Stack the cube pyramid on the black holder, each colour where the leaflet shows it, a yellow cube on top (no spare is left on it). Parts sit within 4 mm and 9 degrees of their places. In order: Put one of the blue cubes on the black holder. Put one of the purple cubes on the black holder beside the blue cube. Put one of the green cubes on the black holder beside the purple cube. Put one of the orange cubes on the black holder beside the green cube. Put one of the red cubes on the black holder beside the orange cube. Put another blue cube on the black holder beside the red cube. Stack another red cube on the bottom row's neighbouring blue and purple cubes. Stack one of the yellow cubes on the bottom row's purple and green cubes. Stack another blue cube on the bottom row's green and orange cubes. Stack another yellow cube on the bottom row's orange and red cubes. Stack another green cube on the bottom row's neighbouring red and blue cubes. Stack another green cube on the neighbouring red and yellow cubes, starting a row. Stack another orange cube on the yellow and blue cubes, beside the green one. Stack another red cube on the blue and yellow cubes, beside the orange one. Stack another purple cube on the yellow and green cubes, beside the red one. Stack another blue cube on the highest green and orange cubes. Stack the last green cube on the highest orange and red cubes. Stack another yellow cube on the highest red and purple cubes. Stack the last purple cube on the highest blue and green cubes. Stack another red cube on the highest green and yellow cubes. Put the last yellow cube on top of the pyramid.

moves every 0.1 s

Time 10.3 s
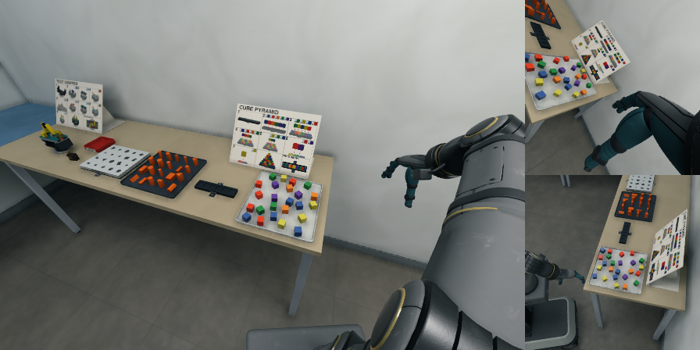C540 R582587338500600500496500600081t513490603i518589604m503590605e535551255 E497540

R500500501
E500510
E500535
E500566
E500588
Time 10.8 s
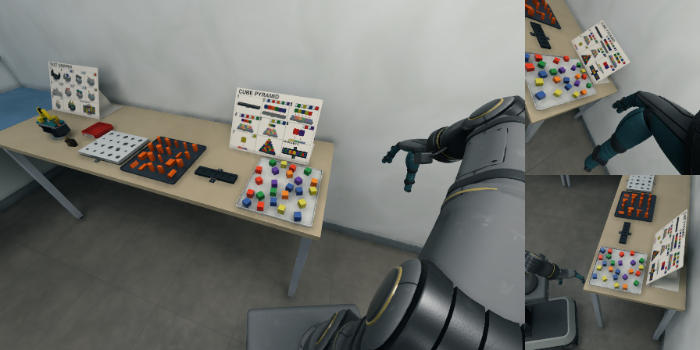C544 R581583341500600500496500600081t513490603i518589604m503590605e534547257 E497546

E500588
E500565
hold
hold
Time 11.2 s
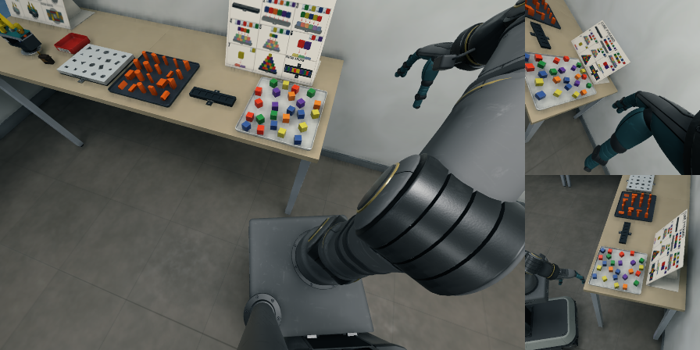C562 R579579346500600500495500600081t513490603i518589604m503590605e532543262 E497563

hold
hold
hold
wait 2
B501503499
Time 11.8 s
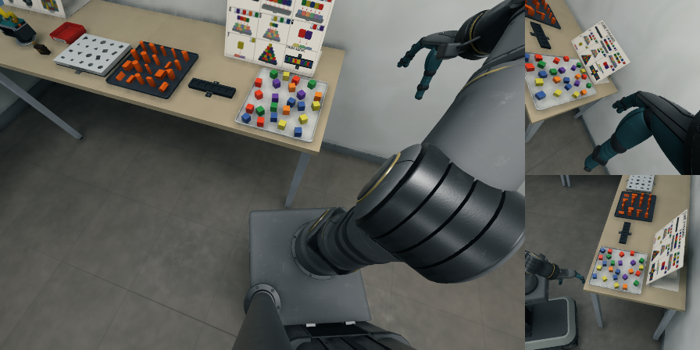C564 R581577349500600500496500600081t513490603i518589604m503590605e534541265 E497564

B504509496
B507518492
B510526489
B513534486
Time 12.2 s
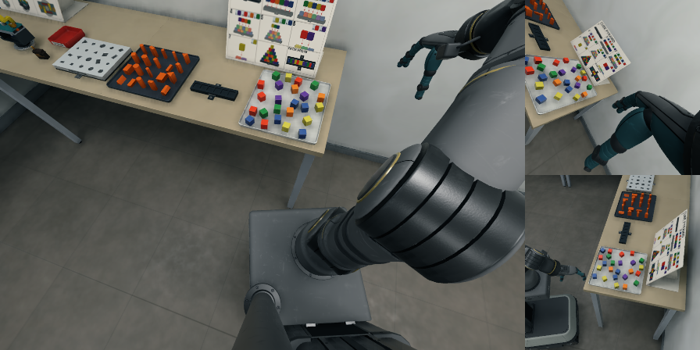C565 R584578344500600500497500600081t513490603i518589604m503590605e537542259 E497564

B517541482
B520548479
B522554477
B524559475
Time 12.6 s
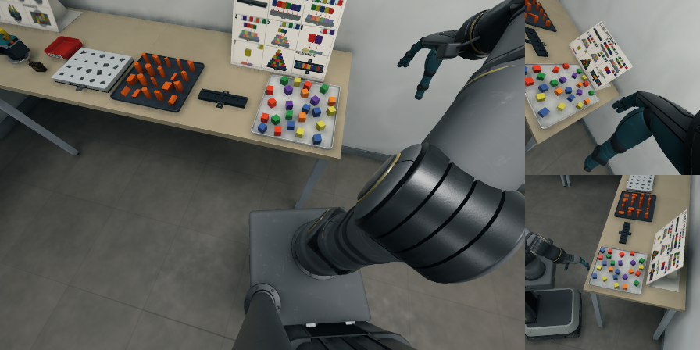C564 R581579349500600500497500600081t513490603i518589604m503590605e535542265 E497564

B526563472
R500500501 B528567471
B529570470
B530571469
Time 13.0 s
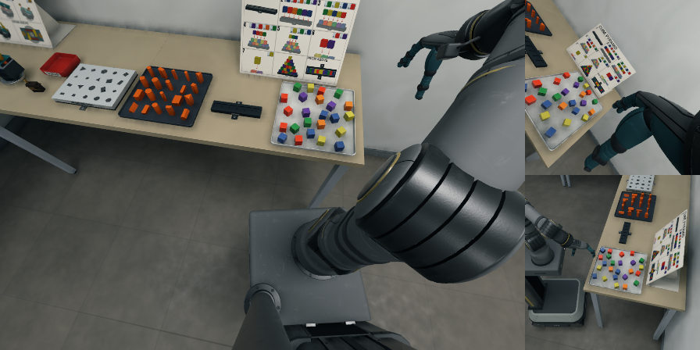C564 R579579348500600500496500600081t513490603i518589604m503590605e535543263 E497564

B530572468
B530571469
B529570470
B528567471
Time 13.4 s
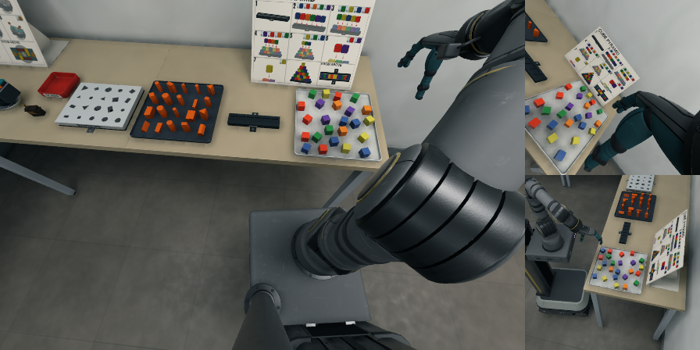C564 R581576343500600500498500600081t513490603i518589604m503590605e535539259 E498564

B527564472
B525560474
B523555476
B520549479
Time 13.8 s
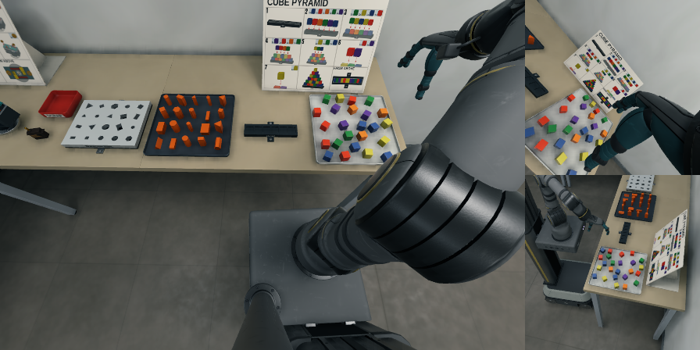C564 R578578346500600500497500600081t513490603i518589604m503590605e532541262 E498564

B517542482
B514535485
B511527488
B507519492
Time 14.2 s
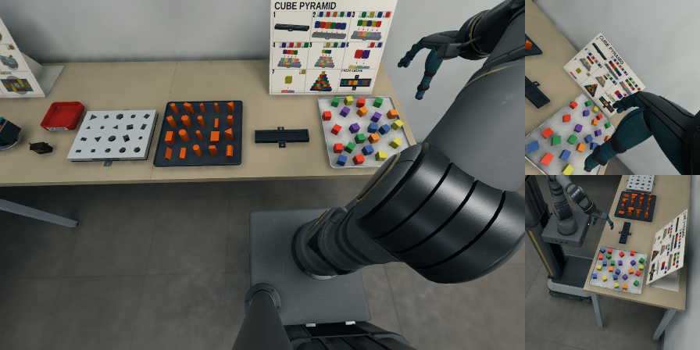C564 R580577347500600500496500600081t513490603i518589604m503590605e534540262 E498564

B504510495
hold
hold
hold
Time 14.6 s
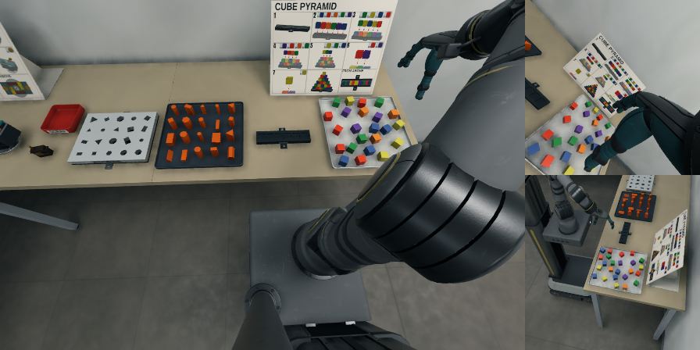C564 R579579342500600500497500600081t513490603i518589604m503590605e531543259 E497564

hold
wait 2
R506503508t500502501i500498501m500497500
R513506516500501500500t500508501i500492501m500492500
R522513527500503500500t500511501i500489501m500488500
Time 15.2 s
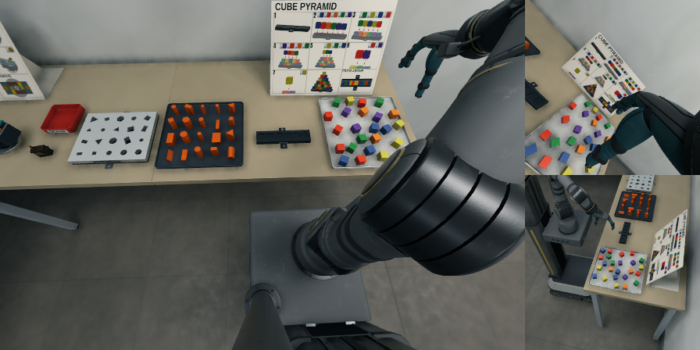C564 R581580344500600500497500600076t513495604i518583606m503584605e533543260 E497564

R529519536500506500500t500513500i500488500m500488500
R534529541500509500500t500511500i500489500m500488500
R535537543500512500500t500512500i500489500m500488500
R534546541500514500500t500513500i500489500m500488500
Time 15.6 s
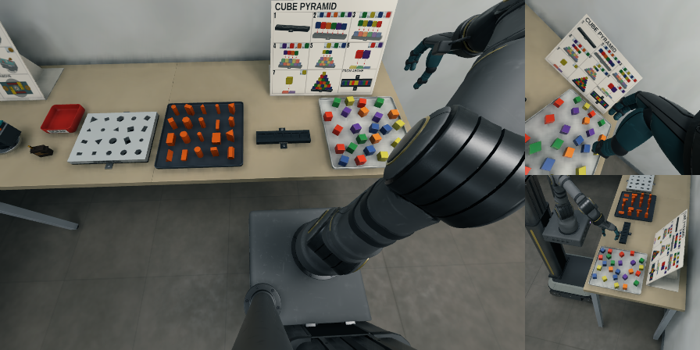C564 R591589356500600499506501600047t513509605i518569606m503569605e541543269 E497564

R530553538500515500500t500504500i500499500m500499500
R526560532501514499500t501512498i500494499m500497499
R521564526501513499500t500502500i500495500m500495500
R515562518501510499500t500503500m500495500
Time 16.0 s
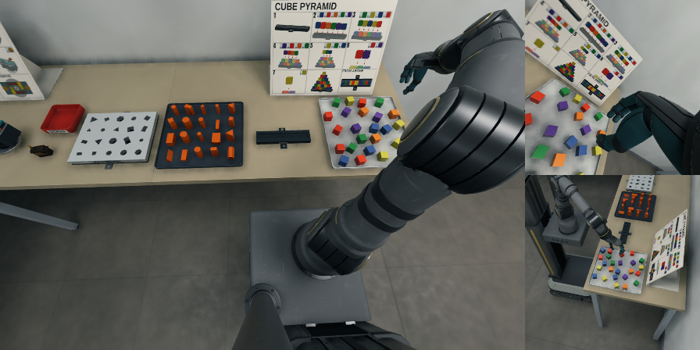C564 R598604364499600500519501598033t513518604i518563605m503564605e549546277 E497564

R510557512i500499500m500499500
R505546507t501513497i500492498m500497499
R502535504500502500500t499500500i500499500m500499500
R501522502i500501500
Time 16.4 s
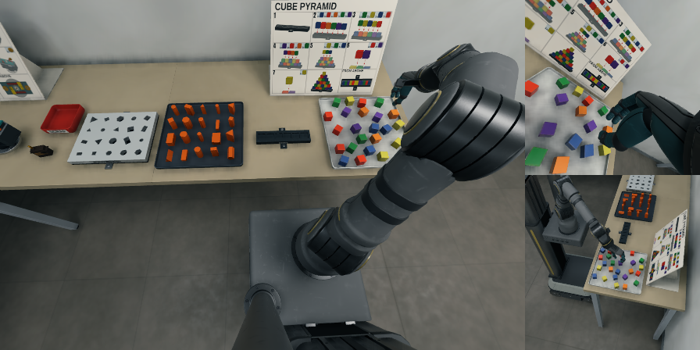C564 R601620367500600500524500597025t513522604i518558605m503561605e553548282 E497564

R501513501500501500500i500504501
R500507500
Rt500499500
R500501500
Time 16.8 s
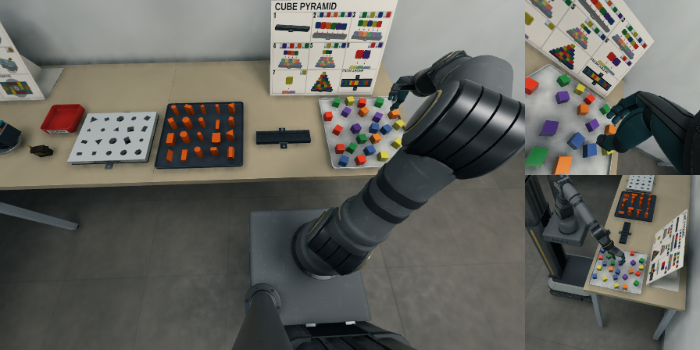C564 R601623368500600500525500597031t512518604i518561605m503561605e553548283 E497564

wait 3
R500501500
R500505500e501504499
R500512500e501512499
R500521500e501521500
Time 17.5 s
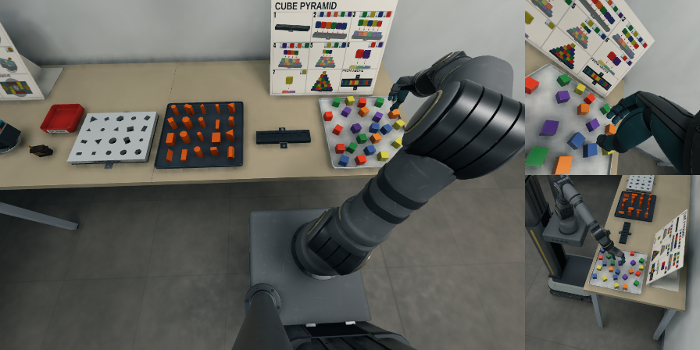C564 R601623368500600500525500597031t512518604i518561605m503561605e554549283 E497564

R500530501e501527501
R500534501e501530501
R500535501e501531501
R500533500e500531500
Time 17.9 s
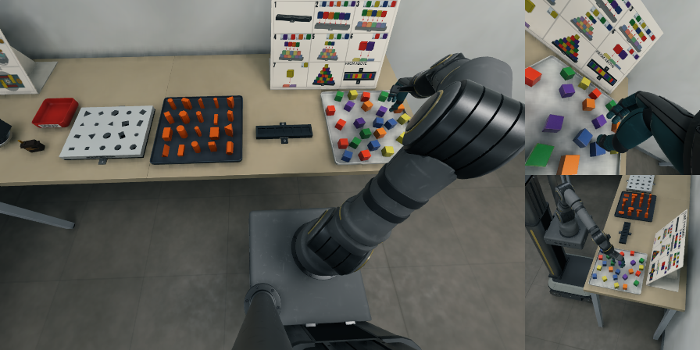C564 R602625372500600500525500597031t512518604i518561605m503561605e555549287 E497564

R500531500e500531500
R500530500e500530499
R500527500e499529499
R500521500e498527498
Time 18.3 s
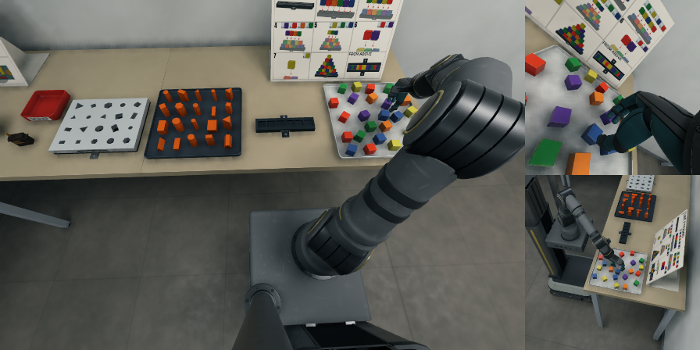C564 R603627375500600500523500597031t512518604i518561605m503561605e557551290 E497564

hold
R500505501
R500501501
hold
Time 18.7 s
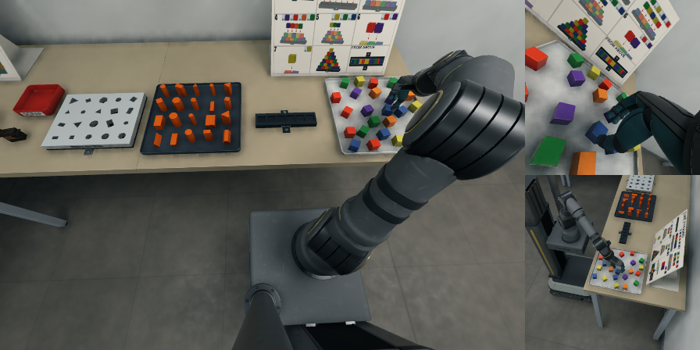C564 R596621369500600500522500597031t512518604i518561605m503561605e551547283 E497564

hold
R501507501500501500500
R501513501
R502518501
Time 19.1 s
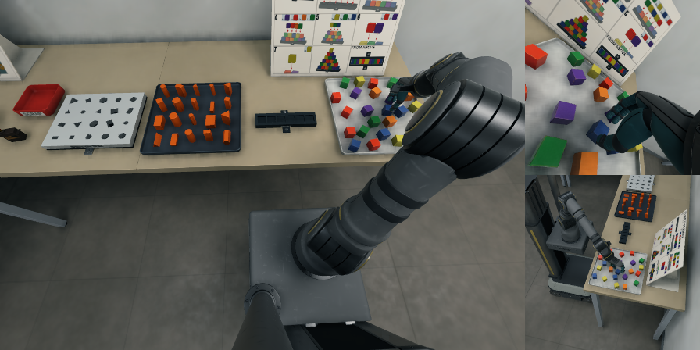C564 R597623369500600500523500597031t512518604i518561605m503561605e552547283 E497564

R501519501500501500500t500502500i500497500m500497500
R501516501t500504500i500494500m500495500
R500511501t500504500m500495500
Rt500504500m500496500
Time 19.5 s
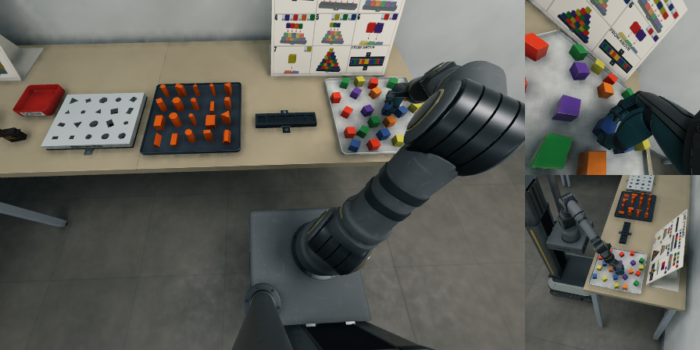C564 R597628369500600500524500597024t512521604i518556606m503557605e553548284 E497564

R500503500t501501500m500500499
Rt501506499i500496499m500499500
Rt501511497i500493498m500498499
Rt501511497i500492498m500497499
Rt501512497i499491497m500495498
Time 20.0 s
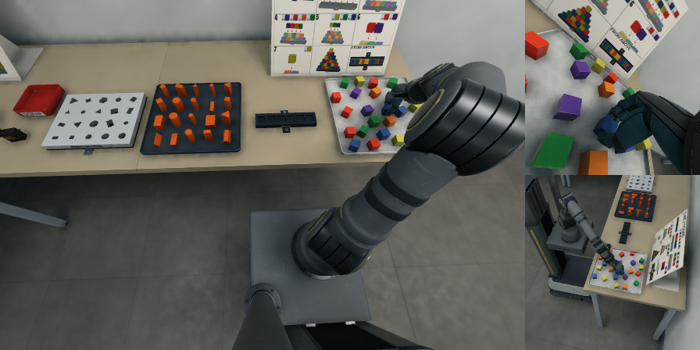C564 R597628369500600500524500597021t513522604i518555605m503556605e553548285 E497564

R500499501m500495499
R500492500m500496499
R498483501i500492498
R487475506499499499500
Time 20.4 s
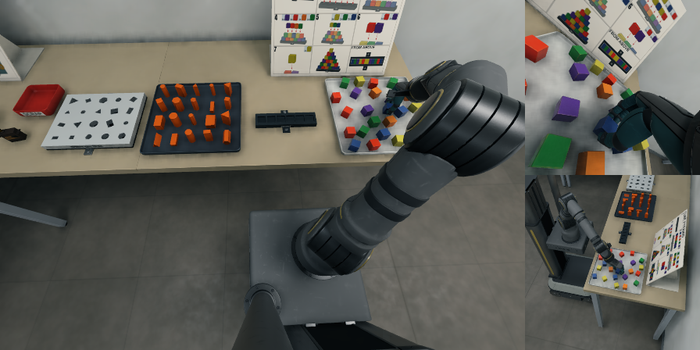C564 R597626369500600500524500597021t513522604i517555605m503556605e553548284 E497564

R472472511499497498500
R454475516497494497500
R442481517496493497500
R433487515496491497500
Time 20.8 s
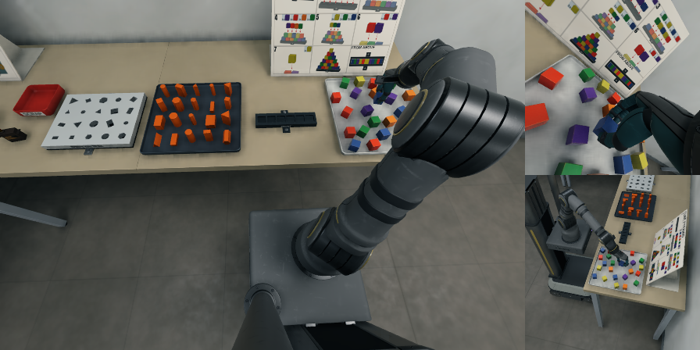C564 R584618373503600497519502598021t513522604i518555605m503556605e547546283 E497564

R429491511496491497500
R427494504496491497500
R426496497495491496500
R427498489495490496500
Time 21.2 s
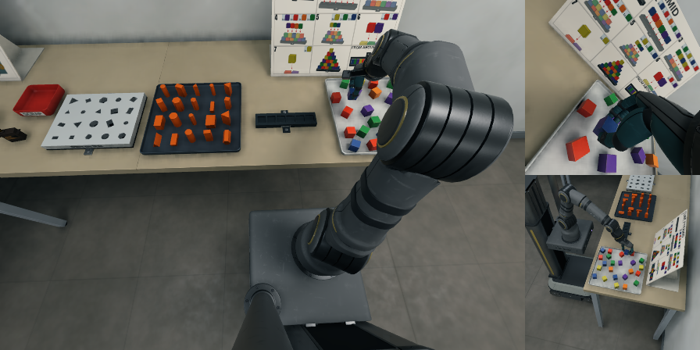C564 R562617374507600493509506599021t513522604i518555605m503556605e541544280 E497564

R428500482495490496500
R431502476495490497500
R435504471495491497500
R445508471496493498500
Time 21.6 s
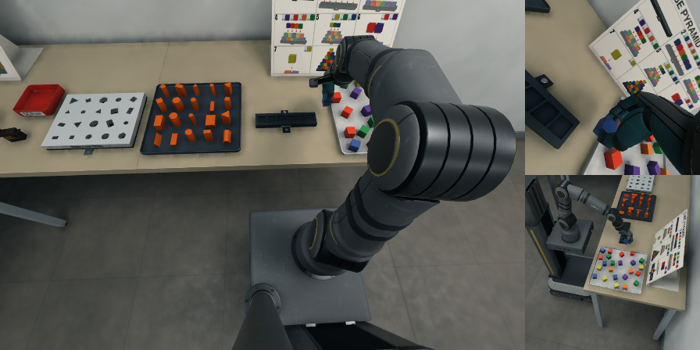C564 R541617367512599490500510599021t513522604i518555605m503556605e536542273 E497564

R456511474497494498500
R472513482
R485512490
R494509496499499500500
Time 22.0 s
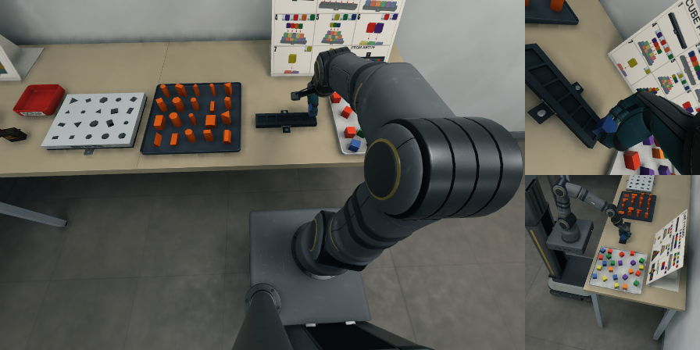C564 R533621361514598489496512599021t513522604i518555605m503556605e534542268 E497564

hold
hold
hold
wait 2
Rt500512497
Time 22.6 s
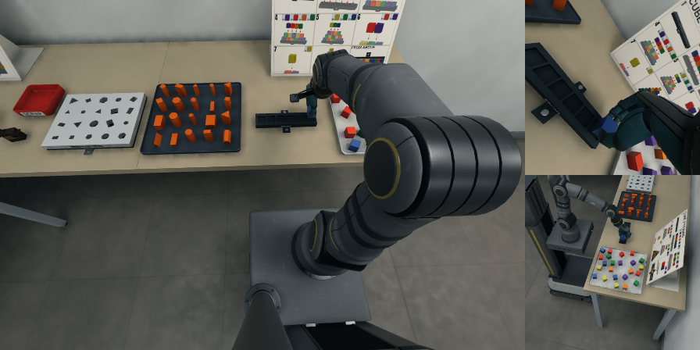C564 R532622361514598488495513599021t513522604i518555605m503556605e534542268 E497564

hold
hold
R501504501
R501508501500501501500
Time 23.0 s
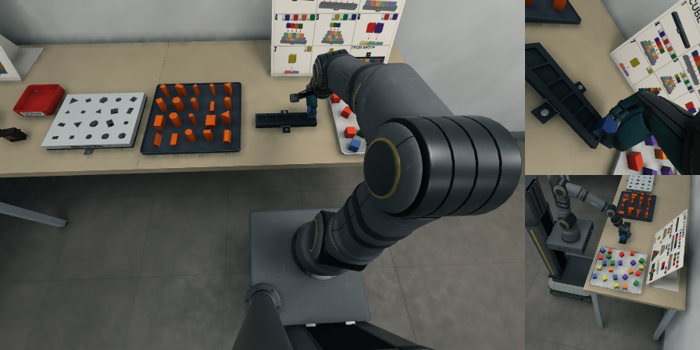C564 R532622361514598488495513599021t512522604i518555605m503556605e534542268 E497564

R501511501
R500510502
R498507503501500501500
R497505503502500502500
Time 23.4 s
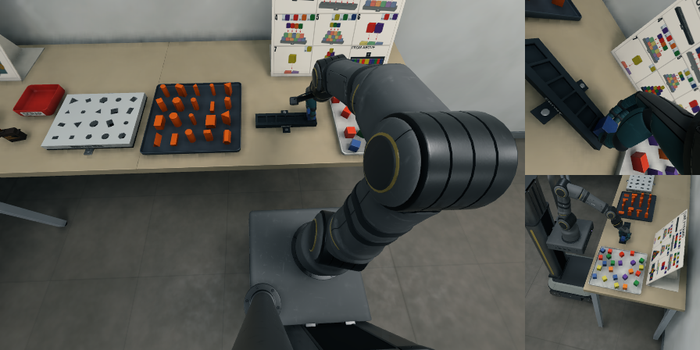C564 R532625361513598488496513599021t512522604i518555605m503556605e534542270 E497564

R498504501506500507500
R501505499510500511500t501509498i500494498m500497499
R504505497511500512500t500503500i500498500m500499500
R506504498510500510500t501500500i500501500m500501500
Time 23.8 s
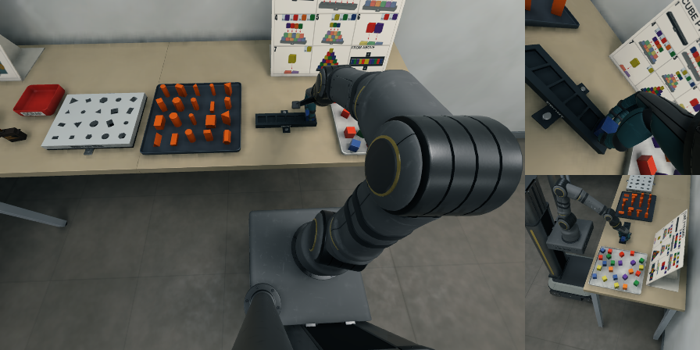C564 R532626361504600495495505600022t512521604i518555605m503555605e534542268 E497564

Rt500499500i500502500m500502500
Ri500503500m500503500
R502500500t500498500i500503500m500503500
Rt500496500i500505500m500505500
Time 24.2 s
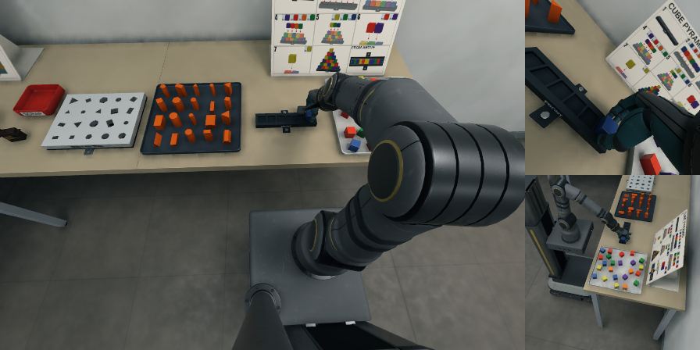C564 R533627361499600501495499600027t512519604i518558605m503559605e534542266 E497564

hold
Rt501498500i500503500
R500499500
R500491500
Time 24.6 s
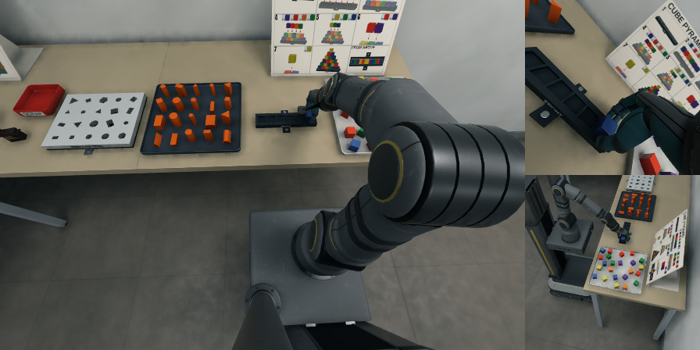C564 R533627361499600501495499600034t512516604i518562605m503562605e534542266 E497564

R503482500
R515477499500497500500
R531476498500495500500
R547481498500491500500
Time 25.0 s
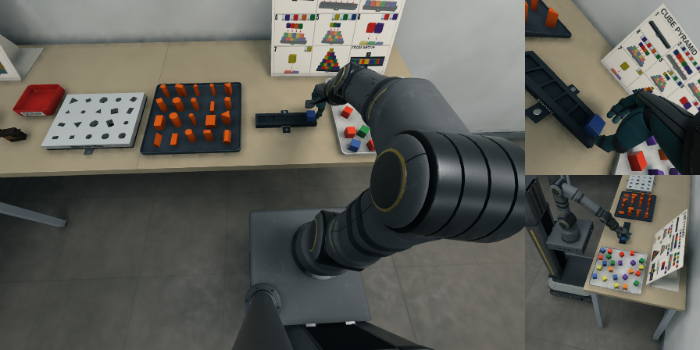C564 R536621360499600500493499600034t513516604i518562605m503562605e534541264 E497564

R558487500500489500500
R565492503500487500500
R568495506500486499500t500502500i500499500m500499500
R569498510500486499500t500505499i500497499
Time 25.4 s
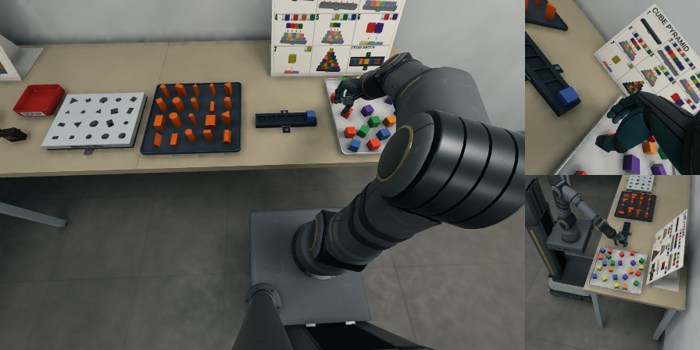C564 R554618361499600500481500598033t513516604i518562605m503562605e537542268 E497564

R568500513500486499500t500501500i500499500
R562503516500487499500
R554504516500489499500
R541506514500491499500
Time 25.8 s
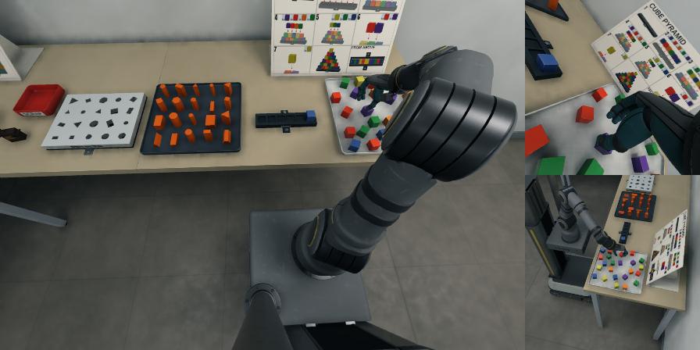C564 R574618366500600500467500594031t513518604i518561605m503561605e543545281 E497564

R529507510
R517507506500496500500
R509506503
R504504502
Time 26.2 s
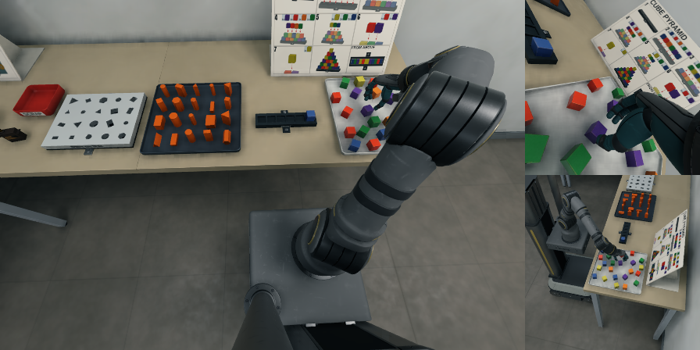C564 R580620368500600499463500593031t513518604i518561605m503561605e547548287 E497564

hold
hold
hold
R499507500501501500500
R499513500501502500500
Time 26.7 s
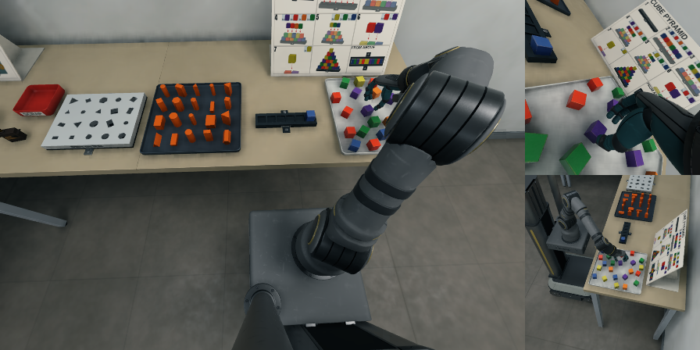C564 R580621368500600500462500593031t513518604i518561605m503561605e547548288 E497564

R499518500
R500519500t500502500i500497500m500498500
R500516500500501500500t500505500i500495500m500496500
R500511500i500495500m500496500
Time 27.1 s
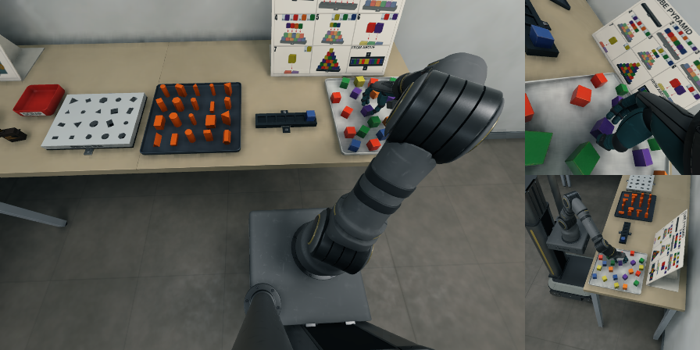C564 R580626368500600500464499593027t513519604i518559605m503560605e548548289 E497564

R500506500t500504500i500496500m500496500
Rt500502499i500499499m500501500
Rt501506499i500496499m500500499
Rt501511497i499494498m500498499
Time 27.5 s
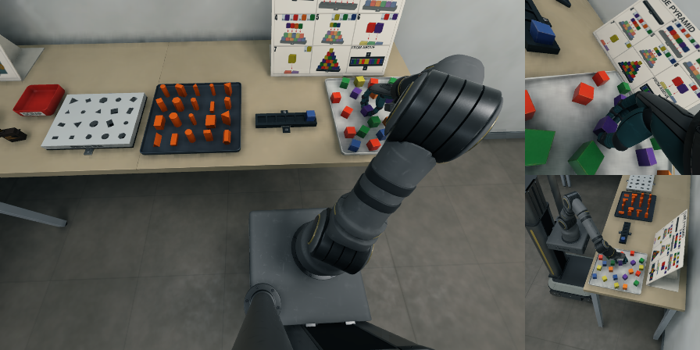C564 R580628368500600500464499593024t513521604i518557605m503558605e548549289 E497564

Rt501511497i499493498
Rt501511497i500492498m500496499
R500499501
R500492501
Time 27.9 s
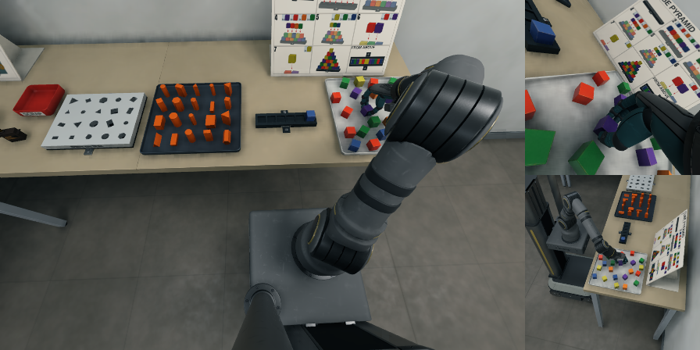C564 R580628368500600500464499593021t513523604i518556605m503557604e548549289 E497564

R499482500
R489471499500502499500
R476465497499504498500
R458467495498507496500
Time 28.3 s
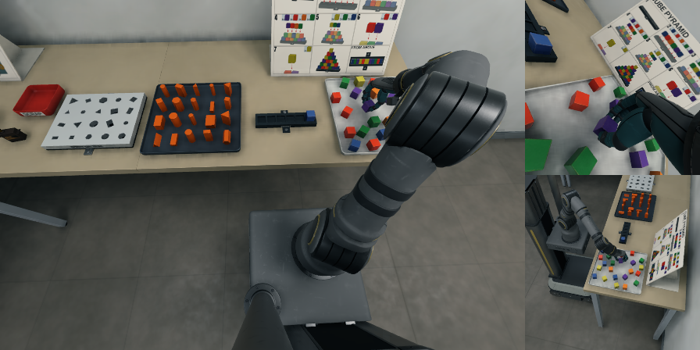C564 R579623368500600500465500594021t513523604i518556605m503557604e545547286 E497564

R444472493497509495500
R434480492496510495500
R430486492496511495500
R428491492496511495500
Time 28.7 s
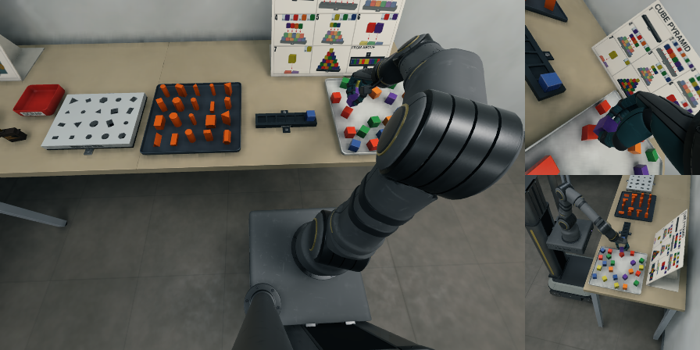C564 R560614365506600496475505597021t513523604i518556605m503557604e538542274 E497564

R427495492496512494500
R427499492496512494500
R428503492497512494500
R436508493497510495500
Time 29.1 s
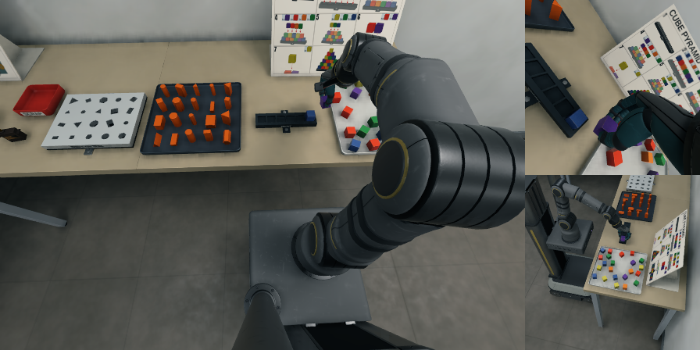C564 R541613363511599492486510599021t513523604i518556605m503557604e535541266 E497564

R447513494498509496500
R465517496
R480518498
R492515499
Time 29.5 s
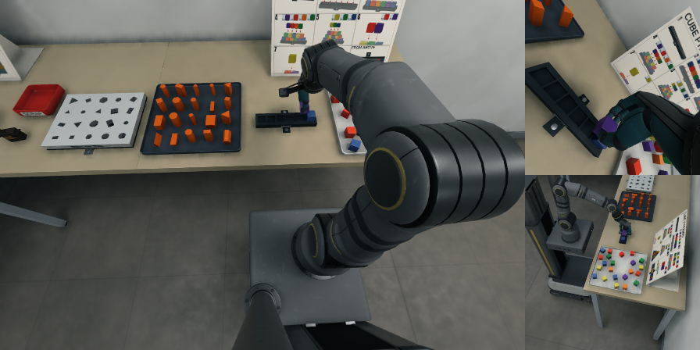C564 R525618360514598489495512599021t513523604i518556605m503557604e533542267 E497564

R498512500
hold
hold
hold
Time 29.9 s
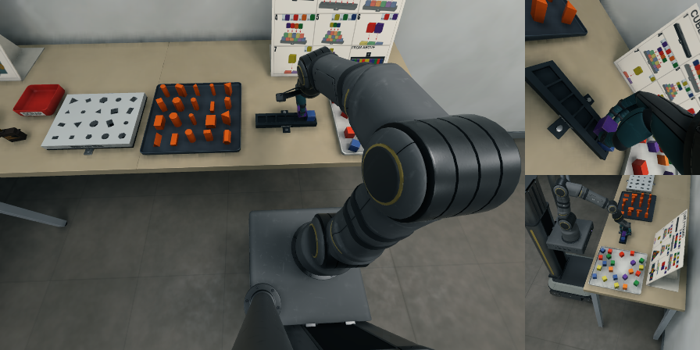C564 R524621360514598488496512599021t513523604i518556605m503557604e533542268 E497564

hold
R501505500500501501500
R501510500501502502500
R501513500
R501512501501502502500
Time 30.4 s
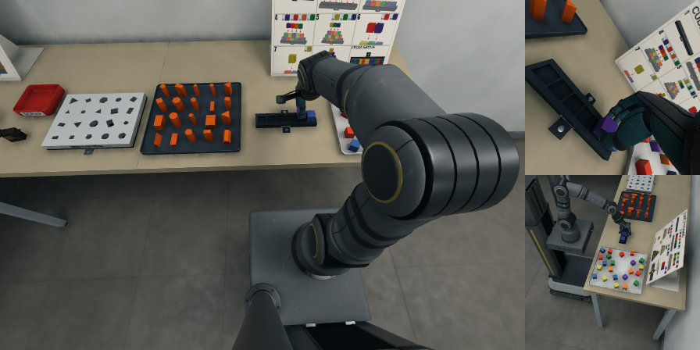C564 R524623360513599489497512599021t513523604i518556605m503557604e533542268 E497564

R499508502
R497506503502501502500
R498505501506500507500
R501505499510500511500t501508498i499494498m500497499
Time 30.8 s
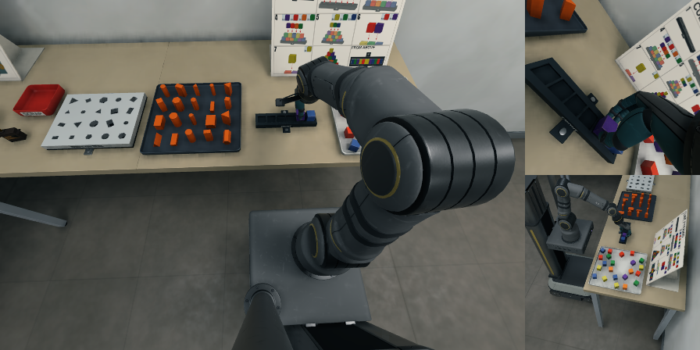C564 R524625361510599490498510599021t513523604i518556605m503557604e533542269 E497564

R505504497511500512500t500503500i500498500m500499500
R506504497509500510500t501500500i500501500m500501500
R505503498506500506500t501500500i501502500m500502500
Rt501499500i500503500m500503500
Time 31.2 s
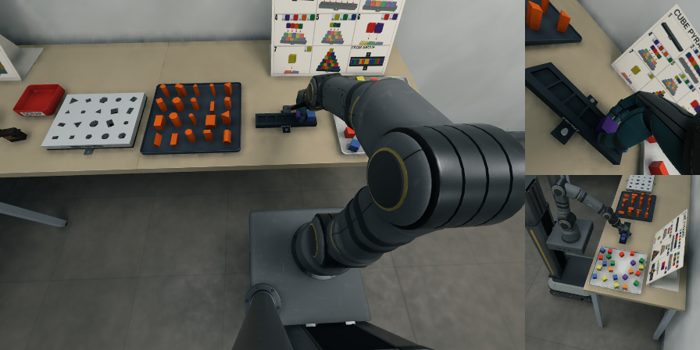C564 R524626360499600500497500600024t513521604i518557605m503558604e534541266 E497564

Rt500498500i500503500m500503500
Rt500497500i500503500m500503500
Rt500496500
Ri500502500
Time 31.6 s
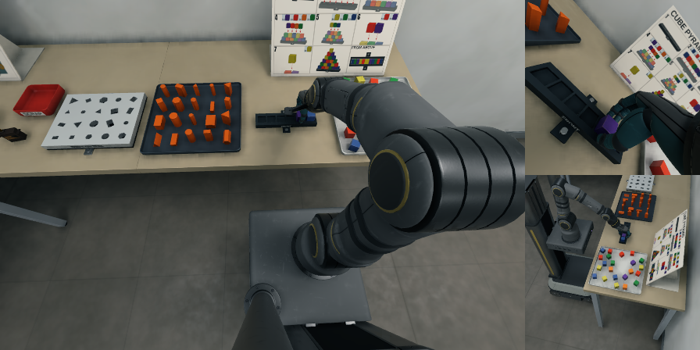C564 R525627360498600502497498600030t513519604i518561605m503561604e534541265 E497564

R500498500m500501501
R500490500
R503482500t500499500
R515477496500499500500
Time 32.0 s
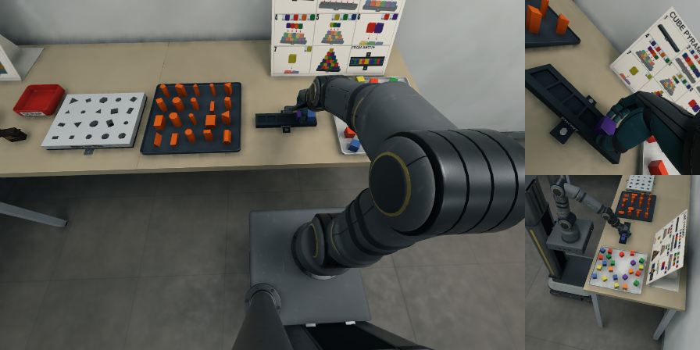C564 R525625360498600502497498600033t513517604i518562605m503563605e534541264 E497564

R530478492500498500500
R546483488499496500500
R557488486499495500500
R564492487499495500500
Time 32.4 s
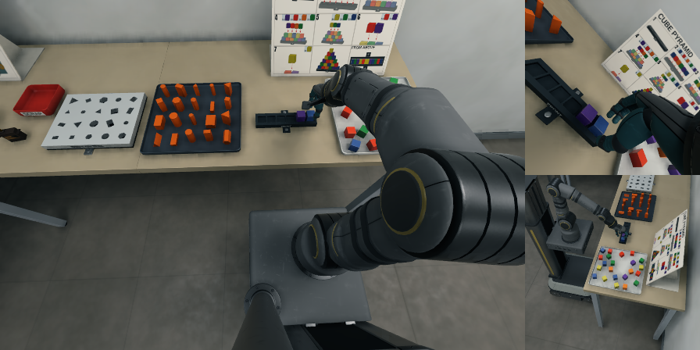C564 R533619358498600501495499600034t513516604i518562605m503563605e536541259 E497564

R567495489499495499500
R568497492500494499500
R569499495500494499500
R570501499500494499500
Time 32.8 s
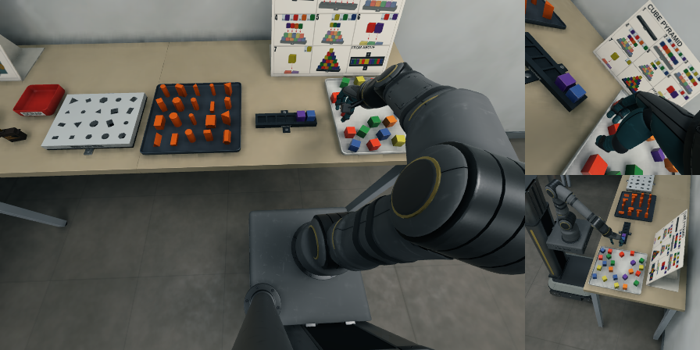C564 R553618355498600500489499599034t513516604i518562605m503563605e539542260 E497564

R569502502499495499500
R564503505499495498500
R556504506500496498500
R543505506500496499500
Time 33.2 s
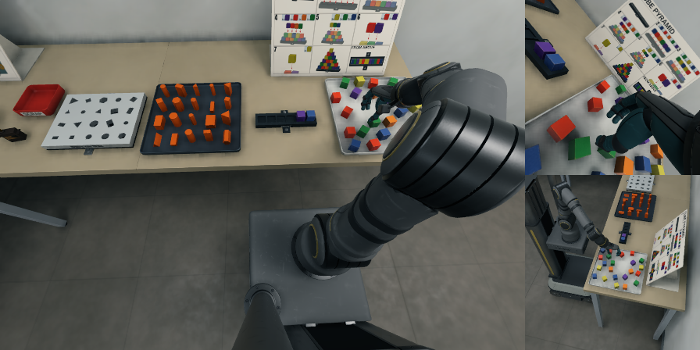C564 R575618355499600500483500599034t513516604i518562605m503563605e539542273 E497564

R531506505
R519506504
R510506502
hold
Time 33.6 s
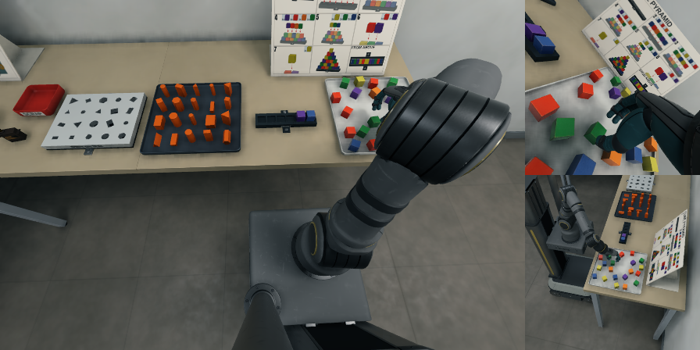C564 R583620357499600500481500598034t513516604i518562605m503563605e540544280 E497564

hold
hold
hold
R499507501500501499500
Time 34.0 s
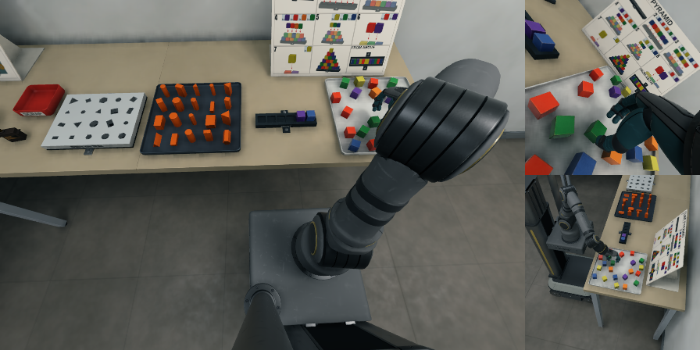C564 R583621357499600500481500598034t513516604i518562605m503563605e541544281 E497564

R499513501
R498519501
R499520500t500503500i499498500m500497500
R500516500500501500500t500505500i499496500m500495500
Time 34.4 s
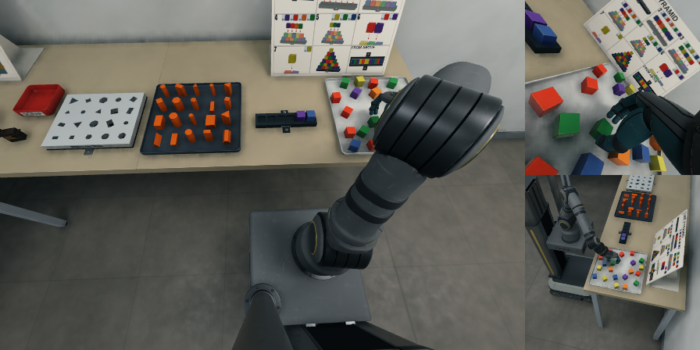C564 R583626357500600500482500598031t513518604i518561605m503561605e541545282 E497564

R500511500i500496500m500495500
Rt500504500i500496500m500495500
R500503500t500501500i500498500m500499500
Rt500504499i500498499m501499499
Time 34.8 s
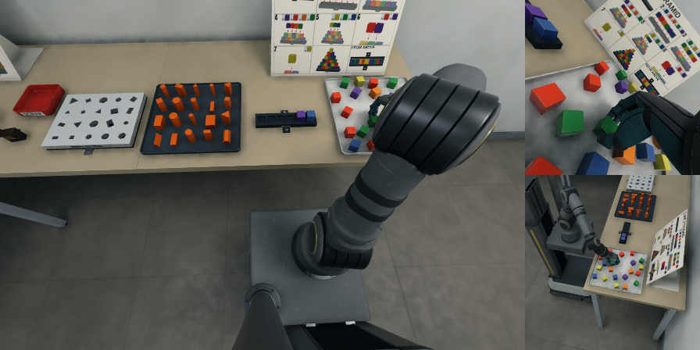C564 R583628357500600500482500598024t513521604i518557605m503557606e541545283 E497564

Rt500509498i500496499m501498499
Rt501511497i500494498m500496498
Rm500496499
R500499501t501510498i500493499m500495499
R500491501
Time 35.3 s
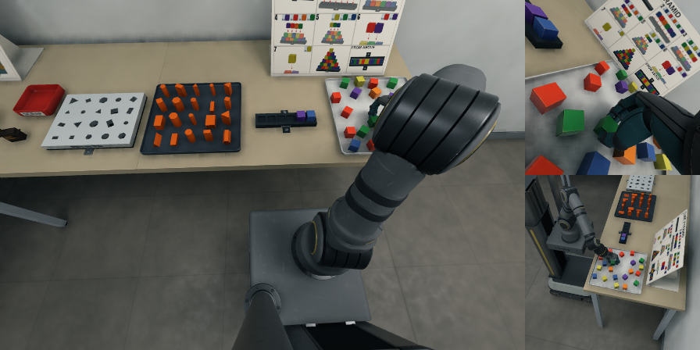C564 R583628357500600500482500598021t513523604i518557605m503557605e541545283 E497564

R498482501
R489472501500500499500
R476466502499501498500
R459468503498502497500
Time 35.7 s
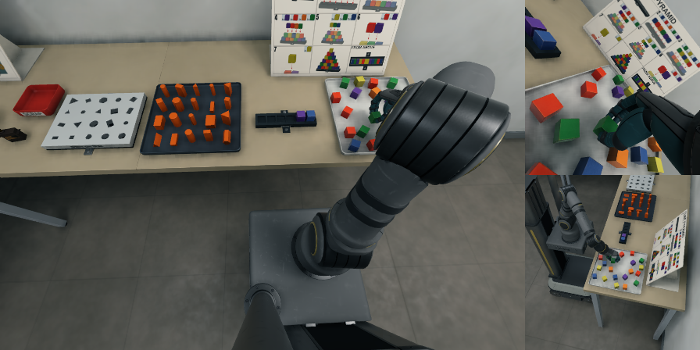C564 R581622357501600500483501598021t513522604i518556605m503556605e540544278 E497564

R445473504497503497500
R435480505497504496500
R430485505497504496500
R428490506497504496500
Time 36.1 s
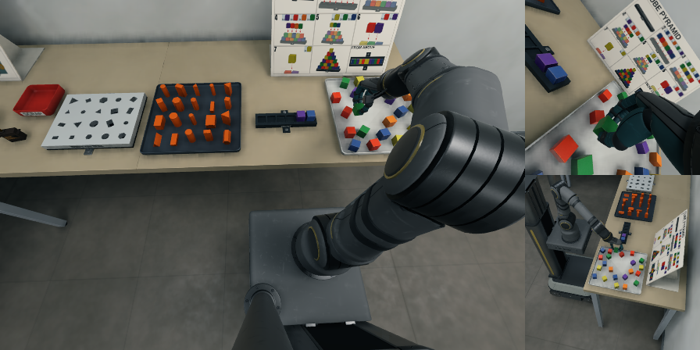C564 R566615358504600497485504599021t513522604i518556605m503556605e538542266 E497564

R428493505497504496500
R427496506496504496500
R427498505496504496500
R427501505496504496500
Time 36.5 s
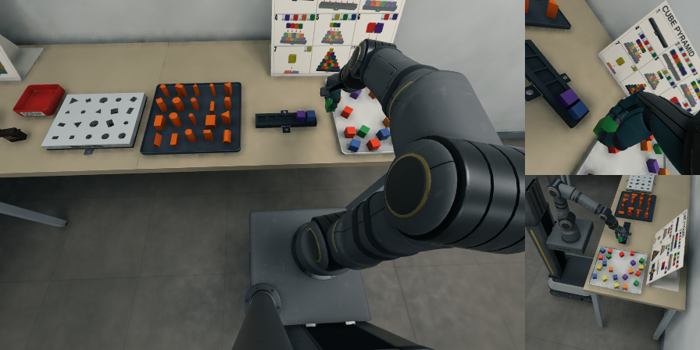C564 R541613359509599492490509599021t513522604i518556605m503556605e537541262 E497564

R429505505497503496500
R437509505497503496500
R447514504498503497500
R465517503
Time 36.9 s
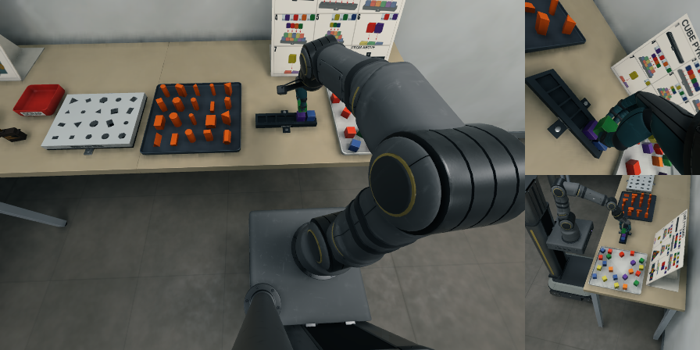C564 R522615360513598488494512599021t513522604i518556605m503556605e534541266 E497564

R480518502
R492515501
R498511500
R500506500
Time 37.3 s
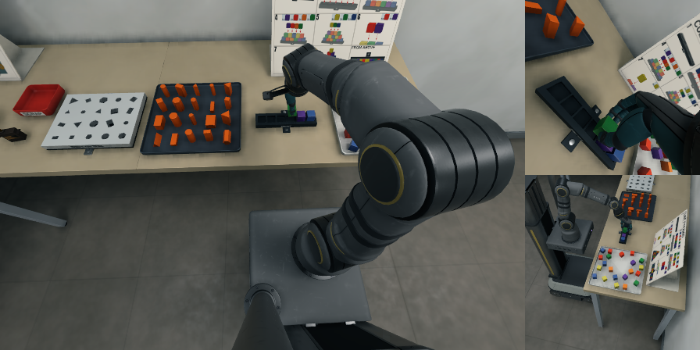C564 R516620360514598488495513599021t513522604i518556605m503556605e533542269 E497564

hold
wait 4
R501500501
hold
hold
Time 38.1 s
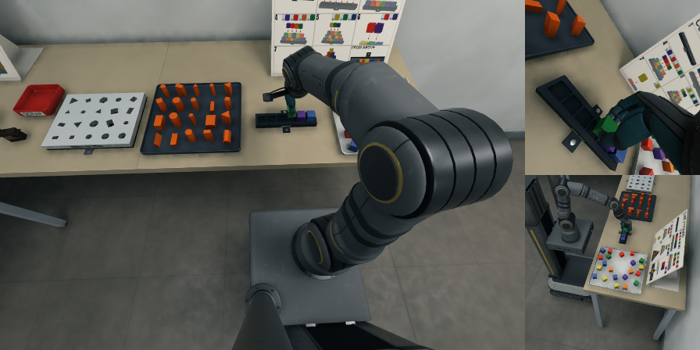C564 R517621360514598488495513599021t513522604i518556605m503556605e533542269 E497564

R502506501500499501500t502511497i499494498m500496499
R502511501500498503500
R502514501
R501512501
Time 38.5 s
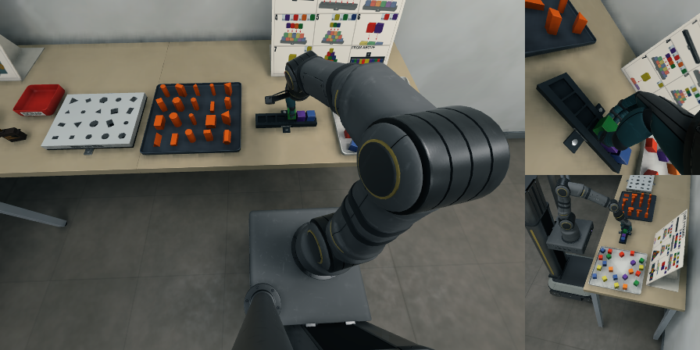C564 R517623360512599488494513599021t514523604i517556605m503556605e533542270 E497564

R499508502
R497505502501500502500
R498504501506500507500
R501505499510500511500t500508498i500495499m500498499
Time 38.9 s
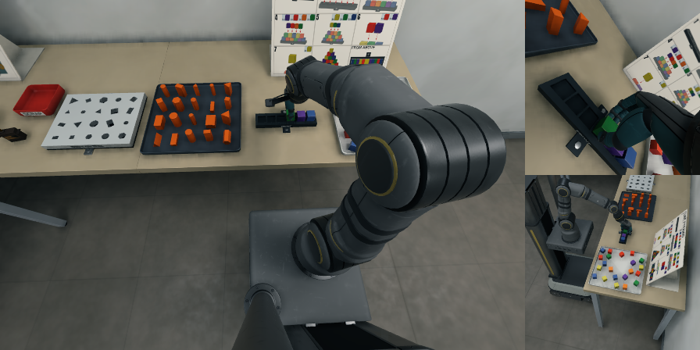C564 R516625360509599490493510599021t513522604i517556605m503556605e532542271 E497564

R505504498511500512500t500503500i500499500m500499500
R506504497510500510500t501500500i500501500m500501500
Rt501500500i500502500m500502500
Rt501499500i500503500m500503500
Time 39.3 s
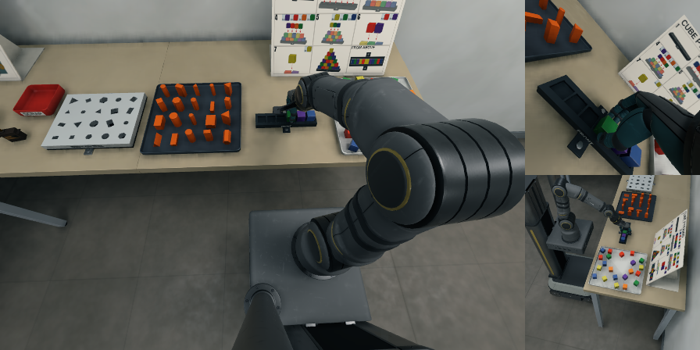C564 R517627360498600500492500600025t514521605i517558605m503557605e534542267 E497564

Rt501498500i500503500m500503500
Rt500496500i500504500m500504500
Ri500502500m500504500
Ri500502500
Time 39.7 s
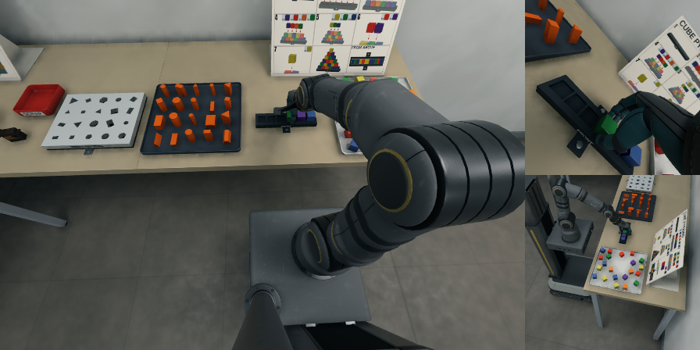C564 R517627360498600501492499600032t514517605i517561605m503562605e534541266 E497564

R501498501t499499500
R501490500t499499500
R504480500
R518477495500498500500
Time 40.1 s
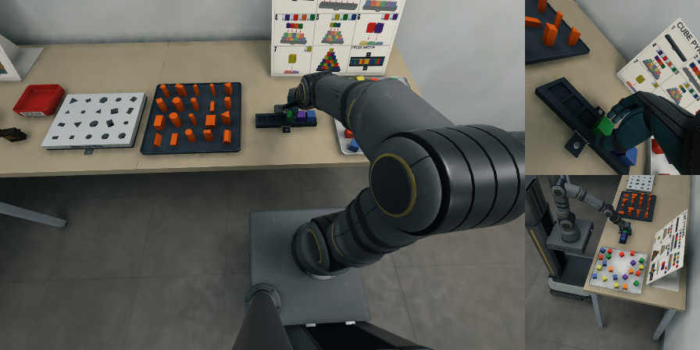C564 R518624360498600501492499600034t513516605i518562605m503563605e535541265 E497564

R536478490500497500500
R554484486500495500500
R566489484500494500500
R573493486499493500500
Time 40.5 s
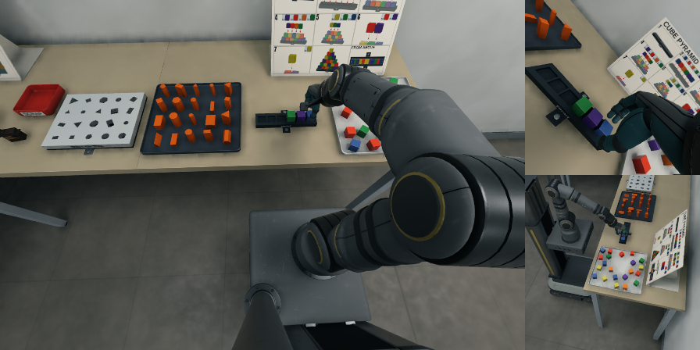C564 R530619357498600501489499599034t513516605i518562605m503563605e538542259 E497564

R576496488499493499500
R577498491499493499500
R578498494500493499500
R578499497500493499500
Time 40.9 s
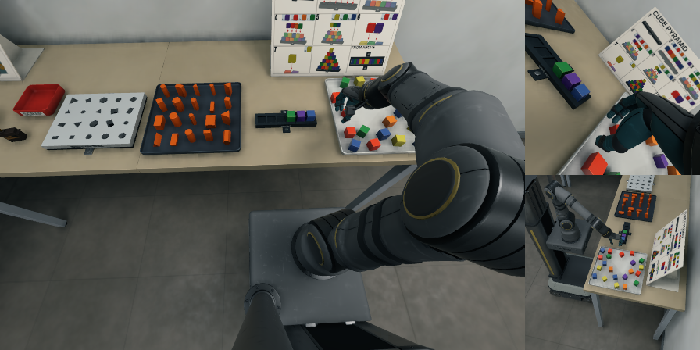C564 R556618354498600500481500598034t513516605i518562605m503563605e541542259 E497564

R579500500500493498500
R579501503500493498500e490506563
R578501506501493498500e495512572
R571502509501493498500
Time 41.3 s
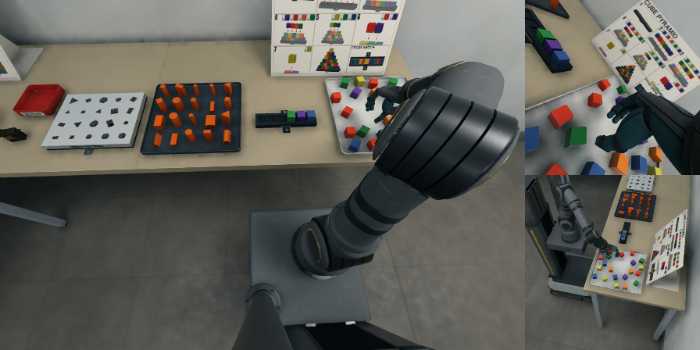C564 R579618354499600499474500597034t513516605i518562605m503563605e538543275 E497564

R562505510501494499500
R548506509
R536507507500497499500
R521507504
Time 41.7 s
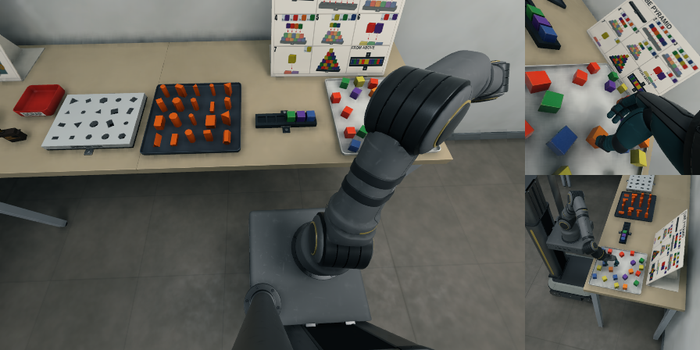C564 R594620357500600500469500595034t513516605i518562605m503563605e542549292 E497564

R511506502
hold
hold
hold
hold
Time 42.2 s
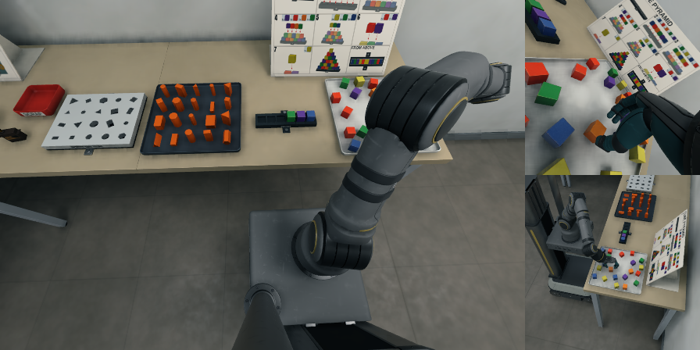C564 R596621357500600500469500595034t513516605i518562605m503563605e544551294 E497564

hold
hold
hold
R499500501
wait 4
R500506499
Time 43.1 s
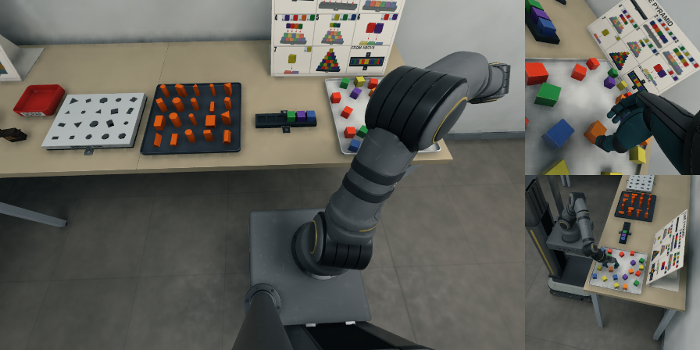C564 R596621358500600500469500595034t513516605i518562605m503563605e543551294 E497564

R499513499501501501500
R499518499
R499519499t500503500i500498500m500497500
R500516500t500505500i500496500m500495500
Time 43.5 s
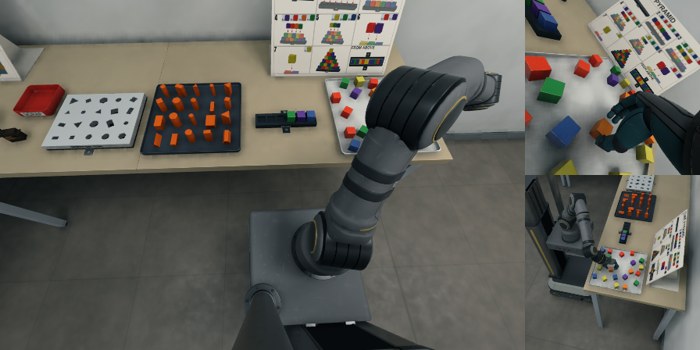C564 R595626357499600501470499595031t513517605i517561605m503561605e544551295 E497564

R500511500t500505500m500495500
Rt500505500i500496500m500495500
Rt500504500i500496500m500496500
Rt500501499i501500500m500499499
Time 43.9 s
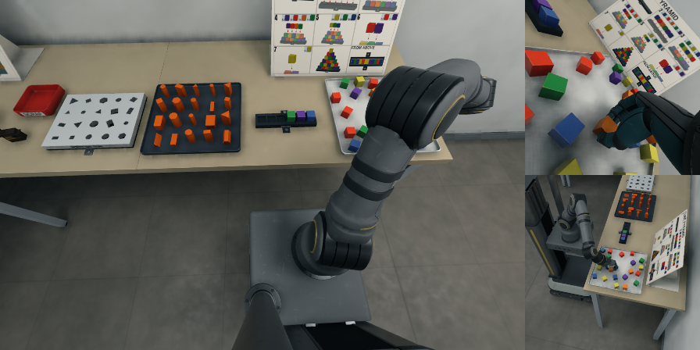C564 R595628357500600501470499595023t513521605i518557605m503556606e544552296 E497564

Rt500506499i500498500m500498499
Rt501511497i500495499m500497499
Rt501512497i499494498m500496499
R500499500t501512497i500492498m500495498
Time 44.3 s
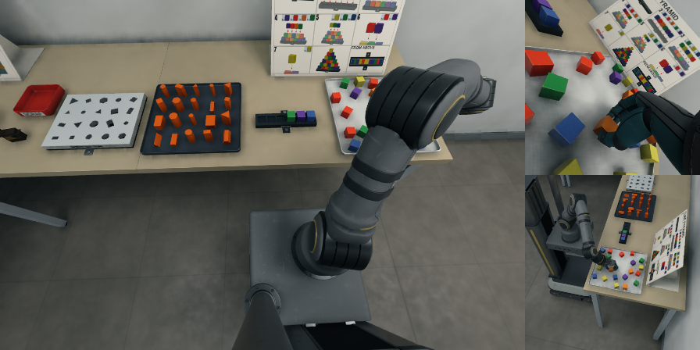C564 R595628357500600501470499595021t513523604i518557605m503557605e544552296 E497564

R500491500
R498481500t500511497
R486472497499501499500
R469467494498503498500
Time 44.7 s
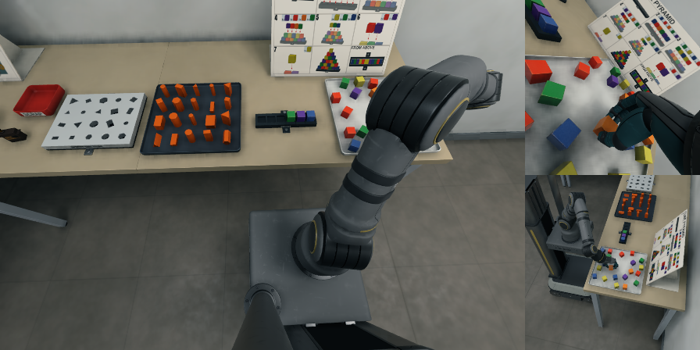C564 R594623357500600500470500595021t513523604i518556605m503556605e543550294 E497564

R450470491498504498500
R436475490497505497500
R427483490497506497500
R423488492497506497500
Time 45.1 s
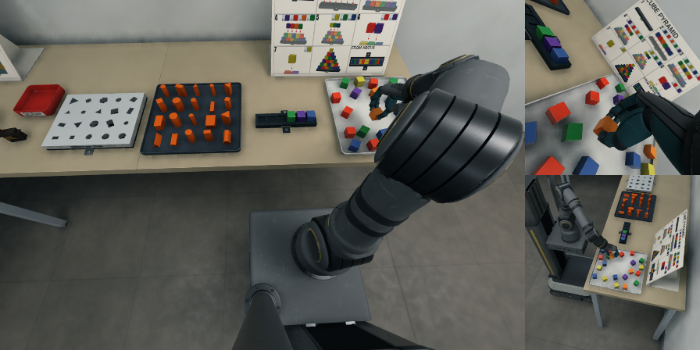C564 R578616354503600497475503597021t513523604i518556605m503556605e538543274 E497564

R421491496498506496500
R421492499498506496500
R420493503498507496500
R420495505498507496500
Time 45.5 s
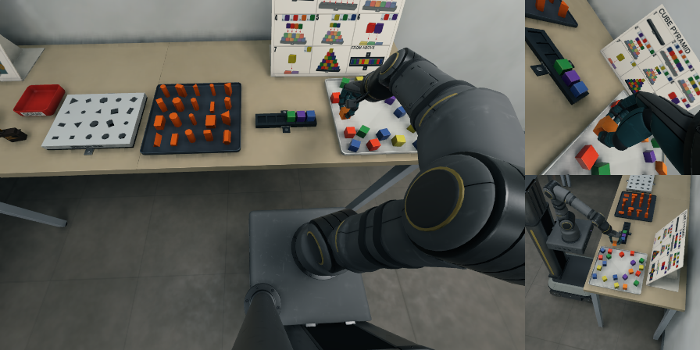C564 R551613353507600494482507598021t513523604i518556605m503556605e541542257 E497564

R420498508498507496500
R420500510497507496500
R421503513497507497500
R423505516497507497500
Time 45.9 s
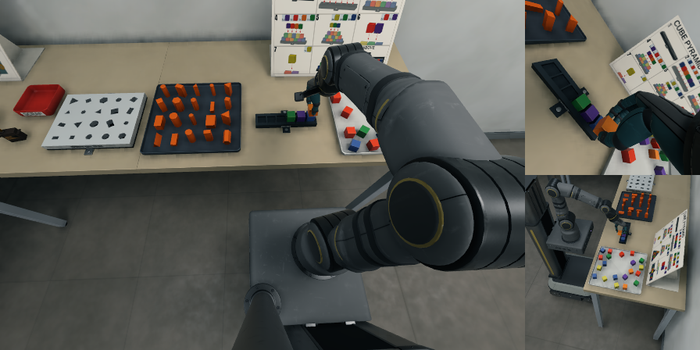C564 R528613355511599490489511599021t513523604i518556605m503556605e537542258 E497564

R430509516498506498500
R441512515499505498500
R460516511
R477518507
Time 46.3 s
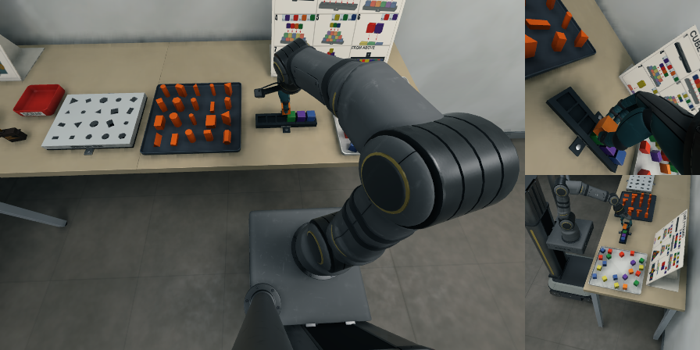C564 R511616359513598488494512599021t513523604i518556605m503556605e533542267 E497564

R490516504500501500500
R497512502
R500507501
hold
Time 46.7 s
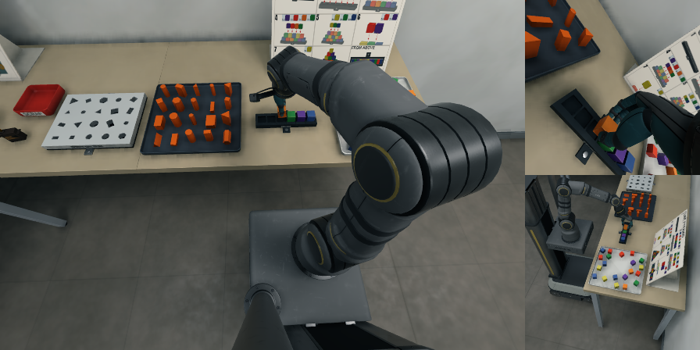C564 R509621359513598488495512599021t513523604i518556605m503556605e531542270 E497564

R501501500
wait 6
R502505500500498501500t502512497i499493498m501496499
R502510500500496502500
R502512501
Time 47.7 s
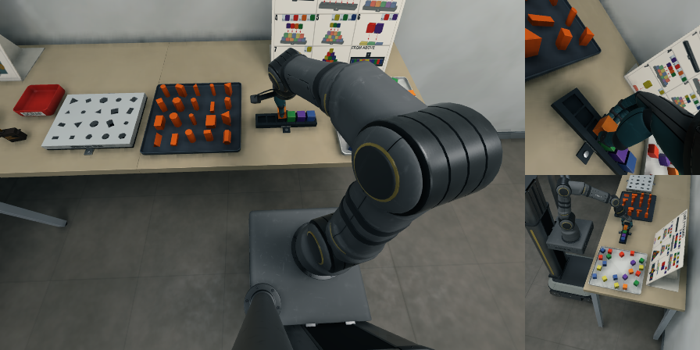C564 R509621359513598488495512599021t513523604i518556605m503556605e532542270 E497564

R501512501500498502500
R498508502
R497506503501500503500
R498504501506500507500
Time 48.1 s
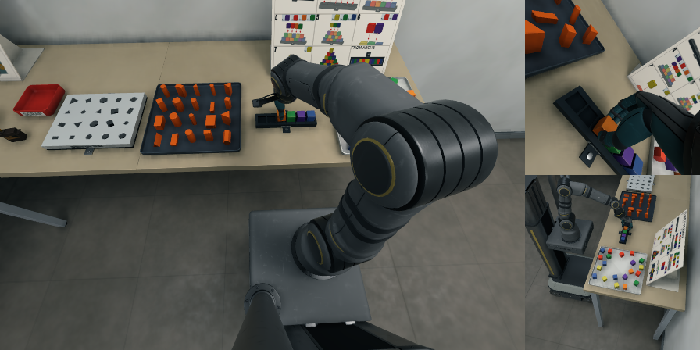C564 R509625360511599489492512599021t514523604i518556605m504556605e531542272 E497564

R502504499510499511500t500509498i500494498m500497499
R505504497511500512500t500503500i500498500m500499500
R506504497509500510500t501500500i500501500m500501500
R505503498506500506500t501499500i500502500m500502500
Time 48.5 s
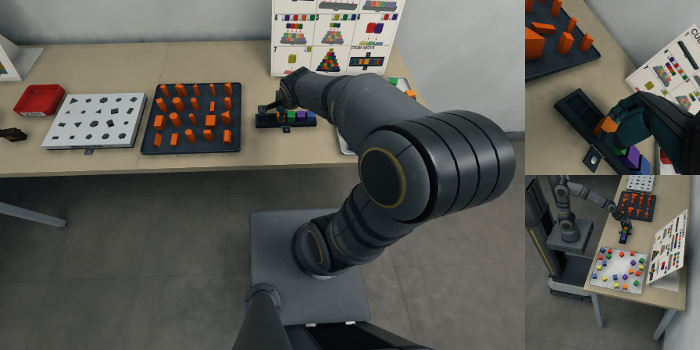C564 R509626360501600498491502600023t513521605i518557605m504557605e533542268 E497564

Rt500499500i500502500m500502500
Rt500498500i500503500m500503500
Rt500496500i500504500m500504500
Ri500503500
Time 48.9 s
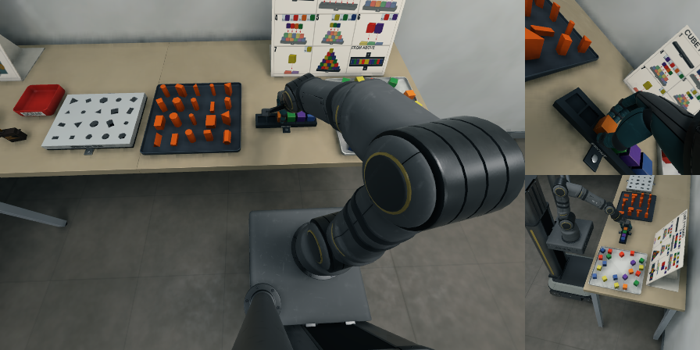C564 R510626359498600501491499600029t514519605i518560605m504560605e533542267 E497564

hold
R500498500t499498500m500501500
R500490500
R503481501
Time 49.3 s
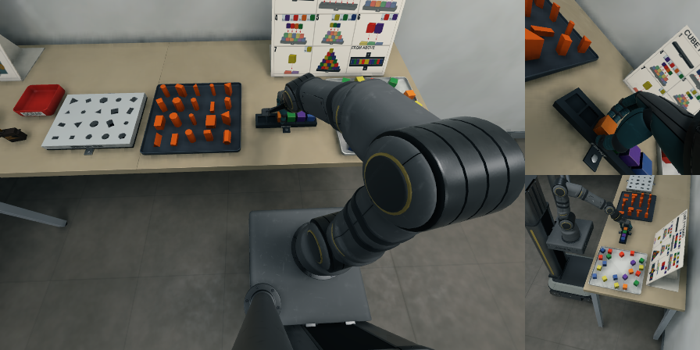C564 R510626359498600501491499600033t513517605i518562605m504562605e533542266 E497564

R515477508
R531478515
R547483523499499500500
R558488528
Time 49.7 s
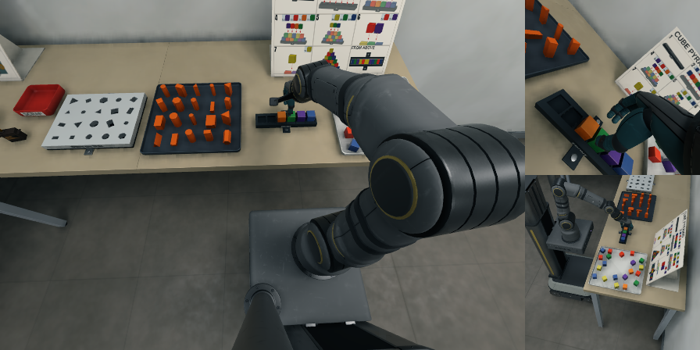C564 R516619362498600501491499600034t513516605i518562605m504562605e535541265 E497564

R564493531499499499500
R567496532
R568499532500499498500
R567500531
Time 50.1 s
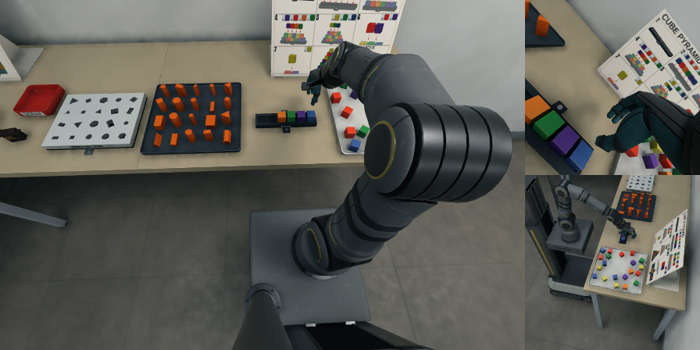C564 R532618371498600500490500599034t513516605i518562605m504562605e535542274 E497564

R562502529
R554504525500499499500
R542506520
R530507514
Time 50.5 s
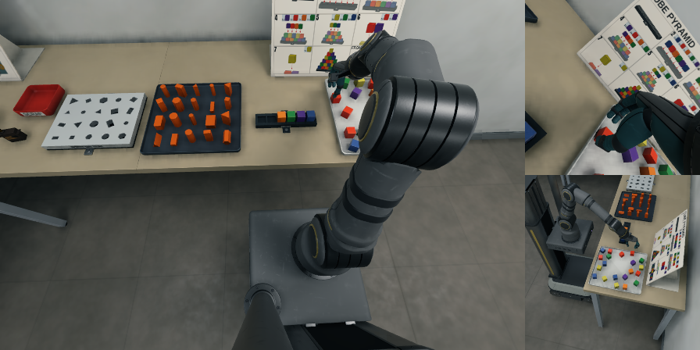C564 R552619380499600499489501599034t513516605i518562605m504562605e536545284 E497564

R518507509
R509506504
R504504502
hold
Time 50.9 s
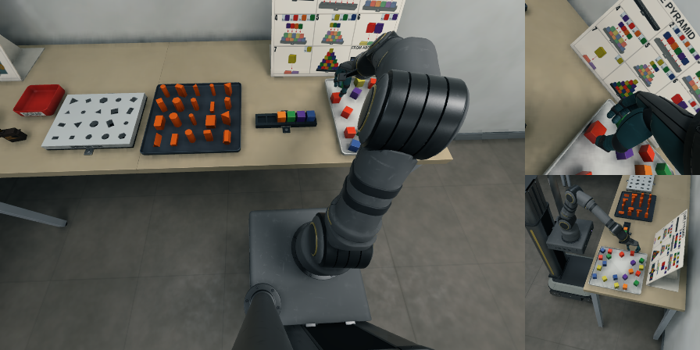C564 R556621382500600500489500599034t513516605i518562605m504562605e537547288 E497564

hold
hold
R500506500
R499513500
R499519500
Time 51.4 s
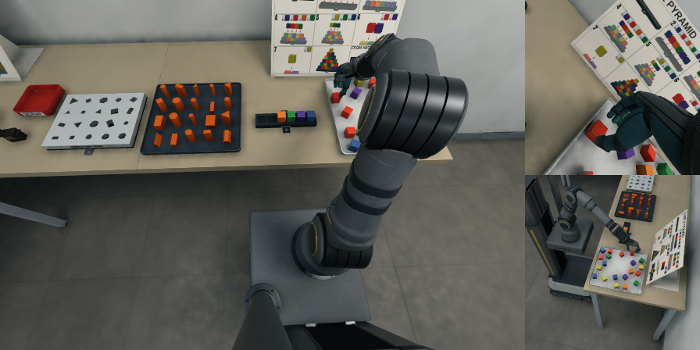C564 R556622382500600500489500599034t513516605i518562605m504562605e537547288 E497564

R500520500501500500500t500504500i500498500m500497500
R500516500t500506500i500496500m500495500
R500511500t500506500i500496500m500495500
Rt500505500i500496500m500495500
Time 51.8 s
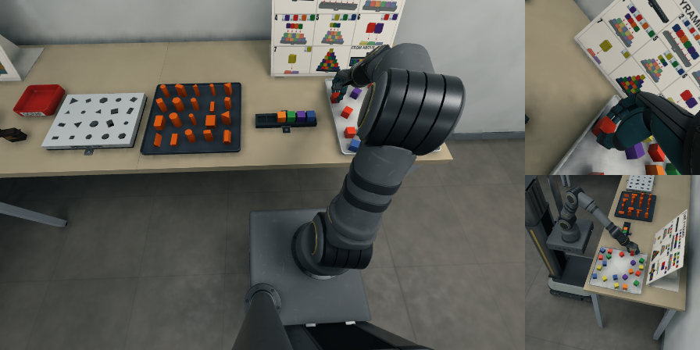C564 R556627382500600500489500599027t513520605i518559605m504559605e538548290 E497564

Rt500501500i500498500m500499500
Rt500505499
Rt501509497i500496499m500498499
Rt501512496i500494498m500496498
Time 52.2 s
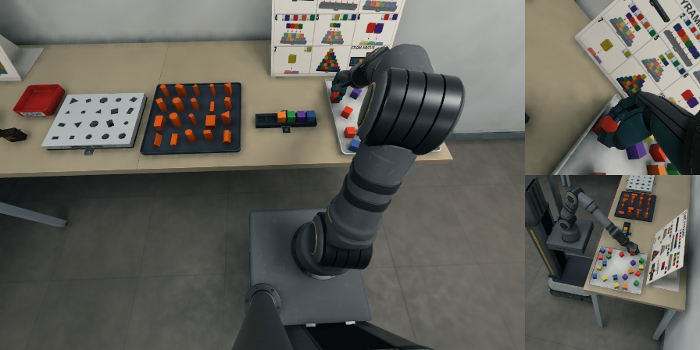C564 R556628382500600500489499599022t513523604i518558605m504557605e538548290 E497564

hold
R501499501t500511497i500492498m500495498
R501491500m500495499
R499482500
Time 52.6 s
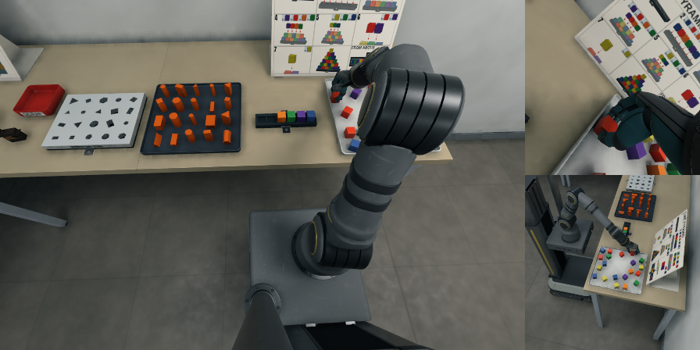C564 R556628382500600500489500599021t513524604i518557605m504557605e538548290 E497564

R488471495499500499500
R475465490498501498500
R457467483497501497500
R444472478496502496500
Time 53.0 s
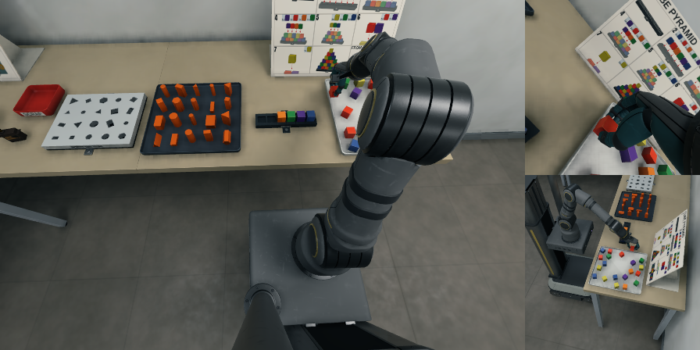C564 R551619380501600499489501599021t513523604i518557605m504557605e536545284 E497564

R435480475496502495500
R431486473495502495500
R430491472495502495500
R429495472495502495500
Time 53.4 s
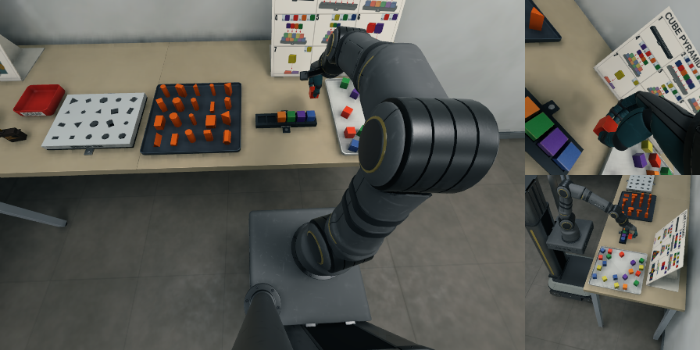C564 R534614373506600495491505599021t513523604i518557605m504557605e533542273 E497564

R429499472496503495500
R430503473496503495500
R437508475496503495500
R447513480
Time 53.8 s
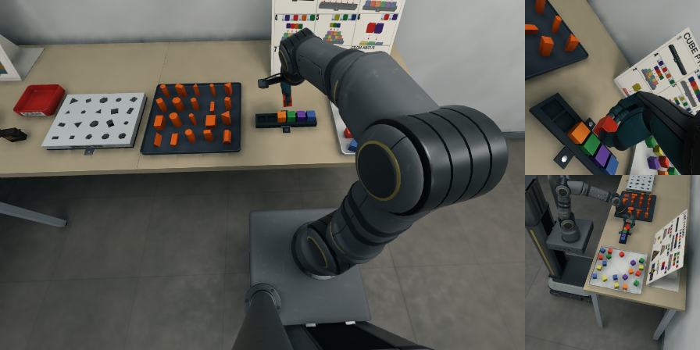C564 R510614363512599490494511599021t513523604i518557605m504557605e532542270 E497564

R465517486
R480519492
R492516497499500500500t502511497m500495498
R498512499
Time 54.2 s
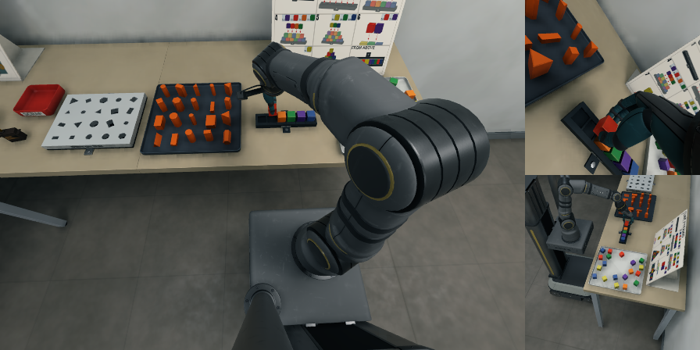C564 R501619359514598488495512599021t513523604i518557605m504557605e530542272 E497564

hold
hold
hold
hold
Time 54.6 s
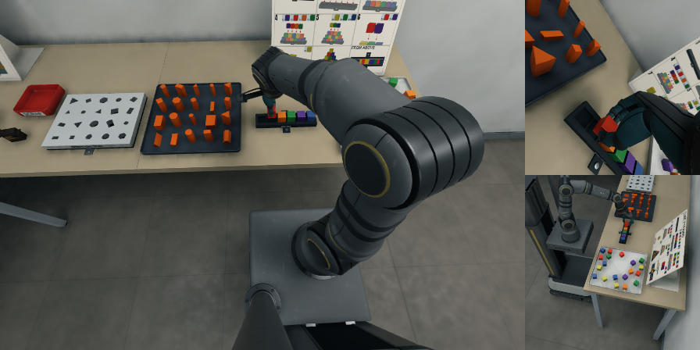C564 R501621359514598488495513599021t514523604i518557605m504556605e529542272 E497564

R501506500500497501500
R501511500501495502500
R501514500501494502500
R501512500
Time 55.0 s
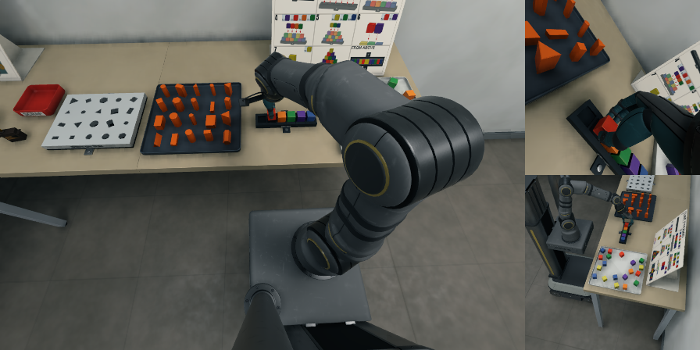C564 R501623359513599489491512599021t514523604i518557605m504556605e530542272 E497564

R499508502501498501500
R498505503502500502500
R499504502506500506500
R502505499510500511500t500508498i499495499m500497499
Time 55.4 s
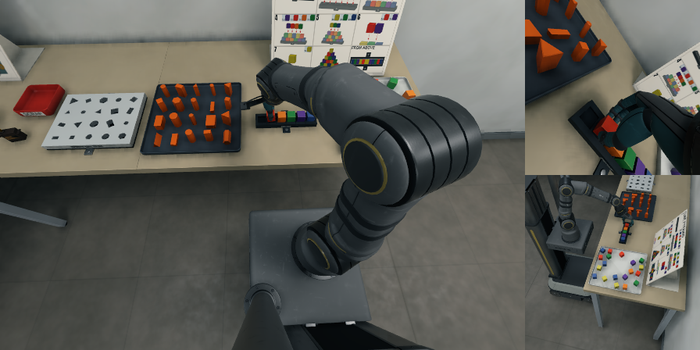C564 R501625359510599492489509599021t513523604i518556605m504556605e529542273 E497564

R504504497511500512500t500503500i500498500m500499500
R505504496509500510500t501500500i500501500m500501500
R504503497506500506500t501500500i501502500m500502500
Rt500499500i500503500m500503500
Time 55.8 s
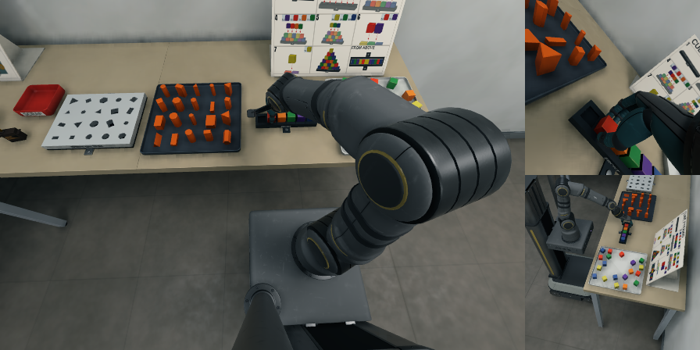C564 R501627359500600502489498599024t514521604i518558605m503558605e532542269 E497564

Rt500498500i500503500m500503500
R501500500500500501500t500497500i500503500m500504500
Rt500496500
Rt499497500
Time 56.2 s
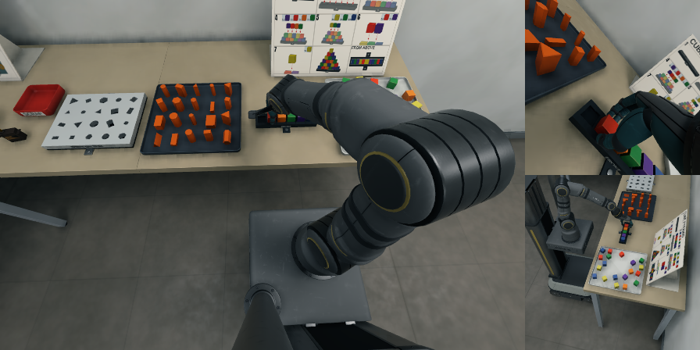C564 R502627358499600502489498599031t514518604i518562605m503562605e533542268 E497564

hold
Rt499499500i500501500
R500498501
R501490501t500499500
R503481499500499500500
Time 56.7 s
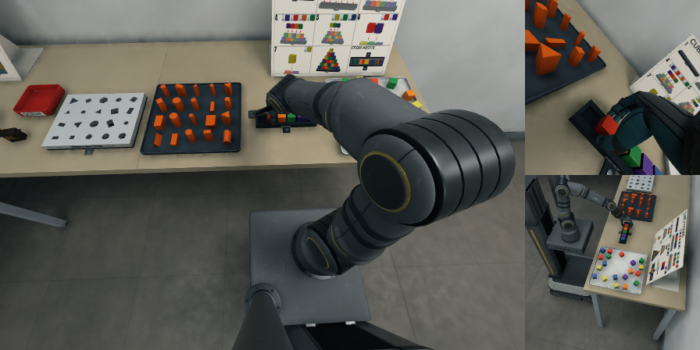C564 R502626359499600502489498599033t513517604i518562605m503562605e533542268 E497564

R512477492500494500500
R524479483500487499500
R536484476500481499500e535503467
R543489471499477499500e544506467
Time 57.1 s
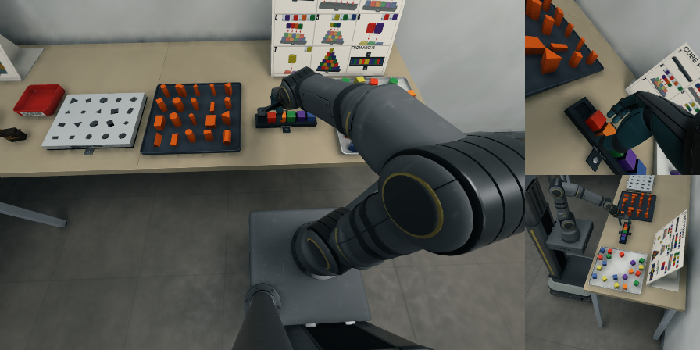C564 R507620355499600502480498598034t513516604i518563605m503562605e538541261 E497564

R547493471499474500500e550510469
R549497471499473500500e552514472
R550499473499473500500e552518475
R550499475499473500500
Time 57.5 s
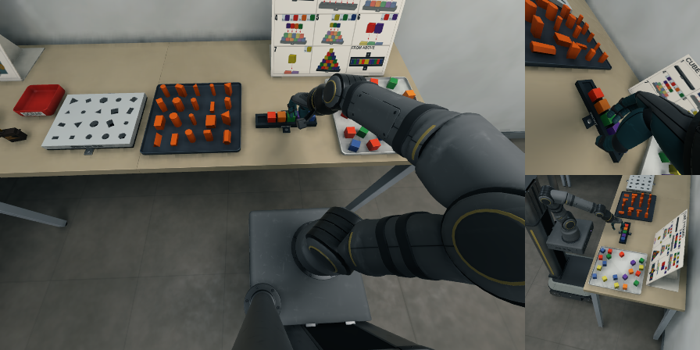C564 R522618347499600502455498589034t513516604i518563605m503562605e553545252 E497564

R551500477499473499500
R552500479499473499500
R554501481499473499500
R555501482499473499500
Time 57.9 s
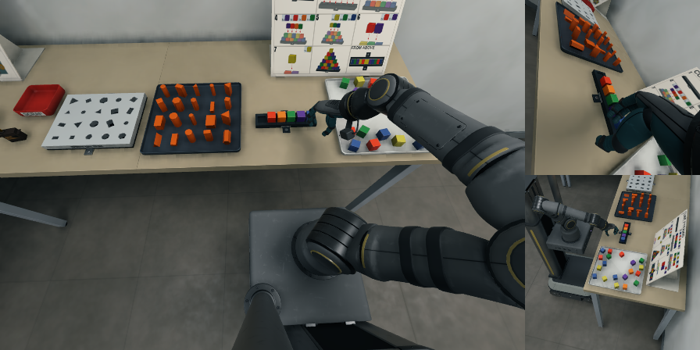C564 R535618341499600501435498576034t513516604i518563605m503562605e567552247 E497564

R556502484499474499500
R556503486499474498500
R553503489499476498500
R548504492499479498500
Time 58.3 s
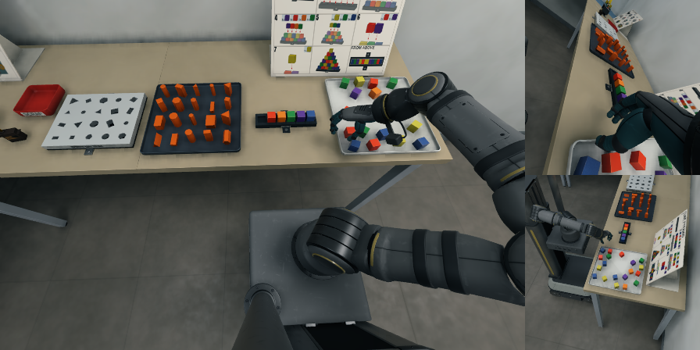C564 R553618335499600501415499552034t513516604i518563605m503562605e576559247 E497564

R538505494499483499500
R528506496499488499500
R517506498
R509505500500496499500
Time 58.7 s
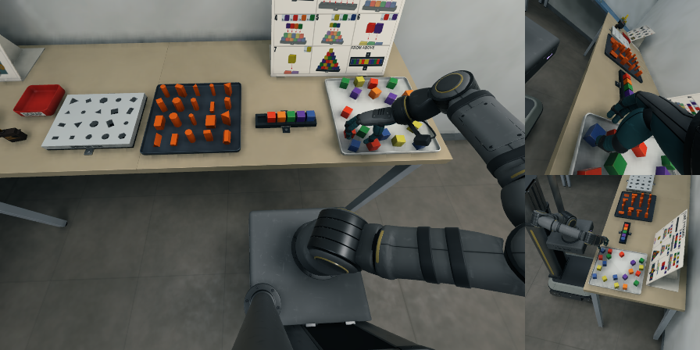C564 R563620334499600500408499539034t513516604i518563605m503562605e581563250 E497564

hold
R501502501
hold
hold
R500500500
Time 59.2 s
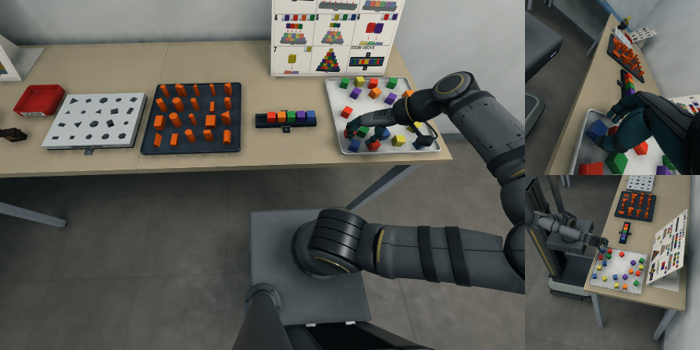C564 R564621334500600500407500537034t513516604i518563605m503562605e582564250 E497564

hold
R500501500
R500506500
R499513501
R499517501
R499519501t500503500i499498500m500498500
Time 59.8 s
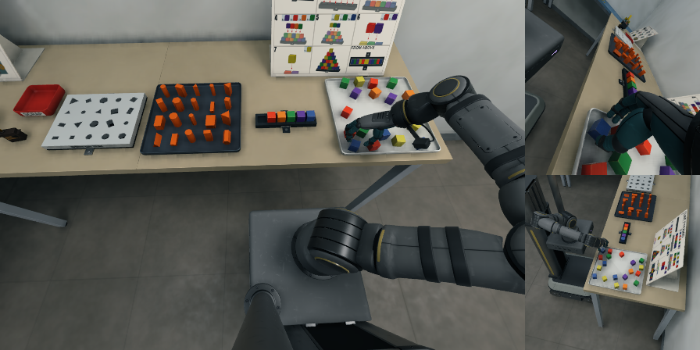C564 R564624334500600500407500537034t513516604i518563605m503562605e582564250 E497564

R499515500t500505500i499496500m500496500
R499511500t500505500i500496500m500496500
Rt500504500i500496500m500496500
Rt500504500i500496500m500496500
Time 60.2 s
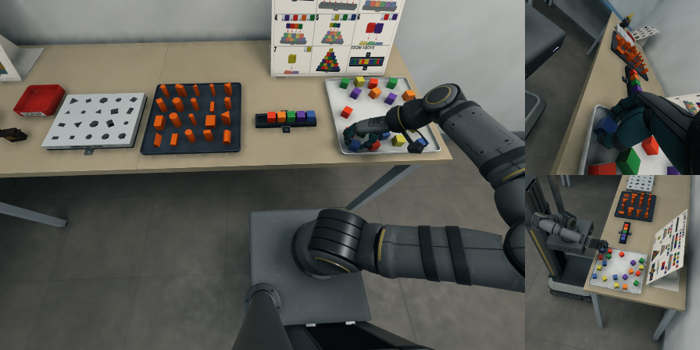C564 R564628334500600500407500537025t513521604i518558605m503558605e583565251 E497564

Rt500501500i500499500m500500501
Rt500506498i500498499m500499499
Rt501510497i500495498m500498498
Rt501511497i500494498m500497498
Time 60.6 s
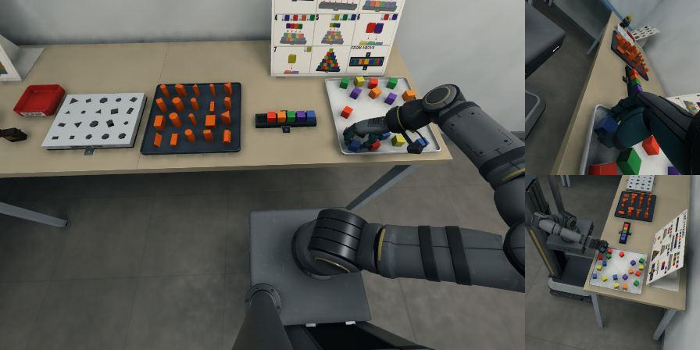C564 R564628334500600500407500537023t513523604i518557605m503557605e583565251 E497564

R500499501i500493499m500496499
R500491501
R498482501
R488473502499505499500
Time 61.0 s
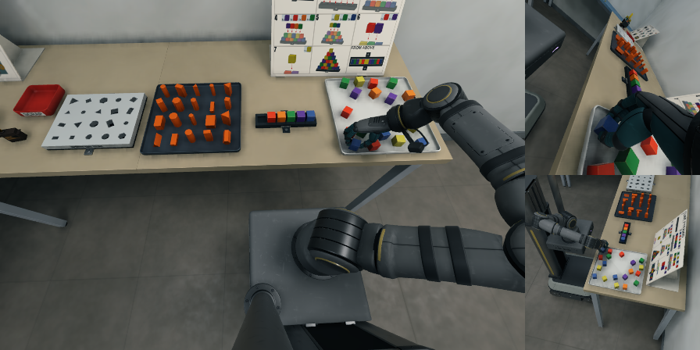C564 R564626334500600500407500537021t513523604i518557605m503557605e583565250 E497564

R474470503499511498500
R459473506499517497500
R449479508499522497500
R443486510499524496500
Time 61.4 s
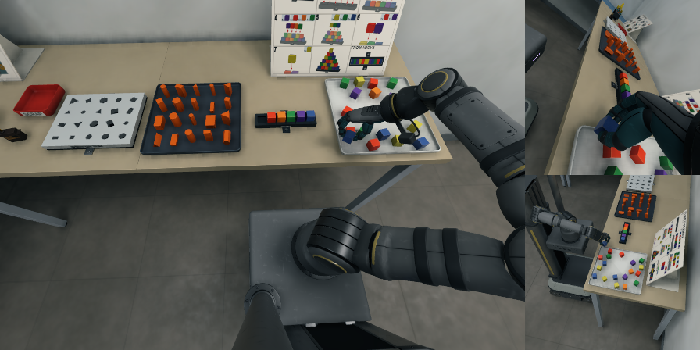C564 R554618335503600499413503550021t513523604i518557605m503557605e575558248 E497564

R442490512499526496500
R442493514499526496500
R443495516500526496500
R443497518500526497500
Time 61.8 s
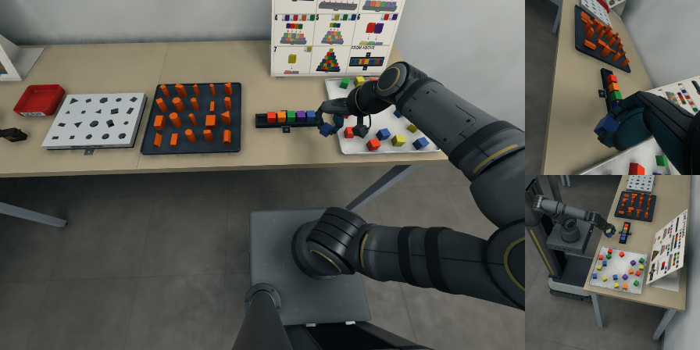C564 R539615338507600497428507569021t513523604i518557605m503557605e563550247 E497564

R444498520500525497500
R444498522500525497500
R445499523500525496500
R445500525500526496500
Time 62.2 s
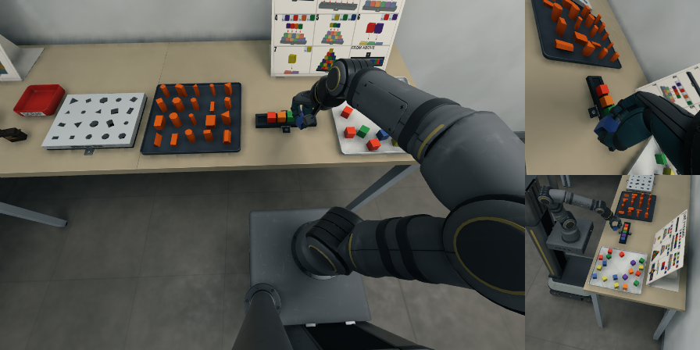C564 R520614344511599494451510587021t513523604i518557605m503557605e549544252 E497564

R446501527500526497500
R446503529500526497500
R448504530500525497500
R453507529500523497500
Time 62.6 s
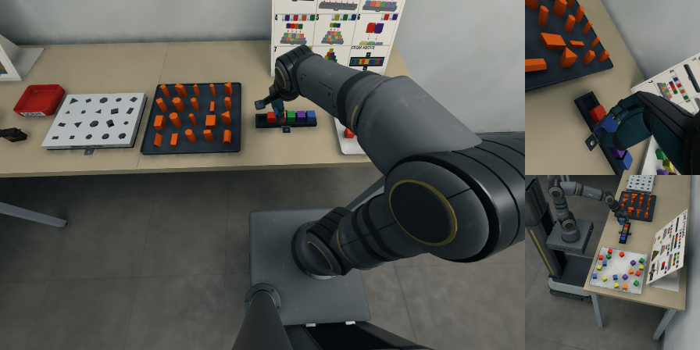C564 R504615352513599490477513596021t513523604i518557605m503557605e536541263 E497564

R460509526500520498500
R473512519500514499500
R485515511500509499500
R494514505
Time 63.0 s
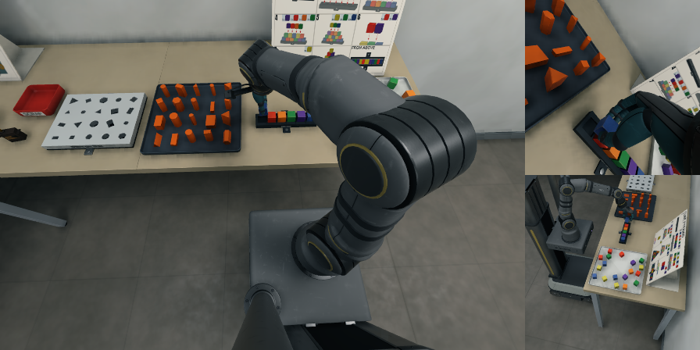C564 R495617358513598487493514599021t513523604i518557605m503557605e528543273 E497564

R498511502
R500506501501500500500
hold
hold
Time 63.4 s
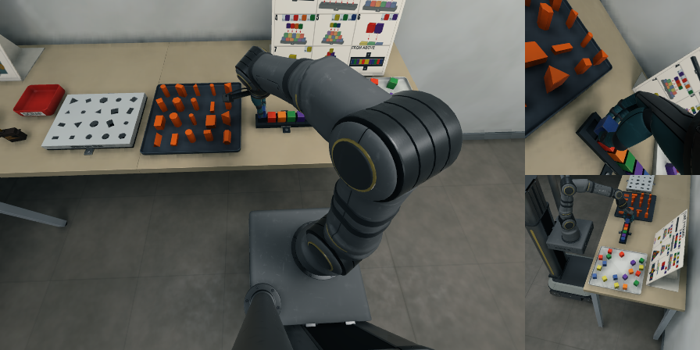C564 R493621359514598488496513599021t513523604i518557605m503557605e527543274 E497564

hold
hold
R501506500500499503500
R501512500501499505500
R501515500501499505500
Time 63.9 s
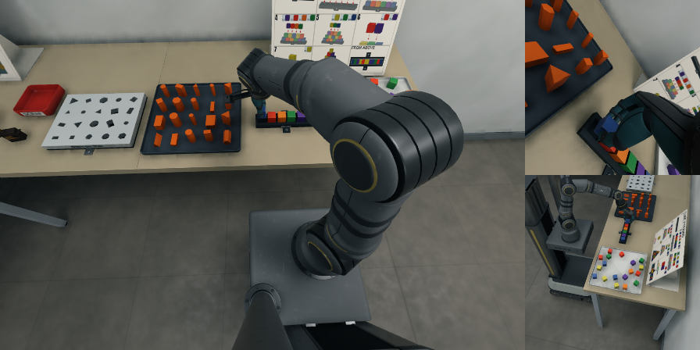C564 R493622358512599488495513599021t513523604i518557605m503557605e527543274 E497564

R501513500
R499509502
R498505503502500502500
R499504502506500507500
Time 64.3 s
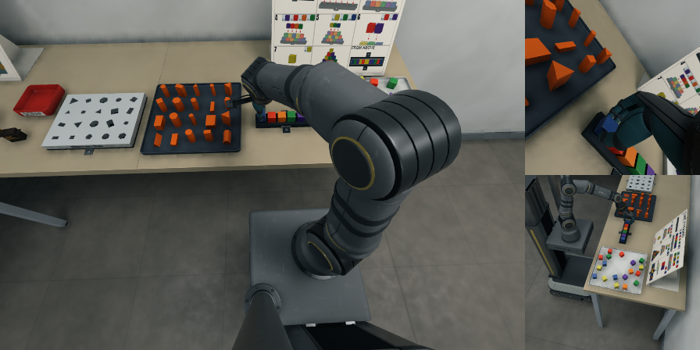C564 R493625359509599489494511599021t513523604i518557605m503557605e527543275 E497564

R502505499510500511500t500507498i499495498m500497499
R504505497511500512500t500503500i500499500m500499500
R505505497509500510500t501500500i500501500m500501500
R504503498t501500500i501502500m500502500
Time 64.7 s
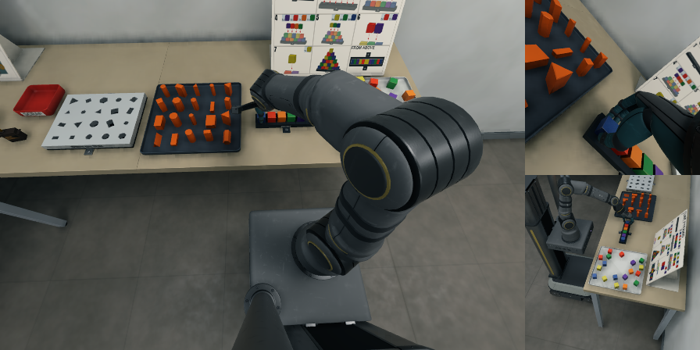C564 R493627359499600499493501600023t512521604i518557605m503557605e529542271 E497564

Rt501499500i500503500m500503500
R502501499501500502500t500498500i500503500m500503500
R501500500t500497500i500504500m500503500
Rt500497500m500503500
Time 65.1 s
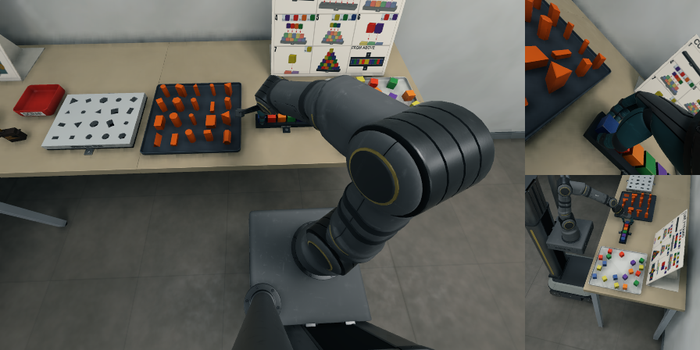C564 R494627358496600501493499600028t513520604i518560605m503560605e530542270 E497564

Rt500497500
R500498500
R500489500
R504480500500501500500t500499500
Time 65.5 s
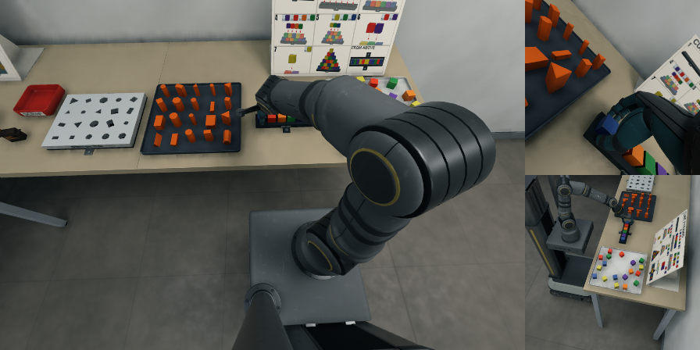C564 R494627358495600501493498600033t513517604i518562605m503562605e531542270 E497564

R520475502500505500500
R539477505499511499500
R559483507499516499500
R571489508499520499500
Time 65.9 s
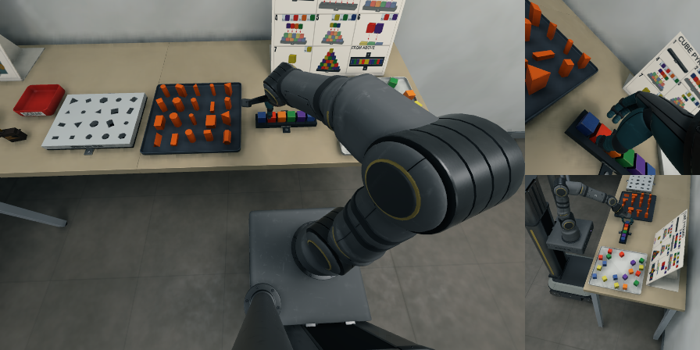C564 R500620359495600501499499600034t513517604i518562605m503562605e534541266 E497564

R577493508499522499500
R579496508499523499500
R580497509499523498500
R580499509499523498500
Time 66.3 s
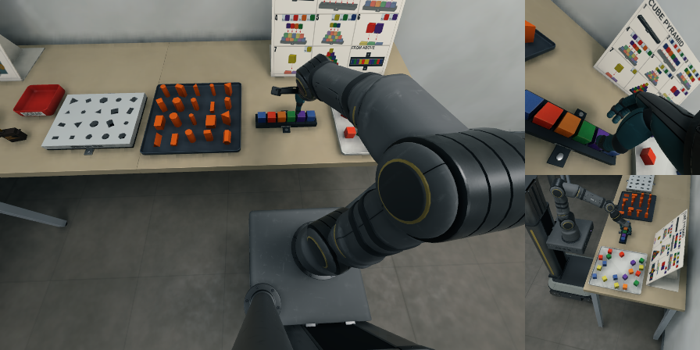C564 R525618362497600501524500597034t513517604i518562605m503562605e536541264 E497564

R581500509499524498500
R579502509499523498500
R574502508499522499500
R565504507499519499500
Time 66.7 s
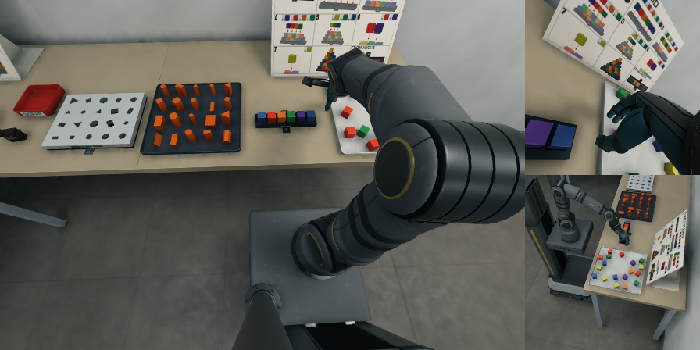C564 R549618365498600501547500588034t513517604i518562605m503562605e536542268 E497564

R551505505499515499500
R537506504500511499500
R523506503
R512506502
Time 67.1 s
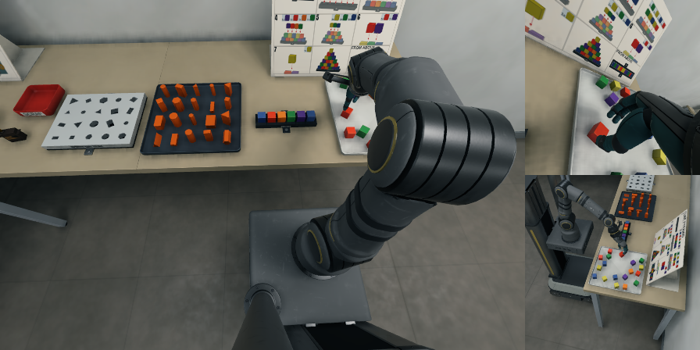C564 R562620367499600500558501581034t513517604i518562605m503562605e535542273 E497564

hold
hold
hold
hold
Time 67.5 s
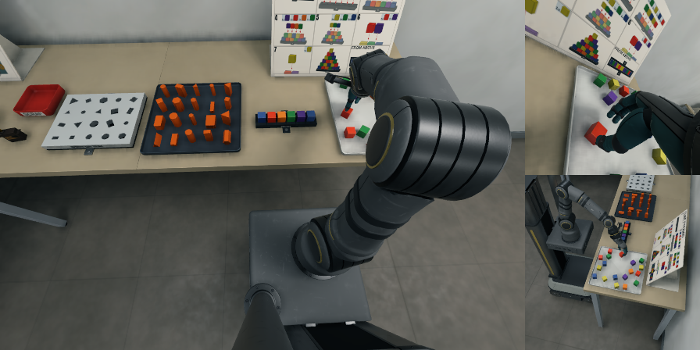C564 R563621367499600501559500581034t513517604i518562605m503562605e535542274 E497564

R500507500499500499500
R500513499
R500518499
R500519500t500502500i500498500m500498500
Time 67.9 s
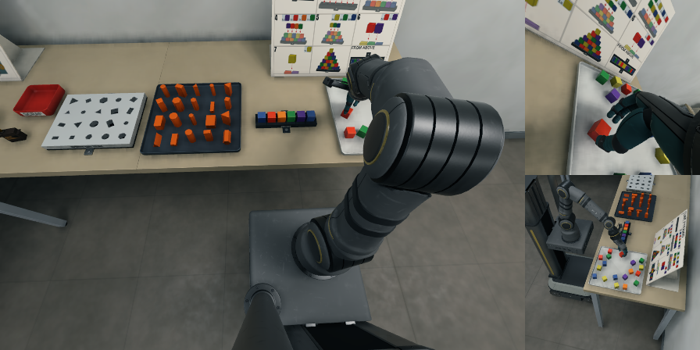C564 R563624367500600500559500581033t513517604i518562605m503562605e535543275 E497564

R500515500t500505500i500496500m500496500
R500511500
R500506500t500504500i500496500m500496500
Rt500503500i500496500m500496500
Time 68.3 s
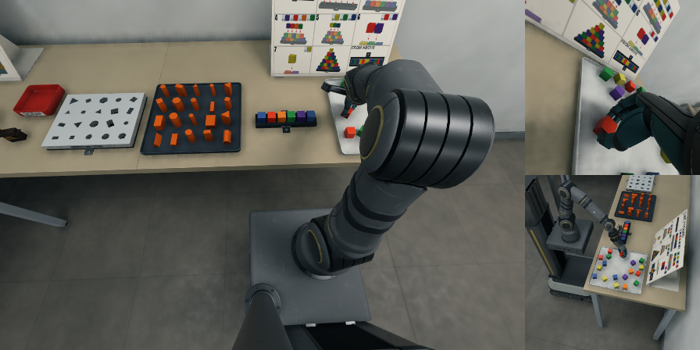C564 R563628366500600500559500581024t513521604i518558605m503558605e534543277 E497564

Rt500499500i500501500m500501500
Rt500504499i500499500m501500500
Rt501509498i499496499m500499499
Rt501511497i499493498m500497499
R500499501
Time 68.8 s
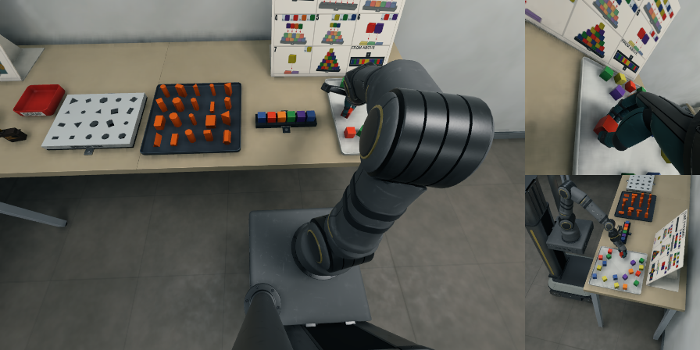C564 R563628366500600500559500581022t513523604i517557605m503558605e534543277 E497564

R500491501t500510498i500492498m500496499
R500482501500499500500
R495472501500495500500
R490468501500489500500
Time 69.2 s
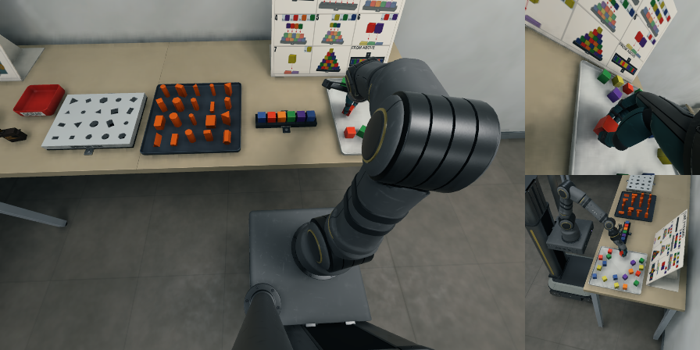C564 R563625367500600500559500581021t513523604i518557605m503557605e535543275 E497564

R482470501500483500500
R477475501500478500500
R473481501500476500500
R470485500500475500500
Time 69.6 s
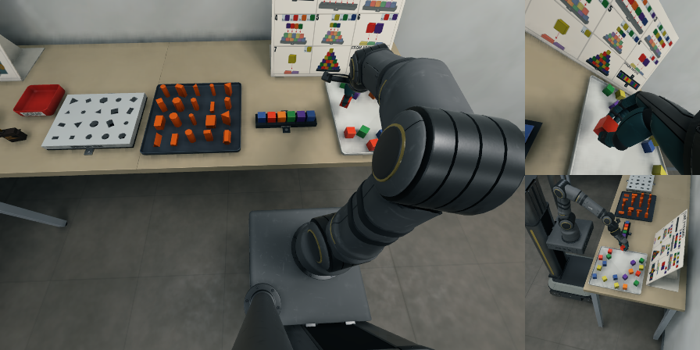C564 R558617367500600500544500590021t513523604i518557605m503557605e536542269 E497564

R467488499500475500500
R464490497500475500500
R458493494500475500500
R452495491500475501500
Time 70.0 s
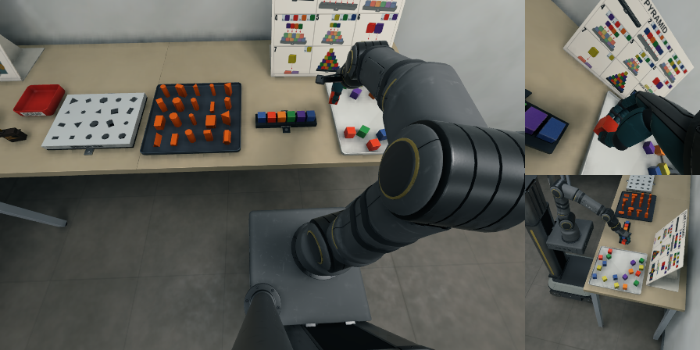C564 R547613366501600500517500599021t513523604i518557605m503557605e537542265 E497564

R451499488499479501500e508500486
R453502486499484501500
R463507487499490500500
R474509490500494500500
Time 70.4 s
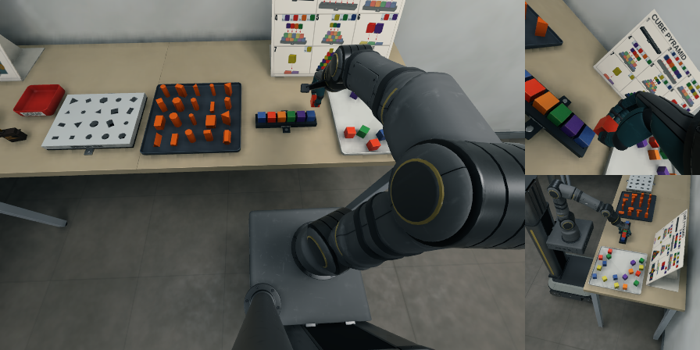C564 R532613362501600500497500600021t513523604i518556605m503557605e539542262 E497564

R485510494
R493508498
hold
hold
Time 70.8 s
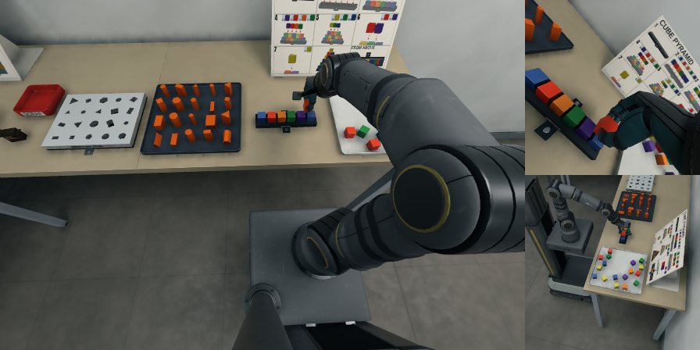C564 R529616360501600500495500600021t513523604i518556605m503557605e539542261 E497564

R500501500
hold
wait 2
R501505501499500501500
R502511500499500502500
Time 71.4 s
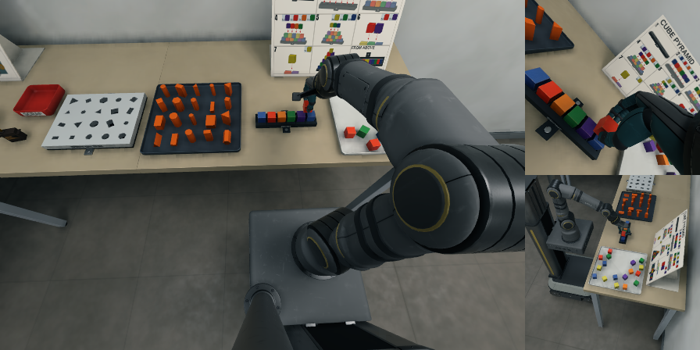C564 R528616360501600500495500600021t513523604i518556605m503557605e539542261 E497564

R502513500
R501512500t501508498i500495499m500498500
R501509500t500503500i500498500m500499500
Rt500499500i500501500m500501500
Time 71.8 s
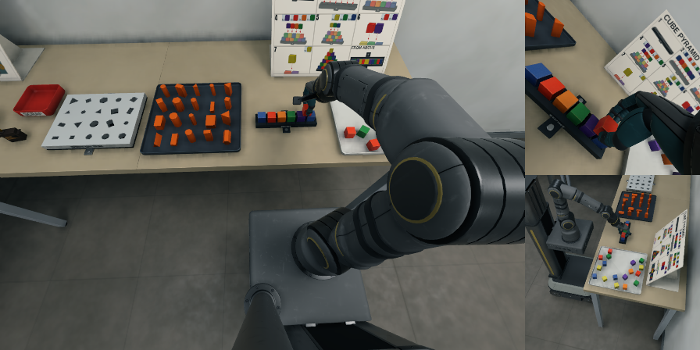C564 R529619360499600499495501600022t513523604i518557605m503557605e538542263 E497564

R501503501t500499500i500501500
Rt500498500i500502500m500502500
Rt500498500i500502500m500503500
Rt500496500i500503500m500504500
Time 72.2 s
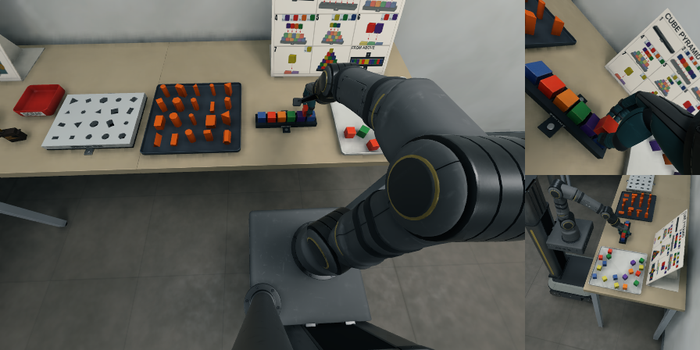C564 R529620360499600499495501600026t512521605i518559605m503559605e538542263 E497564

Rt500496500m500502500
Ri500502500m500501500
R500498500
R500490500i500501500m500501500
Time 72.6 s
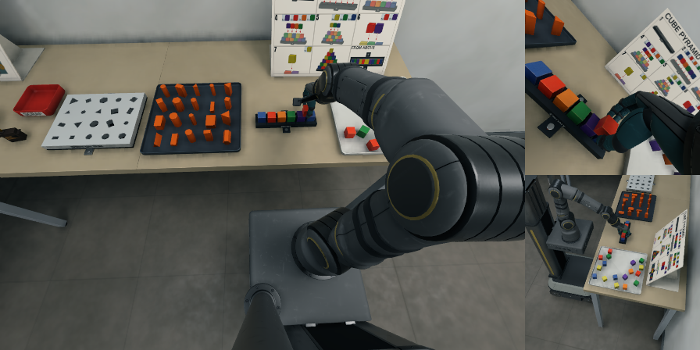C564 R529620360499600499495501600032t512517604i518562605m503562605e538542263 E497564

R503481500
R517477499
R534478498500501500500
R552483496500502500500
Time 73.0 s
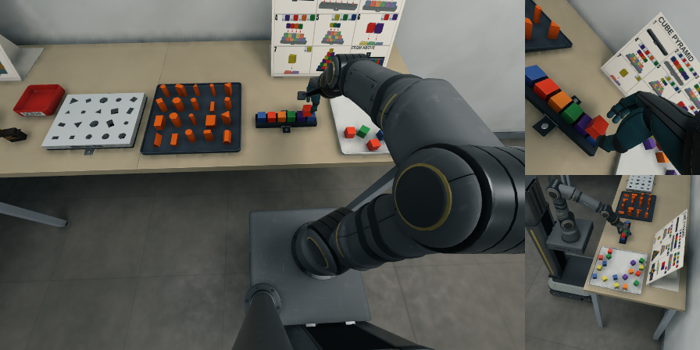C564 R532615360499600499495501600033t512517604i518562605m503563605e540542260 E497564

R563489493500502500500
R570494490500502500500
R572497487500502500500
R572500483500503500500
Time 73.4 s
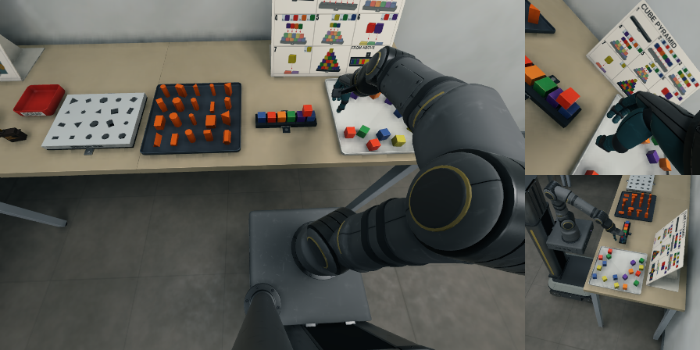C564 R549612358499600499497500600033t512517604i518562605m503563605e543542258 E497564

R571501480
R570503477500503499500
R569505475
R568508472500503499500e507501505
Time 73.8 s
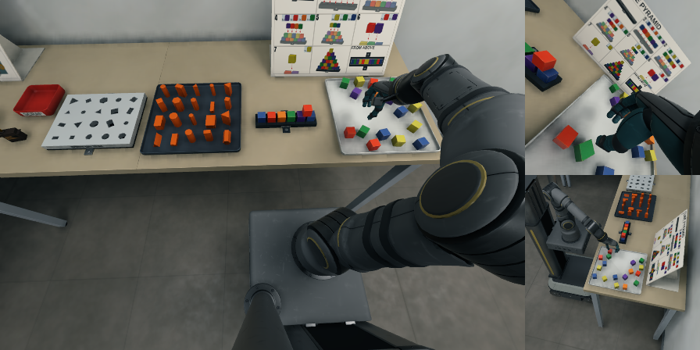C564 R573613352499600500500500600033t512517604i518562605m503563605e545542258 E497564

R566510470e508501508
R559512471e510502507
R551514473500502499500
R538516479
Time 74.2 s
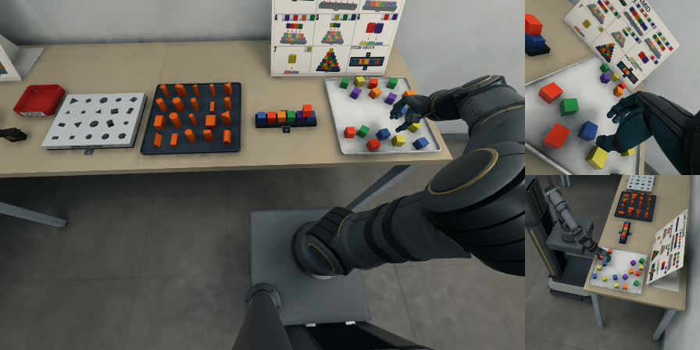C564 R591616343499600500502500600033t512517604i518562605m503563605e548543260 E497564

R526517485
R514514492
R506510497
R502506499
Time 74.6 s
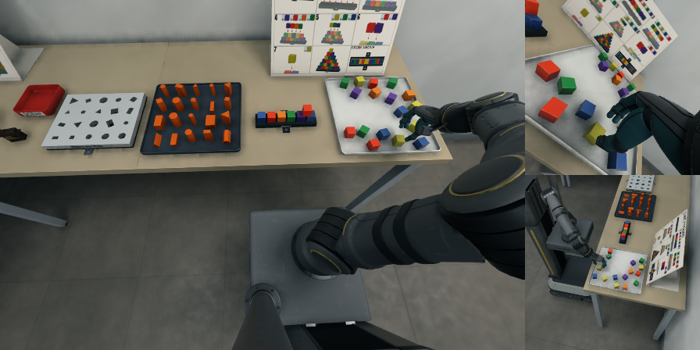C564 R598620339500600500503500600033t512517604i518562605m503563605e553544258 E497564

hold
hold
hold
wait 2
R500506500
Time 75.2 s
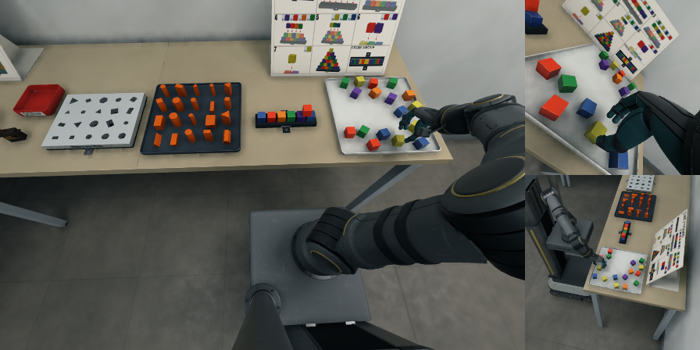C564 R598621339500600500503500600033t512517604i518562605m503563605e553544258 E497564

R500512500
R500518500
R500519501t500503500i500498500m500498500
R500516501t500505500i500496500m500495500
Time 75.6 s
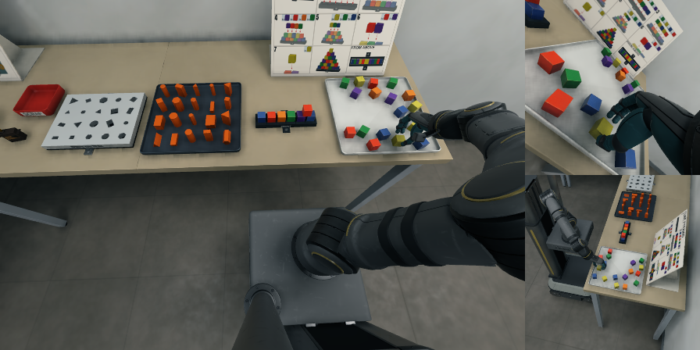C564 R598626339500600500503500600031t512518605i518561605m503562605e556545258 E497564

R500511501t500505500i500496500
Rt500505500i500496500m500495500
Ri500496500m500496500
Rt501504499i500498500m500499500
Rt501508498i500496499m500499499
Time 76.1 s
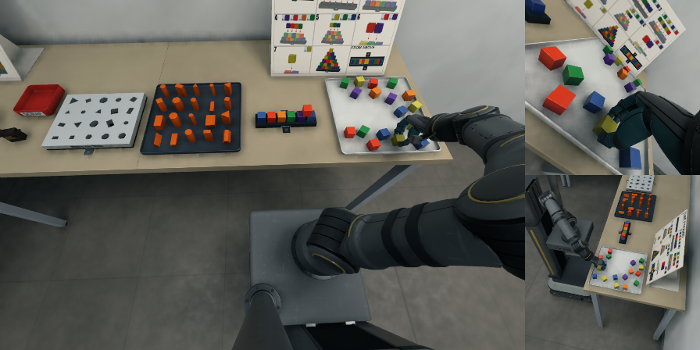C564 R598628339500600500503500600023t513522604i518557605m503557605e558546257 E497564

Rt501512497i499494498m500498499
Rt501511497
Rt501512497i500492498m500495499
Rt501511497
R500496500
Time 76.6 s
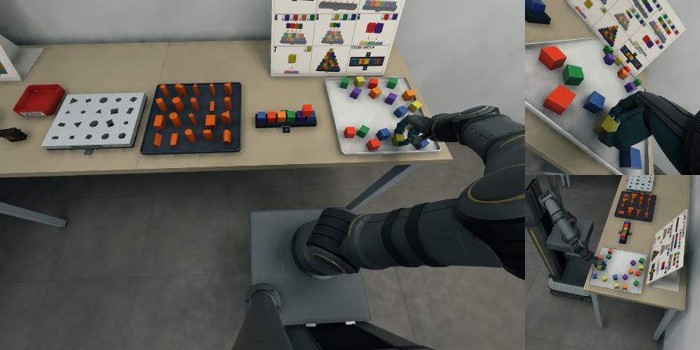C564 R598628339500600500503500600021t513523604i518557605m503557605e558546257 E497564

R500488500
R495476502
R487465505
R474461508e465490502
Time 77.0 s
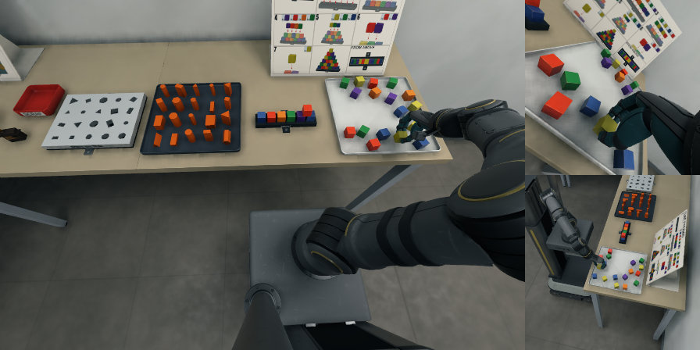C564 R597622339500600500503500600021t513523604i518557605m503557605e553544258 E497564

R460465512499499501500e472494490
R449471515499498501500e483498480
R440477517e489501476
R435480519500498500500e490501479
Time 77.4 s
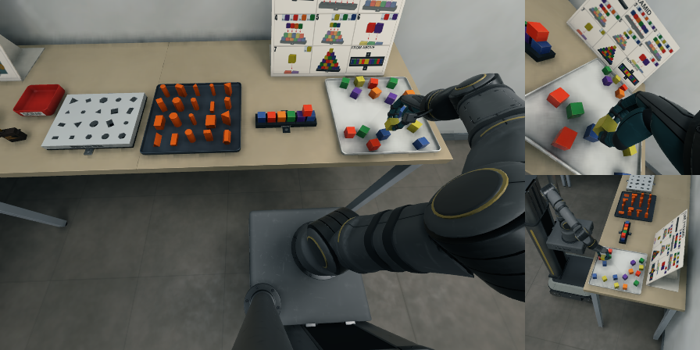C564 R586614342499600499502501600021t513523604i518557605m503557605e546543254 E497564

R431484520501498500500
R430487521501497500500
R429491521500497500500
R429493521500497500500
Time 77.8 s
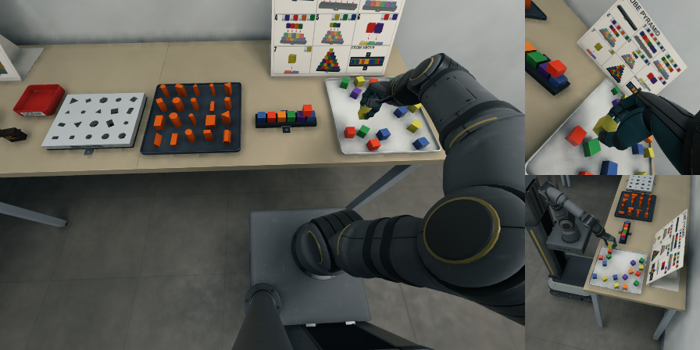C564 R563608349500600500500500600021t513523604i518557605m503557605e543543250 E497564

R428496520
R428498520500498501500
R429500521500498501500
R431502520500497501500
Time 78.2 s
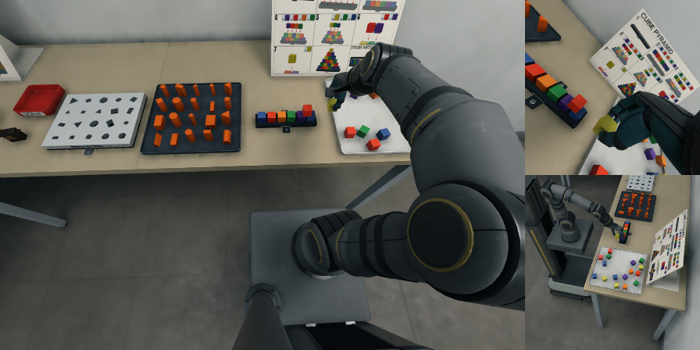C564 R542607354500600499498501600021t513523604i518557605m503557605e540542253 E497564

R438505518
R448508515
R462510511
R475511508501499500500
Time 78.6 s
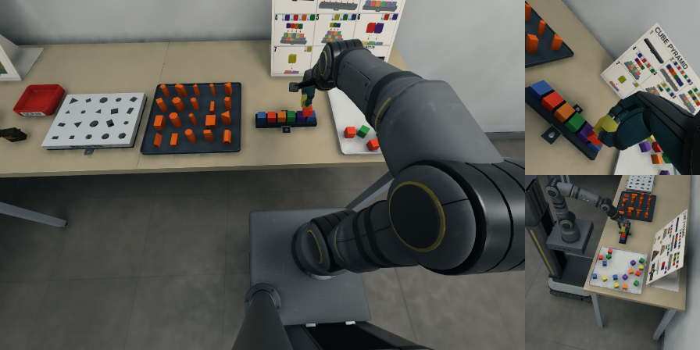C564 R524609359500600499496501600021t513523604i518557605m503557605e537542258 E497564

R486510504
R494507502
R498505501
hold
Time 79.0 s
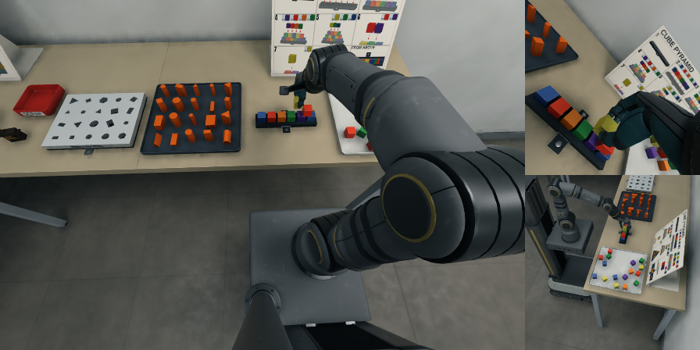C564 R521612360500600500495500600021t513523604i518557605m503557605e536541260 E497564

hold
hold
R501506500500499500500
R502512500
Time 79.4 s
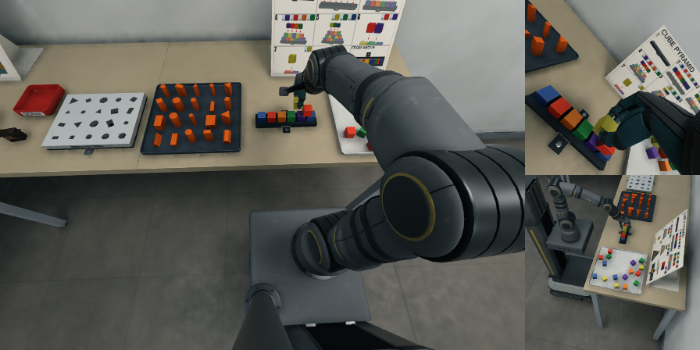C564 R521612360500600500495500600021t513523604i518557605m503557605e536541260 E497564

R502518500501498500500
R502519500
R501517500
R501513500t500508498i499495499m501497499
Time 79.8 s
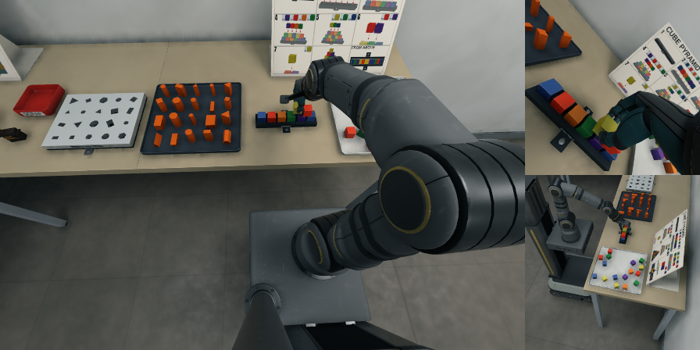C564 R521618360500600501493499600021t513523604i518557605m503557605e536541262 E497564

R501509500t500503500i500498500m500499500
R501505500t500499500i500501500m500501500
Rt500499500
Rt500499500i500502500m500502500
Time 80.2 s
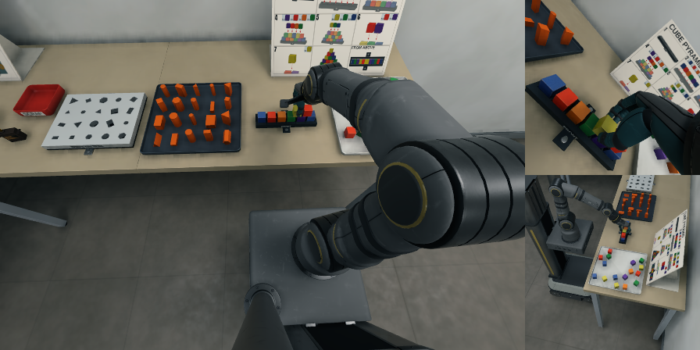C564 R521620360500600501493499600024t512521605i518558605m503558605e536541262 E497564

Rt500498500i500503500m500503500
Rt500496500i500504500m500504500
R500500501t500496500
hold
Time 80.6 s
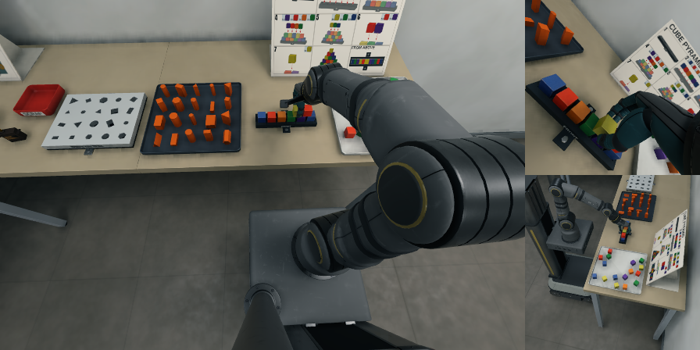C564 R521620360500600501493499600031t512518605i518562605m503562605e536541262 E497564

R500499501t500498500
R500490500
R504480499
R519475496500499500500
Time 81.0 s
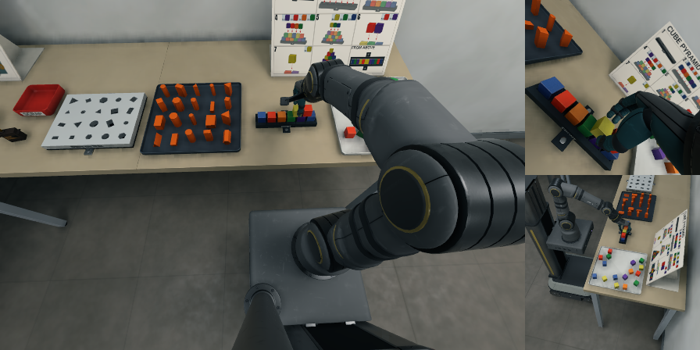C564 R522617360500600501493499600033t512517605i518562605m503562605e536541261 E497564

R538477491499497500500
R557484487499495500500
R569490484499493500500
R575495482500493500500
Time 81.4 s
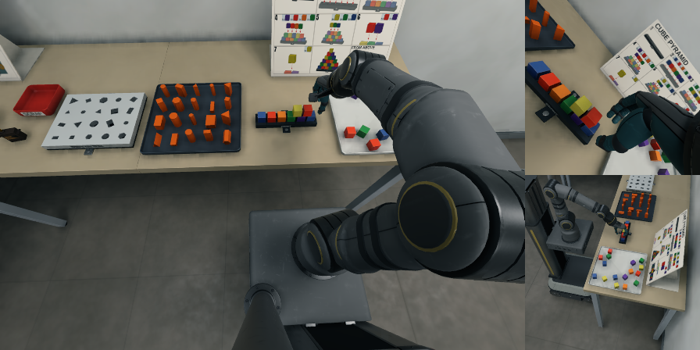C564 R538612356500600500488500599033t512517605i518562605m503562605e539542256 E497564

R577499482500493500500
R578502481500493500500
R578504481499492500500
R578507481499492500500e507499519
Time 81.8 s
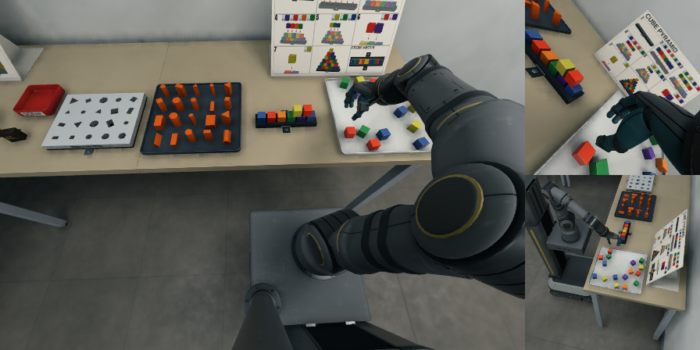C564 R561612351499600500481500598033t512517605i518562605m503562605e543542255 E497564

R576510482499492500500
R570513483499494500500
R562514486500495499500
R547514490501496498500
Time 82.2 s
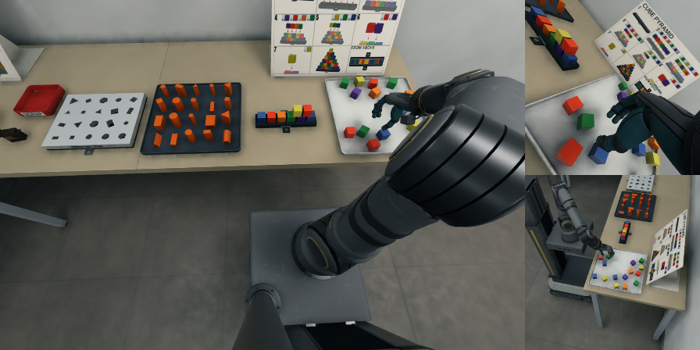C564 R579616346498600498475501597033t512517605i518562605m503562605e540542269 E497564

R533514494
R519513497
R509511499
hold
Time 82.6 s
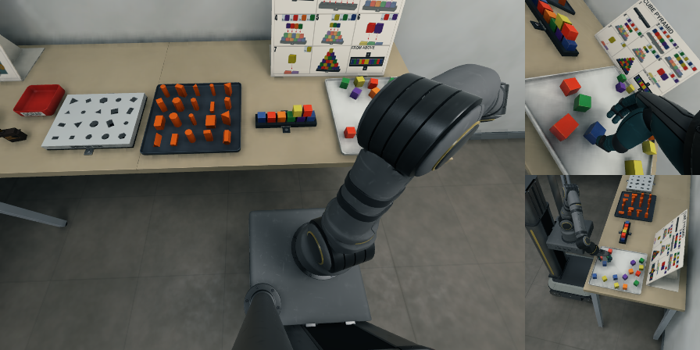C564 R588620345499600500472500596034t512517605i518562605m503562605e536545282 E497564

hold
hold
hold
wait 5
R500507500
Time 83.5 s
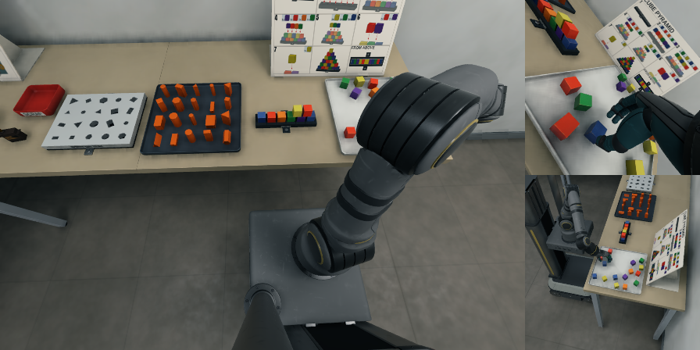C564 R588621345500600500472500596034t512517605i518562605m503562605e536545283 E497564

R499513500
R499519500500501500500
R500520500t500503500i500497500m500497500
R500516500t500506500i500495500m500495500
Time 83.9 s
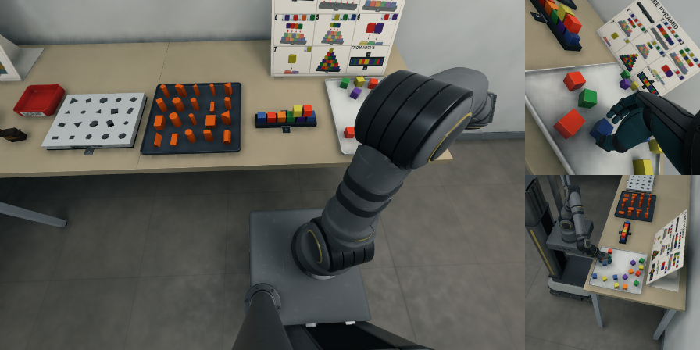C564 R587626345500600500473500596031t512518605i518561605m503561605e536546285 E497564

R500511500m500495500
R500506500t500505500i500495500m500495500
Ri500498500m500499500
Rt501507498i499496499m500498499
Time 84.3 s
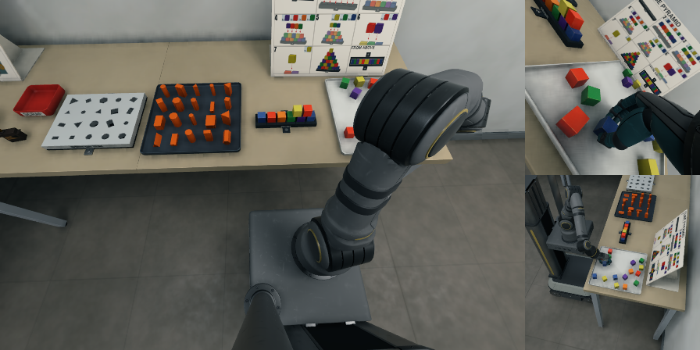C564 R587628345500600500473500596023t512522605i518557605m503557606e536546286 E497564

Rt501512496i499494498m500497498
Rm500496498
Rt501512497i500492498m500495499
R501499501
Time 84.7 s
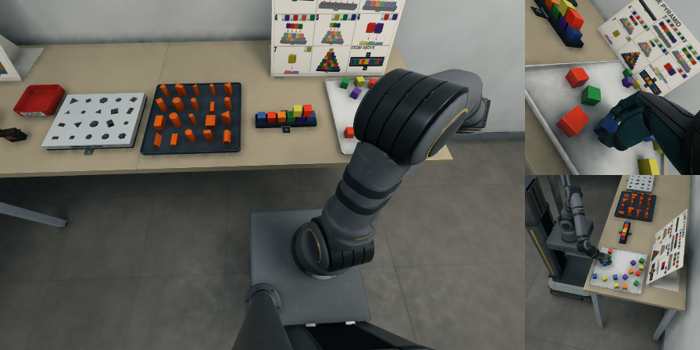C564 R587628345500600500473500596021t513523604i518557605m503557605e536546286 E497564

R501491500t501511498
R499481501t501511497
R488468503500501500500
R474462505500502500500
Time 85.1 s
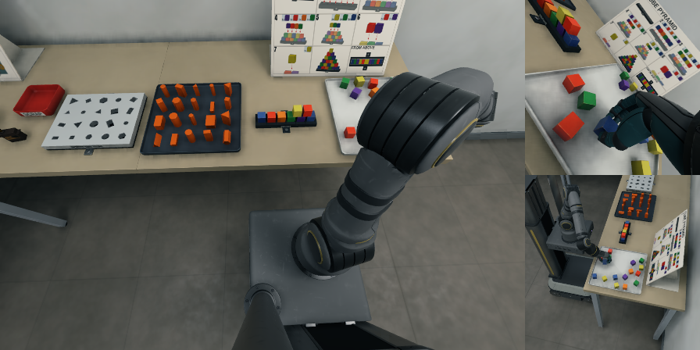C564 R586622345500600500474500596021t513523604i518556605m503556605e536545283 E497564

R461465508500503500500
R452472511500504500500
R446478514501505500500
R438480516501505500500
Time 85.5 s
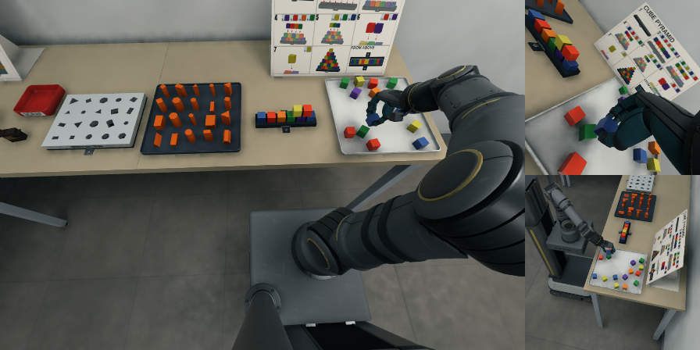C564 R572614348500600499478501597021t513523604i518556605m503556605e545542260 E497564

R430483516501506500500
R426486516501506500500
R423490517501506500500
R422492517500506500500
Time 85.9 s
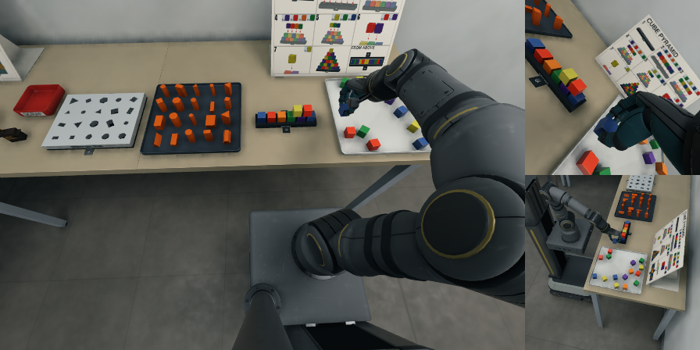C564 R550610352500600500484500599021t513523604i518556605m503556605e544543253 E497564

R422496517500506501500
R422498517500507501500
R425500516500506501500
R433502514500506501500
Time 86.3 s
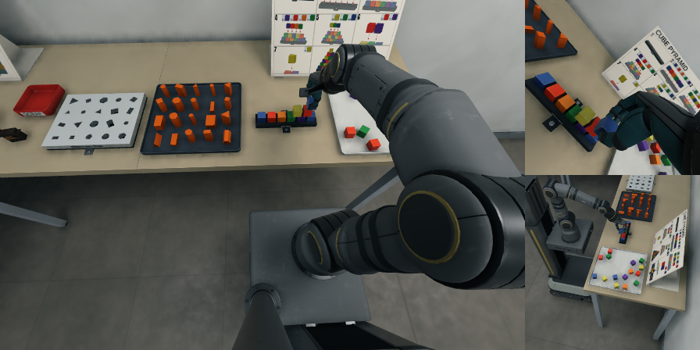C564 R530609356500600500490500599021t513523604i518556605m503556605e539542255 E497564

R445505512
R459507509501504501500
R473508506
R485508503
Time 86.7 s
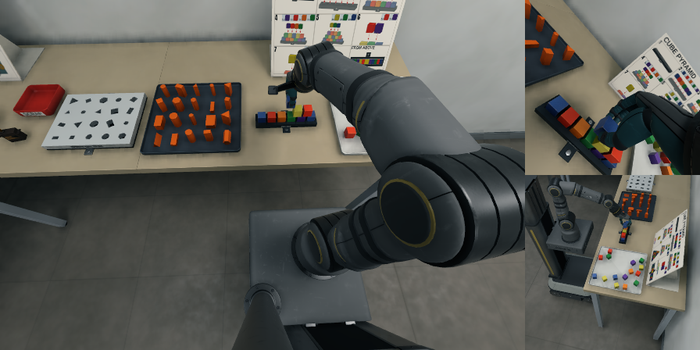C564 R514611359500600500494500600021t513523604i518556605m503556605e536541260 E497564

R494507502
hold
R500502501
hold
hold
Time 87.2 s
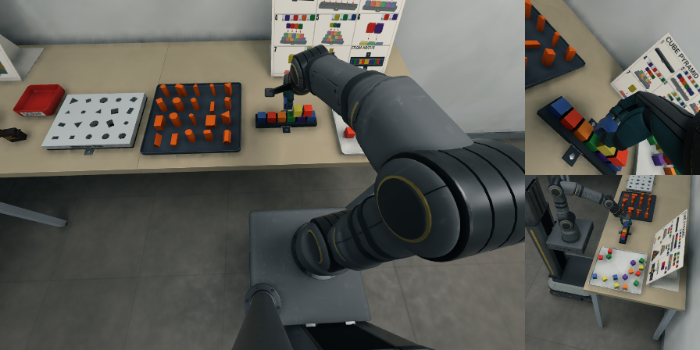C564 R513612360500600501494499600021t513523604i518556605m503556605e535541261 E497564

R501506500500499500500t500511497
R501512499501497500500
R501518499
R501520499
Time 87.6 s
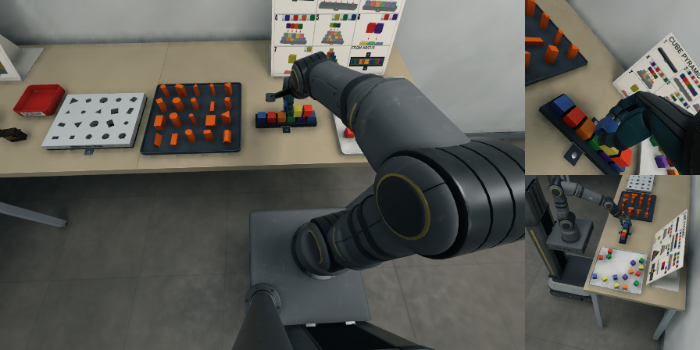C564 R513615359500600501492499600021t512523604i518556605m503557605e535541261 E497564

R501517500
R501513500t500509498i500495499m501496499
R500509500t500503500i500498500m500499500
Rt500499500i500501500m500501500
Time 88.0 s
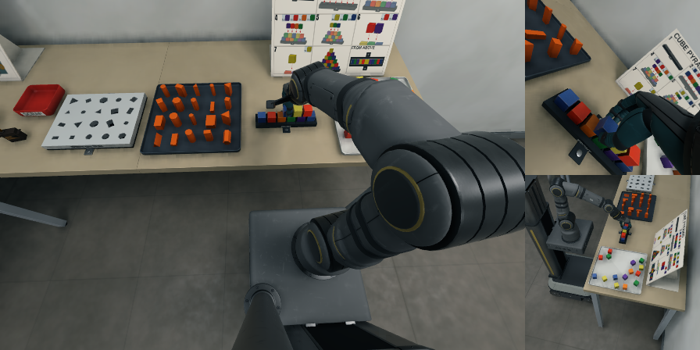C564 R513620359500600501492499600023t512522605i518557605m503557606e535541263 E497564

R500503501t500499500i500501500
Rt500499500i500502500m500502500
Rt500498500i500503500m500503500
Rt500495500i500505500m500505500
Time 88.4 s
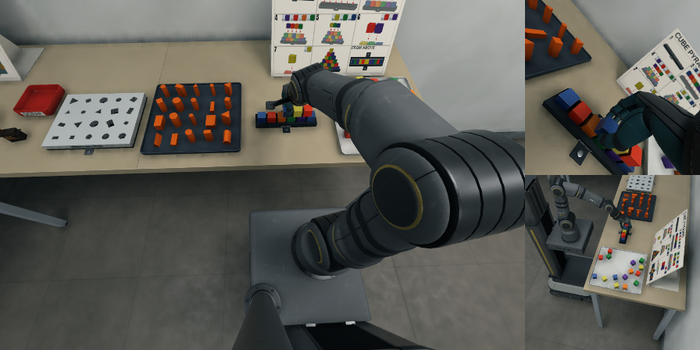C564 R513620359500600502492498600027t512520604i518560605m503560606e534541263 E497564

Rt501496500i500503500
Rt501497500
R501498500
R501490500
R504481501i500501500
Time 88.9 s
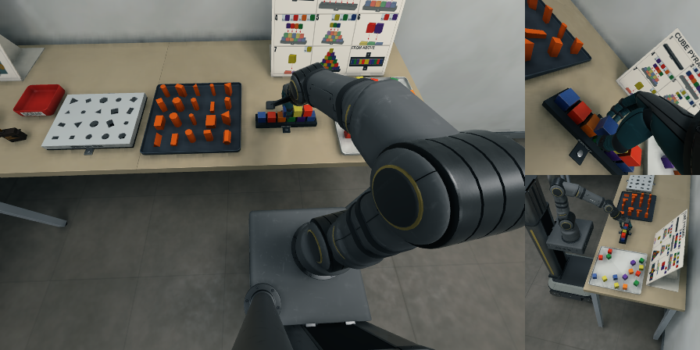C564 R513620359500600501492499600034t513517604i518562605m503563606e535541263 E497564

R518479503500505500500
R536482505500510500500
R554489506500515500500
R565492508500518500500
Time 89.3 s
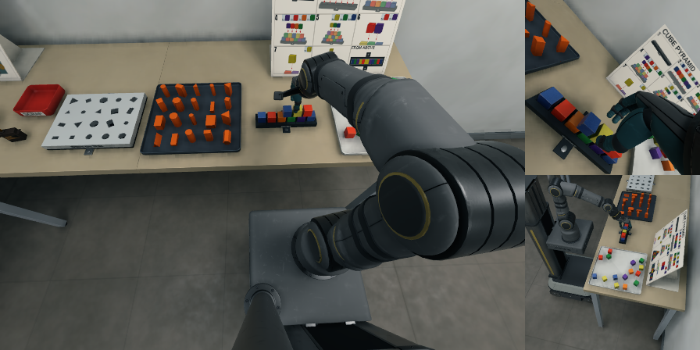C564 R521614360500600502499498600034t513516604i518563605m503563606e536541261 E497564

R571496508500520500500
R573498509499521500500
R575499509499521500500
R575499509499521500500
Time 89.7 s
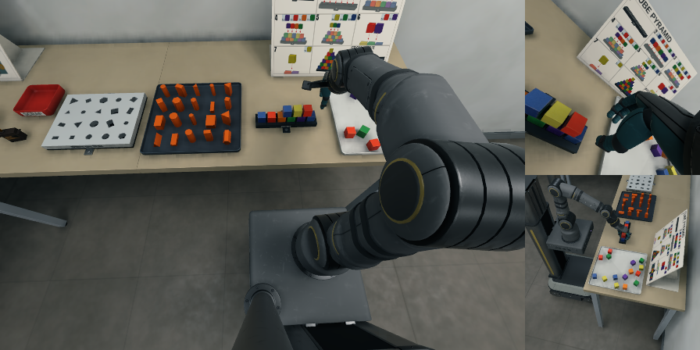C564 R542613363500600501520499598034t513516604i518563605m503563606e536541262 E497564

R575500509500521500500
R574501509500521500500
R574502509500521500500
R574502509500521499500
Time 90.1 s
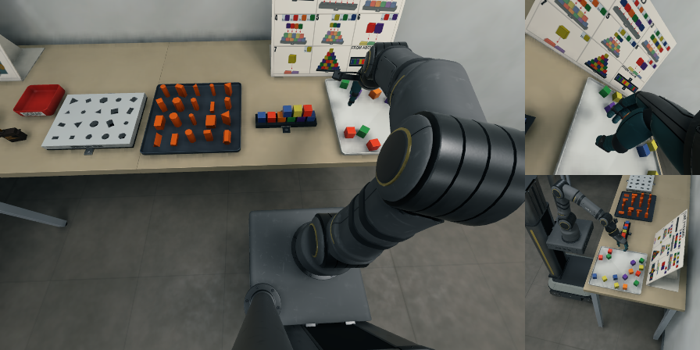C564 R564613366499600501540500591034t513516604i518563605m503563606e537542269 E497564

R575502509500521499500
R575503509500521499500
R574504509500521500500
R574505509500521500500
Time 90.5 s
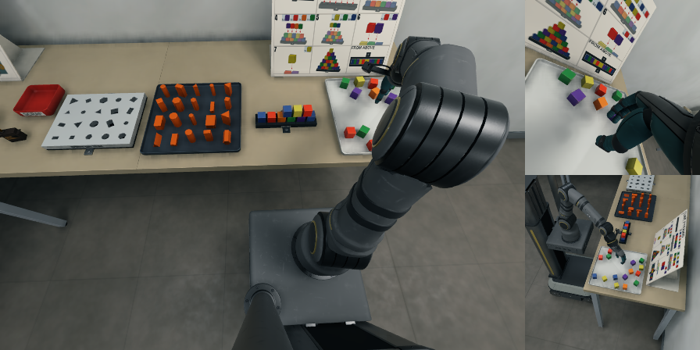C564 R586614369499600500559500580034t513516604i518563605m503563606e539544280 E497564

R574506509500521500500
R573507509500521499500
R567509508500519499500
R558510507500517499500
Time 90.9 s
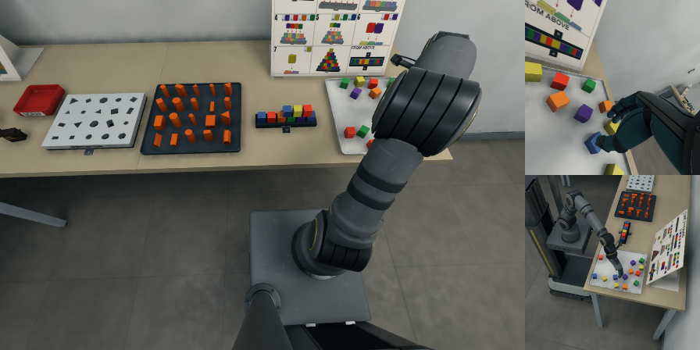C564 R608616372499600500575501566034t513516604i518563605m503563606e544550292 E497564

R544511506500512500500
R531511504500509500500
R518510502
R509508501
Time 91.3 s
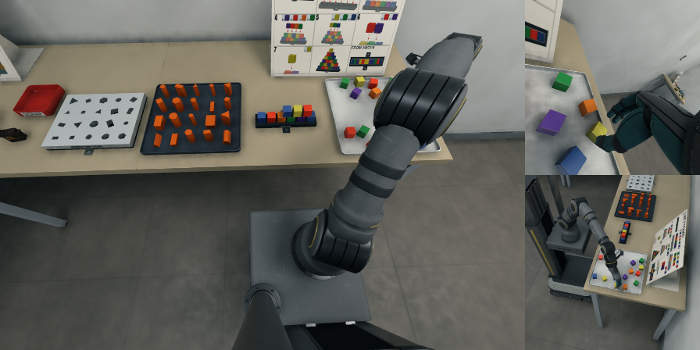C564 R620620374499600500582501557034t513516604i518563605m503563606e549555299 E497564

hold
hold
hold
hold
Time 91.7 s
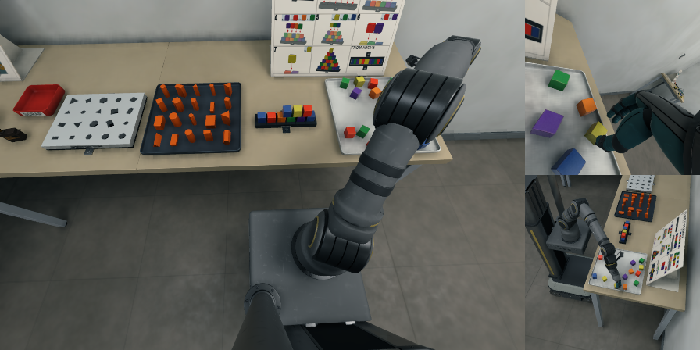C564 R621621374499600500583501556034t513516604i518563605m503563606e550556300 E497564

R500506500500501499500
R500511500
R500516500
R500517500500501500500t500503500i500497500m500496499
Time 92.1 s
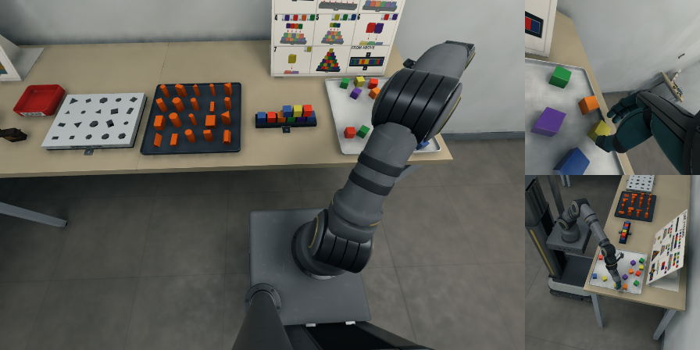C564 R621624374500600500583500555034t513516604i518563605m503563606e549556301 E497564

R500514500t500505500i500495500m500494499
R500510500t500505500i500495500
Rt500504500i500495500m500495500
Rt500501500i500499500m501500500
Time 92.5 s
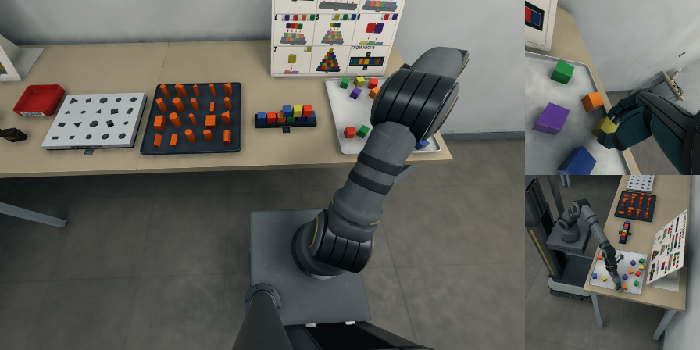C564 R621627374500600500584500555024t513521605i518558605m503557605e549557302 E497564

Rt500505499i499497499m500499500
Rt501510497i499494498m500498499
Rt501512497i500493498m500497499
Ri500492498m500496499
R500498500
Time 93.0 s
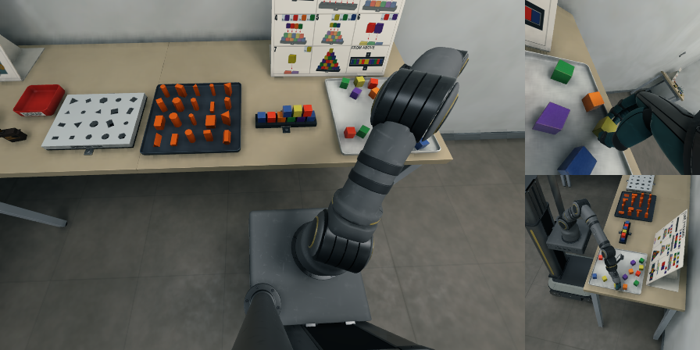C564 R621627374500600500584500555021t513523604i518557605m503557605e549557302 E497564

R500491500
R498482500
R488472499500497500500
R475466498500493500500
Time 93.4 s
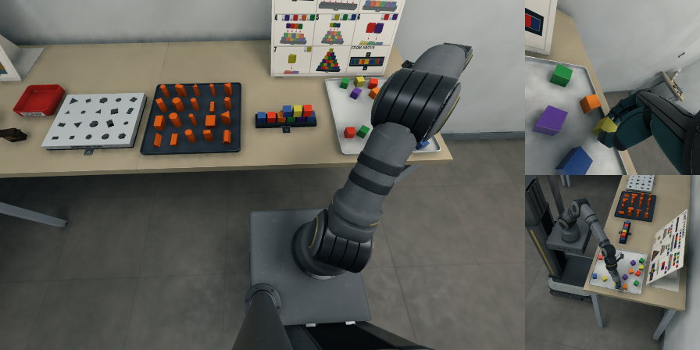C564 R620625374500600500584500555021t513523604i518556605m503556605e549556300 E497564

R457466496500489500500
R443471494500485500500
R434478493500483500500
R430483492500482500500
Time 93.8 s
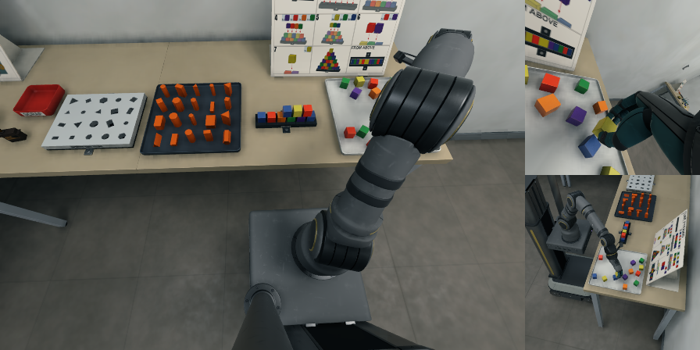C564 R606614372500600500576499565021t513523604i518556605m503556605e543549291 E497564

R428487492500481500500
R427490492499481500500
R426491492499480500500
R426493492499481501500
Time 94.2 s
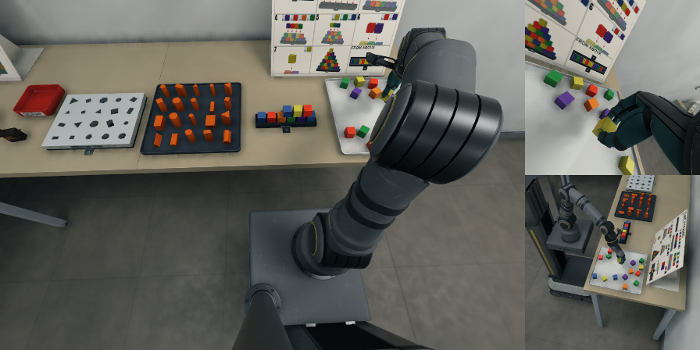C564 R584610369501600500561499579021t513523604i518556605m503556605e538543278 E497564

R426494492500480501500
R426495491500481501500
R426495492500481501500
R426496492499481500500
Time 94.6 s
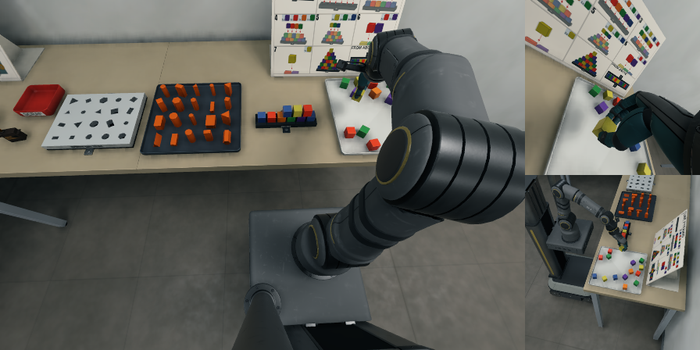C564 R565609367501600501546499589021t513523604i518556605m503556605e536542267 E497564

R426497492499481500500
R426498492499480500500
R426499492500480501500
R427499492500480501500
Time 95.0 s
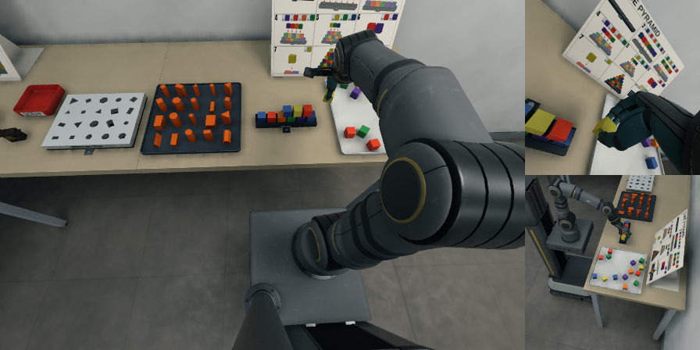C564 R540608364501600500525499597021t513523604i518556605m503556605e536541261 E497564

R427501492500481501500
R428502492500481500500
R434503492499483500500
R443504493499485500500
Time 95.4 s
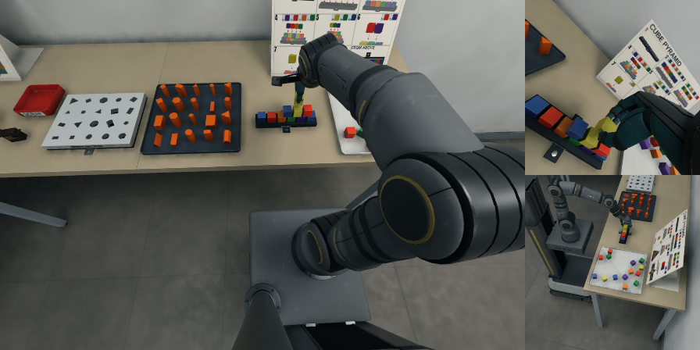C564 R518608361501600501506499600021t513523604i518556605m503556605e536541260 E497564

R457506495499488501500
R469507497500492501500
R482507499500495501500
R491506500
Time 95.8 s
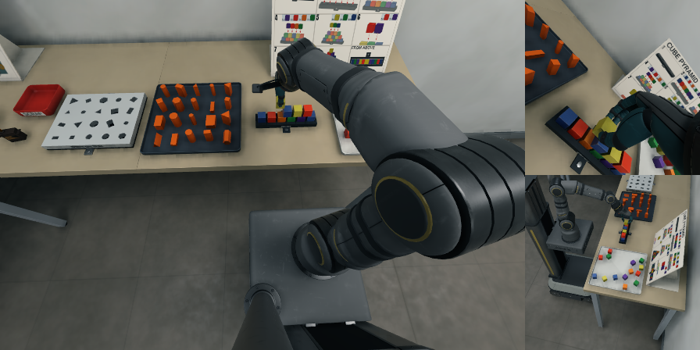C564 R506610359500600500496500600021t513523604i518556605m503556605e535541262 E497564

R497504500t500511497i500493498
hold
hold
hold
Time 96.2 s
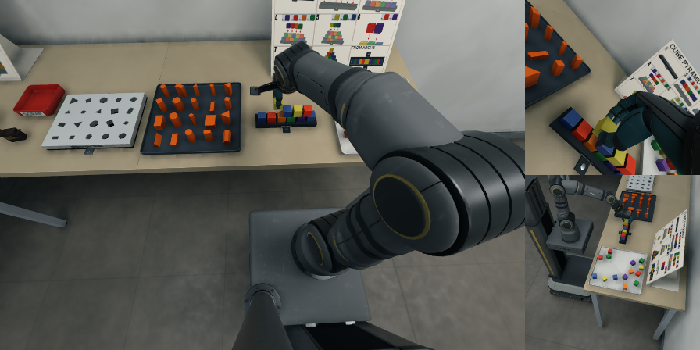C564 R505611359500600500494500600021t512523604i518556605m503557605e534541262 E497564

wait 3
R501500501
hold
hold
R500506500501500500500
R500513500
R500519499502500500500
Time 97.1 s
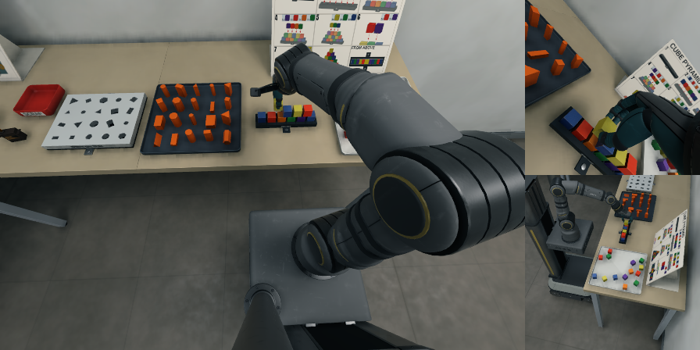C564 R505612359500600500495500600021t512523604i518556605m503557605e534541262 E497564

R500520500
R500518500
R500513500t501508498i499495499
R501509500t500503500i500498500m500499500
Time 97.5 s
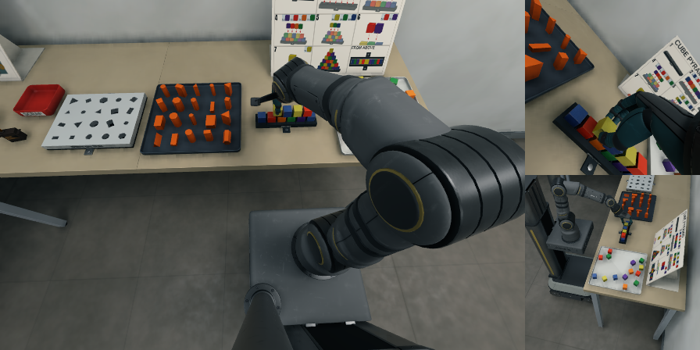C564 R505618359500600502495498600021t512523604i518556605m503557605e534541264 E497564

R500505500t500499500i500501500m500501500
Rt500499500i500501500m500502500
Rt500498500i500502500m500502500
R501501501t500498500i500502500m500503500
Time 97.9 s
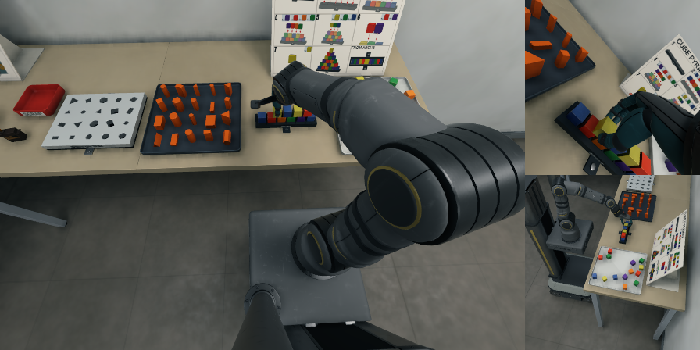C564 R505619359500600502495498600025t512521604i518558605m503558605e534541264 E497564

R501500501t500496500i500504500m500504500
Ri500503500
Rt501497500
R501498500i500501500
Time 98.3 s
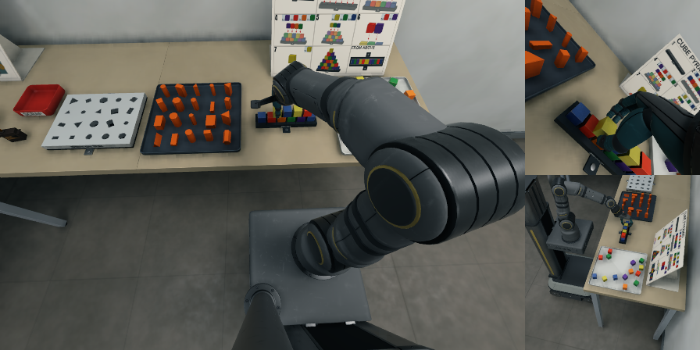C564 R505620359500600502495498600032t512517604i518561605m503562605e533541264 E497564

R501489500i500501500
R504480500500501500500
R520478497500505500500
R539482493499511500500
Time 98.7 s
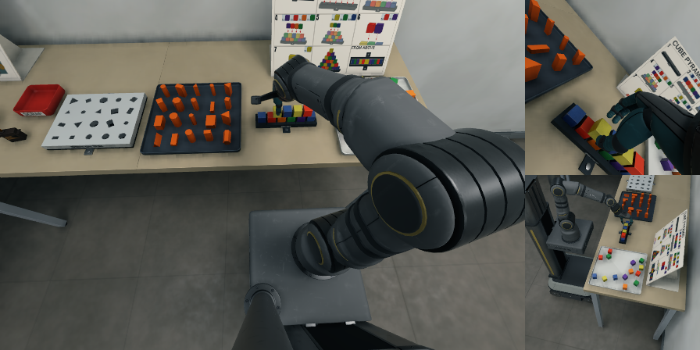C564 R506615359500600502496498600034t513516604i518562605m503562605e534541262 E497564

R559489490499517500500
R570494487499521500500
R576498486499522500500
R578500485499523500500e507503481
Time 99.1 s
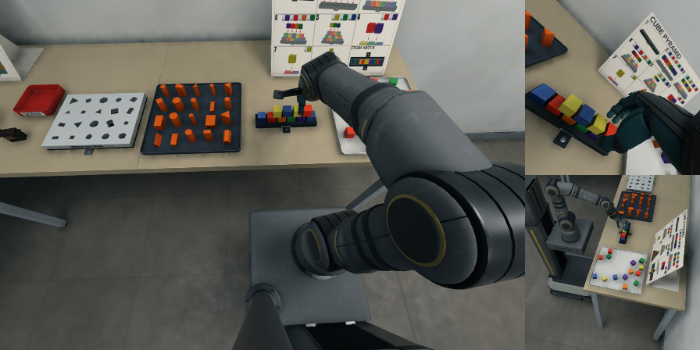C564 R525613356500600502514498599034t513516604i518562605m503562605e537542255 E497564

R579502485499523500500
R579504486500523500500
R579507486499524500500
R578509486499523500500
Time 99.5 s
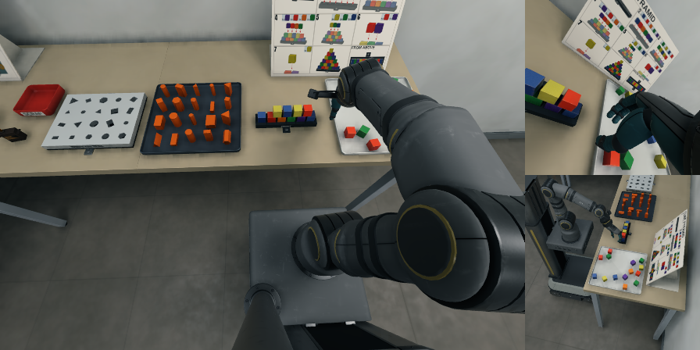C564 R549613352500600501537499593034t513516604i518562605m503562605e538542251 E497564

R571511487499521500500
R562513488500518500500
R547514491500514499500
R533515494500510499500
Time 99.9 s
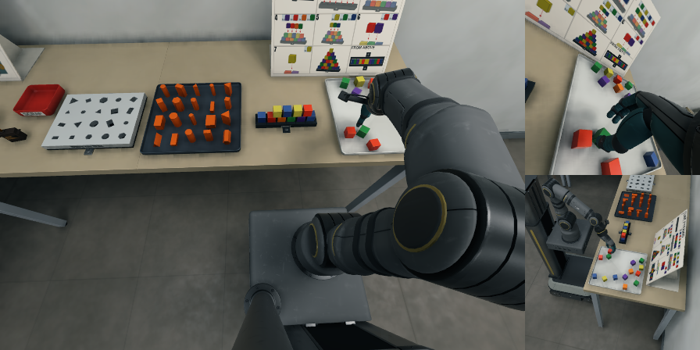C564 R567616348499600500554500584034t513516604i518562605m503562605e537542254 E497564

R519513497
R509510499
hold
hold
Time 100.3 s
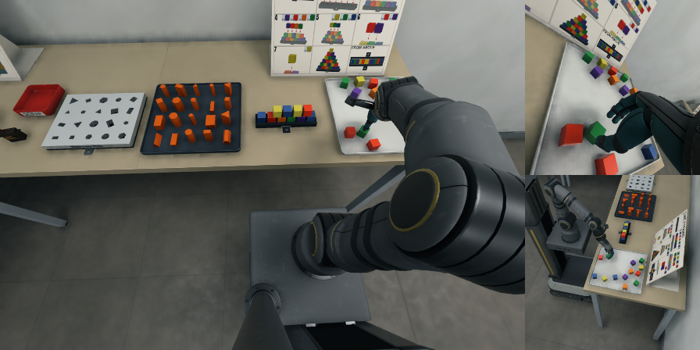C564 R573620347500600501559500581034t513516604i518562605m503562605e537542256 E497564

hold
hold
R500507501
R500514501499499501500
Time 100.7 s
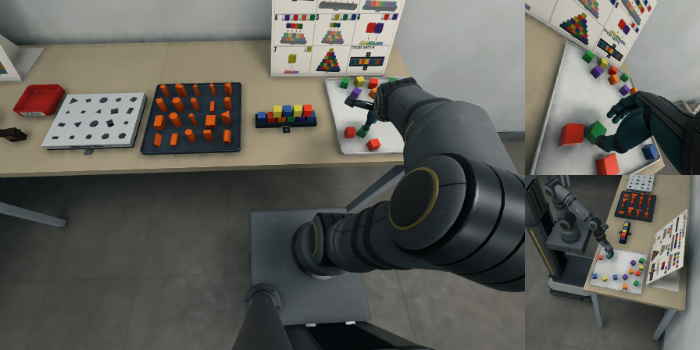C564 R573621347500600501559499581034t513516604i518562605m503562605e537542257 E497564

R499519500
R500520500t500503500i500497500m500497500
R500516500500499500500t500505500i500495500m500495500
R500512500m500495500
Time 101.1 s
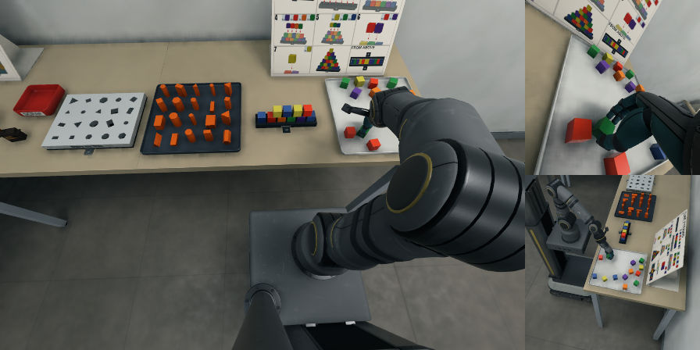C564 R573627347499600500558501581029t513519604i518560605m503560605e537541260 E497564

Rt500504500i500495500m500495500
Rt500501500i500498500m500499500
Rt500504499i500498499m500499499
Rt501509498i499496499m500498499
Rt501512497i499493498m500497499
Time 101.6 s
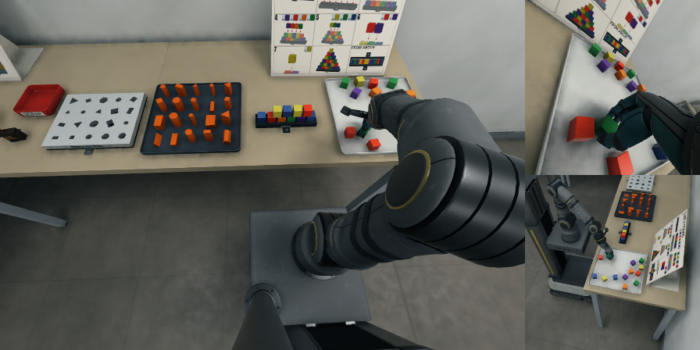C564 R573628347500600500558500581023t513522604i518557605m503557605e537541261 E497564

Rt501510497
R500498501t500510497i500492498m501495499
R500492501
R499482501
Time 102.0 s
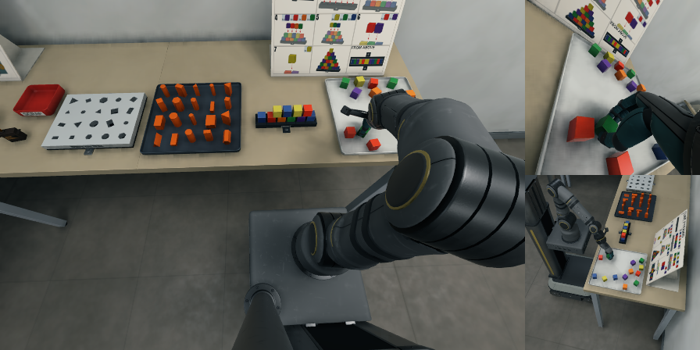C564 R573628347500600500558500581021t513523604i518556605m504556605e537541260 E497564

R492470502500498500500
R482462504500495500500
R466461506500491500500
R452465509500487500500
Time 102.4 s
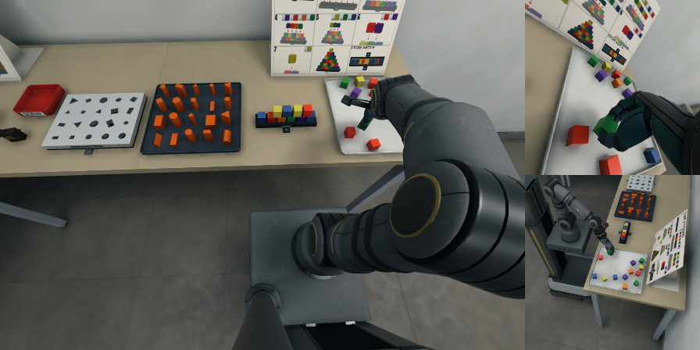C564 R570620348500600500556500583021t513522604i518556605m504556605e537542254 E497564

R441472510499485500500
R436478511499483500500
R433484512499483500500
R432488512500482501500
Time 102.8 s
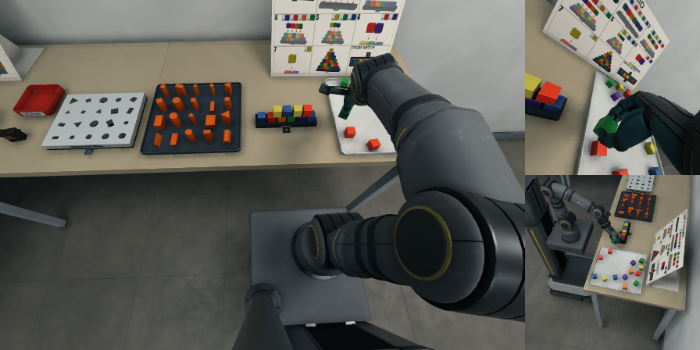C564 R550610351500600499541500591021t513522604i518556605m504556605e537542251 E497564

R431491512500482501500
R430493512500482501500
R430495512500482500500
R430497512500482501500t502511498
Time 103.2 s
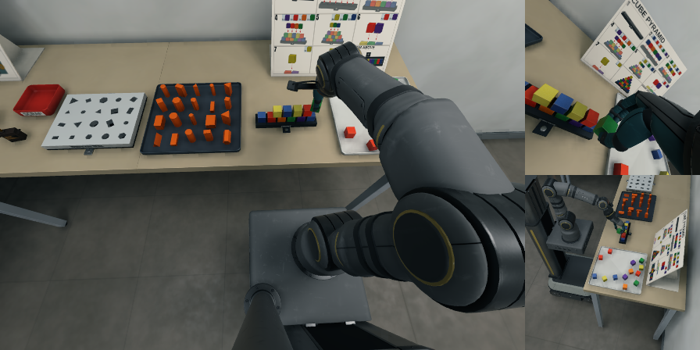C564 R530608354500600500523500597021t513522604i518556605m504556605e537542253 E497564

R430500512500482501500
R432502512500482501500
R438505511500484501500
R447507509500486501500
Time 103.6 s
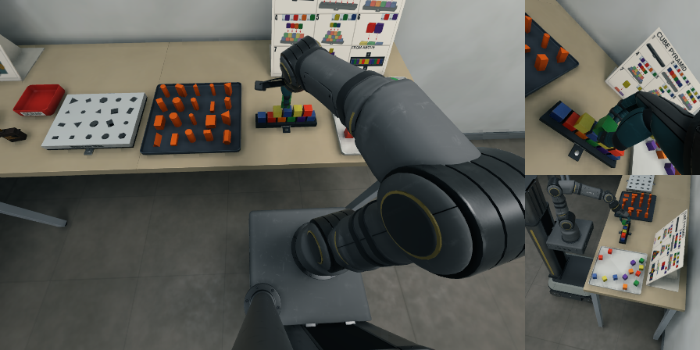C564 R509608357500600499505501600021t513522604i518556605m504556605e535541259 E497564

R460509506500489501500
R473510505
R485510503500496500500
R493508502
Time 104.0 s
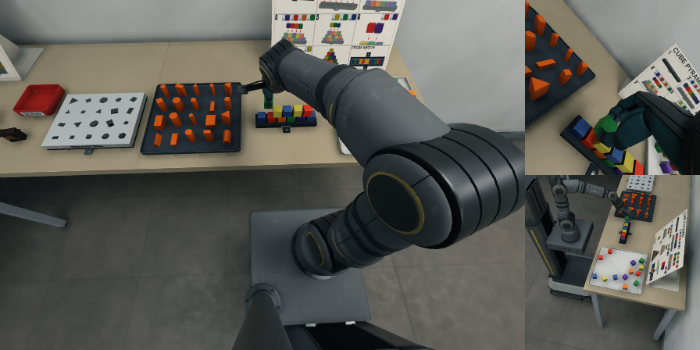C564 R498611359500600499496501600021t514522604i518556605m504556605e533541264 E497564

R498505501
hold
hold
hold
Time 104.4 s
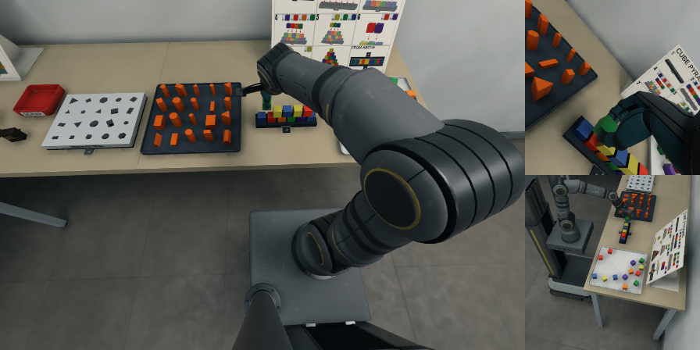C564 R498612359500600499495501600021t514522604i518556605m504556605e533541265 E497564

hold
R501506500501498500500
R502512500501497500500
R502518500501496500500
R502520500
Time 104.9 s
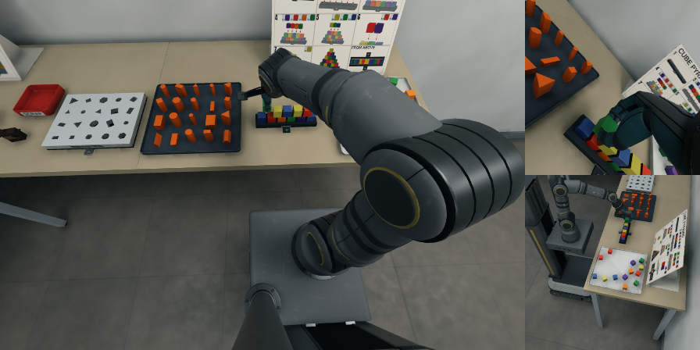C564 R498614359500600500493500600021t514522604i518556605m504556605e533541265 E497564

R501518500
R501514500t500508498i500495499m499497499
R500509500t500503500i500498500m500499500
Rt500499500i500501500m500501500
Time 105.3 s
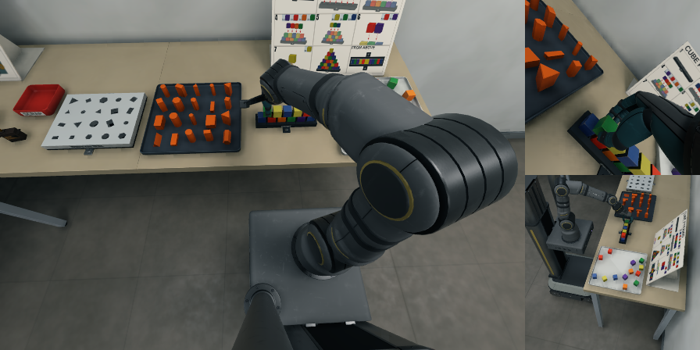C564 R498620359500600500491500600022t513522604i518556605m503556605e532542267 E497564

Rt500499500i500501500m501501500
R501501501t500498500i500502500m500502500
Rt500498500i500502500m500503500
Rt500496500i500504500m500505500
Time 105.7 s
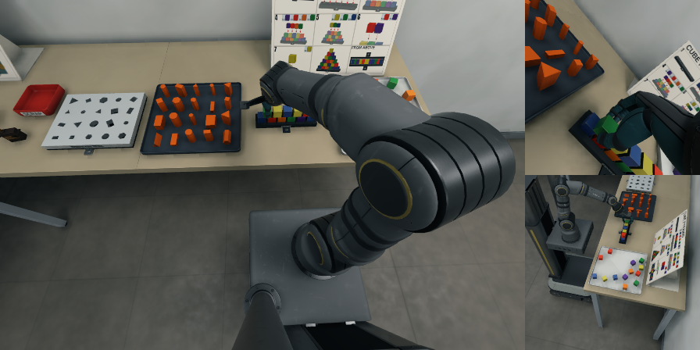C564 R498620359500600500491500600026t513520605i518558605m504558605e532542267 E497564

hold
Ri500503500
R500498500
R500490500
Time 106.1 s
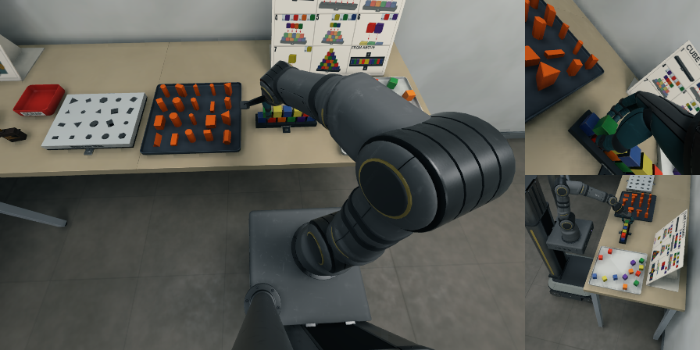C564 R498620359500600500491500600033t513517605i518562605m504562605e532542267 E497564

R503481500
R518478502500502500500
R536479504500504501500
R554485507500506501500
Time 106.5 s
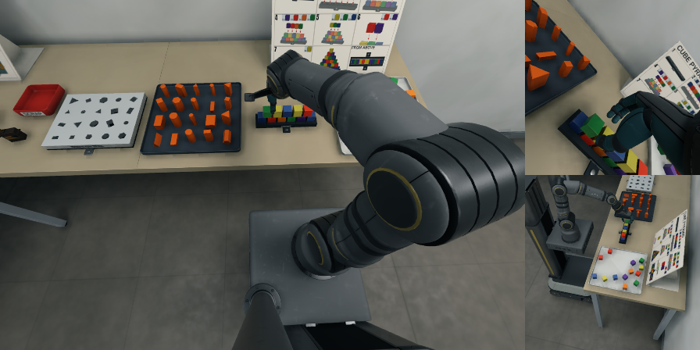C564 R504614359500600500493499600034t513516605i518562605m504562605e533541264 E497564

R565489509500508500500
R571494511500508500500
R573496512500509500500
R574497515500509500500
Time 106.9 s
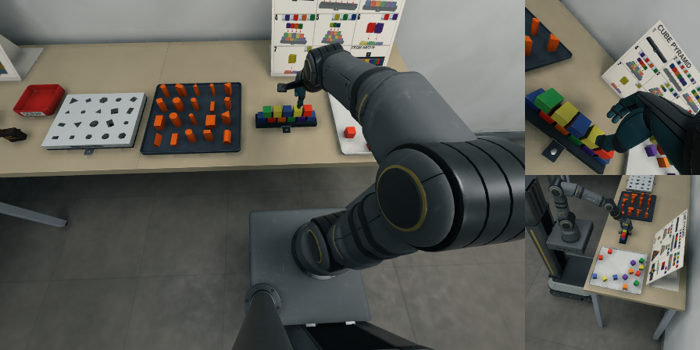C564 R521612362499600501500499600034t513516605i518562605m504562605e535541262 E497564

R574498516500509500500
R573499519500509500500
R573500520500509500500
R572501522500509499500
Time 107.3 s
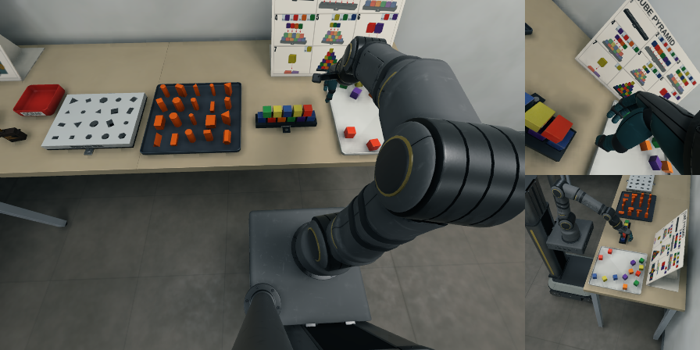C564 R546612369499600500511500599034t513516605i518562605m504562605e536542267 E497564

R572501524500509499500
R571502526500509499500
R570502528500509500500
R570503529500509500500
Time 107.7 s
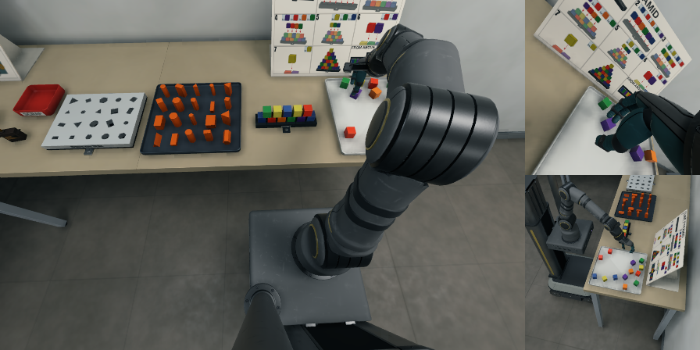C564 R567612377499600500520500598034t513516605i518562605m504562605e537544279 E497564

R569504531501509500500
R568505533501509499500e516524551
R566506535501509499500
R565507536501509499500
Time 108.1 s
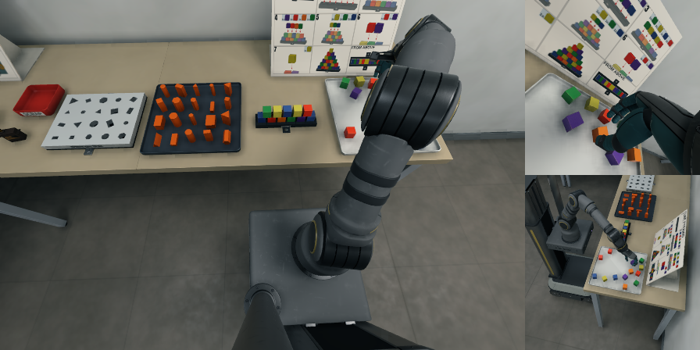C564 R587614387500600500529500596034t513516605i518562605m504562605e541550294 E497564

R563509537500509500500
R557511535501508500500
R549513532501507500500
R536514525501505500500
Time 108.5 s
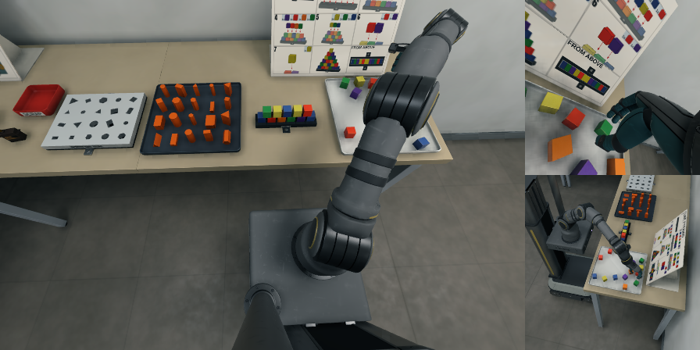C564 R604617397499600500537500593034t513516605i518562605m504562605e550562308 E497564

R525514518
R514511511
R507508505
hold
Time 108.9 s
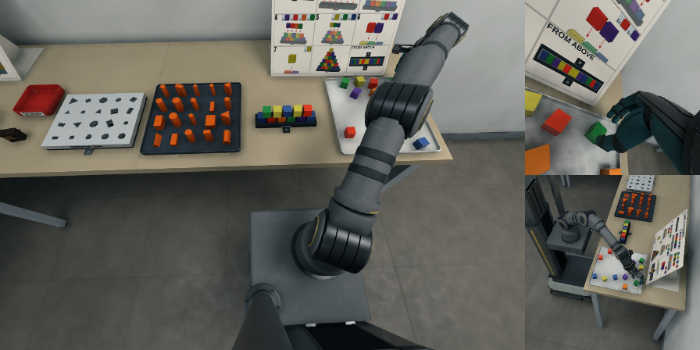C564 R608620401499600500538500592034t513516605i518562605m504562605e555570312 E497564

hold
R500501500
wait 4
R499500500
hold
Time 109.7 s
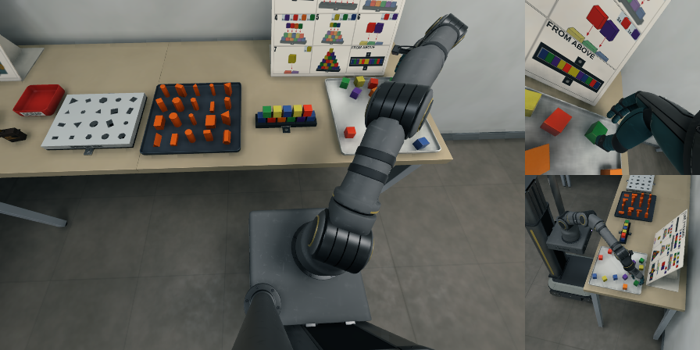C564 R609621401499600500538500592034t513516605i518562605m504562605e555570312 E497564

hold
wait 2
R500506500
R500512500500500499500
R500517500
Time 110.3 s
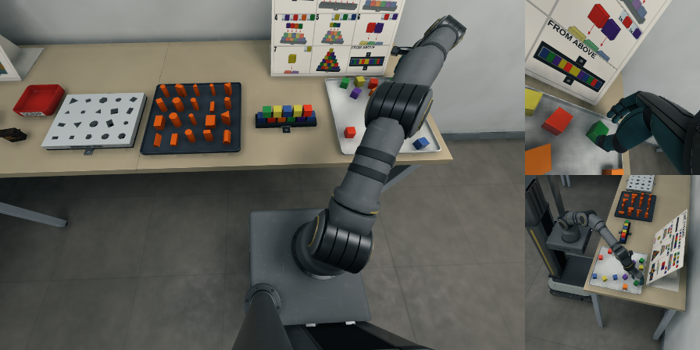C564 R608622401499600500539500592034t513516605i518562605m504562605e555570312 E497564

R500518500t500504500i500497500m500497500
R500515500t500506500i500495500m500495500
R500511500i500495500m500495500
Rt499505500i500495500m499495500
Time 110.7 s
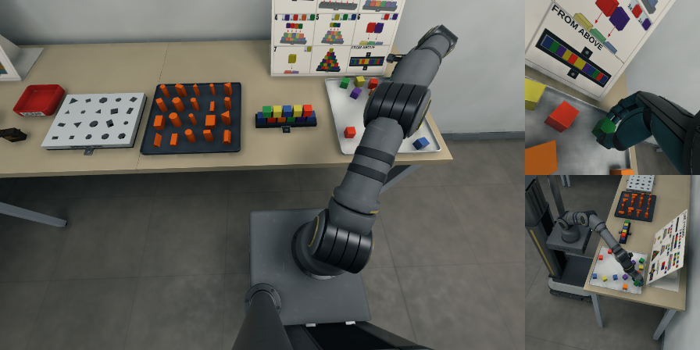C564 R608627401500600500538500592025t513521605i518558605m504558605e555571313 E497564

Rt500503499i500498499m500499499
Rt500508498i500496499m500498499
Rt501512496i499494498m500497498
Rt501511497
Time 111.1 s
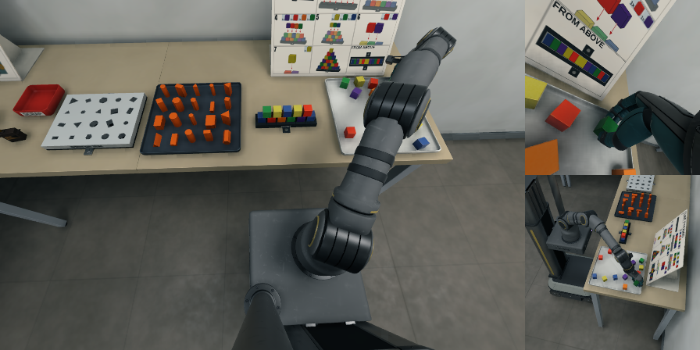C564 R608628401500600500538499592022t513523604i518557605m504557605e555571313 E497564

Rt501511497i499492498m500496499
R500498500
R500491500
R499481499
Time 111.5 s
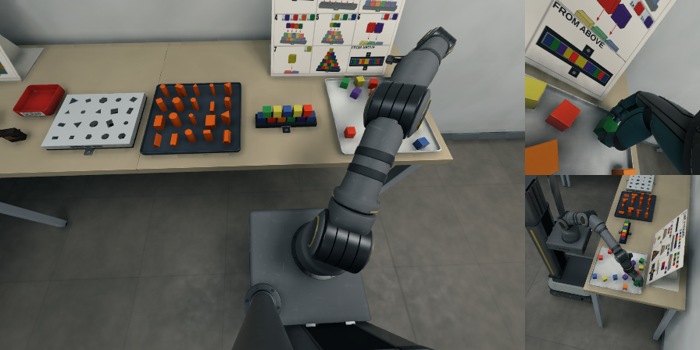C564 R608627401500600500538500592021t513523604i517557605m503557605e555571313 E497564

R491469495500497500500
R480462490499494500500
R464461483499490500500
R451465477500488500500
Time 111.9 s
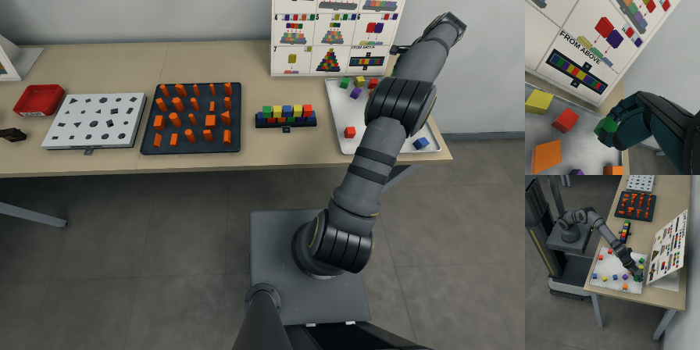C564 R604618398500600500534500594021t513523604i517557605m503557605e552565309 E497564

R441472473500486500500
R436478470500485500500
R434483469499485500500
R433487468499486501500
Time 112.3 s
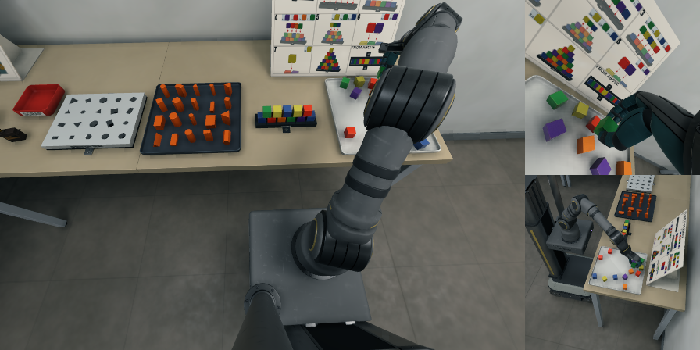C564 R586610390501600501520499598021t513523604i517557605m503557605e543552297 E497564

R432489468499487501500
R432491468499488501500
R432493468499489500500
R431494468499490500500
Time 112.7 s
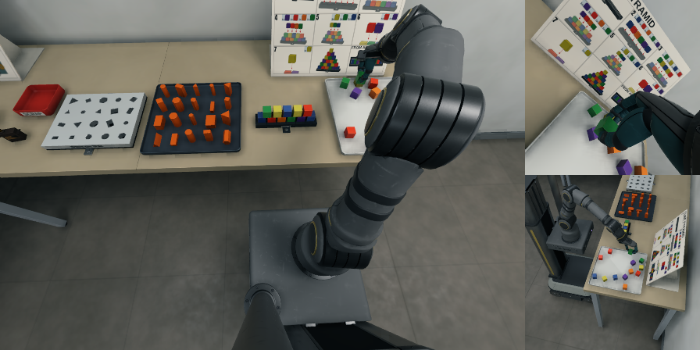C564 R566607380501600501508499600021t513523604i517557605m503557605e538545282 E497564

R431496468499491500500
R432497468499492501500
R432499468499493501500
R434500469
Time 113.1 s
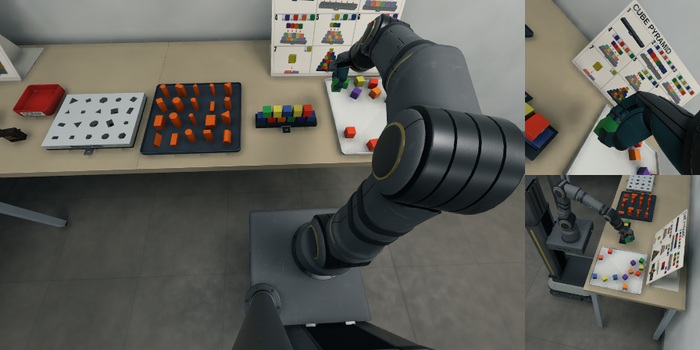C564 R546606370500600500499500600021t513523604i517557605m503557605e536542269 E497564

R439502472500496500500
R448504476
R460506482500498500500
R472507487
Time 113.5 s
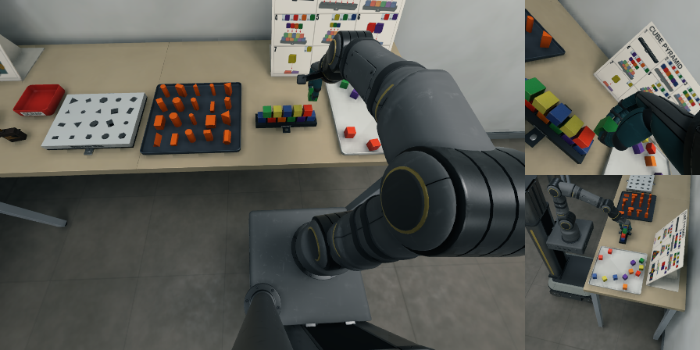C564 R529607362501600501496499600021t513523604i517557605m503557605e536541260 E497564

R484507493
R492507496t500510498
hold
hold
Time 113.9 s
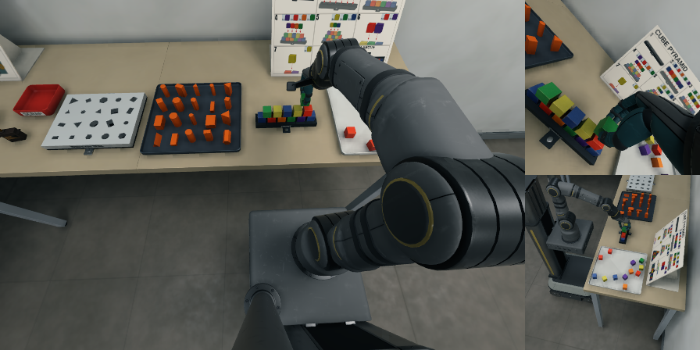C564 R525609360500600500495500600021t513523604i517556605m503557605e536542258 E497564

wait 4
R501500501
hold
hold
R501506502500499501500
R501511502
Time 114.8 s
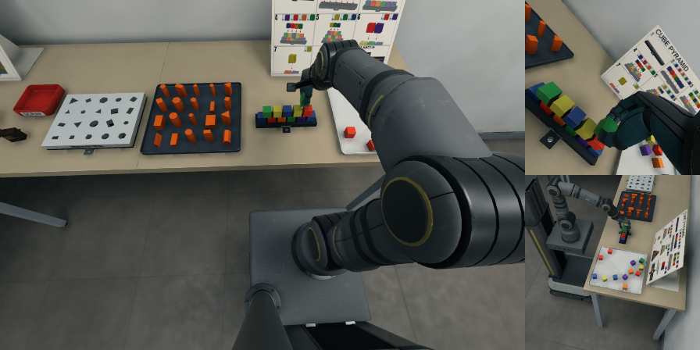C564 R525610360500600500495500600021t512523604i517556605m503557605e536541259 E497564

R501513501500498501500
R500512501t500508498i500495499m500497499
R500508500500499501500t500503500i500498500m500499500
R500506501t500499500i500501500m500501500
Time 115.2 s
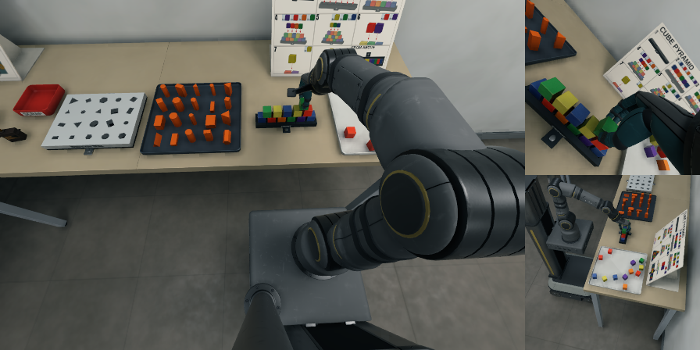C564 R525613360499600500493500600023t512522605i517557605m503557605e536541260 E497564

Rt500499500i500501500
Rt500498500i500502500m500502500
Rt500498500i500503500m500503500
Rt500496500i500504500m500504500
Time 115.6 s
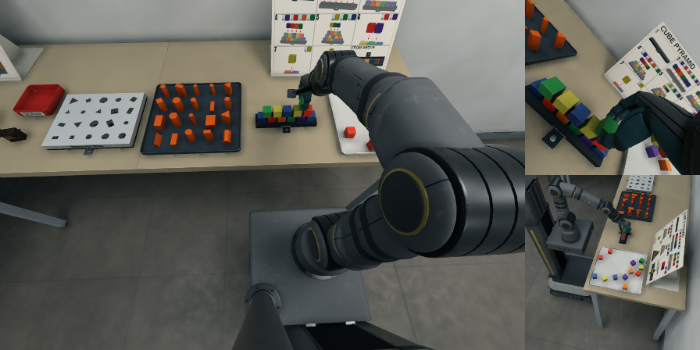C564 R525614360499600500493500600027t512520605i517559605m503559605e536541260 E497564

Rt500496500
Rm500502500
R500498500t501498500
R501489500
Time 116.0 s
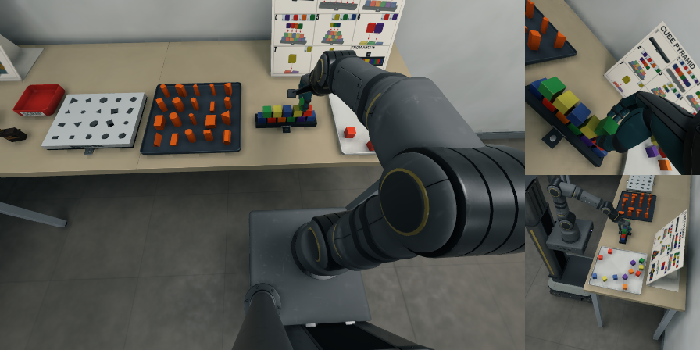C564 R525614360499600500493500600033t512516605i517562605m503562605e536541260 E497564

R503480501500501500500
R515478506500507500500
R530482512499514500500
R544490518499520500500
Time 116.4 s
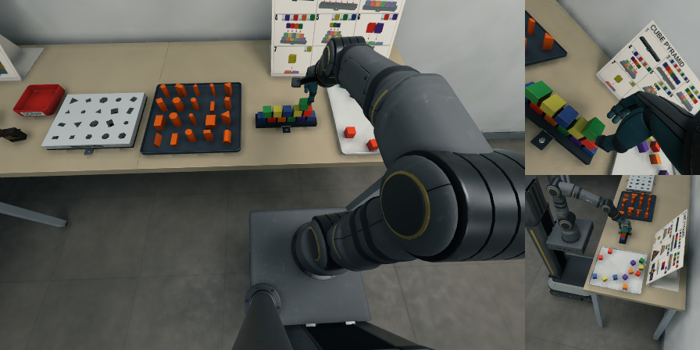C564 R529608362499600500501500600034t513516605i517562605m503562605e536541260 E497564

R552495522499524500500
R556498524500526500500
R558500524500527499500
R559502524500528499500
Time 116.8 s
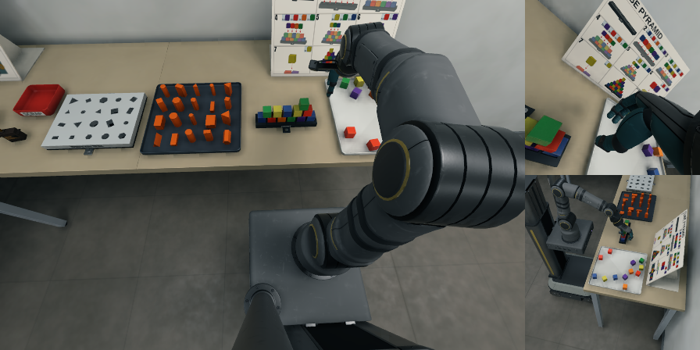C564 R543607368498600500524501597034t513516605i517562605m503562605e535542266 E497564

R559504524500528499500
R558505524501527499500
R559506524501527499500
R559507524501527499500
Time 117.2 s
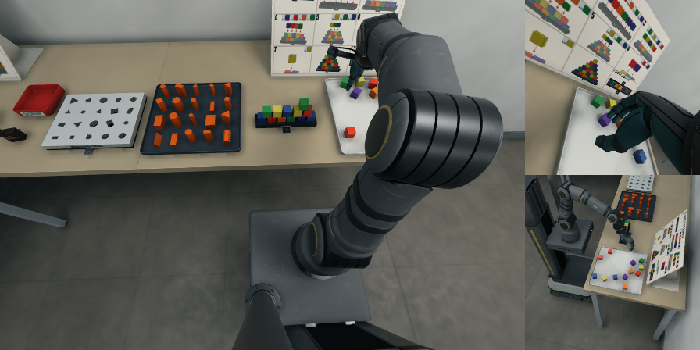C564 R563609377499600500553501585034t513516605i517562605m503562605e536543277 E497564

R559509524500527499500
R558512524500527499500
R558515524500527499500e504522548
R553518522500525499500
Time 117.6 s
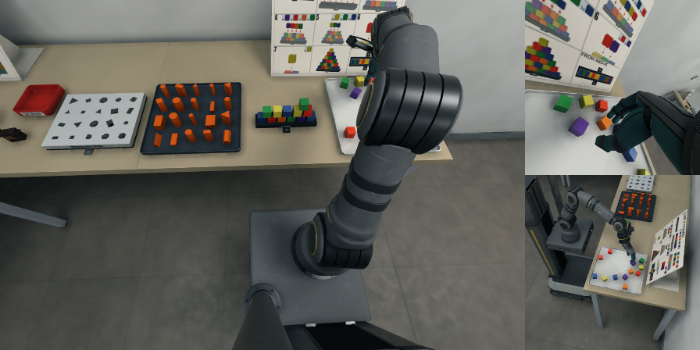C564 R580612384499600500575501566034t513516605i517562605m503562605e538548290 E497564

R546521519501522499500
R534521514501516499500
R523521509501511500500
R512517506
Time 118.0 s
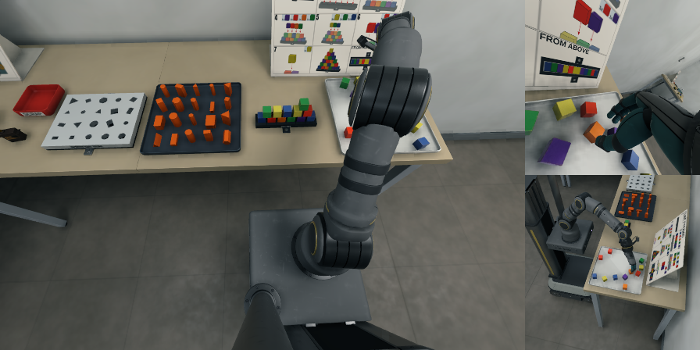C564 R591618388499600500585500553034t513516605i517562605m503562605e539555301 E497564

R506512503500503500500
hold
hold
hold
hold
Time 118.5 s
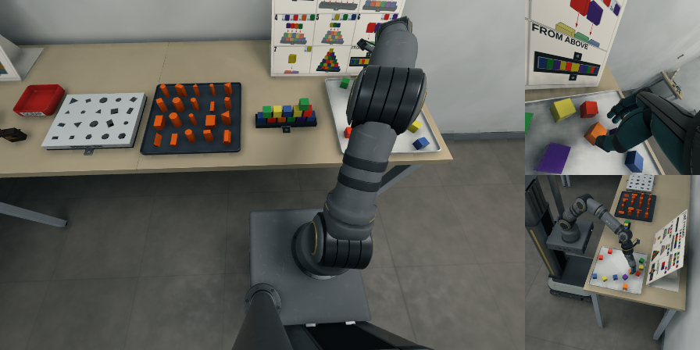C564 R592621389499600500586500551034t513516605i517562605m503562605e539556303 E497564

R499507499
R499513499500500499500
R499518499
R499519499t500504500i500498500m500497500
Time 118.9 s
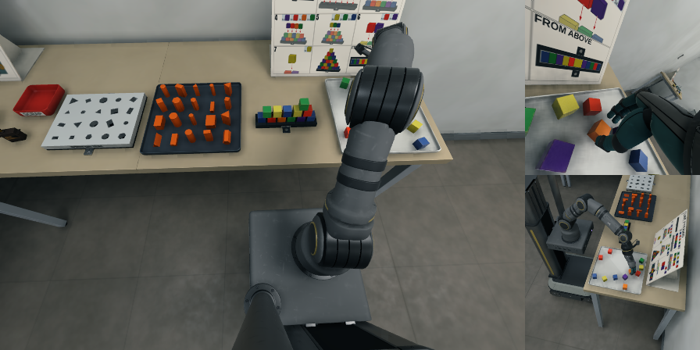C564 R591624389500600500586500551034t513516605i517562605m503562605e539557304 E497564

R499516499t500506500i500496500m500495500
R500511500i500496500m500495500
R500506500t500505500i500496500m500495500
Rt500501500i501500500m500499500
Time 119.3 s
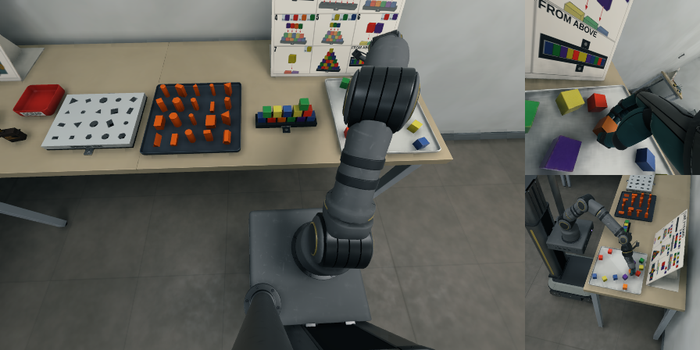C564 R591628389500600500586500551024t513521605i517558605m503557605e538557305 E497564

Rt500505499i500498500m500499500
Rt500510497i500495499m500498499
Rt501512496i500493498m500496498
Rt501510497
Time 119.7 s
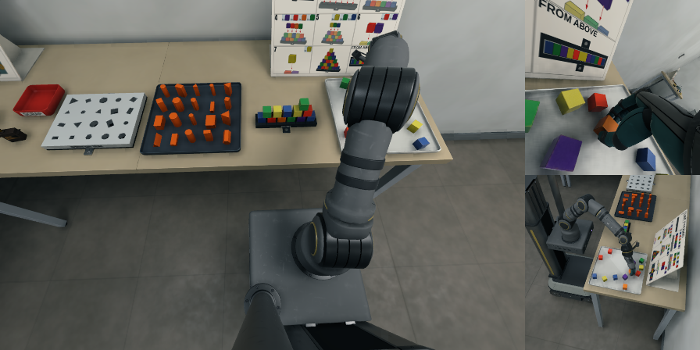C564 R591628388500600500586500551021t513524604i518557605m503557605e538557305 E497564

R500499500t501511497i500492498m500495498
R500491500
R499481500
R493468498500497500500
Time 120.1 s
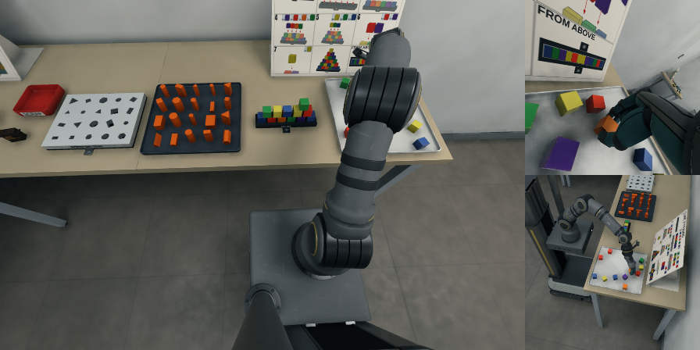C564 R591626388500600500586500551021t513523604i518557605m503557605e538557304 E497564

R484459494500493500500
R470456489500487500500
R457459483500482500500
R447466480500478500500
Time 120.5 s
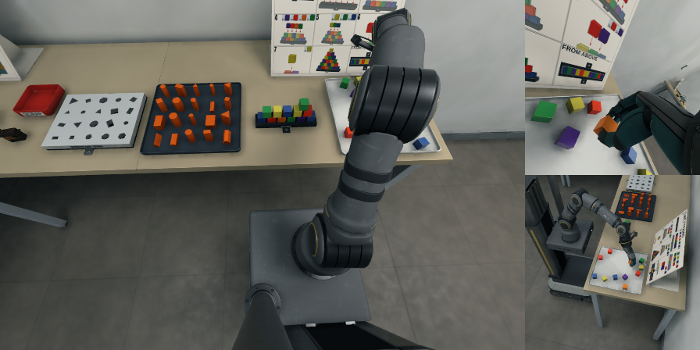C564 R582613385501600501579499562021t513523604i518557605m503557605e537551296 E497564

R443473478500476500500
R441479478499475501500
R440484478499474501500
R440487478499474500500
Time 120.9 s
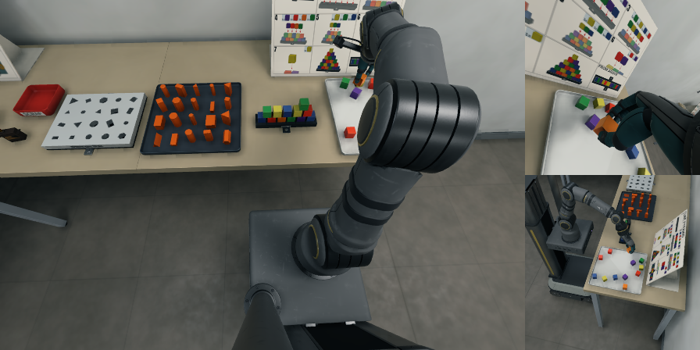C564 R567607379500600501563499578021t513523604i518557605m503557605e535544282 E497564

R440489478499474500500
R440491478499475500500
R440493478499475501500
R441495478500475501500
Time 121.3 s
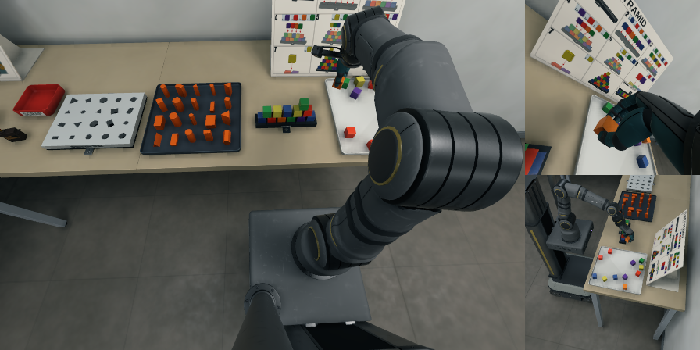C564 R547603371500600500537499593021t513523604i518557605m503557605e535542270 E497564

R440496478500475501500
R441498478500475500500
R442499478499475500500
R447501480499477500500
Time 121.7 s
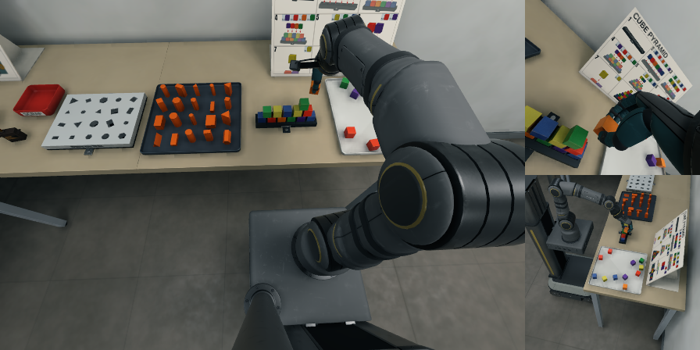C564 R529603364501600501512499599021t513523604i518557605m503557605e536541262 E497564

R454503483499480501500
R465505487500485501500
R475507491500489501500
R486507495
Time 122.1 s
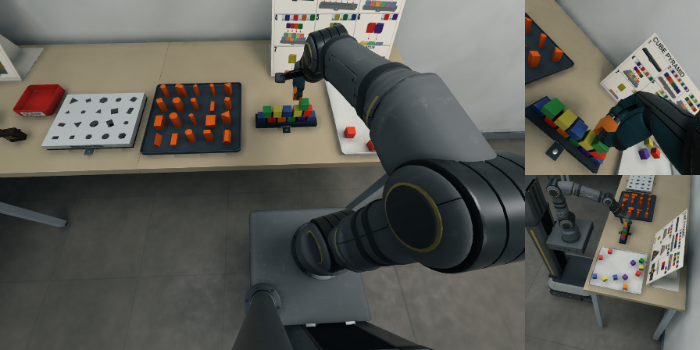C564 R518604360500600501496499600021t513523604i518557605m503557605e537541259 E497564

R493507498
hold
hold
hold
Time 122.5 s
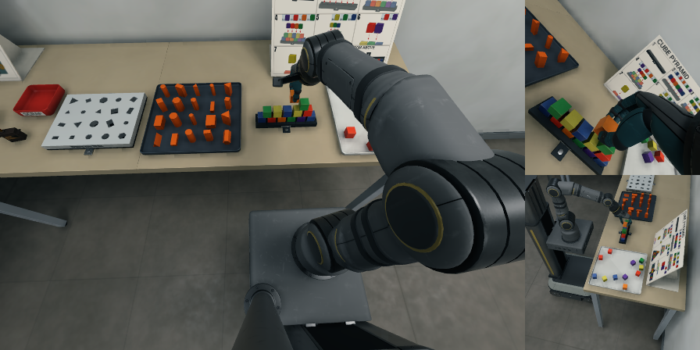C564 R517606360500600501494499600021t513523604i518557605m503557605e537541259 E497564

hold
R501506500500498501500
R501513499501497502500
R502519499501496502500
R501520499501497502500
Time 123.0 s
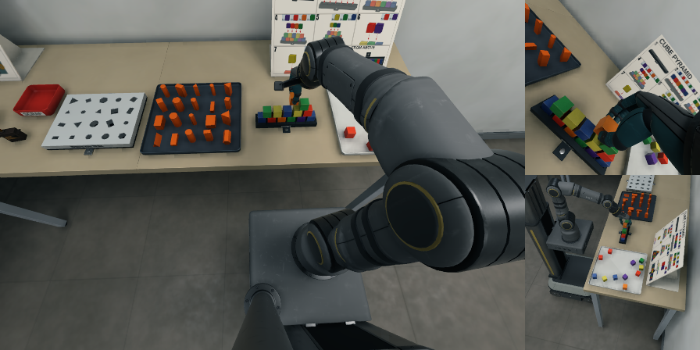C564 R517609359499600501492499600021t513523604i518557605m503557605e537541259 E497564

R501517500
R501514500t500508498i499494498m500497499
R501509501t500503500i500498500m500499500
R501506501t500499500i500501500m500501500
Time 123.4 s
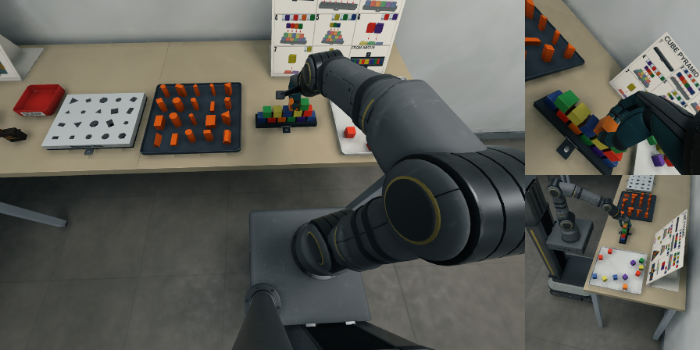C564 R517613359498600502490498600022t513523604i518557605m503557605e537541260 E497564

Rt500499500i500502500
Rt500499500i500502500m500502500
Rt500498500i500502500m500503500
R500500500t500497500i500503500m500504500
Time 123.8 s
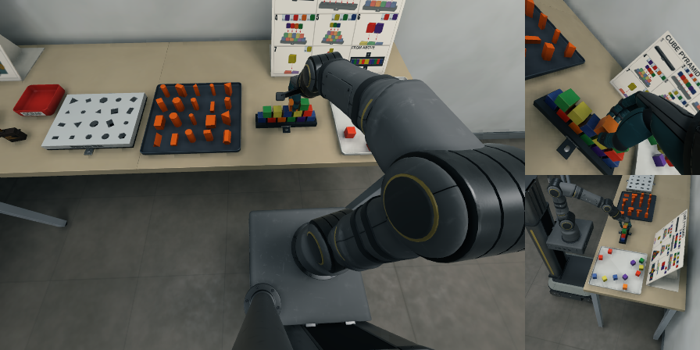C564 R517614359498600501490498600026t513521604i518559605m503559605e537541260 E497564

Rt500496500
hold
R500498501i500501500
R501490501t500498500
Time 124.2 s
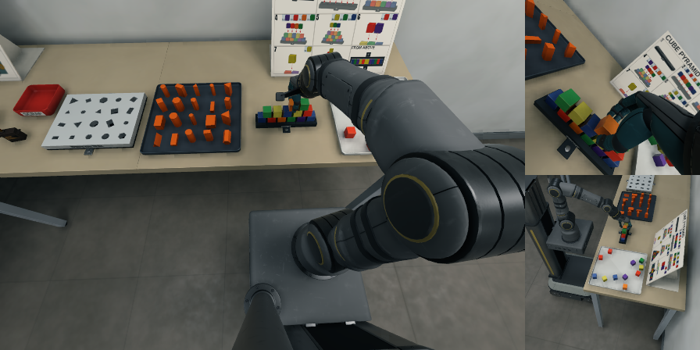C564 R517614359498600501490498600032t513517604i518562605m503562605e537541260 E497564

R503481500
R516476495
R532478490500501500500
R549484485499502499500
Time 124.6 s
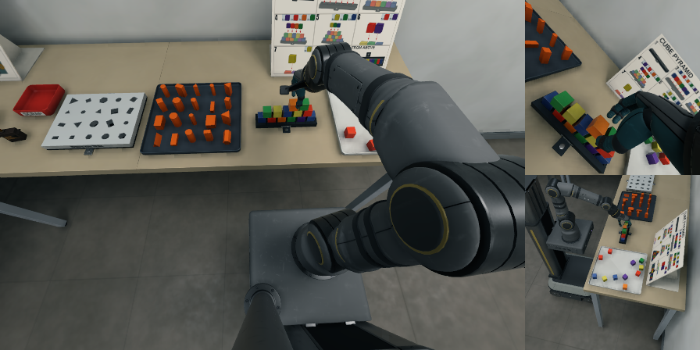C564 R520608358498600502490498600034t513516604i518562605m503562605e538542257 E497564

R561492482499503499500
R567500480
R569507479499502499500
R568513479499502499500
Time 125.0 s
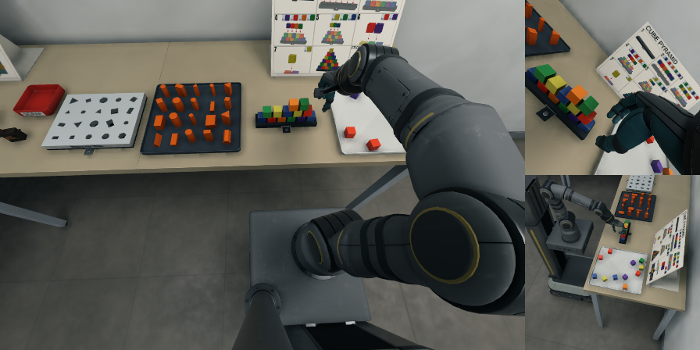C564 R539607353498600501493499600034t513516604i518562605m503562605e541543250 E497564

R566519479499503499500
R557525482499503499500
R547529485
R532529490499501499500
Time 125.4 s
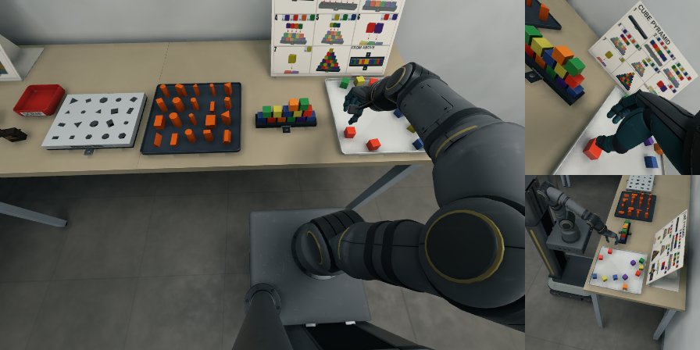C564 R556612348499600501495499600034t513516604i518562605m503562605e544544249 E497564

R520526494
R510519498
R504513500
hold
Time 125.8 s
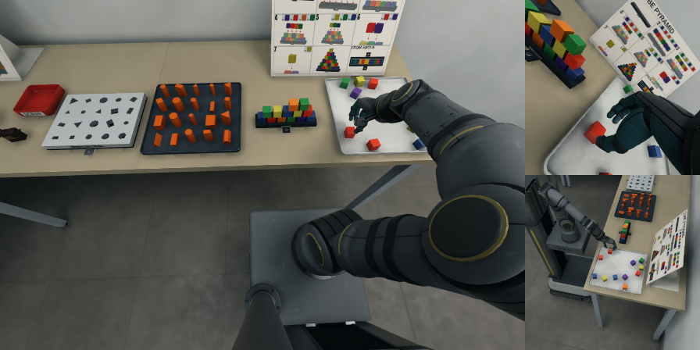C564 R562620346499600500496500600034t513516604i518562605m503562605e545543251 E497564

hold
hold
hold
R500506501
R500513501
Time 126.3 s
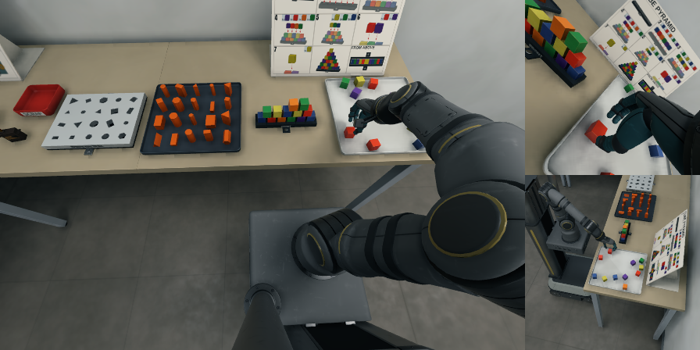C564 R562621346500600500496500600034t513516604i518562605m503562605e545543251 E497564

R500518501
R500519500t500503500i500498500m500498500
R500516500t500505500i500496500m500496500
R500511500t500505500i500496500m500496500
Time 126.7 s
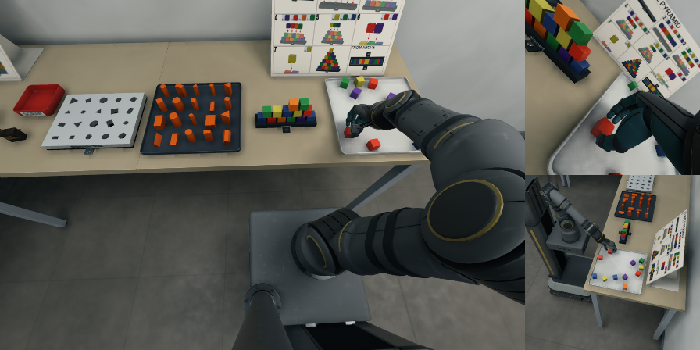C564 R562626346500600500496500600032t513517604i518561605m503561605e546543254 E497564

Rt500504500i500496500m500496500
Rt500504500i500496500m500496500
Ri500499500m501500500
Rt501507498i500496499m501499499
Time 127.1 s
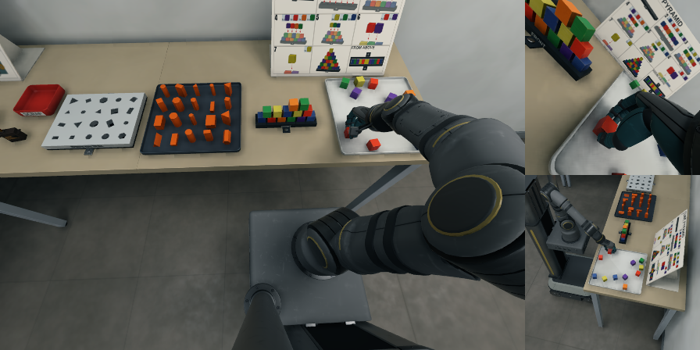C564 R562628346500600500496500600023t513521605i518557605m503557605e546543255 E497564

Rt501511497i500494498m500498499
Rm500497499
R500499501t501511497i499493498m500495499
R500491501500500499500
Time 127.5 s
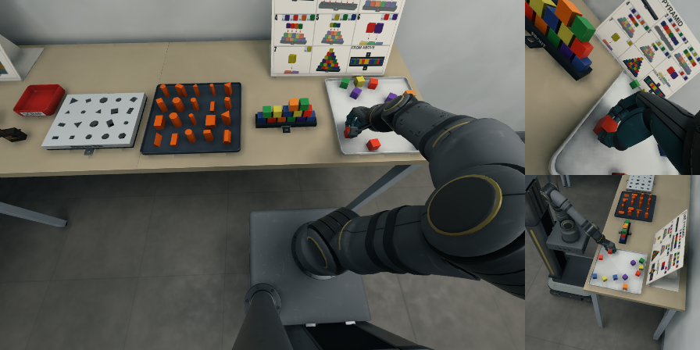C564 R562628346500600500496500600021t513523604i518557605m504557605e546543255 E497564

R499481501m500496499
R495467502
R487457504
R473453508
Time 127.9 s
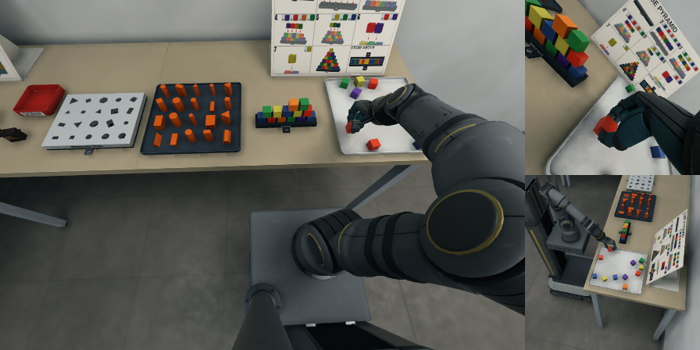C564 R561622346500600500496500600021t513523604i517557605m503557605e545543251 E497564

R458455512
R446462515
R438468517
R434476518
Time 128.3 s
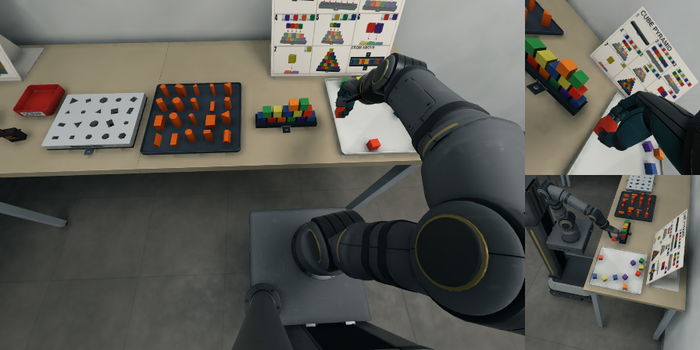C564 R547608350501600500496500600021t513523604i517557605m503557605e541543248 E497564

R431482519500499501500
R430488519
R430492519
R436497517
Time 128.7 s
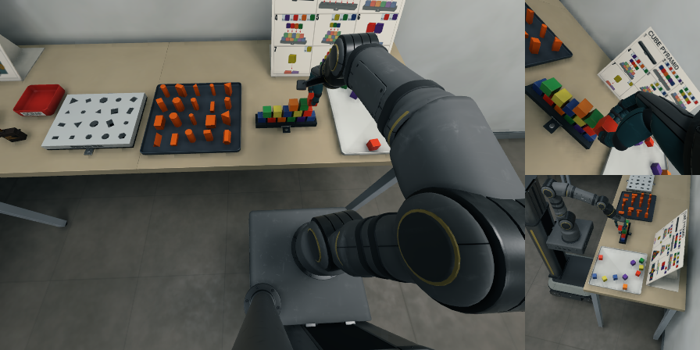C564 R526603355501600500495500600021t513523604i517557605m503557605e538542252 E497564

R444501515
R458505512
R471508508
R484508505
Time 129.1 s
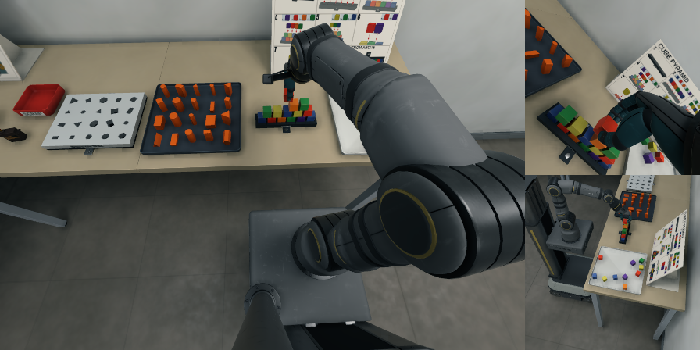C564 R511604359500600500495500600021t513523604i517557605m503557605e535541258 E497564

R493507503
hold
hold
Rt500510498
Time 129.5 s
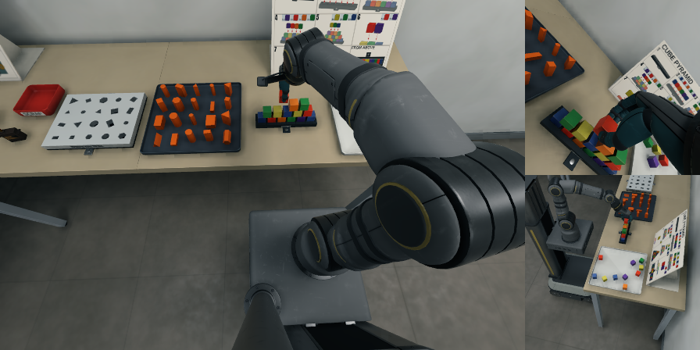C564 R509606359500600500495500600021t513523604i517557605m503557605e534541260 E497564

hold
hold
R501506500501498500500
R501513499502496500500
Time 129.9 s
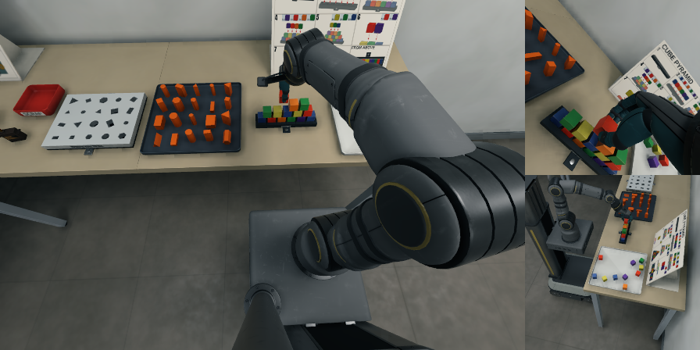C564 R509606359500600500495500600021t513523604i517557605m503557605e534541260 E497564

R501519499502495500500
R501520499
R500518500
R500513500t500508498i500495499m500497499
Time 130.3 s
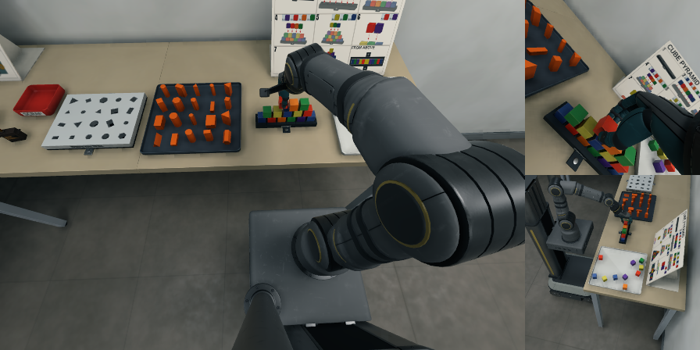C564 R509612359500600502491498600021t513523604i517557605m503557605e534541260 E497564

R500509500t500503500i500498500m500499500
R501505500t500499500i500501500m500501500
Rt500499500i500501500m500501500
Rt500498500i500502500m500502500
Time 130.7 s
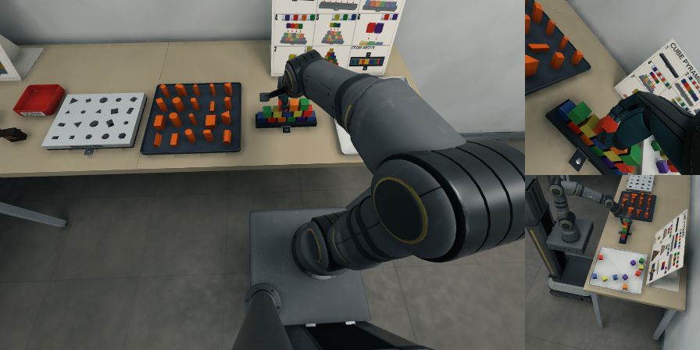C564 R509614359500600502490498600024t512522605i517558605m503558605e534541261 E497564

Rt500498500i500502500m500503500
Rt500496500i500504500m500504500
Rt500496500i500503500
hold
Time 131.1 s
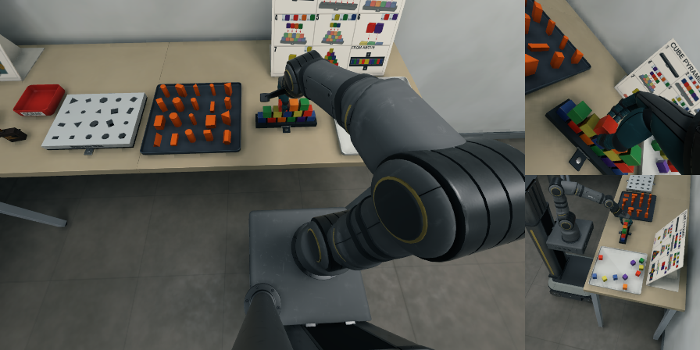C564 R510614359500600502490498600031t512518605i517562605m503562605e534541261 E497564

R500498501
R500490501
R503482502
R516477507500505501500
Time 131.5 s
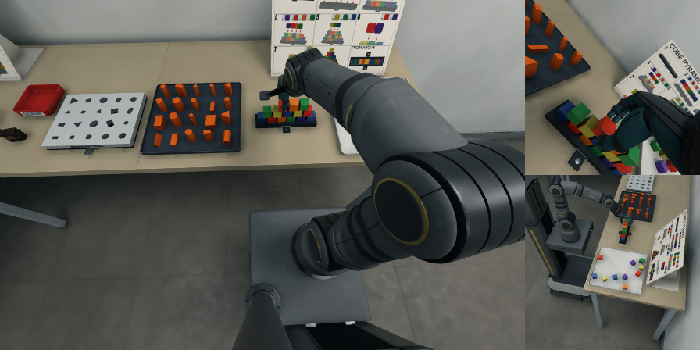C564 R509612359500600502490498600033t512517605i517562605m503562605e534541260 E497564

R532478514500510501500
R549484521499516501500
R559491526499520500500
R566496528499522500500
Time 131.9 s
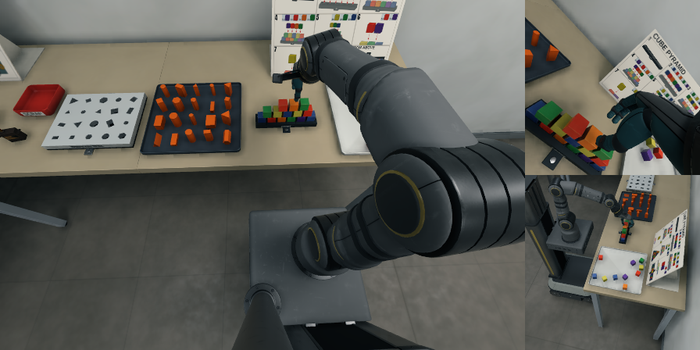C564 R521606364499600501503499600033t512517605i517562605m503562605e535541262 E497564

R568500529500523500500
R569502529500523500500
R569505529500523499500
R569507529500523499500
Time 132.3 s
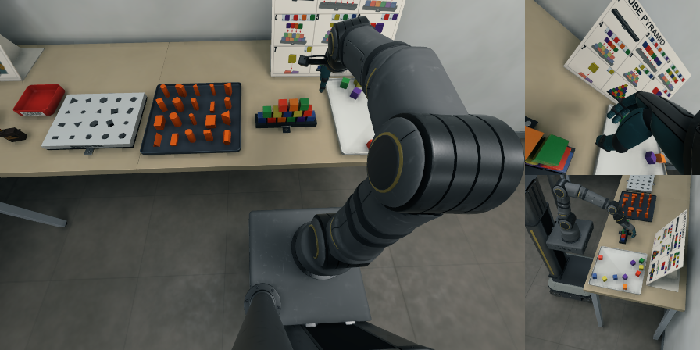C564 R541607373499600501527500596033t512517605i517562605m503562605e535542270 E497564

R568511529500523499500
R567514529500523500500
R566518528500522500500
R559522525500520500500
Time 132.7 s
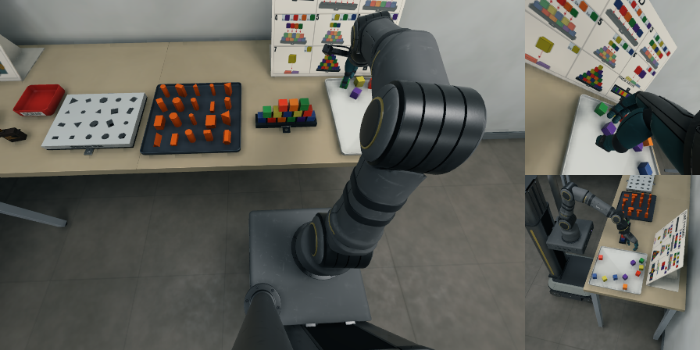C564 R561610382499600500549500587033t512517605i517562605m503562605e536545283 E497564

R549525521500517499500
R535526515500512499500
R521523510500507499500
R511518505
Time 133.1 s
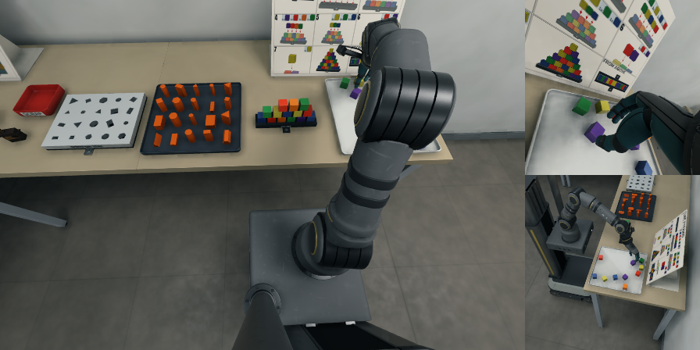C564 R573617387500600500561500579033t512517605i517562605m503562605e538549293 E497564

R505512502
hold
hold
R500501500
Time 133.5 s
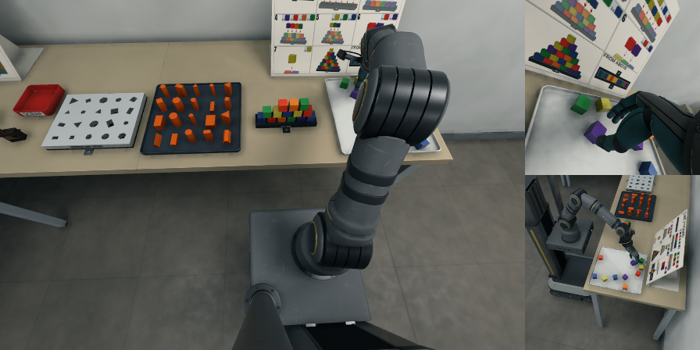C564 R575621388500600500562500578033t512517605i517562605m503562605e538550294 E497564

hold
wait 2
R500506500
R500512500
R500518500
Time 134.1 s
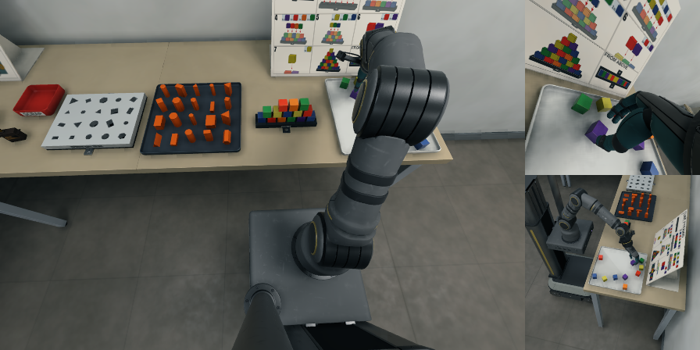C564 R574621388500600500562500578033t512517605i517562605m503562605e538550295 E497564

R500519500t500504500i500498500m500497500
R500516500t500506500i500496500m500495500
R500511500t500506500i500496500m500495500
Rt500504500i500496500m500495500
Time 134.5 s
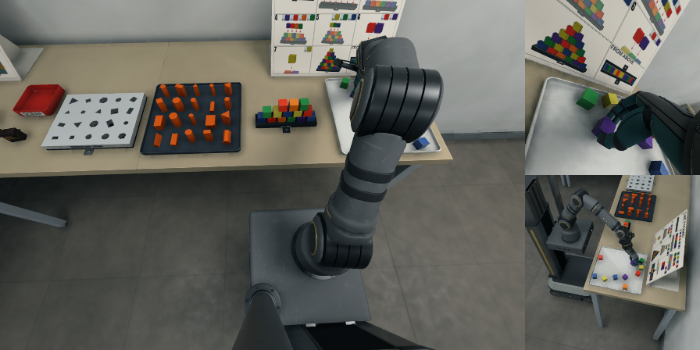C564 R574627388500600500562500578025t512521605i517559605m503558605e538551296 E497564

Rt500501500i501500500m501500500
Rt501505499i500498500m500499500
Rt501510497i500495499m500498499
Rt501512496i500493498m500496498
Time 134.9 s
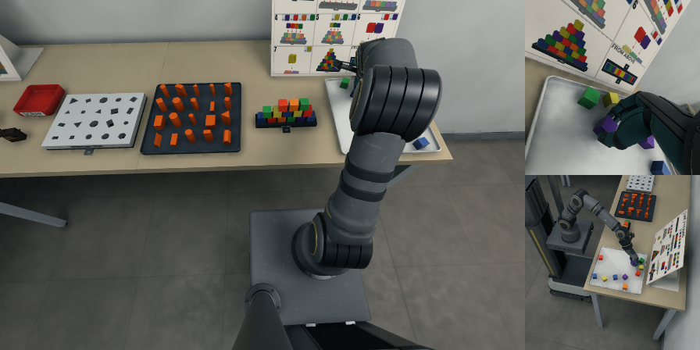C564 R574628388500600500562500578022t513523604i518558605m503558605e538551297 E497564

Rt501511497
R500499500t501511497i500492498m500495498
R500491500m500495499
R499481500
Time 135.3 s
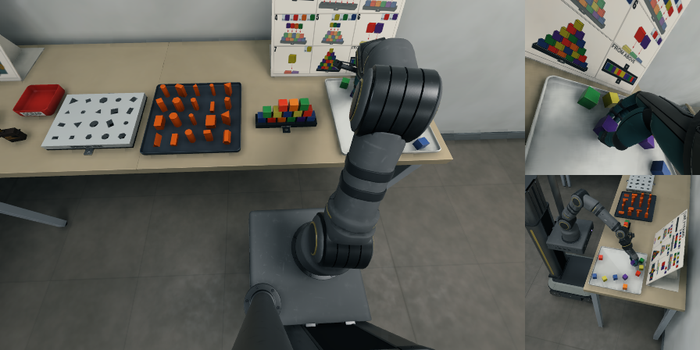C564 R574628388500600500562500578021t513524604i518557605m503557605e538551296 E497564

R492466497500499501500
R482457493
R465454487500497500500
R451458481500495500500
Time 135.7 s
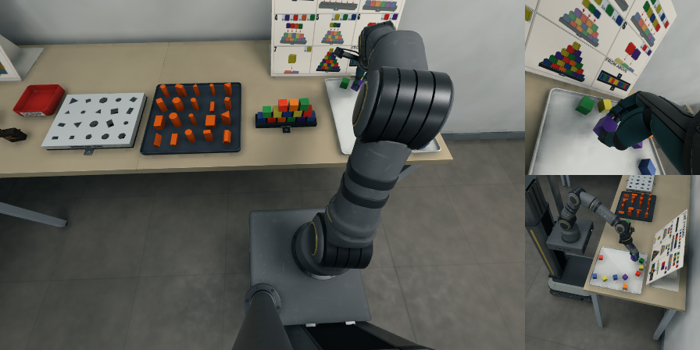C564 R570617386500600500561500579021t513524604i518557605m503557605e537548291 E497564

R440465477500493500500
R434472474500491500500
R431478473500488500500
R429483473500485500500
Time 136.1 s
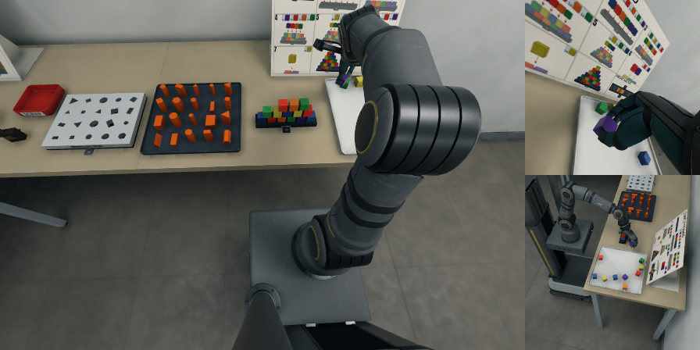C564 R554608380500600501556500583021t513524604i518557605m503557605e534544279 E497564

R428487472499482500500
R427490472499480500500
R428493473499477500500
R430495473499475501500
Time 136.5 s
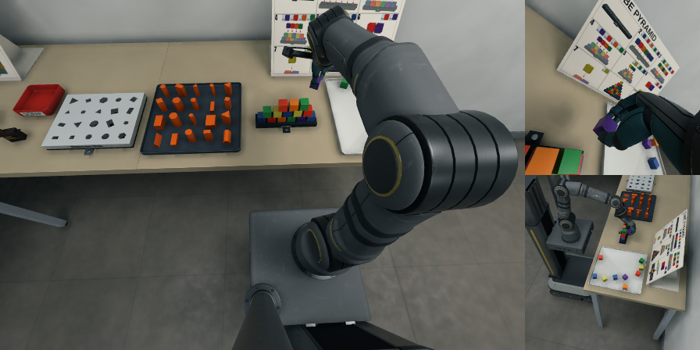C564 R533604371500600501540499592021t513524604i518557605m503557605e534542268 E497564

R434497475499474501500
R438499476499474501500
R447501479500476500500
R456503483500479500500
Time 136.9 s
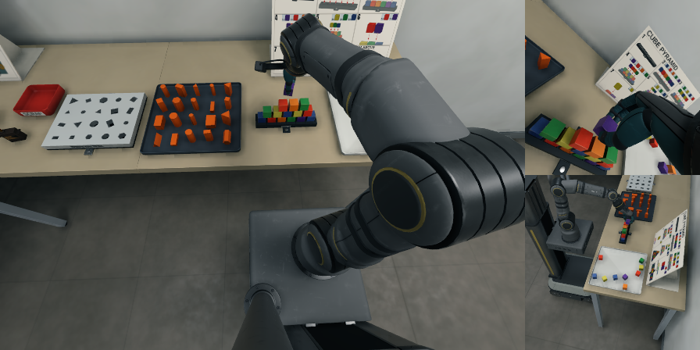C564 R511603363500600500511500599021t513524604i518557605m503557605e534541263 E497564

R468505488500484500500
R477507492500488501500
R487507495
R494507498
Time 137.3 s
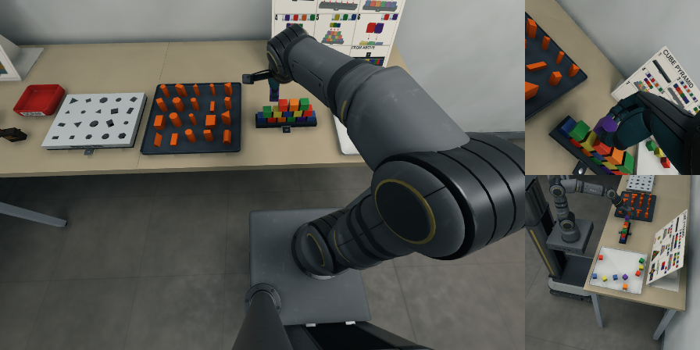C564 R502605359500600500496500600021t513524604i518557605m503557605e535541262 E497564

hold
hold
hold
hold
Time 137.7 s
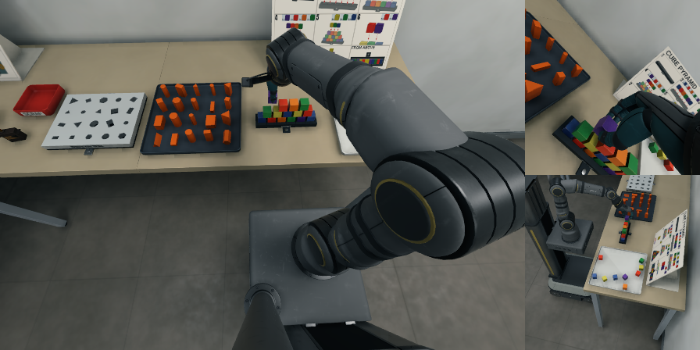C564 R501606359500600500495500600021t513524604i518557605m503557605e535541262 E497564

R501507500501497500500
R501513499502495500500
R501519499502495500500
R501520499501496500500
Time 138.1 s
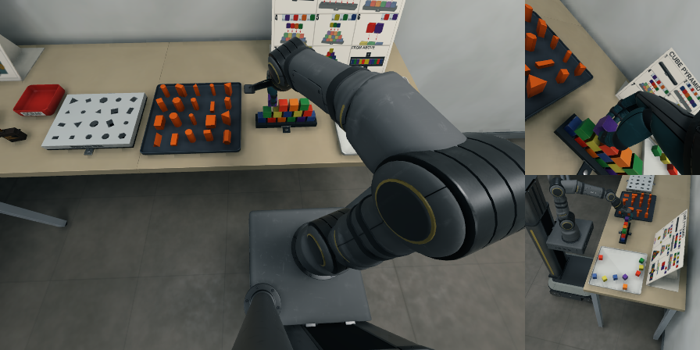C564 R502609359500600502491498600021t513524604i518557605m503557605e535541262 E497564

R501517500
R501513500t501508498i499494499m500496499
R501509500t500503500i500498500m500499500
Rt500499500i500501500m500501500
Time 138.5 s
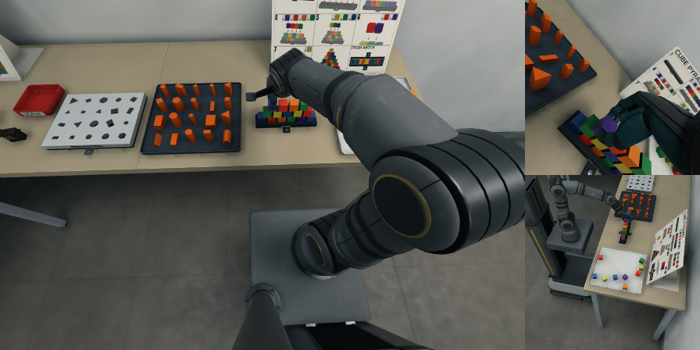C564 R502613359500600502490498599023t513523604i518557605m503557605e534541263 E497564

Rt500499500
Rt500499500i500502500m500502500
Rt500498500i500503500m500503500
Rt500496500i500504500m500504500
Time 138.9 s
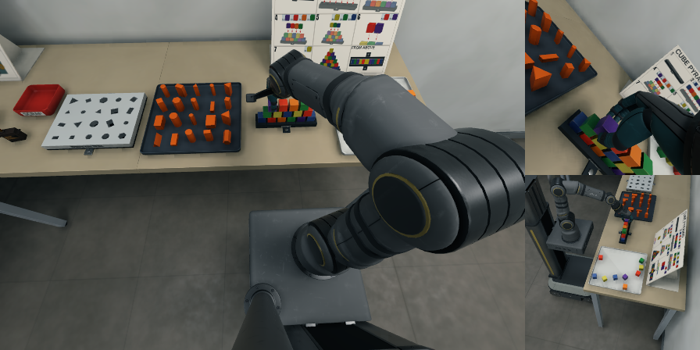C564 R502614358500600502490498599027t513521604i518560605m503560605e534541263 E497564

Rt500496500
Rt500496500i500501500
R501498501
R501490501
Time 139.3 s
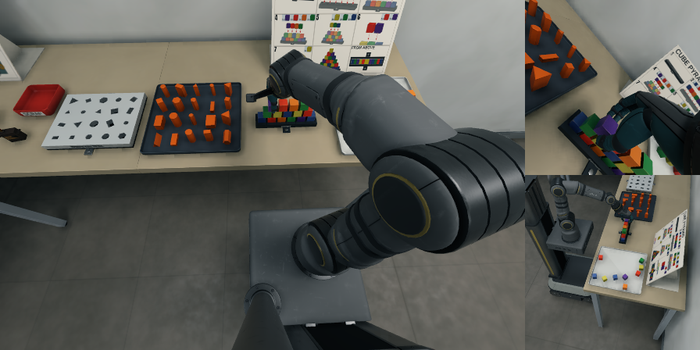C564 R502614358500600502490498599033t513517604i518562605m503562605e534541263 E497564

R504482501500501500500
R518479502500506500500
R536482503500511500500
R554489504500517500500
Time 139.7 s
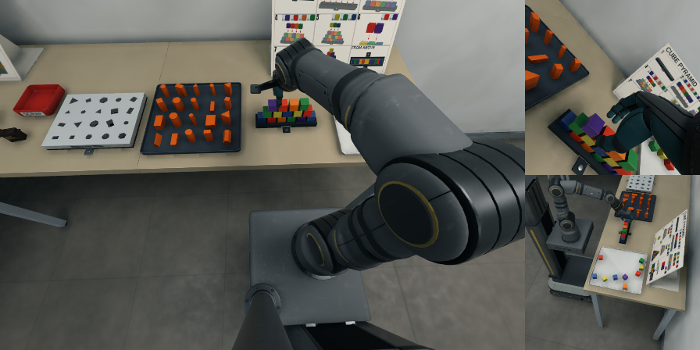C564 R505609359500600502494498600034t513516604i518562605m503562605e535541261 E497564

R565494505500521500500
R571497505500523500500
R574499506499523500500
R574500506499523500500
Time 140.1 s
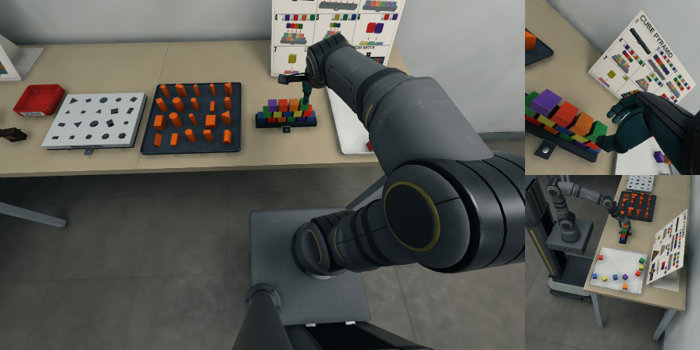C564 R528607361500600502519498598034t513516604i518562605m503562605e536541258 E497564

R575501506499523500500
R574502506500524500500
R574503506500524500500
R574504506500524500500
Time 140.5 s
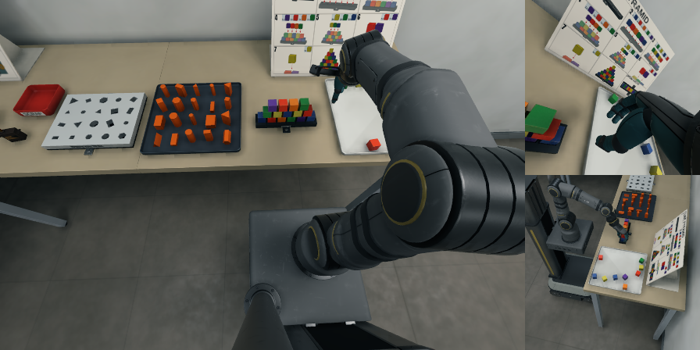C564 R550608363499600501542499591034t513516604i518562605m503562605e536541261 E497564

R575505505499524500500
R575506505499524500500
R574507505499524499500
R574508506500523499500
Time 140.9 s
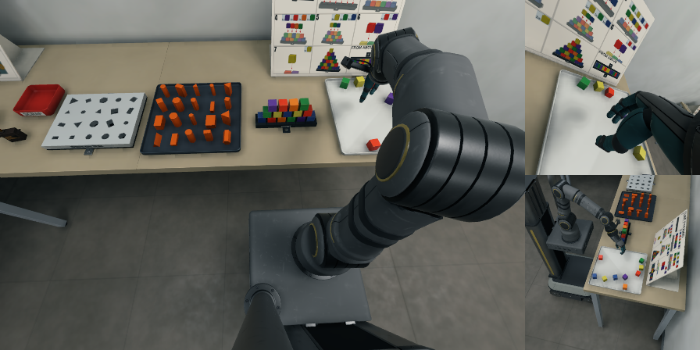C564 R572610365499600500563500577034t513516604i518562605m503562605e537542269 E497564

R574509506500523499500
R574511506500523500500
R572514506500523500500e508513545
R565517505500521500500
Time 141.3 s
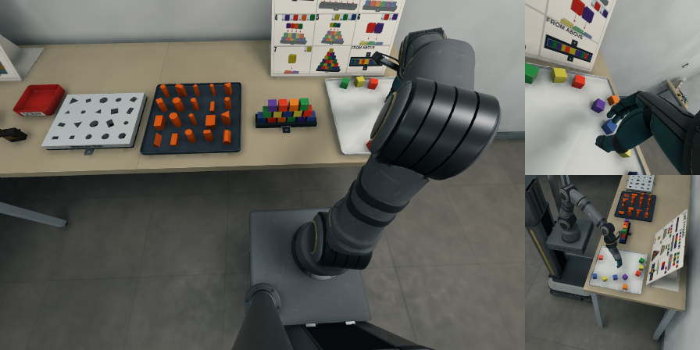C564 R594613367499600500580501560034t513516604i518562605m503562605e539544281 E497564

R556519504500518499500
R541519503500513499500
R527518502500509499500
R514514502
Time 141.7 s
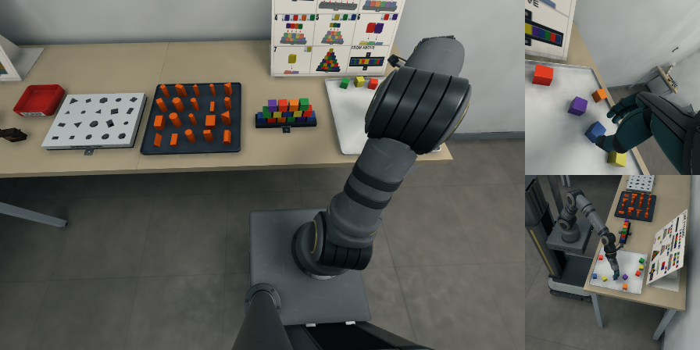C564 R607619368499600500588501548034t513516604i518562605m503562605e541549291 E497564

R506510501
hold
R501503500
hold
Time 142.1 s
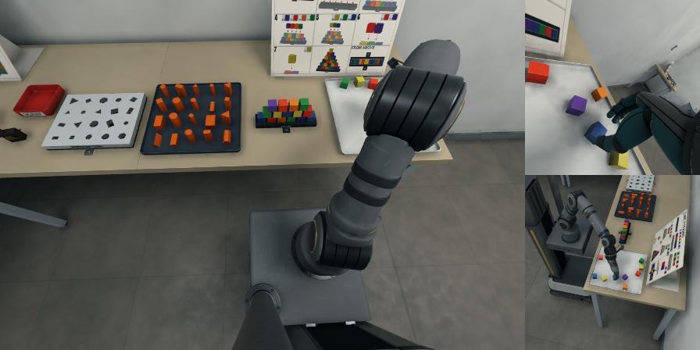C564 R608621368500600500588500547034t513516604i518562605m503562605e542550293 E497564

hold
hold
R500506500
R500512500
R500518500500501500500
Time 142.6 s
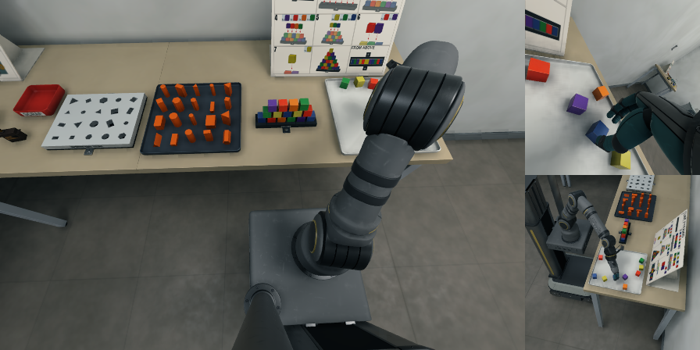C564 R608622368500600500588500547034t513516604i518562605m503562605e542550294 E497564

R500519500t500503500i500497500m500497500
R500516500t500506500i500495500m500495500
R500511500m500495500
Rt500505500i500495500m500495500
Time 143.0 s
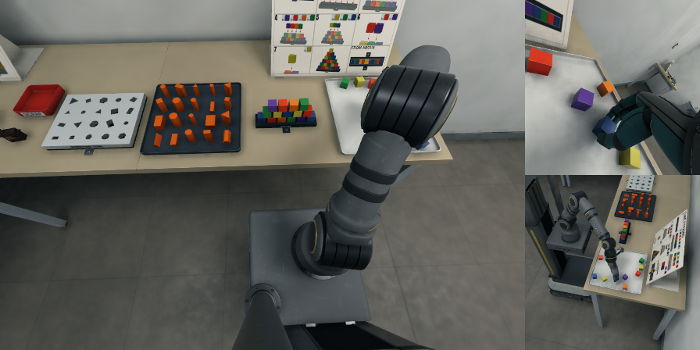C564 R608628368500600500589500546024t513521604i518558605m503558605e542551295 E497564

Rt500502500i500499500m500499500
Rt501506499i499496499m500498499
Rt501511497i499494498m500497498
Rt501512497i500493498
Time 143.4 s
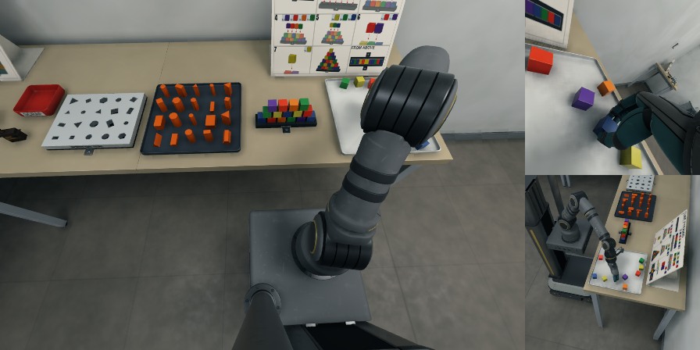C564 R608628368500600500589500546022t513522604i517556605m503557605e542551296 E497564

Rt501512497i500492498m500496499
R500499501
R500491501
R498481500500499500500
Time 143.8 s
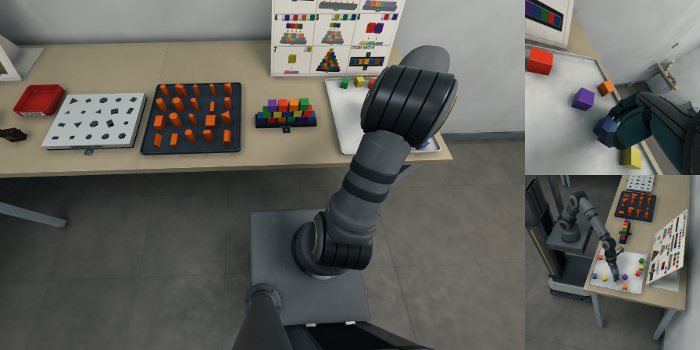C564 R608627368500600500589500547021t513523604i518556605m503556605e542551296 E497564

R492466500500497500500
R482456499500493500500
R466453498500487500500
R451456496500482500500
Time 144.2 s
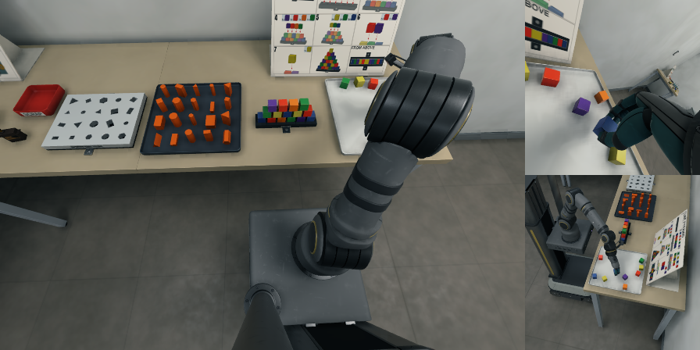C564 R602615368500600500585500553021t513523604i518556605m503556605e540548289 E497564

R440463495500477500500
R434470494499475500500
R431476494499474500500
R430481495499473500500
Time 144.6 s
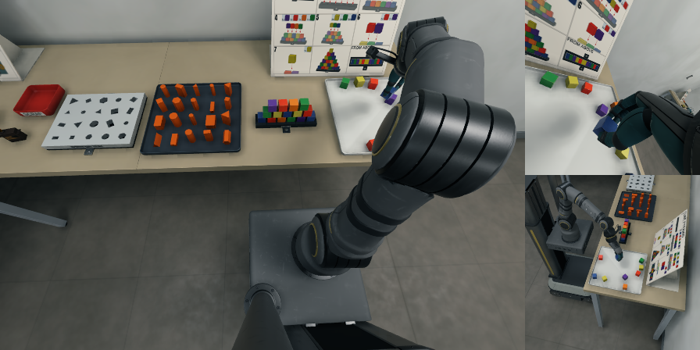C564 R583606366500600500569500573021t513523604i518556605m503556605e538543275 E497564

R430484495500473500500
R430487495500473501500
R429490495500473501500
R429492495499473501500
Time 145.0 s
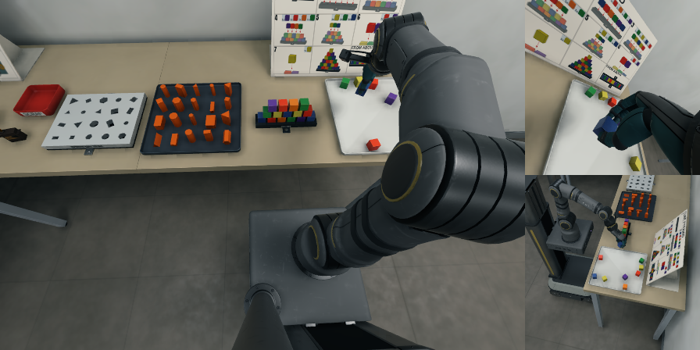C564 R562602364500600500546499589021t513523604i518556605m503556605e537541264 E497564

R430494495499474500500
R430495495499474500500
R430497495500474500500
R431498495500474501500
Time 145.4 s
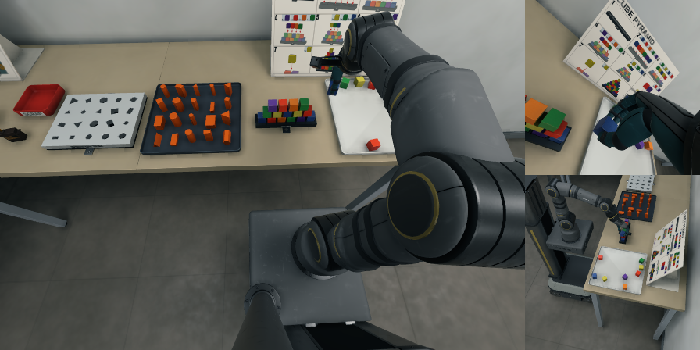C564 R540600362501600500520500598021t513523604i518556605m503556605e537542259 E497564

R437501495500476501500
R446503496500479501500
R459505497500484501500t500512497
R471507498500488501500
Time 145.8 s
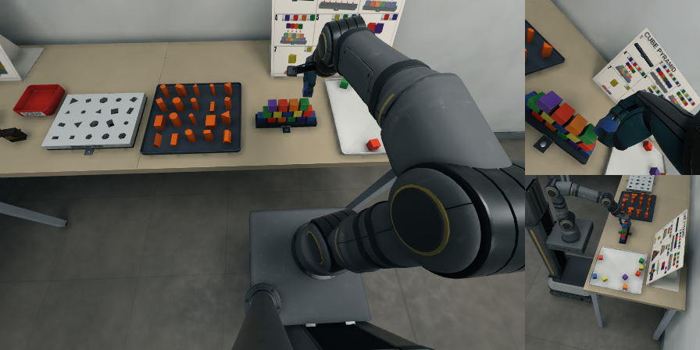C564 R524601360500600500499500600021t513523604i518556605m503556605e538542257 E497564

R482507499
R492507500
hold
hold
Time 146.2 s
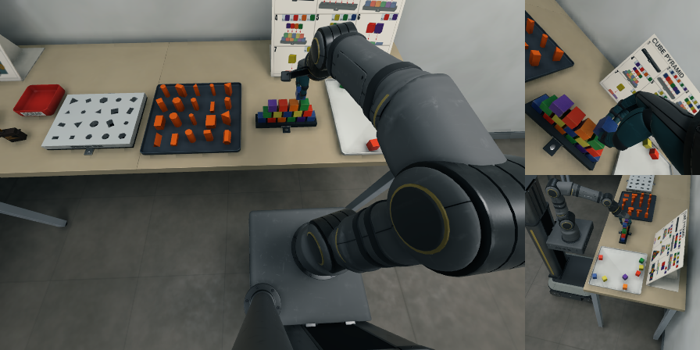C564 R521603360500600500494500600021t512523604i518556605m503556605e538542258 E497564

R500501500
hold
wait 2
R501505501
R501511500
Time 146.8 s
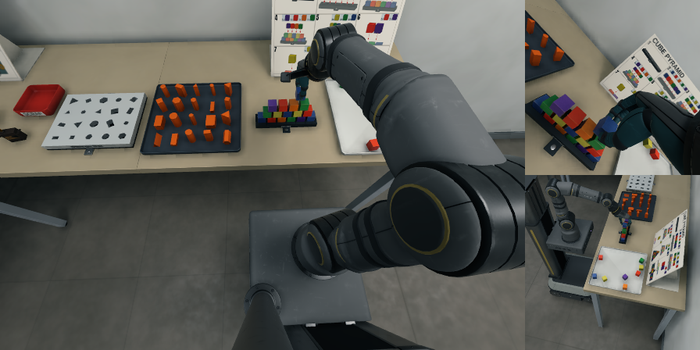C564 R521603360500600500494500600021t512523604i518556605m503556605e538542258 E497564

R501513500
R501512500t501509498i500495499m500497499
R501508501t500503500i500498500m500499500
Rt500499500i500501500m500501500
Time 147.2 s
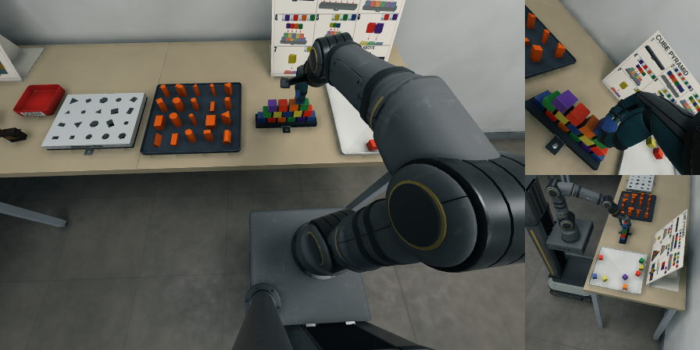C564 R521607360500600500494500600023t512522605i518557605m503557605e537542258 E497564

R501503501t500499500i500501500m500501500
Rt500498500i500502500m500502500
Rt500498500i500503500m500503500
Rt500495500i500504500m500505500
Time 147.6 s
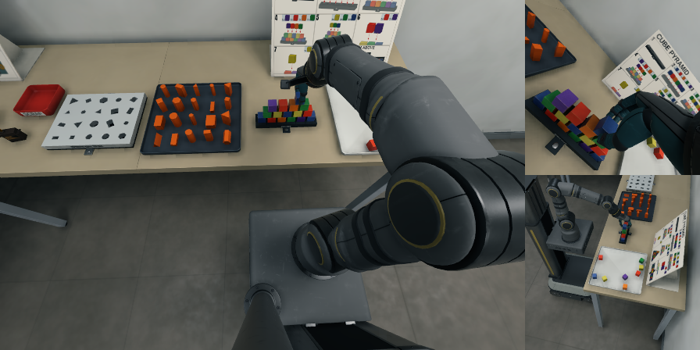C564 R521608360500600500494500600027t512520605i518559605m503559605e537542259 E497564

hold
Ri500502500m500502500
R500498500t501499500
R500489500i500501500
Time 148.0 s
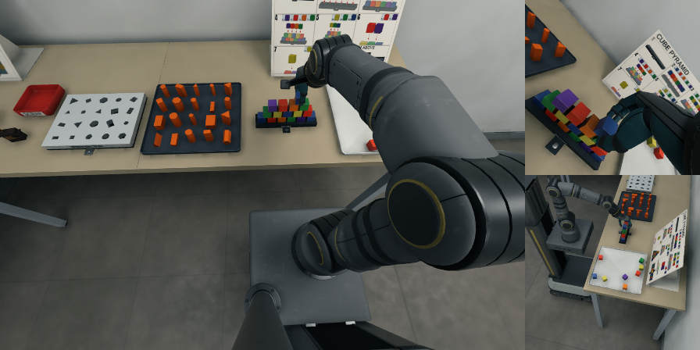C564 R521607360500600500494500600034t512516605i518562605m503563605e537542259 E497564

R503480502
R517476509500506500500
R534479518500512500500
R551487529500518500500
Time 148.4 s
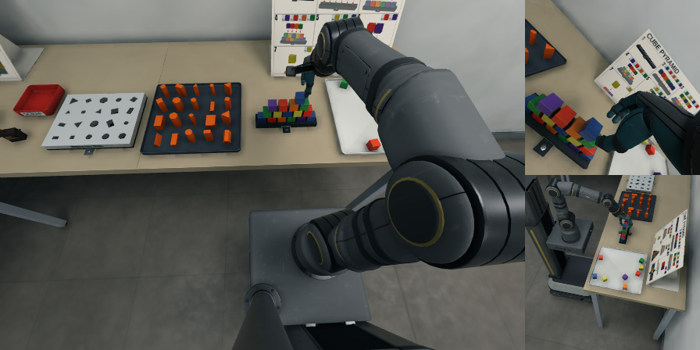C564 R526601363500600500501500600034t513516605i518563605m503563605e537542259 E497564

R560495537500520500500
R564502542500520500500
R563507546500518500500
R562512550500516499500
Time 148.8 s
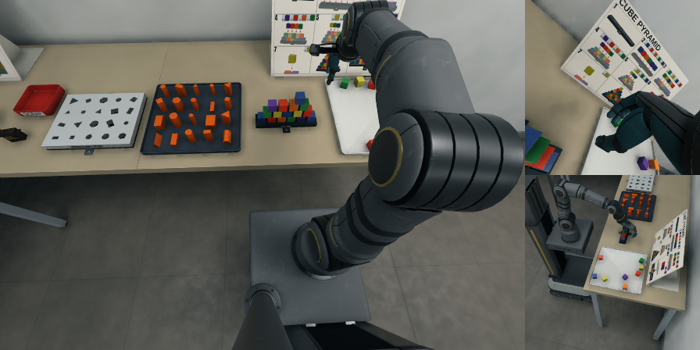C564 R544601375499600500521500598034t513516605i518563605m503563605e535542270 E497564

R559516552500514499500
R555523554500511499500
R549529554500508499500
R540535548501505500500
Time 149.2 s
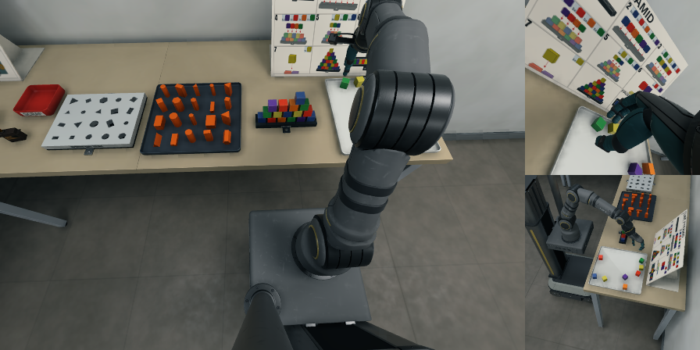C564 R558606389500600499531501595034t513516605i518563605m503563605e535547289 E497564

R531539539501503500500
R520536527
R512531516
R506522508
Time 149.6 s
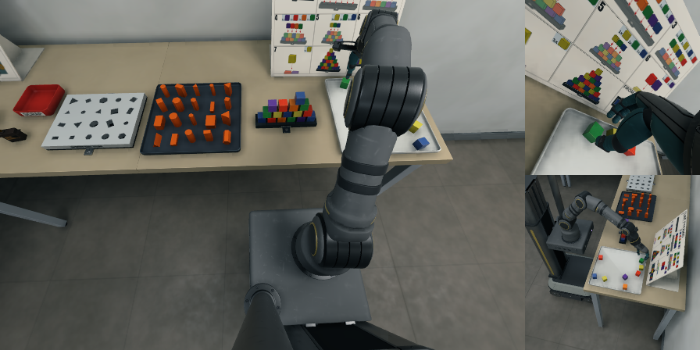C564 R566618400500600499534501594034t513516605i518563605m503563605e537554301 E497564

R502514503
hold
hold
hold
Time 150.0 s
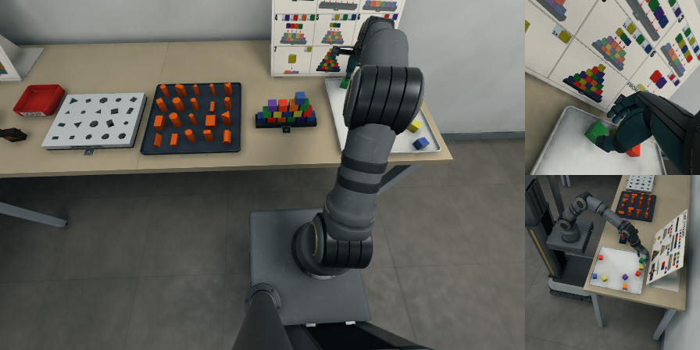C564 R567621400500600500534500594034t513516605i518563605m503563605e537555302 E497564

hold
R500506500
R500511500
R500516500
R500517500t500503500i500497500m500497500
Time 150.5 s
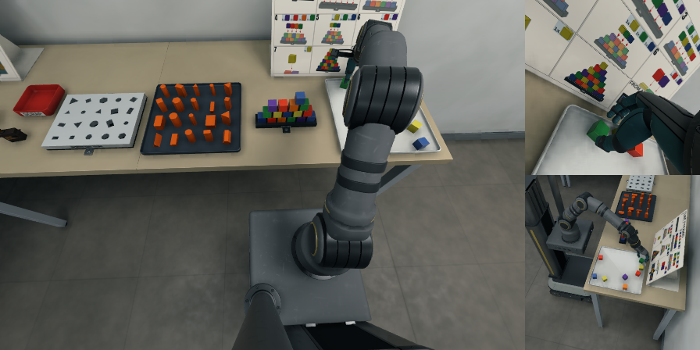C564 R567623400500600500534500594034t513516605i518563605m503563605e537556303 E497564

R500514500t500506500i500495500m500495500
R500510500i500495500m500495500
Rt500505500i500495500m500495500
Ri500498500m500499500
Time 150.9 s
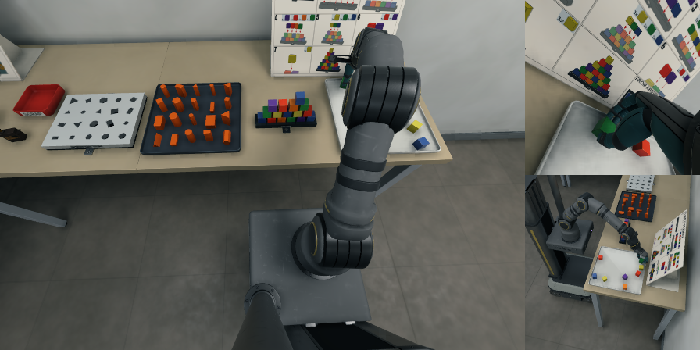C564 R566627400500600500534500594024t513521605i518557605m503557605e538556303 E497564

Rt500507498i500496499m500498499
Rt501512497i499494498m500497499
Ri499493498
Rt501512497i499492498m500495499
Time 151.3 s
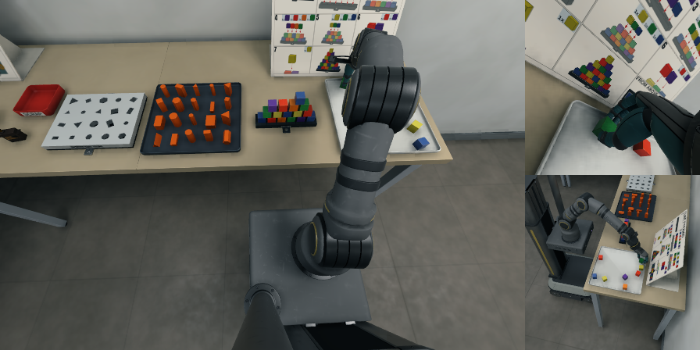C564 R566627400500600500534500594022t513523604i518557605m503557605e538556303 E497564

R501498500i500492498
R501491500
R500480500
R496465497501499500500
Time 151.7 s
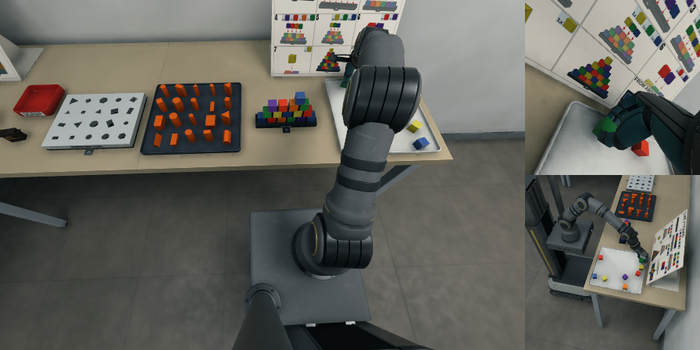C564 R567625400500600500534500594021t513523604i518556605m503556605e538556303 E497564

R489453492500497500500
R478447483500495500500
R466447475500493500500
R456454467500491500500
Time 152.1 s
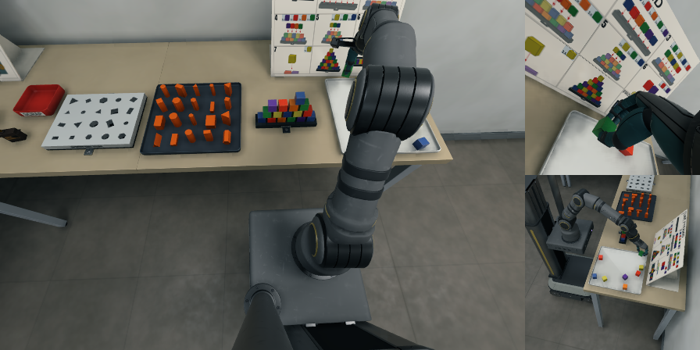C564 R562611396500600500530500595021t513523604i518556605m503556605e536551296 E497564

R449461462500489500500t500511497i500493498
R444469458499488500500
R442475457499487500500
R440481456499487500500
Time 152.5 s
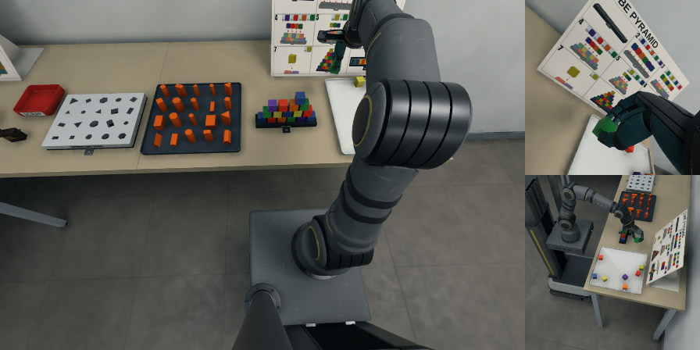C564 R546600385500600501519499598021t512523604i518556605m503556605e534544281 E497564

R439485455499487500500t501511497
R438489454499487500500m501496498
R439493455499487500500
R444497458499488500500
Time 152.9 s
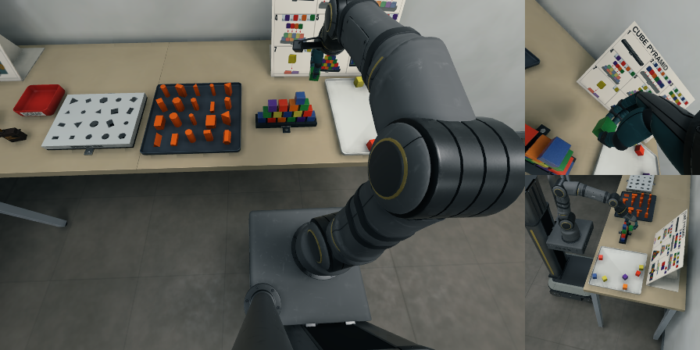C564 R528596371500600501506499600021t513523604i518556605m504556605e535542266 E497564

R452501464499490500500
R463504473500492501500t501512497
R474507481
R485507489500497501500
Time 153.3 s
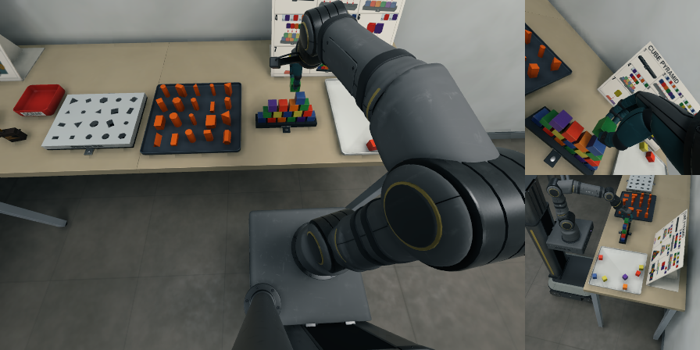C564 R515597361500600501496499600021t513523604i518556605m504556605e537542259 E497564

R493507495
R498505499499499500500
hold
hold
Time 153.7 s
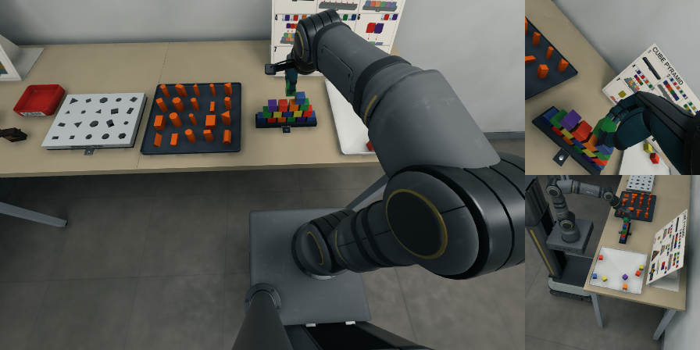C564 R513599359500600500495500600021t513523604i518556605m504556605e537542258 E497564

hold
hold
R500506500500500501500
R500512500
R500518500501500502500
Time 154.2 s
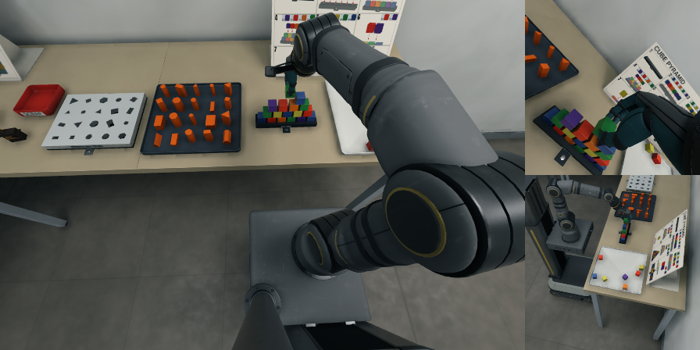C564 R513601359499600500495500600021t513523604i518556605m504556605e537542258 E497564

R501520500
R501517501
R501513501t502509498i499495499m500497499
R500509501t501503500i500498500m500499500
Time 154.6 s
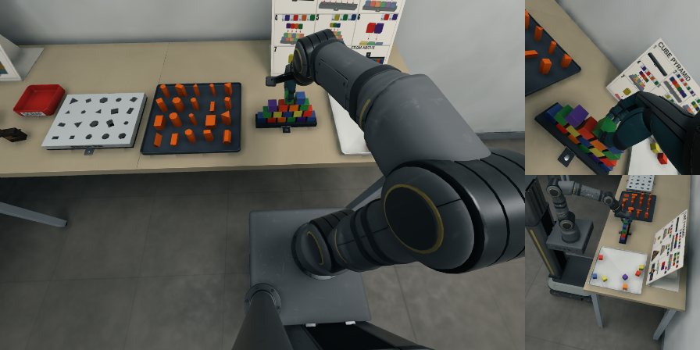C564 R513606360498600501495499600022t513523604i518556605m504557605e536541259 E497564

Rt500499500i500501500m500501500
R500503500t499499500i500501500
Rt499498500i500502500m500502500
Rt500498500i500502500m500503500
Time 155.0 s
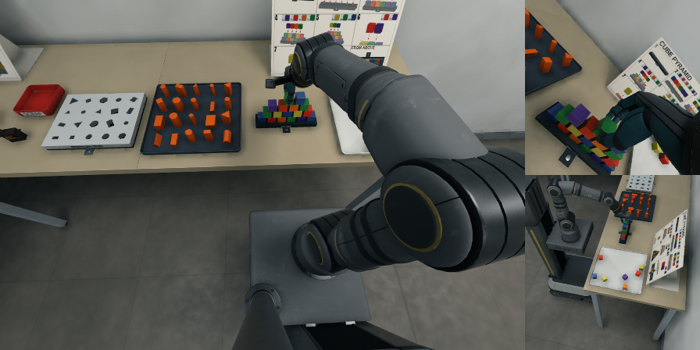C564 R513607359498600501495499600026t513520605i518558605m504558605e536541259 E497564

Rt500495500i500504500m500505500
Rt500496500m500503500
Rm500502500
R501498501i500501500
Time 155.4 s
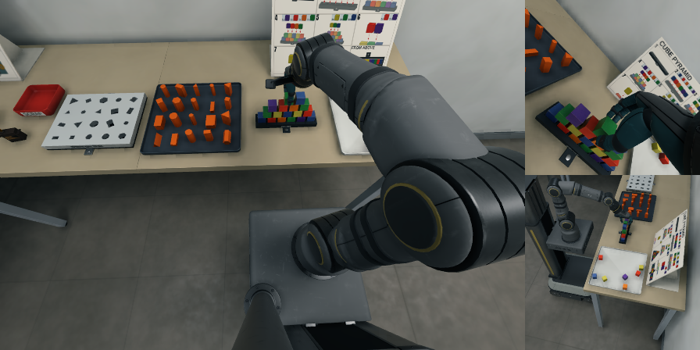C564 R513607359498600501495499600033t512516605i518562605m504562605e536541259 E497564

R501490501
R503482502
R515479509
R530482518500499500500
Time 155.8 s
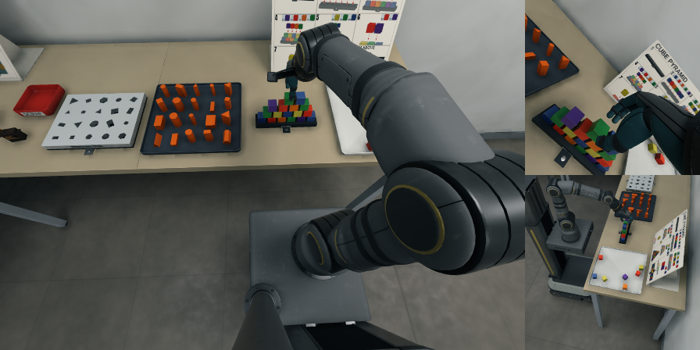C564 R515602360498600501495499600034t512516605i518562605m504562605e537542259 E497564

R545490528499498500500
R555496534500497500500
R560500537500496499500
R562503538
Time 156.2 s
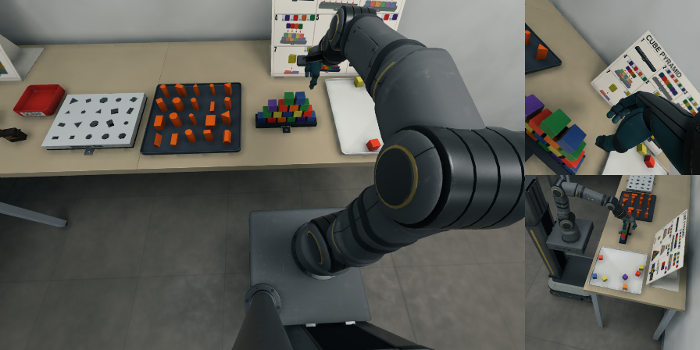C564 R530601370498600500492500600034t512516605i518562605m504562605e536541266 E497564

R563505539500496499500
R563507539
R563509538501496499500
R562511538501496499500
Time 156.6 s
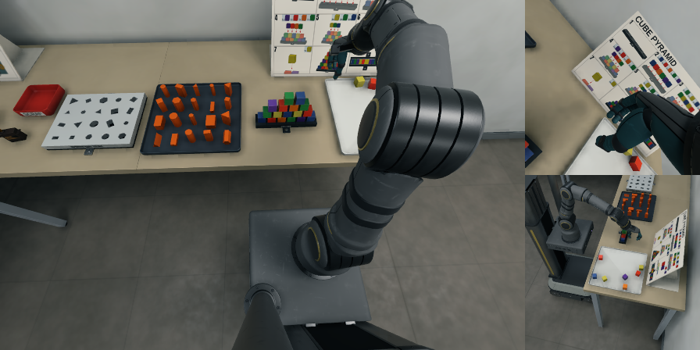C564 R548603382499600500488500599034t512516605i518562605m504562605e535544280 E497564

R562513538
R561516537501497499500
R560521537501497500500
R557525535501497500500
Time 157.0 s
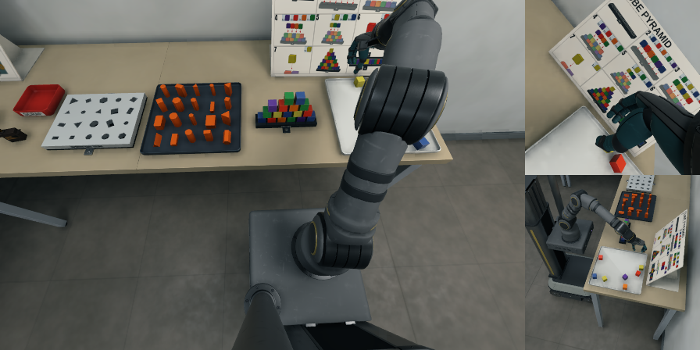C564 R566608394500600500485500599034t512516605i518562605m504562605e539551296 E497564

R550530530500497500500
R541532524
R528530516
R517526510501499500500
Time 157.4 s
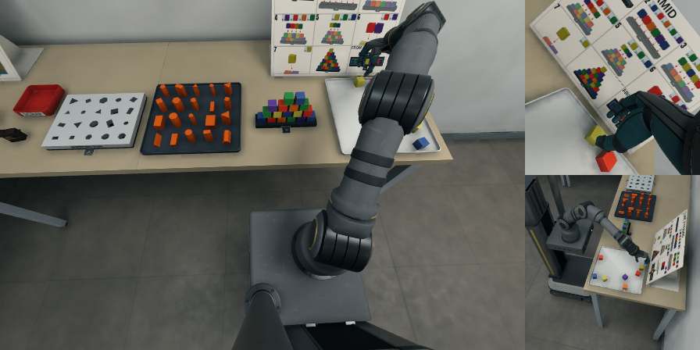C564 R578616401499600499482501598034t512516605i518562605m504562605e547562308 E497564

R508519505
R503512502
R501506501
hold
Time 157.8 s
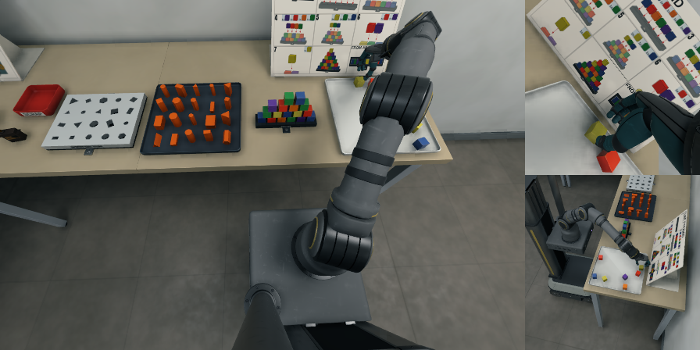C564 R580621402499600500482500598034t512516605i518562605m504562605e549564309 E497564

hold
hold
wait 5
R500505500e496501502
R500511500500500499500e496502503
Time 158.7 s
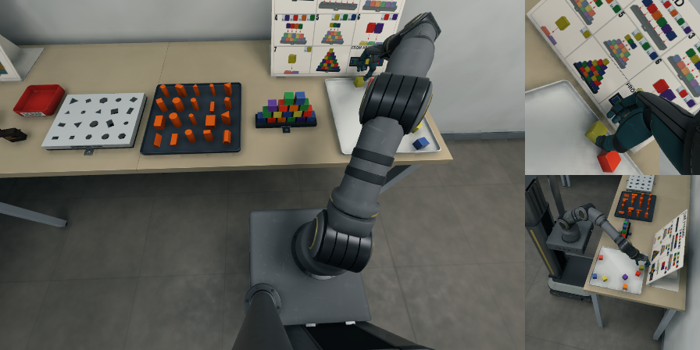C564 R580621402500600500482500598034t512516605i518562605m504562605e549564309 E497564

R499516500
R500516500t500504500i500497500m500497500
R500513500t500506500i500495500m500495500
R500509500t500506500i500495500m500495500
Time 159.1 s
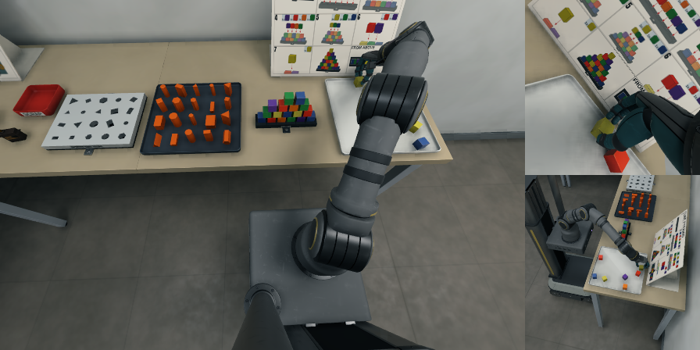C564 R580626402500600500482500598026t513520605i518559605m504559605e548565310 E497564

R500505500t500505500i500495500m500495500
Rt500503499i500498499m500499499
Rt501508498i499496499m500499499
Rt501512496i499493498m500497499
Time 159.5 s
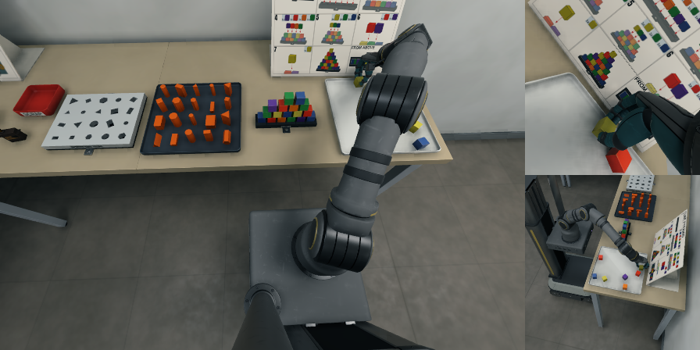C564 R580627402500600500482500598022t513523604i518557605m504557605e548565310 E497564

hold
Rt501511497i500492498m500496499
R500498500
R500491500
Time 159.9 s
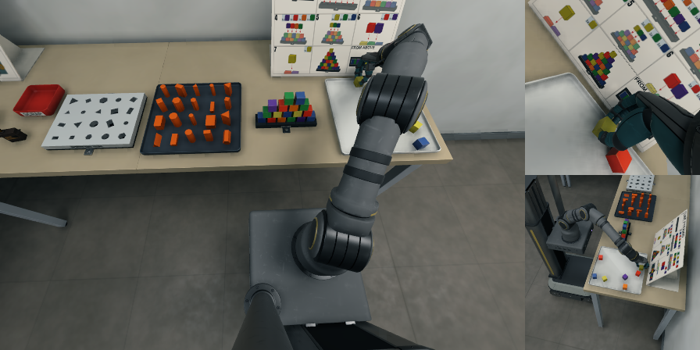C564 R580627402500600500482500598021t513523604i518557605m504557605e548565310 E497564

R499481499
R495467497
R489456493
R476452487500501500500
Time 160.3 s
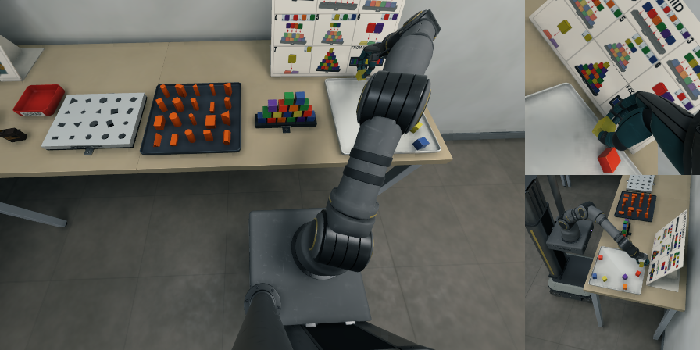C564 R578619401500600500482500598021t513523604i518557605m504557605e547563308 E497564

R464452480500502500500
R453458474
R446464470499503500500
R443471467499503501500
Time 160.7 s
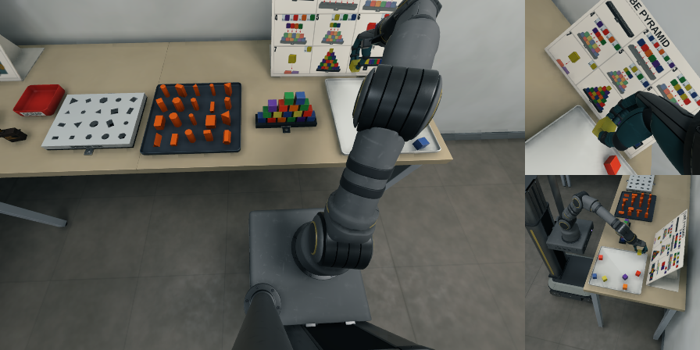C564 R565605393501600501484500599021t513523604i518557605m504557605e540553298 E497564

R440476466499503501500
R439480465499503501500
R438484465499503500500
R438487465500503500500
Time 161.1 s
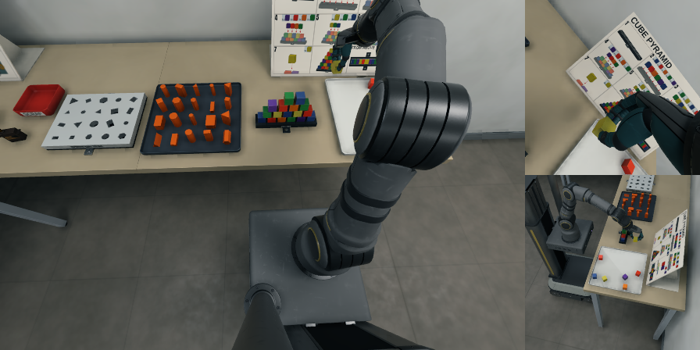C564 R549599384500600500487500599021t513523604i518557605m504557605e534545283 E497564

R437489465500503500500
R437491465
R437492465499503500500
R437494465499503500500
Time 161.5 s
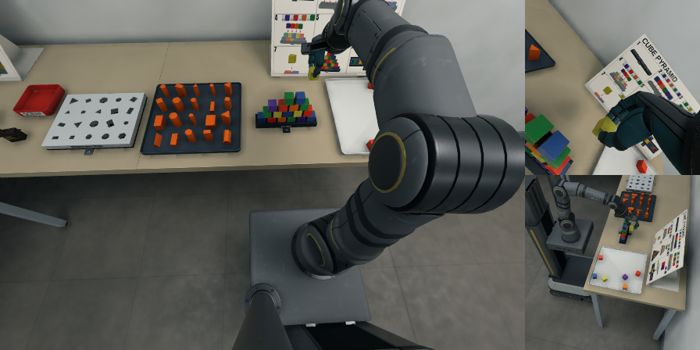C564 R527596372501600500491500600021t513523604i518557605m504557605e535542269 E497564

R438497465
R443499468500503501500
R451502473
R463504480500502501500
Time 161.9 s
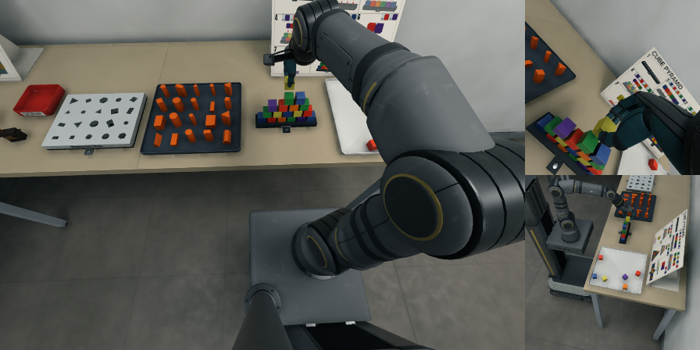C564 R511596362500600500494500600021t513523604i518557605m504557605e537541261 E497564

R474507486
R485507492
R493507496
hold
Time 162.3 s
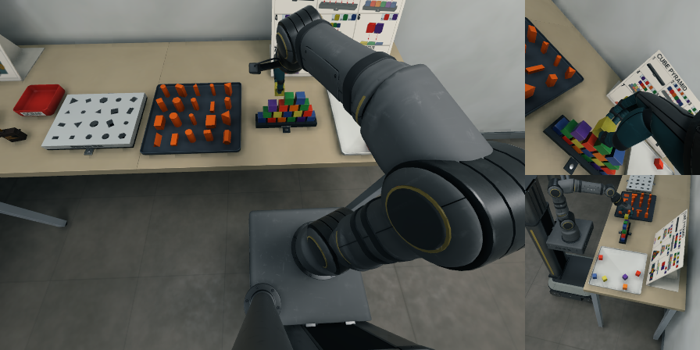C564 R505598359500600500494500600021t513523604i518557605m504557605e537541260 E497564

hold
hold
Rt500510498
hold
hold
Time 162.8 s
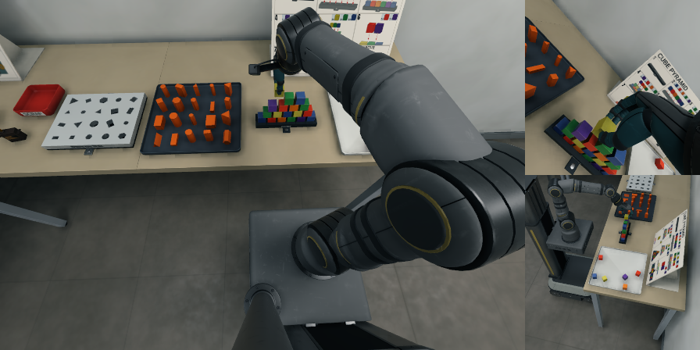C564 R505598359500600500494500600021t512523604i518556605m504557605e537541260 E497564

hold
hold
R501500501
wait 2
R500506501500502500500
R500513501500503500500
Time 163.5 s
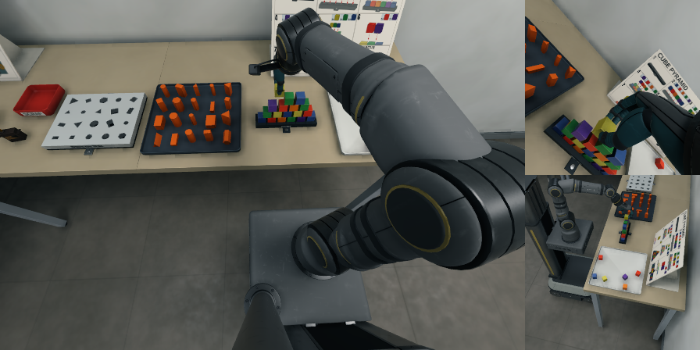C564 R505599359500600500495500600021t512523604i518556605m504557605e537541260 E497564

R500519501
R500520501500502500500
R500517501
R501513501t501508498i500495499m500497499
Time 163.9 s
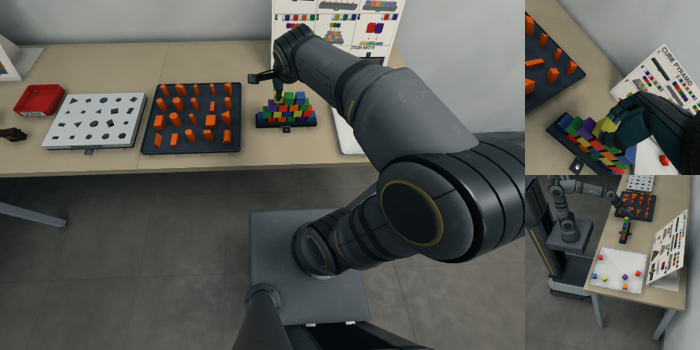C564 R505605359500600500497500600021t512523604i518556605m504557605e536541261 E497564

R501509501t500503500i500498500m500499500
Rt500499500i500501500m500501500
Rt500499500i500501500
Rt500498500i500502500m500502500
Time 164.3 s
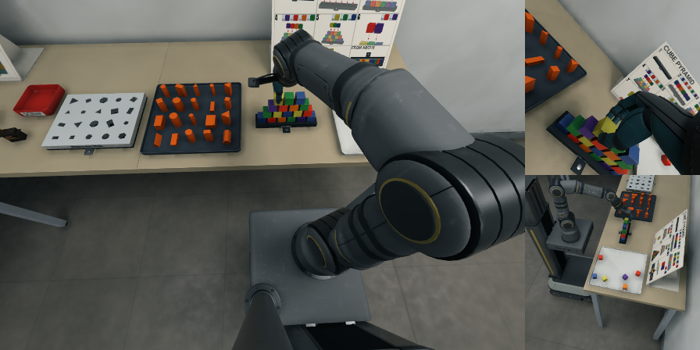C564 R505606359500600500497500600025t512521605i518558605m504558605e536541262 E497564

Rt500498500i500503500m500503500
Rt500496500i500504500m500504500
Rt500496500
Rt501497500
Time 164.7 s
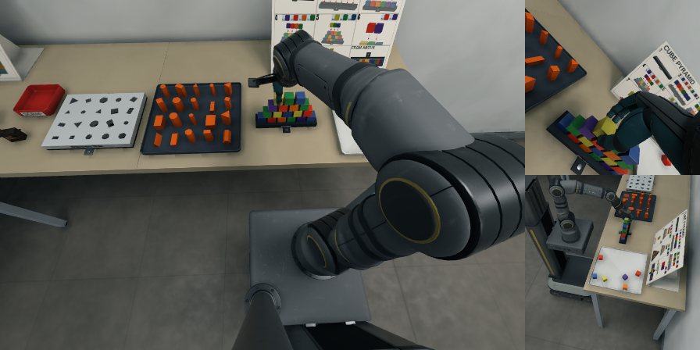C564 R505607359500600500497500600032t512517605i518562605m503562605e536541262 E497564

R500498500
R501490500
R504481501500501500500
R520479505500504500500i500501500
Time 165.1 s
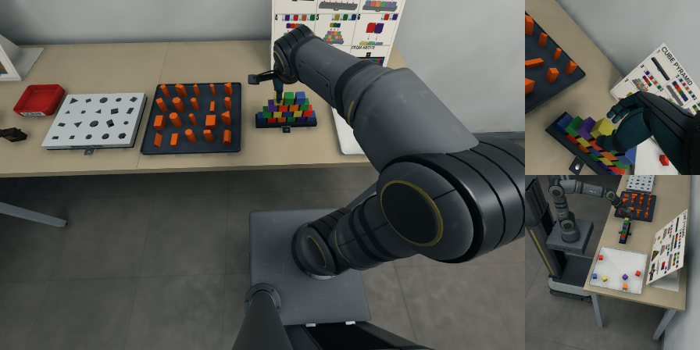C564 R506604359500600500498500600033t512517605i518562605m503562605e536541261 E497564

R539483509500507500500
R558490514500510500500
R570496516499512500500
R576500517500513500500
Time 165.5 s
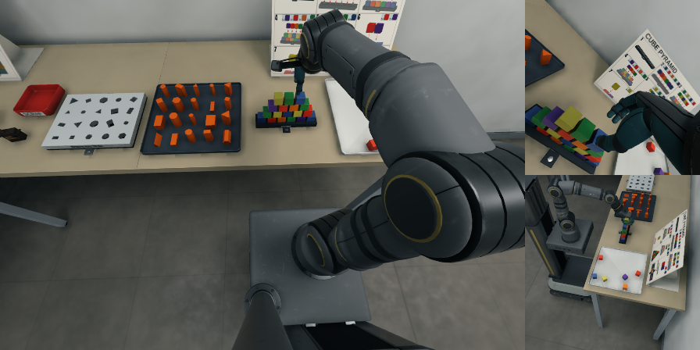C564 R522600363500600500507500600034t513516605i518563605m503562605e537541261 E497564

R578502517500514500500
R579503517500514500500
R579505517500514500500
R578506517500514499500
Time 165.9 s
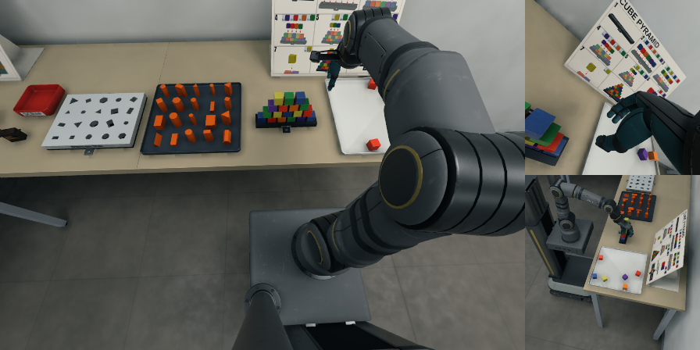C564 R542601368499600500520501598034t513516605i518563605m503562605e537541265 E497564

R578508517500514499500
R578509517500514499500
R578511517500514499500
R578513518501514499500
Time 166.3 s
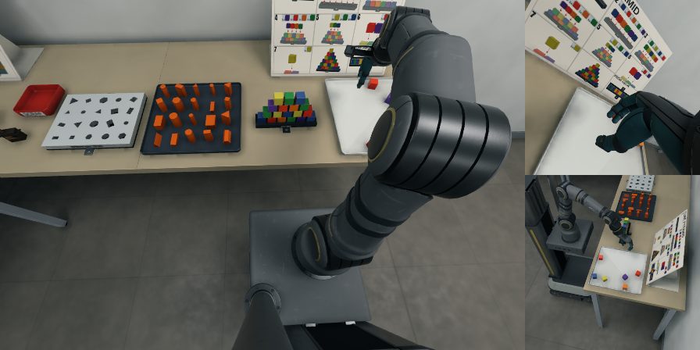C564 R565604373499600499534501594034t513516605i518563605m503562605e536543275 E497564

R577515517501514499500
R576519517501513499500
R574523516501513500500
R565527514500512500500e517523544
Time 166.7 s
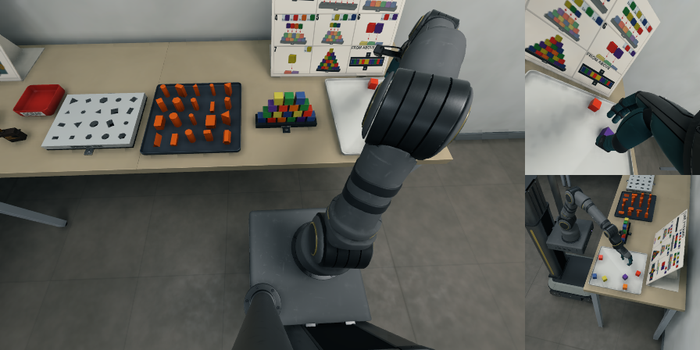C564 R591610380500600500548501588034t513516605i518563605m503562605e539547288 E497564

R554530512500510500500
R538529509500507499500
R524526506
R512520503501502499500
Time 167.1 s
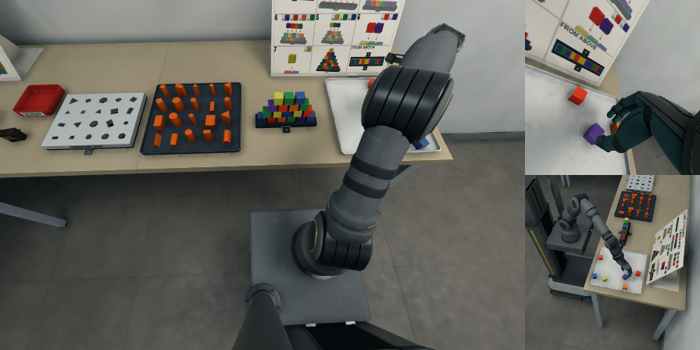C564 R602617382500600499554501584034t513516605i518563605m503562605e543553298 E497564

R505513501
R501507501
hold
hold
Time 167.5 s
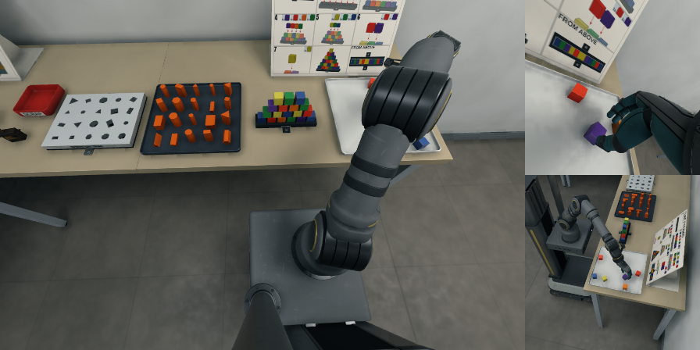C564 R603621383500600500555500584034t513516605i518563605m503562605e544554299 E497564

hold
hold
hold
hold
R500500499
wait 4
R500506500
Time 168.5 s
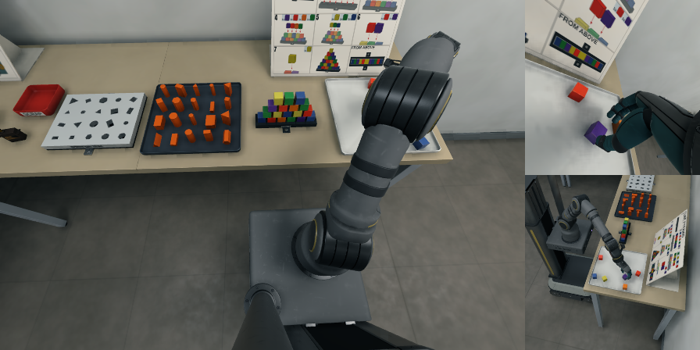C564 R603621382500600500555500584034t513516605i518563605m503562605e544554299 E497564

R499512500500499501500
R499518499
R500519499t500503500i500497500m500497500
R500515500t500505500i500495500m500495500
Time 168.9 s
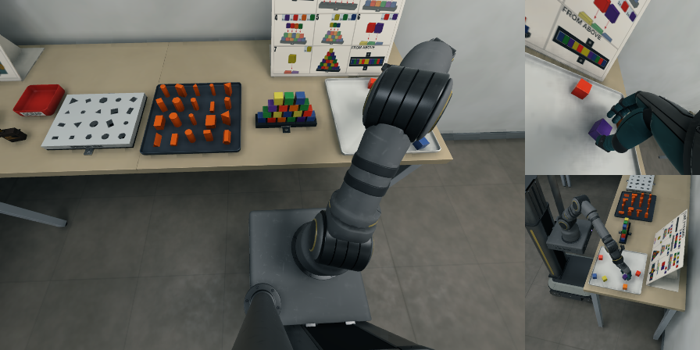C564 R603625382500600500554500584033t513517605i518562605m504562605e545554300 E497564

R500511500t500505500i500495500
Rt500505500i500495500m500495500
Ri500498500m500499500
Rt501507498i500496499m500498499
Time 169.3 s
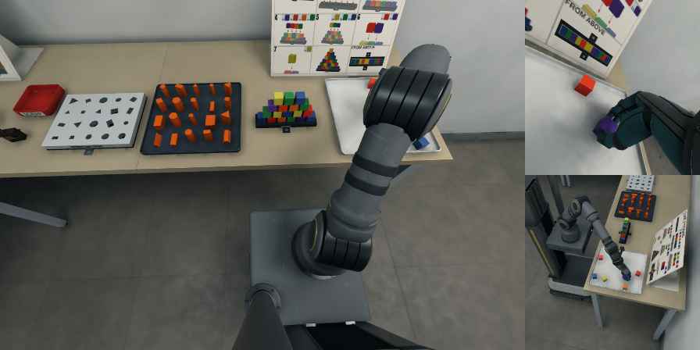C564 R603628382500600500554500584023t513522605i518557606m504557605e545555300 E497564

Rt501511497i499493498m500497499
Rt501511497
Rt501512497i499492498m500496499
R500498500i500492498
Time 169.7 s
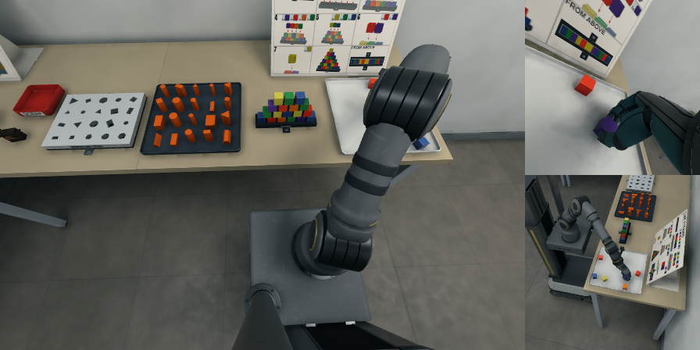C564 R603628382499600500554500584021t513523604i517557605m503557605e545555301 E497564

R500491500m500496499
R499481500
R494466499500499500500
R487454497500497500500
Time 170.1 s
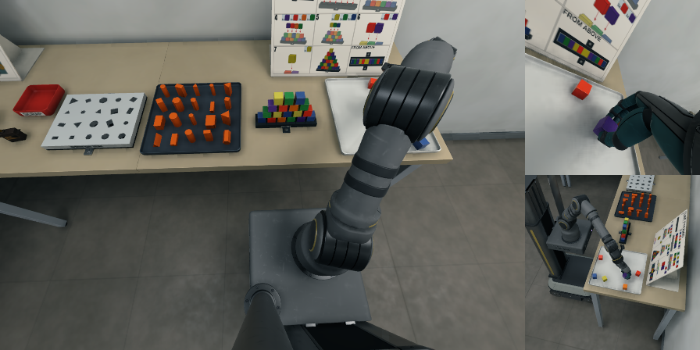C564 R602622382500600500554500584021t513523604i518556605m503557605e545554299 E497564

R473448494500494500500
R460449490500491500500
R448455487500489500500
R439461485499487500500
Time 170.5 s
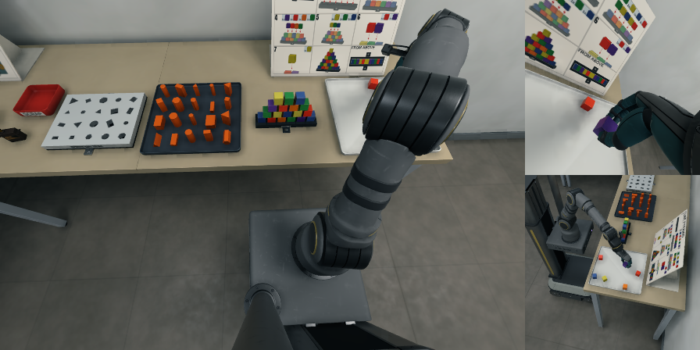C564 R591607379500600501546500589021t513523604i518556605m503557605e540548291 E497564

R434468484499486500500
R431473483499486500500
R429478482499485500500
R428482482500485501500
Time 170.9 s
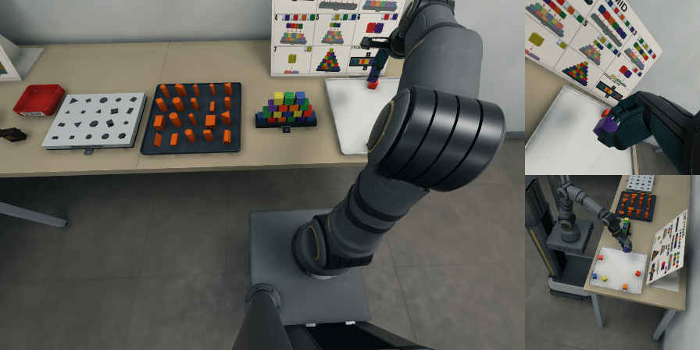C564 R570599374500600500533500594021t513523604i518556605m503557605e537543277 E497564

R427485482500485501500
R427487482500485501500
R427489482499484500500
R427491482499484500500
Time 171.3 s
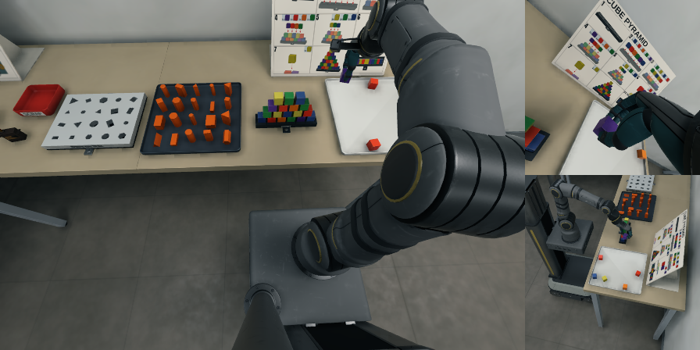C564 R548595368500600500517500598021t513523604i518556605m503557605e537541265 E497564

R427494482499484500500
R428497483500485500500t500511497
R433500484500486501500
R443502486500488501500
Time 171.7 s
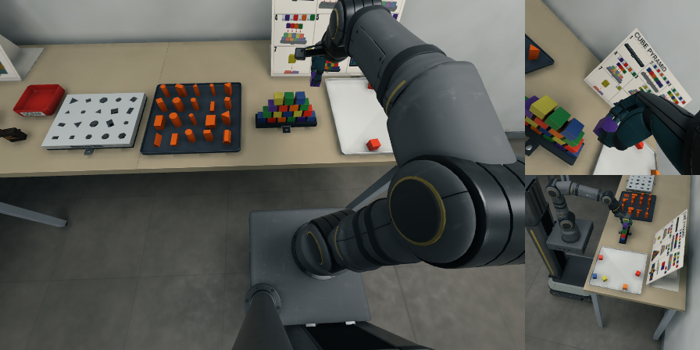C564 R527594362500600500502500600021t512523604i518556605m503557605e538542259 E497564

R457504489499491501500
R470506493499493500500
R482507496
R491506499
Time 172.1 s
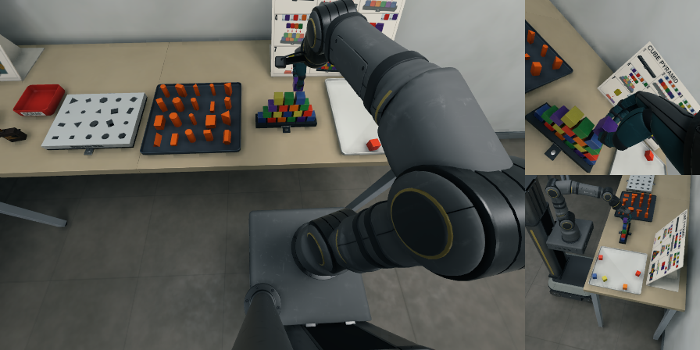C564 R518595360500600500495500600021t512523604i518556605m503557605e538542257 E497564

R497505500
hold
hold
hold
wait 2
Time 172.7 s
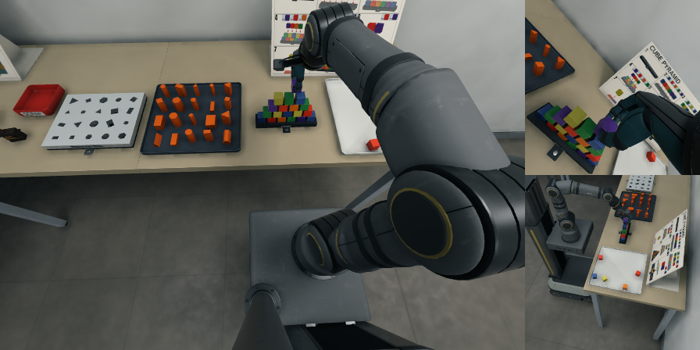C564 R517597360500600500494500600021t512523604i518556605m503557605e538542258 E497564

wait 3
R501505501501499501500
R501510500502499501500
R501513500502499501500
R501512500502499501500t500508498i500494499
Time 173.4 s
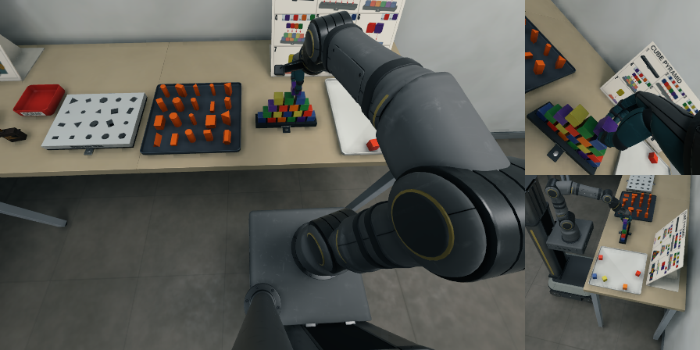C564 R517599360499600501493499600021t512523604i518556605m503557605e538542257 E497564

R501508500t500503500i500498500m500499500
R501505500t500499500i500501500m500501500
Rt500499500i500501500m500502500
R500501501t500499500i500502500m500502500
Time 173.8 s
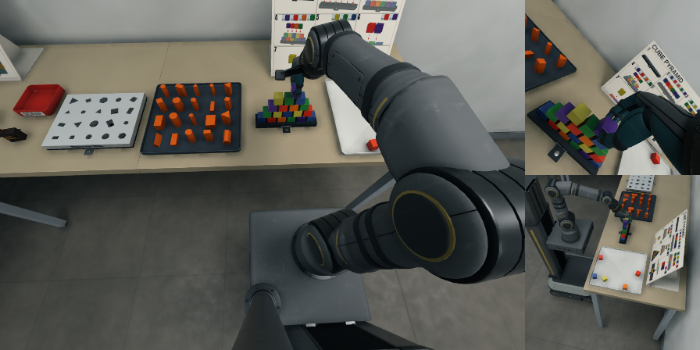C564 R517601360499600502493498600025t512521605i518558606m503558605e538542257 E497564

Rt500498500i500503500m500503500
Rt500495500i500505500m500504500
Ri500503500
Ri500502500
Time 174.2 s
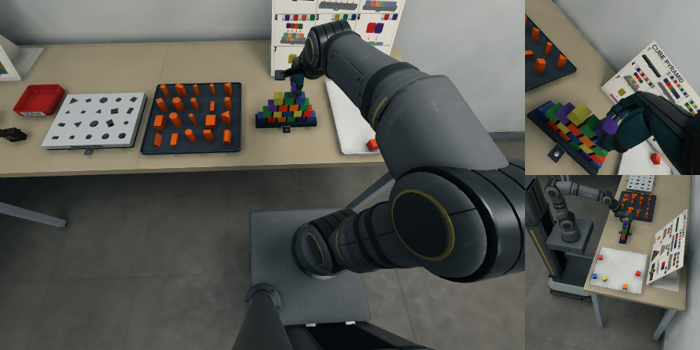C564 R517601360499600502493498600033t512517605i518562606m503562605e538542257 E497564

R501498500t501499500
R501490500
R503481500
R518477498500499500500
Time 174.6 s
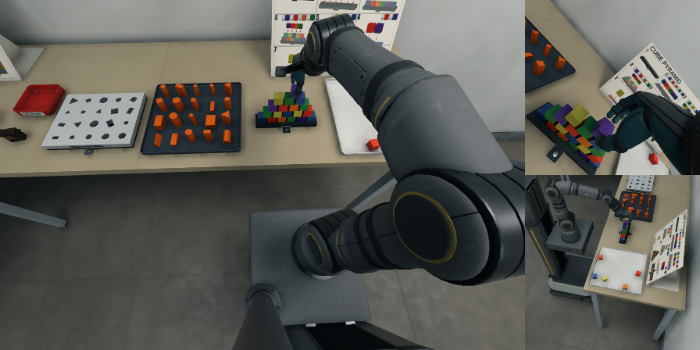C564 R517598360499600502493498600034t513516605i518562606m503563605e538542257 E497564

R535480494499497500500
R554487490499496500500e515503485
R565495486499495500500
R570502482499495500500
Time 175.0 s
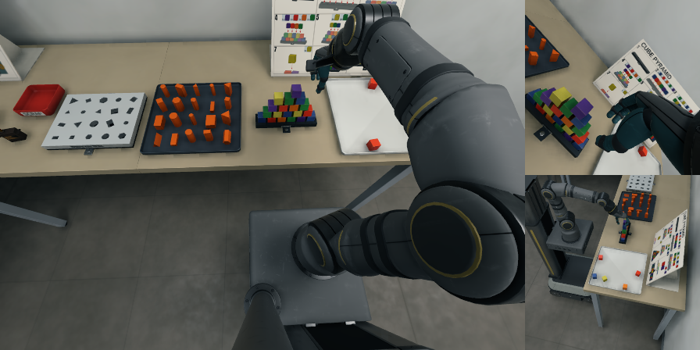C564 R530594358499600502490498599034t513516605i518562606m503563605e541542253 E497564

R572507478499495500500
R571512475499495499500
R569516472499495499500
R566520469499495499500
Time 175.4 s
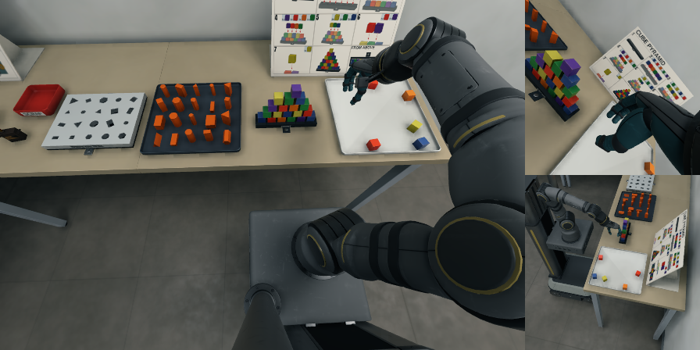C564 R554597350499600501484499599034t513516605i518562606m503563605e546544248 E497564

R563525467499495500500
R558532466499495500500
R553538467e518509487
R543543472500497499500
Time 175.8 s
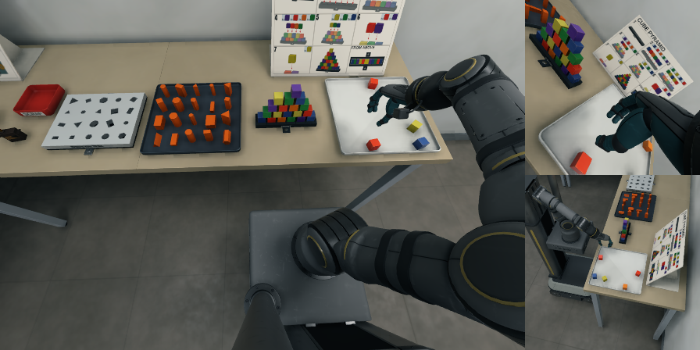C564 R571607340499600501479499598034t513516605i518562606m503563605e551546244 E497564

R532544478500497499500
R520539486
R511532492
R505521497
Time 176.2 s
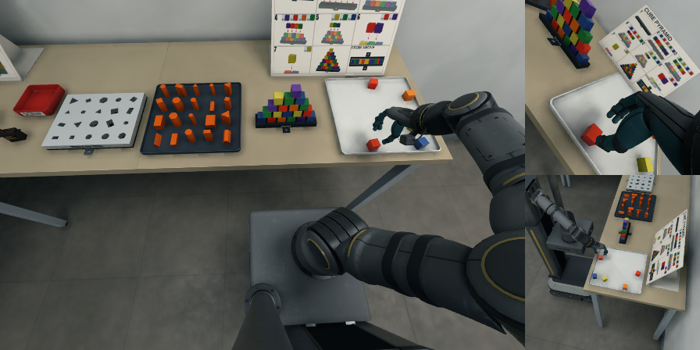C564 R578618335499600501477499597034t513516605i518562606m503563605e556548242 E497564

R502513499
hold
R500503501
hold
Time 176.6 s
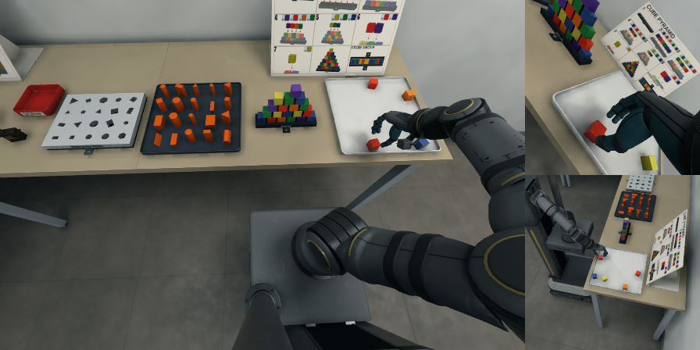C564 R578620335499600501477499597034t513516605i518562606m503563605e557549243 E497564

hold
hold
R500506500499501500500
R499512500499502500500
R499516500
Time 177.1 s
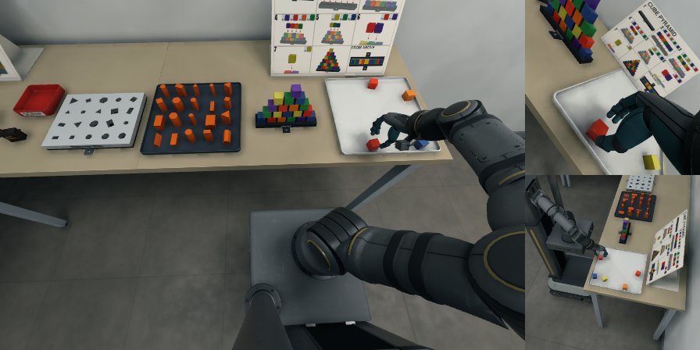C564 R578623335499600500478500598034t513516605i518562606m503563605e557548243 E497564

R499517501t500503500i500496500m500497500
R500514501t500505500i500494500m500495500
R500510501t500505500i500494500m500495500
Rt500505500i500495500m500495500
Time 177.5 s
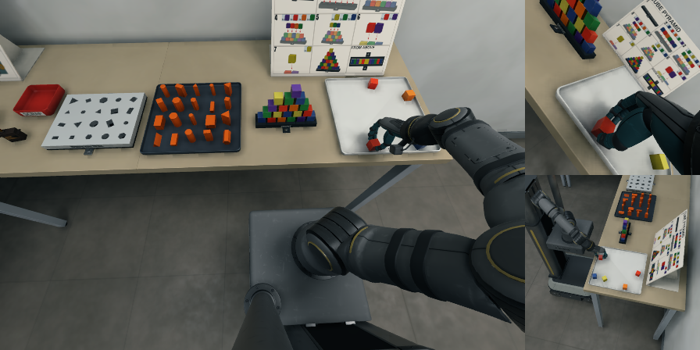C564 R578627335500600500478500598024t513521605i518557606m503558605e558548245 E497564

Rt500502499i500497499m500499499
Rt500506498i499495498m500499499
Rt501511497i499493498m500497499
Rt501512497
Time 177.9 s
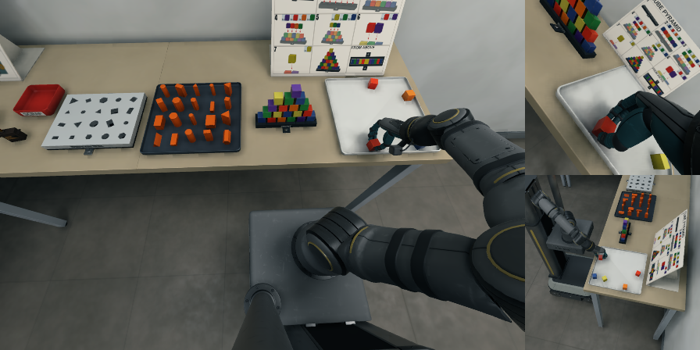C564 R578627335500600500478500598022t513522604i517556605m503557605e558548245 E497564

Ri500493498
R500499501i500492498m500497499
R500492501
R499481501
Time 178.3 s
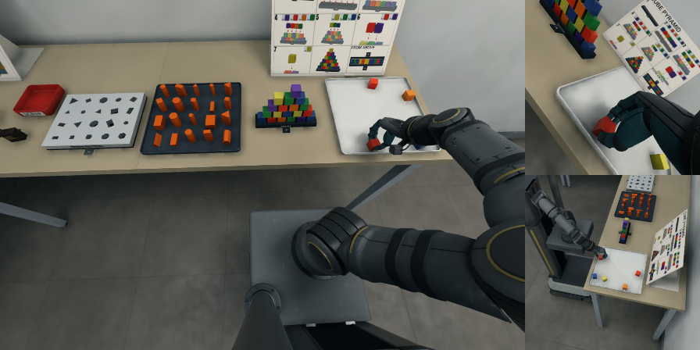C564 R578626335500600500478500598021t513522604i518556605m503557605e558548245 E497564

R497466503
R492453506500501500500
R482445513500502500500
R471444520
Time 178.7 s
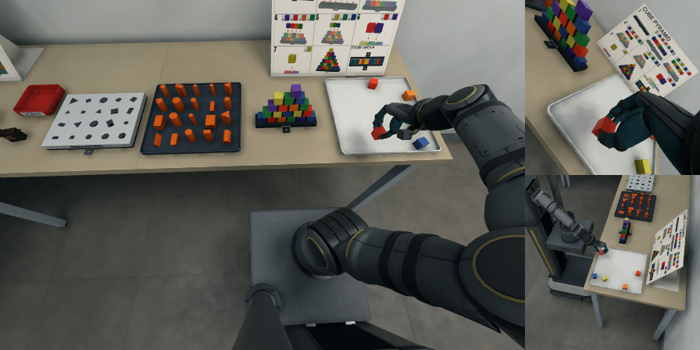C564 R576615336500600500479500598021t513522604i518556605m503557605e554548243 E497564

R459448526500503500500
R451454530500503500500
R444462531500504500500
R440468532500504500500
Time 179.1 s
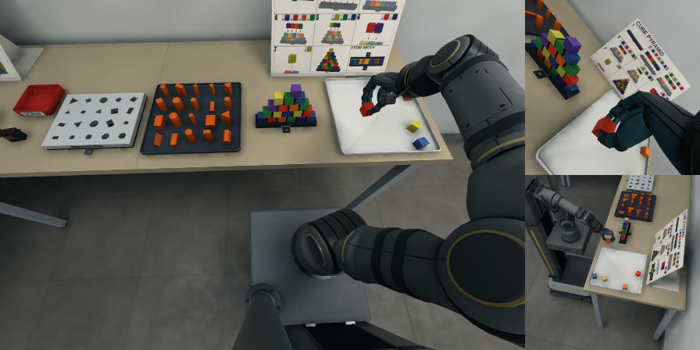C564 R561599345500600500483500599021t513522604i518556605m503557605e548545244 E497564

R436474530500505501500
R433478529500505501500
R431482526500505501500
R429485523500504500500
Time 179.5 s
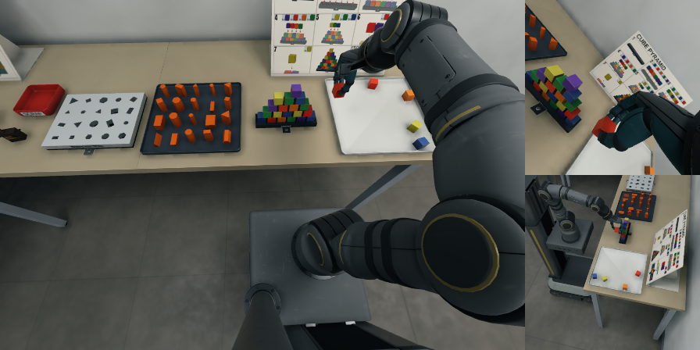C564 R543593353500600499487501599021t513522604i518556605m503557605e543543249 E497564

R428489520500504500500
R428492517501504500500
R434497514501504501500
R442500511501504501500
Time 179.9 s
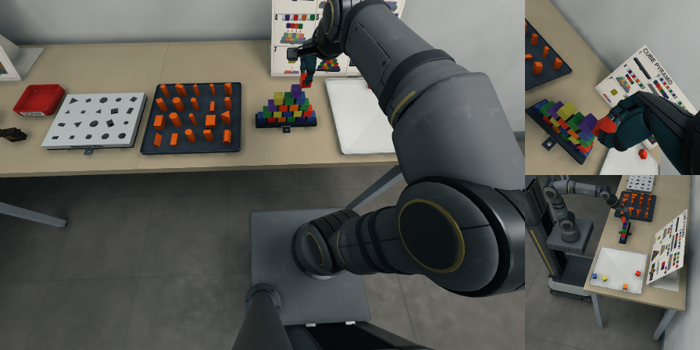C564 R522590358501600499492501600021t513522604i518556605m503557605e539542255 E497564

R456504507
R469506504
R482507502
R491506501
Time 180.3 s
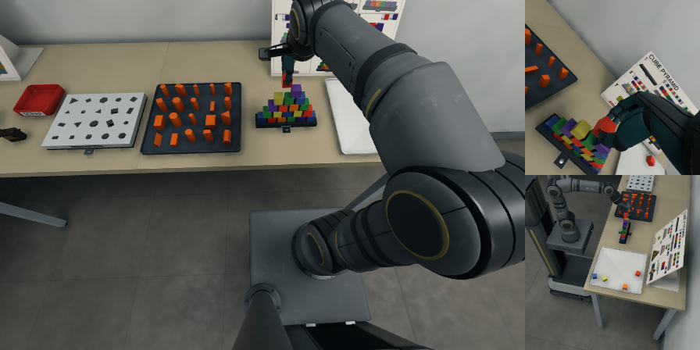C564 R510591359500600500494500600021t513522604i518556605m503557605e537542258 E497564

R497505501
hold
hold
hold
hold
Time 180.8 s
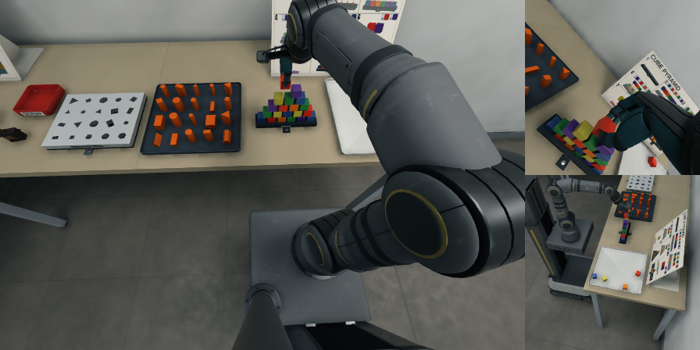C564 R509592359500600500494500600021t513522604i518556605m503557605e536542258 E497564

R501506500501502501500
R502512500501503501500
R502518500501503502500
R502519501501502501500
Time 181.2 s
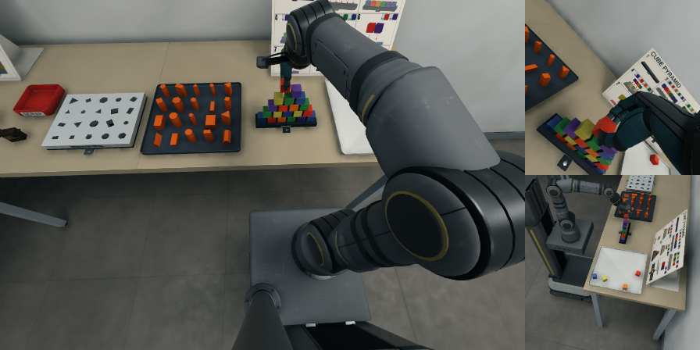C564 R509595359499600501496499600021t513522604i518556605m503557605e536542258 E497564

R501517501
R501514501t500508498i500494498
Rt500503500i500498500m500499500
R501506500t500499500i500501500m500501500
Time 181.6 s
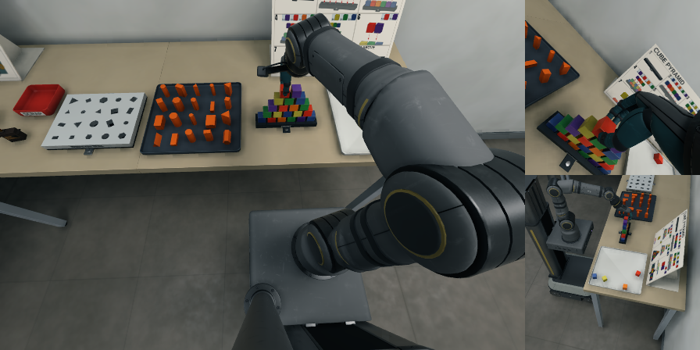C564 R510600359498600501497499600023t513521604i518556605m503557605e536541258 E497564

Rt500499500i500501500m500502500
Rt500498500i500502500m500502500
Rt500498500i500503500m500503500
Rt500497500i500504500m500504500
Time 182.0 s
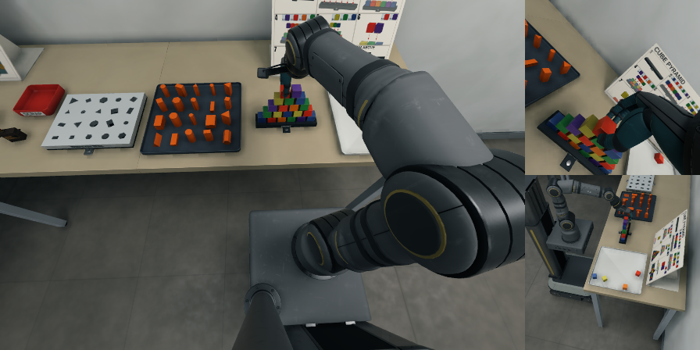C564 R510600359498600501497499600028t512519604i518559605m503560605e536542258 E497564

Ri500504500
Rt500498500
R500498501t500498500
R500490501
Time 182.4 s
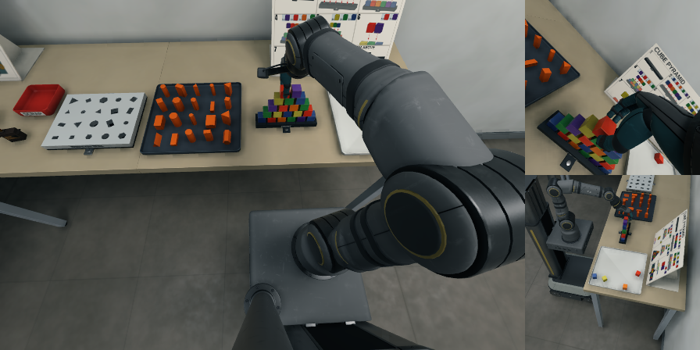C564 R510600359498600501497499600033t512517604i518562605m503562605e536542258 E497564

R503481500500501500500
R519479499500504500500
R538483497500509500500
R557491497500513500500
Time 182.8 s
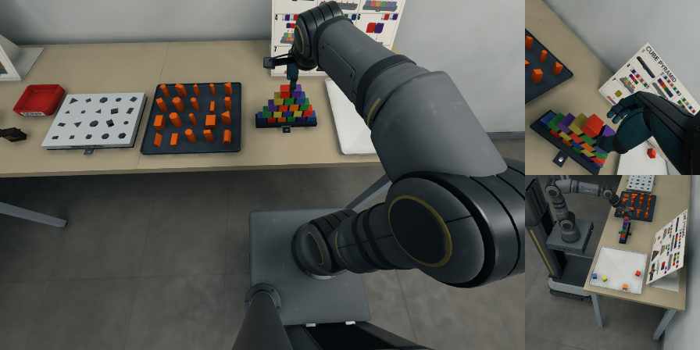C564 R515595359498600502502498600034t512516604i518562605m503562605e537542257 E497564

R568496496499516500500
R574500495499517500500
R576502494499518500500
R577505494499518499500
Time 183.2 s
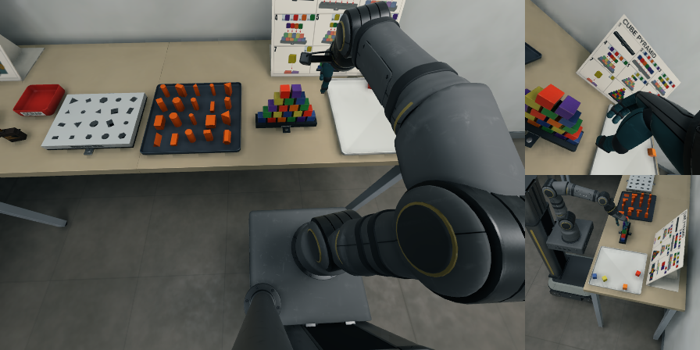C564 R534594358498600501517499599034t512516604i518562605m503562605e538542253 E497564

R577506495499518499500
R576507495499518499500
R576508495500518500500
R576510495500518500500
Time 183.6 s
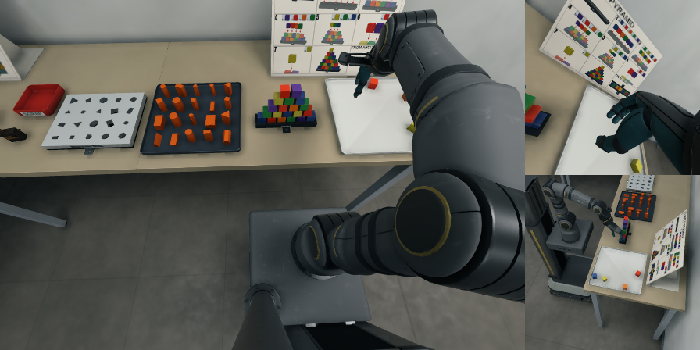C564 R560597357499600501537500593034t512516604i518562605m503562605e538542254 E497564

R576511494500517499500
R576513494499517499500
R575515495499517499500
R575518495499518499500
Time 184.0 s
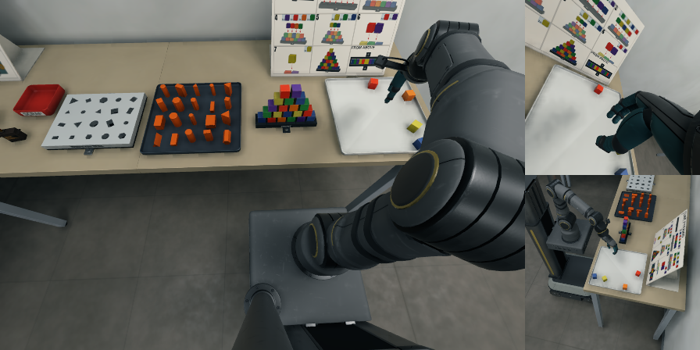C564 R580600355499600500551500586034t512516604i518562605m503562605e538542260 E497564

R574521495500518499500
R572525495500517499500
R569530495500516499500
R559534496500514499500
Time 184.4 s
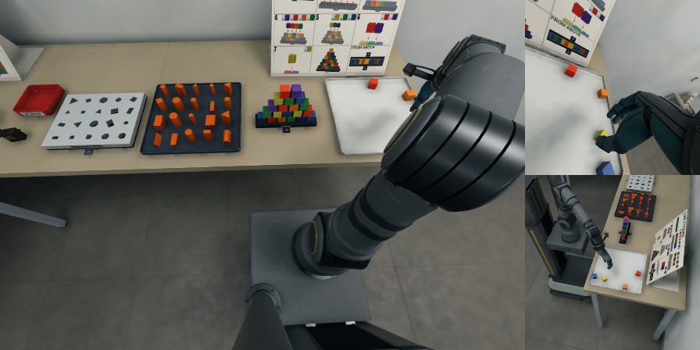C564 R604608354499600500567501574034t512516604i518562605m503562605e540542272 E497564

R548537497500511499500
R532534498500507499500
R519529499500504499500
R509520499e502504514
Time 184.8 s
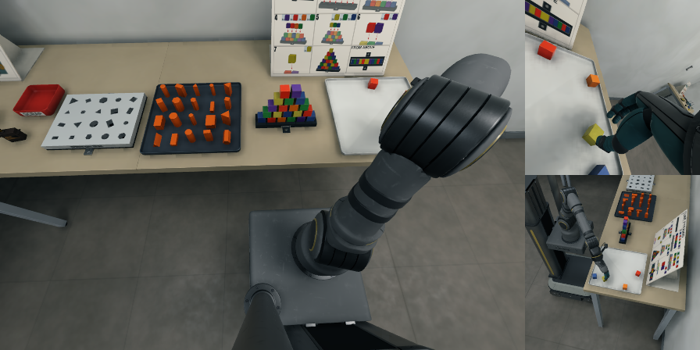C564 R614618353500600500573500569034t512516604i518562605m503562605e543545282 E497564

R504513500e500503509
R501507500
hold
hold
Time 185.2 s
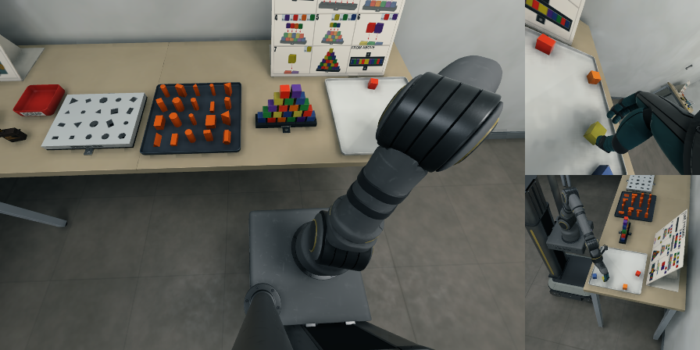C564 R614621353500600500573500568034t512516604i518562605m503562605e543546284 E497564

hold
R500507500
R499513500
R499519500500501501500
R499520500t500503500i500497500m500497500
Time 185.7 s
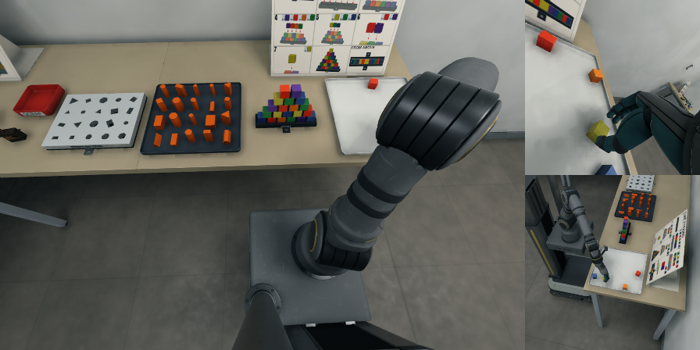C564 R614623353500600500573500568034t512516604i518562605m503562605e543546285 E497564

R500516500t500505500i500495500m500495500
R500511500500500500500i500495500
Rt500504500i500495500m500495500
Rt500503500
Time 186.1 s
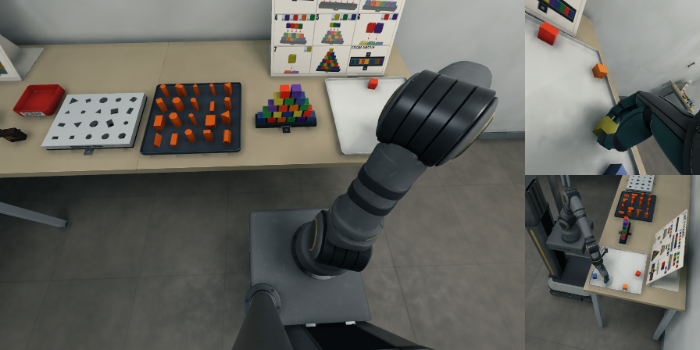C564 R614628353500600500573500568024t512521604i518557606m503557605e544547287 E497564

Rt500501500i500498500m501500500
Rt501506499i500496499m500499499
Rt501510498i499494498m500498499
Rt501511497i499493498m500497499
R500499501t501512497i500492498m500495499
R500491500
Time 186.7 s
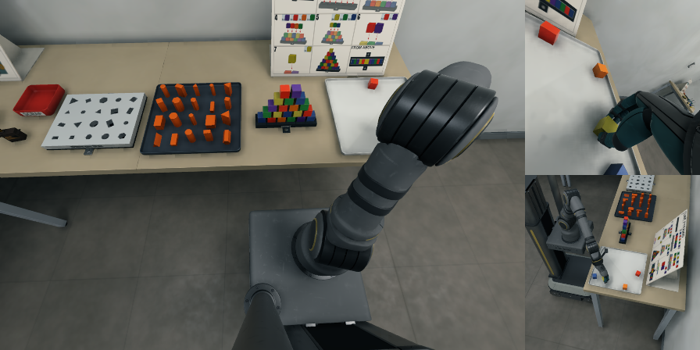C564 R614628353500600500573500568021t513522604i518556605m503556605e544547287 E497564

R499481500
R495465501500499500500i499492498
R488452502500497500500
R475444503500494500500
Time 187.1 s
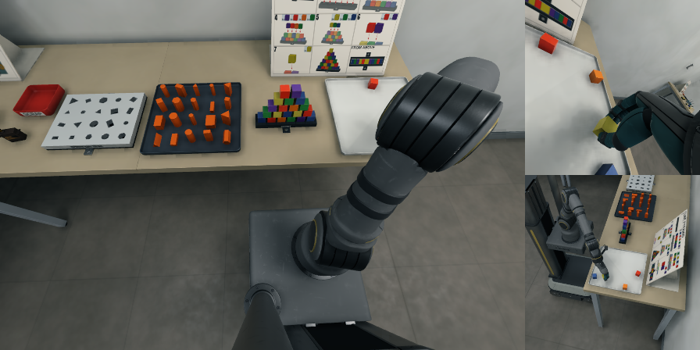C564 R613620353500600500573500569021t513522604i518555605m503556605e542545283 E497564

R461444503500490500500
R448449504500487500500
R440455504500485500500
R433462505500483500500
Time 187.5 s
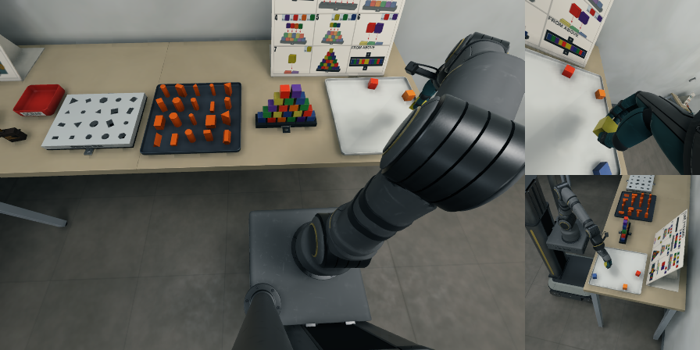C564 R600604354500600500564500576021t513522604i517555605m503556605e539542270 E497564

R429468506500482500500t501510498i500493498m500497499
R427473506499482500500
R425477506499481500500
R424480506499481501500
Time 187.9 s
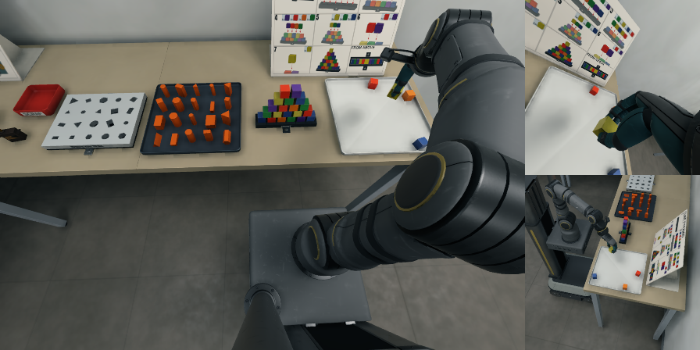C564 R578595356500600500549500587021t512522604i518555605m503556605e539542259 E497564

R423483506500481501500
R423486506500480501500t501509498
R422487507500480501500i500494499
R422489507500480501500
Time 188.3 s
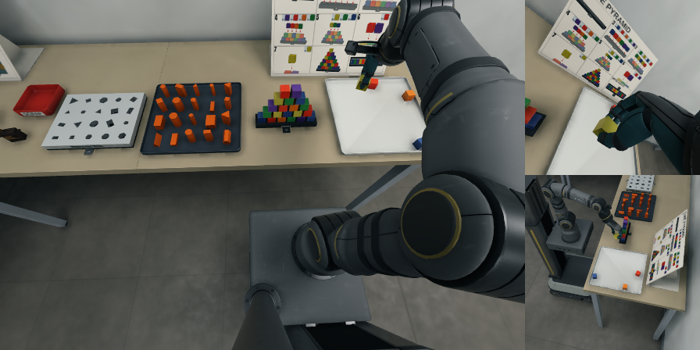C564 R555590357500600500531500595022t513522604i518555605m503556605e539542253 E497564

R422492507499480500500t500509498
R422494507500481500500
R424496506500481500500t500508498i500495498m501498499
R430499506500483501500t500507498
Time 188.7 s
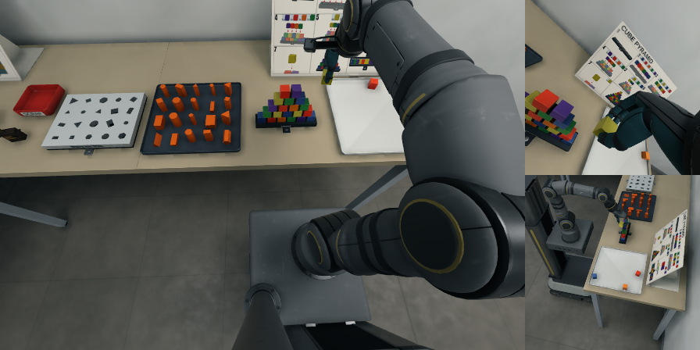C564 R532588359500600500511500599022t512522604i518555606m503556605e539542254 E497564

R439501505500484501500
R454504504500488501500t501509498i499494499m500497499
R467505503500491501500t501512497i499493498m500496499
R481507502t502512497
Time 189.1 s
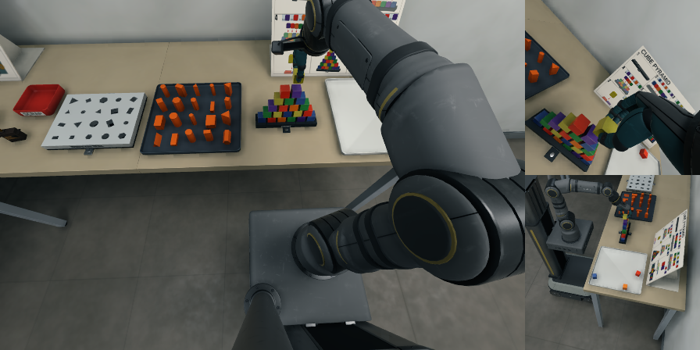C564 R516589359500600500497500600022t512522604i518555605m504556605e538542257 E497564

R490506501t502513497i500492498
hold
hold
R501501500
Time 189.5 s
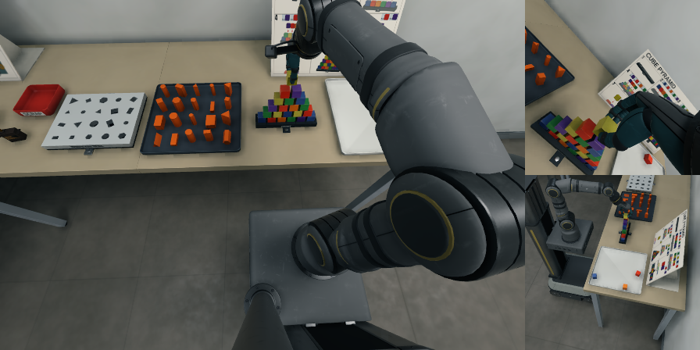C564 R513590360499600500495500600021t513522604i518555605m504556605e537542258 E497564

Rt501511498
Ri499493498
R501500501t501510498
R501501501t501509498i499494499m500497499
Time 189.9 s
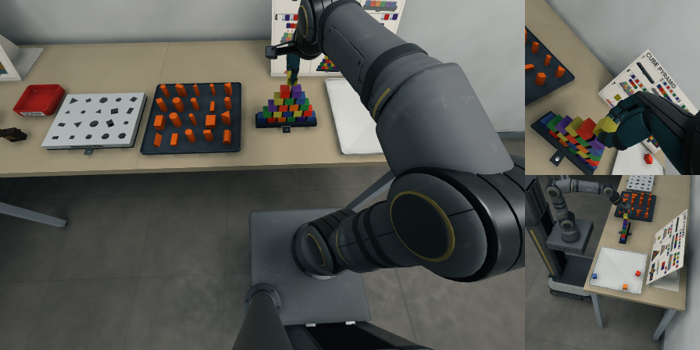C564 R513590359499600500495500600021t512522605i518555605m504556605e538542258 E497564

R501506501500501500500t501508498i500495499
R501511501501501500500t501507498
R501513501
R501512501501501500500t501505499i500497499m500498500
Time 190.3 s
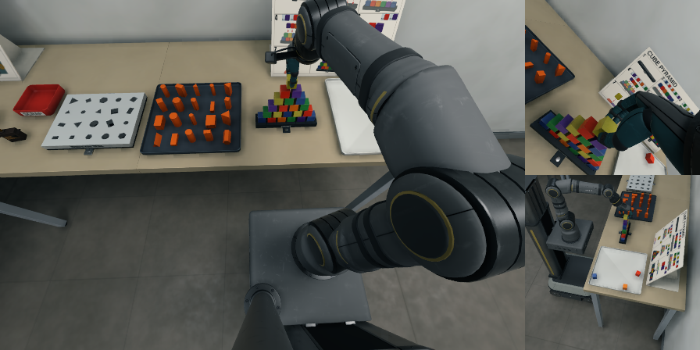C564 R513593360500600501496499600022t513521604i518555606m504556605e537542258 E497564

R501508501t500502500i500499500m500499500
Rt500499500i500501500m500501500
Rt500499500i500501500m500501500
Rt500498500i500502500m500502500
Rt500498500i500503500m500503500
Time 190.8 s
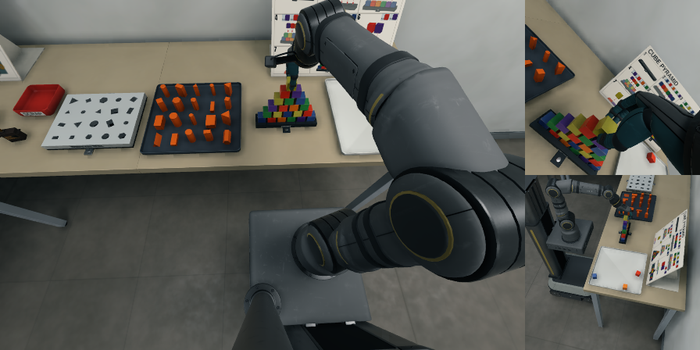C564 R513595360499600501496499600025t513520605i518557606m504557606e537542258 E497564

Rt500495500i500507500m500506500
Rt500497500i500505500m500504500
hold
hold
R501495500
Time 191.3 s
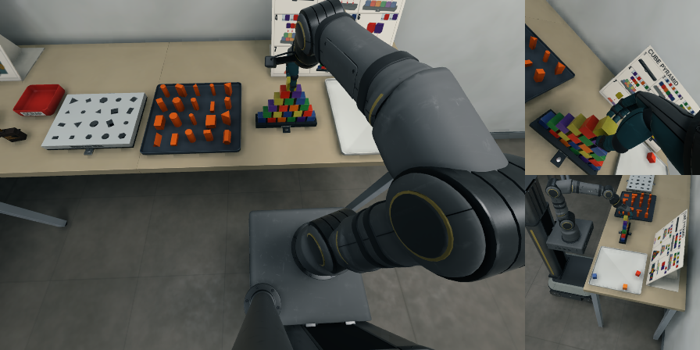C564 R513595360499600501496499600034t512516605i518563606m504562606e537542258 E497564

R502489500
R504479498
R507471495t500499500i499501500m500502500
R516465489t500493500i499506500m500507500
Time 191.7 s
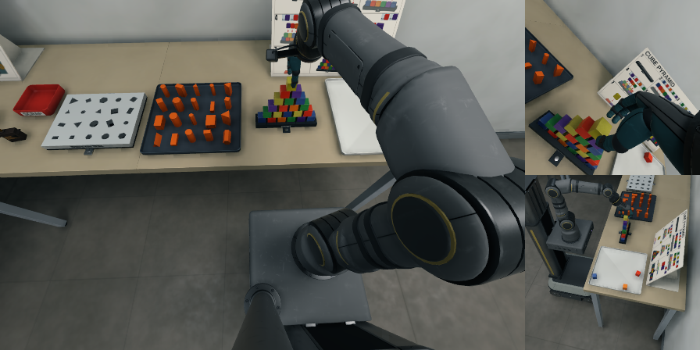C564 R514590359499600501496499600035t512516605i518563606m504563606e538542257 E497564

R524462483t500492500i500507500m500508500
R530467479
R530475478
R526484481
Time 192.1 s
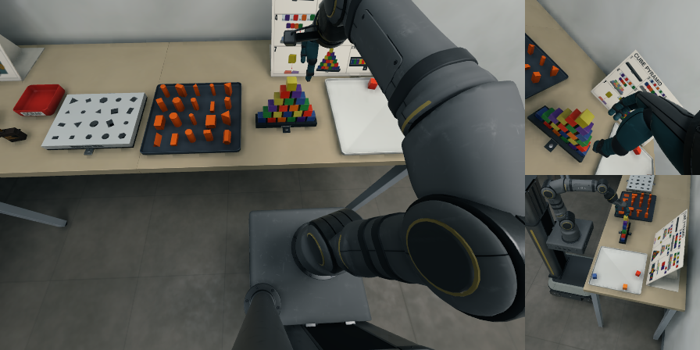C564 R522580354499600501496499600049t512509605i518570606m504570606e540543251 E497564

R521491485
R515495490e508503490
R510498494
R506499497
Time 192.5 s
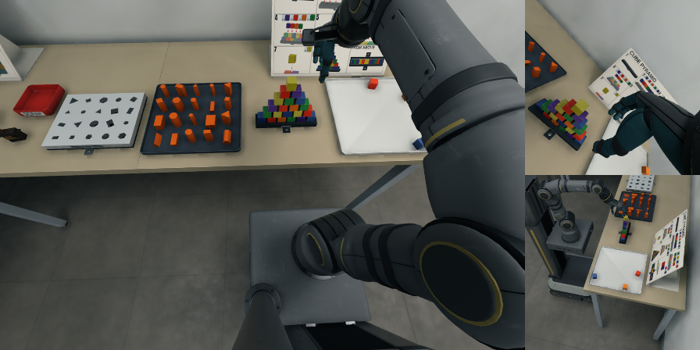C564 R527578350499600501496499600050t512508605i518570606m504570606e543544247 E497564

hold
hold
hold
hold
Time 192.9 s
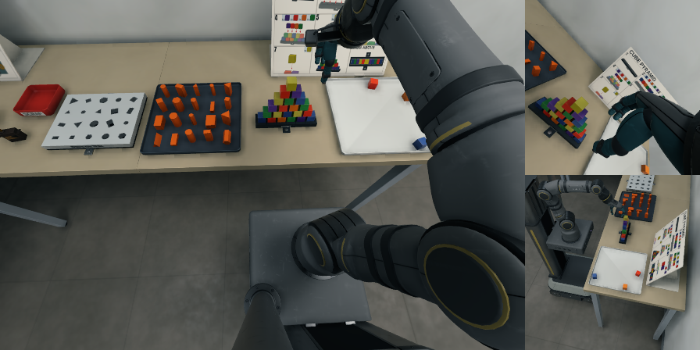C564 R528578349499600501496499600050t512508605i518570606m504570606e543544246 E497564

hold
hold
hold
hold
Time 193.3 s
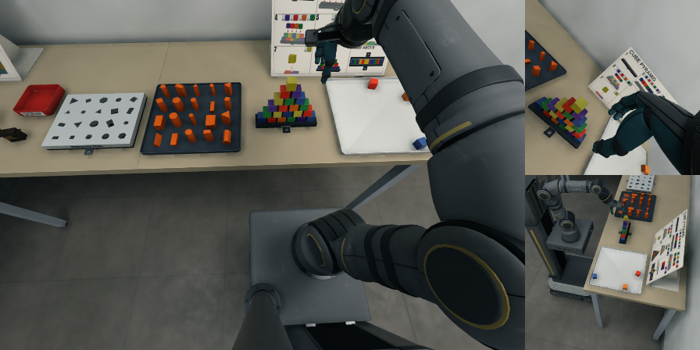C564 R528578349499600501496499600050t512508605i518570606m504570606e543544246 E497564

hold
hold
hold
hold
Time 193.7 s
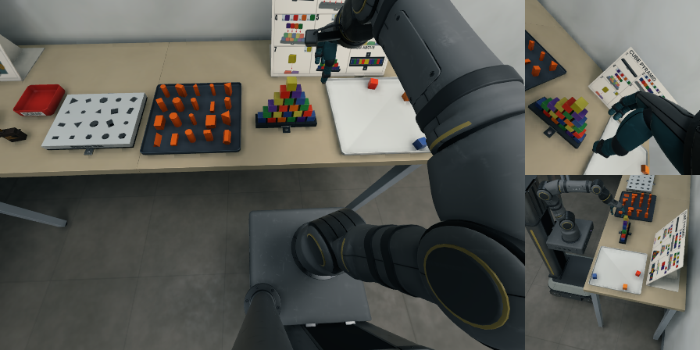C564 R528578349499600501496499600050t512508605i518570606m504570606e543544246 E497564

done
